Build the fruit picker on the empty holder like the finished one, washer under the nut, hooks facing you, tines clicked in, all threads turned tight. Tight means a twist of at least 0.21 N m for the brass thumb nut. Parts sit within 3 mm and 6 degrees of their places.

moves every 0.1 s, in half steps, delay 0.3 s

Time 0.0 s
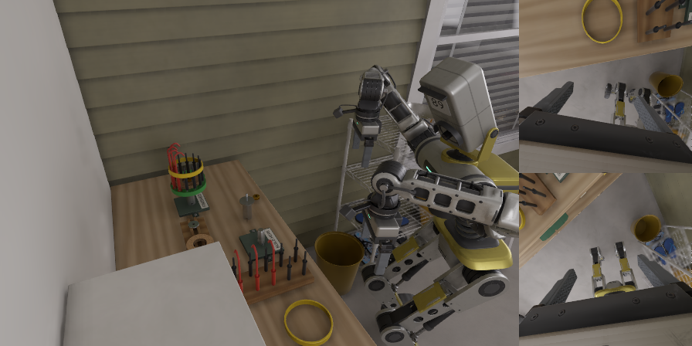C532 R578631482500600500502500600110e602588549 L566651396500600500502500600110e628598361

hold
R500496500 L500496500
R500486500e500486500 L500486500e500486500
R500472500e500470500 L500472500e500472500
R500462500e500462500 L500462500e500462500
R500454500e501460498 L500454500e499458502
R500452500e501458498 L500452500e501456503
R500454500e501458498 L500454500e500458500
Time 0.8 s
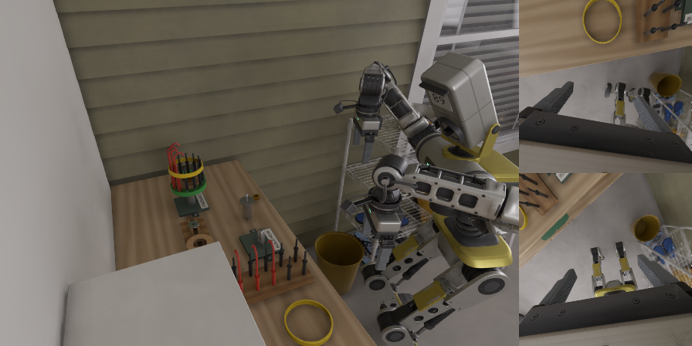C532 R578626482500600500502500600110e602585549 L566646396500600500502500600110e629595361

R500458500e500458500 L500460500e500460500
R500460500e500460500 L500462500e500460500
R500462500e500460500 L500462500e500460500
R500462500e500460500 L500460500e500460500
R500462500e500460500 L500462500e500460500
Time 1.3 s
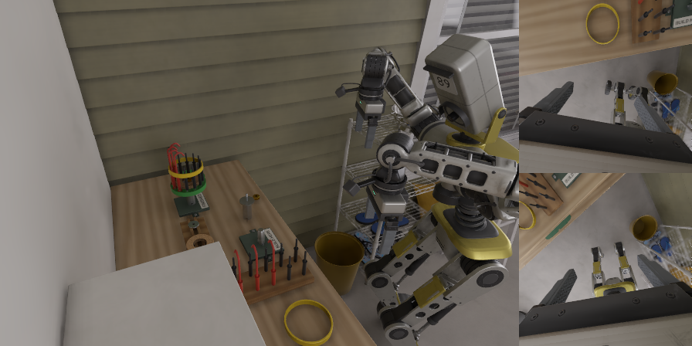C532 R578613482500600500502500600110e602573548 L565633396500600500502500600110e629584362

R500462500e500460500 L500462500e500460500
R500460500e500460500 L500460500e500460500
R500460500e500460500 L500460500e500460500
R500462500e499462502 L500462500e501462498
R500472500e497464503 L500472500e499464497
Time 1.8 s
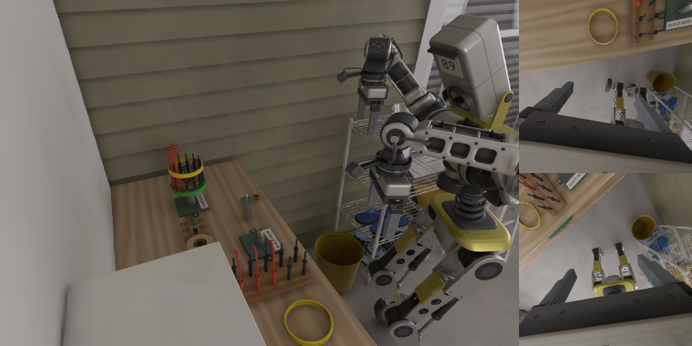C532 R578603482500600500502500600110e603562548 L565622396500600500502500600110e629572362

R500484500e497476503 L500486500e499476497
R500496500e499490502 L500496500
hold
hold
hold
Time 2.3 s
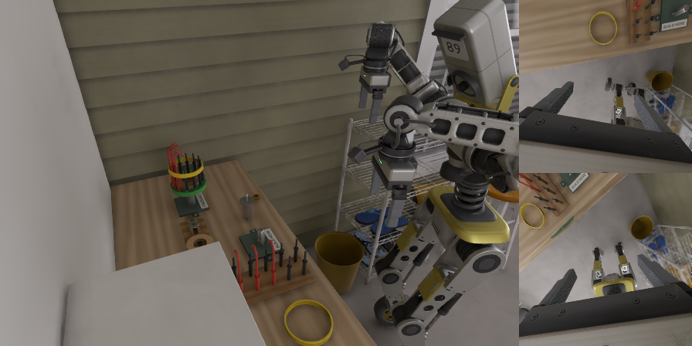C532 R578595482500600500502500600110e602553549 L566615396500600500502500600110e628563361

B500500499
B500500489
B500500472
B500500457
L498500504 B500500454
R499500502 B500500464
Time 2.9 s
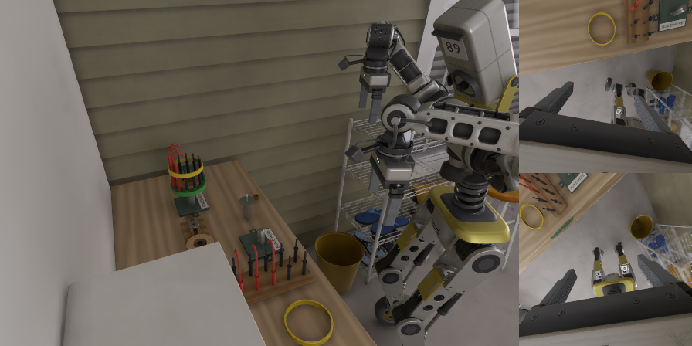C532 R578595484500600500504500600110e603553549 L564615398500600500504500600110e627563362

B500500482
L502500496 B506500496
B519500501
R496500498 B535500501
B547500500
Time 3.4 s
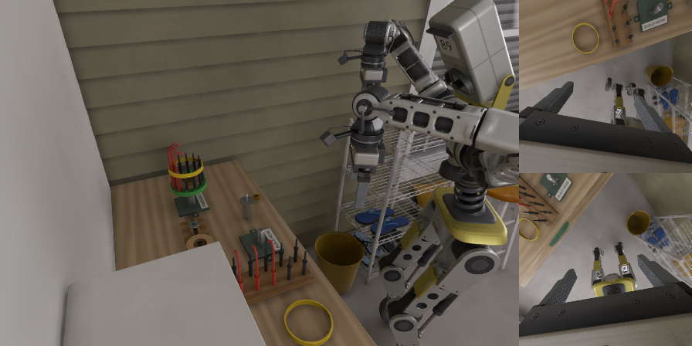C532 R580595495500600500516500599110e614553557 L555615412500600500516500599110e612562368

B554500500
B555500500
B551500500
B542500500
B529500500
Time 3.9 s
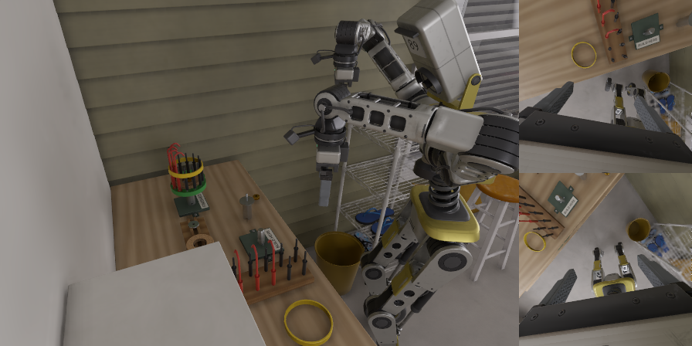C532 R557595498500600500516500599110e594552560 L533615415500600500516500599110e593563371

B514500500
B502500505
B498500516
B499500530
L499500497 B500500543
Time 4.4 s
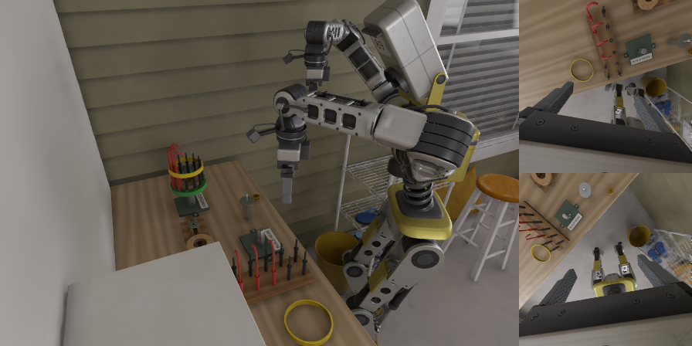C532 R540595500500600500516500599110e574553563 L515615418501600500516500599110e573563374

B500500554
R501500498 B500500562
L503500499 B501500568
L501500498 B501500572
B500500572
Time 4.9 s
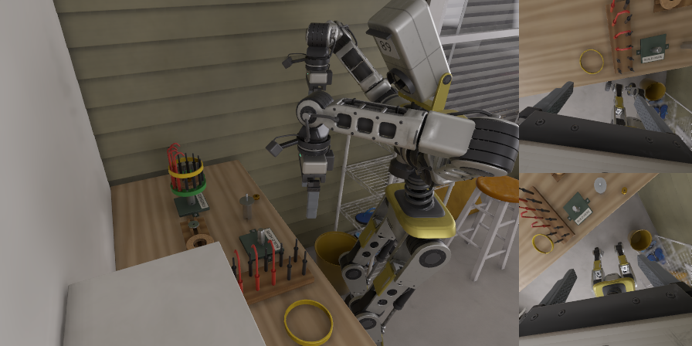C532 R539595487500600500501500600110e564553556 L528615402500600500501500600110e588563368

B500500569
B500500563
B500500555
B500500544
L499500502 B500500532
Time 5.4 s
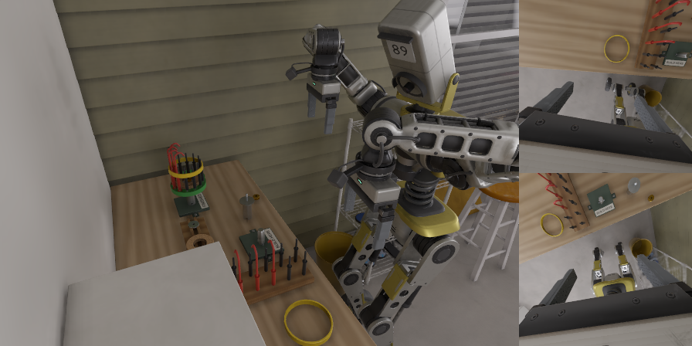C532 R540595464500600500474500597110e546553537 L552615378500600500474500597110e620563363

B500500519
R499500502 L497500501 B503500506
L497500501 B514500500
B529500499
B542500500
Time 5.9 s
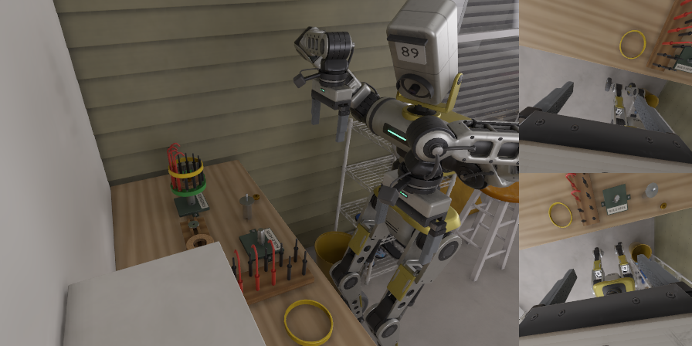C532 R543595453500600500462500592110e539552524 L566615370500600500462500592110e638563363

B546500500
B540500500
B526500500
B509500502
B499500512
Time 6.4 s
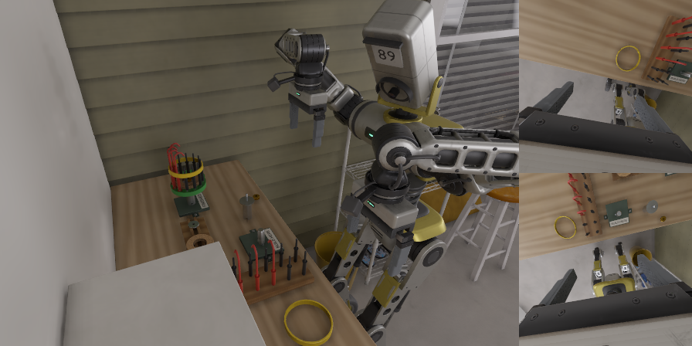C532 R525595446500600500462500592110e523553518 L548615363501600500462500592110e622563357

R506498502 B497500528
B499500544
L499502497 B500500556
R501500498 B501500564
L504500500 B501500565
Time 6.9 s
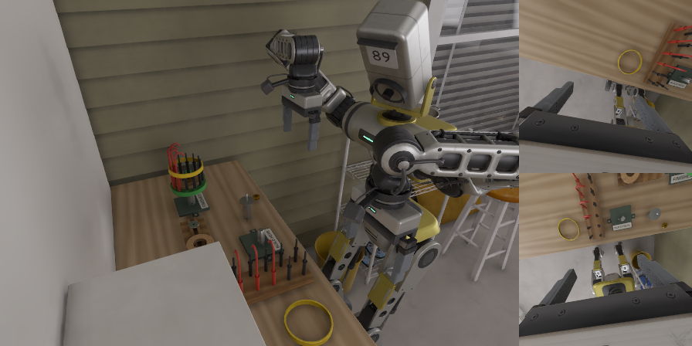C532 R523595441500600500457500590110e516553513 L551615359500600500457500590110e621563355

B500500561
B500500552
L499498502 B500500540
L497498501 B500500524
hold
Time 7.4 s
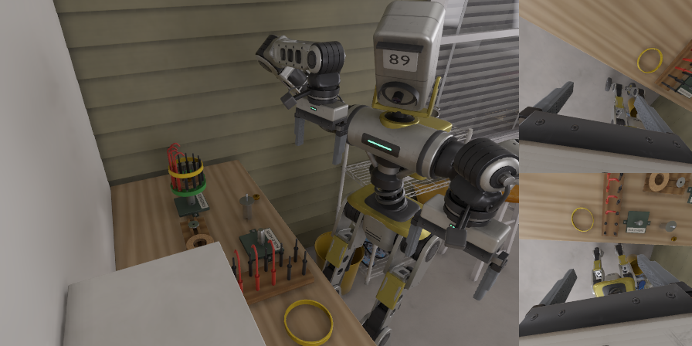C532 R533595422500600500437500577110e509552491 L579615349500600500437500577110e648563363

R497500501 L496500500
hold
hold
hold
R493510510500506500465
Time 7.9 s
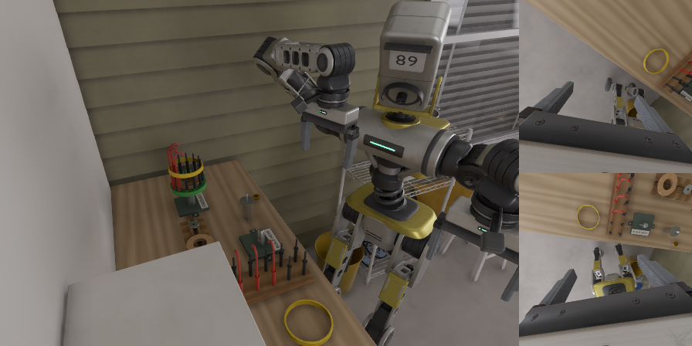C532 R536595419500600500432500574110e507552484 L586615348500600500432500574110e656563367

R486524522500512500500
R474542541500522500500
R463556556500532500500
R456564566500538500500e466520573
R455568568500540500500e471524577
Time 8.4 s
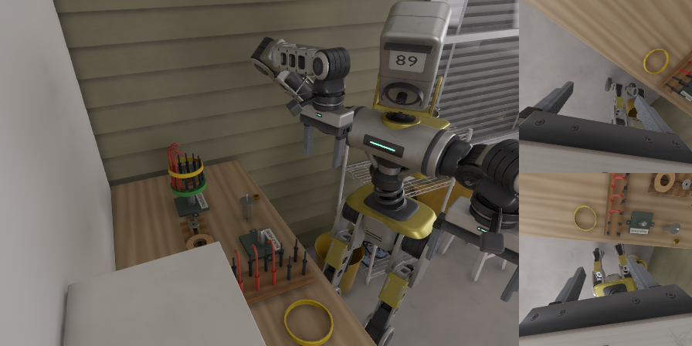C532 R534599422500600500437500578075e505553486 L586615348500600500432500574110e656563367

R455568568500540500500e472530575
R455568568500538500500e475536574
R455568568500538500500e478540576
R455568568500540500500e483546575
R455568568502540501500e485552574
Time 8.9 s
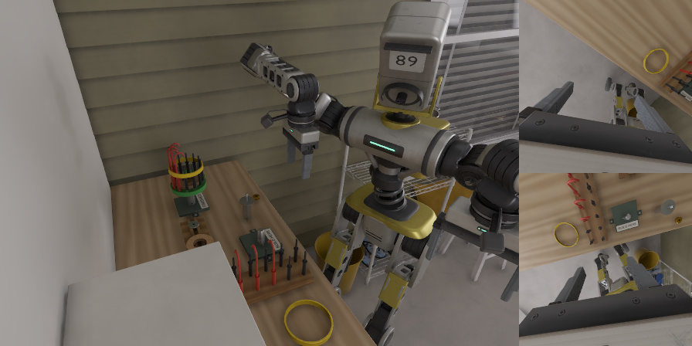C532 R522617440500600500470500595075e497560506 L586615348500600500432500573110e656563367

R455568568502538501500e490558574
R455568568500538500500
R455568568500538500500e499584578
R455570568502538501500e505594579
R454570567502540501500e518594575
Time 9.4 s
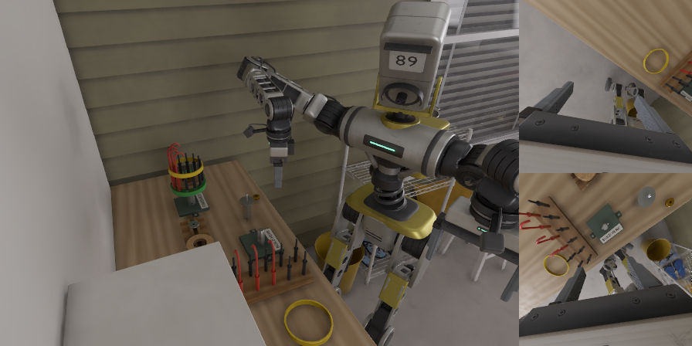C532 R509636459500600500507500600075e492574527 L586615348500600500432500573110e656563367

R455568568500540500500e533590575
R455568570500540500500
R455568570502538501500
R455566568502538501500
R458564562501536503500e548534545
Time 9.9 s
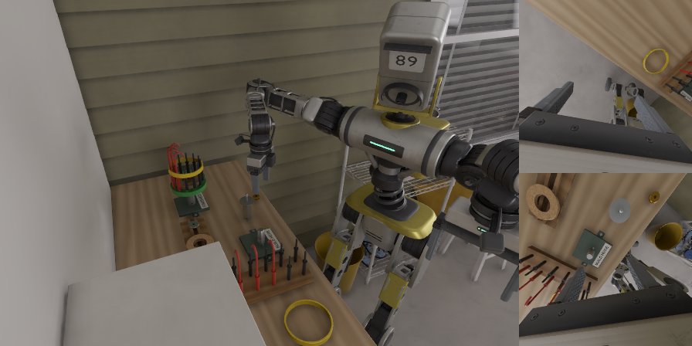C532 R497656478501600499543500590075e496599549 L586615348500600500432500573110e656563367

R460558557501532503500
R472540540500524500500
R484522521500514500500
R493510510
hold
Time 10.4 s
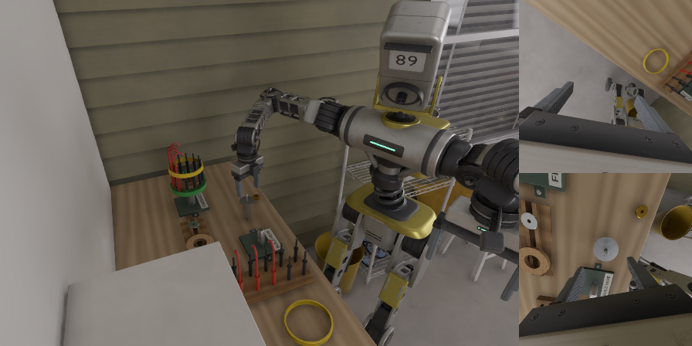C532 R486673496500600500571500571075e510612563 L586615348500600500432500573110e656562367

hold
R501498498
hold
hold
hold
R503512497
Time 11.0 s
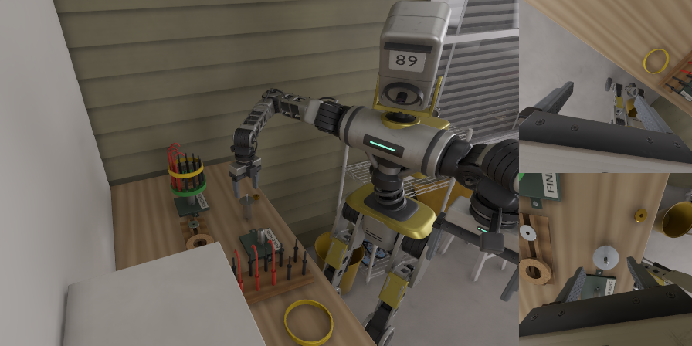C532 R485675498500600500573500568075e512613564 L586615348500600500432500573110e656563367

R506526496
R505544498e488486493
R500556500e481480488
R500550500
R500536500
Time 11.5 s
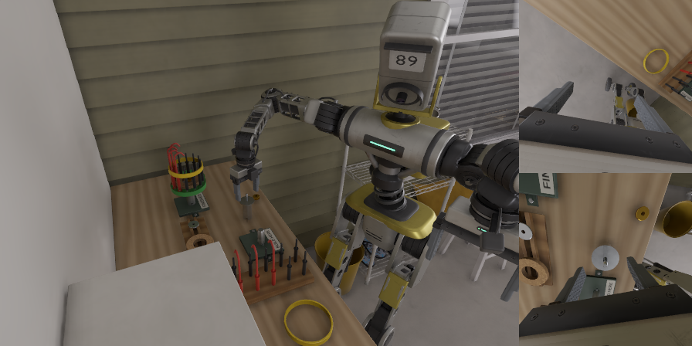C532 R486679497500600500573500568075e511612564 L586615348500600500432500573110e656562367

R500518500
R500506500500500500472
hold
hold
hold
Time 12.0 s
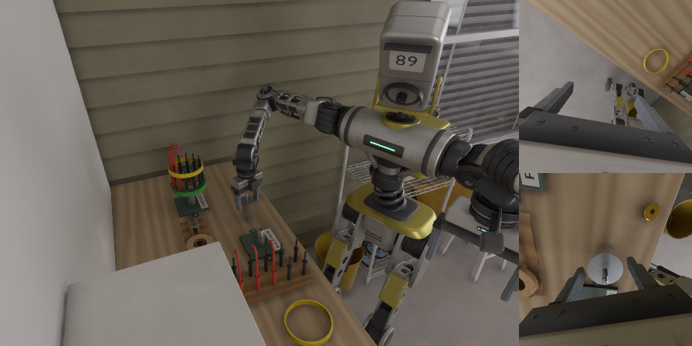C532 R486689497500600500573500568075e508609561 L586615348500600500432500573110e656563367

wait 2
R500484500500502500490
R501468498500500500500
R507460483500490500500
R513458464500480500500
R518456438500466500500
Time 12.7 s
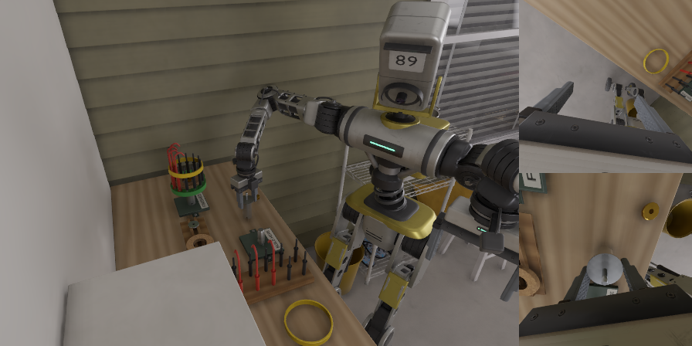C532 R486687497500600500574500567055e508609562 L586615348500600500432500573110e656563367

R526456420500456500500
R529456412500450500500
R532454411500450500500
R529456412500452500500
R526462420500456500500
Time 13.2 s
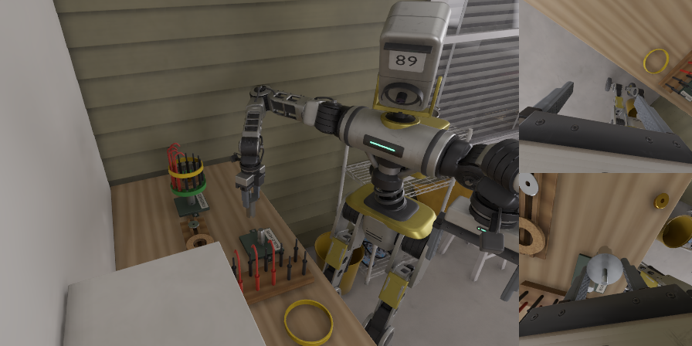C532 R490675482500600500551500586055e501606554 L586615348500600500432500573110e656563367

R521478441498466499500
R514494462498478499500
R506510481
R501518494500498500500
R500512500
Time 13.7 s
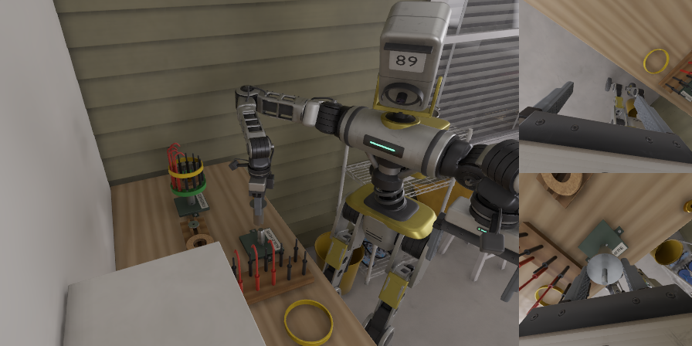C532 R497666462500600500514500599055e487600533 L586615348500600500432500573110e656563367

hold
hold
hold
hold
R504516502
R506536502
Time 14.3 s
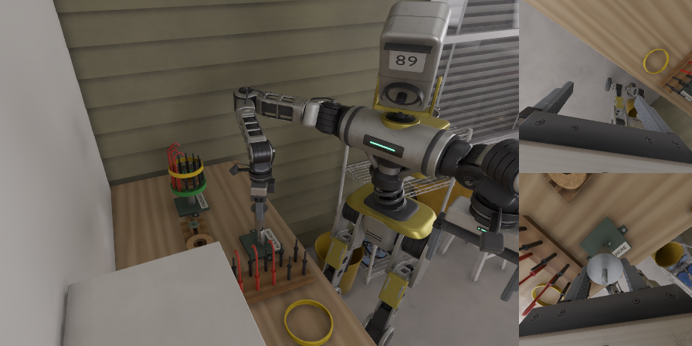C532 R498668460500600500511500599055e486600530 L586615348500600500432500573110e656563367

R504554502
R500564500
R500556500
R500540500
R500526500500508500500
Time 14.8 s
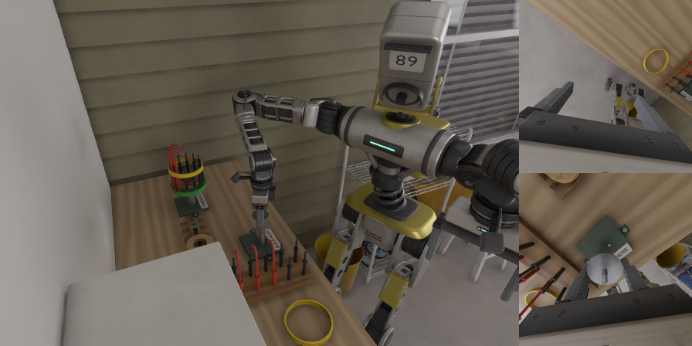C532 R499678460500600500511500599055e485602529 L586615348500600500432500573110e656563367

R500516500500520500500e497502492
R500514500500536500500e498500495
R500510500500548500500e499502497
R500504500500548500500
R499500502500538500500
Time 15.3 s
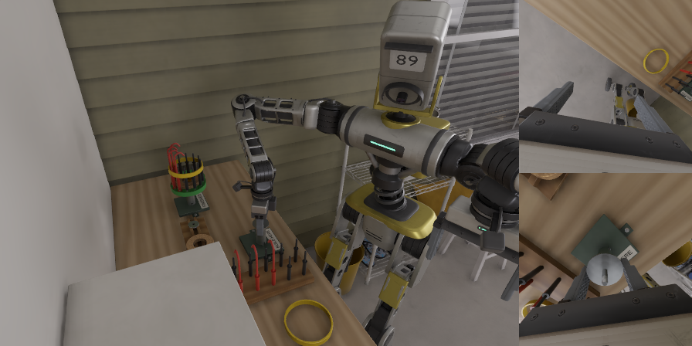C532 R499685460500600500522500598055e485605527 L586615348500600500432500574110e656562367

R499500502500526500500
hold
hold
R498502504500516500500
R498506504500520500520
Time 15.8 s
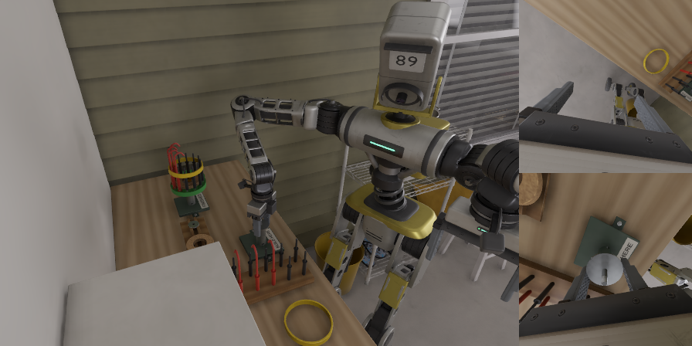C532 R499686460500600500549500587055e484606526 L586615348500600500432500573110e656563367

R498506504501516498500
hold
R500500500500504500500
hold
hold
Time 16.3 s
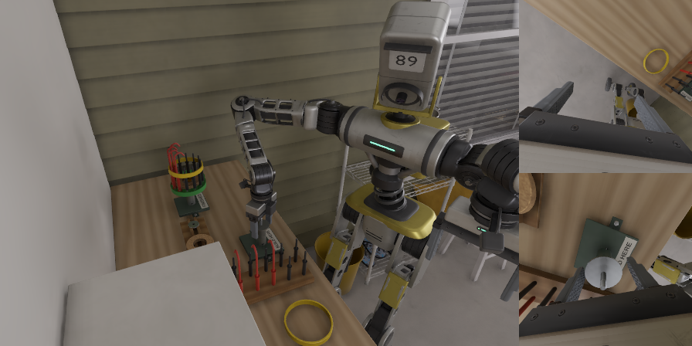C532 R498687461500600500556500583075e485607527 L586615348500600500432500574110e656563367

hold
R500482500
R501460498
R502432494
R508414491500500500460
R525426472500500500460
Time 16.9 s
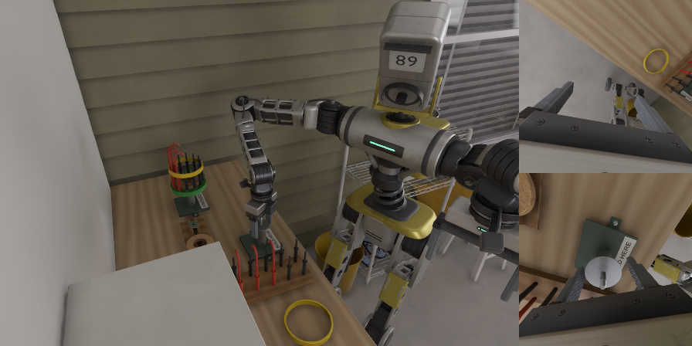C532 R499686461500600500557500582075e485606527 L586615348500600500432500573110e656563367

R542454448500500500460e485472435
R556484431500500500485e482478401
R565506419e486490387
R571514415e495500376
R571512415e505502378
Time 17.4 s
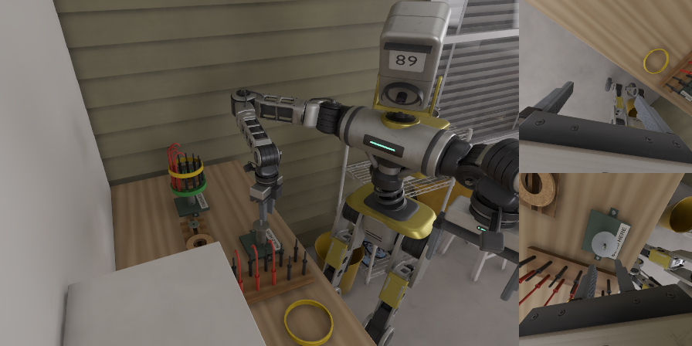C532 R504668454500600500557500582023e483599522 L586615348500600500432500574110e656562367

R568512418
R562514427
R545510445
R528504466
R513502486
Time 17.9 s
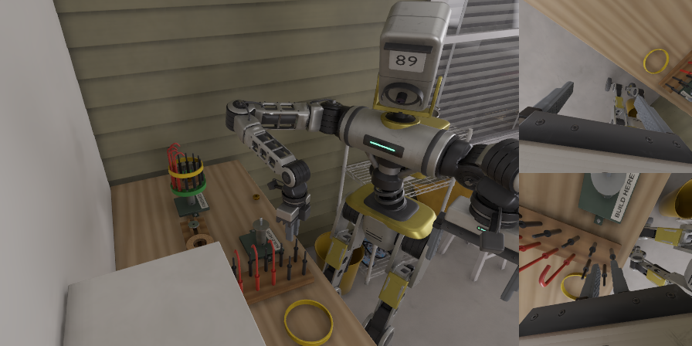C532 R522671431500600500557500582020e483599489 L586615348500600500432500573110e656563367

hold
hold
R500500500
hold
hold
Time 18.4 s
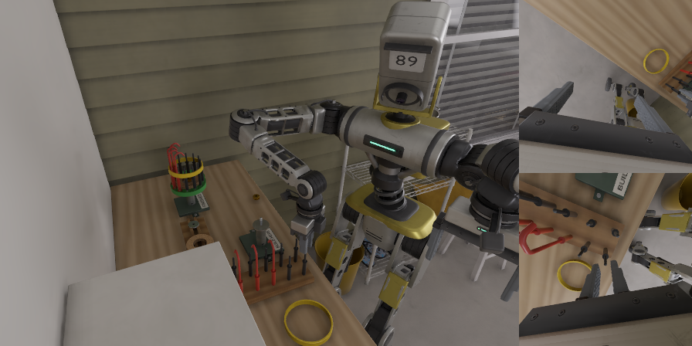C532 R530672423500600500557500582020e486600478 L586615348500600500432500573110e656563367

hold
R500516500
R501536498
R501548498
R501550498
R500534500
R500512500
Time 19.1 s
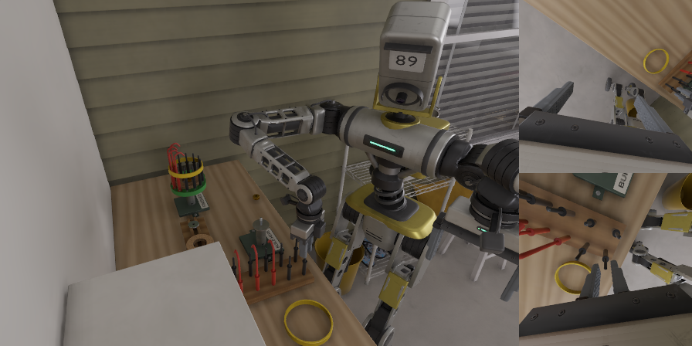C532 R530679422500600500557500582020e486604477 L586615348500600500432500573110e656563367

hold
R500500500500500500480
hold
hold
hold
R500500500
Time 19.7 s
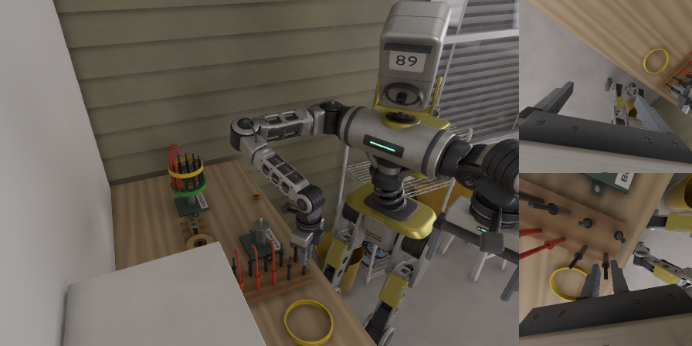C532 R530683422500600500557500582020e486607476 L586615348500600500432500573110e656563367

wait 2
R500484500
R500462500
R500432500e499458506
R500408500e501444509
R500396500
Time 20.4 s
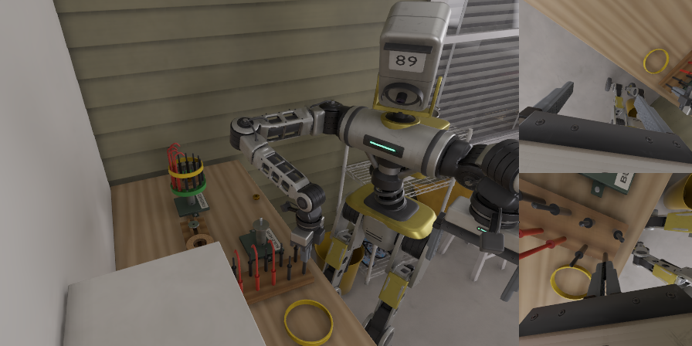C532 R530681422500600500557500582005e486606476 L586615348500600500432500573110e656563367

R499396502
R495404511502510501500
R488416523502522501500
R473444547501542498500
R461472570501560498500
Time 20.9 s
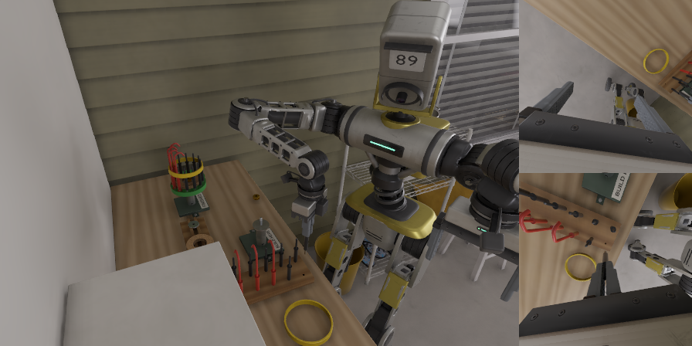C532 R530655423500600499557501582005e486593480 L586615348500600500432500573110e656562367

R452490586500574500500e487492606
R450498592500580500500e493500617
R449500593502582501500e500510622
R448502595502582501500
R448502595502584501500
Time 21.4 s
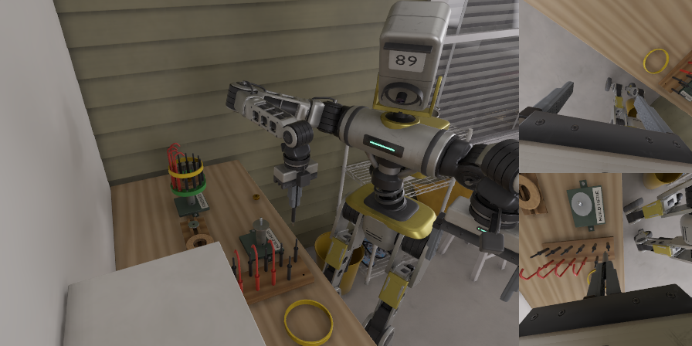C532 R520644440500600499591500542005e484586499 L586615348500600500432500573110e656563367

R446500594502584501500
R446500594500582500500
R448500595500582500500
R448502595502584501500
R444502594502584501500
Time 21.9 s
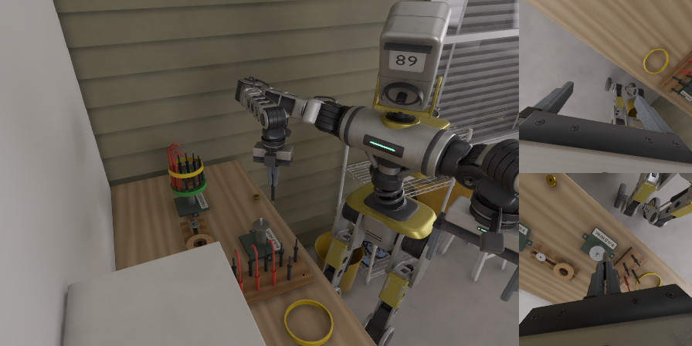C532 R506644467500600499593500464005e488593534 L586615348500600500432500573110e656563367

R442504590502584501500
R440510589503584499500
R435518585503584499500e552540540
R428524580502584501500
R426530577502584501500
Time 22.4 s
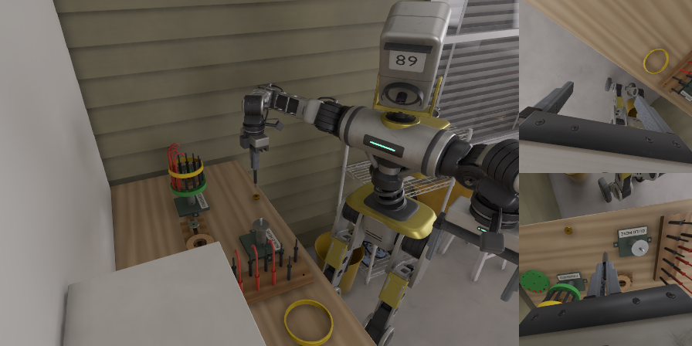C532 R492645492500600499539499408005e506607559 L586615348500600500432500573110e656563367

R424534574502584501500
R423536572501582503500e515508506
R423536572502582501500e507508503
R421536573502584501500e498498499
R421536573504584502500e493494497
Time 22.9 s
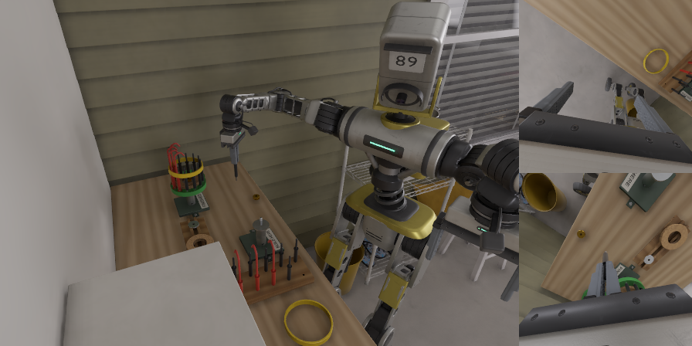C532 R473652514501600499461500408005e518614568 L586615348500600500432500574110e656563367

R423534572504582502500e484494491
R423534572501582503500e476494485
R422536571501584503500
R421536573502582501500
R423534572502580501500
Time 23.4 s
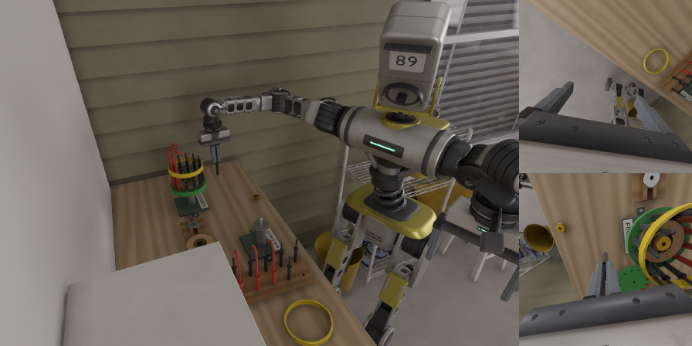C532 R453662534501600500407501464005e517614567 L586615348500600500432500574110e656563367

R428532565504576502500
R443532552504560502500
R458530536501542503500
R477528518501522503500
R491524507
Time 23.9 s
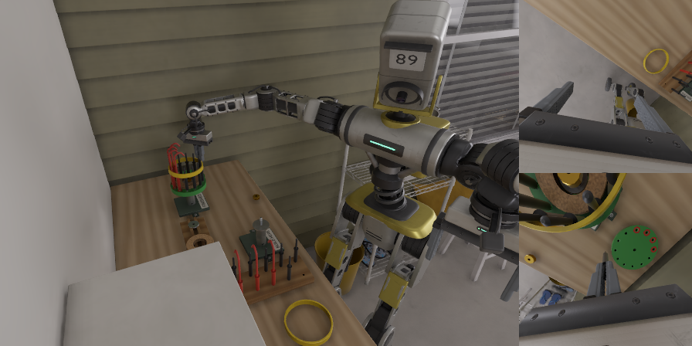C532 R433673554501600499409501541005e504607557 L586615348500600500432500573110e656562367

R497514501
hold
R498500499
hold
hold
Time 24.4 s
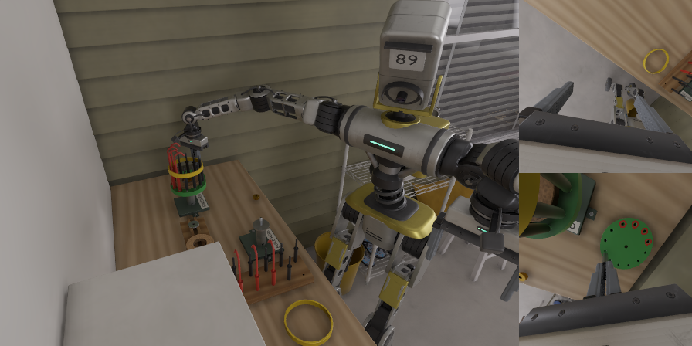C532 R430678556500600500413500550005e500606554 L586615348500600500432500573110e656562367

hold
R503510499
R503518499
R500520500
R500520500
hold
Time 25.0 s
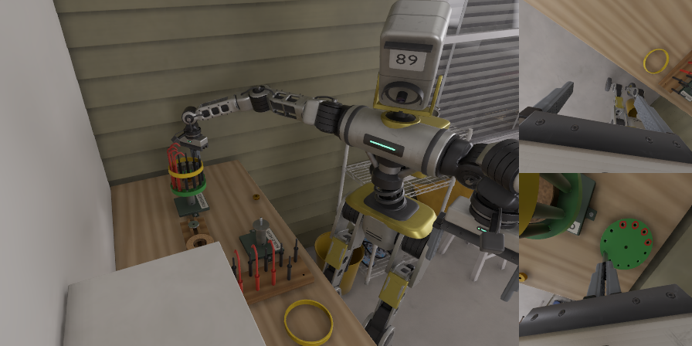C532 R430679556500600500413500550005e500606554 L586615348500600500432500573110e656562367

R501522503
hold
hold
R502510505
R502498505
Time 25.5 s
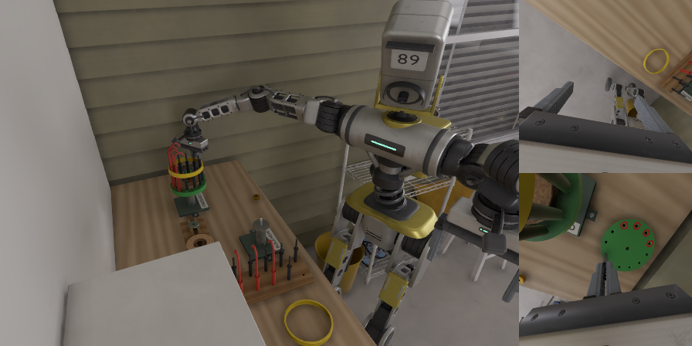C532 R430680556500600500413500550005e499606553 L587615348500600500432500573110e656562367

R501492503
R501488498
hold
R500498500
hold
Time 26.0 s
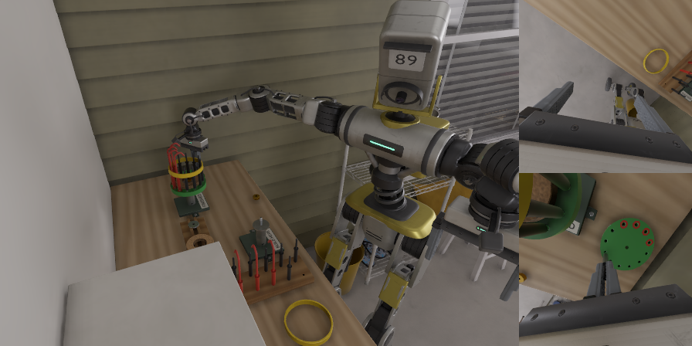C532 R430679556500600500413500550005e500606554 L586615348500600500432500574110e656562367

hold
hold
R499508502
R501516503
R499518502
R500516500
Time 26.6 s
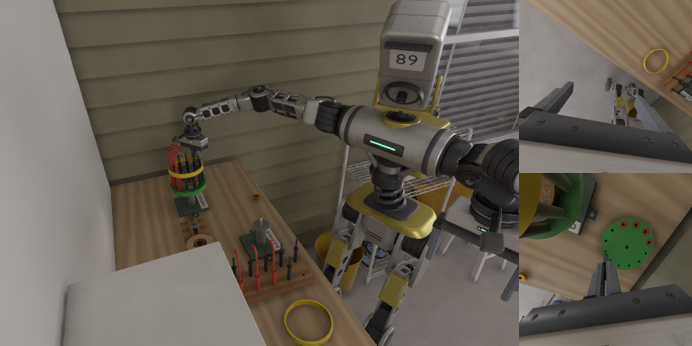C532 R430679556500600500413500550005e500606554 L586615348500600500432500573110e656562367

R500510500
hold
hold
R500510500
R500522500
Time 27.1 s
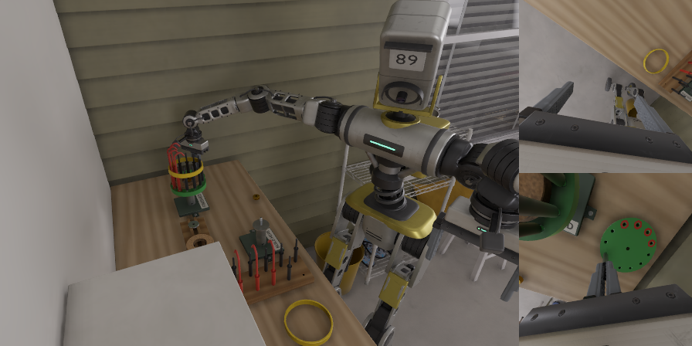C532 R430683556500600500413500550005e499606553 L586615348500600500432500573110e656562367

R500532500e493510491
R500548500e493514486
R501558503e491514485
R501564503
R492512503499500497500
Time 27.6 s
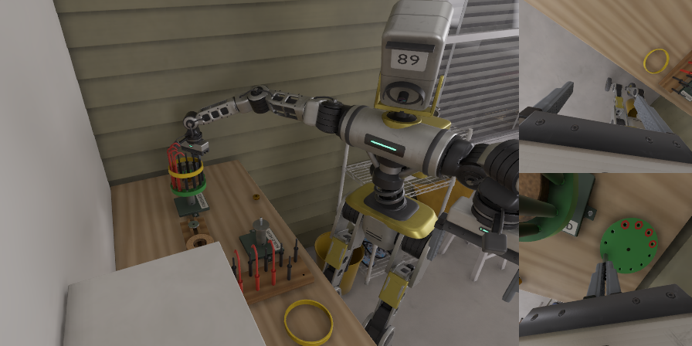C532 R430684556499600500413500550006e498607551 L587615348500600500432500573110e656562367

hold
hold
hold
hold
R500510500
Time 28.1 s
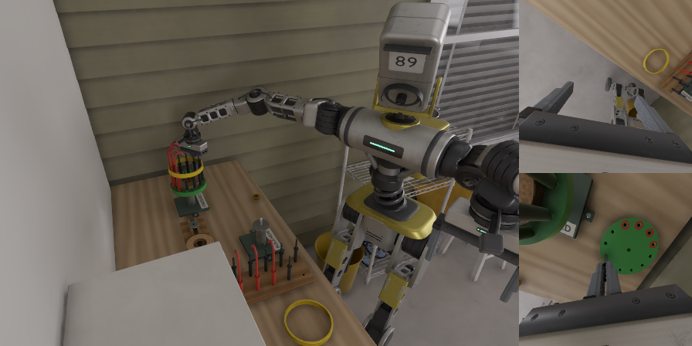C532 R429684556500600498414501551005e497608551 L586615349500600500432500574110e655563367

R502508501
R502506501
R502504501
R502502501
R504502502
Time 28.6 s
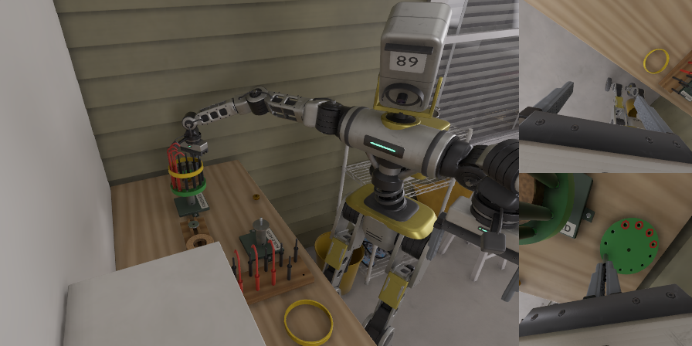C532 R429684556499600499414500551005e498608551 L586615348500600500432500573110e656563367

R506502501503500499500
R511498500505498498500
R508484501
R502460501
R499428497
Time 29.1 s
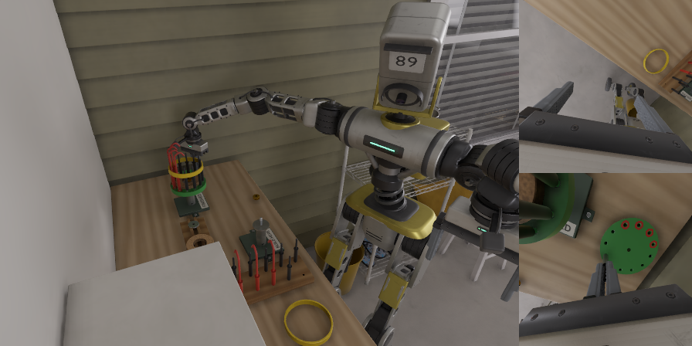C532 R429684556499600499414500551005e499608552 L586615348500600500432500573110e656563367

R499404497
R498394499
R498394499
R500394500
R503396499500496500500
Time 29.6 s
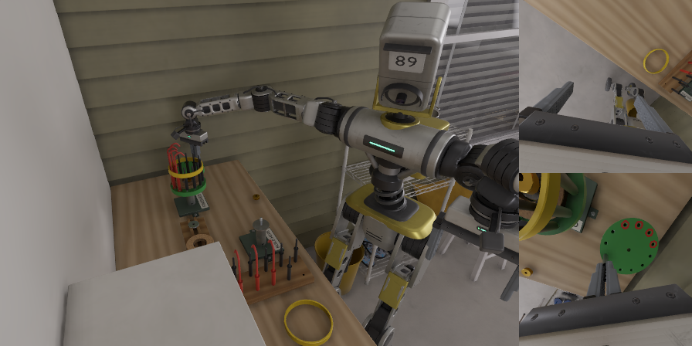C532 R430670556500600501413500550005e502607556 L586615348500600500432500573110e656563367

R511402500500484500500
R523416501500466500500
R541440505500440500500
R551466507500428500500
R541482507500444500500e529510528 Le500498500
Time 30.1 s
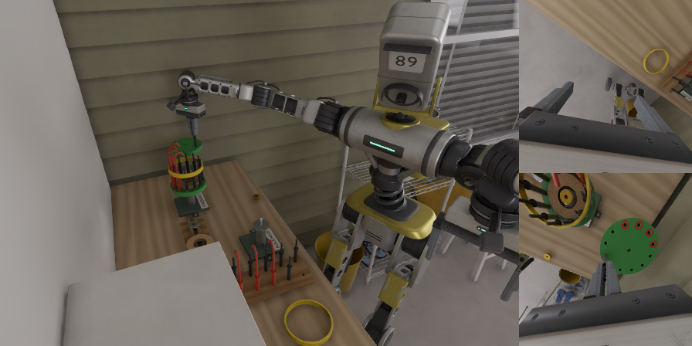C532 R431641557501600500411500545005e501604555 L586615348500600500432500573110e656563367

R526490505500464500500e522500520
R521494502500470500500e521494518 Le500500500
R519494502500470500500e521496516
R521494502500472500500e518496514
R523492503499470502500e523494517 Le500496500
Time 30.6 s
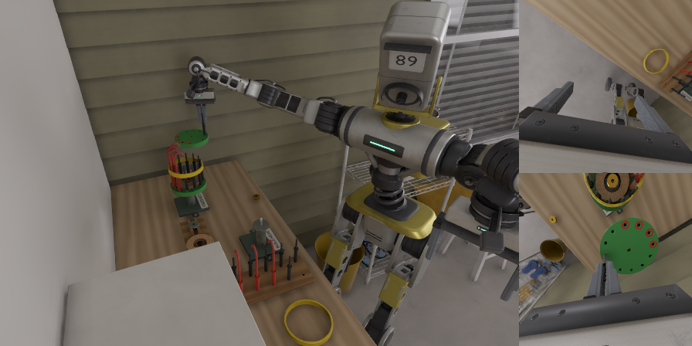C532 R442631558501600501400501497005e507606561 L586615348500600500432500574110e656562367

R539490506499448502500e540486528 Le499500502
R557484509500422500500e558472536
R567478511500410500500e573454538
R568478510498408499500e580440532
R564480508498408499500e580430521
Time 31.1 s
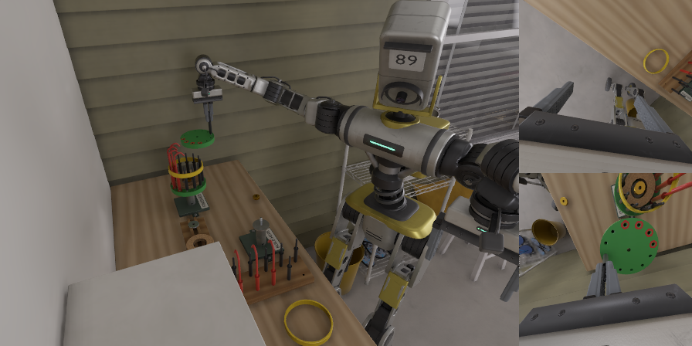C532 R449630559500600501408501462005e515604566 L586615348500600500432500573110e656562367

R561480505500408500500e578422510
R556482496500408500500e571432502
R549486482498408499500e549470504
R538492468498408499500e529492504
R528496455498408499500e519494502
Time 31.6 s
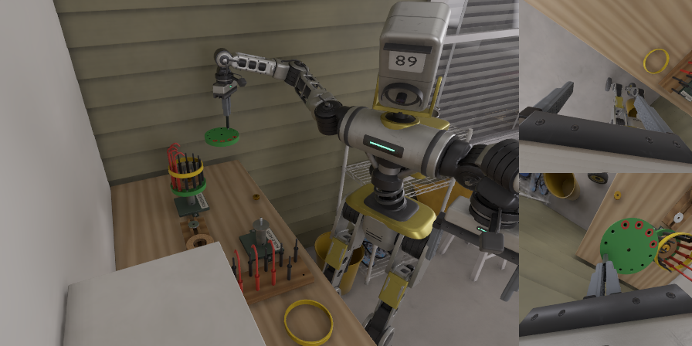C532 R467624561501600501470501404005e536587573 L586615348500600500432500573110e655562367

R522496444498410499500e506498501
R517498435498410499500e494496498
R514500432498408499500e486496496
R514500432498408499500e480500496
R514498432498408499500e479494493
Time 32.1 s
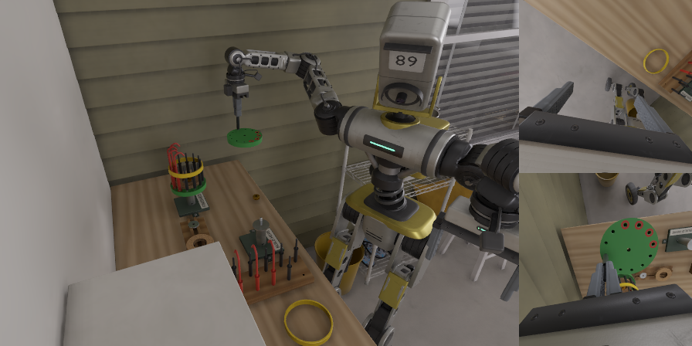C532 R478622549500600501562501422005e543581573 L586615348500600500432500573110e656562367

R514498432498408499500e473500493
R514500432499408497500e468502493
R512500431501408498500e464498489
R512500431498408499500e461506490
R514500432498408499500e459502484
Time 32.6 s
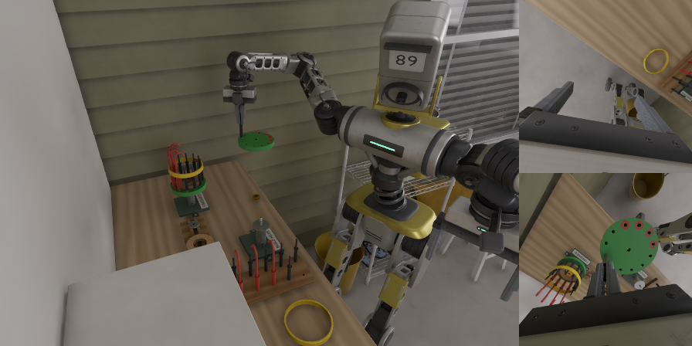C532 R481622532500600501599500490005e539581572 L586615348500600500432500573110e656562367

R514498432499410497500e451504481 L500500500
R514500432501410498500e449502478
R514500432500408500500e452496475
R516500433499408497500e452494470
R514500432499408497500e445500465
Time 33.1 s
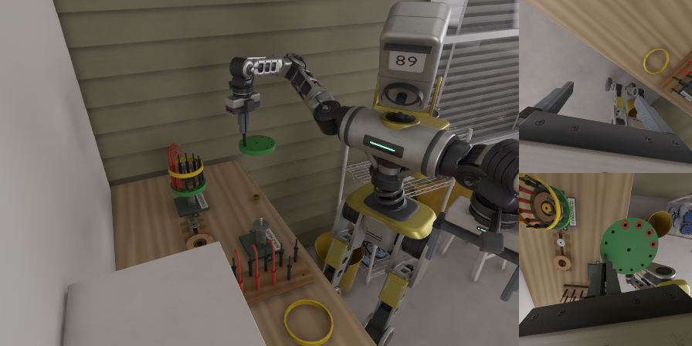C532 R484622513500600501571499571005e527582569 L586615348500600500432500573110e655562367

R512500431500408500500e443502460
R514498432500410500500e462472457
R514498432499410497500e475450452
R515498430498408499500e475454448
R514500432500408500500e473462447
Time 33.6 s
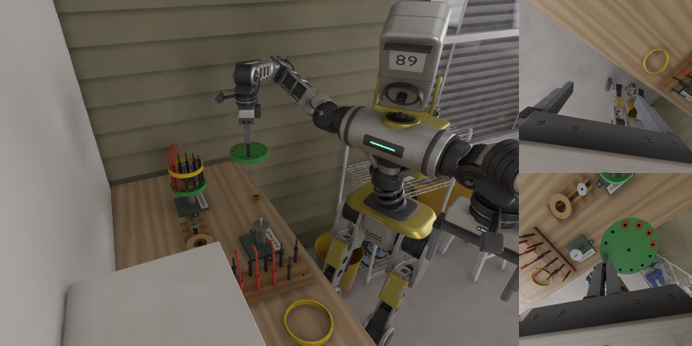C532 R488623494500600501490499599005e513581560 L586615348500600500432500573110e656562367

R511512439500418500500
R510526447500430500500
R507520468500458500500
R502506490
R500498500499498502500
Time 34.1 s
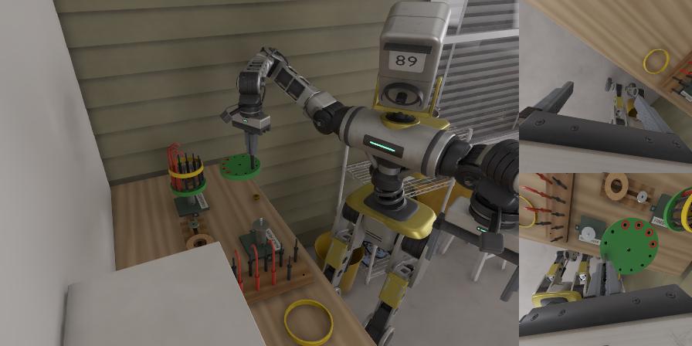C532 R492624476501600501418500558005e505570546 L586615348500600500432500573110e655562367

hold
hold
R499542497502496501500
R501584494502492501500
R500598496500494500500
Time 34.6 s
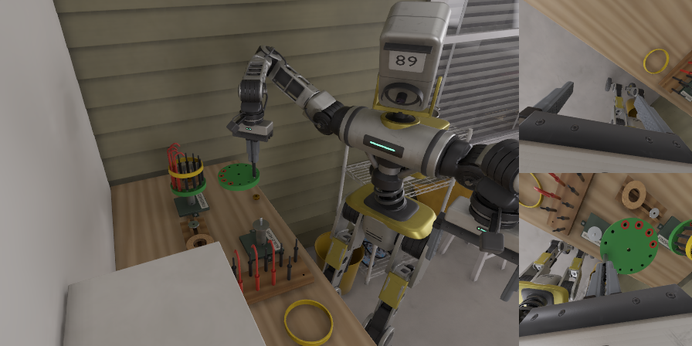C532 R493627472501600500409501541005e504569543 L586615348500600500432500574110e655562367

R500588500
R501562503
R502534501
R501512498
R500502500
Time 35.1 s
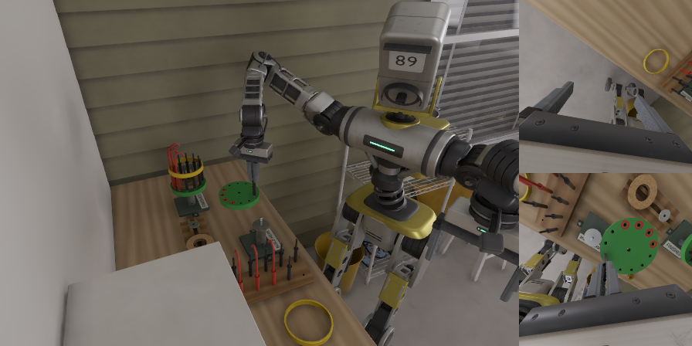C532 R493647471501600500407500537005e499573540 L586615348500600500432500573110e656562367

hold
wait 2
R510498491
R522498479
R541496461
R557496448499502502500
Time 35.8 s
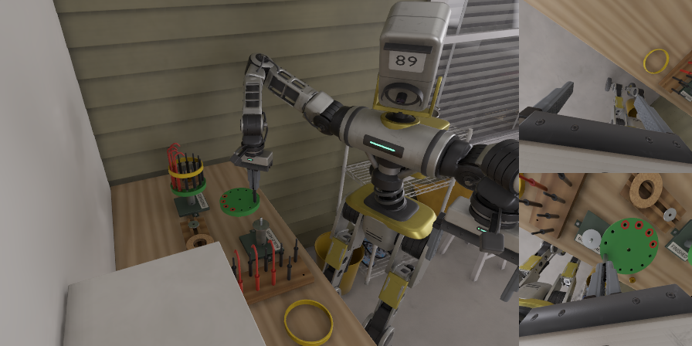C532 R493652471501600500407500537005e498574539 L586615348500600500432500573110e656562367

R562496446
R556496450498502499500
R539504465
R521512481e492502473
R509514493e487516490
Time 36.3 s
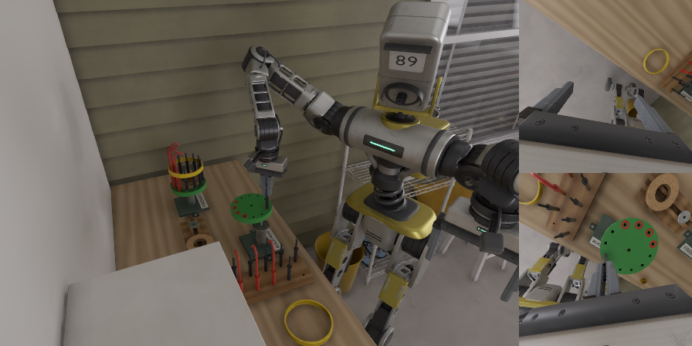C532 R504651460500600500408500538005e497565524 L586615348500600500432500573110e655562367

R501512498e488516497
R500508500
R500504500
R500502500
hold
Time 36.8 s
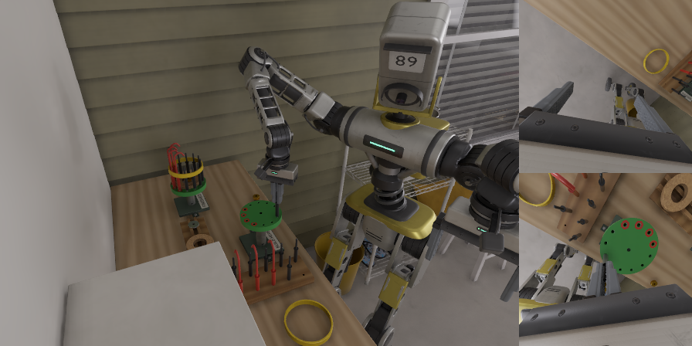C532 R510654455501600499408501539005e494565517 L586615348500600500432500574110e655562367

hold
hold
R500510500
R500524500
R500530500
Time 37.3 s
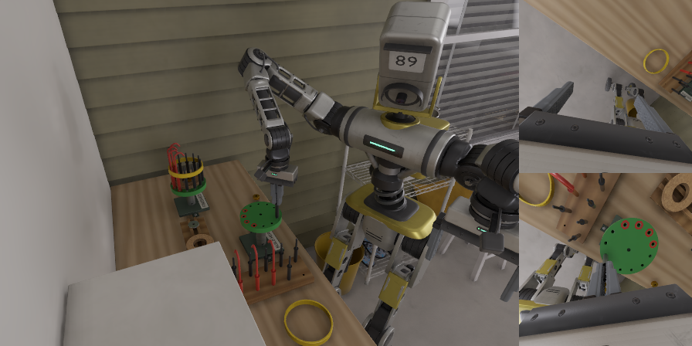C532 R510655455501600500408501539005e494566516 L586615348500600500432500573110e655562367

R500528500500500500510
R500516500500500500509
hold
hold
hold
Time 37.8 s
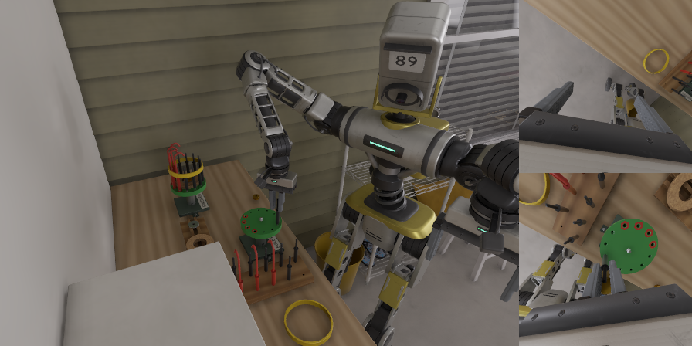C532 R510661455501600499408501539015e492567513 L586615348500600500432500573110e655562367

hold
R499490502
R500476500
R500456500
R500438500
R500430500
R500434500
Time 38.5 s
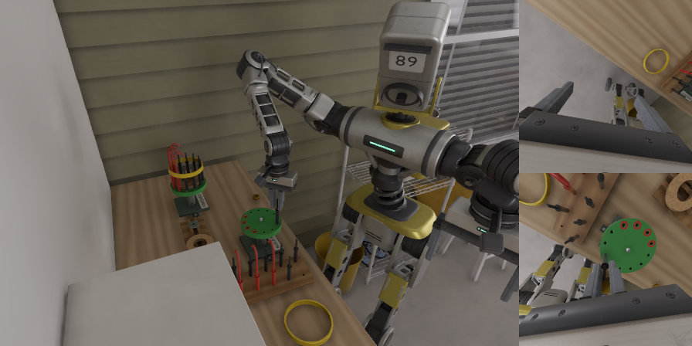C532 R510658455501600499408501539014e494566516 L586615348500600500432500573110e656562367

R500450500
R500470500
R500486500
hold
hold
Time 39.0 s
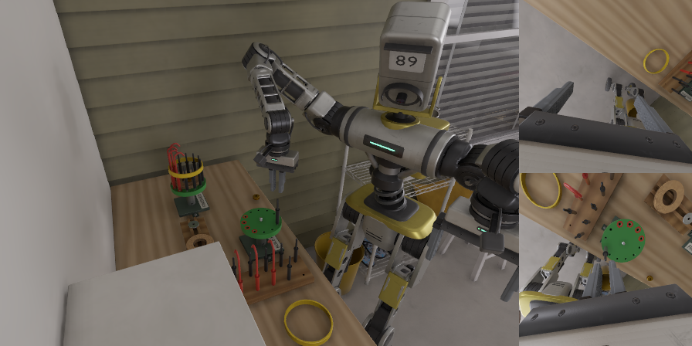C532 R510642455501600499408501539014e497563522 L586615348500600500432500573110e655562367

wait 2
R496500500499502502500
R489498504499504502500
R482494507499508502500
R475492509498512504500e507498518
R469490511498514506500e510496522
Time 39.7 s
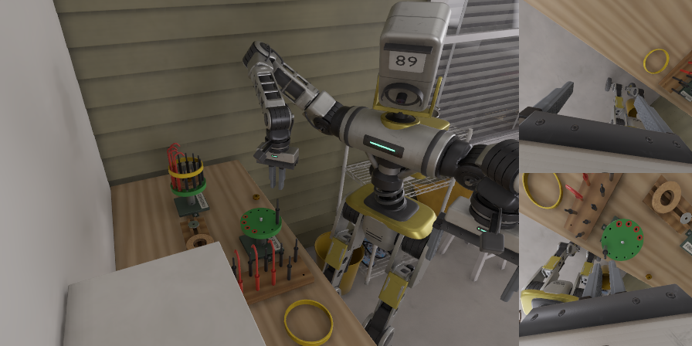C532 R510640455500600499408501539014e498562522 L586615348500600500432500573110e655562367

R463488515496516505500e511498529
R456488520496520505500e514500534
R452486525495524507500e516502538
R451484529495526507500e518506540
R449484532496526505500e517508542
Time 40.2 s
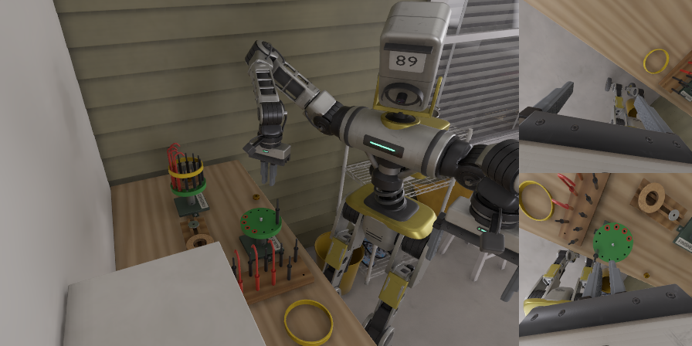C532 R503638458497600497413499549014e500562528 L586615348500600500432500574110e656562367

R447486538494528504500e518512545
R447488542492530503500e519516547
R448490545490532502500e519522547
R452494547491532501500e520526545
R453498547492532499500e518532545
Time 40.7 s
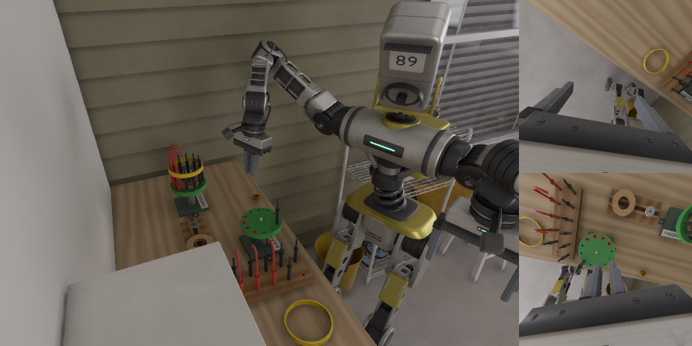C532 R489634466491599493428498569014e505565540 L586615348500600500432500573110e656562367

R456502546491532496500e513536540
R463510545489530495500
R467518542490528493500e510546537
R471522537491526492500e504550530
R474528530491524490500e500550524
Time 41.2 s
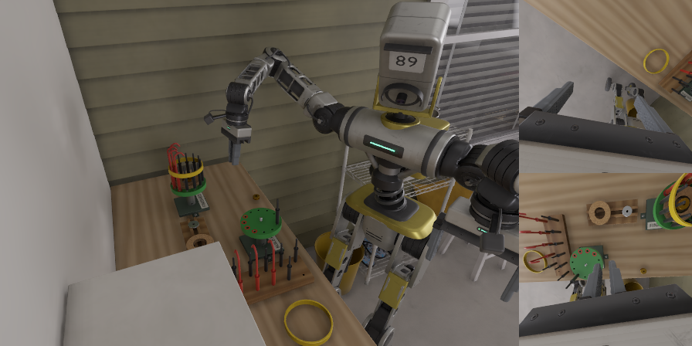C532 R475633479489599487453507588014e510573553 L586615348500600500432500573110e656562367

R479532524491522490500e497550516
R482536516492520488500e494554513
R486538507495516487500e486554503
R489540500495512487500e484552497
R490540493497510488500e480548491
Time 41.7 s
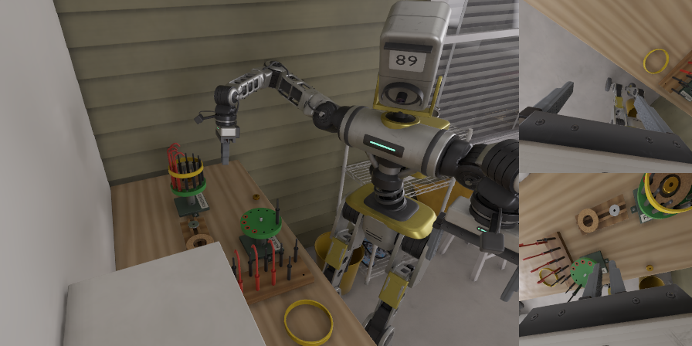C532 R468639489493598479476519595014e511587561 L586615348500600500432500573110e656562367

R491536485498508490500e477542488
R493534482501506492500e477534483
R494532478503502493500e475528478
R495528476505502493500
R493524475505502493500
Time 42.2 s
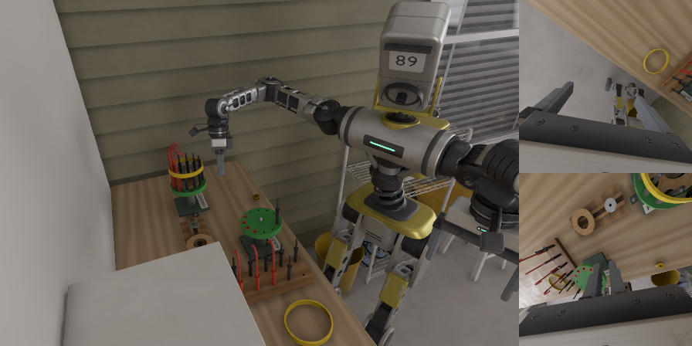C532 R464650488502597475490526596014e506600560 L586615348500600500432500574110e656562367

R491520476506500496500e473512471 Le498500499
R490514478509498499500e475502472
R488510477510498502500e472498468
R489508480510498502500e476494470 Le499498502
R488506486512500503500e481494474
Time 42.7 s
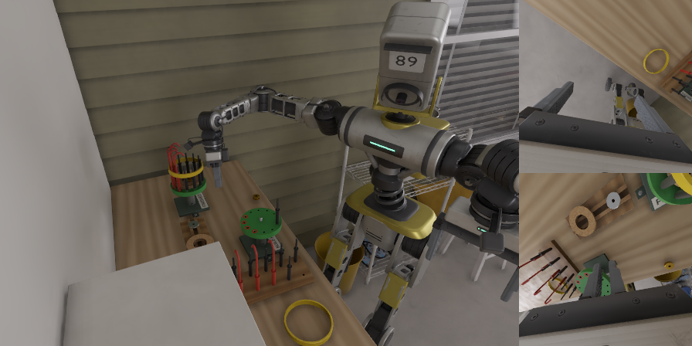C532 R463657482508597478493522597014e499607553 L586615348500600500432500573110e656562367

R488498488511500505500e482490475 Le499498502
R487498490509500504500e486486477 Le502506496
R485496494509500504500e488488477
R487496494509500504500e492488483
R488496497508500506500e493488486
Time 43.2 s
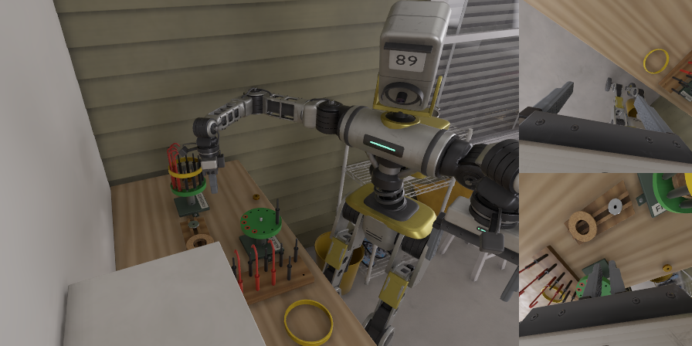C532 R459659477506599489492512599014e493605545 L586615348500600500432500574110e655562367

R490494498507500505500e493488486
R492494499506500502500e497490492
R494496499505500504500e498492495
R496498500
R497498501
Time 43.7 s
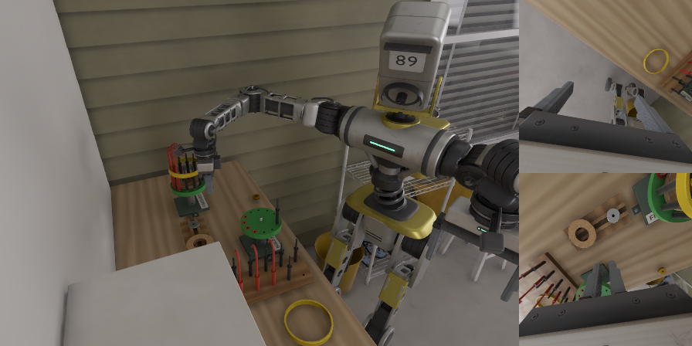C532 R456658476502600497492503600014e490602540 L586615348500600500432500574110e656563367

hold
hold
R493514501500506500540
R482530505500514500540
R469556511501524498527
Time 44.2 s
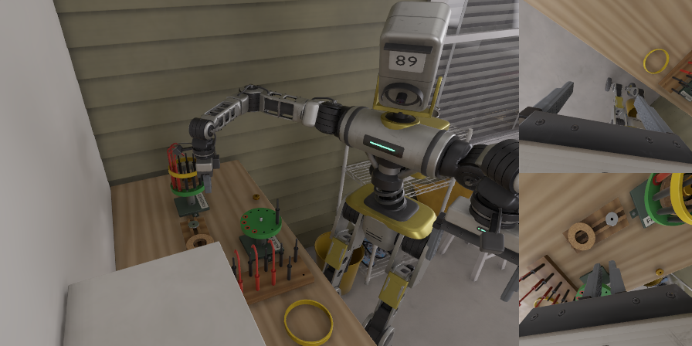C532 R455657476500600499492501600014e490601539 L586615348500600500432500573110e656563367

R459576515501534498500
R453588519502538501500
R451590518501540503500
R453588517500538500500
R458578517500534500500
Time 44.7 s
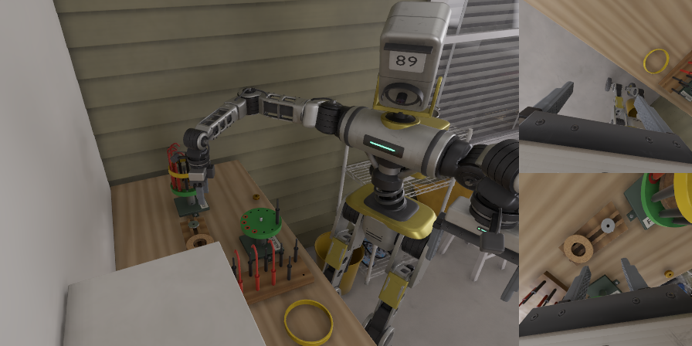C532 R448668478501600499509501600056e489603537 L586615348500600500432500573110e656563367

R471554511501524503500
R484530506501514503500
R492512503
hold
hold
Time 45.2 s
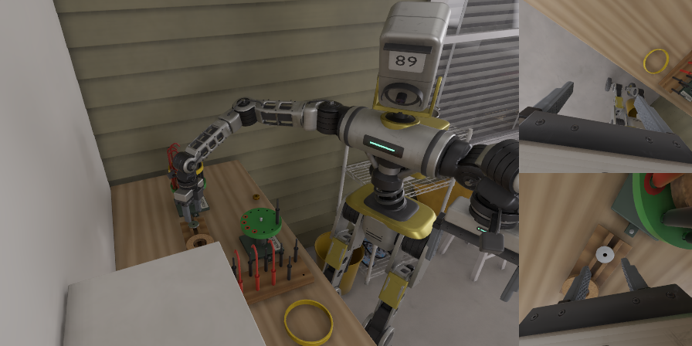C532 R437690483500600500541499591056e486610529 L586615348500600500432500573110e656563367

hold
hold
R502514501e498498495
R502530501
R503538499
R502540501
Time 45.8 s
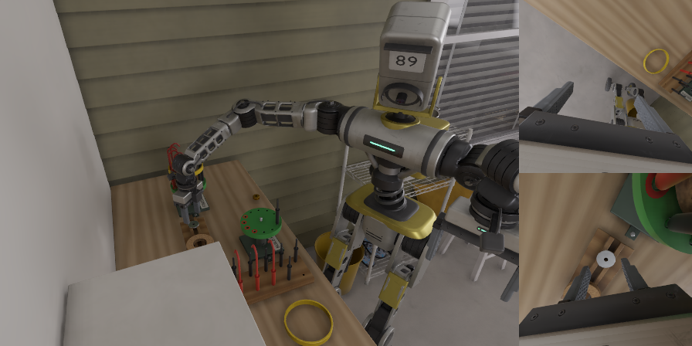C532 R436691483500600501543500590056e485610529 L586615348500600500432500573110e656563367

R500526500
R500510500498500499474
hold
hold
hold
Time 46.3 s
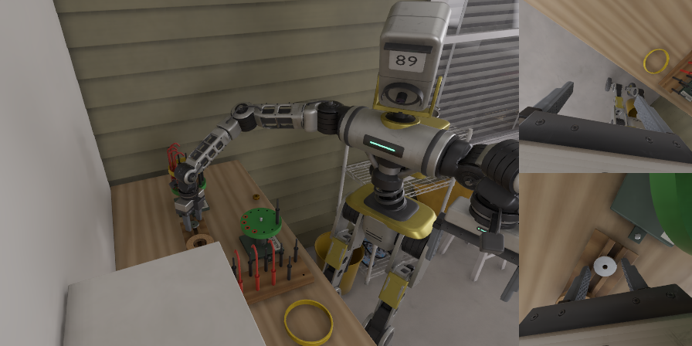C532 R436700483500600501543500590055e485613526 L586615348500600500432500573110e656563367

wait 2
R500484500
R503466497
R519454491
R541448485
R564446478500498500500
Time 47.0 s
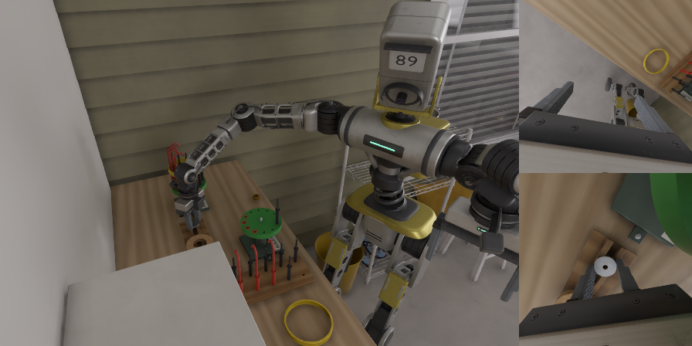C532 R437699483500600500543500590039e485613526 L586615348500600500432500573110e656563367

R580444471
R585444469501498498500
R588448468501498498500
R590454467
R593458466501498498500e502486505 Le502500501
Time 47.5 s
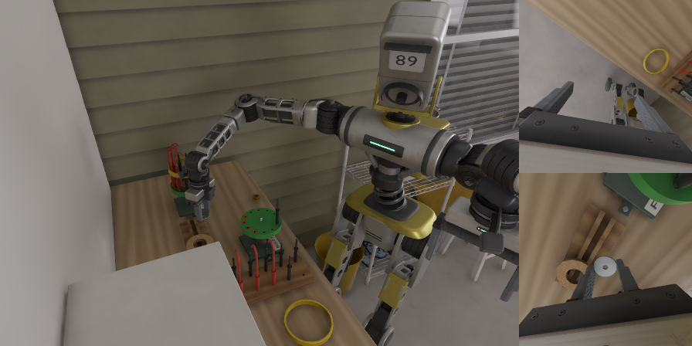C532 R450685478500600500542500591039e488607535 L586615348500600500432500573110e656563367

R596466465e498484495
R596472463500498500500
R598476466500498500500
R593480466499498497500
R575492472499498497500
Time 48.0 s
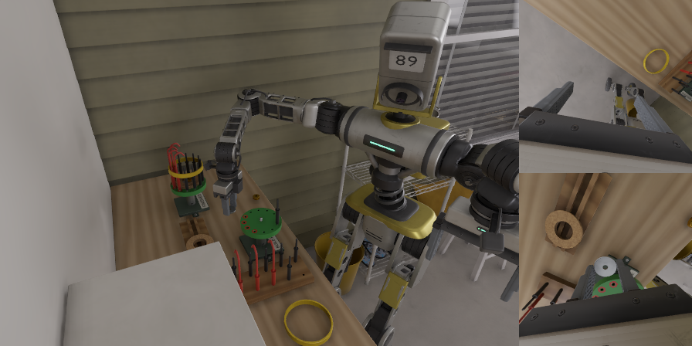C532 R475672469500600500540500591039e489604538 L586615348500600500432500573110e656563367

R554504480
R528514490
R510520498
R502514501
R500504500500498500500
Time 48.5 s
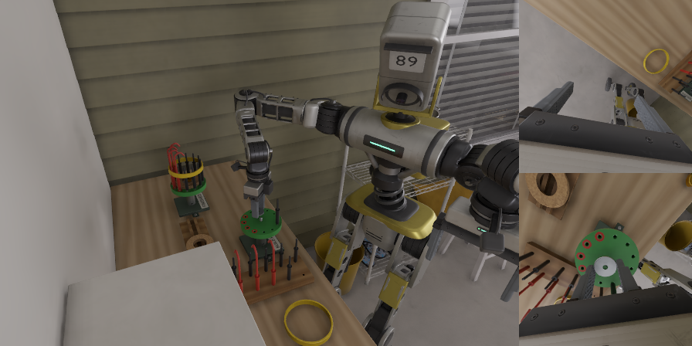C532 R497669460500600500539500592039e486602531 L586615348500600500432500573110e656563367

R498500499
hold
hold
hold
R500508500
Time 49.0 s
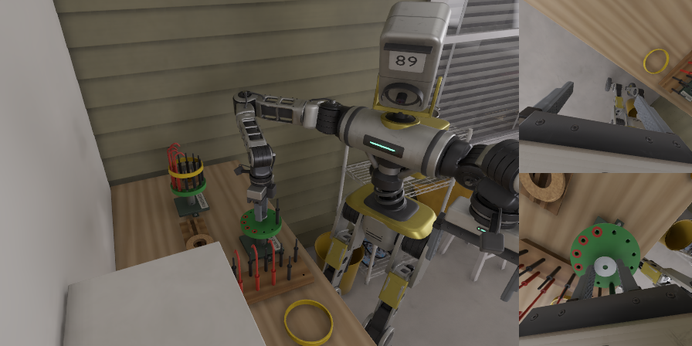C532 R498672460500600500538500592039e486603530 L586615348500600500432500573110e656563367

R498516499
R498514499
R500508500
R500504500
hold
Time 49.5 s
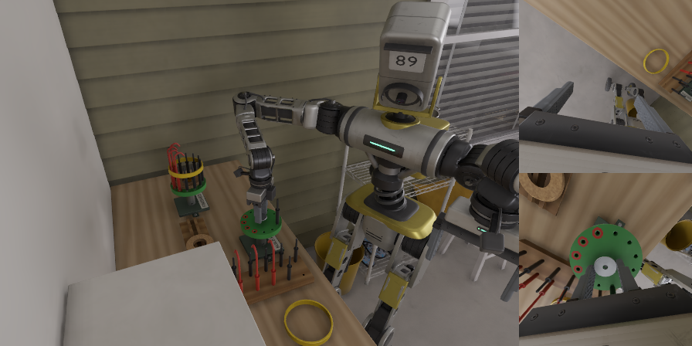C532 R498674460500600500538500592039e486604530 L586615348500600500432500573110e656563367

hold
R500508500
R500514500500500500513
R500510500
R500504500
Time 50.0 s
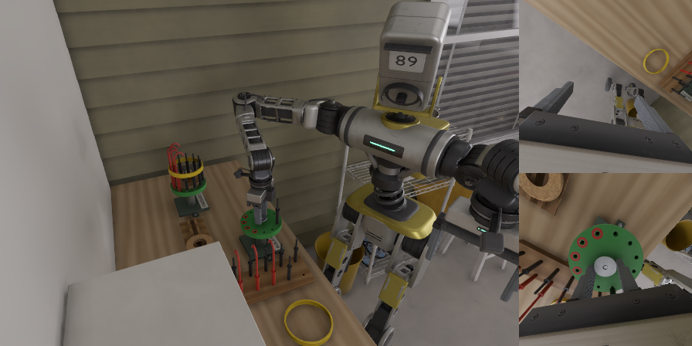C532 R498675460500600500538500592039e486604529 L586615348500600500432500573110e656563367

hold
hold
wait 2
R500484500
R501468503500500500494
R500462511
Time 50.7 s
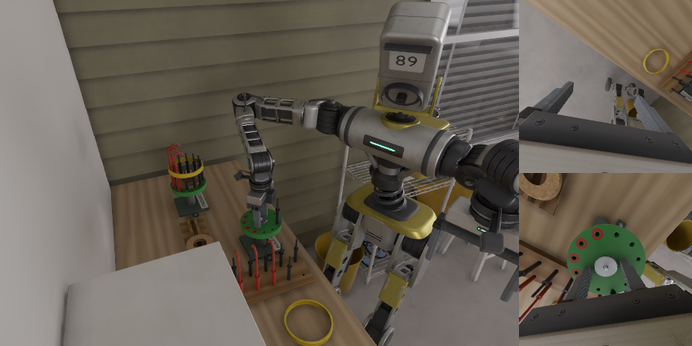C532 R498677460500600500538500592052e485605529 L586615348500600500432500573110e656563367

R499468523
R495486552
R492504579
R494514595
R493518602
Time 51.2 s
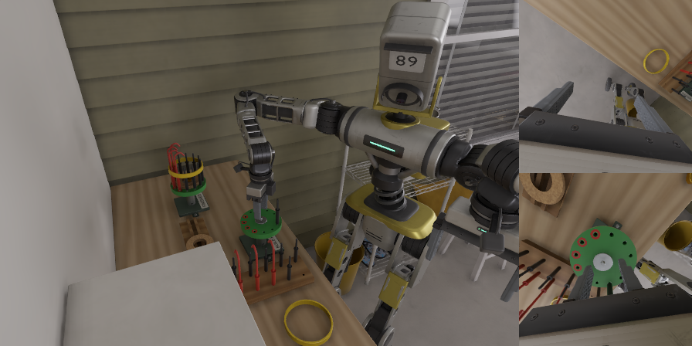C532 R498670463500600500538500592046e487603533 L586615348500600500432500573110e656563367

R491524603
R491532601
R492540599e593514568
R492546595e587512555
R492550590e582504546
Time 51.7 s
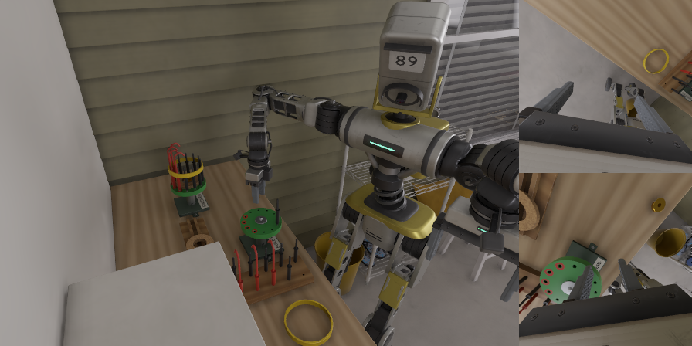C532 R496673488500600499538500592046e505607559 L586615348500600500432500573110e656563367

R492554590e571498533
R493554586e556492522
R494548576e547494518
R497534553
R497518532
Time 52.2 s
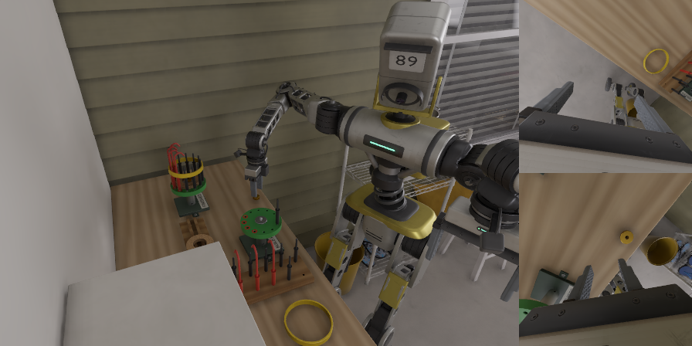C532 R494686514501600500538500592046e529609574 L586615348500600500432500574110e656563367

R498508514
hold
hold
hold
hold
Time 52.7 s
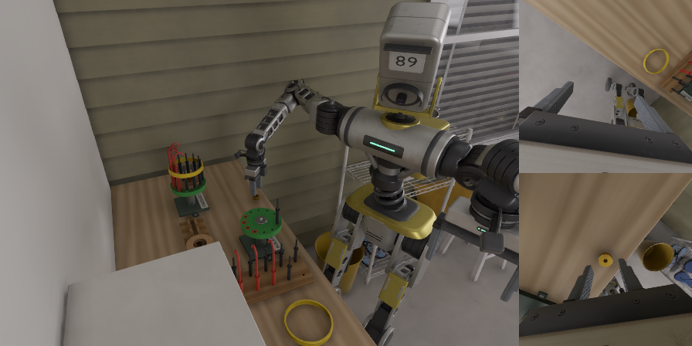C532 R493694527501600500538500593046e536608576 L586615348500600500432500573110e656563367

R501514498
R501528498
R502538501
R502538501
R500524500e477492492
R500510500500500500478e486488496
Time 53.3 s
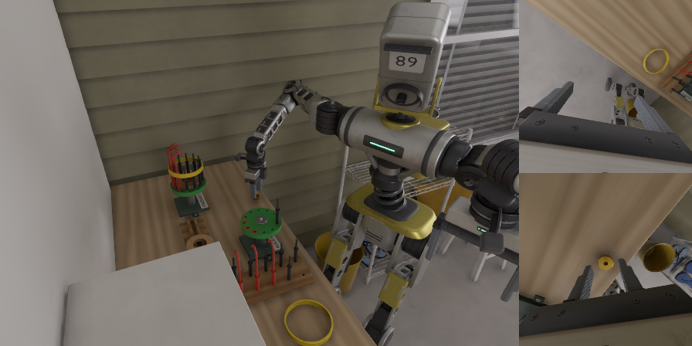C532 R493698527500600500538500593046e534608575 L586615348500600500432500573110e656563367

R500502500e493494497
hold
hold
hold
R500500500500500500493
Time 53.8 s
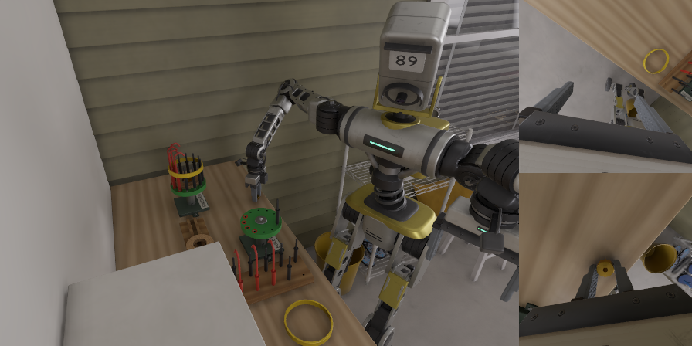C532 R493703527501600500538500592029e529607574 L586615348500600500432500573110e656563367

R500500500500500500504
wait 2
R500482500
R500464496
R503454477500490500500
R505448454500480500500
R506444431500470500500e472506490
R506442415500462500500e454512480
R507442409500460500500e437510470
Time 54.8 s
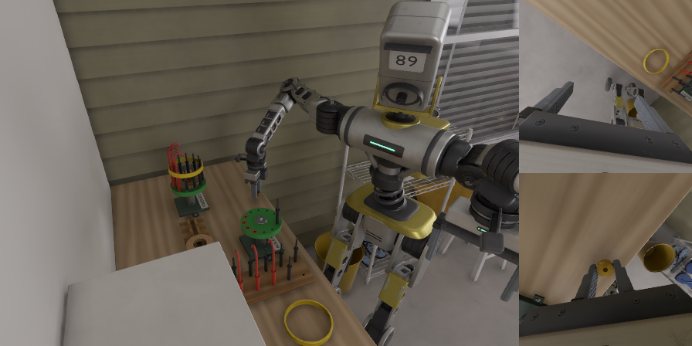C532 R494695524500600500533500594029e531605574 L586615348500600500432500573110e656563367

R507442407500460500500
R507448403500458500500
R506454400500458500500
R507460398500460500500
R508466397498460499500
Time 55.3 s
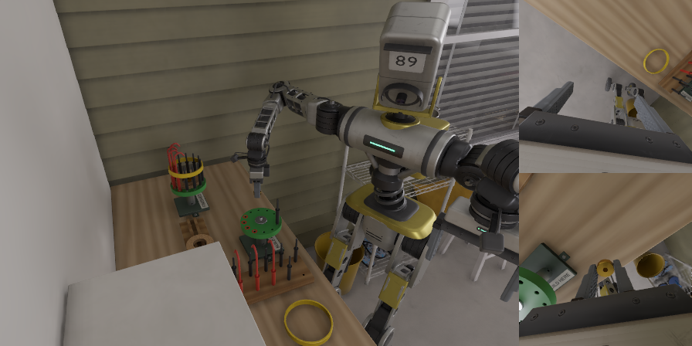C532 R495681502500600500502500600029e518607568 L586615348500600500432500573110e656563367

R508472395498460499500e422488399
R509476399500462500500e433482397 Le500496500
R507486418500468500500e454484410
R505496439498476499500
R503510467498488499500
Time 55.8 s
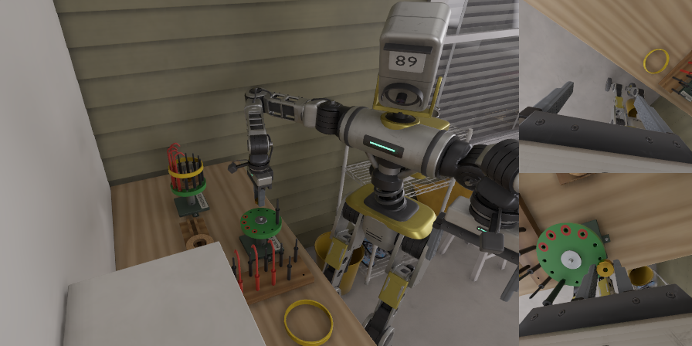C532 R497670474500600500463500593029e493606545 L586615348500600500432500574110e656562367

R500520489
R500516500
hold
hold
hold
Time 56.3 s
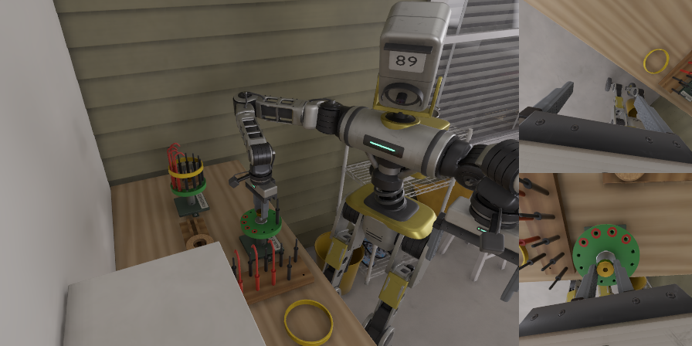C532 R498670460500600500446500584029e486604530 L586615348500600500432500574110e656563367

hold
R499504502
R501510503
R501512503
R499510502
R500506500
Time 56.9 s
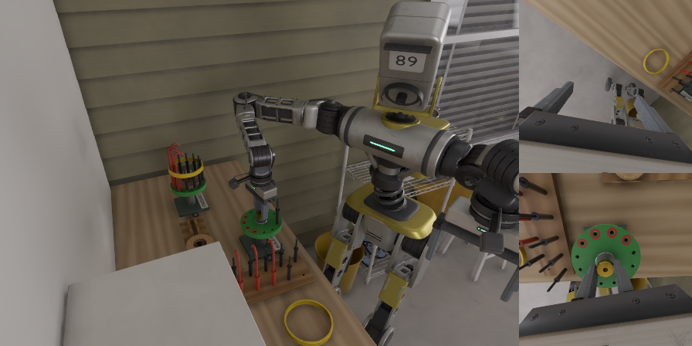C532 R498672460500600500447500585029e486605530 L586615348500600500432500573110e656563367

hold
R500502500
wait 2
R500502500500544500500
R500502500500590500500
R500502500500608500500
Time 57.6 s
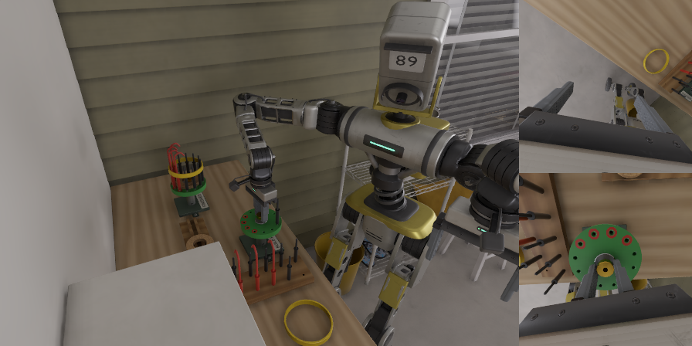C532 R498673460500600500447500585029e486605530 L586615348500600500432500573110e656563367

R500502500500610500500
R500502500500610500500e499498497
R500502500500610500500
R500502500500608500500
R499502502500606500500
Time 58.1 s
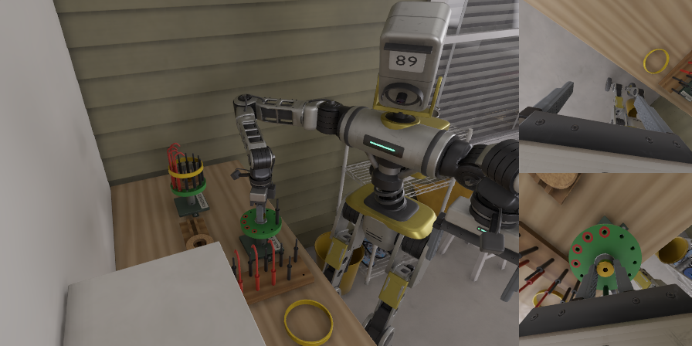C532 R498673460500600500528500596029e486607530 L586615348500600500432500573110e656563367

R499502502502592501500
R499502502502574501510
R502502501500542500507
R502502501500514500500
R500500500
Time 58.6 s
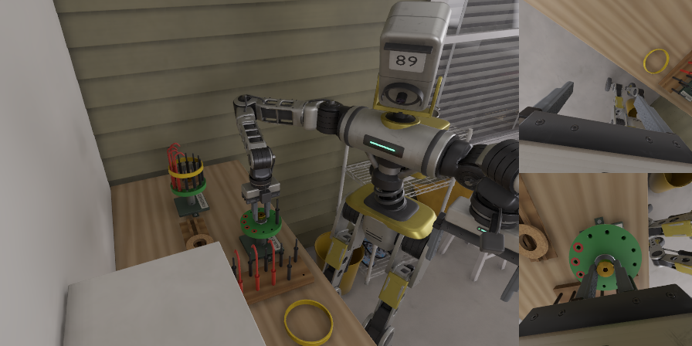C532 R498674460500600500594500533029e486607531 L586615348500600500432500573110e656562367

R500500500500492500500
R500500500500454500500e498490499
R500500500500412500500
R500498500500394500500
R500500500500392500500
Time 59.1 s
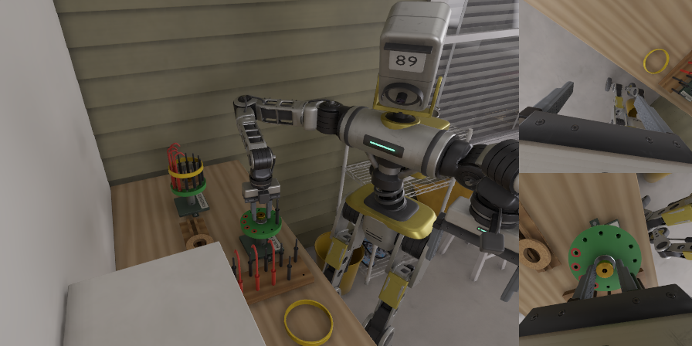C532 R498674460500600500596500528036e486608531 L586615348500600500432500573110e656562367

R500500500500392500500
R500500500500392500500
R500500500500392500500e498494499
R500500500500394500500
R498500499500408500500
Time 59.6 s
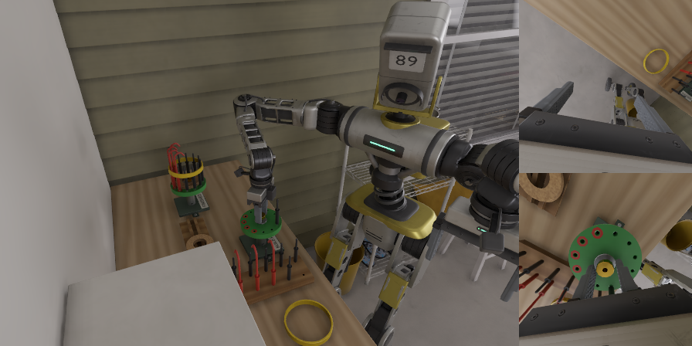C532 R498674460500600500529500596036e486607531 L586615348500600500432500573110e656562367

R498500499500428500489
R498500499500458500500
R500500500
hold
R500500500500508500500
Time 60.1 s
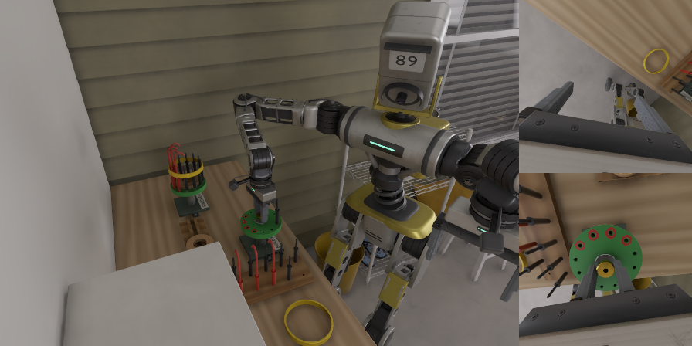C532 R498674460500600500447500585029e486606531 L586615348500600500432500573110e656562367

R500500500500546500495
R500500500502586501500e497498497
R500500500502604501500
R500500500500608500500
R500500500500610500500
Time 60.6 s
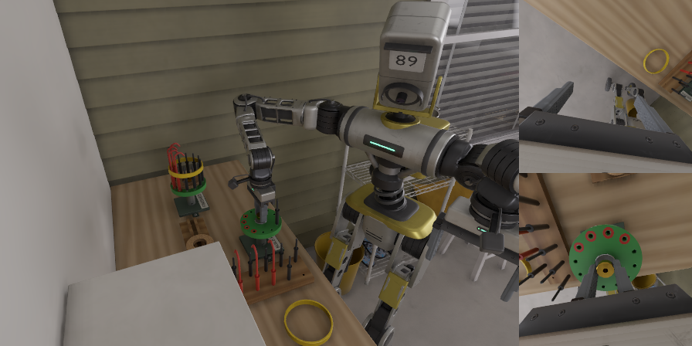C532 R498674460500600500468500595029e486606531 L586615348500600500432500573110e656562367

R500500500500608500500e498496499
R500500500500608500500
R500500500500606500500
R500500500500592500500
R500500500500574500510
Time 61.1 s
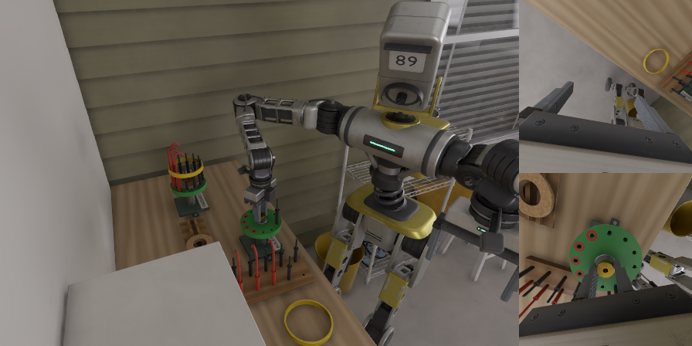C532 R498674460500600500564500576029e486606530 L586615348500600500432500573110e656562367

R500500500500542500507
R500500500500514500500
hold
hold
hold
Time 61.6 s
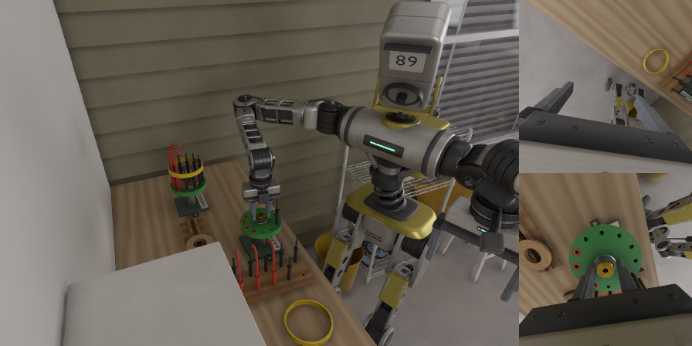C532 R498674460500600500598500522036e486607530 L586615348500600500432500573110e656562367

R500500500500456500500
R500500500500412500500e498492499
R500500500500396500500
R500498500500394500500
R502500501501396498500
R502500501501396498500
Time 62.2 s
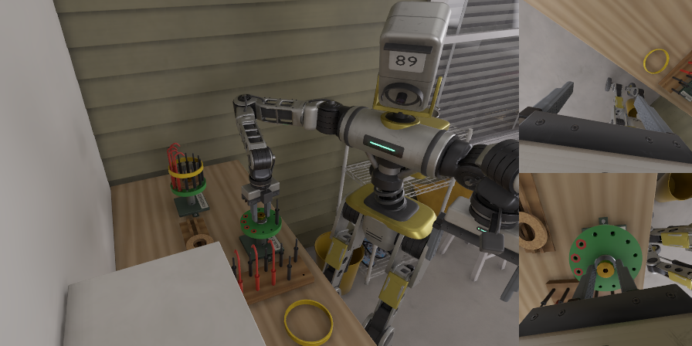C532 R498674460500600500580500560036e486607530 L586615348500600500432500573110e656563367

R500500500500394500500e497494501
R498500499500398500500
R500500500500412500500
R500500500500430500489
R500500500500460500500
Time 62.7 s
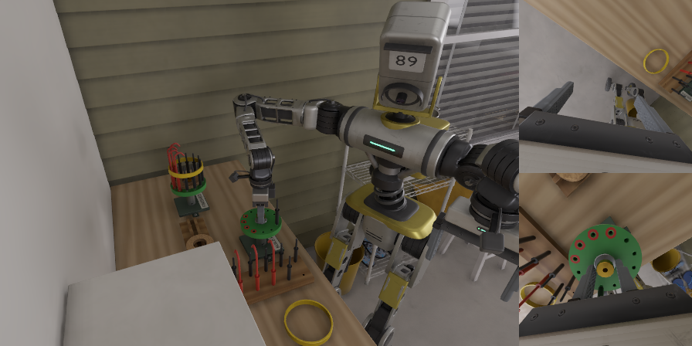C532 R498674460500600500493500600036e486606530 L586615348500600500432500574110e656562367

R500500500500486500500
hold
R500500500500508500500
R500500500500546500500
R500500500500586500500
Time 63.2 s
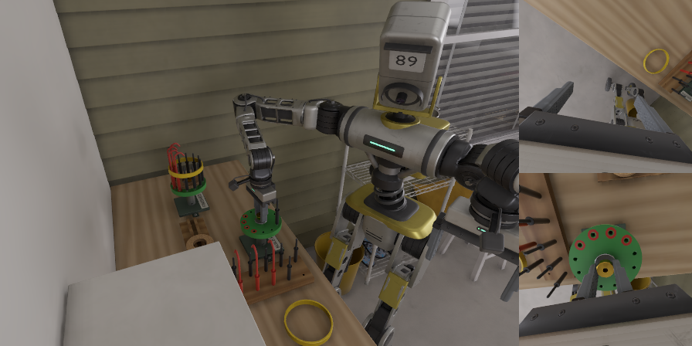C532 R498674460500600500452500588028e486606530 L586615348500600500432500573110e656562367

R500500500500606500500e497496501
R500500500500608500500
R500500500500608500500
R500500500500608500500
R500500500500608500500
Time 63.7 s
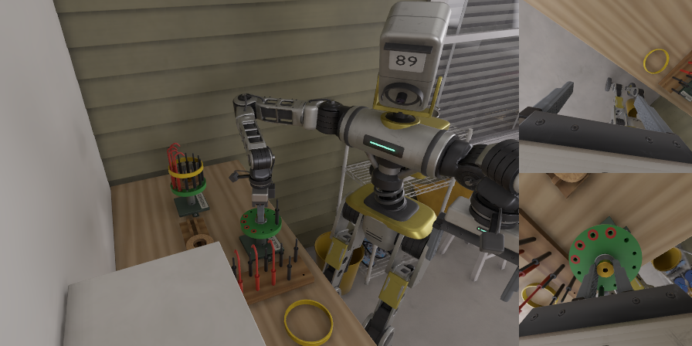C532 R498674460500600500515500599028e486606530 L586615348500600500432500573110e656562367

R499500502500606500500e500498500
R499500502500594500500
R500500500500574500508
R500500500500542500500
hold
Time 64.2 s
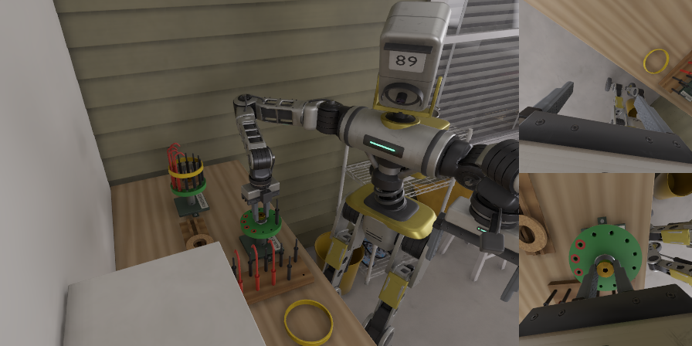C532 R498674460500600500591500541028e486607531 L586615348500600500432500573110e656562367

hold
R500500500502492501500
R500500500500454500500
R500500500500414500500
R500500500500396500500
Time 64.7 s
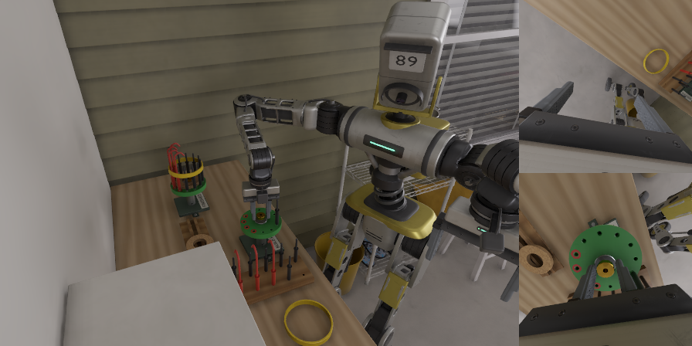C532 R498674460500600500599500516036e486607531 L586615348500600500432500573110e656562367

R500500500500392500500e498492499
R500500500500392500500
R500500500500392500500
R500500500500392500500
R500500500500394500500
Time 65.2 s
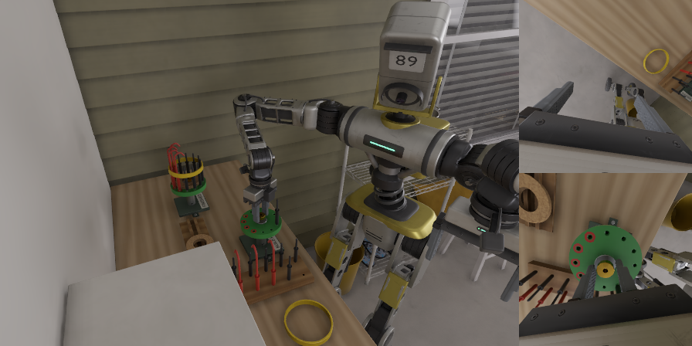C532 R498674460500600500554500584036e486606531 L586615348500600500432500573110e656562367

R500500500500406500500
R500500500500426500489e497494497
R500500500500458500500
hold
hold
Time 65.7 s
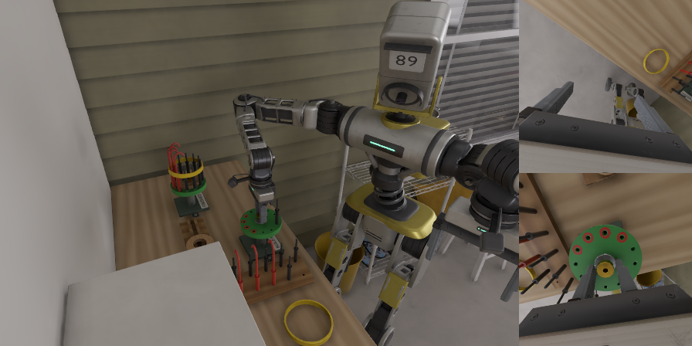C532 R498674460500600500462500593035e486606531 L586615348500600500432500573110e656562367

R500500500500508500496
R500500500500546500500
R500500500500588500505
R500500500500606500500
R500500500500608500500e498498499
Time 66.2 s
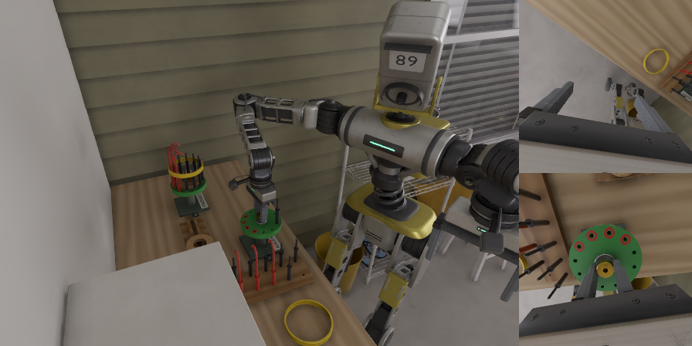C532 R498674460500600500458500591029e486606530 L586615348500600500432500573110e656562367

R500500500500608500500
R500500500500608500500
R500500500500608500500
R500500500500606500500
R500500500500592500500e499498502
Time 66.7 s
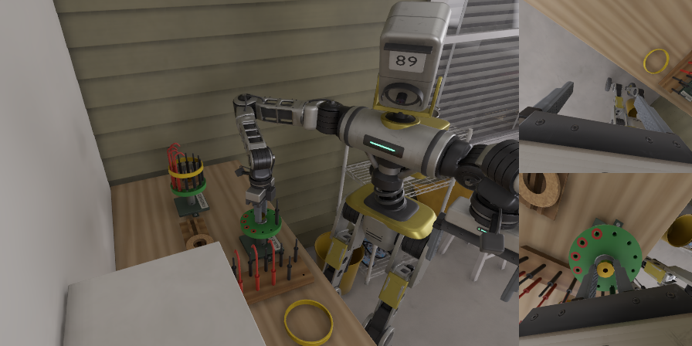C532 R498674460500600500553500585029e486606530 L586615348500600500432500573110e656563367

R500500500500574500510
R500500500500542500508
R500500500500514500500
hold
hold
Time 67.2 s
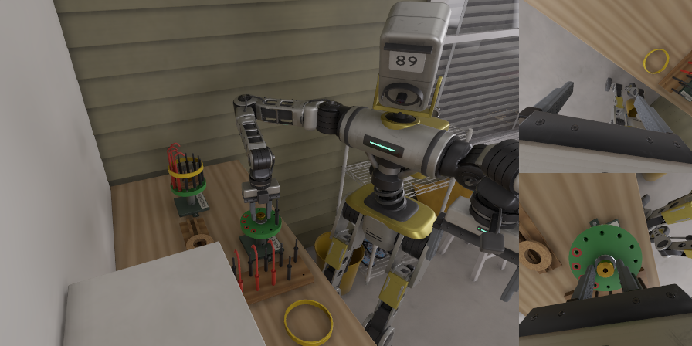C532 R498674460500600500599500516037e486607530 L586615348500600500432500573110e656563367

hold
R500500500500454500500
R500500500500408500500
R500500500500394500500
R500500500500392500500e498492499
R500500500500392500500
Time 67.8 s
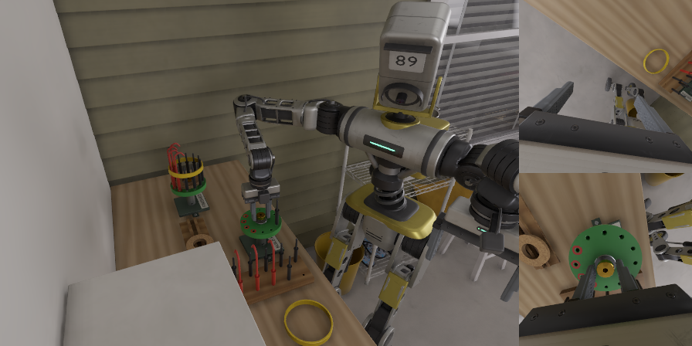C532 R498674460500600500593500538037e486607530 L586615348500600500432500573110e656563367

R500500500500392500500
R500500500500392500500
R500500500500396500500
R500500500500408500500e498496499
R500500500500426500489
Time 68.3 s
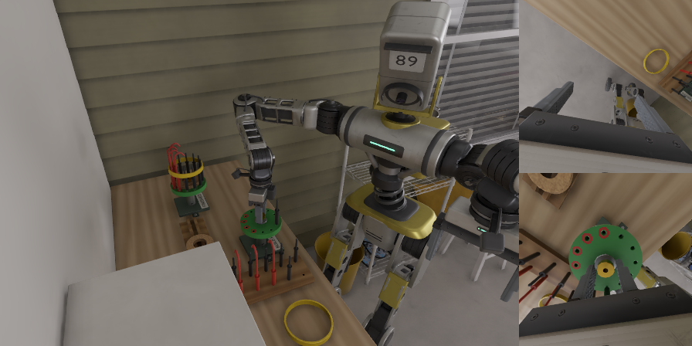C532 R498674460500600500515500599037e486606530 L586615348500600500432500573110e656562367

R500500500500458500500
hold
hold
R500500500500508500494
R500500500500546500500
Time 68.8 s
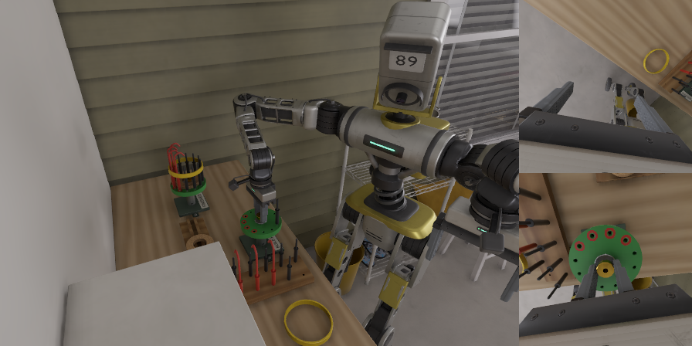C532 R498674460500600500453500588029e486606530 L586615348500600500432500573110e656563367

R500500500500588500500
R500500500500604500500e498498499
R500500500500608500500
R500500500500608500500
R500500500500608500500
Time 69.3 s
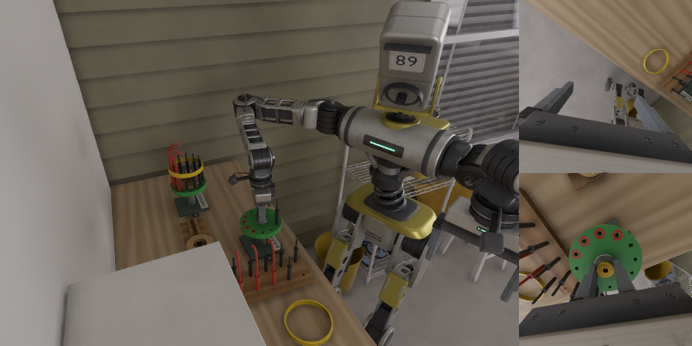C532 R498674460500600500495500600029e486606530 L586615348500600500432500573110e656562367

R500500500500608500500
R500500500500606500500e498494499
R500500500500594500500
R500500500500574500510
R500500500500542500507
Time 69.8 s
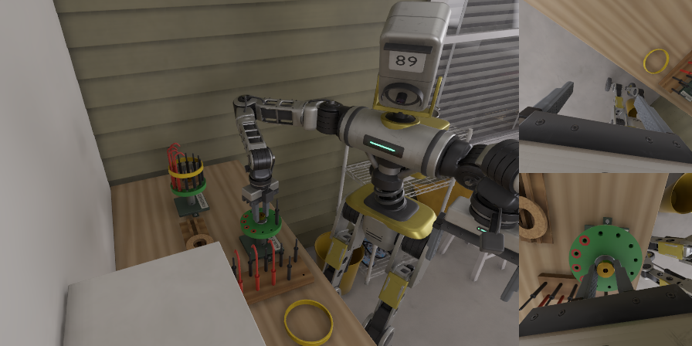C532 R498674460500600500583500556029e486607530 L586615348500600500432500573110e656563367

hold
hold
R500500500500492500500
R500500500500454500500
R500500500500414500500
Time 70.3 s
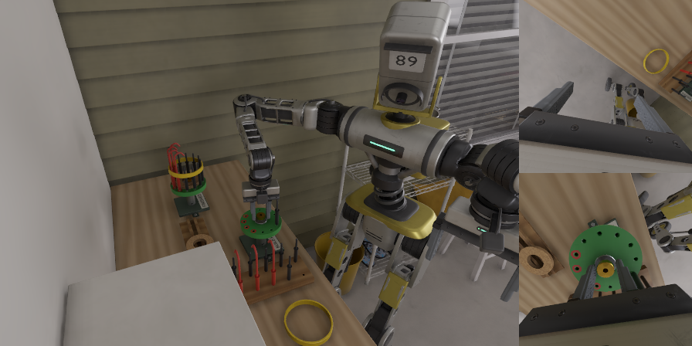C532 R498674460500600500599500514036e486607530 L586615348500600500432500573110e656562367

R502500501500396500500
R500500500500392500500
R500500500500390500500e498494499
R500500500500392500500
R500500500500392500500
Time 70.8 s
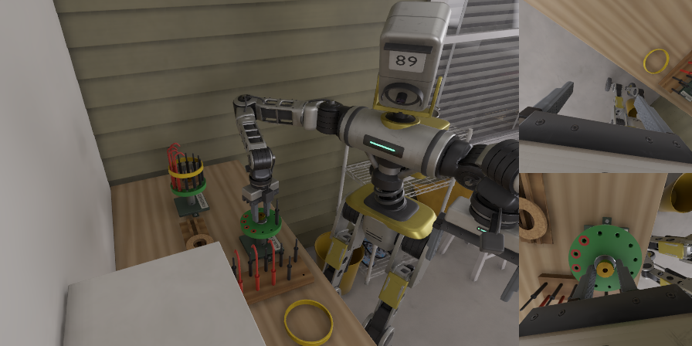C532 R498674460500600500571500571036e486607530 L586615348500600500432500573110e656562367

R500500500500394500500
R500500500500408500500
R500500500500426500489e497494497
R500500500500458500500
hold
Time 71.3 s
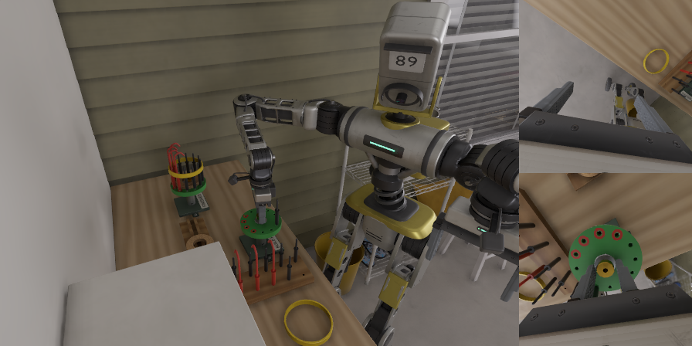C532 R498674460500600500477500597036e486606530 L586615348500600500432500573110e656563367

hold
R500500500500508500500
R500500500500546500495
R500500500500586500500
R500500500500604500500
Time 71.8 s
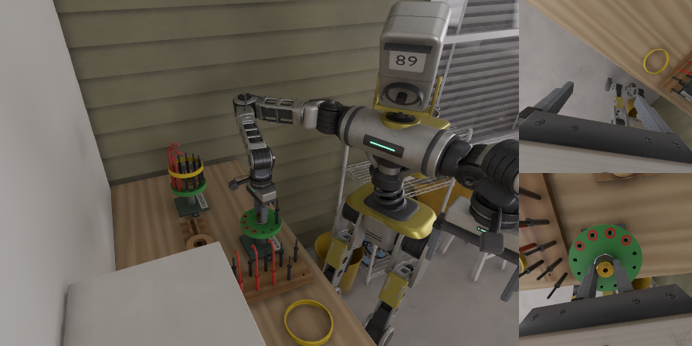C532 R498674460500600500454500589029e486606530 L586615348500600500432500573110e656562367

R500500500500608500500
R500500500500608500500e499498502
R500500500500608500500
R500500500500608500500
R500500500500606500500
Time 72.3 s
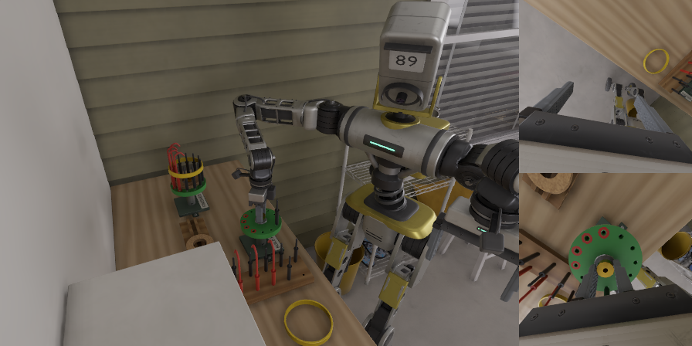C532 R498674460500600500545500589029e486607530 L586615348500600500432500573110e656562367

R500500500500594500500e499498502
R500500500500574500510
R500500500500542500507
hold
hold
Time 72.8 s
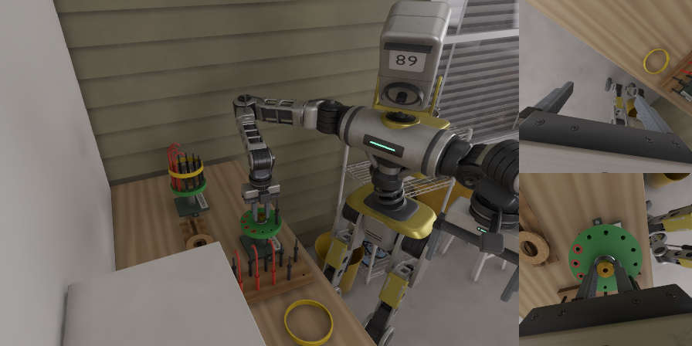C532 R498674460500600500597500526029e486607530 L586615348500600500432500573110e656562367

hold
hold
hold
hold
R500500500500454500500
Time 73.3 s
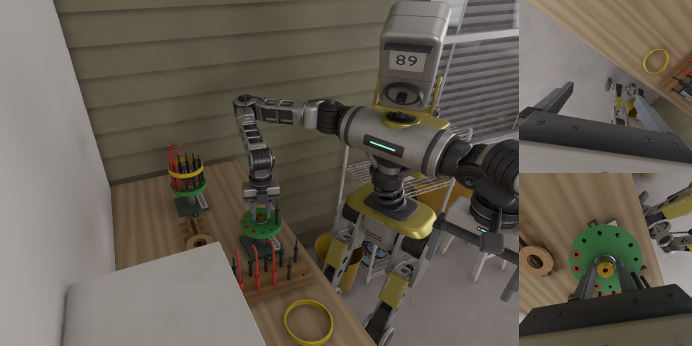C532 R498674460500600500599500514036e486607530 L586615348500600500432500573110e656562367

R500500500500408500500
R500500500500394500500
R500500500500392500500e498492499
R500500500500390500500
R500498500500390500500
R502500501500392500500
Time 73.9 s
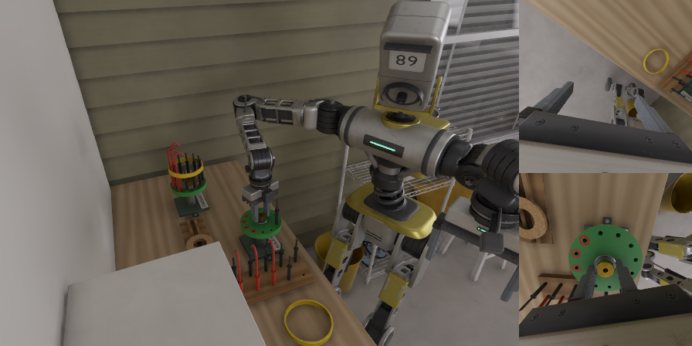C532 R498674460500600500570500571036e486607530 L586615348500600500432500573110e656562367

R500500500500394500500
R500500500500406500500
R500500500500426500489e498494499
R500500500500458500500
hold
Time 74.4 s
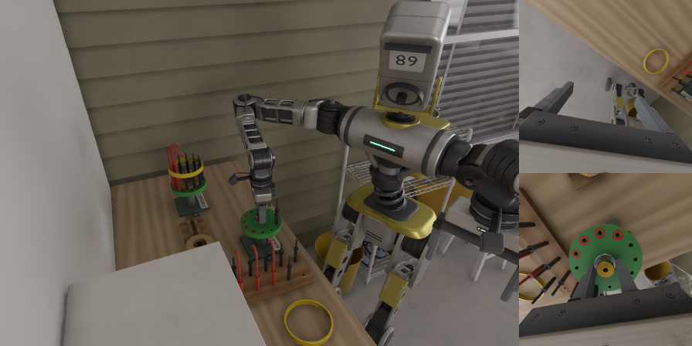C532 R498674460500600500476500597036e486606530 L586615348500600500432500573110e656562367

R500500500
R500500500500508500496
R500500500500546500500
R500500500500586500500
R500500500500604500500
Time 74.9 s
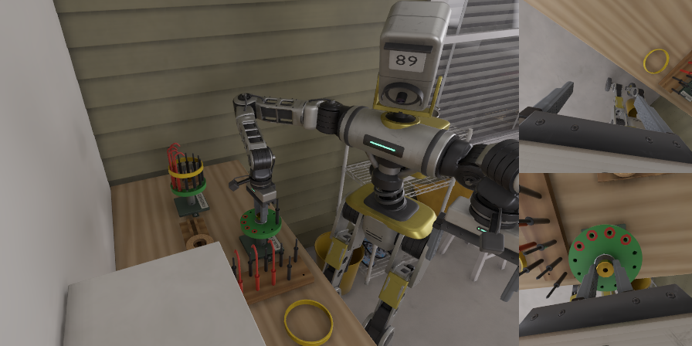C532 R498674460500600500452500588028e486606530 L586615348500600500432500573110e656562367

R500500500500608500500e498498499
R500500500500610500500
R500500500500608500500
R500500500500608500500
R499500502500606500500
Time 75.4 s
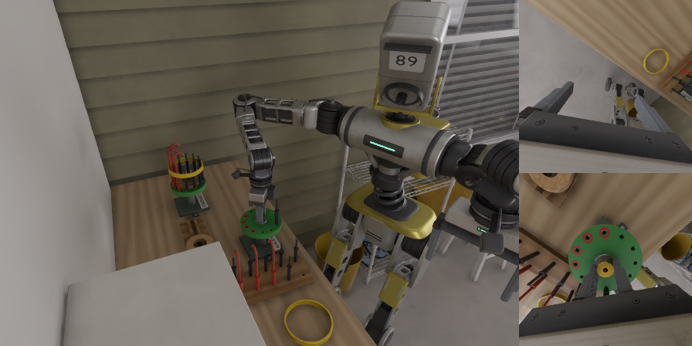C532 R498674460500600500534500594028e486606530 L586615348500600500432500573110e656563367

R499500502500592500500e500498500
R500500500500574500510
R500500500500542500509
R500500500500514500500
hold
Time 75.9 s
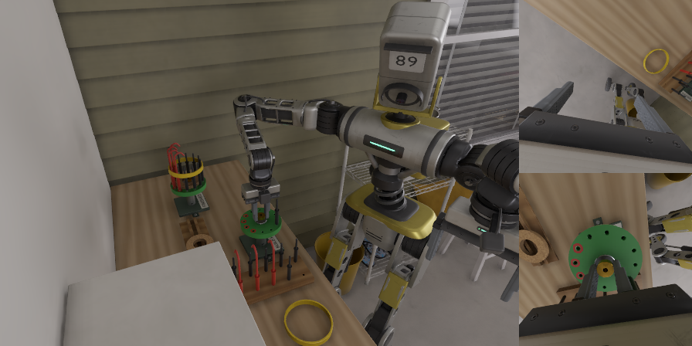C532 R498674460500600500596500527028e486607531 L586615348500600500432500573110e656563367

R500500500500492500500
R500500500500454500500
R500500500500414500500
R500500500500396500500
R500500500500392500500e498492499
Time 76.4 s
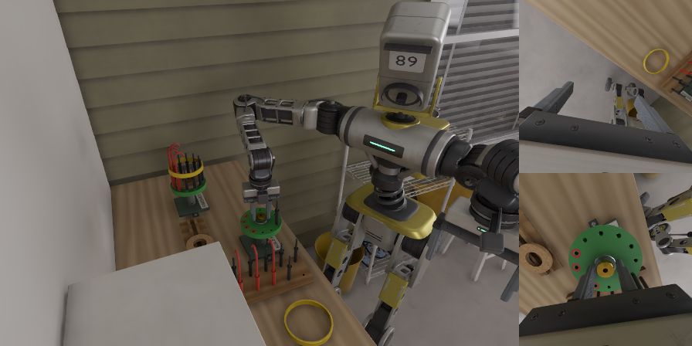C532 R498674460500600500598500522037e486607531 L586615348500600500432500573110e656563367

R500500500500390500500
R500500500500390500500
R500500500500392500500
R500500500500396500500
R500500500500408500500e496494498
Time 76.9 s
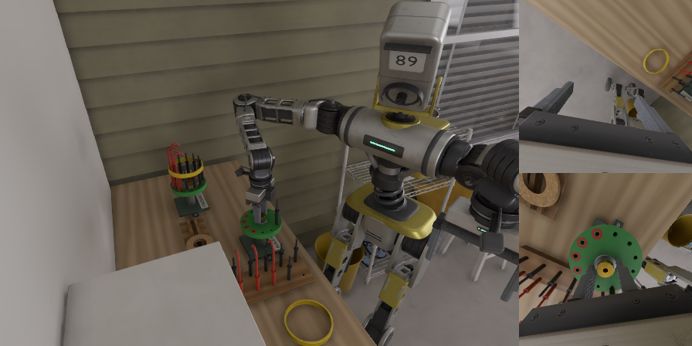C532 R498674460500600500535500594037e486606530 L586615348500600500432500573110e656562367

R500500500500426500489
R500500500500458500500
hold
hold
R500500500500508500500
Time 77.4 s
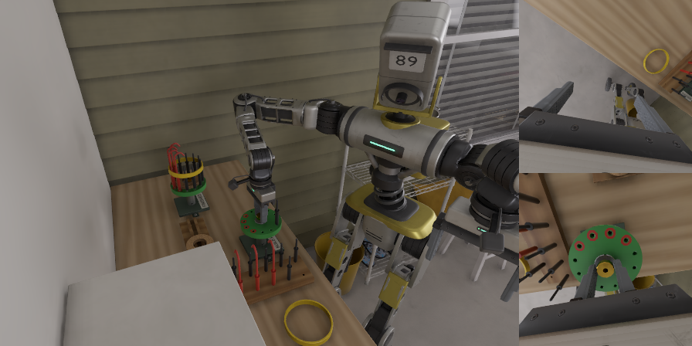C532 R498674460500600500454500589029e486606530 L586615348500600500432500573110e656562367

R500500500500546500495
R500500500500586500500
R500500500500604500500
R500500500500608500500e499500502
R500500500500608500500
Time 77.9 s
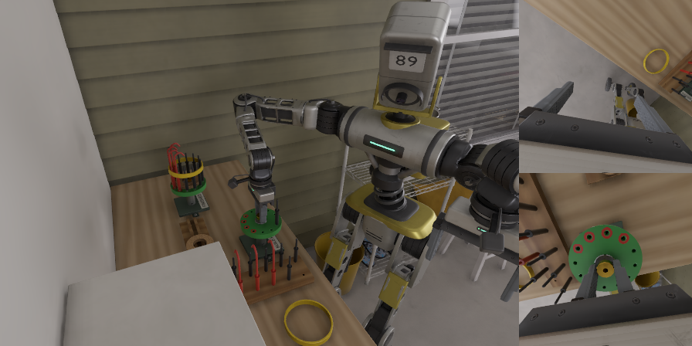C532 R498674460500600500474500597029e486606530 L586615348500600500432500573110e656562367

R500500500500608500500
R500500500500608500500
R500500500500606500500e498494499
R500500500500594500500
R500500500500574500510
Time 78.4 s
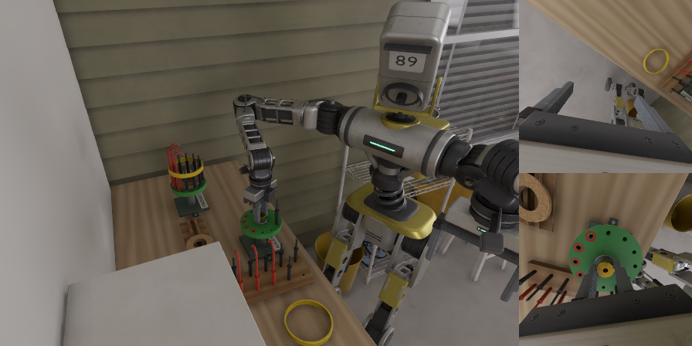C532 R498674460500600500569500572029e486607530 L586615348500600500432500573110e656563367

R500500500500542500507
hold
hold
hold
hold
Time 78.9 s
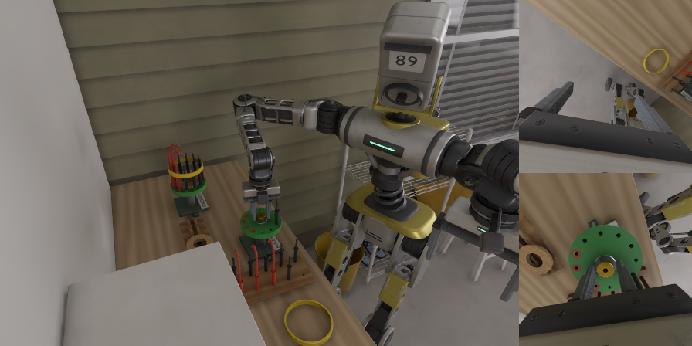C532 R498674460500600500599500515036e486607530 L586615348500600500432500573110e656562367

R500500500500456500500
R500500500500410500500
R500500500500394500500
R500500500500394500500
R500500500500392500500e499494497
R500500500500392500500
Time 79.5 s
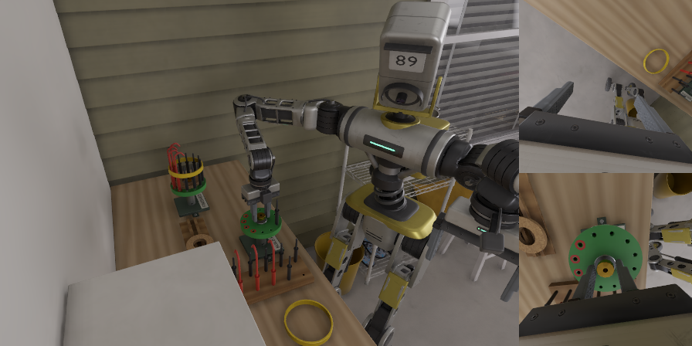C532 R498674460500600500583500556036e486607530 L586615348500600500432500573110e656562367

R500500500500394500500
R500500500500396500500
R500500500500408500500
R500500500500428500489e498494499
R500500500500460500500
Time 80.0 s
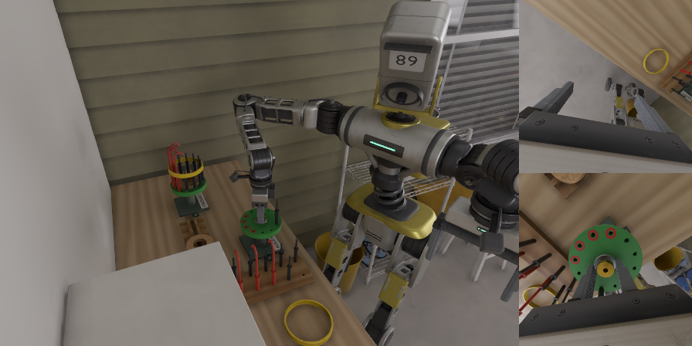C532 R498674460500600500497500600036e486606530 L586615348500600500432500573110e656562367

R500500500500486500500
hold
R500500500500508500495
R500500500500546500500
R500500500500588500500
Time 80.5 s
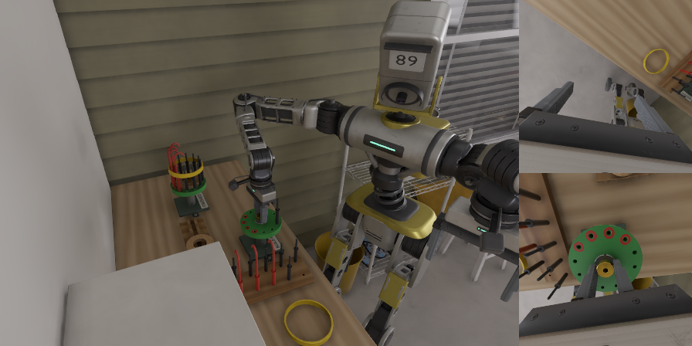C532 R498674460500600500454500589029e486606530 L586615348500600500432500573110e656562367

R500500500500606500500
R500500500500608500500e498498499
R500500500500608500500
R500500500500608500500
R500500500500608500500
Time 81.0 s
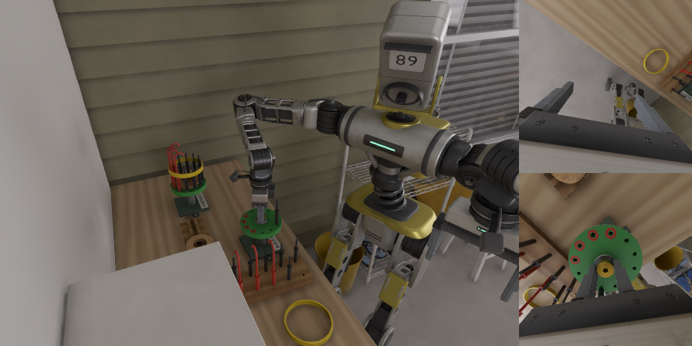C532 R498674460500600500517500599029e486607530 L586615348500600500432500573110e656562367

R500500500500606500500
R500500500500592500500e499498502
R500500500500574500510
R500500500500542500507
R500500500500514500500
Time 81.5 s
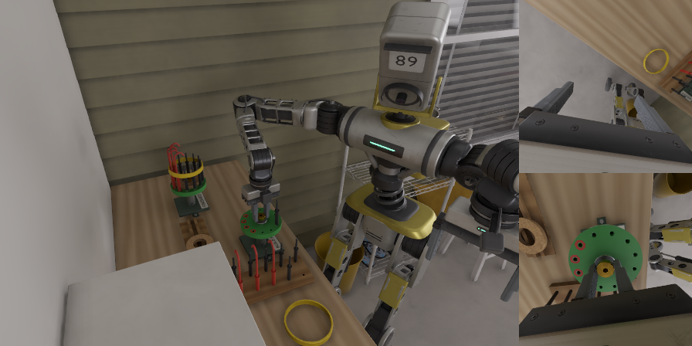C532 R498674460500600500595500531029e486607530 L586615348500600500432500574110e656562367

hold
R500500500500492500500
R500500500500454500500
R500500500500412500500
R500500500500394500500
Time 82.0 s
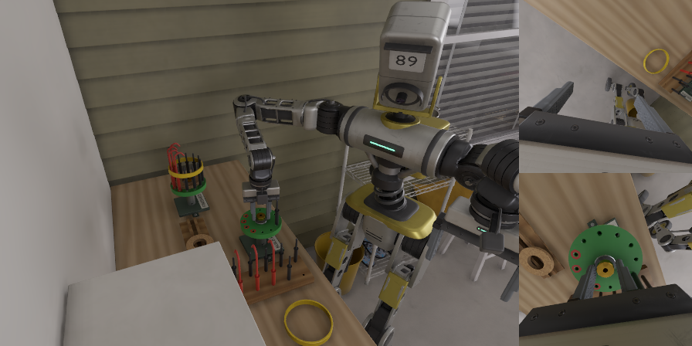C532 R498674460500600500599500513036e486607530 L586615348500600500432500573110e656562367

R500500500500392500500e499494497
R499500502500392500500
R500498500500392500500
R502500501501392498500
R500500500500394500500e497494497
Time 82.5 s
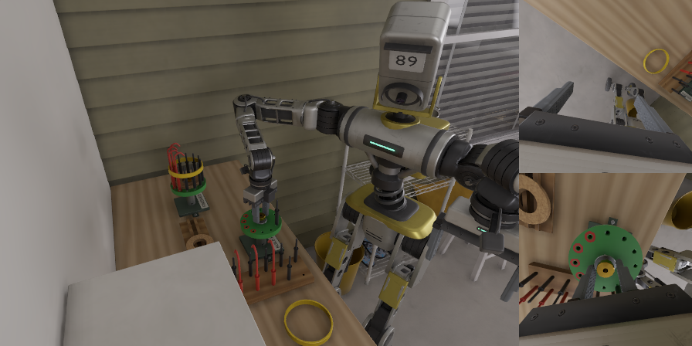C532 R498674460500600500546500589036e486606530 L586615348500600500432500573110e656562367

R500500500500408500500
R500500500500426500489
R500502500500458500500
hold
hold
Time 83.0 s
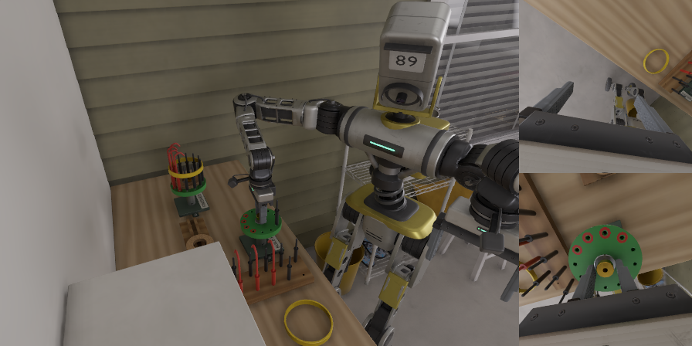C532 R498674460500600500465500594036e486606530 L586615348500600500432500573110e656563367

R500500500500508500495
R500500500500546500500
R500500500500586500500
R500500500500604500500
R500500500500608500500e499498497
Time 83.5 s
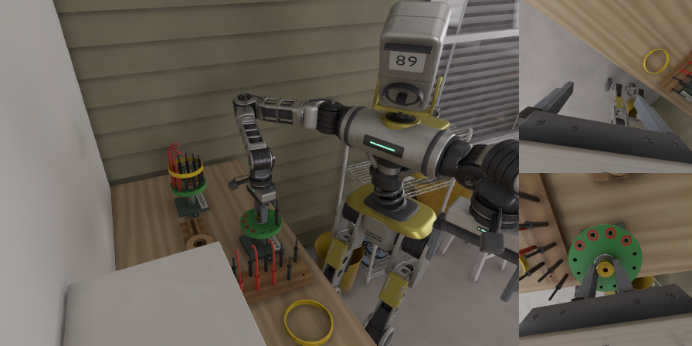C532 R498674460500600500460500592029e486606530 L586615348500600500432500573110e656562367

R500500500500608500500
R500500500500608500500
R500500500500610500500
R500500500500606500500
R500500500500592500500e499496497
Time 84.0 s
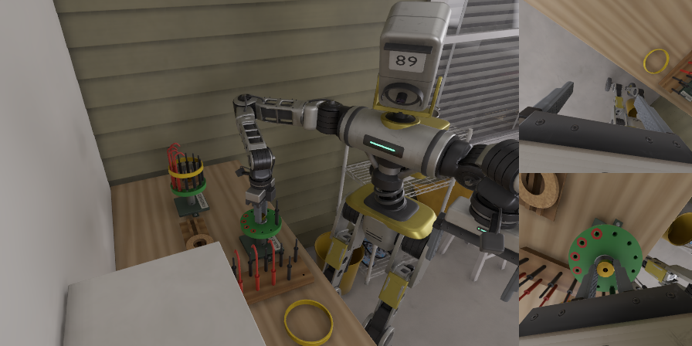C532 R498674460500600500555500584029e486606530 L586615348500600500432500573110e656562367

R500500500500574500510
R500500500500542500507
R499500502500514500500
hold
hold
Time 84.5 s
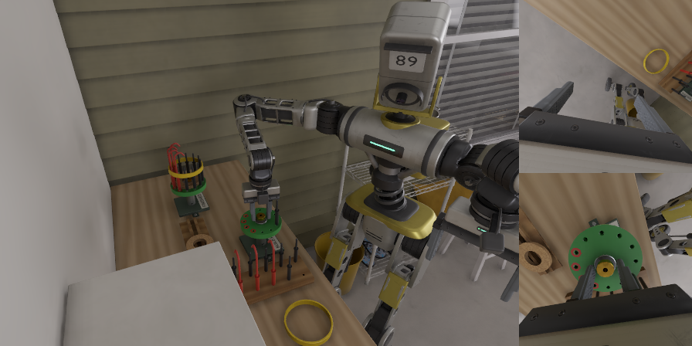C532 R498674460500600500599500515038e486607530 L586615348500600500432500573110e656562367

hold
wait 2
R501500498500454500500
R501500498500408500500
R500500500500392500500
R499500502500392500500
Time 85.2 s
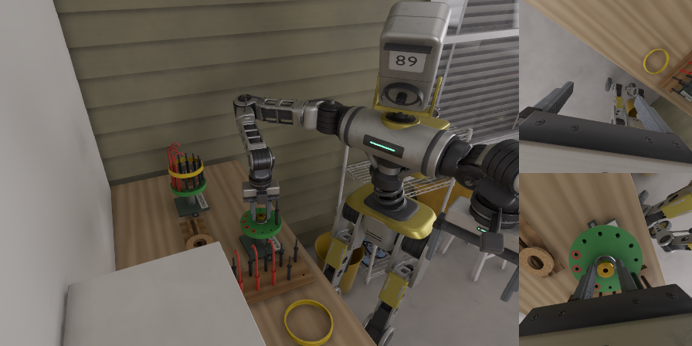C532 R498674460500600500598500517036e486607531 L586615348500600500432500573110e656563367

R500500500500392500500e498492499
R500500500500392500500
R500500500500390500500
R500500500500394500500
R500500500500408500500
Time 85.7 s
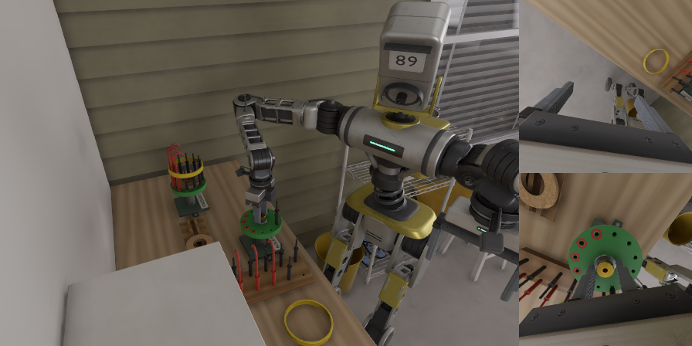C532 R498674460500600500537500593036e486607530 L586615348500600500432500573110e656562367

R500502500500426500489
R500502500500458500500
R500500500500486500500
hold
R500500500500508500497e498494495
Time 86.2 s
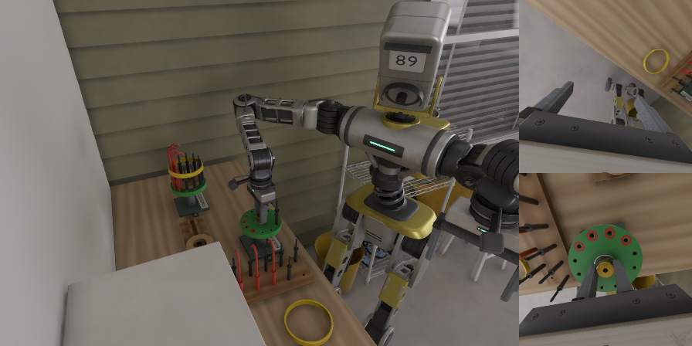C532 R498674460500600500455500589028e486607530 L586615348500600500432500573110e656562367

R500500500500546500500e499494497
R500500500500588500500
R500500500500606500500
R500500500500608500500
R500500500500608500500
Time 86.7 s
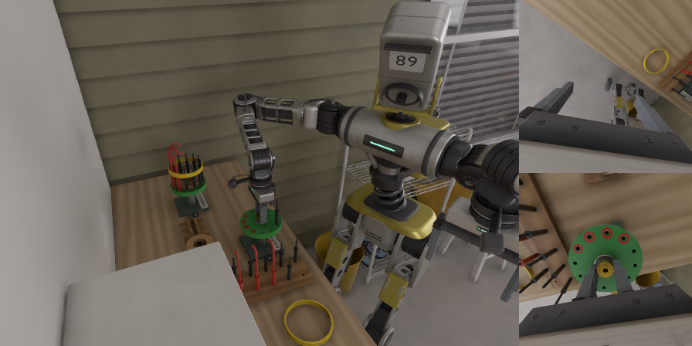C532 R498674460500600500475500597028e486606530 L586615348500600500432500573110e656563367

R500500500500608500500e498494499
R500500500500608500500
R500500500500606500500
R500500500500594500500
R500500500500574500509
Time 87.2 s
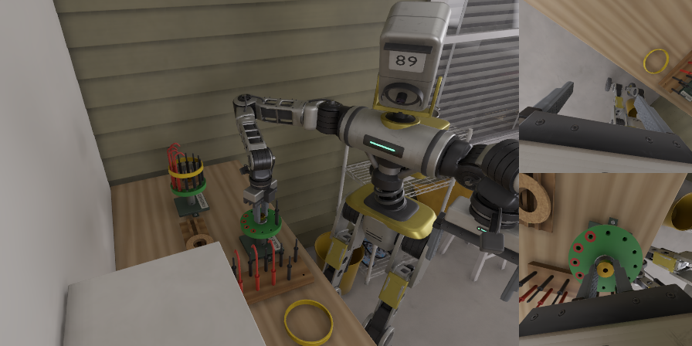C532 R498674460500600500570500571028e486606530 L586615348500600500432500574110e656562367

R500500500500542500500
R500500500500506500500
R500500500500456500500
R500500500500412500500
R500500500500394500500e499494497
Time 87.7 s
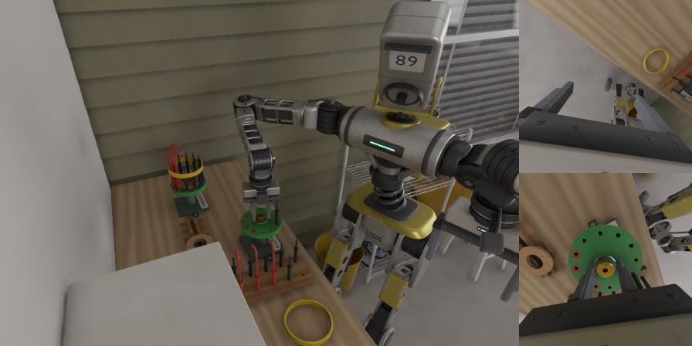C532 R498674460500600500599500514037e486607530 L586615348500600500432500573110e656562367

R500500500500392500500
R500498500500392500500
R502500501500392500500
R500500500500392500500
R500500500500394500500e498494499
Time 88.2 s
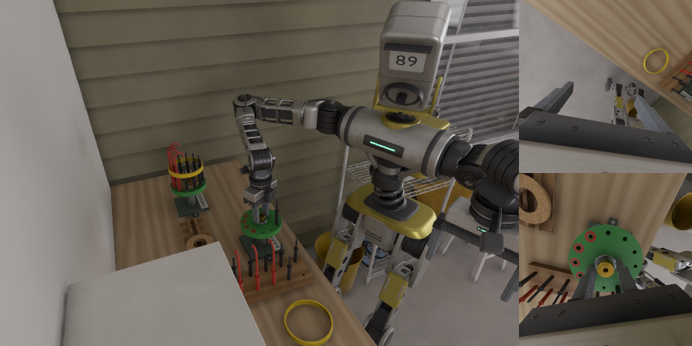C532 R498674460500600500555500584037e486607530 L586615348500600500432500573110e656562367

R500500500500408500500
R500500500500426500489
R500500500500458500500
hold
hold
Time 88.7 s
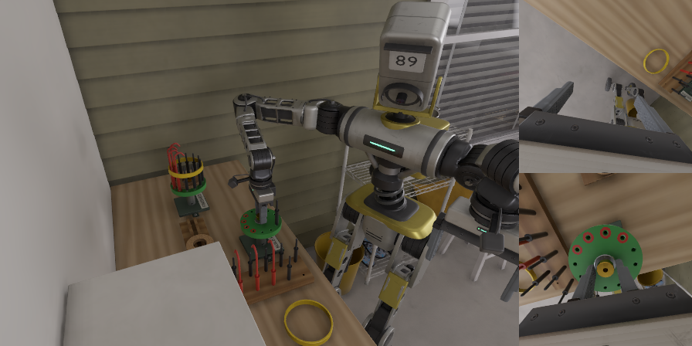C532 R498674460500600500464500593037e486606530 L586615348500600500432500573110e656563367

R500500500500508500500
R500500500500546500495
R500500500500586500500
R500500500500604500500e498496499
R500500500500608500500
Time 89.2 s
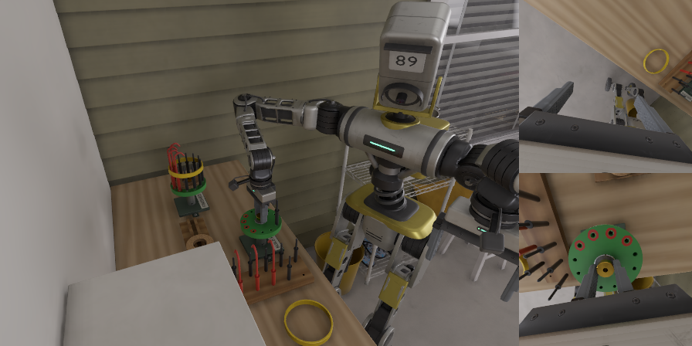C532 R498674460500600500467500594029e486606530 L586615348500600500432500573110e656563367

R500500500501608498500
R500500500501608498500
R500500500500610500500
R499500502500606500500e500498500
R499500502500592500500
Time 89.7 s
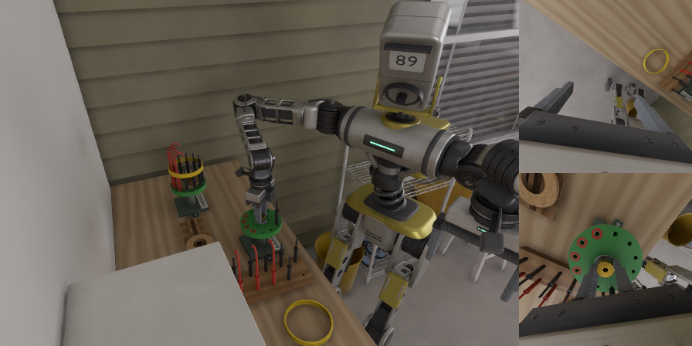C532 R498674460500600500554500584029e486607530 L586615348500600500432500573110e656562367

R500500500502574501510
R500500500500542500508
R500500500500514500500
hold
hold
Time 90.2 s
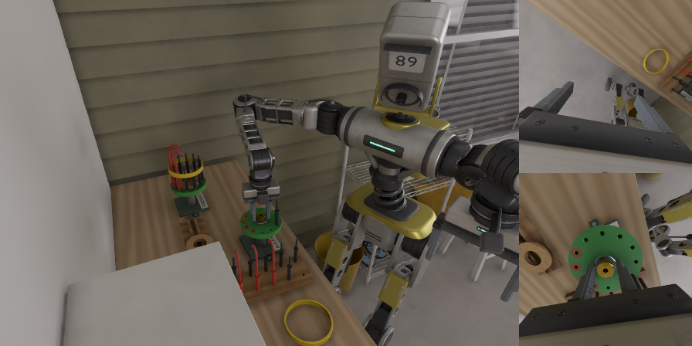C532 R498674460500600500599500516039e486607530 L586615348500600500432500573110e656563367

hold
R500500500500454500500
R500500500500408500500
R500500500500394500500
R500500500500394500500e499494497
R500500500500394500500
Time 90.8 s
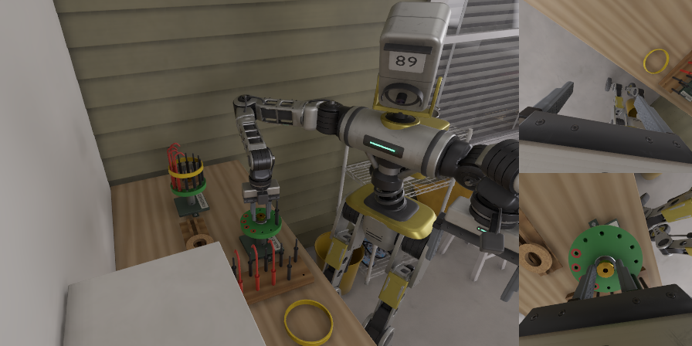C532 R498674460500600500596500527036e486607530 L586615348500600500432500573110e656563367

R500500500500392500500
R500500500500392500500
R500500500500396500500e498494499
R500500500500408500500
R500500500500428500489
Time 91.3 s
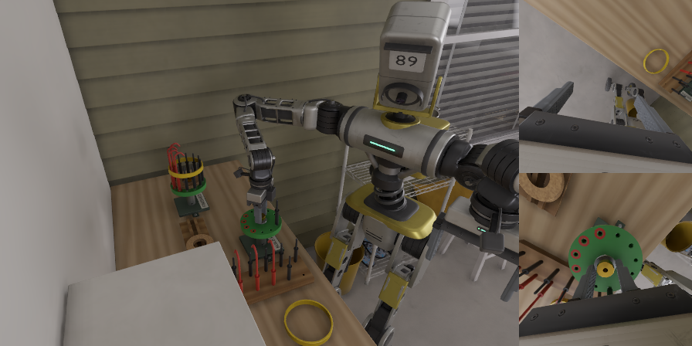C532 R498674460500600500528500596036e486607530 L586615348500600500432500573110e656562367

R500500500500460500500
R500500500500486500500
hold
R500500500500508500495
R500500500500546500500
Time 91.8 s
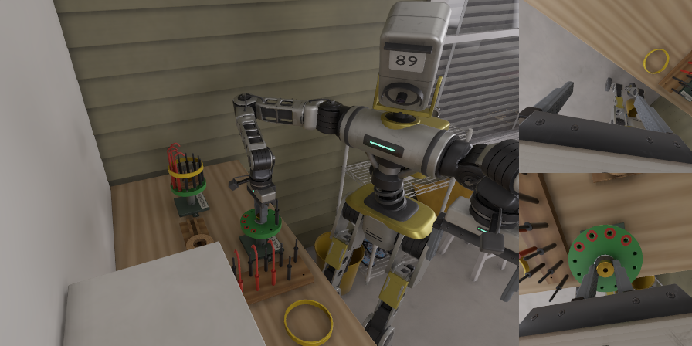C532 R498674460500600500456500590029e486606530 L586615348500600500432500573110e656562367

R500500500500586500500
R500500500500606500500e498498499
R500500500500608500500
R500500500500608500500
R500500500500608500500
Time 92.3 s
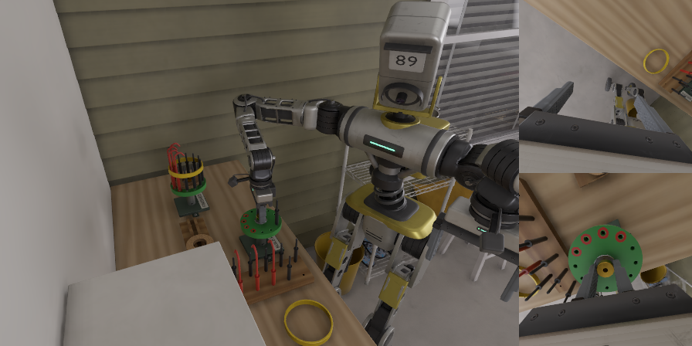C532 R498674460500600500497500600029e486606530 L586615348500600500432500573110e656563367

R500500500500608500500
R500500500500606500500e500500500
R500500500500594500500
R500500500500574500510
R500500500500542500507
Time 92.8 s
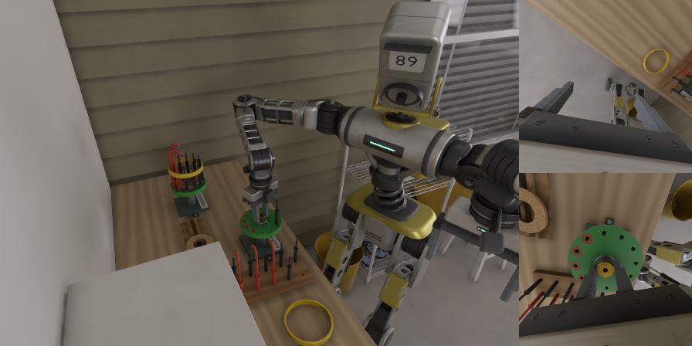C532 R498675460500600500578500562029e486607530 L586615348500600500432500573110e656563367

hold
hold
R500500500500492500500
R500500500500454500500
R500500500500414500500e498492499
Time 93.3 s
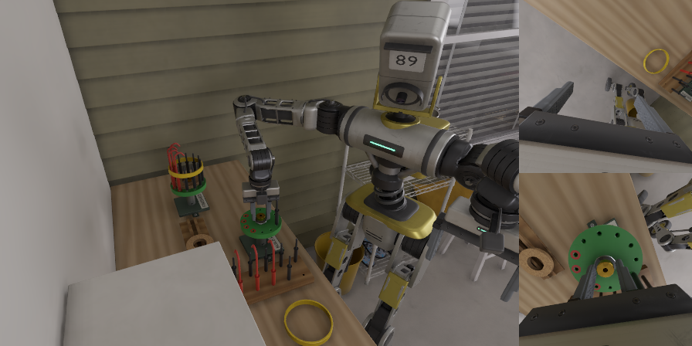C532 R498675460500600500599500512036e486607530 L586615348500600500432500573110e656562367

R500500500500396500500
R500500500500392500500
R502500501500390500500
R500500500500392500500
R500500500500392500500
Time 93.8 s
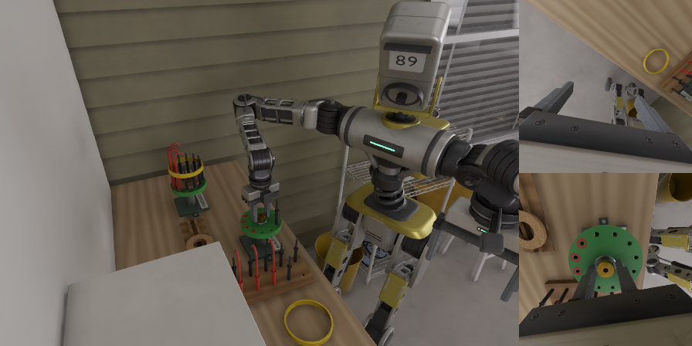C532 R498675460500600500579500561036e486607530 L586615348500600500432500573110e656563367

R500500500500394500500e498494499
R500500500500408500500
R500500500500426500489
R500500500500458500500
hold
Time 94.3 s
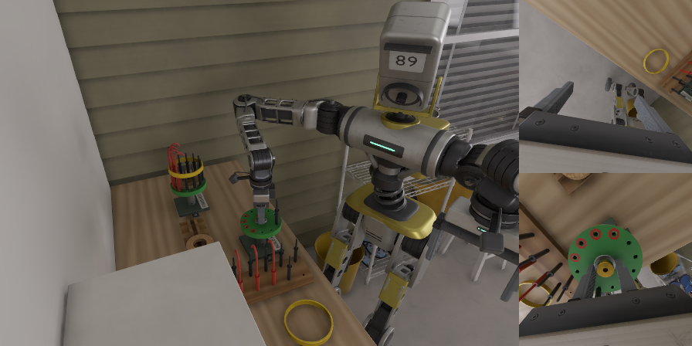C532 R498675460500600500488500599036e486606530 L586615348500600500432500573110e656563367

hold
R500500500501508498495
R500500500501546498500
R500500500500586500500
R500500500500604500500e498496499
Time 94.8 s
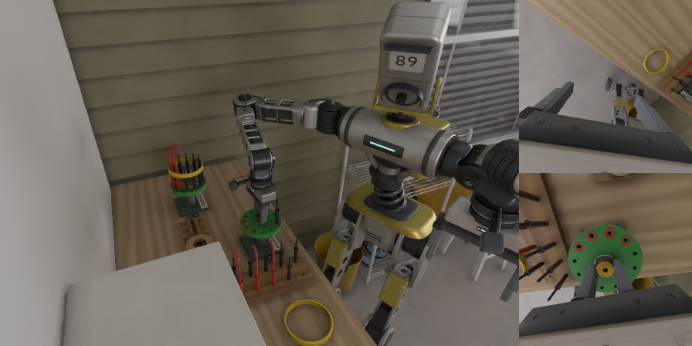C532 R498675460500600500455500589029e486606530 L586615348500600500432500573110e656563367

R500500500500608500500
R500500500500608500500
R500500500500608500500
R500500500500610500500
R500500500500606500500
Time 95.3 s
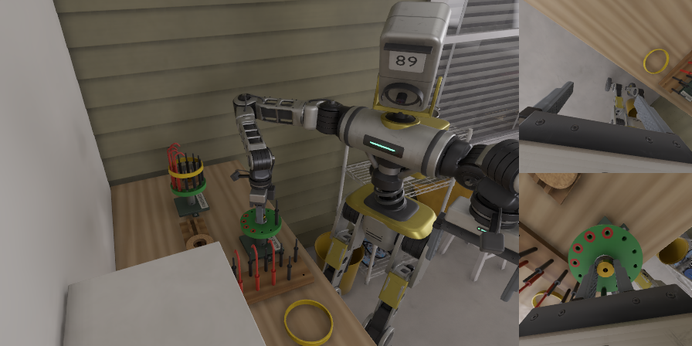C532 R498675460500600500528500596029e486606530 L586615348500600500432500573110e656563367

R500500500500592500500e499496497
R500500500500574500510
R500500500500542500507
hold
R500500500500502500500
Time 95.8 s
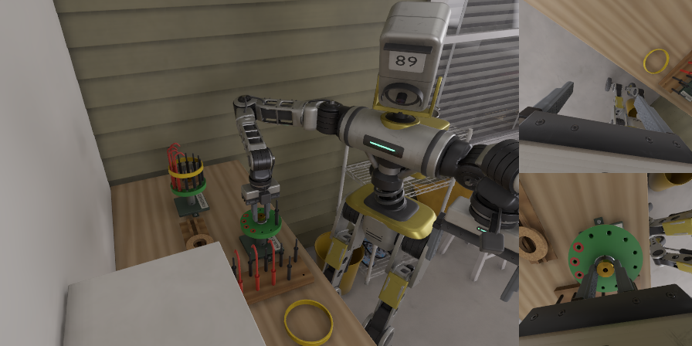C532 R498675460500600500595500530029e486607530 L586615348500600500432500573110e656563367

hold
hold
R500490500500484500540
R500482500500464500540
R500486500500440500540
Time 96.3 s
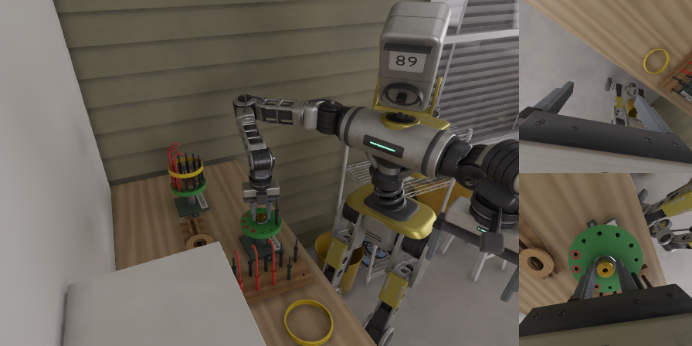C532 R498675460500600500599500511036e486607530 L586615348500600500432500573110e656563367

R500496500500420500517
R500500500500406500500
R500500500500398500500e496494498
R500500500500394500500
R500500500500394500500
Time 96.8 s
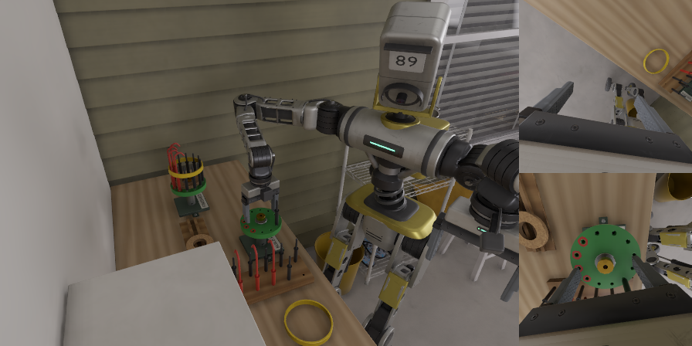C532 R498672460500600500580500559092e486606531 L586615348500600500432500573110e656563367

R500500500500394500500
R500500500500394500500
R500500500500400500500e497496497
R500500500500410500500
R500500500500432500500
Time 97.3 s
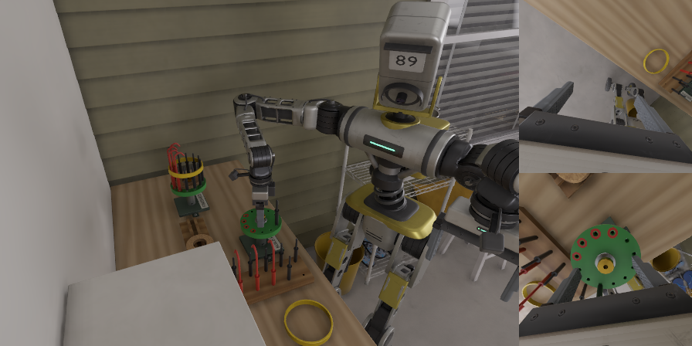C532 R498672460500600500493500600092e486606531 L586615348500600500432500573110e656562367

R500502500500454500500
R500500500500468500500
R500500500500476500500
R500500500500482500500
R500500500500486500500
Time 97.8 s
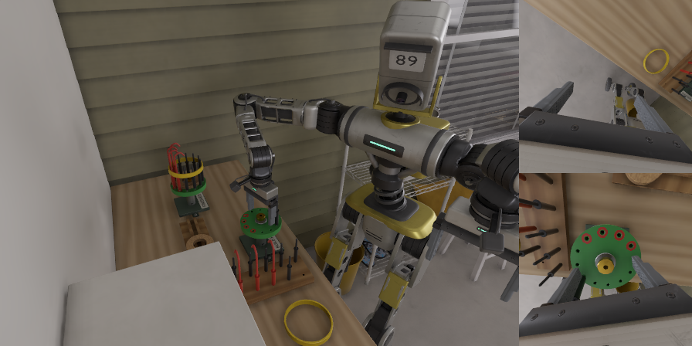C532 R498672460500600500433500574092e486606531 L586615348500600500432500573110e656562367

hold
R500500500500500500500
R500500500500514500500
R500500500500530500460
R500500500500542500460e498496499
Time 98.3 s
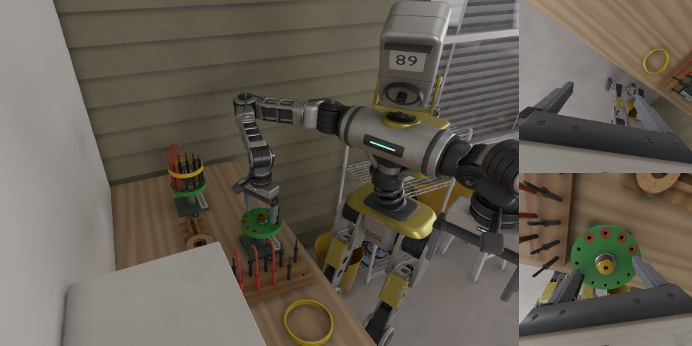C532 R498672460500600500424500565092e486606531 L586615348500600500432500573110e656562367

R499502502500546500460
R500510500500530500484
R500516500
R500512500
R502504501500500500500
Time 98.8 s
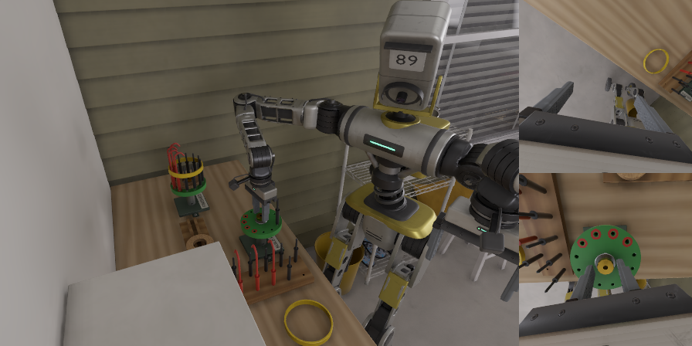C532 R498673460500600500448500585036e486605531 L586615348500600500432500573110e656562367

hold
R500500500500500500486
hold
hold
hold
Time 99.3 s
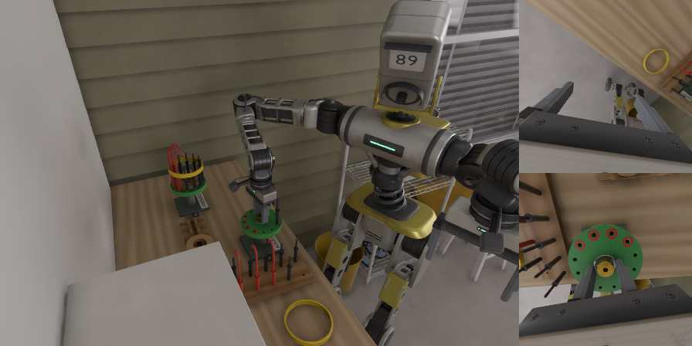C532 R498675460500600500449500586028e486606530 L586615348500600500432500573110e656562367

R500500500500506500492
R498500499500534500500
R500500500500564500504
R500500500500576500500
R500500500500578500500e499496497
R500500500500580500500
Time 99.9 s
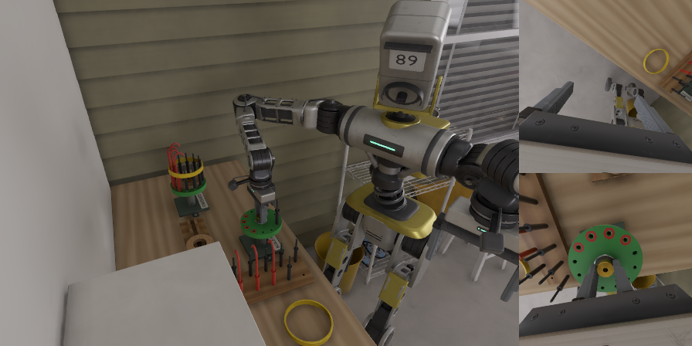C532 R498675460500600500465500594027e486606530 L586615348500600500432500573110e656562367

R500500500500576500500
R500500500500548500500
R499500502500518500490
R499500502500506500490
hold
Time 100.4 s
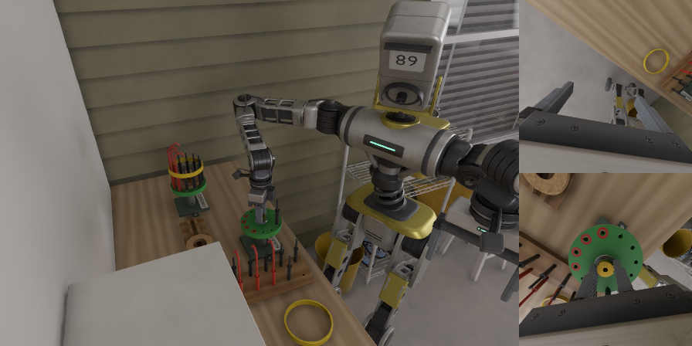C532 R498675460500600500534500594029e486607530 L586615348500600500432500573110e656562367

hold
hold
R500500500502502501512
hold
hold
hold
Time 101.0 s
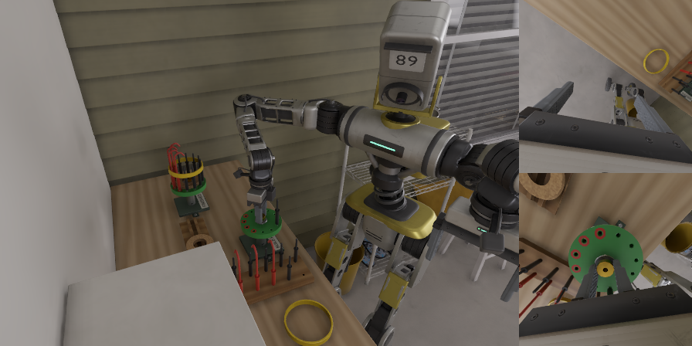C532 R498675460500600500536500593029e486607531 L586615348500600500432500573110e656562367

hold
hold
R500486500
R498470499500500500540
R489464500500500500540
R476470500500500500540
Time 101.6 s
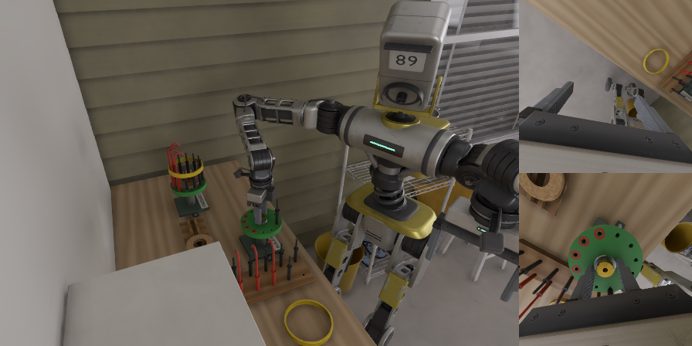C532 R498674460500600501537500593041e486607530 L586615348500600500432500573110e656562367

R447488501500500500534
R423506502
R409520498
R404530496
R405540492
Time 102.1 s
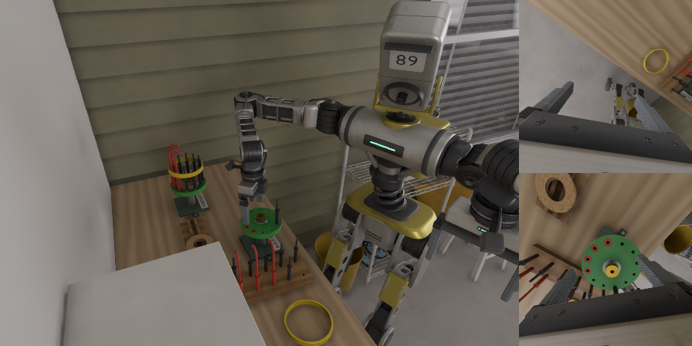C532 R489668460500600500537500593110e486605532 L586615348500600500432500573110e656562367

R411548490e489508469
R414556487e488508462
R417558486
R423556486
R433550489
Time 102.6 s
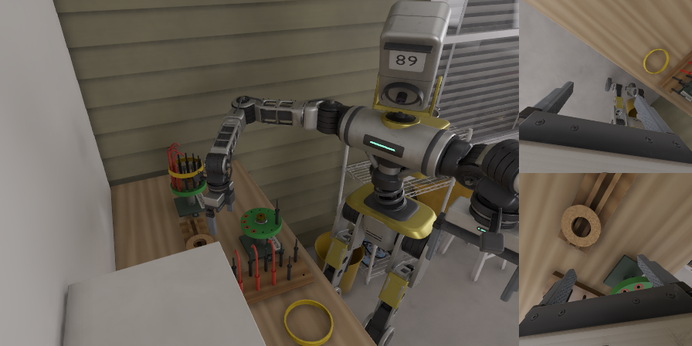C532 R464678459500600501537499593110e485607527 L586615348500600500432500573110e656562367

R454534491
R475518493
R491508496
hold
hold
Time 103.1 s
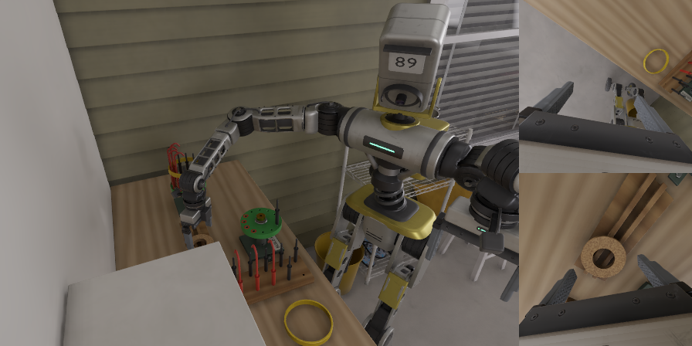C532 R447691456500600501537499593110e482612515 L586615348500600500432500573110e656563367

hold
hold
R502514501
R503530499
R503540499
R500538500
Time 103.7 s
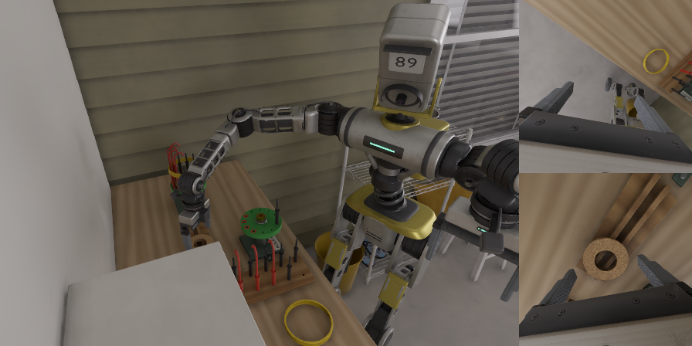C532 R446692456500600500537500593110e482613514 L586615348500600500432500573110e655563367

R500526500
hold
hold
R500500500500500500475
hold
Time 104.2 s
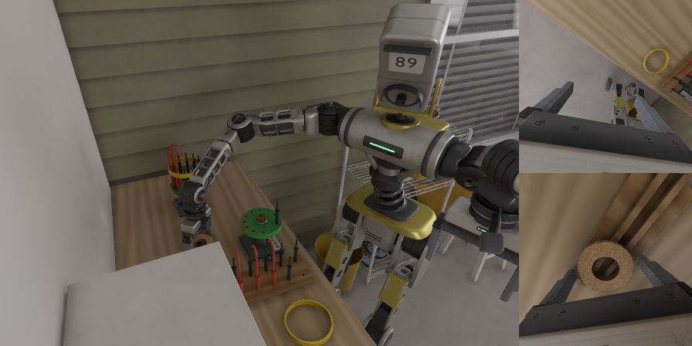C532 R446700456500600500537500593110e482617512 L586615348500600500432500573110e655563367

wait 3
R500500500500500500496
hold
hold
R500486500
R504468500
R519448502
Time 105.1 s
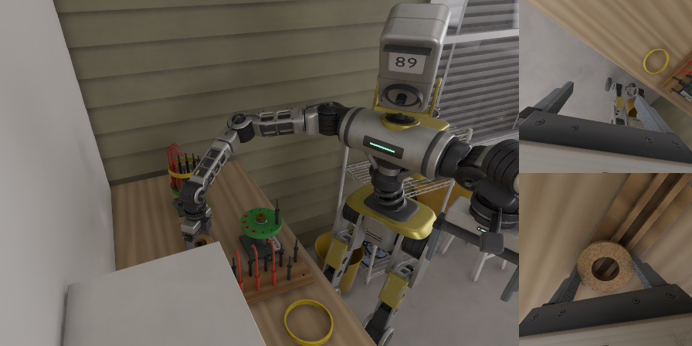C532 R446700456500600500537500593089e482617512 L586615348500600500432500573110e655563367

R535434504
R550426506
R560424506
R565424506
R569426508501502498500
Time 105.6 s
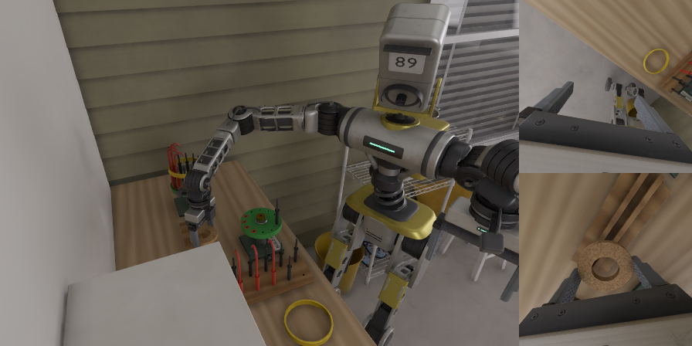C532 R452687456499600500537500593089e482612517 L586615348500600500432500573110e655563367

R575436508
R584450508e509480525
R592472509e508486523
R598492510e505498518
R594506510501502498500e503504512
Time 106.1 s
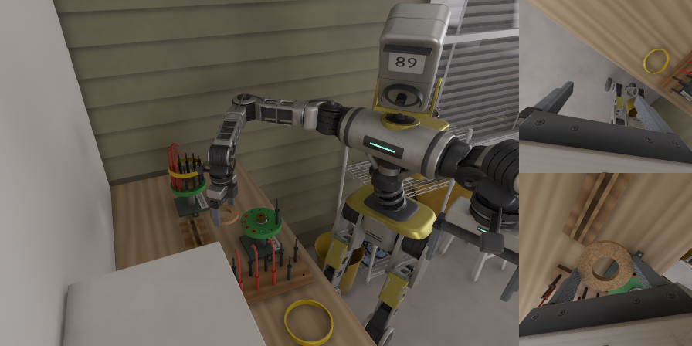C532 R471668458499600500537500593089e485605528 L586615348500600500432500574110e655563367

R581516509e501502503
R554530506
R528538501
R511534500
R502522501
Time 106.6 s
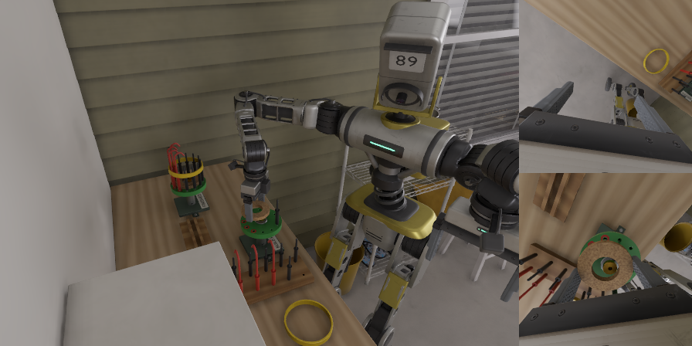C532 R495668461500600501538500592089e486604531 L586615348500600500432500573110e656563367

R500510500
hold
hold
hold
hold
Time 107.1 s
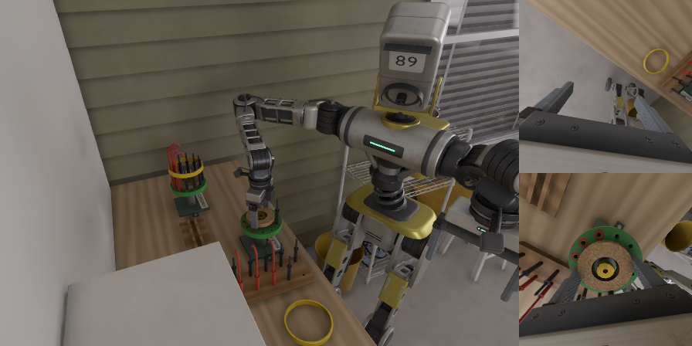C532 R497674461500600501538499592089e486606530 L586615348500600500432500573110e656563367

R501506498
R503512497
R503510497
R501506498498500499515
hold
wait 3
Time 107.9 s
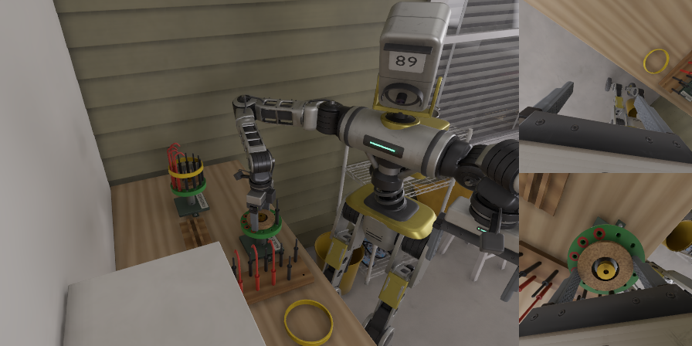C532 R498676460500600500538500592103e486607530 L586615348500600500432500573110e656563367

hold
R500486500
R500468500
R502450496
R503442488500500500460
R509460465500500500460
R515486441502500501460
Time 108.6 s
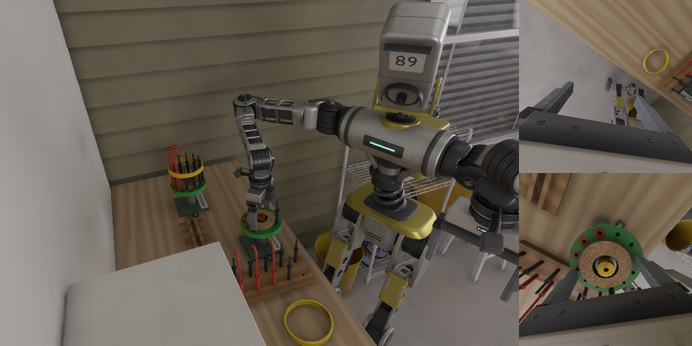C532 R498673460500600500538500592104e486606530 L586615348500600500432500573110e656563367

R526508424502500501460
R540518417500500500460e484498401
R560522432498500499487e493500405
R577524453
R585522474
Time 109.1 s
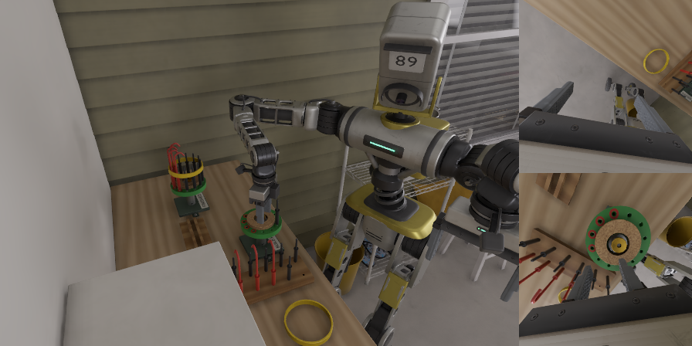C532 R501666448500600501538499592033e482604517 L586615348500600500432500573110e656563367

R578516486
R553510493
R526506496500500500500
R511502500
hold
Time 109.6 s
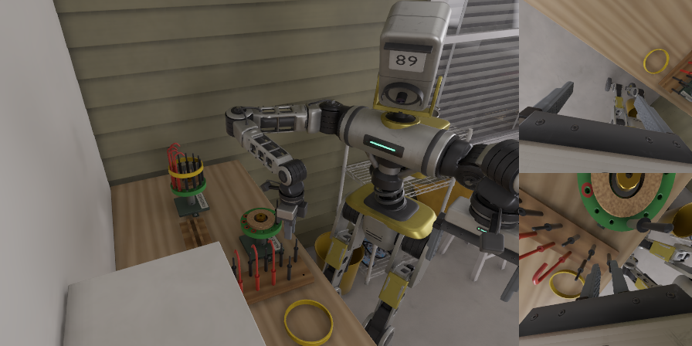C532 R521671436500600500538500592020e482606495 L586615348500600500432500573110e656562367

R500500500
hold
hold
R500514500
R500530500
R500538500
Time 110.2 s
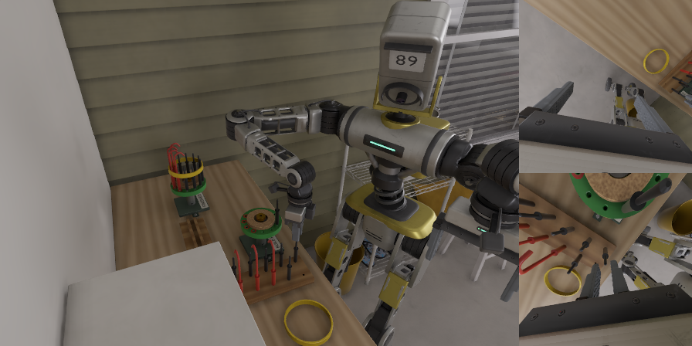C532 R525672436500600500538500592020e482606493 L586615348500600500432500573110e656562367

R500538500
R500526500
hold
R499502502
R500500500500500500480
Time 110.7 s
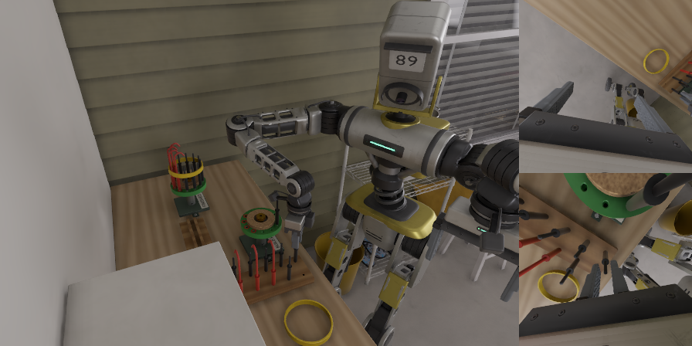C532 R525680435500600500538500592020e482610492 L586615348500600500432500573110e656562367

R500500500
hold
hold
hold
hold
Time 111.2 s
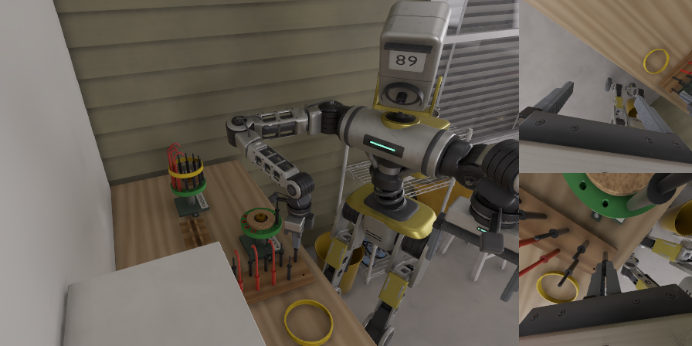C532 R525681436500600500538500592005e482611492 L586615348500600500432500573110e656562367

R500484500
R500466500
R492442503
R482424507
R460422513e494454543
R439430521 Le500502500
R428436526
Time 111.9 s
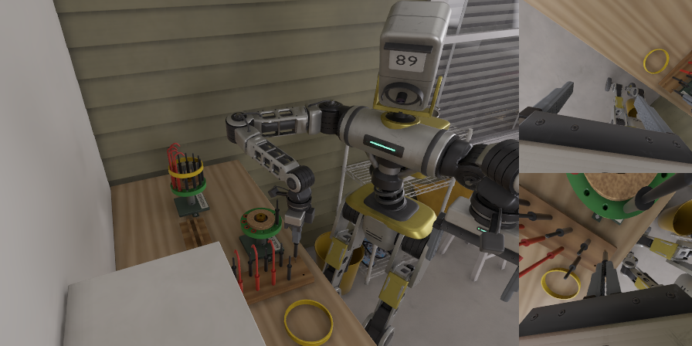C532 R524674436500600500538500592005e482607493 L586615348500600500432500573110e656562367

R425440528e503474569
R427444538
R431454553
R441468571
R451482583
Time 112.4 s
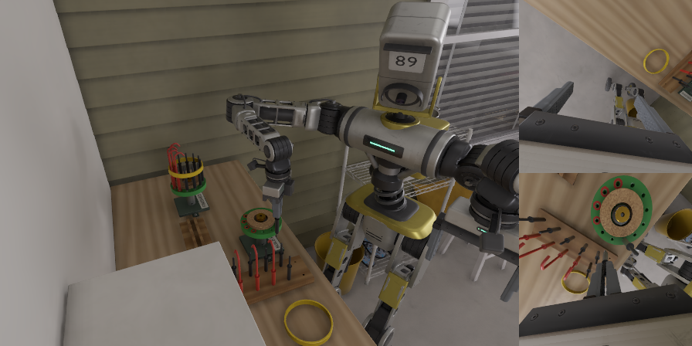C532 R508654442501600500538500592005e482598509 L586615348500600500432500573110e656563367

R462492588
R470502585
R479520563
R488534538
R496532515
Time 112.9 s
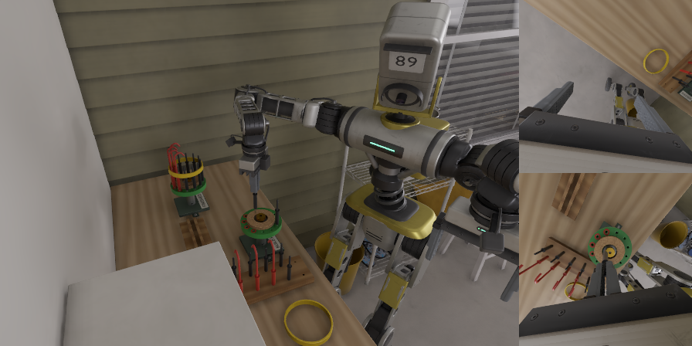C532 R493646462500600500538500592005e487599534 L586615348500600500432500573110e656563367

R498522504
R498510499
hold
hold
hold
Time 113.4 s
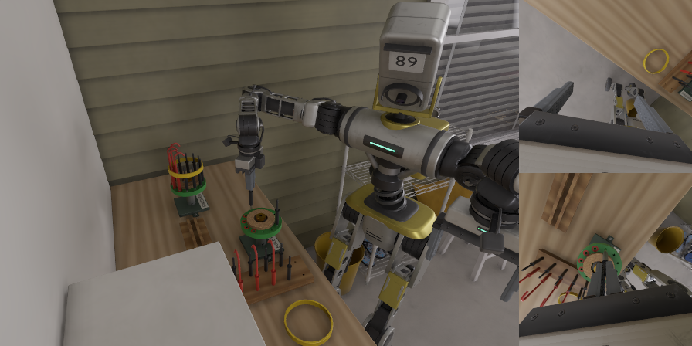C532 R490653472500600500538500592005e492603543 L586615348500600500432500573110e656563367

hold
R502510501
R503520499
R502522501
R500518500
R500510500
hold
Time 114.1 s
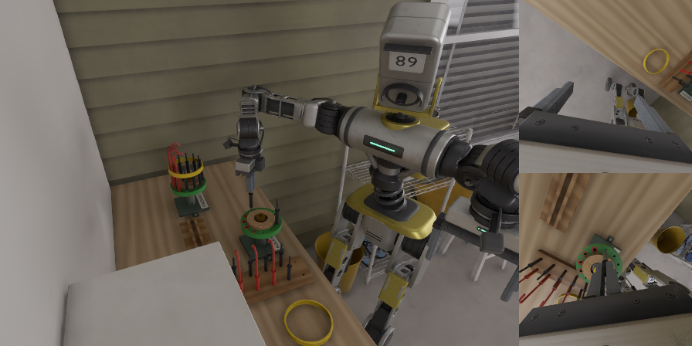C532 R490656471500600500538500592005e492604543 L586615348500600500432500573110e656563367

R500500500
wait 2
R500502500
R500504500
R500506500
R500508500
R501520498
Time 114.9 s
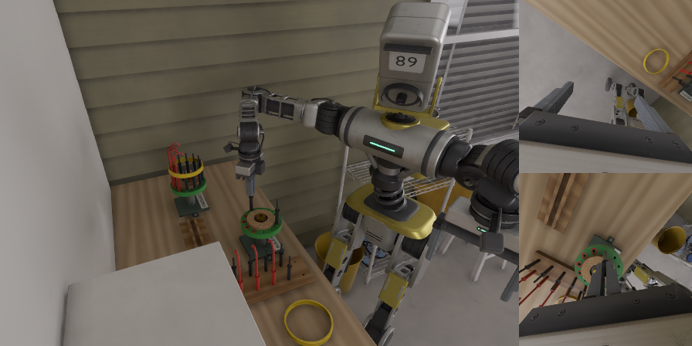C532 R490658472500600500538500592005e492604544 L586615348500600500432500573110e656563367

R501530498
R501530498
R503528499
hold
hold
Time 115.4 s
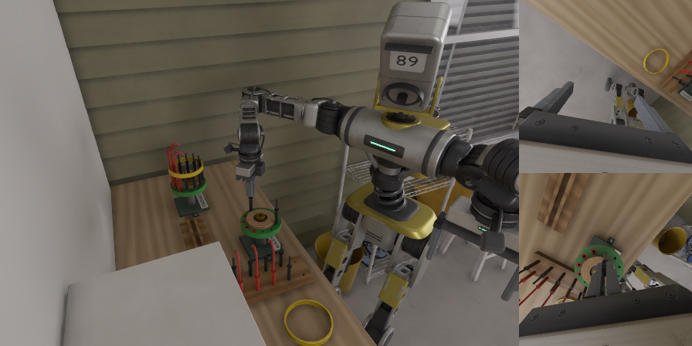C532 R490659472499600500538500592006e492604543 L586615348500600500432500574110e656563367

R503510499
R503498499
R501494498
R500494500
R500494500
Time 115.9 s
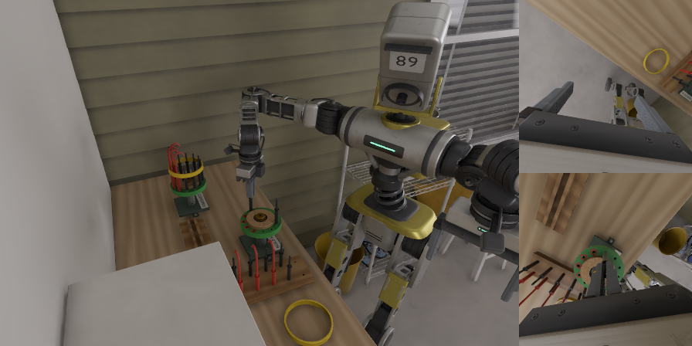C532 R490660472500600501538500592005e492605543 L586615348500600500432500573110e656563367

hold
hold
hold
R500496500498498499500
R498498499498494499500
R499500497
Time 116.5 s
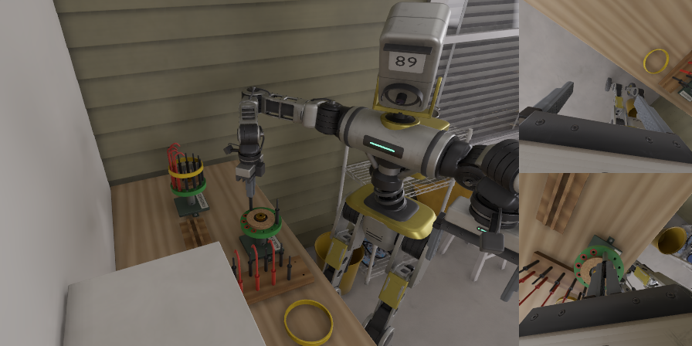C532 R490659472500600501538499592005e492604543 L586615348500600500432500573110e656563367

R501502498
R500502500
R500502500500500500510
R500502500500500500508
hold
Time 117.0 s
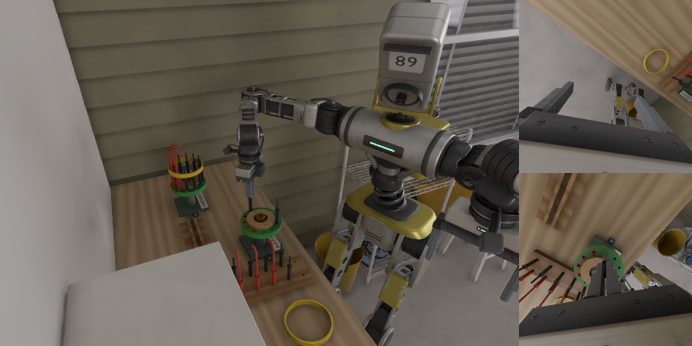C532 R490660471500600500536500593005e492605543 L586615348500600500432500574110e656563367

hold
hold
hold
R500484500
R500466500e501488498
R503452499e500482500
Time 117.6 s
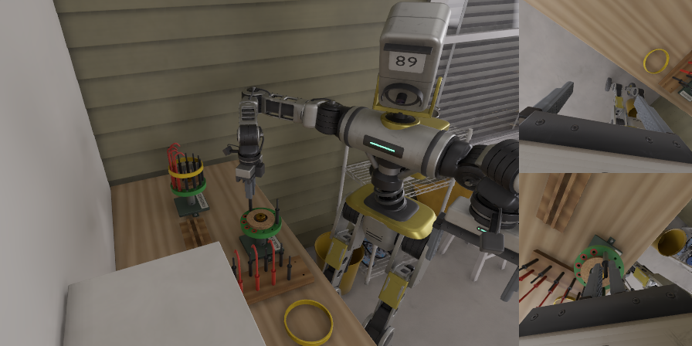C532 R490660471500600500536500593013e492605543 L586615348500600500432500573110e656563367

R504450495500498500507
R511472479500492500500
R520504463500486500500
R533528444500480500500
R543542429500474500500
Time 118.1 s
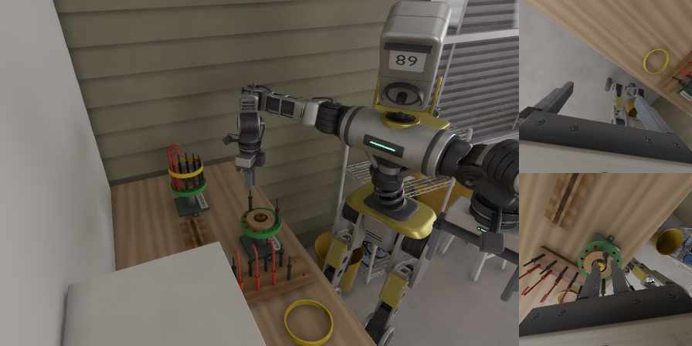C532 R490650470500600500535500594020e492602543 L586615348500600500432500573110e656562367

R547548422500470500500
R547550420500470500500e473502406
R547548420498470499500
R545546421498472499500
R542544427500474500500
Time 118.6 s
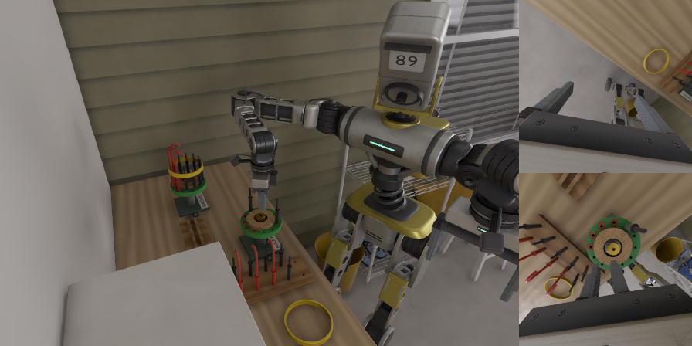C532 R501659453500600501512499599020e484602525 L586615348500600500432500573110e656562367

R538540436500476500500
R528526455498482499500
R514514478498490499500
R506506492
hold
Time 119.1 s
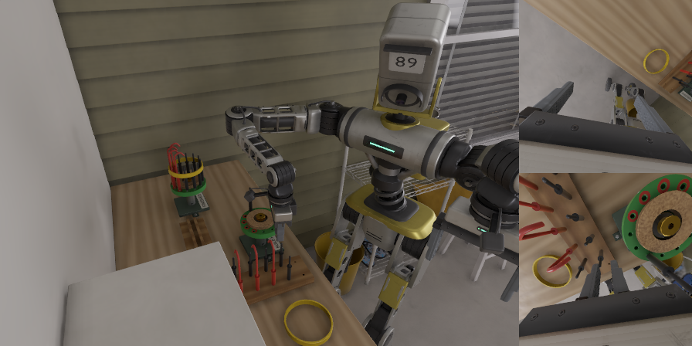C532 R513671432500600501486499599020e481606496 L586615348500600500432500573110e655563367

hold
hold
hold
R500514500
R498528499
R498538499
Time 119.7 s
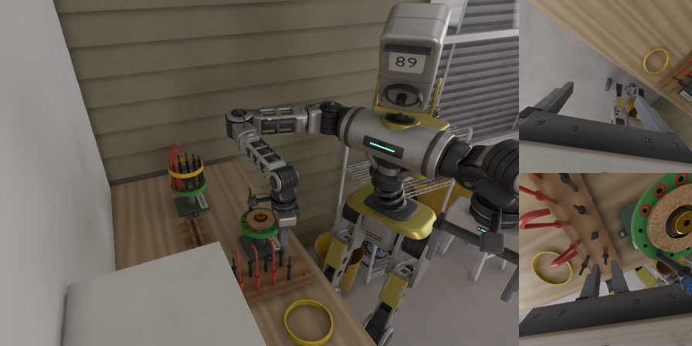C532 R513672431500600500484500599020e482607495 L586615348500600500432500573110e656563367

R500538500
R500524500
R500508500
hold
hold
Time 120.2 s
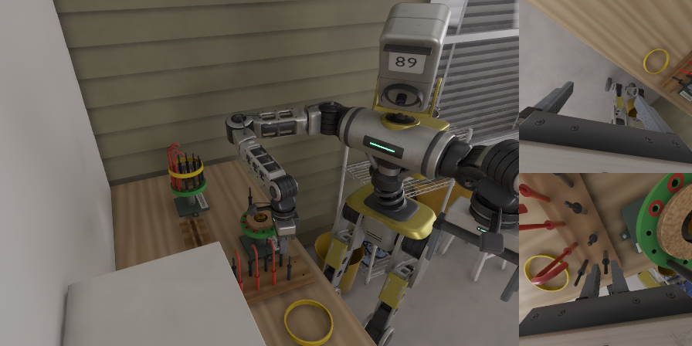C532 R513680431500600500484500599020e482610494 L586615348500600500432500573110e656563367

R500500500500500500480
hold
hold
hold
hold
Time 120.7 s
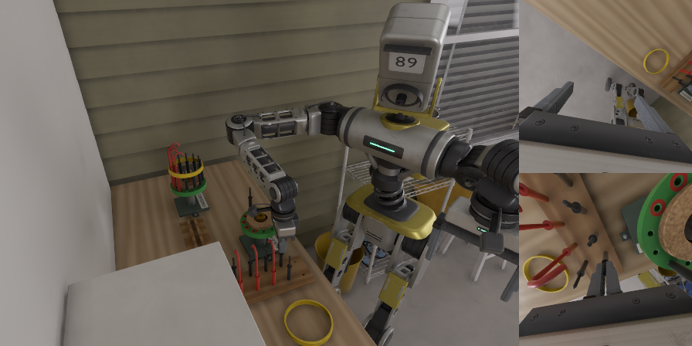C532 R513681431500600500484500599005e482611494 L586615348500600500432500573110e656563367

hold
R500486500
R500472500
R504462500
R510458502
R530474506
R553496510
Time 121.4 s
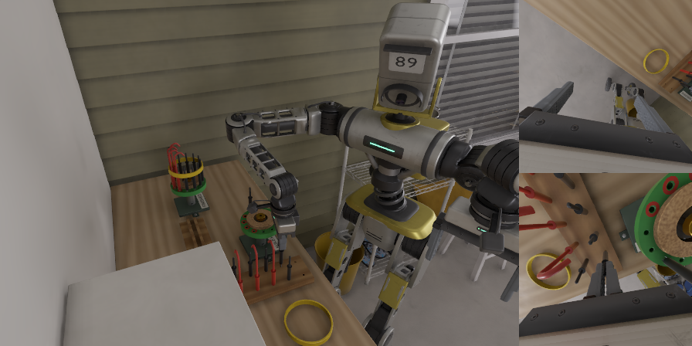C532 R513677431500600500485500599005e482610495 L586615348500600500432500573110e656563367

R571508517e506502470
R581512529e507504468
R578510540
R570506545
R549502538
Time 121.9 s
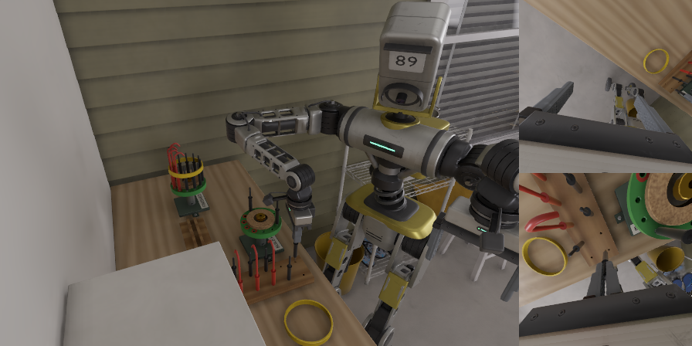C532 R526673434500600500485500599005e482607491 L586615348500600500432500574110e656563367

R528500525
R512500512
R503500503
hold
hold
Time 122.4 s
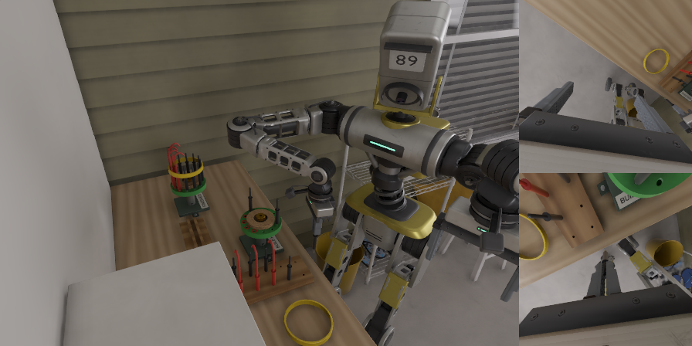C532 R540674443500600500485500599005e483609486 L586615348500600500432500573110e656562367

B500500497
B500500488
B500500475
R499500502 B500500462
L497500501 B500500450
B500500441
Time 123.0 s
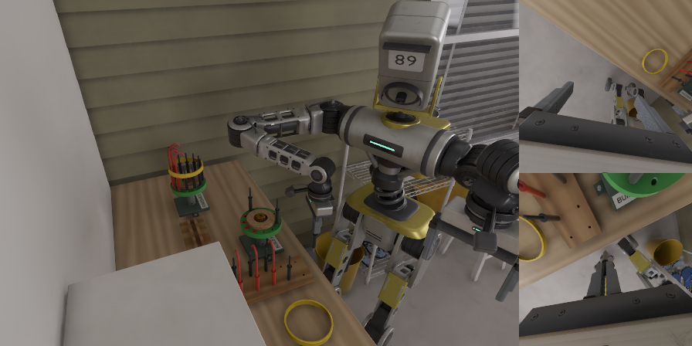C532 R540674445500600500487500599005e484610488 L583615349500600500434500575110e654562366

B500500434
B500500429
R499500502 L499500502 B500500427
B500500427
B500500429
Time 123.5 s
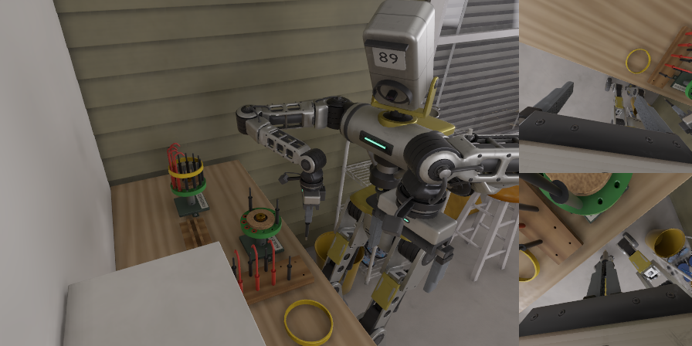C532 R535674459500600500509500600005e489610511 L557615356500600500452500588110e632562358

B500500434
B500500441
L501500498 B500500451
B500500462
R501500498 B500500474
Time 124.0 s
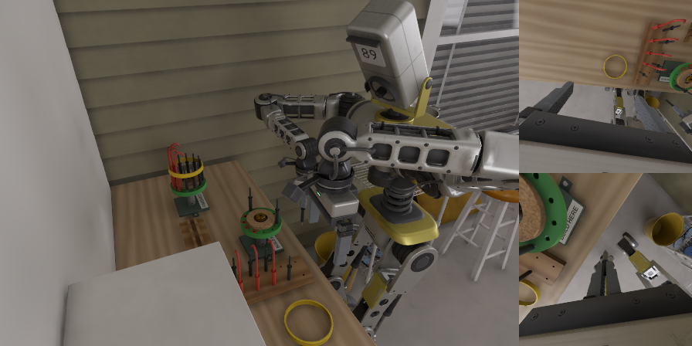C532 R534674478500600500535500594005e504610541 L527615373501600500477500597110e600562354

L501500498 B500500486
R499500497 L503500497
hold
L500500500
hold
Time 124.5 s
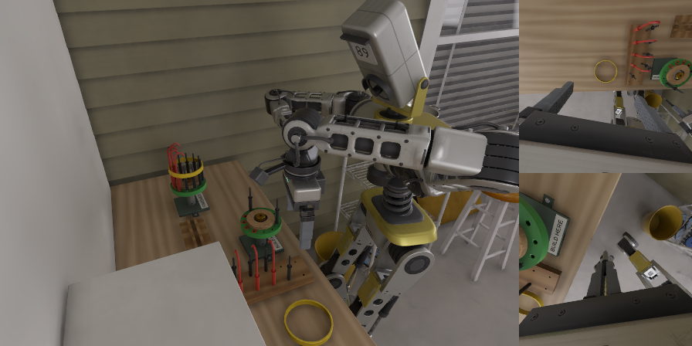C532 R536674485500600500545500589005e514610553 L517615381501600500488500599110e584562356

hold
hold
R498498499
R489490495
R478480490
R460462483
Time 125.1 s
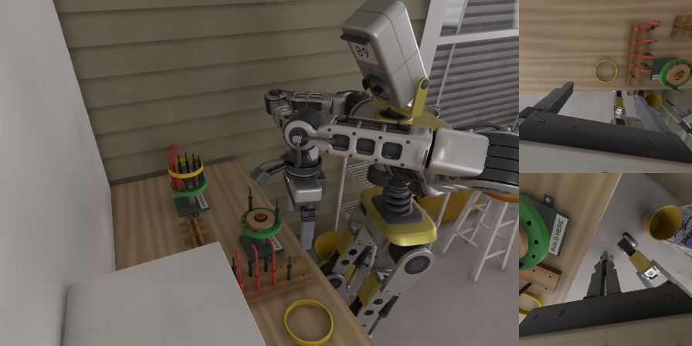C532 R535674485500600500545500589005e514610553 L517615381500600500488500599110e585562355

R441446475
R432438471
R430436470
R426438470
R422442473
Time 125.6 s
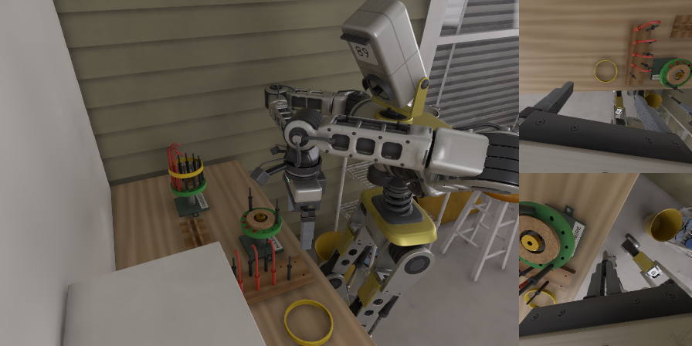C532 R525664480500600500545500589005e513605552 L517615381500600500488500599110e585562355

R418456484
R420474494
R439496500
R462512501
R483520499
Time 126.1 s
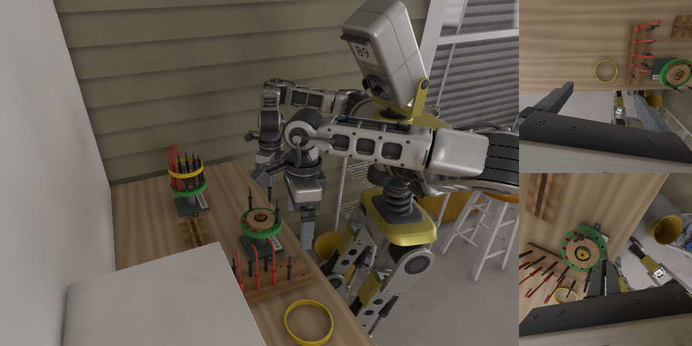C532 R501649474501600500545500589005e512597545 L517615381500600500488500599110e585562355

R496518500
R500510500
R500504500
hold
hold
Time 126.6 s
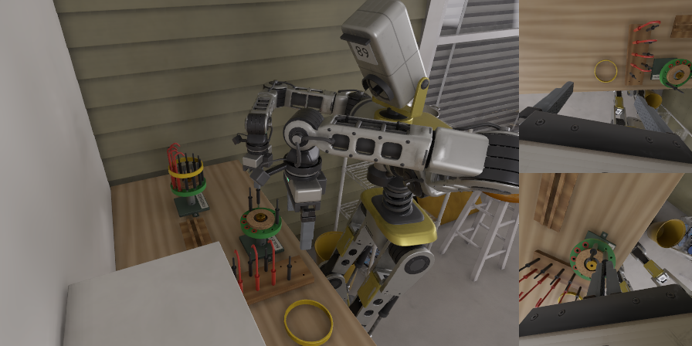C532 R496653474500600500545500589005e511599545 L517615381500600500488500599110e585562355

hold
R500508500
R500518500
R502522501
R502518501
R500510500
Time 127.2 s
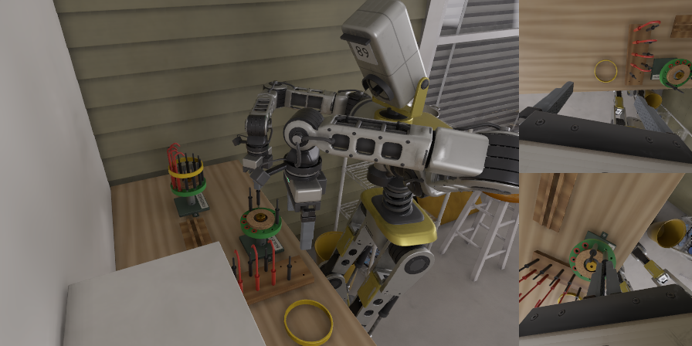C532 R496654474500600500545500589005e511600545 L517615381500600500488500599110e585562355

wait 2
R500500500
hold
R500502500
R500504500
R500506500
R500508500
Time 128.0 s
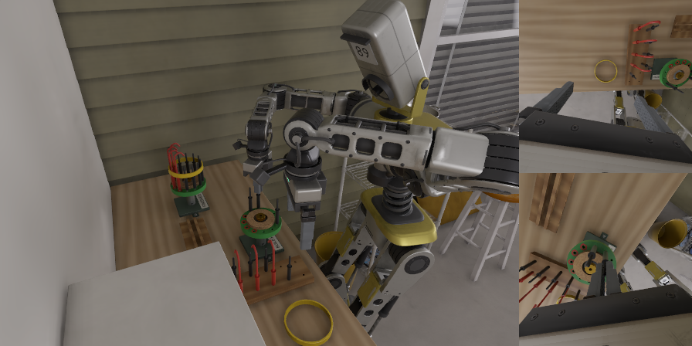C532 R496657474500600500545500589005e511602545 L517615381500600500488500599110e585562355

R500520500
R500530500
R501530498
hold
hold
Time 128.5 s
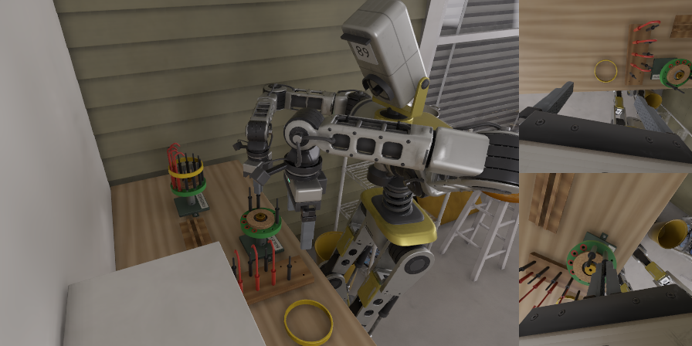C532 R496658474500600500545500589005e511602545 L517615381500600500488500599110e585562355

hold
R503512499e500500500
R503500499e501492503
R501494498
R500492500
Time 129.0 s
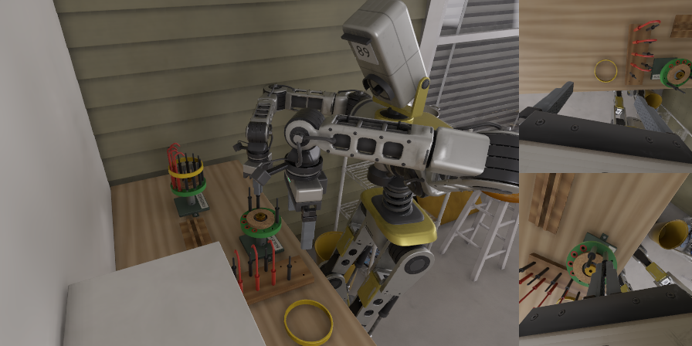C532 R496659474499600500545500589005e511603545 L518615381500600500488500599110e585562355

R502492501
hold
hold
R500496500
hold
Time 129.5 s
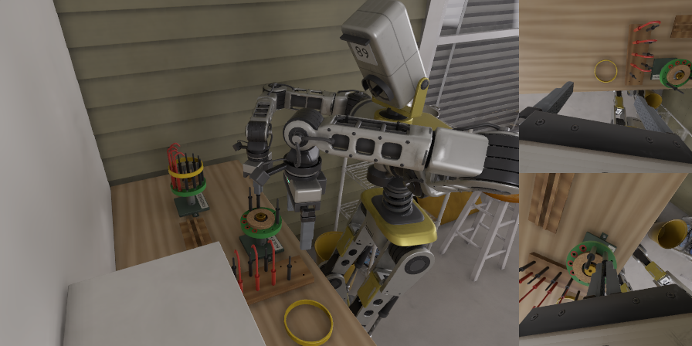C532 R496658474500600500545500589005e511601545 L517615381500600500488500599110e585562355

R502500501500502500500
R503502499500506500500
R502502501
R502502501500500500510
R500500500500500500508
R500500500
hold
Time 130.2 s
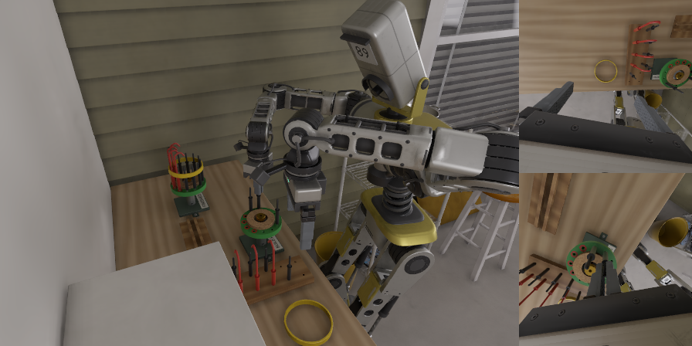C532 R496659474500600500547500588005e511601545 L517615381500600500488500599110e585562355

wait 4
L502500496500498500500
L504500491500496500500
L507502483501494503500
L510504476501490503500e521506492
L515506471503486503500e525506491
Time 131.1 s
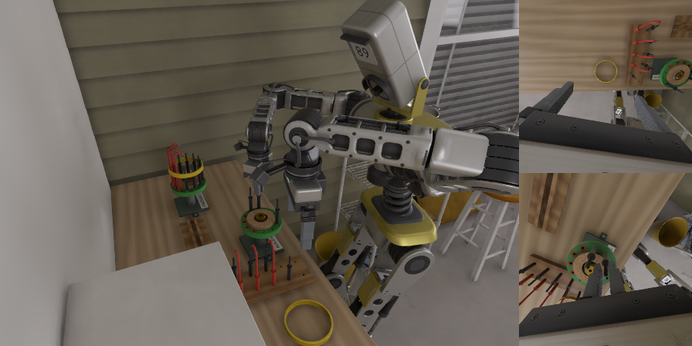C532 R496659474500600500547500588013e511601545 L517615381500600500487500599110e585563355

L515508470503484503500e529512489
L520510465504484502500e532518487
L522514464506482502500e535522485
R500500500 L522518464507480503500e538528484
L523524466509480504500e538532484
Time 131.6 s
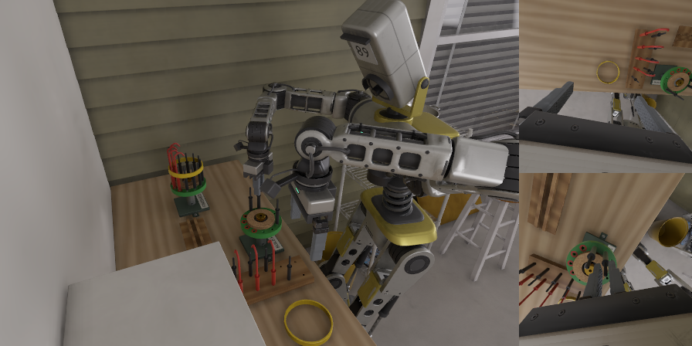C532 R496659474500600500547500588013e511601545 L520616374498600502477498597110e591565352

L523530471510480502500e537540481
L522536475513480501500e532544481
L519542482514482502500e529548482
L514544493514484502500
L511548505517486501500
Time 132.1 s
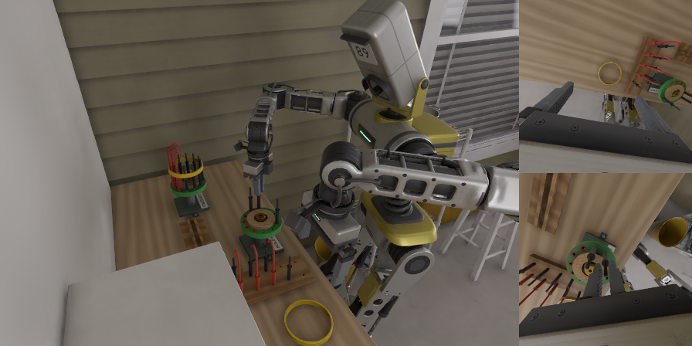C532 R496659474500600500547500588013e511601545 L527623364494599510458488590110e603576347

L504552515518488499500e509564484
L498552525518492499500e500570485
L490552537518496499500e490566487
L486548548515500500500e479562489
L482544557513504499500
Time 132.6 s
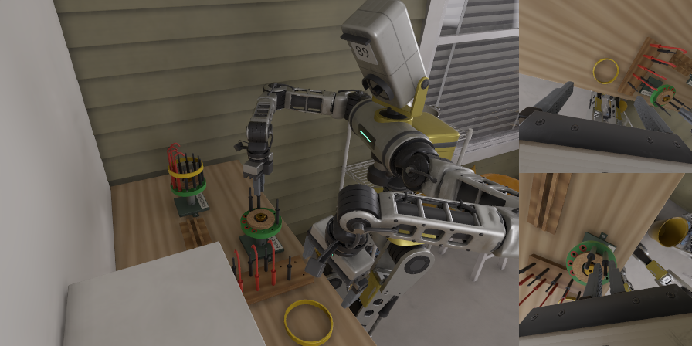C532 R497659474500600500547500588013e511601545 L530635364491597523446475581110e607589343

L478540567513508499500e461556494
L477536573512510498500e449552498
L476528577508512497500e444536500
L477520579503516497500e437524504
L479516578500518500500e436516507
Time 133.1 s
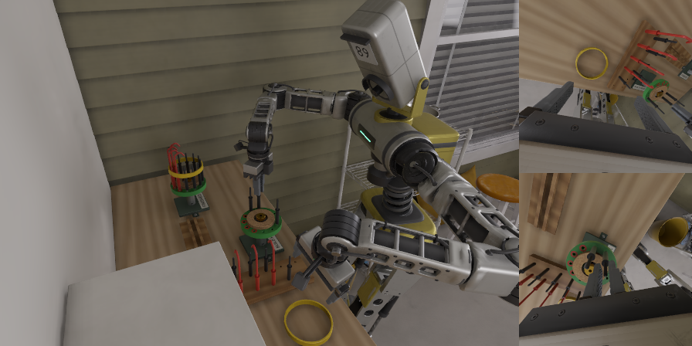C532 R496659474500600500547500588013e511601545 L526648378492592538447464577110e600606340

L485514576496518500500e434510511
L487510571493518501500e436498512
L490508563491518501500e435486515
L493506556487518501500e439478515
L496504549484518502500e439476520
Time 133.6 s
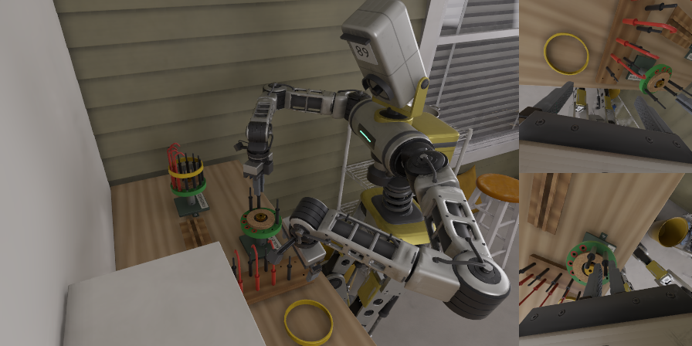C532 R496659474500600500547500588013e511601545 L520654400500592540459463583110e583613342

L499504539484516502500e448474519
L500506530484514502500e455470518
Re500496500 L499504523483512504500e461464520
L499504517482510505500e464460522
L501502509483508504500e472462519
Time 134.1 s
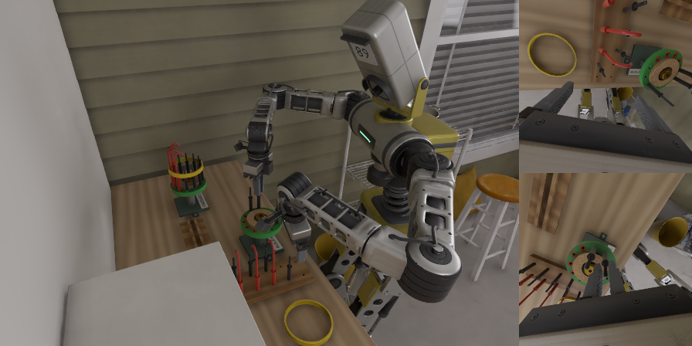C532 R496659474500600500547500588013e511601545 L519656414505596527474475593110e566608347

L500502504483508504500e474468519
L499502502483506504500e478474516
L500502500486504503500e483474514
L499500497490504502500
L499500497492504503500e495480507
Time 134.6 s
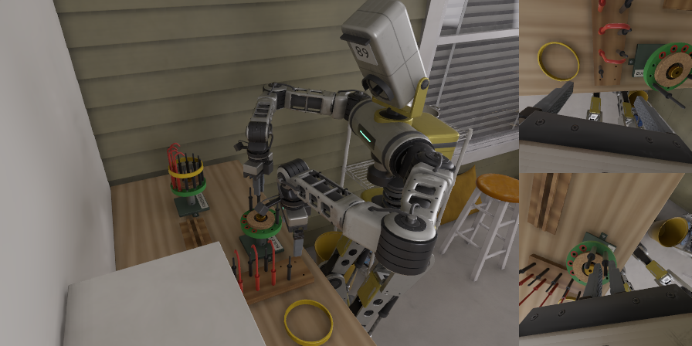C532 R496659474500600500547500588013e511601545 L519657418502600509485492598110e556596354

L499500497493502501500
hold
hold
hold
R500484500 L501516498500500500460
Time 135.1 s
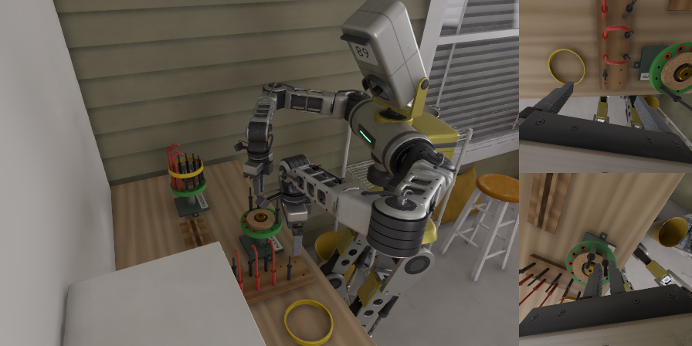C532 R496659474500600500547500588013e511601545 L518657418500600500487500599110e554592356

R500468500 L501534498500500500460
R499454502 L500556500502500501460
R501450509 L502568501502500501460
R502468531 L502554501499500502462e493518501
R500490555 L500530500e495506502
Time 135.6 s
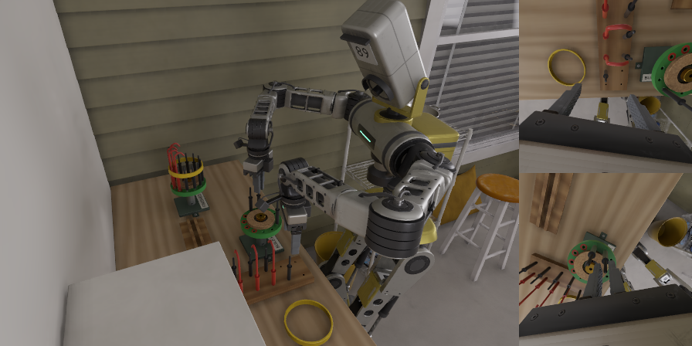C532 R497655474500600500547500588013e511599545 L518660418501600500487500599070e553594356

R503502580 L499512502
R507504595
R514494598
R522484596
R528474593500500500500
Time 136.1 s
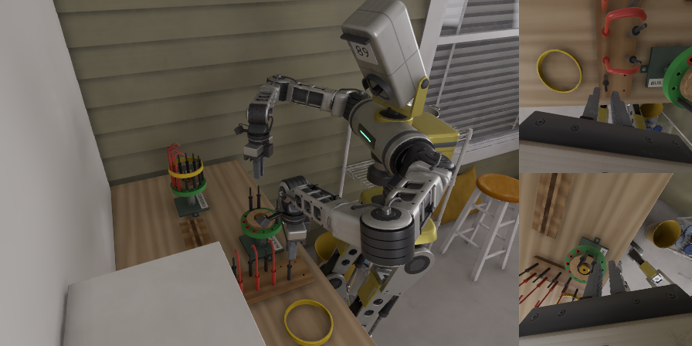C532 R497649486500600500547500588013e515597555 L519672418500600500487500599020e551598356

R534466589
R536460588
R537460586
R535460585
R536460583
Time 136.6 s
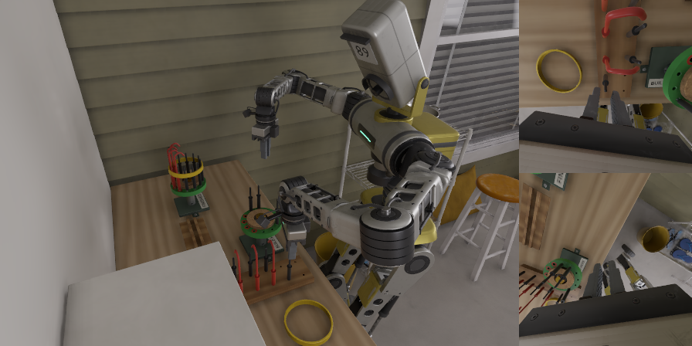C532 R504644512499600500547501588013e531597578 L519672418500600500487500599020e552599356

R536460583
R532464577
R524472556
R515482535
R505492518
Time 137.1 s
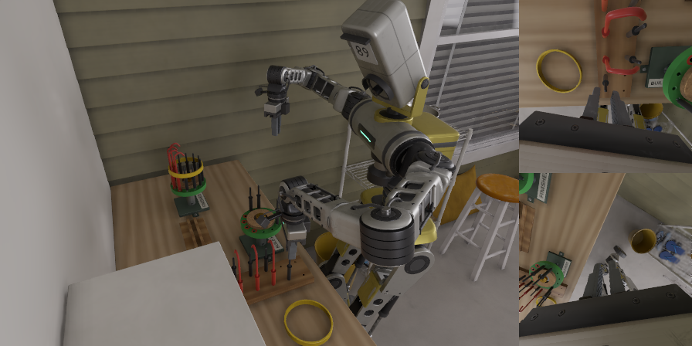C532 R514632535499600500547501588013e553599593 L519672418500600500487500599020e552598356

hold
hold
hold
hold
L500514500
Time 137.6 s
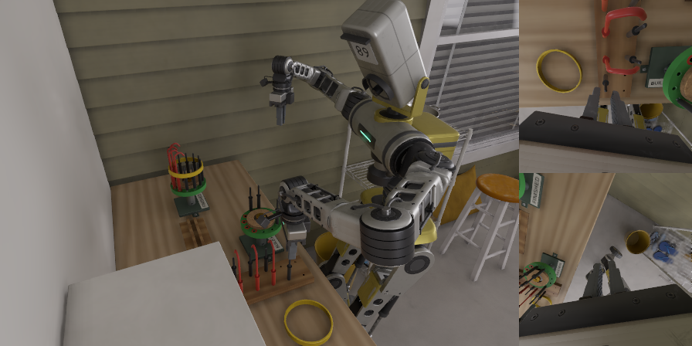C532 R518628545500600500547500588013e561600596 L519672418500600500487500599020e551598356

L500530500
L500538500
L498538499
L500526500
hold
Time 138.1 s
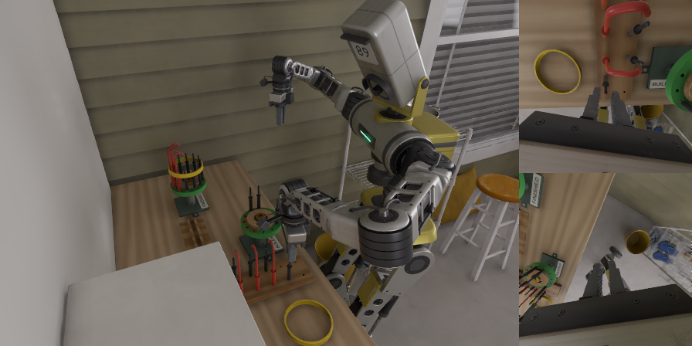C532 R518628544500600500547500588013e560600596 L519675418500600500487500599020e551600357

hold
L498500499502500501480
L498500499
L500500500
hold
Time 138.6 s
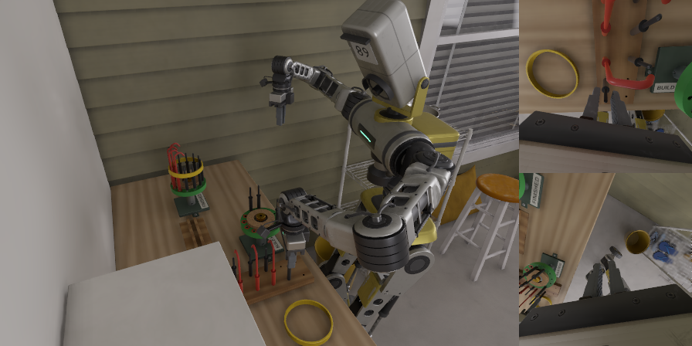C532 R518628544500600500547500588013e560600596 L519681418500600500487500599020e550603357

hold
hold
hold
hold
hold
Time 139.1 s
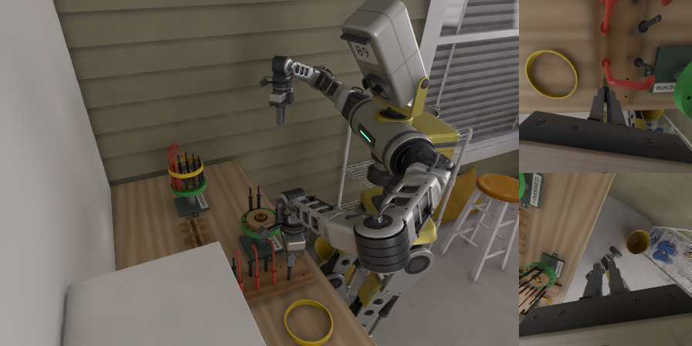C532 R518628544500600500547500588013e560600596 L518681418500600501487499599005e550603357

hold
L500484500
L499464502
L501450513
L501444529e488466512
L498444556
L498448580
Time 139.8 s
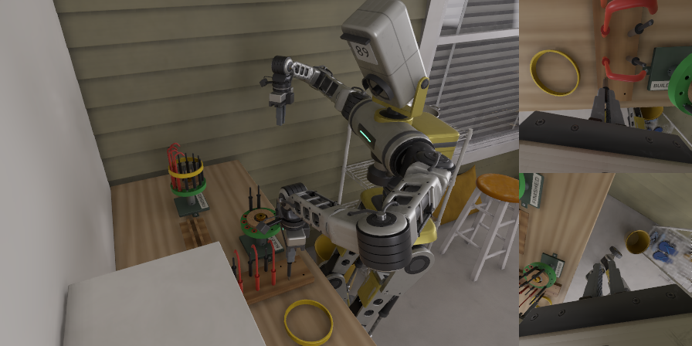C532 R518628544500600500547500588013e560600596 L518676418499600501487499599005e551601356

L499450593
L500450596
L499450598
L497450597e456468581
L494450595e463466586
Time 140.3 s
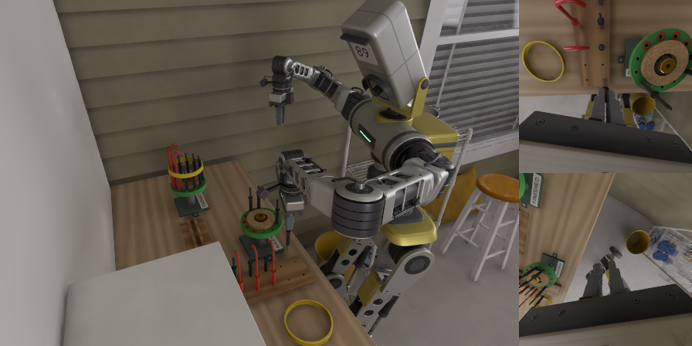C532 R518628544500600500547500588013e560600596 L518661437500600500487500599005e541593367

L486454594e469472587
L460468583
L437484566
L436506547
L449524528
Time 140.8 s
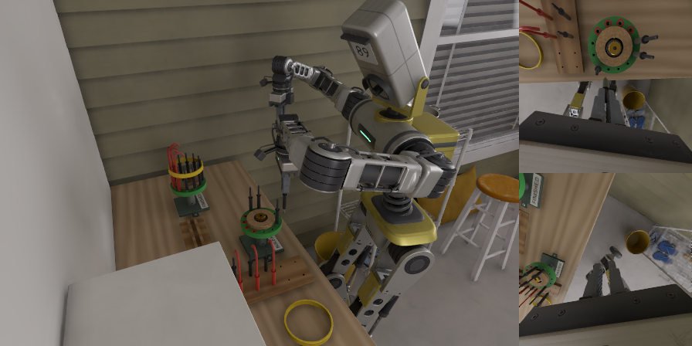C532 R518628544500600500547500588013e560600596 L516648464500600500487500599005e529585391

L470532513
L490530502
L498518499500500500500
hold
hold
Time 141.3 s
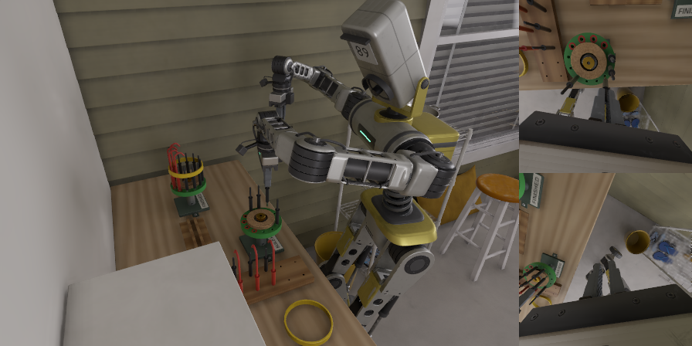C532 R518628544500600500547500588013e560600596 L503652473500600500487499599005e525589405

hold
hold
L501510498
L503518499
L502522501
L500520500
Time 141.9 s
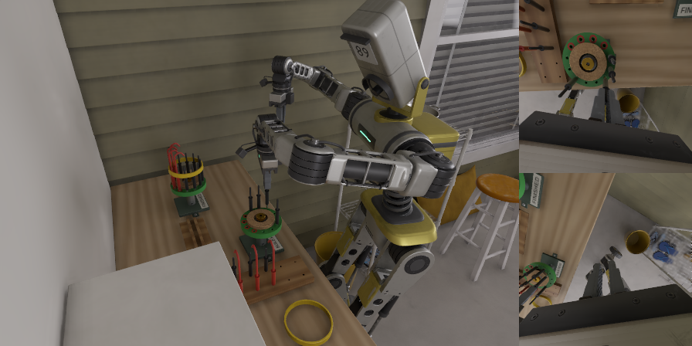C532 R518628544500600500547500588013e560600596 L503653473500600501487499599005e525590405

L500512500
hold
hold
L500502500
L500504500
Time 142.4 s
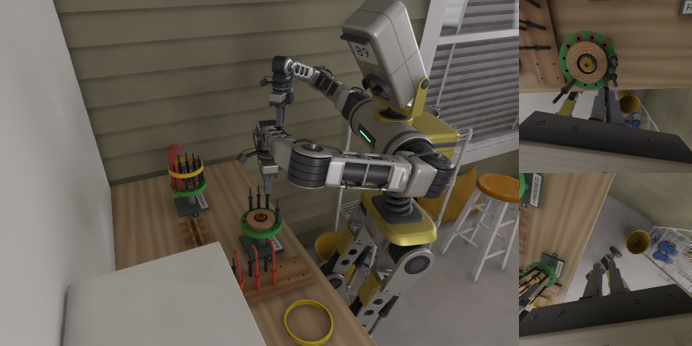C532 R518628544500600500547500588013e560600596 L504658473500600500487500599005e524592405

L500506500
L500508500
L500520500e499504502
L500532500e498508504
L501532498
hold
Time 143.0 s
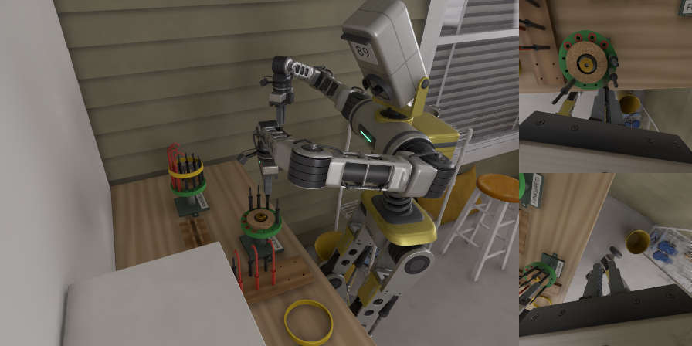C532 R518628544500600500547500588013e560600596 L504658473500600501487499599005e524593405

hold
L499514497
L499502497
L501494498
L503492499
L502492501
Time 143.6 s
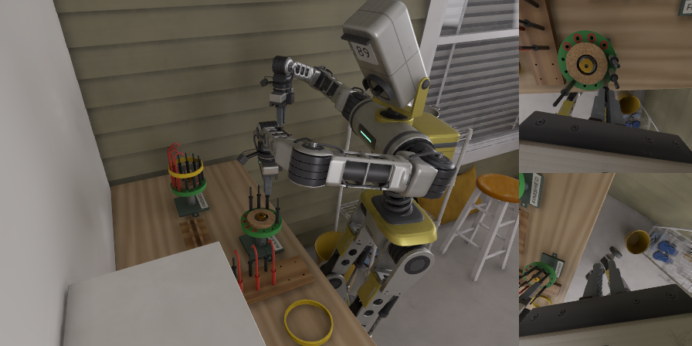C532 R518628544500600500547500588013e560600596 L503659473500600500487500599005e524592405

hold
hold
hold
L501500503
L501502503
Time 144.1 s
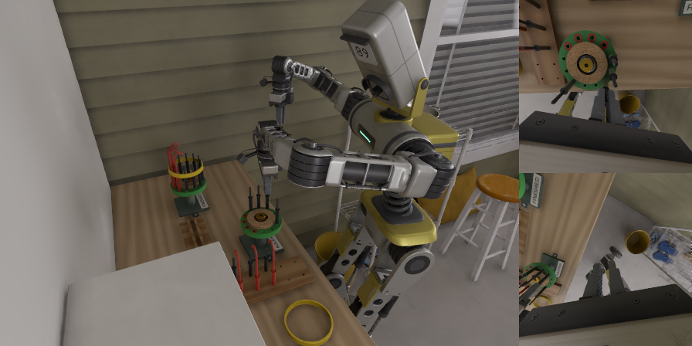C532 R518628544500600500547500588013e560600596 L503658473500600500487500599005e524592405

L502502501
L500500500500500500510
L500500500500500500508
hold
hold
hold
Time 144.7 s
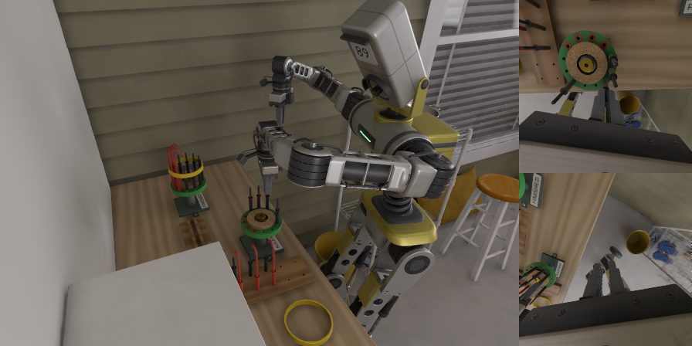C532 R518628544500600500547500588013e560600596 L504658473500600500487500599007e524592405

hold
L500484500
L501466498500502500507
L500454496500504500500
L500456489500508500500
L500482470500524500500
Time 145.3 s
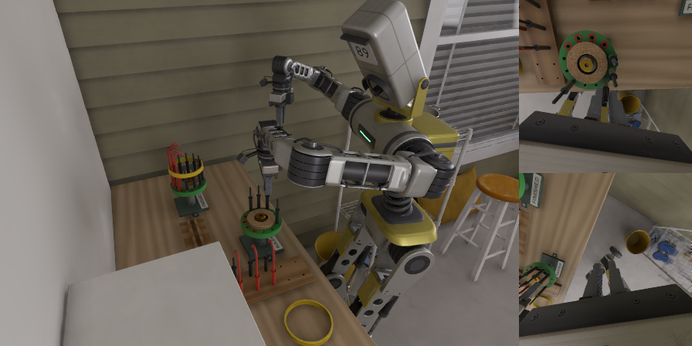C532 R518628544500600500547500588013e560600596 L504657473500600500487500599013e524591405

L499510447500542500500
L496530424500560500500e514516432
L497538407500574500500e521522420
L497542401498580499500e527530418
L497542401498580499500e532530420
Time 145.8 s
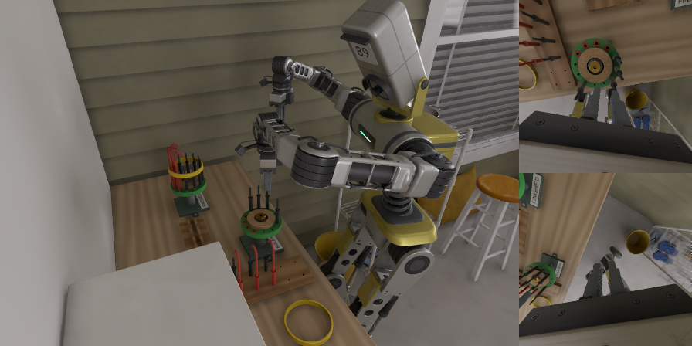C532 R518628544500600500547500588013e560600596 L503650467500600500506500600020e526589398

L497542401500580500500e540524423
L496542403499578502500
L497540420499566502500
L499538443498548499500
L499534467498528499500
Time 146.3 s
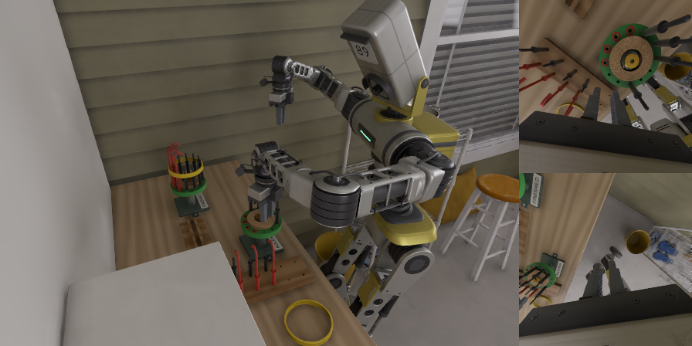C532 R518628544500600500547500588013e560600596 L502662440500600501572499570020e534596376

L498528488
L499516497
hold
hold
hold
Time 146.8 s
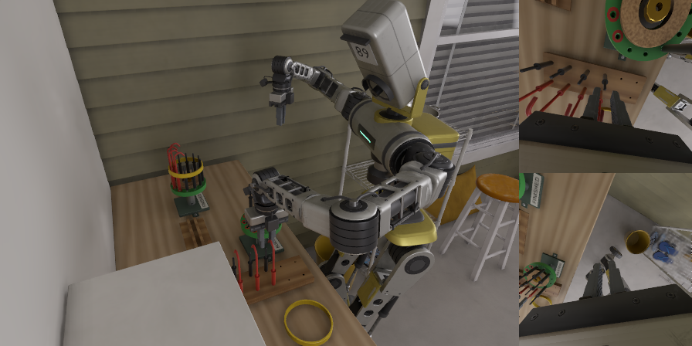C532 R518628544500600500547500588013e560600596 L502671426500600500593500538020e540602367

hold
L500512500
L500524500
L500532500
L500530500
L500518500
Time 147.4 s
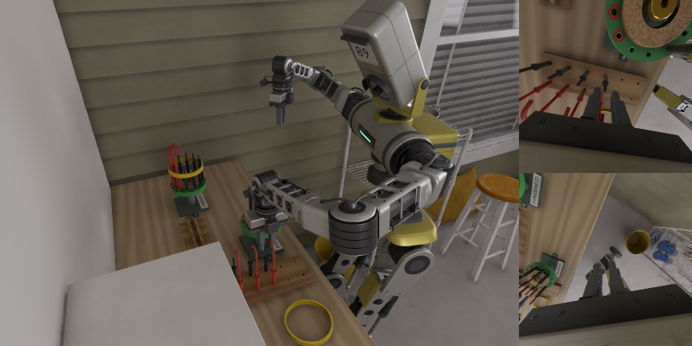C532 R518628544500600500547500588013e560600596 L502674426500600500592500538020e540603367

L500506500
hold
hold
L500500500500502500480
hold
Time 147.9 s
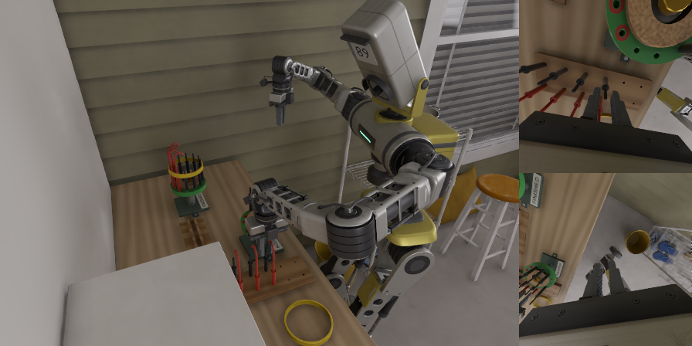C532 R518628544500600500547500588013e560600596 L502679426500600500592500538020e540606367

L500500500500500500500
hold
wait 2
L500484500
L500468500e503476497
Re502498501 L504452506
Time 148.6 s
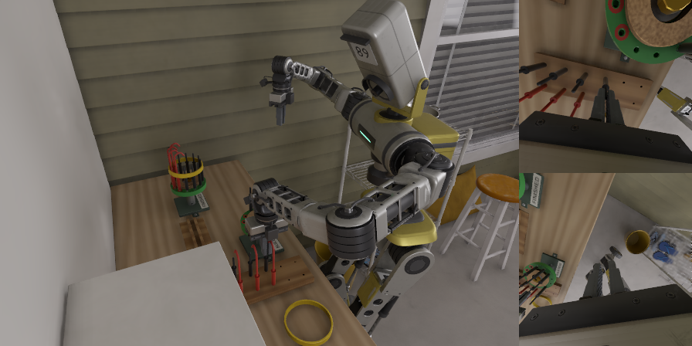C532 R518628544500600500547500588013e560600596 L502679426500600500593500538004e540606367

L510442517
L520440539
L533446560
R500500500 L539446571
L541444572
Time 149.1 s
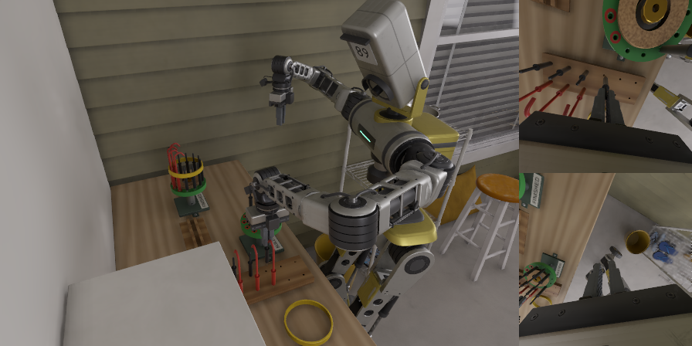C532 R518628544500600500547500588013e560600596 L503669428500600500593500538004e540599367

L541444572
L538446573
L529450574
L512458573
L483474569
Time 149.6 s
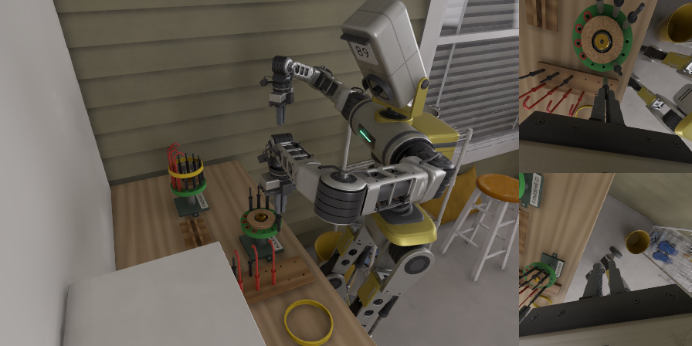C532 R518628544500600500547500588013e560600596 L513654446500600500593500538004e534592377

L460494563
L459518545
L473534528e489512530
L486532512
L495522502
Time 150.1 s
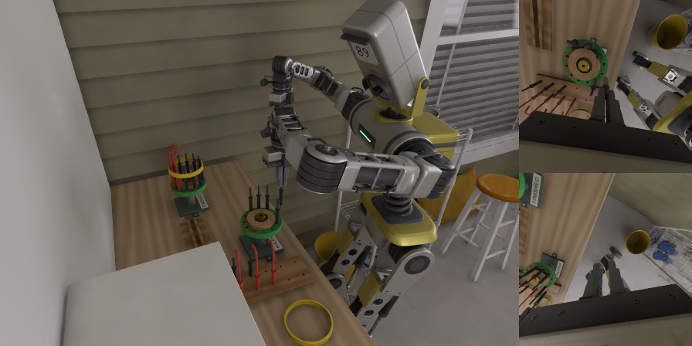C532 R518628544500600500547500588013e560600596 L513645465500600500593500538004e527587395

hold
hold
hold
hold
hold
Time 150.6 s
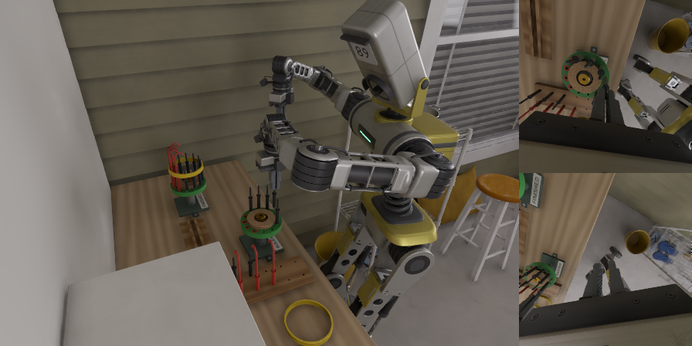C532 R518628544500600500547500588013e560600596 L509651469500600500593500538004e526590399

L502510496
L502518494
L502522496
L500518500
L500512500
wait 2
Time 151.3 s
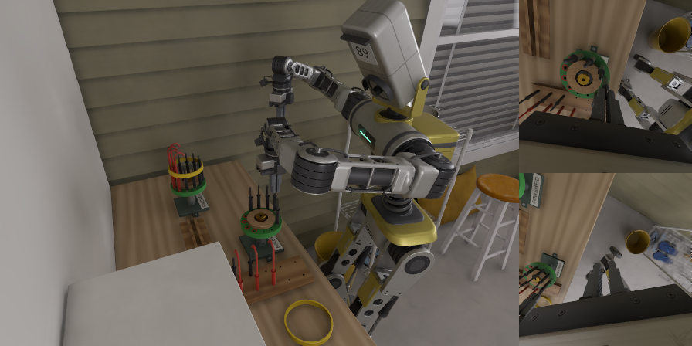C532 R518628544500600500547500588013e560600596 L509654468500600500593500538004e526592398

hold
L500502500
L500504500
L500506500
L500508500
L500520500
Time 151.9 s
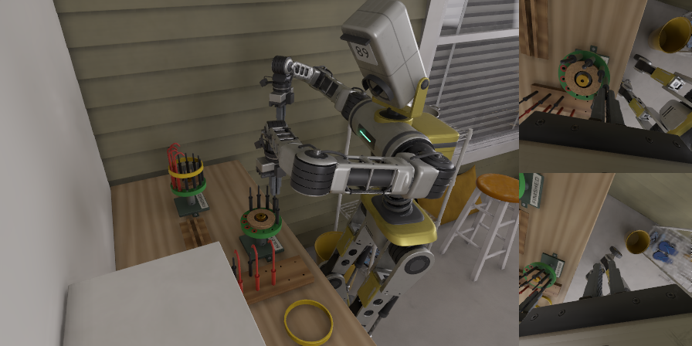C532 R518628544500600500547500588013e560600596 L509656468500600500593500538004e525593398

L500532500
L501530498
hold
L500526496
hold
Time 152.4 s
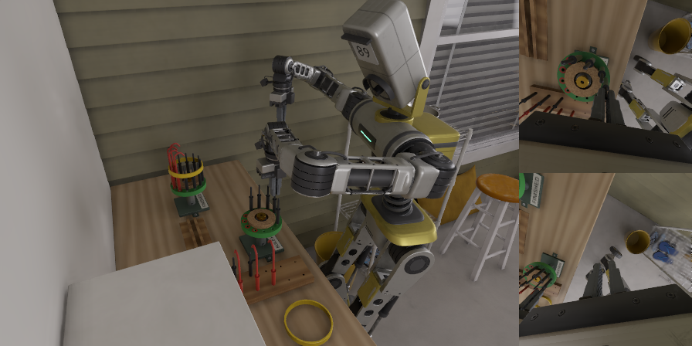C532 R518628544500600500547500588013e560600596 L510657469499600501593501538005e525594399

L500522496
L500510496
L500498496
L500492496
L501492498
L502492501
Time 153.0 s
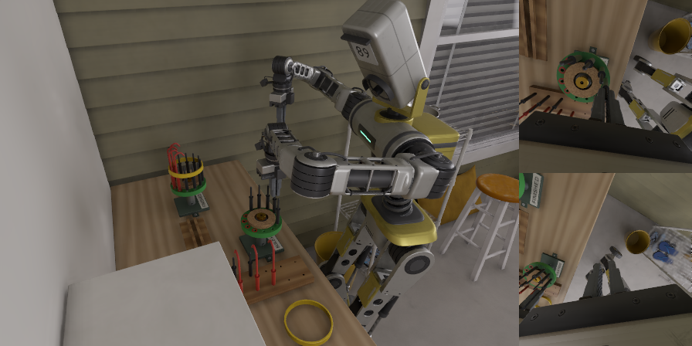C532 R518628544500600500547500588013e560600596 L509658469499600501593500538004e525594398

hold
hold
hold
L499498502500498500500
L499502502500496500500
hold
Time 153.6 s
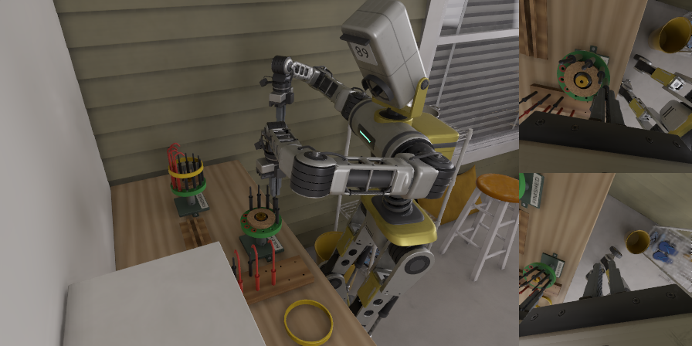C532 R518628544500600500547500588013e560600596 L509657468500600500593500538004e525594398

L500500500500500500510
L500500500500500500509
hold
hold
hold
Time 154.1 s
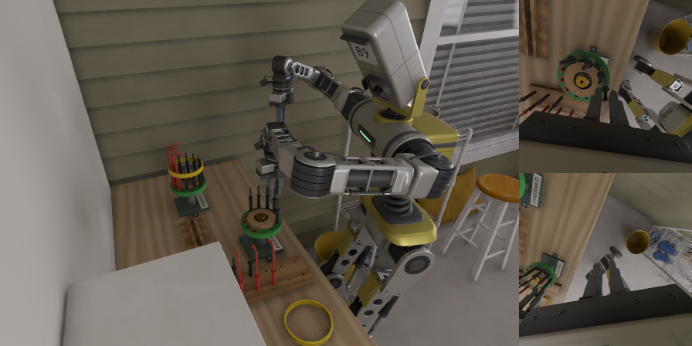C532 R518628544500600500547500588013e560600596 L509657469500600501592500539014e525594399

hold
L500484500
L500466500500500500507
L495460496e505474498
L490466489
L472492473
L454520456
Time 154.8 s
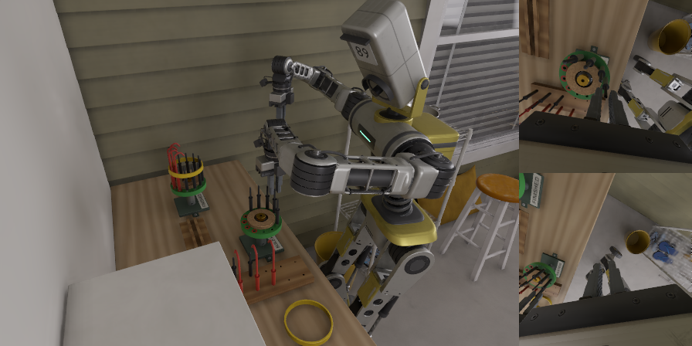C532 R518628544500600500547500588013e560600596 L509654469500600500592500539018e525592398

L440540442
L437546434
L446546422
L457546414e516522453
L472544407e524516445
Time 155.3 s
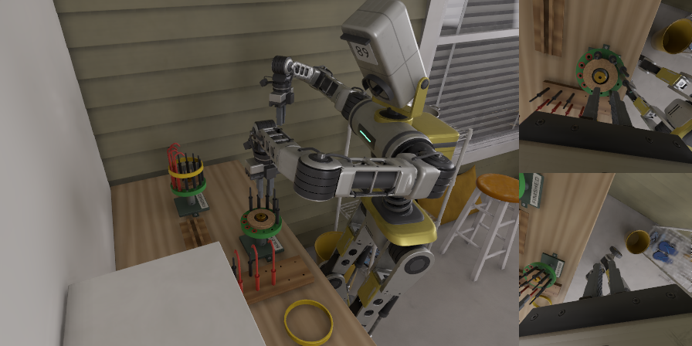C532 R518628544500600500547500588013e560600596 L500654460500600501592500539020e527593393

L487542405
L499538406
L505534413
L505524439
L503514467
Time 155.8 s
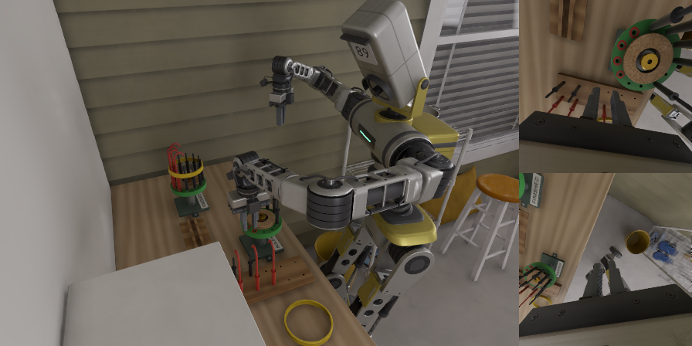C532 R518628544500600500547500588013e560600596 L489667436500600501592500539020e532600378

L502504486
hold
hold
hold
hold
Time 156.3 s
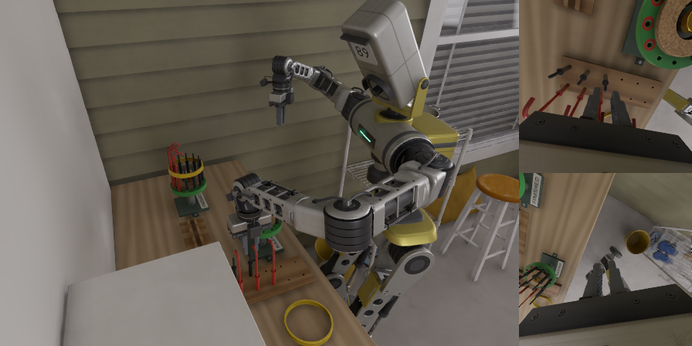C532 R518628544500600500547500588013e560600596 L490672421500600501592500539020e538603369

L500512500
L500524500
L499530502e496510505
L499530502e495506507
L500518500
L500506500
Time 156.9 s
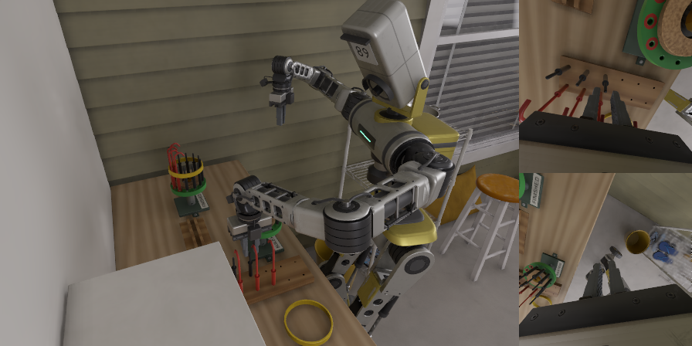C532 R518628544500600500547500588013e560600596 L490675421500600500592500539020e538604369

hold
L500500500499500502480
hold
hold
hold
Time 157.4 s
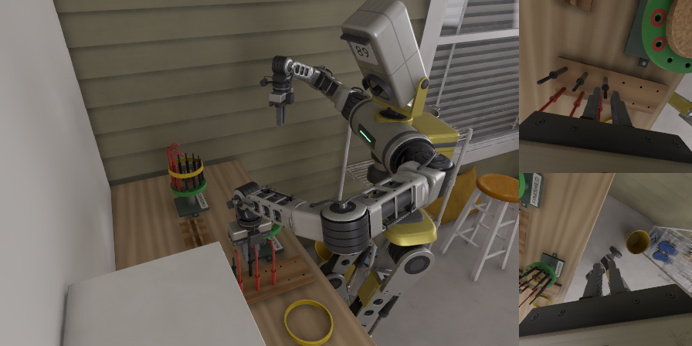C532 R518628544500600500547500588013e560600596 L490679421500600500592500539020e538605370

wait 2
L500484500
L500468500
L506454507
L517446516
L535448535
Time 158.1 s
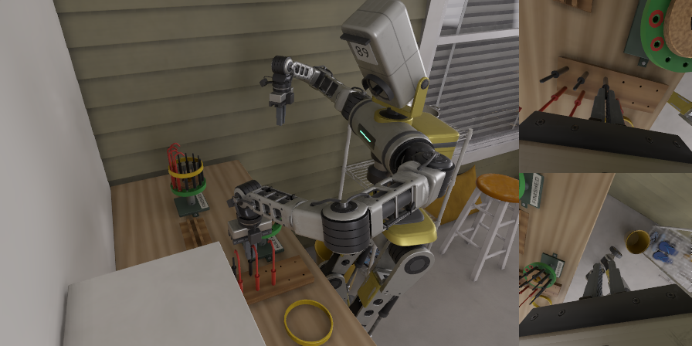C532 R518628544500600500547500588013e560600596 L490676421499600500592500539004e538605370

L555456554
L564460564
L567458566e489470521
L569458567e486466527
L565458567501500498500e484468532
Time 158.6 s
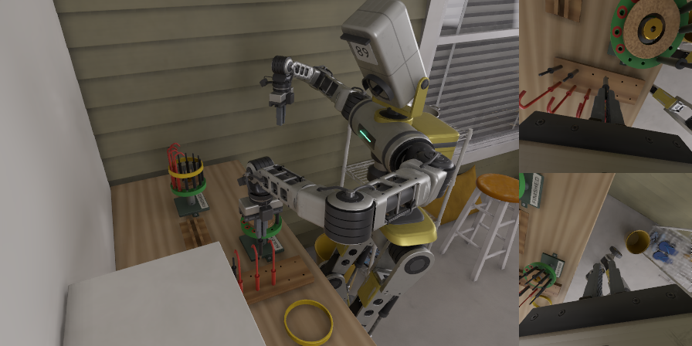C532 R518628544500600500547500588013e560600596 L500663430499600500592501539004e538599369

L558458567
L546460565
L511468566
L478476562
L466494549
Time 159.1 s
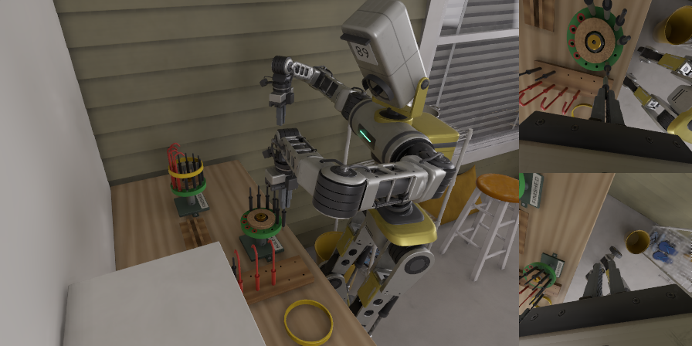C532 R518628544500600500547500588013e560600596 L517651449499600500592501539004e534590378

L471508531
L485518515
L496520505
L500514500
hold
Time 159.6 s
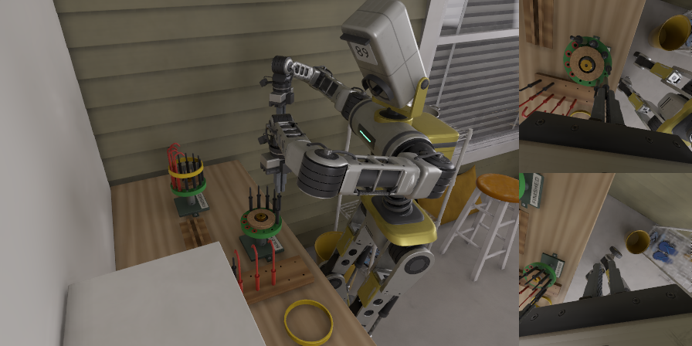C532 R518628544500600500547500588013e560600596 L512649462500600500592500539004e528588391

hold
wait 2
L499508497
L499516497
L501520498
L500518500
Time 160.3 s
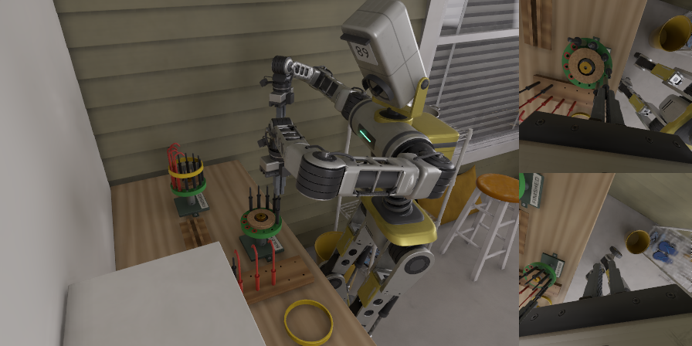C532 R518628544500600500547500588013e560600596 L512651462500600500592500539004e528590392

L500510500
hold
L500500500
hold
hold
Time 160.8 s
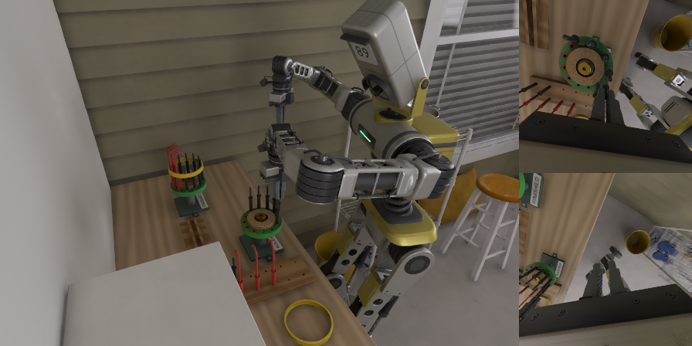C532 R518628544500600500547500588013e560600596 L512655462500600500592500539004e527592391

L500502500
L500506500
L500506500
L500508500
L500520500e499502502
L500530500
L499528497
L499528497
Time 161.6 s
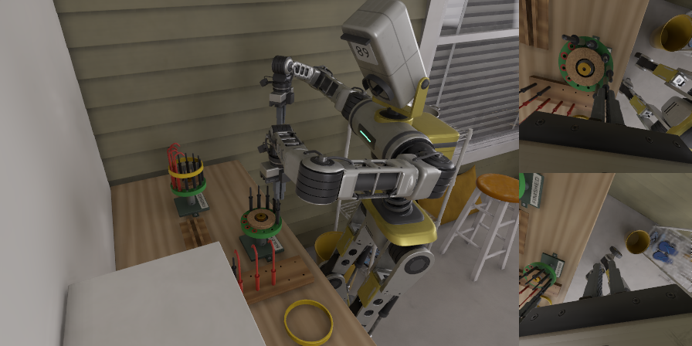C532 R518628544500600500547500588013e560600596 L512656462500600500592500539004e527593391

hold
hold
L499510497
L499498497
L499494497
L501492498
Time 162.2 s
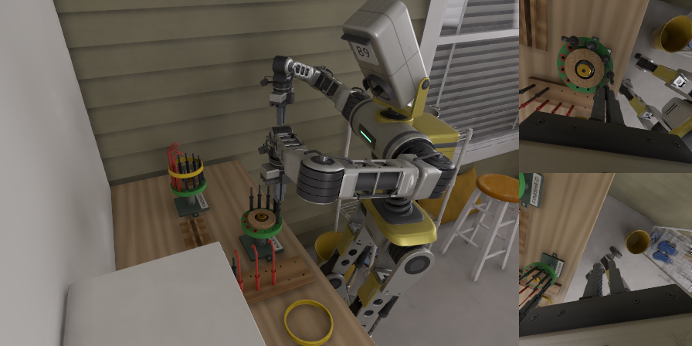C532 R518628544500600500547500588013e560600596 L512658462499600501592500539004e527593391

hold
hold
hold
L500498500
L500502500
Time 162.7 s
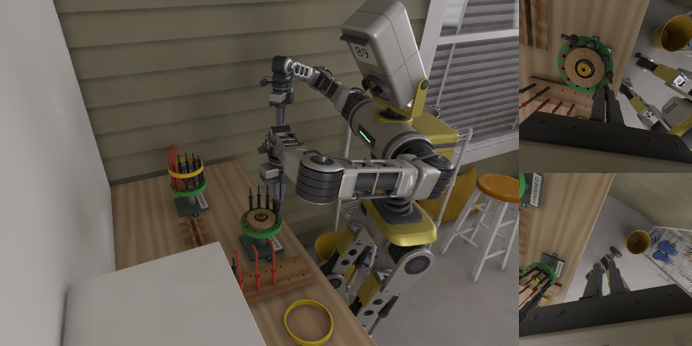C532 R518628544500600500547500588013e560600596 L512657462500600500592500539004e527592391

hold
L500500500500500500510
L500502500500500500509
hold
hold
hold
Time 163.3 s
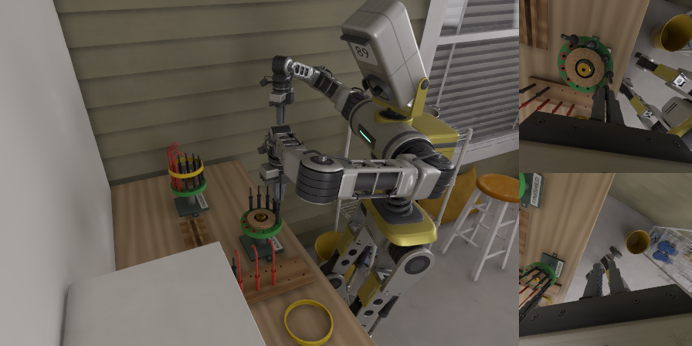C532 R518628544500600500547500588013e560600596 L512657462500600500592500539013e527593392

hold
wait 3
L501482498
L501464498500500500507
L496456494
L487460484
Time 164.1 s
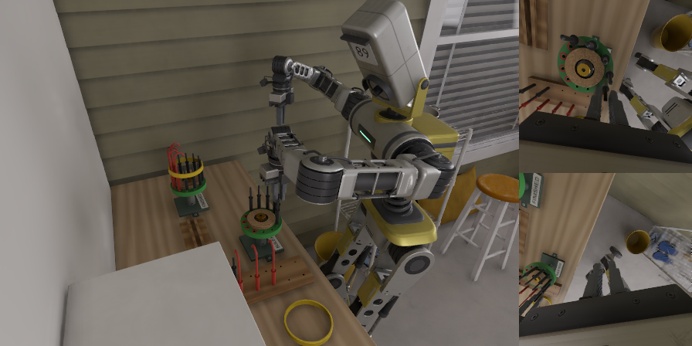C532 R518628544500600500547500588013e560600596 L512657462500600500592500539013e527593392

L470478459
L453502436
L443516421e518514453
L440524417e519514456
L440532417e516522463
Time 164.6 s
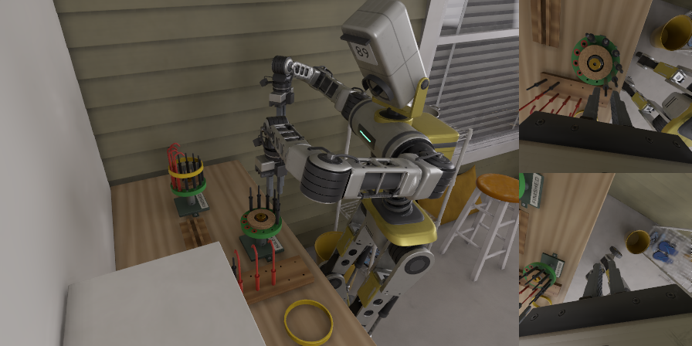C532 R518628544500600500547500588013e560600596 L507648455500600500592500539020e529589388

L442542418e513526469
L444552423
L447558427
L451562433
L454558439
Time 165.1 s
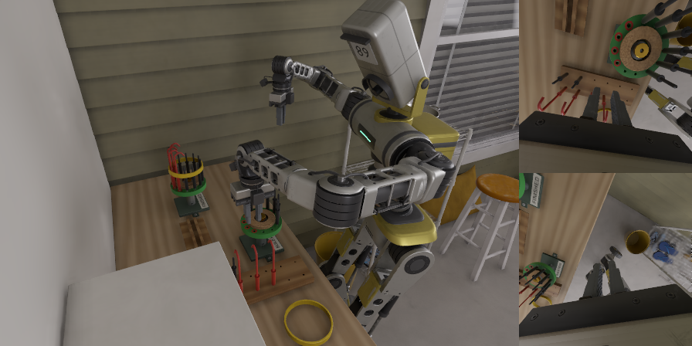C532 R518628544500600500547500588013e560600596 L491657433500600501592500539020e534595376

L467542455
L481524474
L491510490
hold
hold
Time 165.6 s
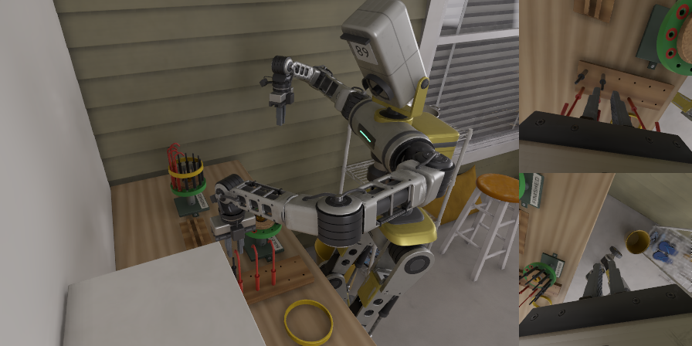C532 R518628544500600500547500588013e560600596 L479672417500600501592500539020e535604373

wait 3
L499510502
L498524504
L499532502
L500530500
L500518500
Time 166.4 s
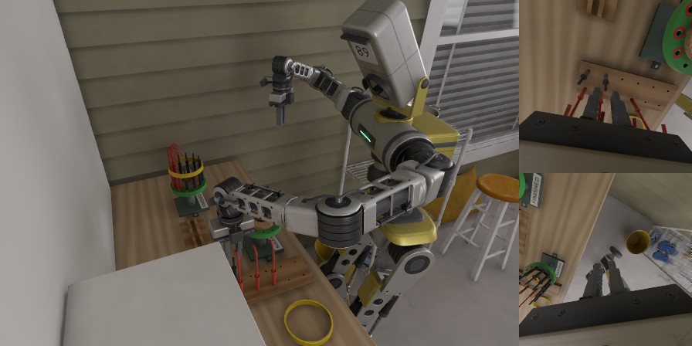C532 R518628544500600500547500588013e560600596 L479673417500600501592500539020e535605373

hold
hold
L500500500500500500480
hold
hold
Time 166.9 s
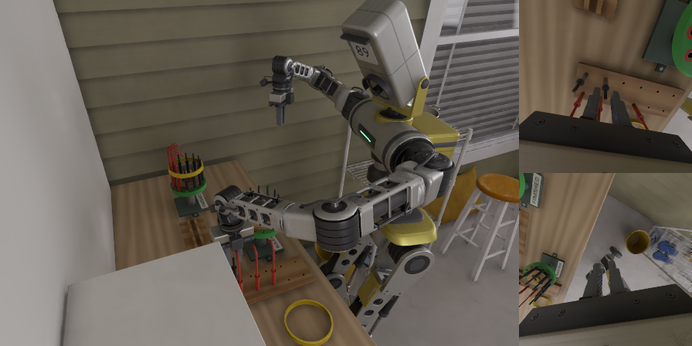C532 R518628544500600500547500588013e560600596 L478679417500600500592500539020e535608374

hold
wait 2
L500486500e497484501
L502468501e501476498
L506452507500502500500
L513444514500504500500
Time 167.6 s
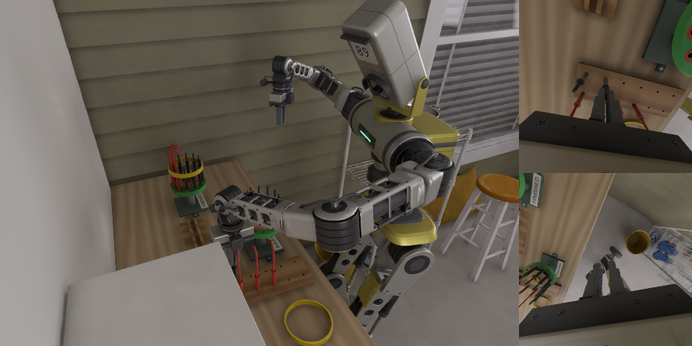C532 R518628544500600500547500588013e560600596 L478679417500600500592500539004e535608374

L531444535498508499500
L547448553500512500500
L556450563500516500500
L557450564501516498500
L556448568501516498500e491468520
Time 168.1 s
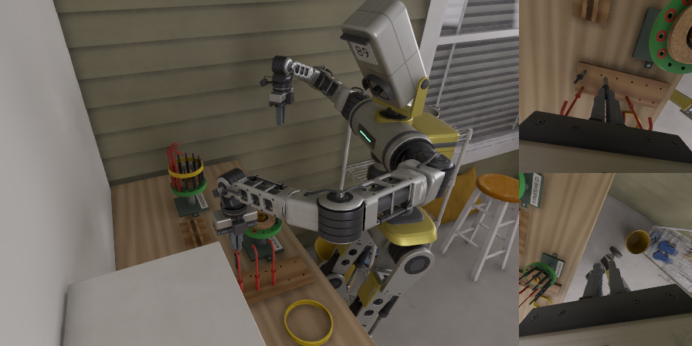C532 R518628544500600500547500588013e560600596 L482666421500600500593500536004e535601373

L557450566500516500500e492462523
L557454564500514500500
L553464560501512498500
L537486544501510498500
L523508527500508500500
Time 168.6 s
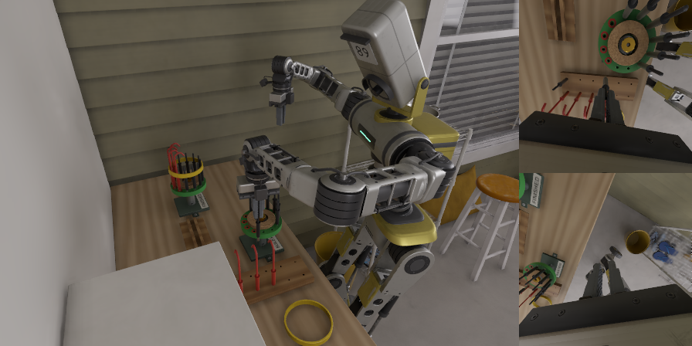C532 R518628544500600500547500588013e560600596 L498652439499600500598501522004e534592377

L512518514
L505518504
L500512500
hold
hold
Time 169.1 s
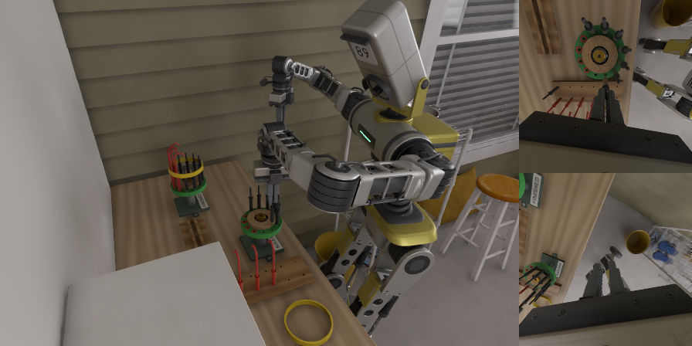C532 R518628544500600500547500588013e560600596 L507649449499600500599501514004e532590381

hold
hold
L498508499
L496518498
L498522499
L500518500
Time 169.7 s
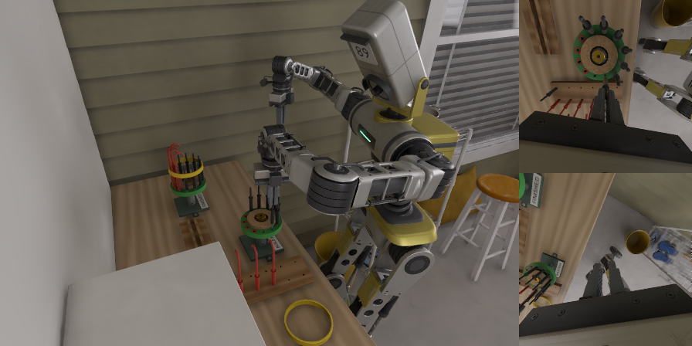C532 R518628544500600500547500588013e560600596 L507651449499600500599501514004e532591381

L500510500
hold
hold
L500502500
L500506500
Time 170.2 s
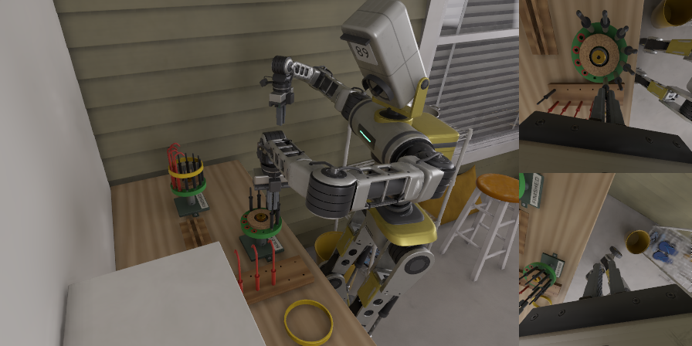C532 R518628544500600500547500588013e560600596 L507655449500600500599500514004e531593381

L500506500
L500508500
L500520500
L500530500
L500530500
hold
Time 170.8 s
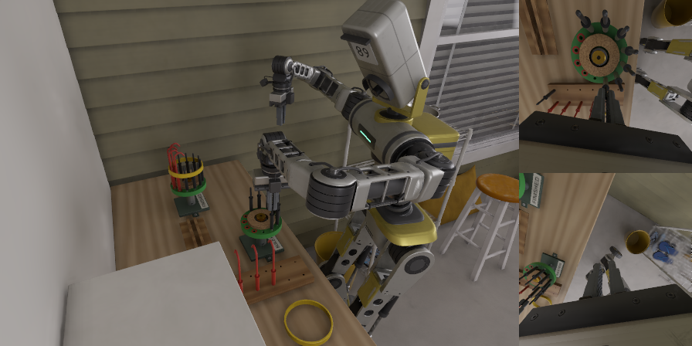C532 R518628544500600500547500588013e560600596 L507656449499600500599501514004e531594381

hold
hold
L499510497
L499500497
L500494500
L500492500
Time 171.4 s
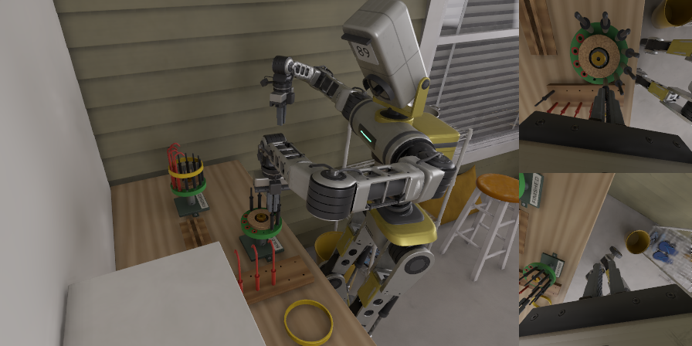C532 R518628544500600500547500588013e560600596 L507657449499600500599501514004e531595381

hold
L501494498
hold
hold
L502496501500496500500
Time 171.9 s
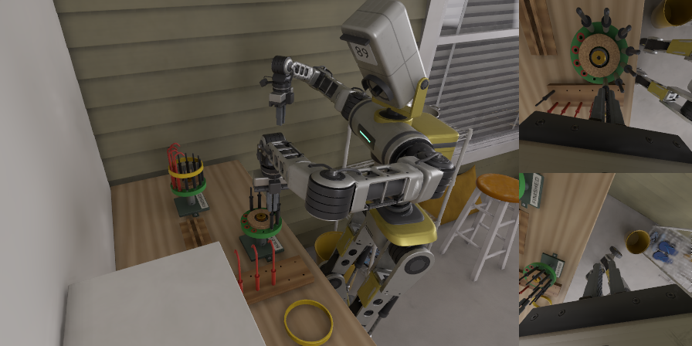C532 R518628544500600500547500588013e560600596 L506657449500600500599500514004e531595381

L504498502500492500500
hold
L500500500
L500502500
L501502498500500500510
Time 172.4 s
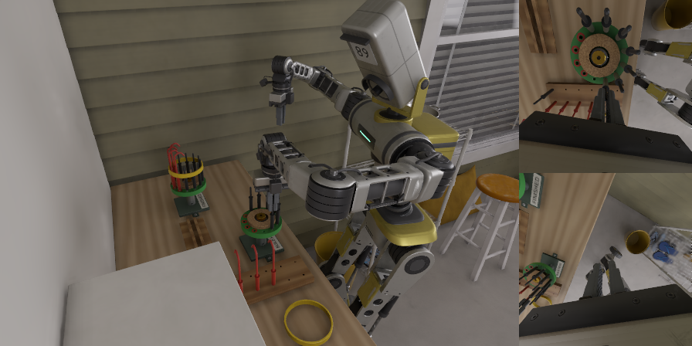C532 R518628544500600500547500588013e560600596 L507657449499600500599500517004e531595381

L500502500500500500509
Le499494502
L500500500
hold
hold
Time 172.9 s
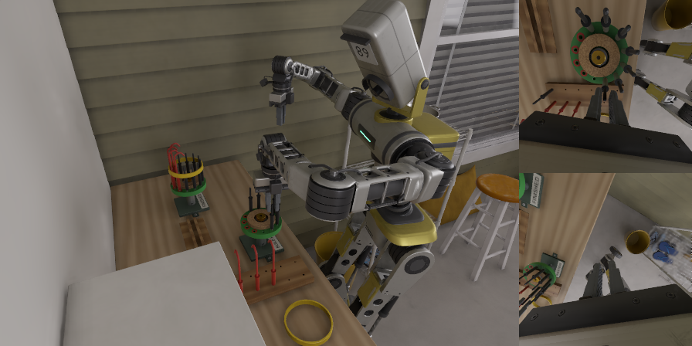C532 R518628544500600500547500588013e560600596 L507657449500600500599500517013e531595381

hold
L500482500
L500466500500500500507
L495460496
L487466486498498499500
L466490468500494500500
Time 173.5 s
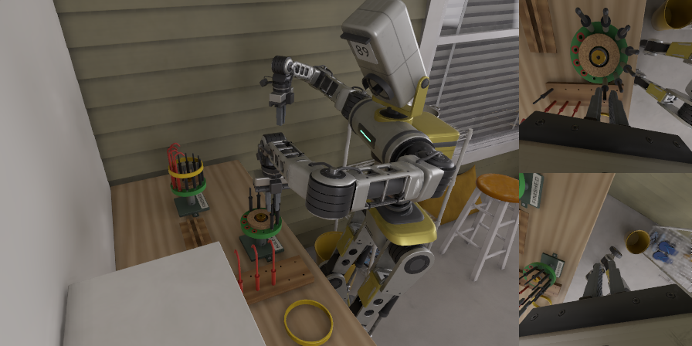C532 R518628544500600500547500588013e561600596 L507656449500600500599500517013e531593381

L445518450500490500500
L434534437500486500500
L427536432500486500500e507520483
L424536428500486500500e505518489
L424538428500486500500e500524496
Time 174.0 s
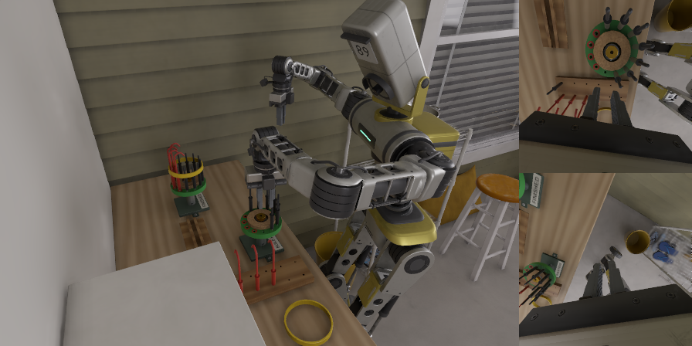C532 R518628544500600500547500588013e561600596 L500651442500600500598500521020e533592379

L424538428500486500500e494526504
L427538432499486502500e492524509
L434538441499486502500e488524517
L446538453499490502500e484524521
L467536471499494502500
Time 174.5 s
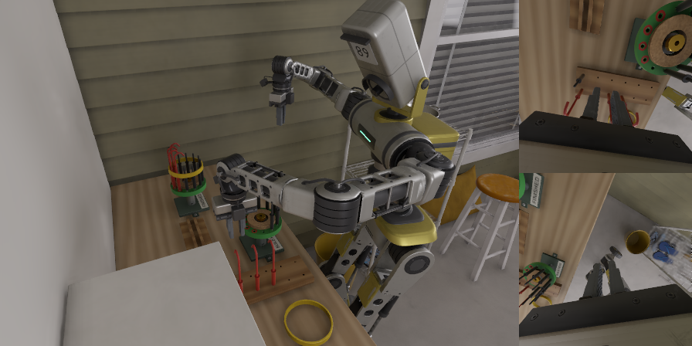C532 R518628544500600500547500588013e560600596 L479661423501600501594499535020e533599377

L487532490
L498518499
L499504502
hold
hold
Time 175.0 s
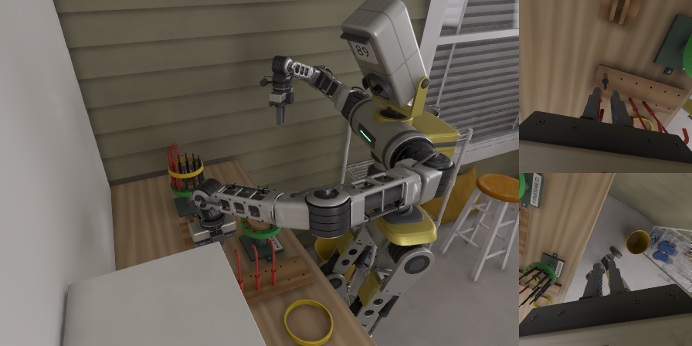C532 R518628544500600500547500588013e561600596 L467672412500600500591500542020e531605380

hold
L500512500
L500524500
L500532500
L500530500
L500518500
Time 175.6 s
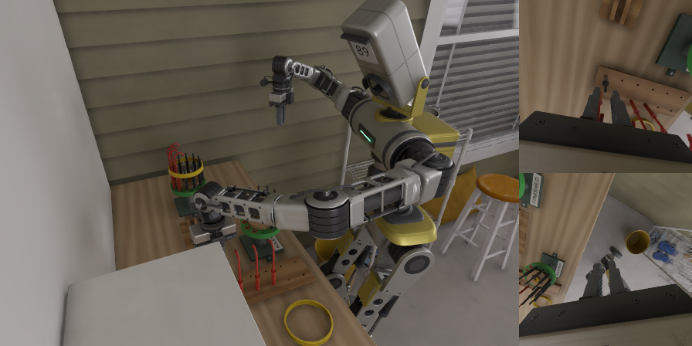C532 R518628544500600500547500588013e561600596 L467674412500600500591500542020e531606381

L500506500
hold
L500500500500500500480
hold
hold
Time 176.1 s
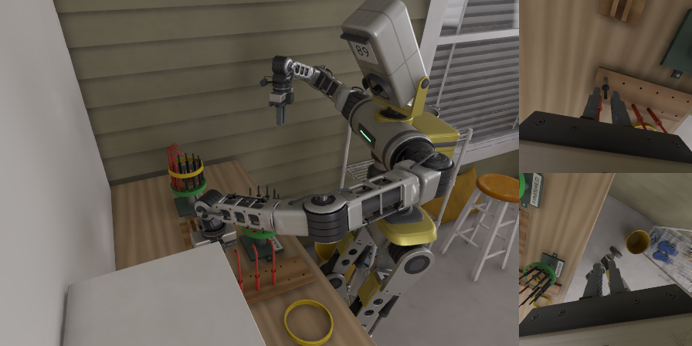C532 R518628544500600500547500588013e561600596 L467679412500600500591500542020e531609381

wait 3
L499484502
L501466503
L508450508
L517446516
L535448535e508466486
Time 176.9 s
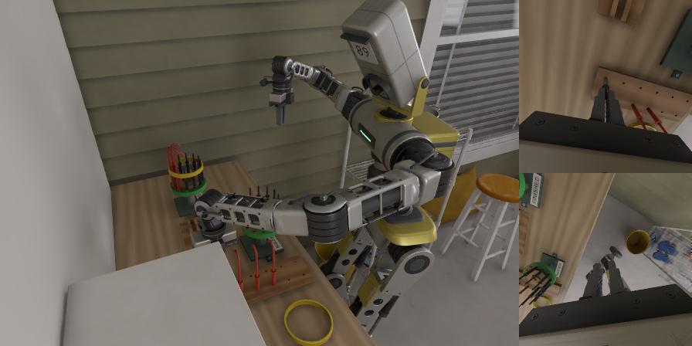C532 R518628544500600500547500588013e561600596 L467678412500600500591500542004e531609381

L554454556e511466485
L566454565e508464491
L567454566
L567454568
L567454568
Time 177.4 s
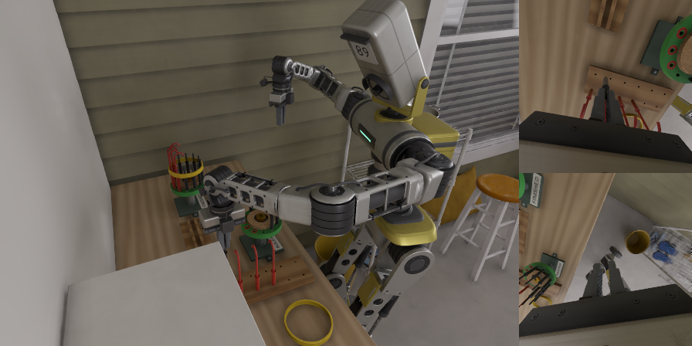C532 R518628544500600500547500588013e560600596 L474664420499600500591501542005e533600378

L565454567501500498500
L558460562
L545478548
L529498530
L513512514
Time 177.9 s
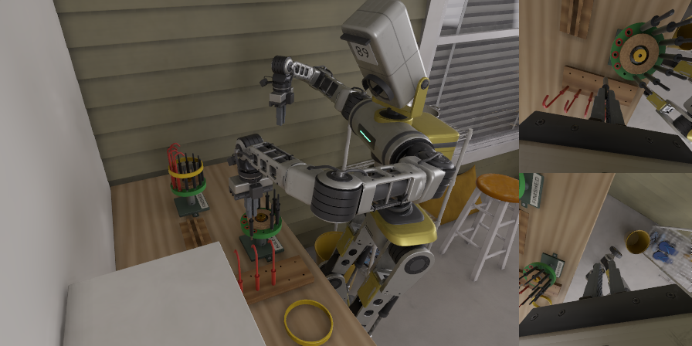C532 R518628544500600500547500588013e560600596 L493651438499600500591501542005e533592378

L505520504e500500500
L502514501
L500504500
hold
hold
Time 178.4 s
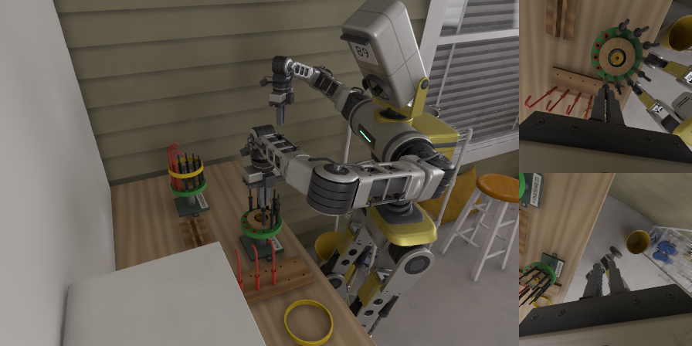C532 R518628544500600500547500588013e560600596 L500651446500600500591500542005e532591381

hold
L500510500
L499518502
L499520502
L498518499
L500512500
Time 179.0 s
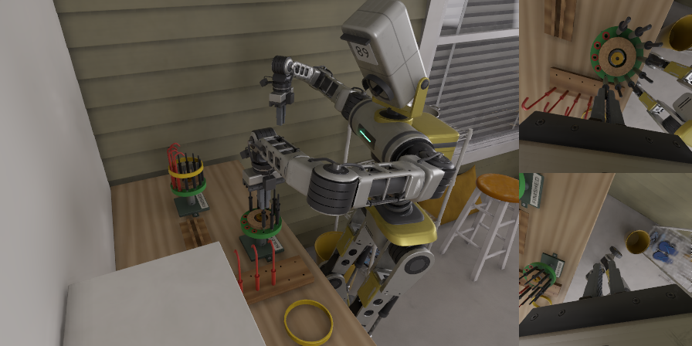C532 R518628544500600500547500588013e560600596 L500653446500600500591500542005e532591381

hold
hold
L500502500
L500504500
L500506500
L500508500
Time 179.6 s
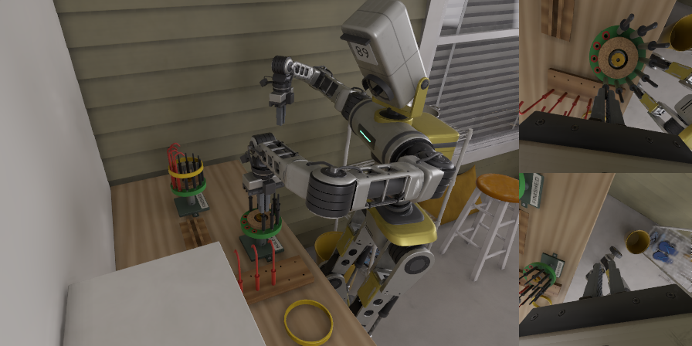C532 R518628544500600500547500588013e560600596 L500656446500600500591500542005e531593381

L500520500
L500532500
L500530500
hold
L500526500
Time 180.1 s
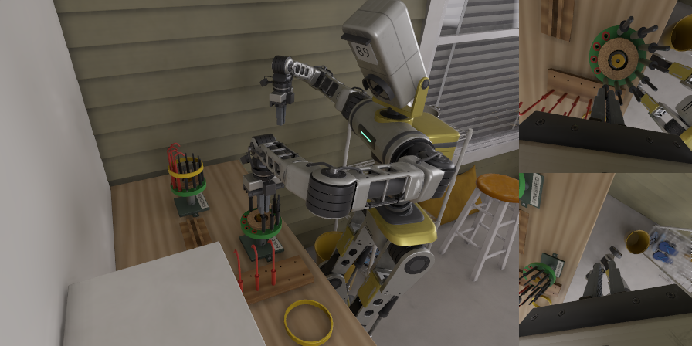C532 R518628544500600500547500588013e560600596 L500657446499600500591501542005e531594382

hold
L502522501
L502510501
L502498501
L501494498
L501490498
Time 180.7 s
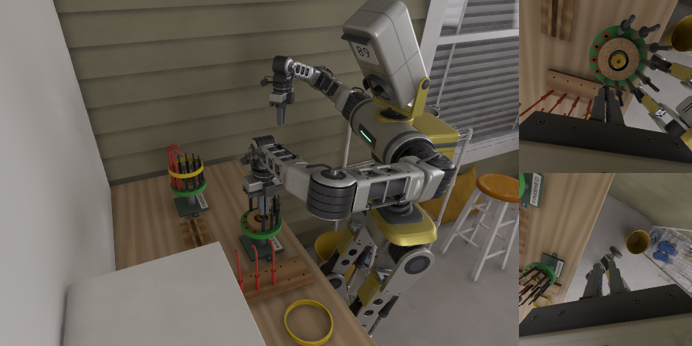C532 R518628544500600500547500588013e560600596 L500658446499600500591501542005e531595381

hold
hold
hold
L501496498
L501500498
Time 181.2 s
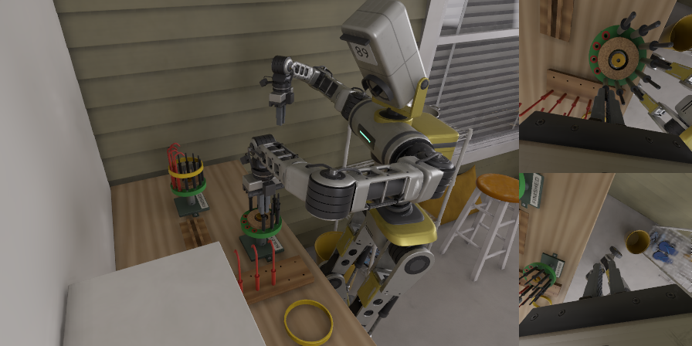C532 R518628544500600500547500588013e560600596 L500657446500600500591500542005e531594381

hold
L499500497498500499510
L501500498498500499508
hold
hold
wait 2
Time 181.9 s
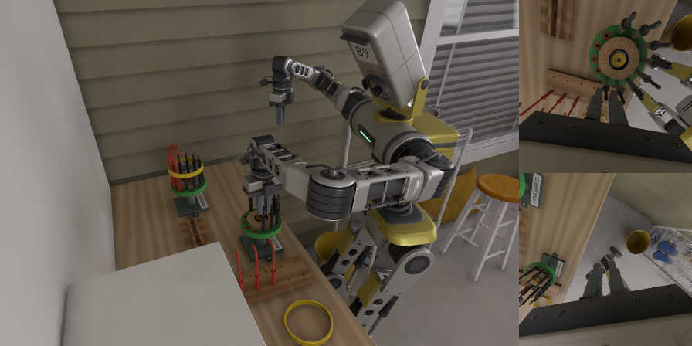C532 R518628544500600500547500588013e560600596 L500657446500600500591500542013e531594381

L500482500
L498466499500500500507
L499458491
L501462478
L499482447500504500500e525488463
L501502418498504499500
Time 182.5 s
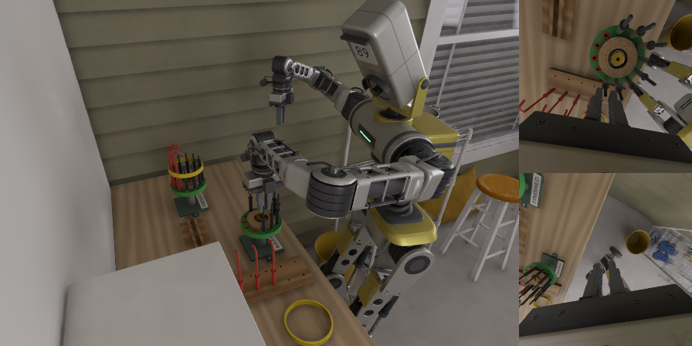C532 R518628544500600500547500588013e560600596 L500653446500600500591500542017e532593381

L508514401498504499500
L516518398496506498500
L526522413
L534526436498502499500
L524528465498502499500e530508471
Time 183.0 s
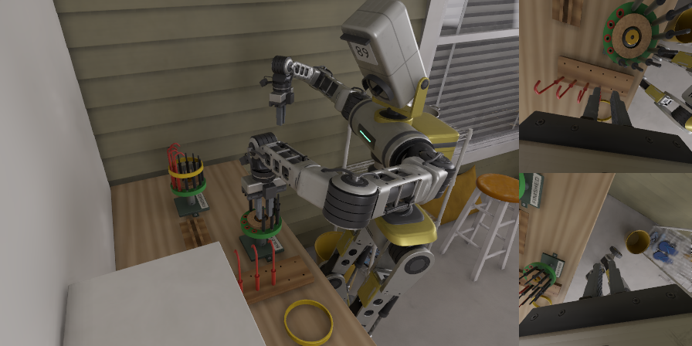C532 R518628544500600500547500588013e560600596 L501650429500600499592500540020e540592369

L510528487
L501518498
hold
hold
hold
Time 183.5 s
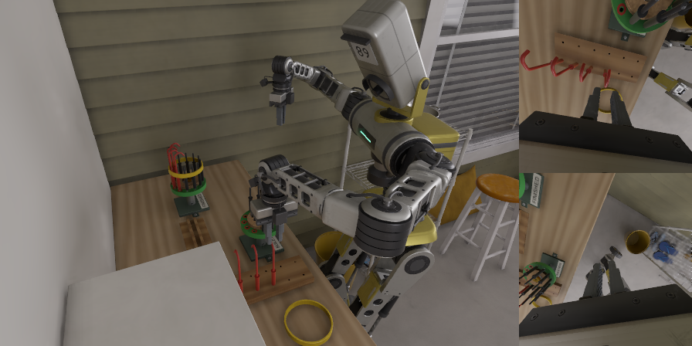C532 R518628544500600500547500588013e560600596 L506657414501600498593500537020e549595358

hold
L500512500
L501526498
L501546498
L501560498
L501568498
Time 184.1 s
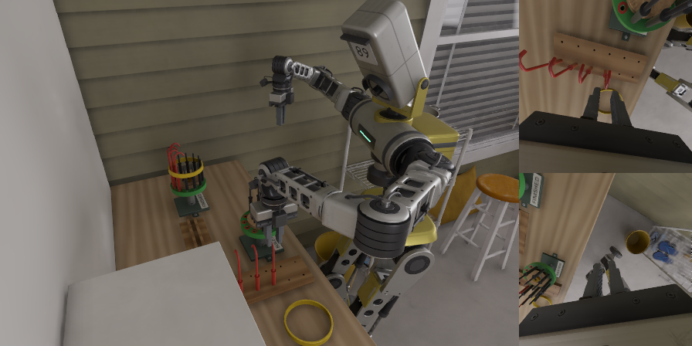C532 R518628544500600500547500588013e560600596 L507659414501600497593500537020e549596358

L501568498
L501554498e493518506
L500536500
L500518500
hold
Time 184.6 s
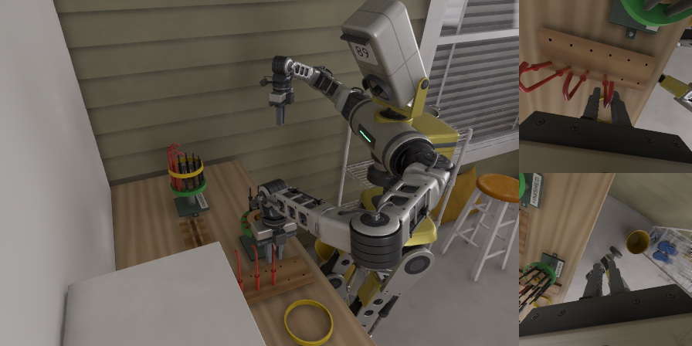C532 R518628544500600500547500588013e560600596 L507675414501600497593500537020e548604359

L498500499
L500500500500500500480
hold
L500500500
hold
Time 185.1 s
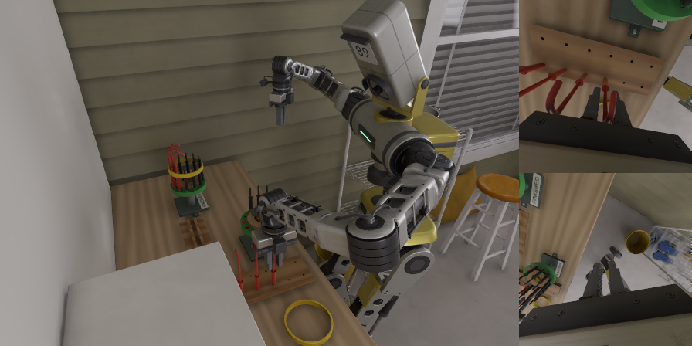C532 R518628544500600500547500588013e560600596 L507680413501600497593500537020e547605359

hold
hold
L500484500
L499466502500502500500
L497450507500508500500
L493444517500516500500
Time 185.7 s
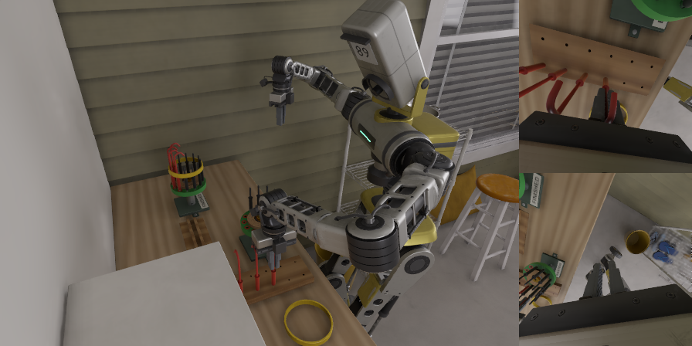C532 R518628544500600500547500588013e560600596 L507680413501600497593500537005e547605359

L483444539500536500500
L475446559500556500500
L469444572502568501500e456468551
L466440579503574499500
L466444583501576498500
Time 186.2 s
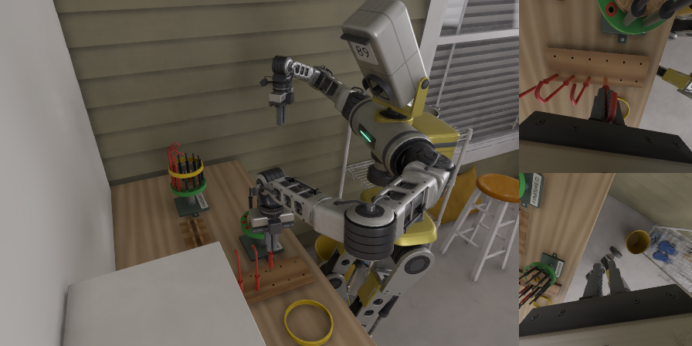C532 R518628544500600500547500588013e560600596 L503664422500600497599500511005e543599364

L465454587502578501500
L461466590502578501500
L460474592502576501500
L463482591502572501500e466494588
L466490583500566500500
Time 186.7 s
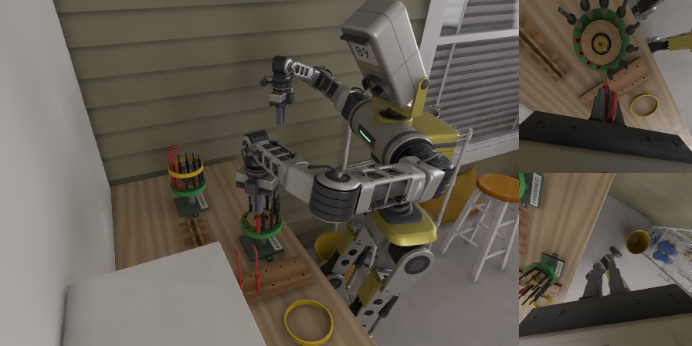C532 R518628544500600500547500588013e560600596 L495651442500600499585500448005e533594379

L473502562500550500500
L483514540502532501500
L490522518502516501500
L496522505
L500514500
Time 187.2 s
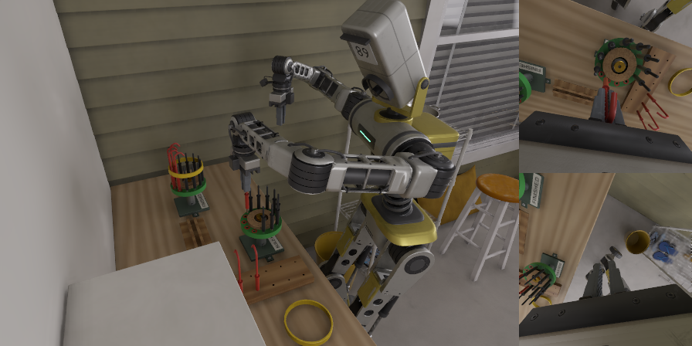C532 R518628544500600500547500588013e560600596 L486649464500600500543499409005e524594402

hold
hold
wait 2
L498508499
L497516497
L497520497
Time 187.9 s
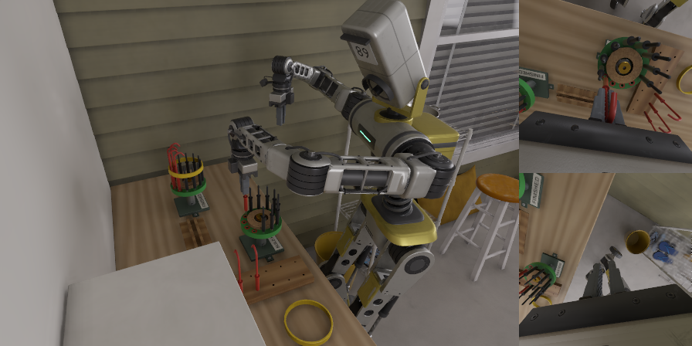C532 R518628544500600500547500588013e560600596 L485652465500600500539500408005e524596404

L498518499
L500514500
hold
hold
hold
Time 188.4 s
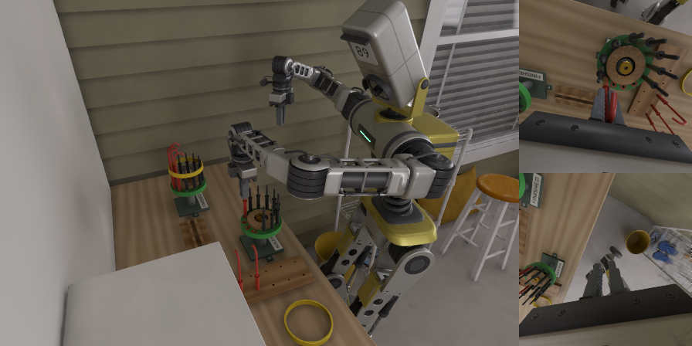C532 R518628544500600500547500588013e560600596 L485656465500600500539500408005e524598404

L500502500
L500504500
L500506500
L500508500
L500520500
L501532498
L503532499
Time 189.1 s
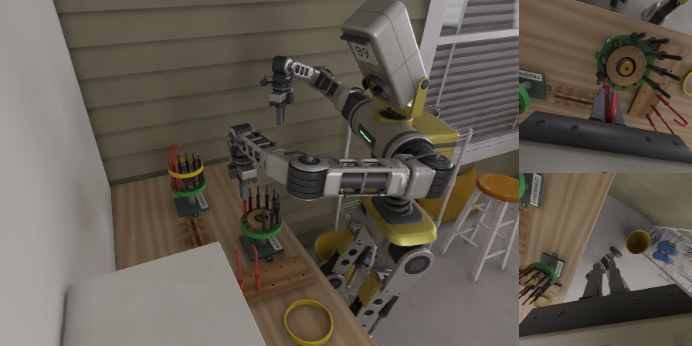C532 R518628544500600500547500588013e560600596 L485657465500600500539500408005e523599404

L501532498
hold
hold
L503516497e502496494
L503502497e502490496
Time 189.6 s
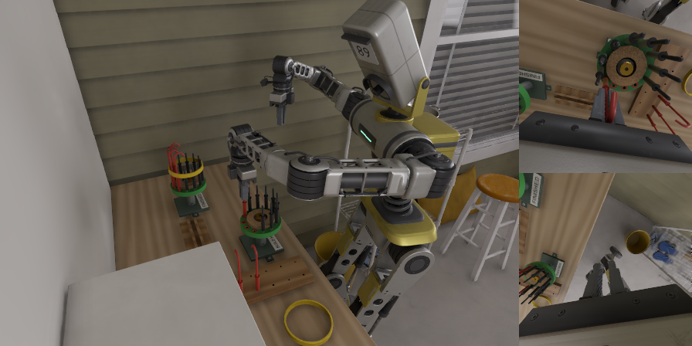C532 R518628544500600500547500588013e560600596 L484658465500600500539500408005e523600405

L502494496e502494496
L501492498e500496500
L500492500
L500492500
hold
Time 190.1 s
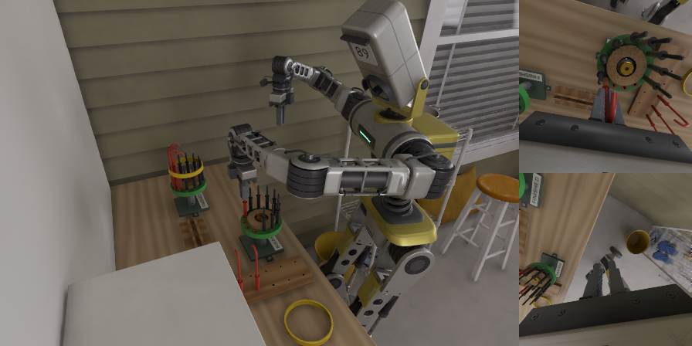C532 R518628544500600500547500588013e560600596 L485657465500600500539500408005e524598404

hold
L502498501498502499500
L502502501498504499500
hold
L500500500500500500510
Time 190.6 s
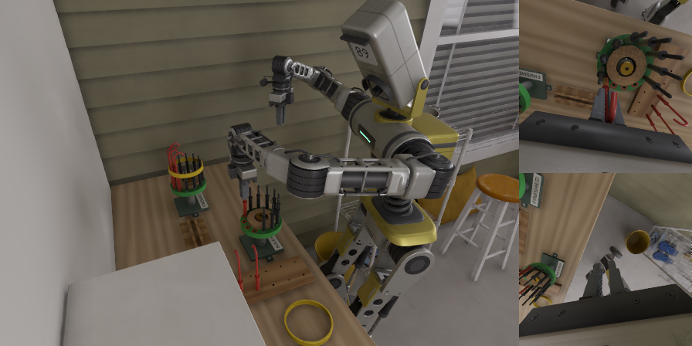C532 R518628544500600500547500588013e560600596 L485657465500600500538500408005e524598404

L500500500500500500508
hold
hold
hold
hold
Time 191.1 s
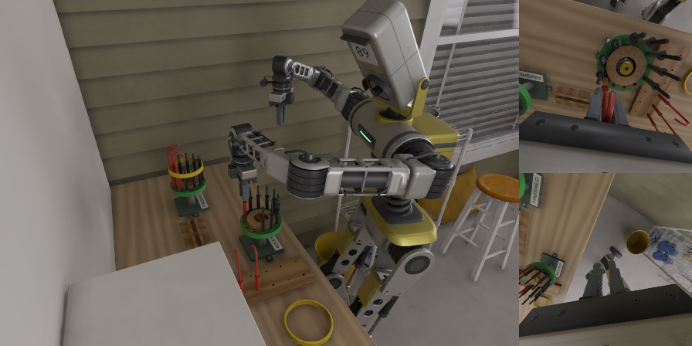C532 R518628544500600500547500588013e560600596 L485657465500600500537501407013e524598404

L500486500
L500466500
L500436500
L500414500
L501414498
L502430494500496500507
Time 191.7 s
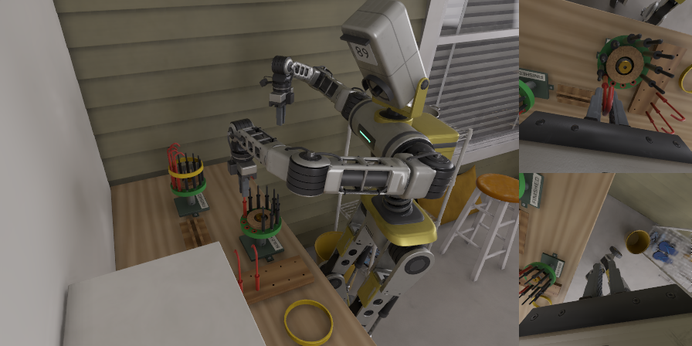C532 R518628544500600500547500588013e560600596 L485652465500600500537500407013e524597404

L503462482500484500500e507474488
L507494464500470500500
L511520439500452500500
L513534419498436499500
L515540409500428500500e524512419
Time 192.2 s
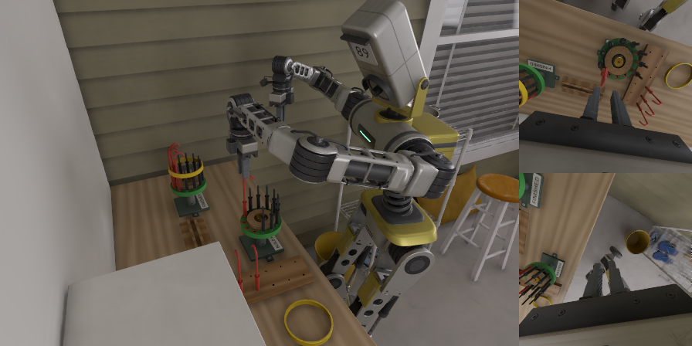C532 R518628544500600500547500588013e560600596 L485635462499600500545500411020e525588404

L518542408500424500500e531512418
L519542406498422499500e535512424
L520544404498422499500e541514426
L517542405498422499500e543516431
L516540407498424499500e544516438
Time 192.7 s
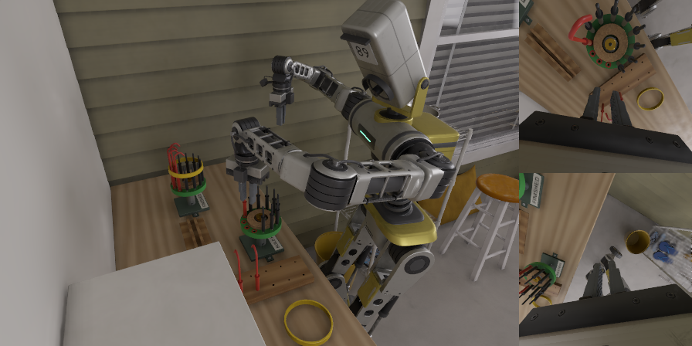C532 R518628544500600500547500588013e560600596 L490644439499600499589500455020e531590383

L516536418498432499500e543514447
L515530430498442499500e535516459
L509520454500462500500e524508474
L505512474500480500500
L502504490498492499500
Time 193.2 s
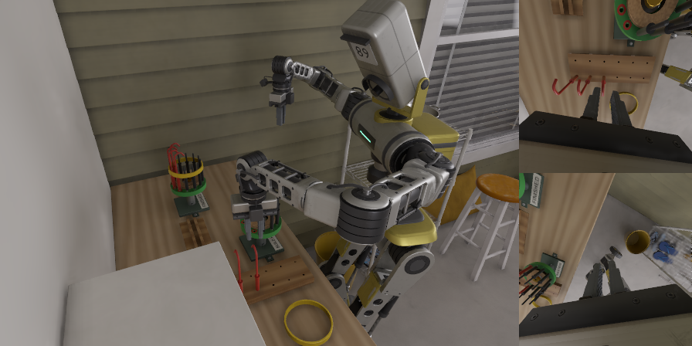C532 R518628544500600500547500588013e560600596 L494655414501600498597500523020e543594365

L501502498498498499500
hold
hold
hold
L500510500
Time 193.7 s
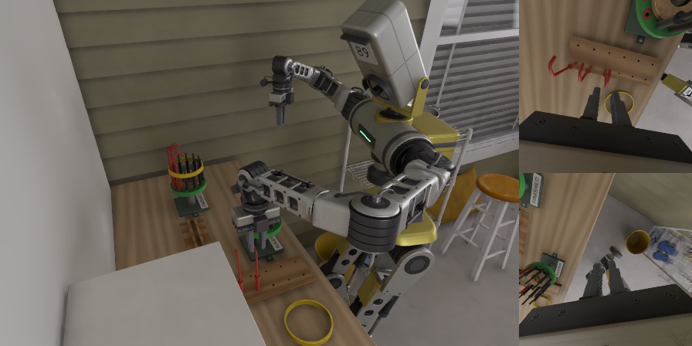C532 R518628544500600500547500588013e560600596 L495658409501600497593500537020e546596361

L499526502
L498546499
L498562499
L501570498
L501566498
L501552498
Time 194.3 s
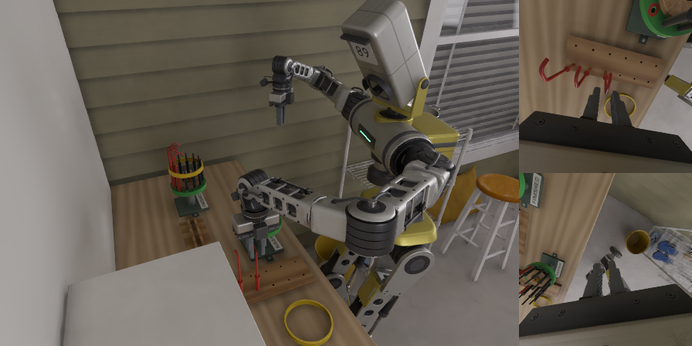C532 R518628544500600500547500588013e560600596 L495667409501600497593500537020e545600361

L500538500
L500520500
hold
hold
L500500500500500500480
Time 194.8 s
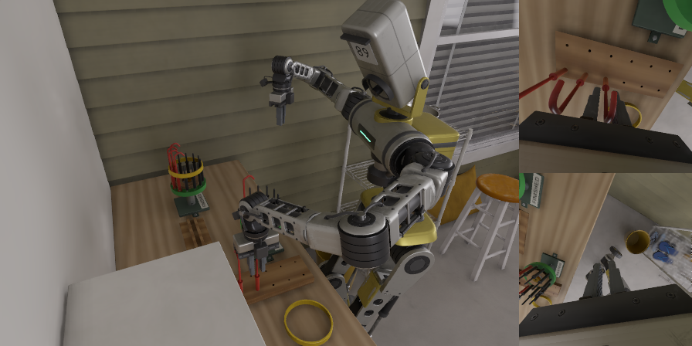C532 R518628544500600500547500588013e560600596 L495680409501600497593500537020e544606362

hold
hold
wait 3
Re502500501 L500484500e501486498
L500468500e503478497
L499454506500506500500
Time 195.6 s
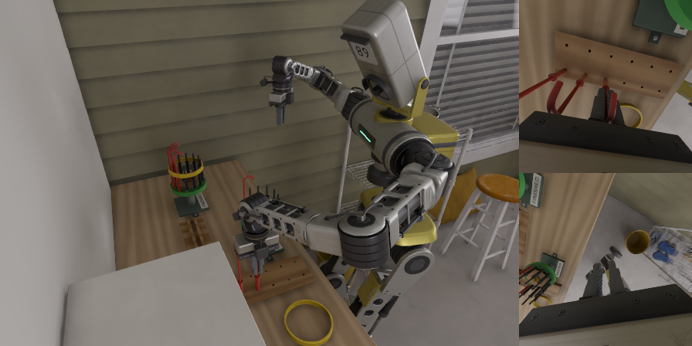C532 R518628544500600500547500588013e560600596 L495680409501600497593500537005e544606362

L498450514500514500500
L491452535500532500500
L484460556502552501500
L483460575502570501500
L481456585502580501500e459476554
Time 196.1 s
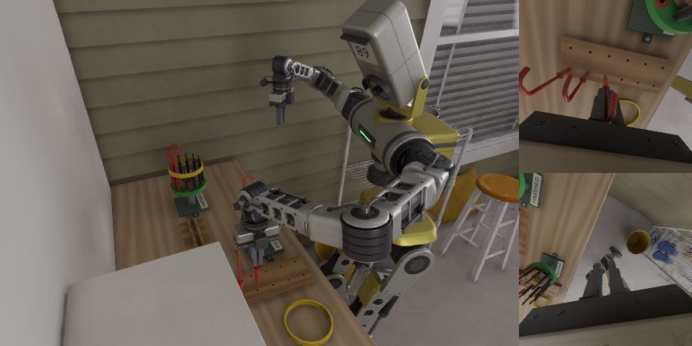C532 R518628544500600500547500588013e560600596 L495671410501600497595500532005e544601362

L479454589500582500500
L479454589500582500500
L479454589503582499500
L480456587503582499500
L480466581500574500500
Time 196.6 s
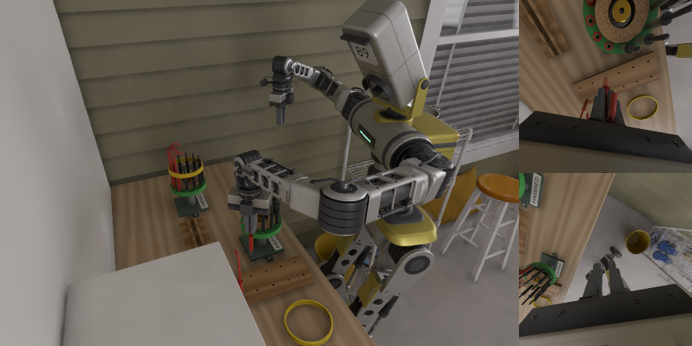C532 R518628544500600500547500588013e560600596 L490659431500600498595500468005e534596375

L483476571500564500500e478490567
L489494550502546501500e487492545
L494512530502526501500e491508527
L497520512500512500500e495512511
L499518502
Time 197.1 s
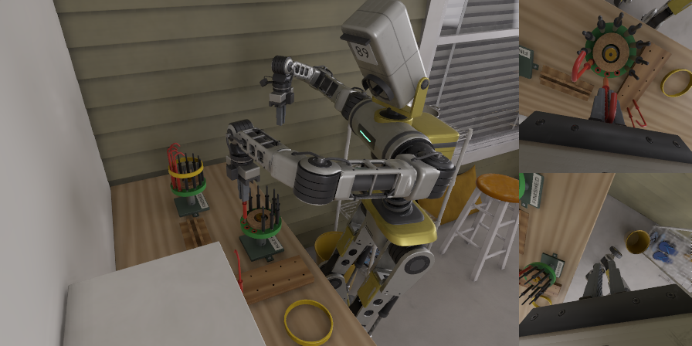C532 R518628544500600500547500588013e560600596 L485648455500600500546500411005e526593397

L500510500
hold
hold
hold
hold
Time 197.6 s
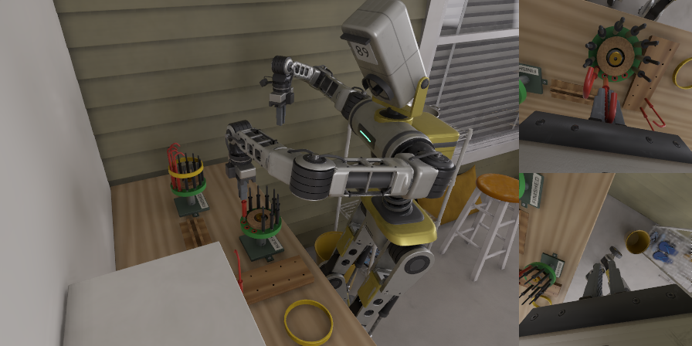C532 R518628544500600500547500588013e561600596 L484652458500600500538500408005e525595398

L497510501
L497518501
L497522501500498500500
L500518500
L500510500
hold
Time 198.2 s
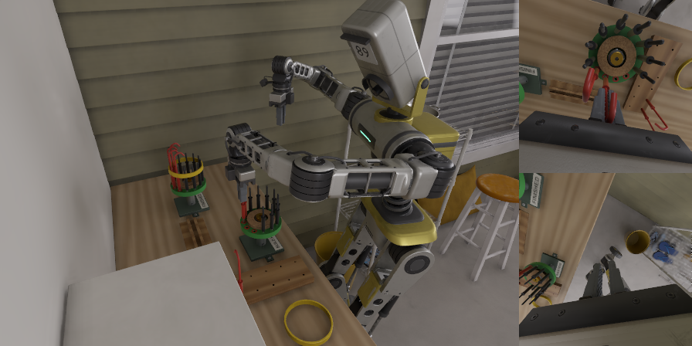C532 R518628544500600500547500588013e561600596 L484655458500600500539500408005e525597399

hold
L500504500
L500506500
L500506500
L500508500
L500520500
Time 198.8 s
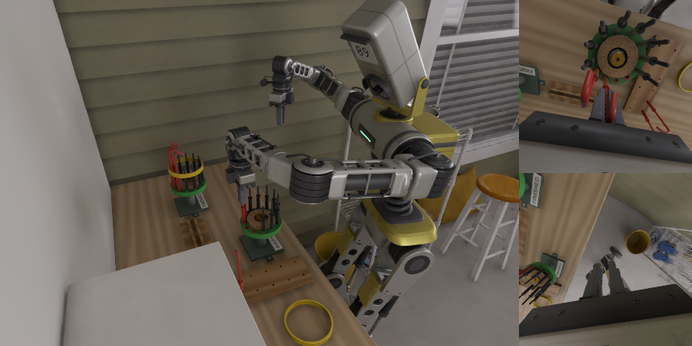C532 R518628544500600500547500588013e561600596 L484657458500600500539500408005e525598399

L500532500
L501532498
hold
hold
hold
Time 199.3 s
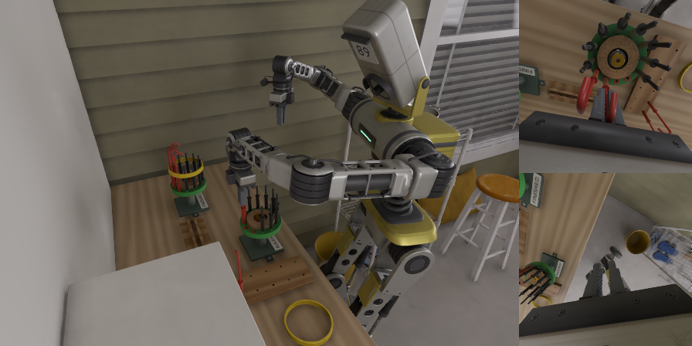C532 R518628544500600500547500588013e561600596 L484658458500600500539500408005e524599399

L503516499
L503502499
L501496498
L501492498
L498492499
hold
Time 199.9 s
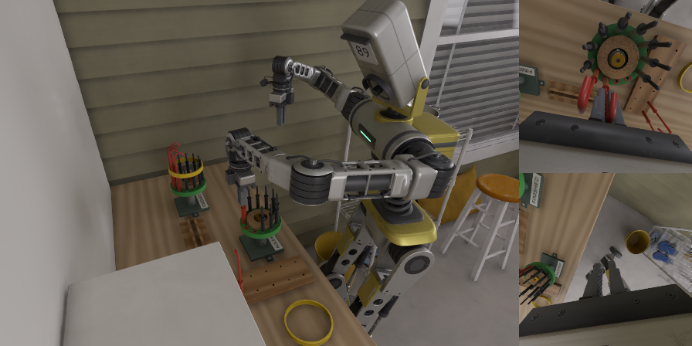C532 R518628544500600500547500588013e561600596 L484658458500600500539500408005e524599399

hold
L500494500
hold
L500498500
L500500500
L500502500
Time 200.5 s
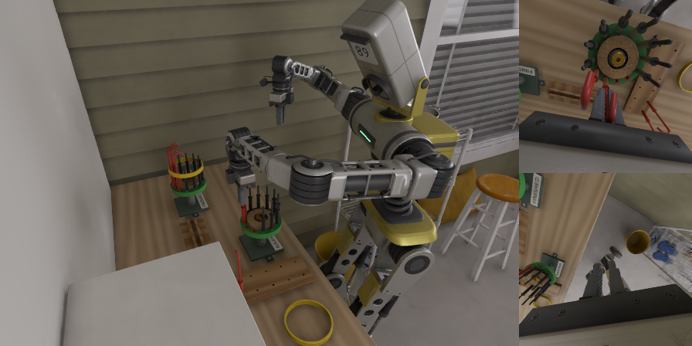C532 R518628544500600500547500588013e560600596 L484657458500600500539500408005e524599399

L500502500500500500510
L500500500500500500508
hold
hold
hold
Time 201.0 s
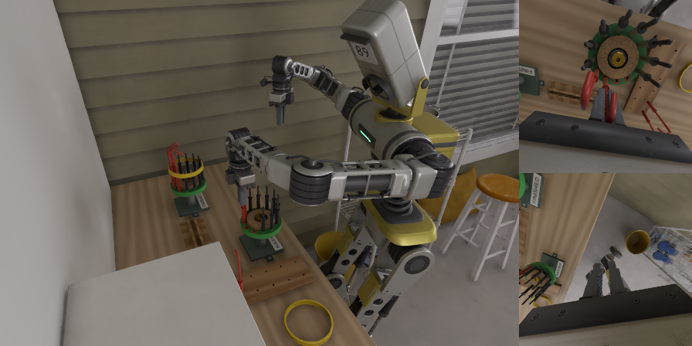C532 R518628544500600500547500588013e561600596 L484657458500600500539500408015e524599399

hold
L500486500
L500466500e501480503
L500438500e503466503
L501418498e508454501
L501414498
L502428496500498500507
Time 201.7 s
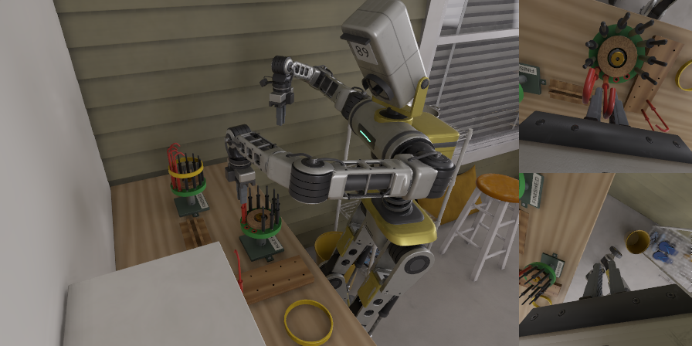C532 R518628544500600500547500588013e561600596 L484654458500600500539500408013e525597399

L500460485500488500500
L499492467500472500500
L500516445500454500500
L499532426500438500500
L499542412500428500500e522510433
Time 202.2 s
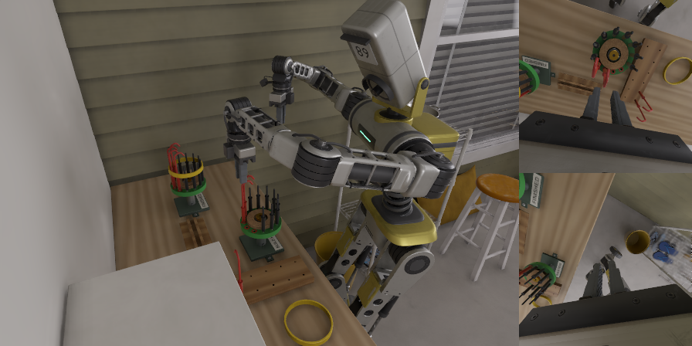C532 R518628544500600500547500588013e560600596 L484635456500600500543500410020e527587399

L498544408497424501500
L501542407497422501500
L501544407500420500500
L499544406500420500500e532516446
L501542407498422499500e531510454
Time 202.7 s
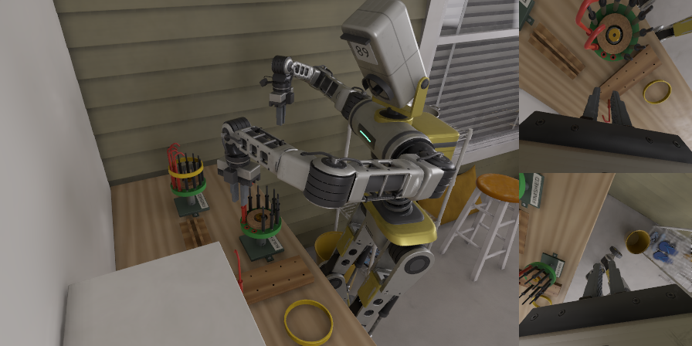C532 R518628544500600500547500588013e561600596 L483644433499600499590500455020e533591379

L502536420498432499500
L502530435498446499500
L499520456500464500500
L499510478500480500500
L499504491
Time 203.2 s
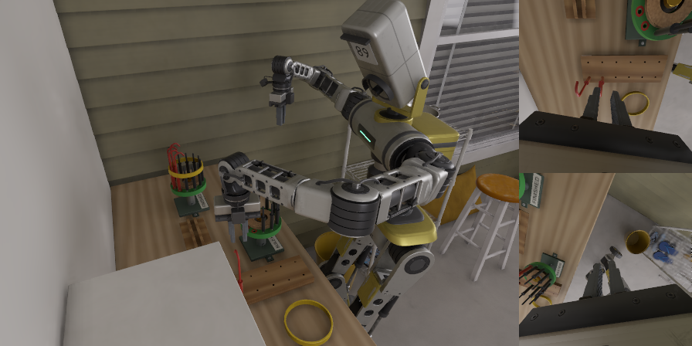C532 R518628544500600500547500588013e560600596 L483655411501600498598500519020e540594368

hold
hold
hold
hold
L501512503
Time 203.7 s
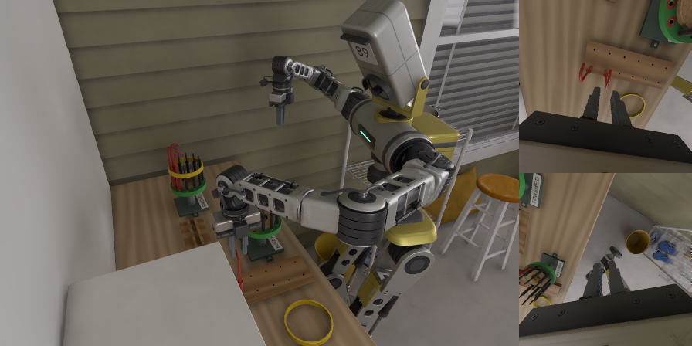C532 R518628544500600500547500588013e560600596 L483658405501600498593500537020e542596365

L501526503
L500546500
L499562497
L501570498
L501566498e493522506
L500552500
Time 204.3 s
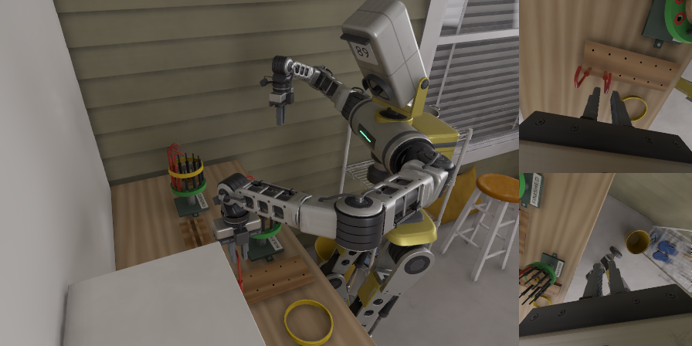C532 R518628544500600500547500588013e560600596 L483665405501600498593500537020e542599365

L498536499
L501520498
hold
L500500500
hold
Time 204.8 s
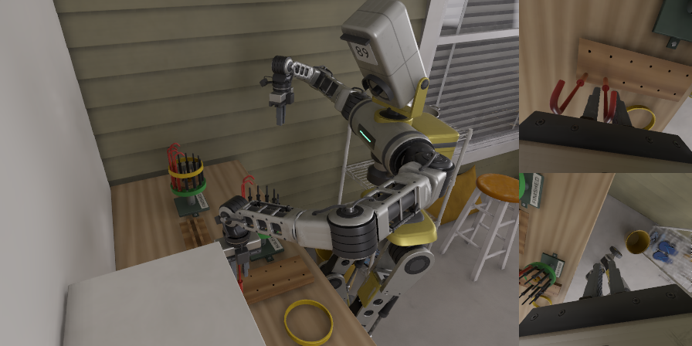C532 R518628544500600500547500588013e560600596 L483680404501600497593500537020e540605367

L500500500500500500480
hold
hold
hold
hold
hold
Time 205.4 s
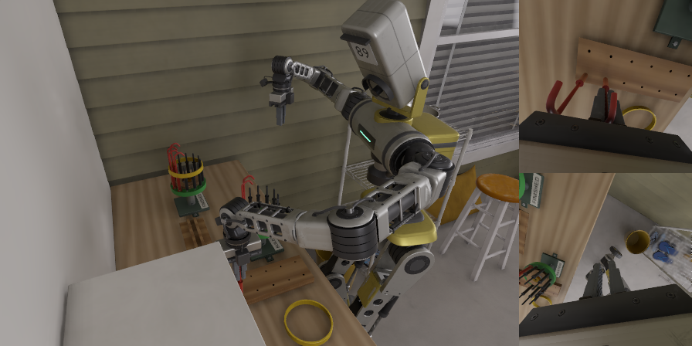C532 R518628544500600500547500588013e560600596 L484680404501600498593500537005e540606366

L500482500
L499464502500502500500
L501452509500508500500
L502448520500520500500
L502450546500544500500
L504456571500566500500
L505456589502582501500e473474538
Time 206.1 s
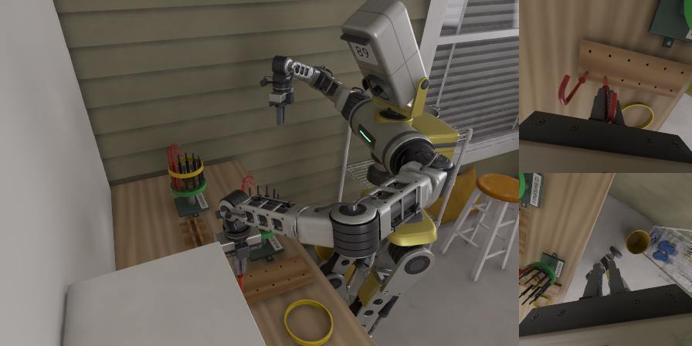C532 R518628544500600500547500588013e560600596 L484673405501600498594500534005e541603366

L506454596503590499500
L506452598503594499500
L506452598503594499500
L505454594500588500500
L507458586500580500500e474482561
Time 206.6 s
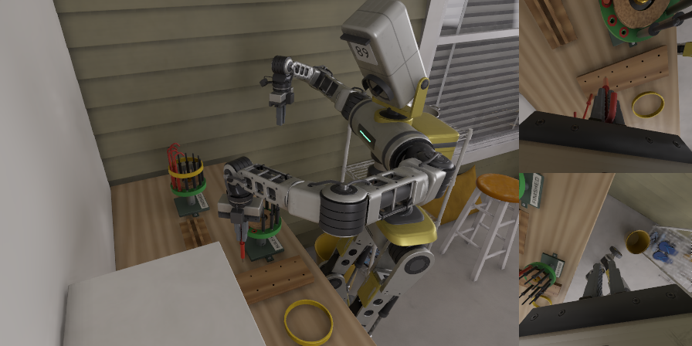C532 R518628544500600500547500588013e560600596 L485660425500600499596500471005e535597374

L505474565500562500500e482488547
L503492543503542499500e489496530
L500512520503522499500
L499522506
L500518500
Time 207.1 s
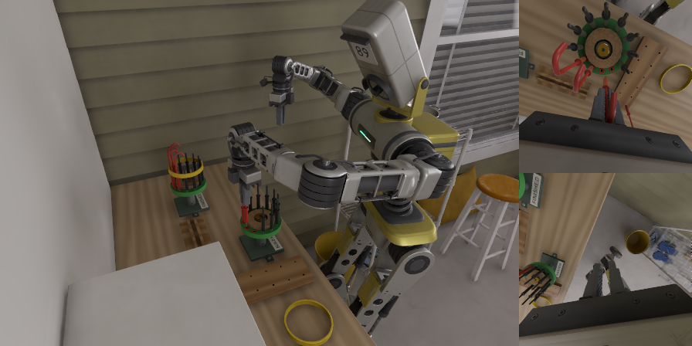C532 R518628544500600500547500588013e560600596 L487649449500600499548500412005e528593390

hold
hold
hold
hold
L499508497
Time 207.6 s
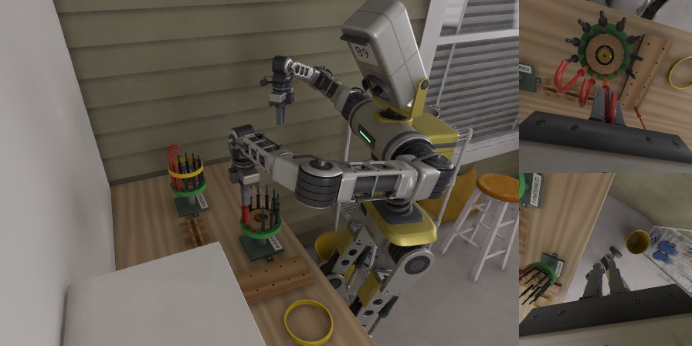C532 R518628544500600500547500588013e560600596 L487652451500600501539500408005e527595391

L499518497
L498522499
L498518499
L500512500
hold
L500500500
hold
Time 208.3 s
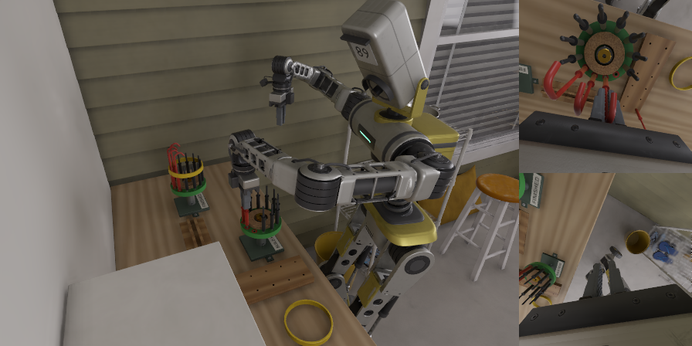C532 R518628544500600500547500588013e560600596 L487656451500600501539501408005e527597391

hold
L500502500
L500504500
L500506500
L500508500
L500520500
L500530500498500499500
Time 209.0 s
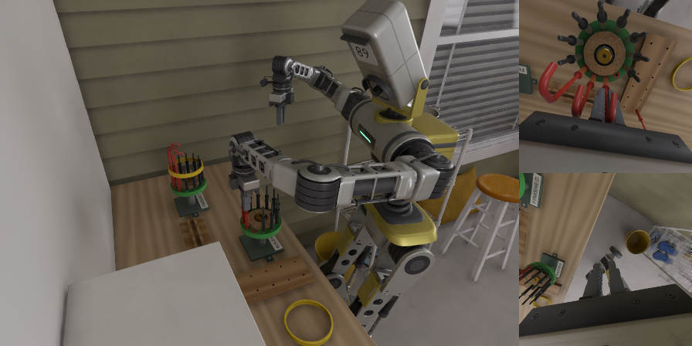C532 R518628544500600500547500588013e560600596 L487657451500600501539501408005e527597391

L501530498
L501530498
hold
hold
L501514498
L501500498
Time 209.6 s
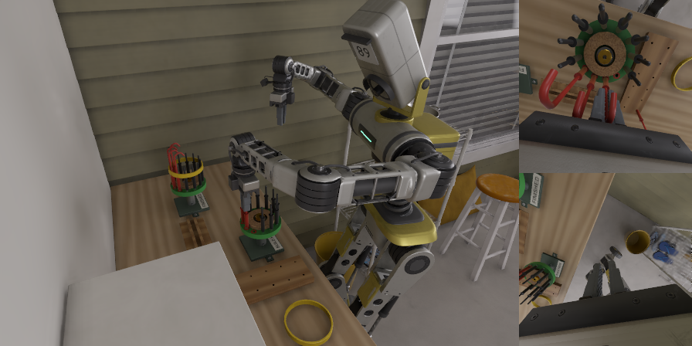C532 R518628544500600500547500588013e560600596 L486658451500600501539501408005e527598391

L501494498
L501490498
L501490498499500502500
L499492497
hold
L498494499
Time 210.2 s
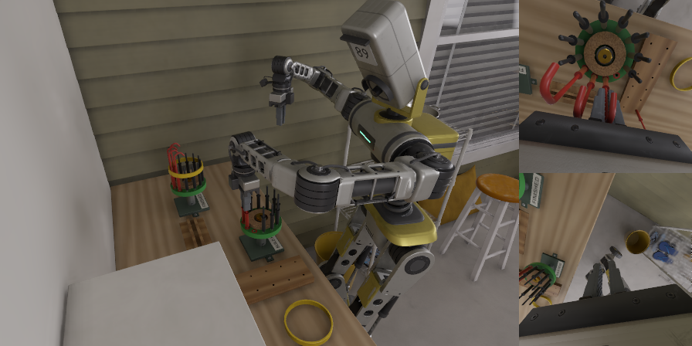C532 R518628544500600500547500588013e560600596 L487657451500600500539500408005e527598391

hold
L498496499
L498500499
hold
L499500497500500500510
L499500497500500500508
hold
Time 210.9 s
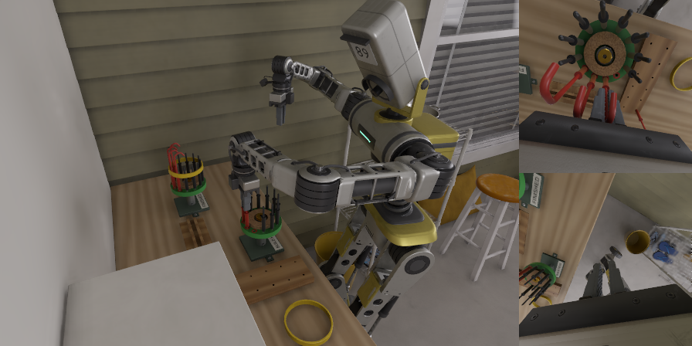C532 R518628544500600500547500588013e560600596 L487657451500600500539500408005e527598391

hold
hold
hold
L502486501e502482501
L502466501e501476503
L500438500e504470502
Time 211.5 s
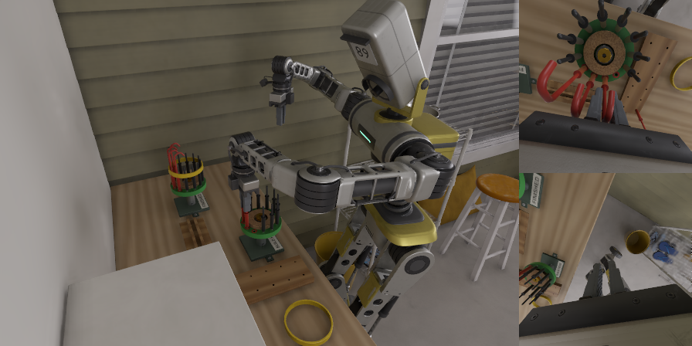C532 R518628544500600500547500588013e560600596 L486657451500600500539500408013e527598391

L500418500e505464504
L500414500e505460509
L499426497500498500507e506466507
L496456483500486500500e509476493
L491486466500472500500
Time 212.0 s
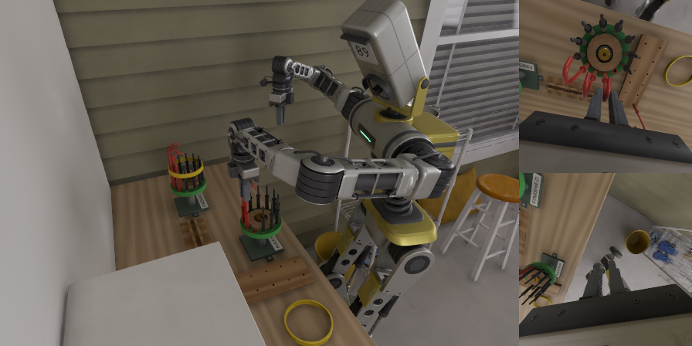C532 R518628544500600500547500588013e561600596 L487645451500600500539500408013e528591391

L483512443499454502500
L477528427499438502500
L476538415500428500500
L475544411498422499500
L475548411497422501500e517518461
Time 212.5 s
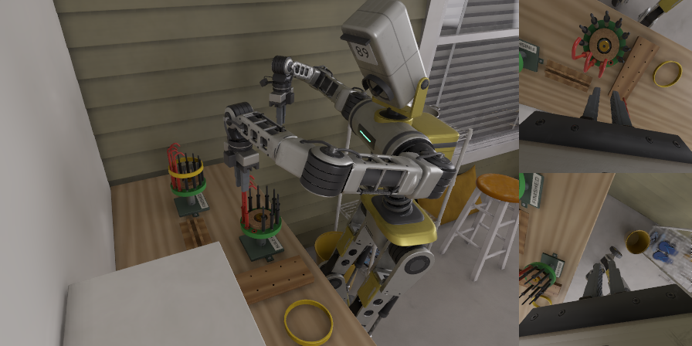C532 R518628544500600500547500588013e560600596 L484635444499600500558500418020e530586388

L474548413497422501500e516512468
L474546413500422500500
L476544414500424500500
L479540423497432501500
L483532438497446501500
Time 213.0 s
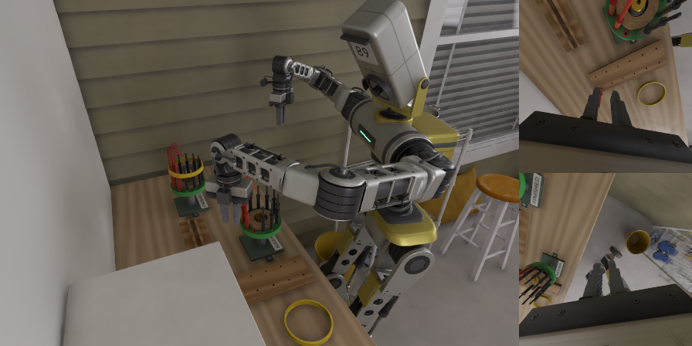C532 R518628544500600500547500588013e560600596 L477647420500600498597500478020e535592377

L489520460500466500500
L493510480500482500500
L498504495500492500500
L500502500
hold
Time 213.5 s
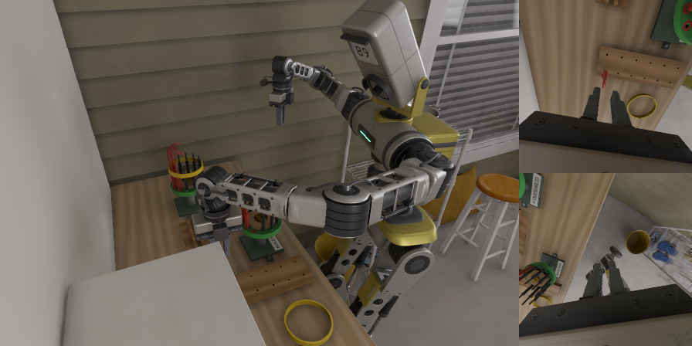C532 R518628544500600500547500588013e561600596 L472657401501600498594500533020e537597372

hold
hold
L499512502
L499526502
L500546500e497510503
L501560498e497522501
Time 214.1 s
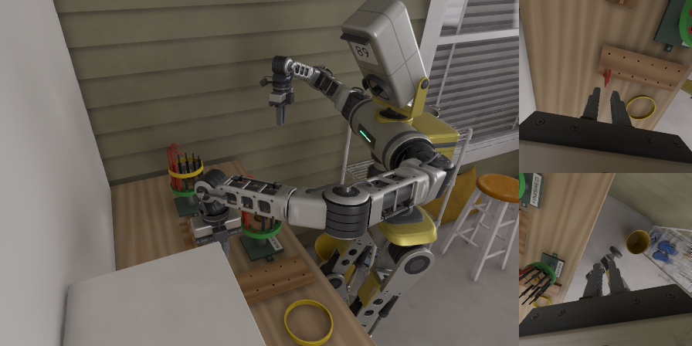C532 R518628544500600500547500588013e560600596 L472658400501600498593500537020e537597372

L501568498e500530500
L501568498
L501554498
L501538498
L500518500
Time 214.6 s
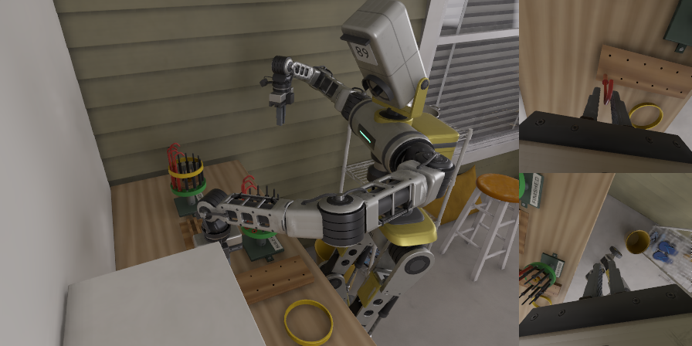C532 R518628544500600500547500588013e560600596 L472673400501600498593500537020e536603372

L500506500
L500500500
L500500500500500500480
hold
hold
hold
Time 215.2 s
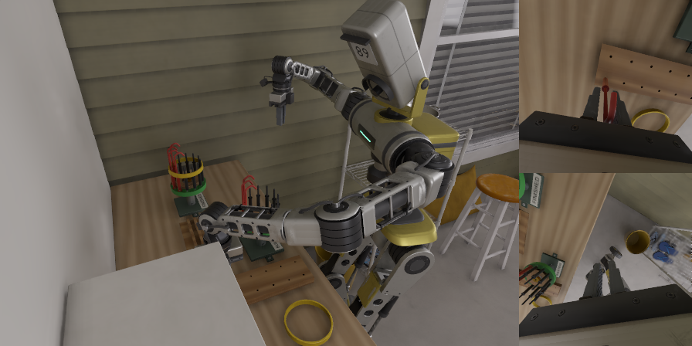C532 R518628544500600500547500588013e560600596 L472680400501600498593500537020e535607373

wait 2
L502484501
L501468503
L502454505500504500500
L507448514500512500500
L515454535500532500500e500472500
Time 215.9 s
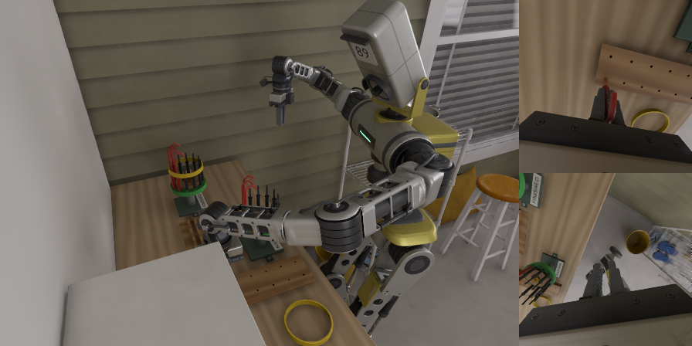C532 R518628544500600500547500588013e560600596 L472679400501600498593500537005e536607373

L524464556500554500500e498474504
L529464574500570500500e497480507
L534458582503578499500e495478511
L537456586503582499500
L536458588501582498500
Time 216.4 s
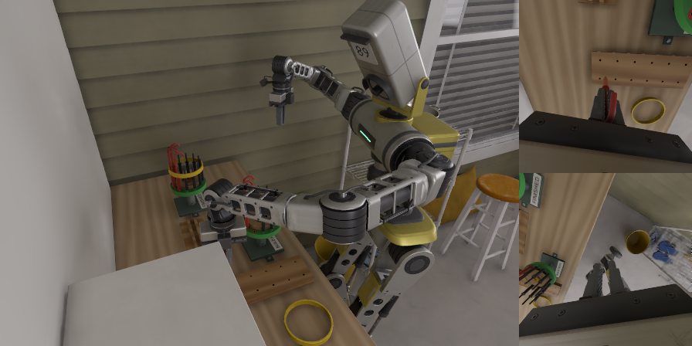C532 R518628544500600500547500588013e561600596 L475667407500600497599500513005e536600372

L536458588501582498500
L537458586501580498500
L535462576501574498500e486478533
L529470565503564499500
L520488545503544499500
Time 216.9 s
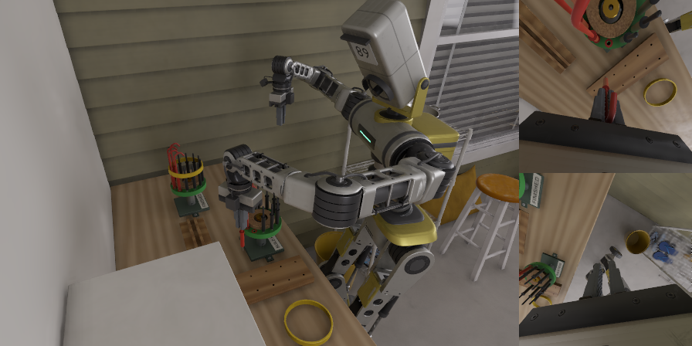C532 R518628544500600500547500588013e560600596 L485655431500600499580500440005e533595378

L511508529500526500500
L505518513500512500500
L501518503
L498510499
L498504499
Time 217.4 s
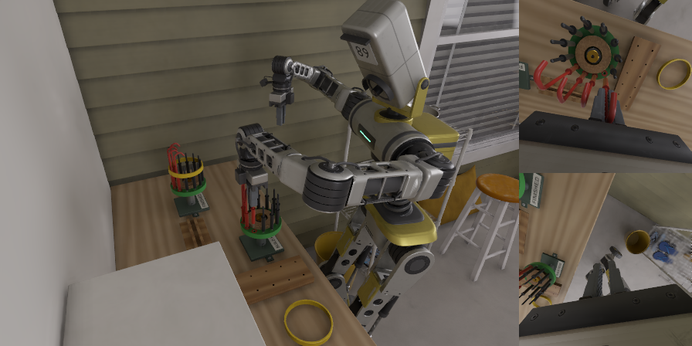C532 R518628544500600500547500588013e560600596 L492650447500600500539500408005e530593385

hold
hold
hold
L500508500
L502518501
L502522501
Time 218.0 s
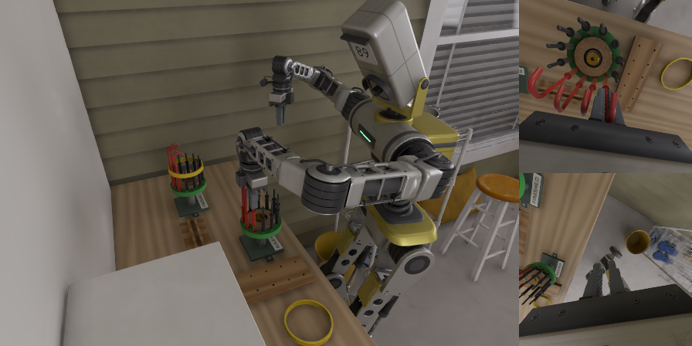C532 R518628544500600500547500588013e560600596 L492652447500600500539500408005e530594385

L500518500
L498510499
hold
hold
L500504500
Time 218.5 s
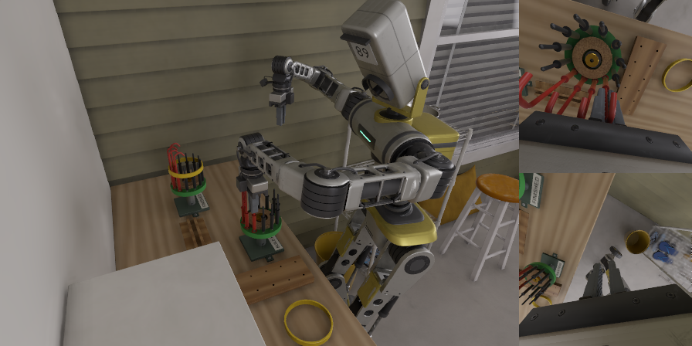C532 R518628544500600500547500588013e560600596 L492656447500600500539500408005e529596385

L500506500
L500506500
L500508500
L500520500
L498530499
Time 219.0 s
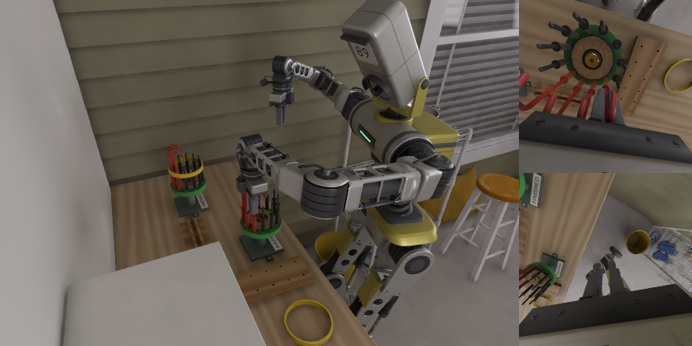C532 R518628544500600500547500588013e560600596 L492657447500600500539500408005e529597385

L500530500
hold
hold
L501514498e500498500
L501502498
L500496500
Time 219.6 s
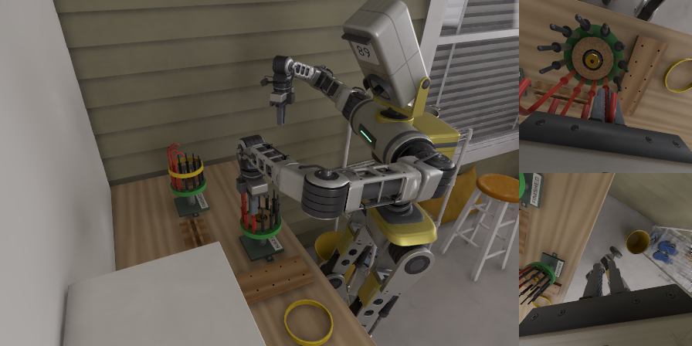C532 R518628544500600500547500588013e560600596 L492658447500600500539500408005e529597385

L500492500
hold
hold
L501496498499498502500
L501498498499496502500
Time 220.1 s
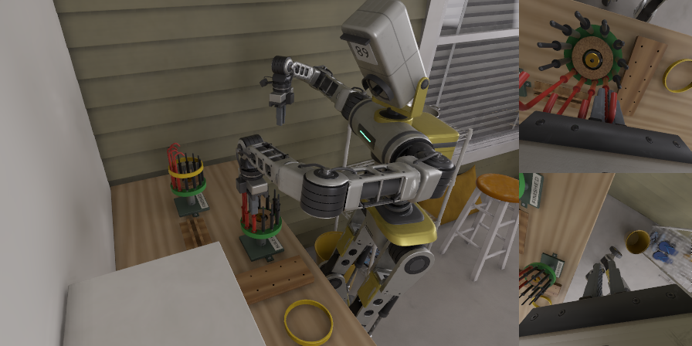C532 R518628544500600500547500588013e560600596 L492657447500600500539500408005e529596385

L501500498
L499502497500500500510
L498502499500500500508
hold
hold
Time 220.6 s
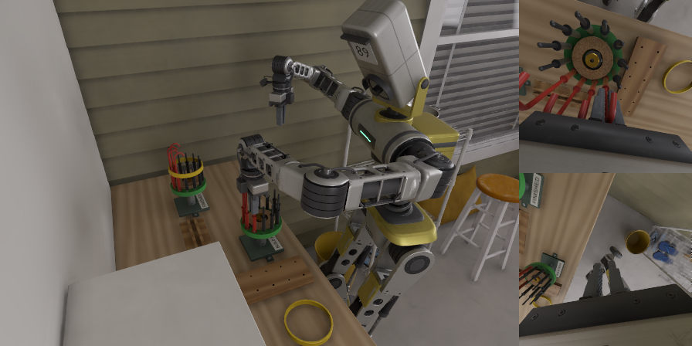C532 R518628544500600500547500588013e560600596 L493657447500600500540500408005e529596385

hold
hold
L500482500
L500460500
L500432500
L501412498500500500517e507456505
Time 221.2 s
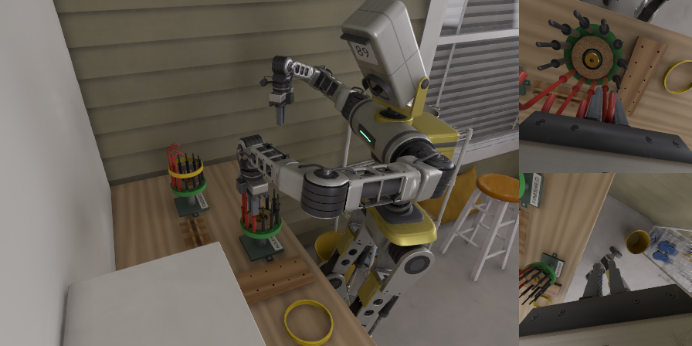C532 R518628544500600500547500588013e561600596 L492658447500600500540500408013e529596385

L503412497e509452504
L507430494
L517466475
L530502452
L538538438
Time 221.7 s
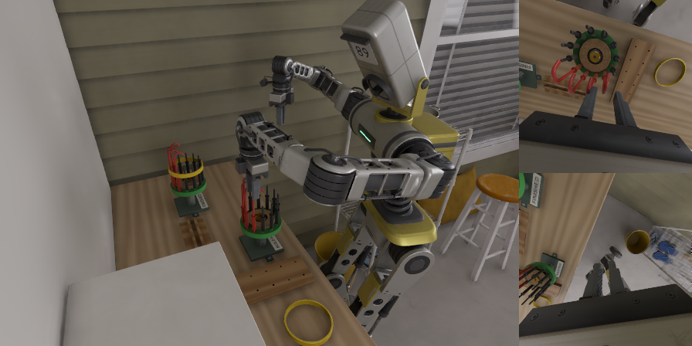C532 R518628544500600500547500588013e560600596 L493639447500600500540500408030e531587385

L541564435
L540580439e538536438
L538586442e539534445
L537586444
L537586444
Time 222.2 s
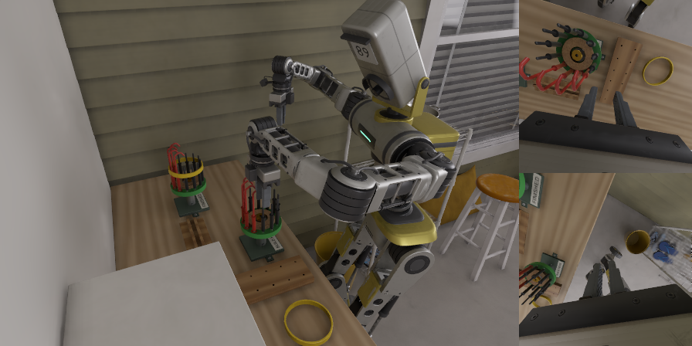C532 R518628544500600500547500588013e561600596 L502644432500600501540501408030e540592368

L537586444
L537586444
L535586443
L535586443e546526470
L535582445e543524475
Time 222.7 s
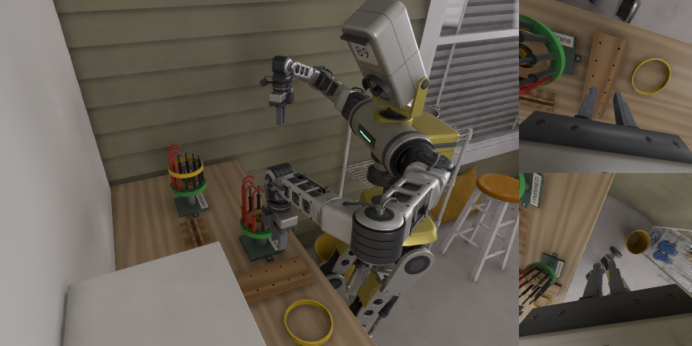C532 R518628544500600500547500588013e560600596 L512669416500600501540500408030e552603355

L532574451
L524554465
L514532478
L507514490
hold
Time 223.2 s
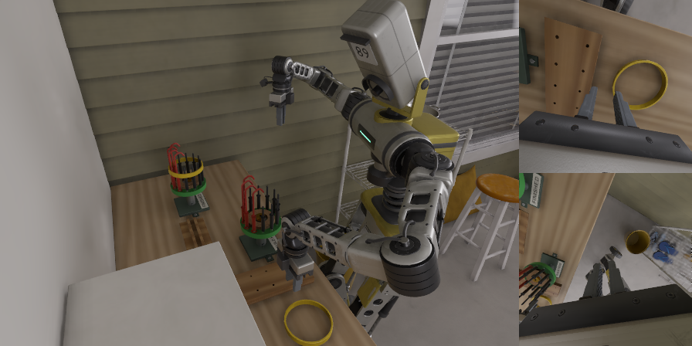C532 R518628544500600500547500588013e560600596 L521689403500600501540500408030e562609349

hold
hold
hold
L500514500
L501530498
L502540496
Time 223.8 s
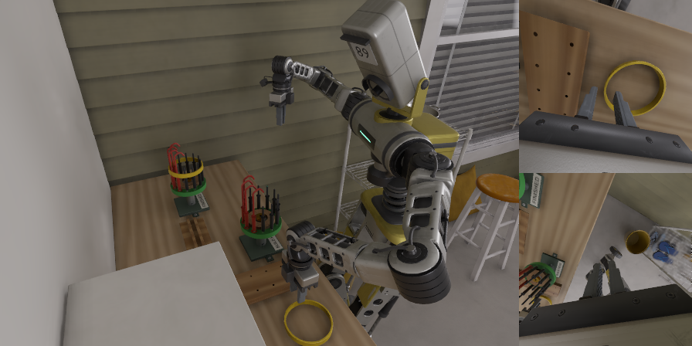C532 R518628544500600500547500588013e560600596 L523693400500600500540500408030e565611348

L499540497
L500526500
hold
L500500500
L500500500500500500470
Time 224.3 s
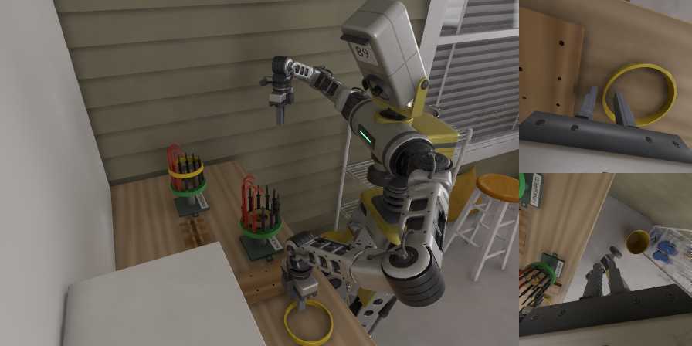C532 R518628544500600500547500588013e560600596 L523702399500600500540500408030e563614349

hold
hold
hold
hold
hold
L500484500
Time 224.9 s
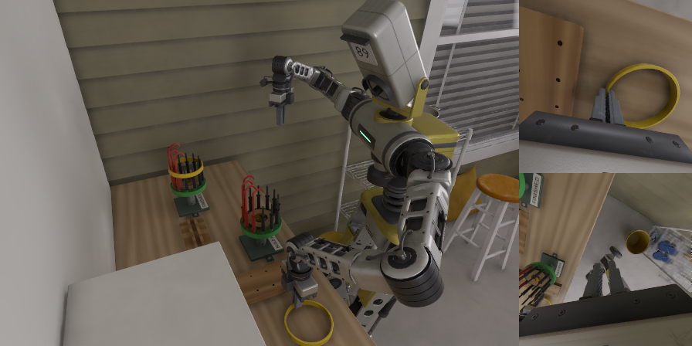C532 R518628544500600500547500588013e560600596 L523702399500600500540500408003e563615349

L498464504
L493440517499504502500
L488424532498508499500
L485414544498512499500e471462511
L484412552500514500500
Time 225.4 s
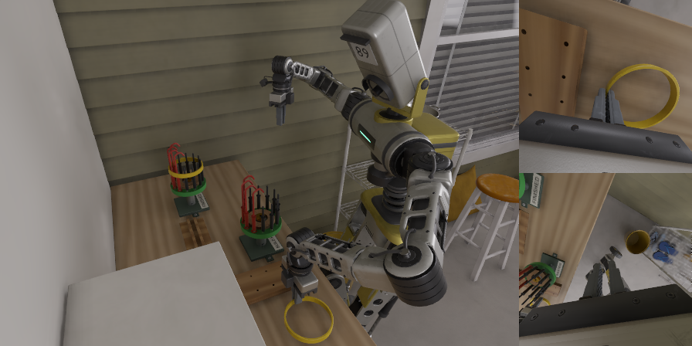C532 R518628544500600500547500588013e560600596 L522697400500600500540500408003e564613349

L483412554500516500500
L483412554501516498500
L483412554501514498500
L482412553500514500500
L482412553500514500500
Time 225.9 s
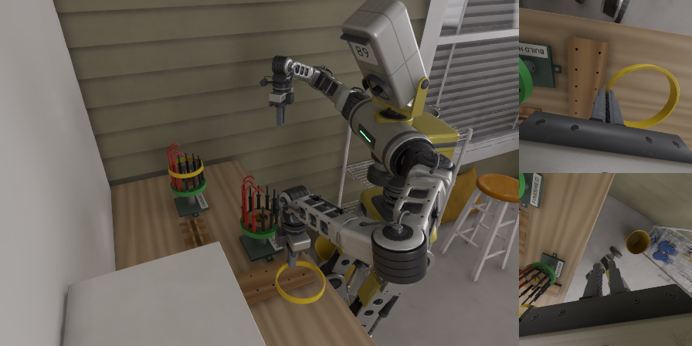C532 R518628544500600500547500588013e560600596 L518673413500600500528500404003e557604352

L483412554500514500500e462454542
L482416557500514500500e462452549
L479420563500516500500e462456553
L475432572500516500500e457462564
L471444581500516500500e455468574
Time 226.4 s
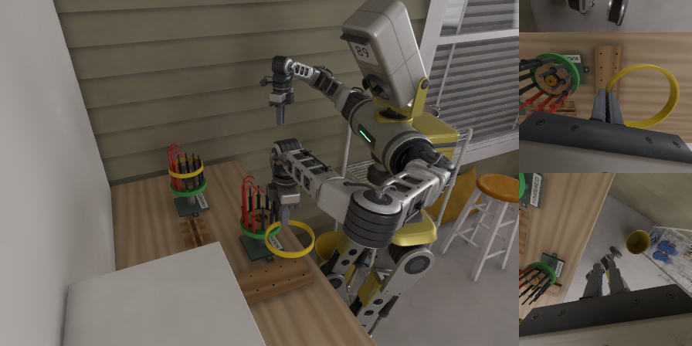C532 R518628544500600500547500588013e560600596 L513648428500600500515500401003e546593362

L469462591500516500500e455476583
L470476596500514500500e457486590
L468486599502514501500e462492593
L467492597502514501500e470494594
L470496585499512502500e478498586
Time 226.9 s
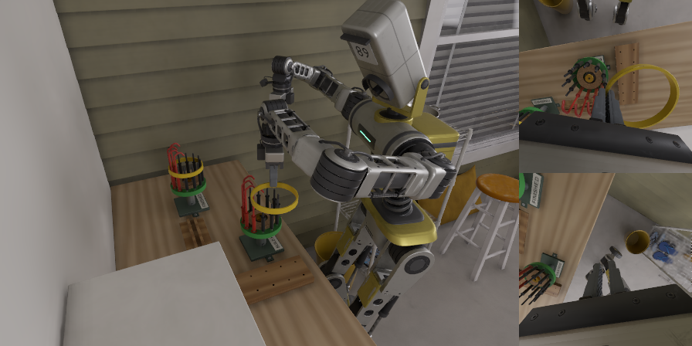C532 R518628544500600500547500588013e560600596 L506633451500600499499499400003e534583381

L476504570499510502500e484504572
L485526544502506501500e489514541
L493548517502504501500e491526511
L497562503e492530499
L500566500e493530497
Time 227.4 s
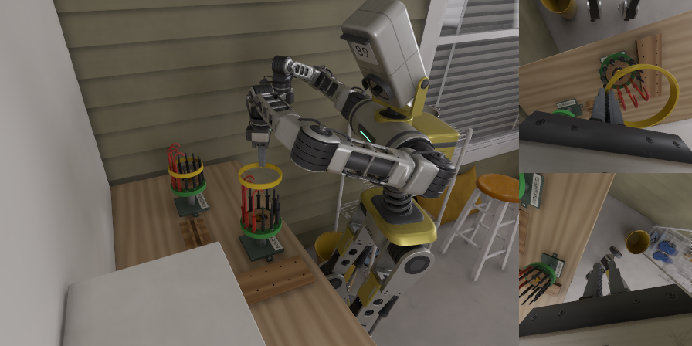C532 R518628544500600500547500588013e560600596 L499632474500600499488499401003e527582406

L500550500
L498530499
L501514498
L501504498
L500500500
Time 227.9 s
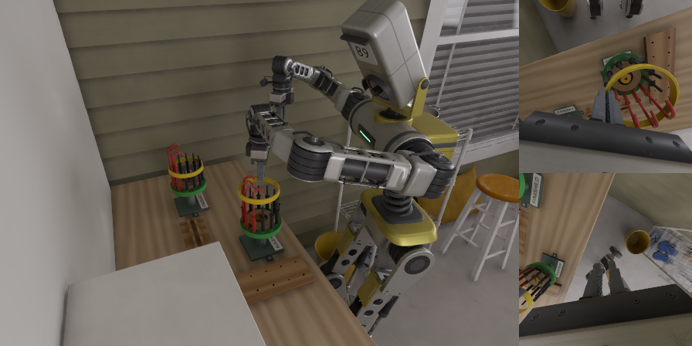C532 R518628544500600500547500588013e560600596 L498647475500600500487500401003e524590408

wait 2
L506506502
L508516506
L507532505
L504542502
L500540500
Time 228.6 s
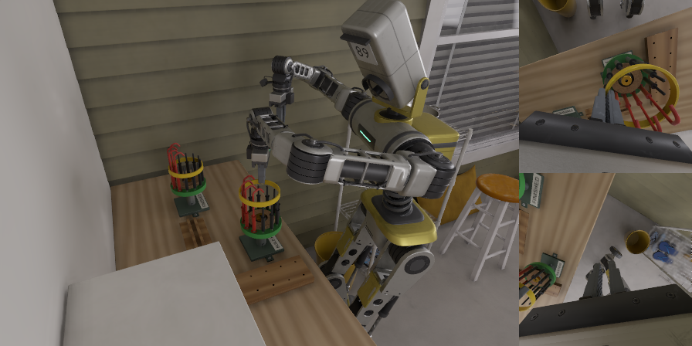C532 R518628544500600500547500588013e560600596 L499649475500600500487500401003e524591407

L500532500
L500522500
L500512500
L500504500
hold
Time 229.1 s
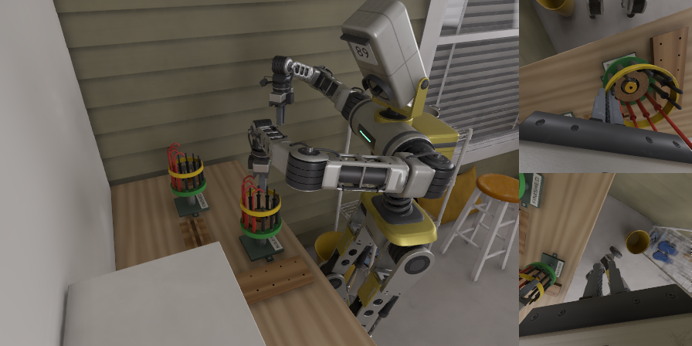C532 R518628544500600500547500588013e560600596 L500659476500600500487500401003e523596408

L500500500
hold
L500500500500500500510
L500500500500500500509
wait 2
L500498500
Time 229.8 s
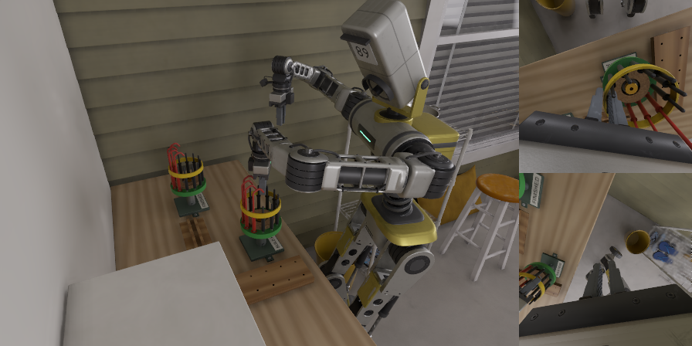C532 R518628544500600500547500588013e560600596 L500660476500600500487500401013e523597408

L500486500e501486503
L500468500
L500448500
L502436496
L508446482
L518466462
L530480437e517482435
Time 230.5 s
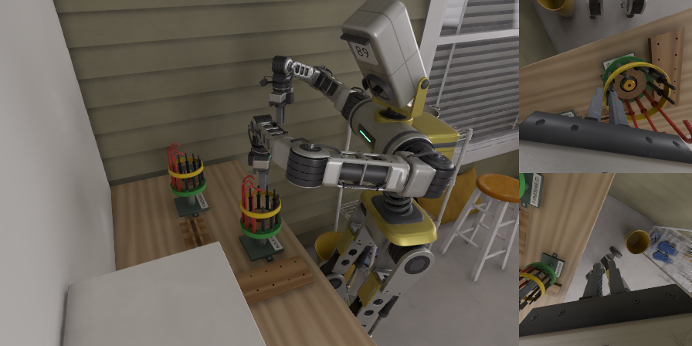C532 R518628544500600500547500588013e560600596 L500653476500600500487500401012e524593408

L537486420e525484417
L534488410e532490411
L528486405
L516484402
L503482403
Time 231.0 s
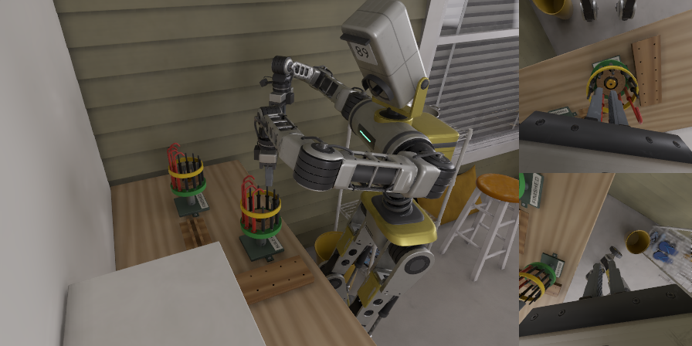C532 R518628544500600500547500588013e560600596 L506643463500600500487500401012e528587394

L487480403
L478478405e543500445
L471480411e538498458
L470482422e532500466
L478488445
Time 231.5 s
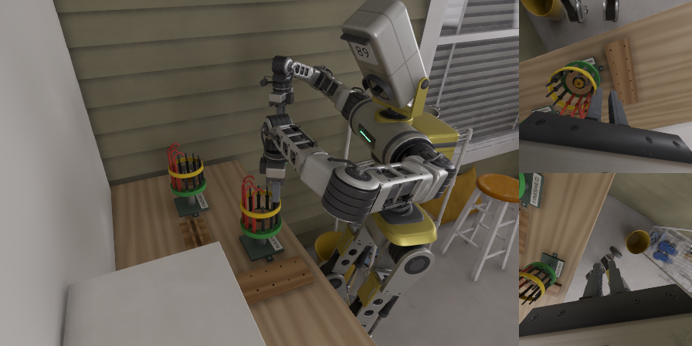C532 R518628544500600500547500588013e561600596 L507638433500600500487500401012e542588368

L486492466
L493496486
hold
L500500500
hold
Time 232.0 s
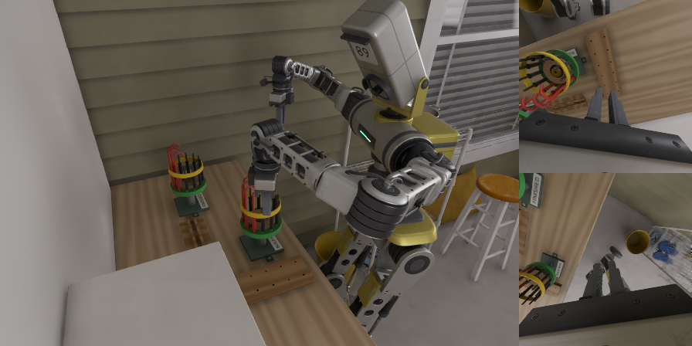C532 R518628544500600500547500588013e561600596 L502634417500600500487500401012e547588362

hold
hold
hold
hold
hold
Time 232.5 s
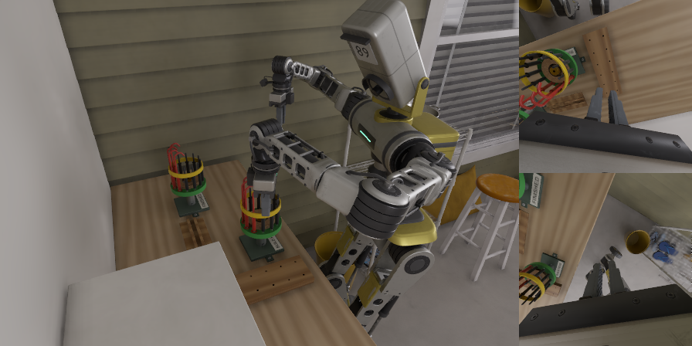C532 R518628544500600500547500588013e561600596 L502634417500600500487500401012e547588362

hold
hold
hold
hold
hold
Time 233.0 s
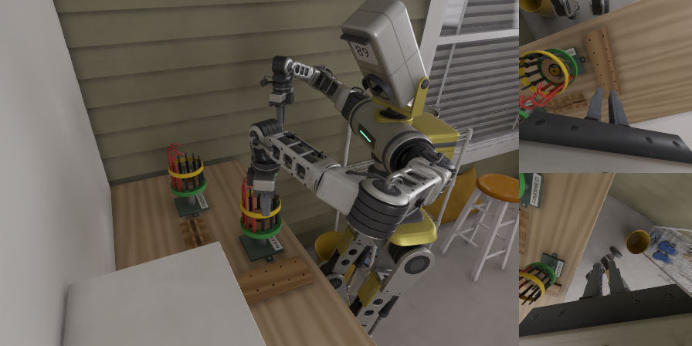C532 R518628544500600500547500588013e561600596 L502634417500600500487500401012e547588362

done
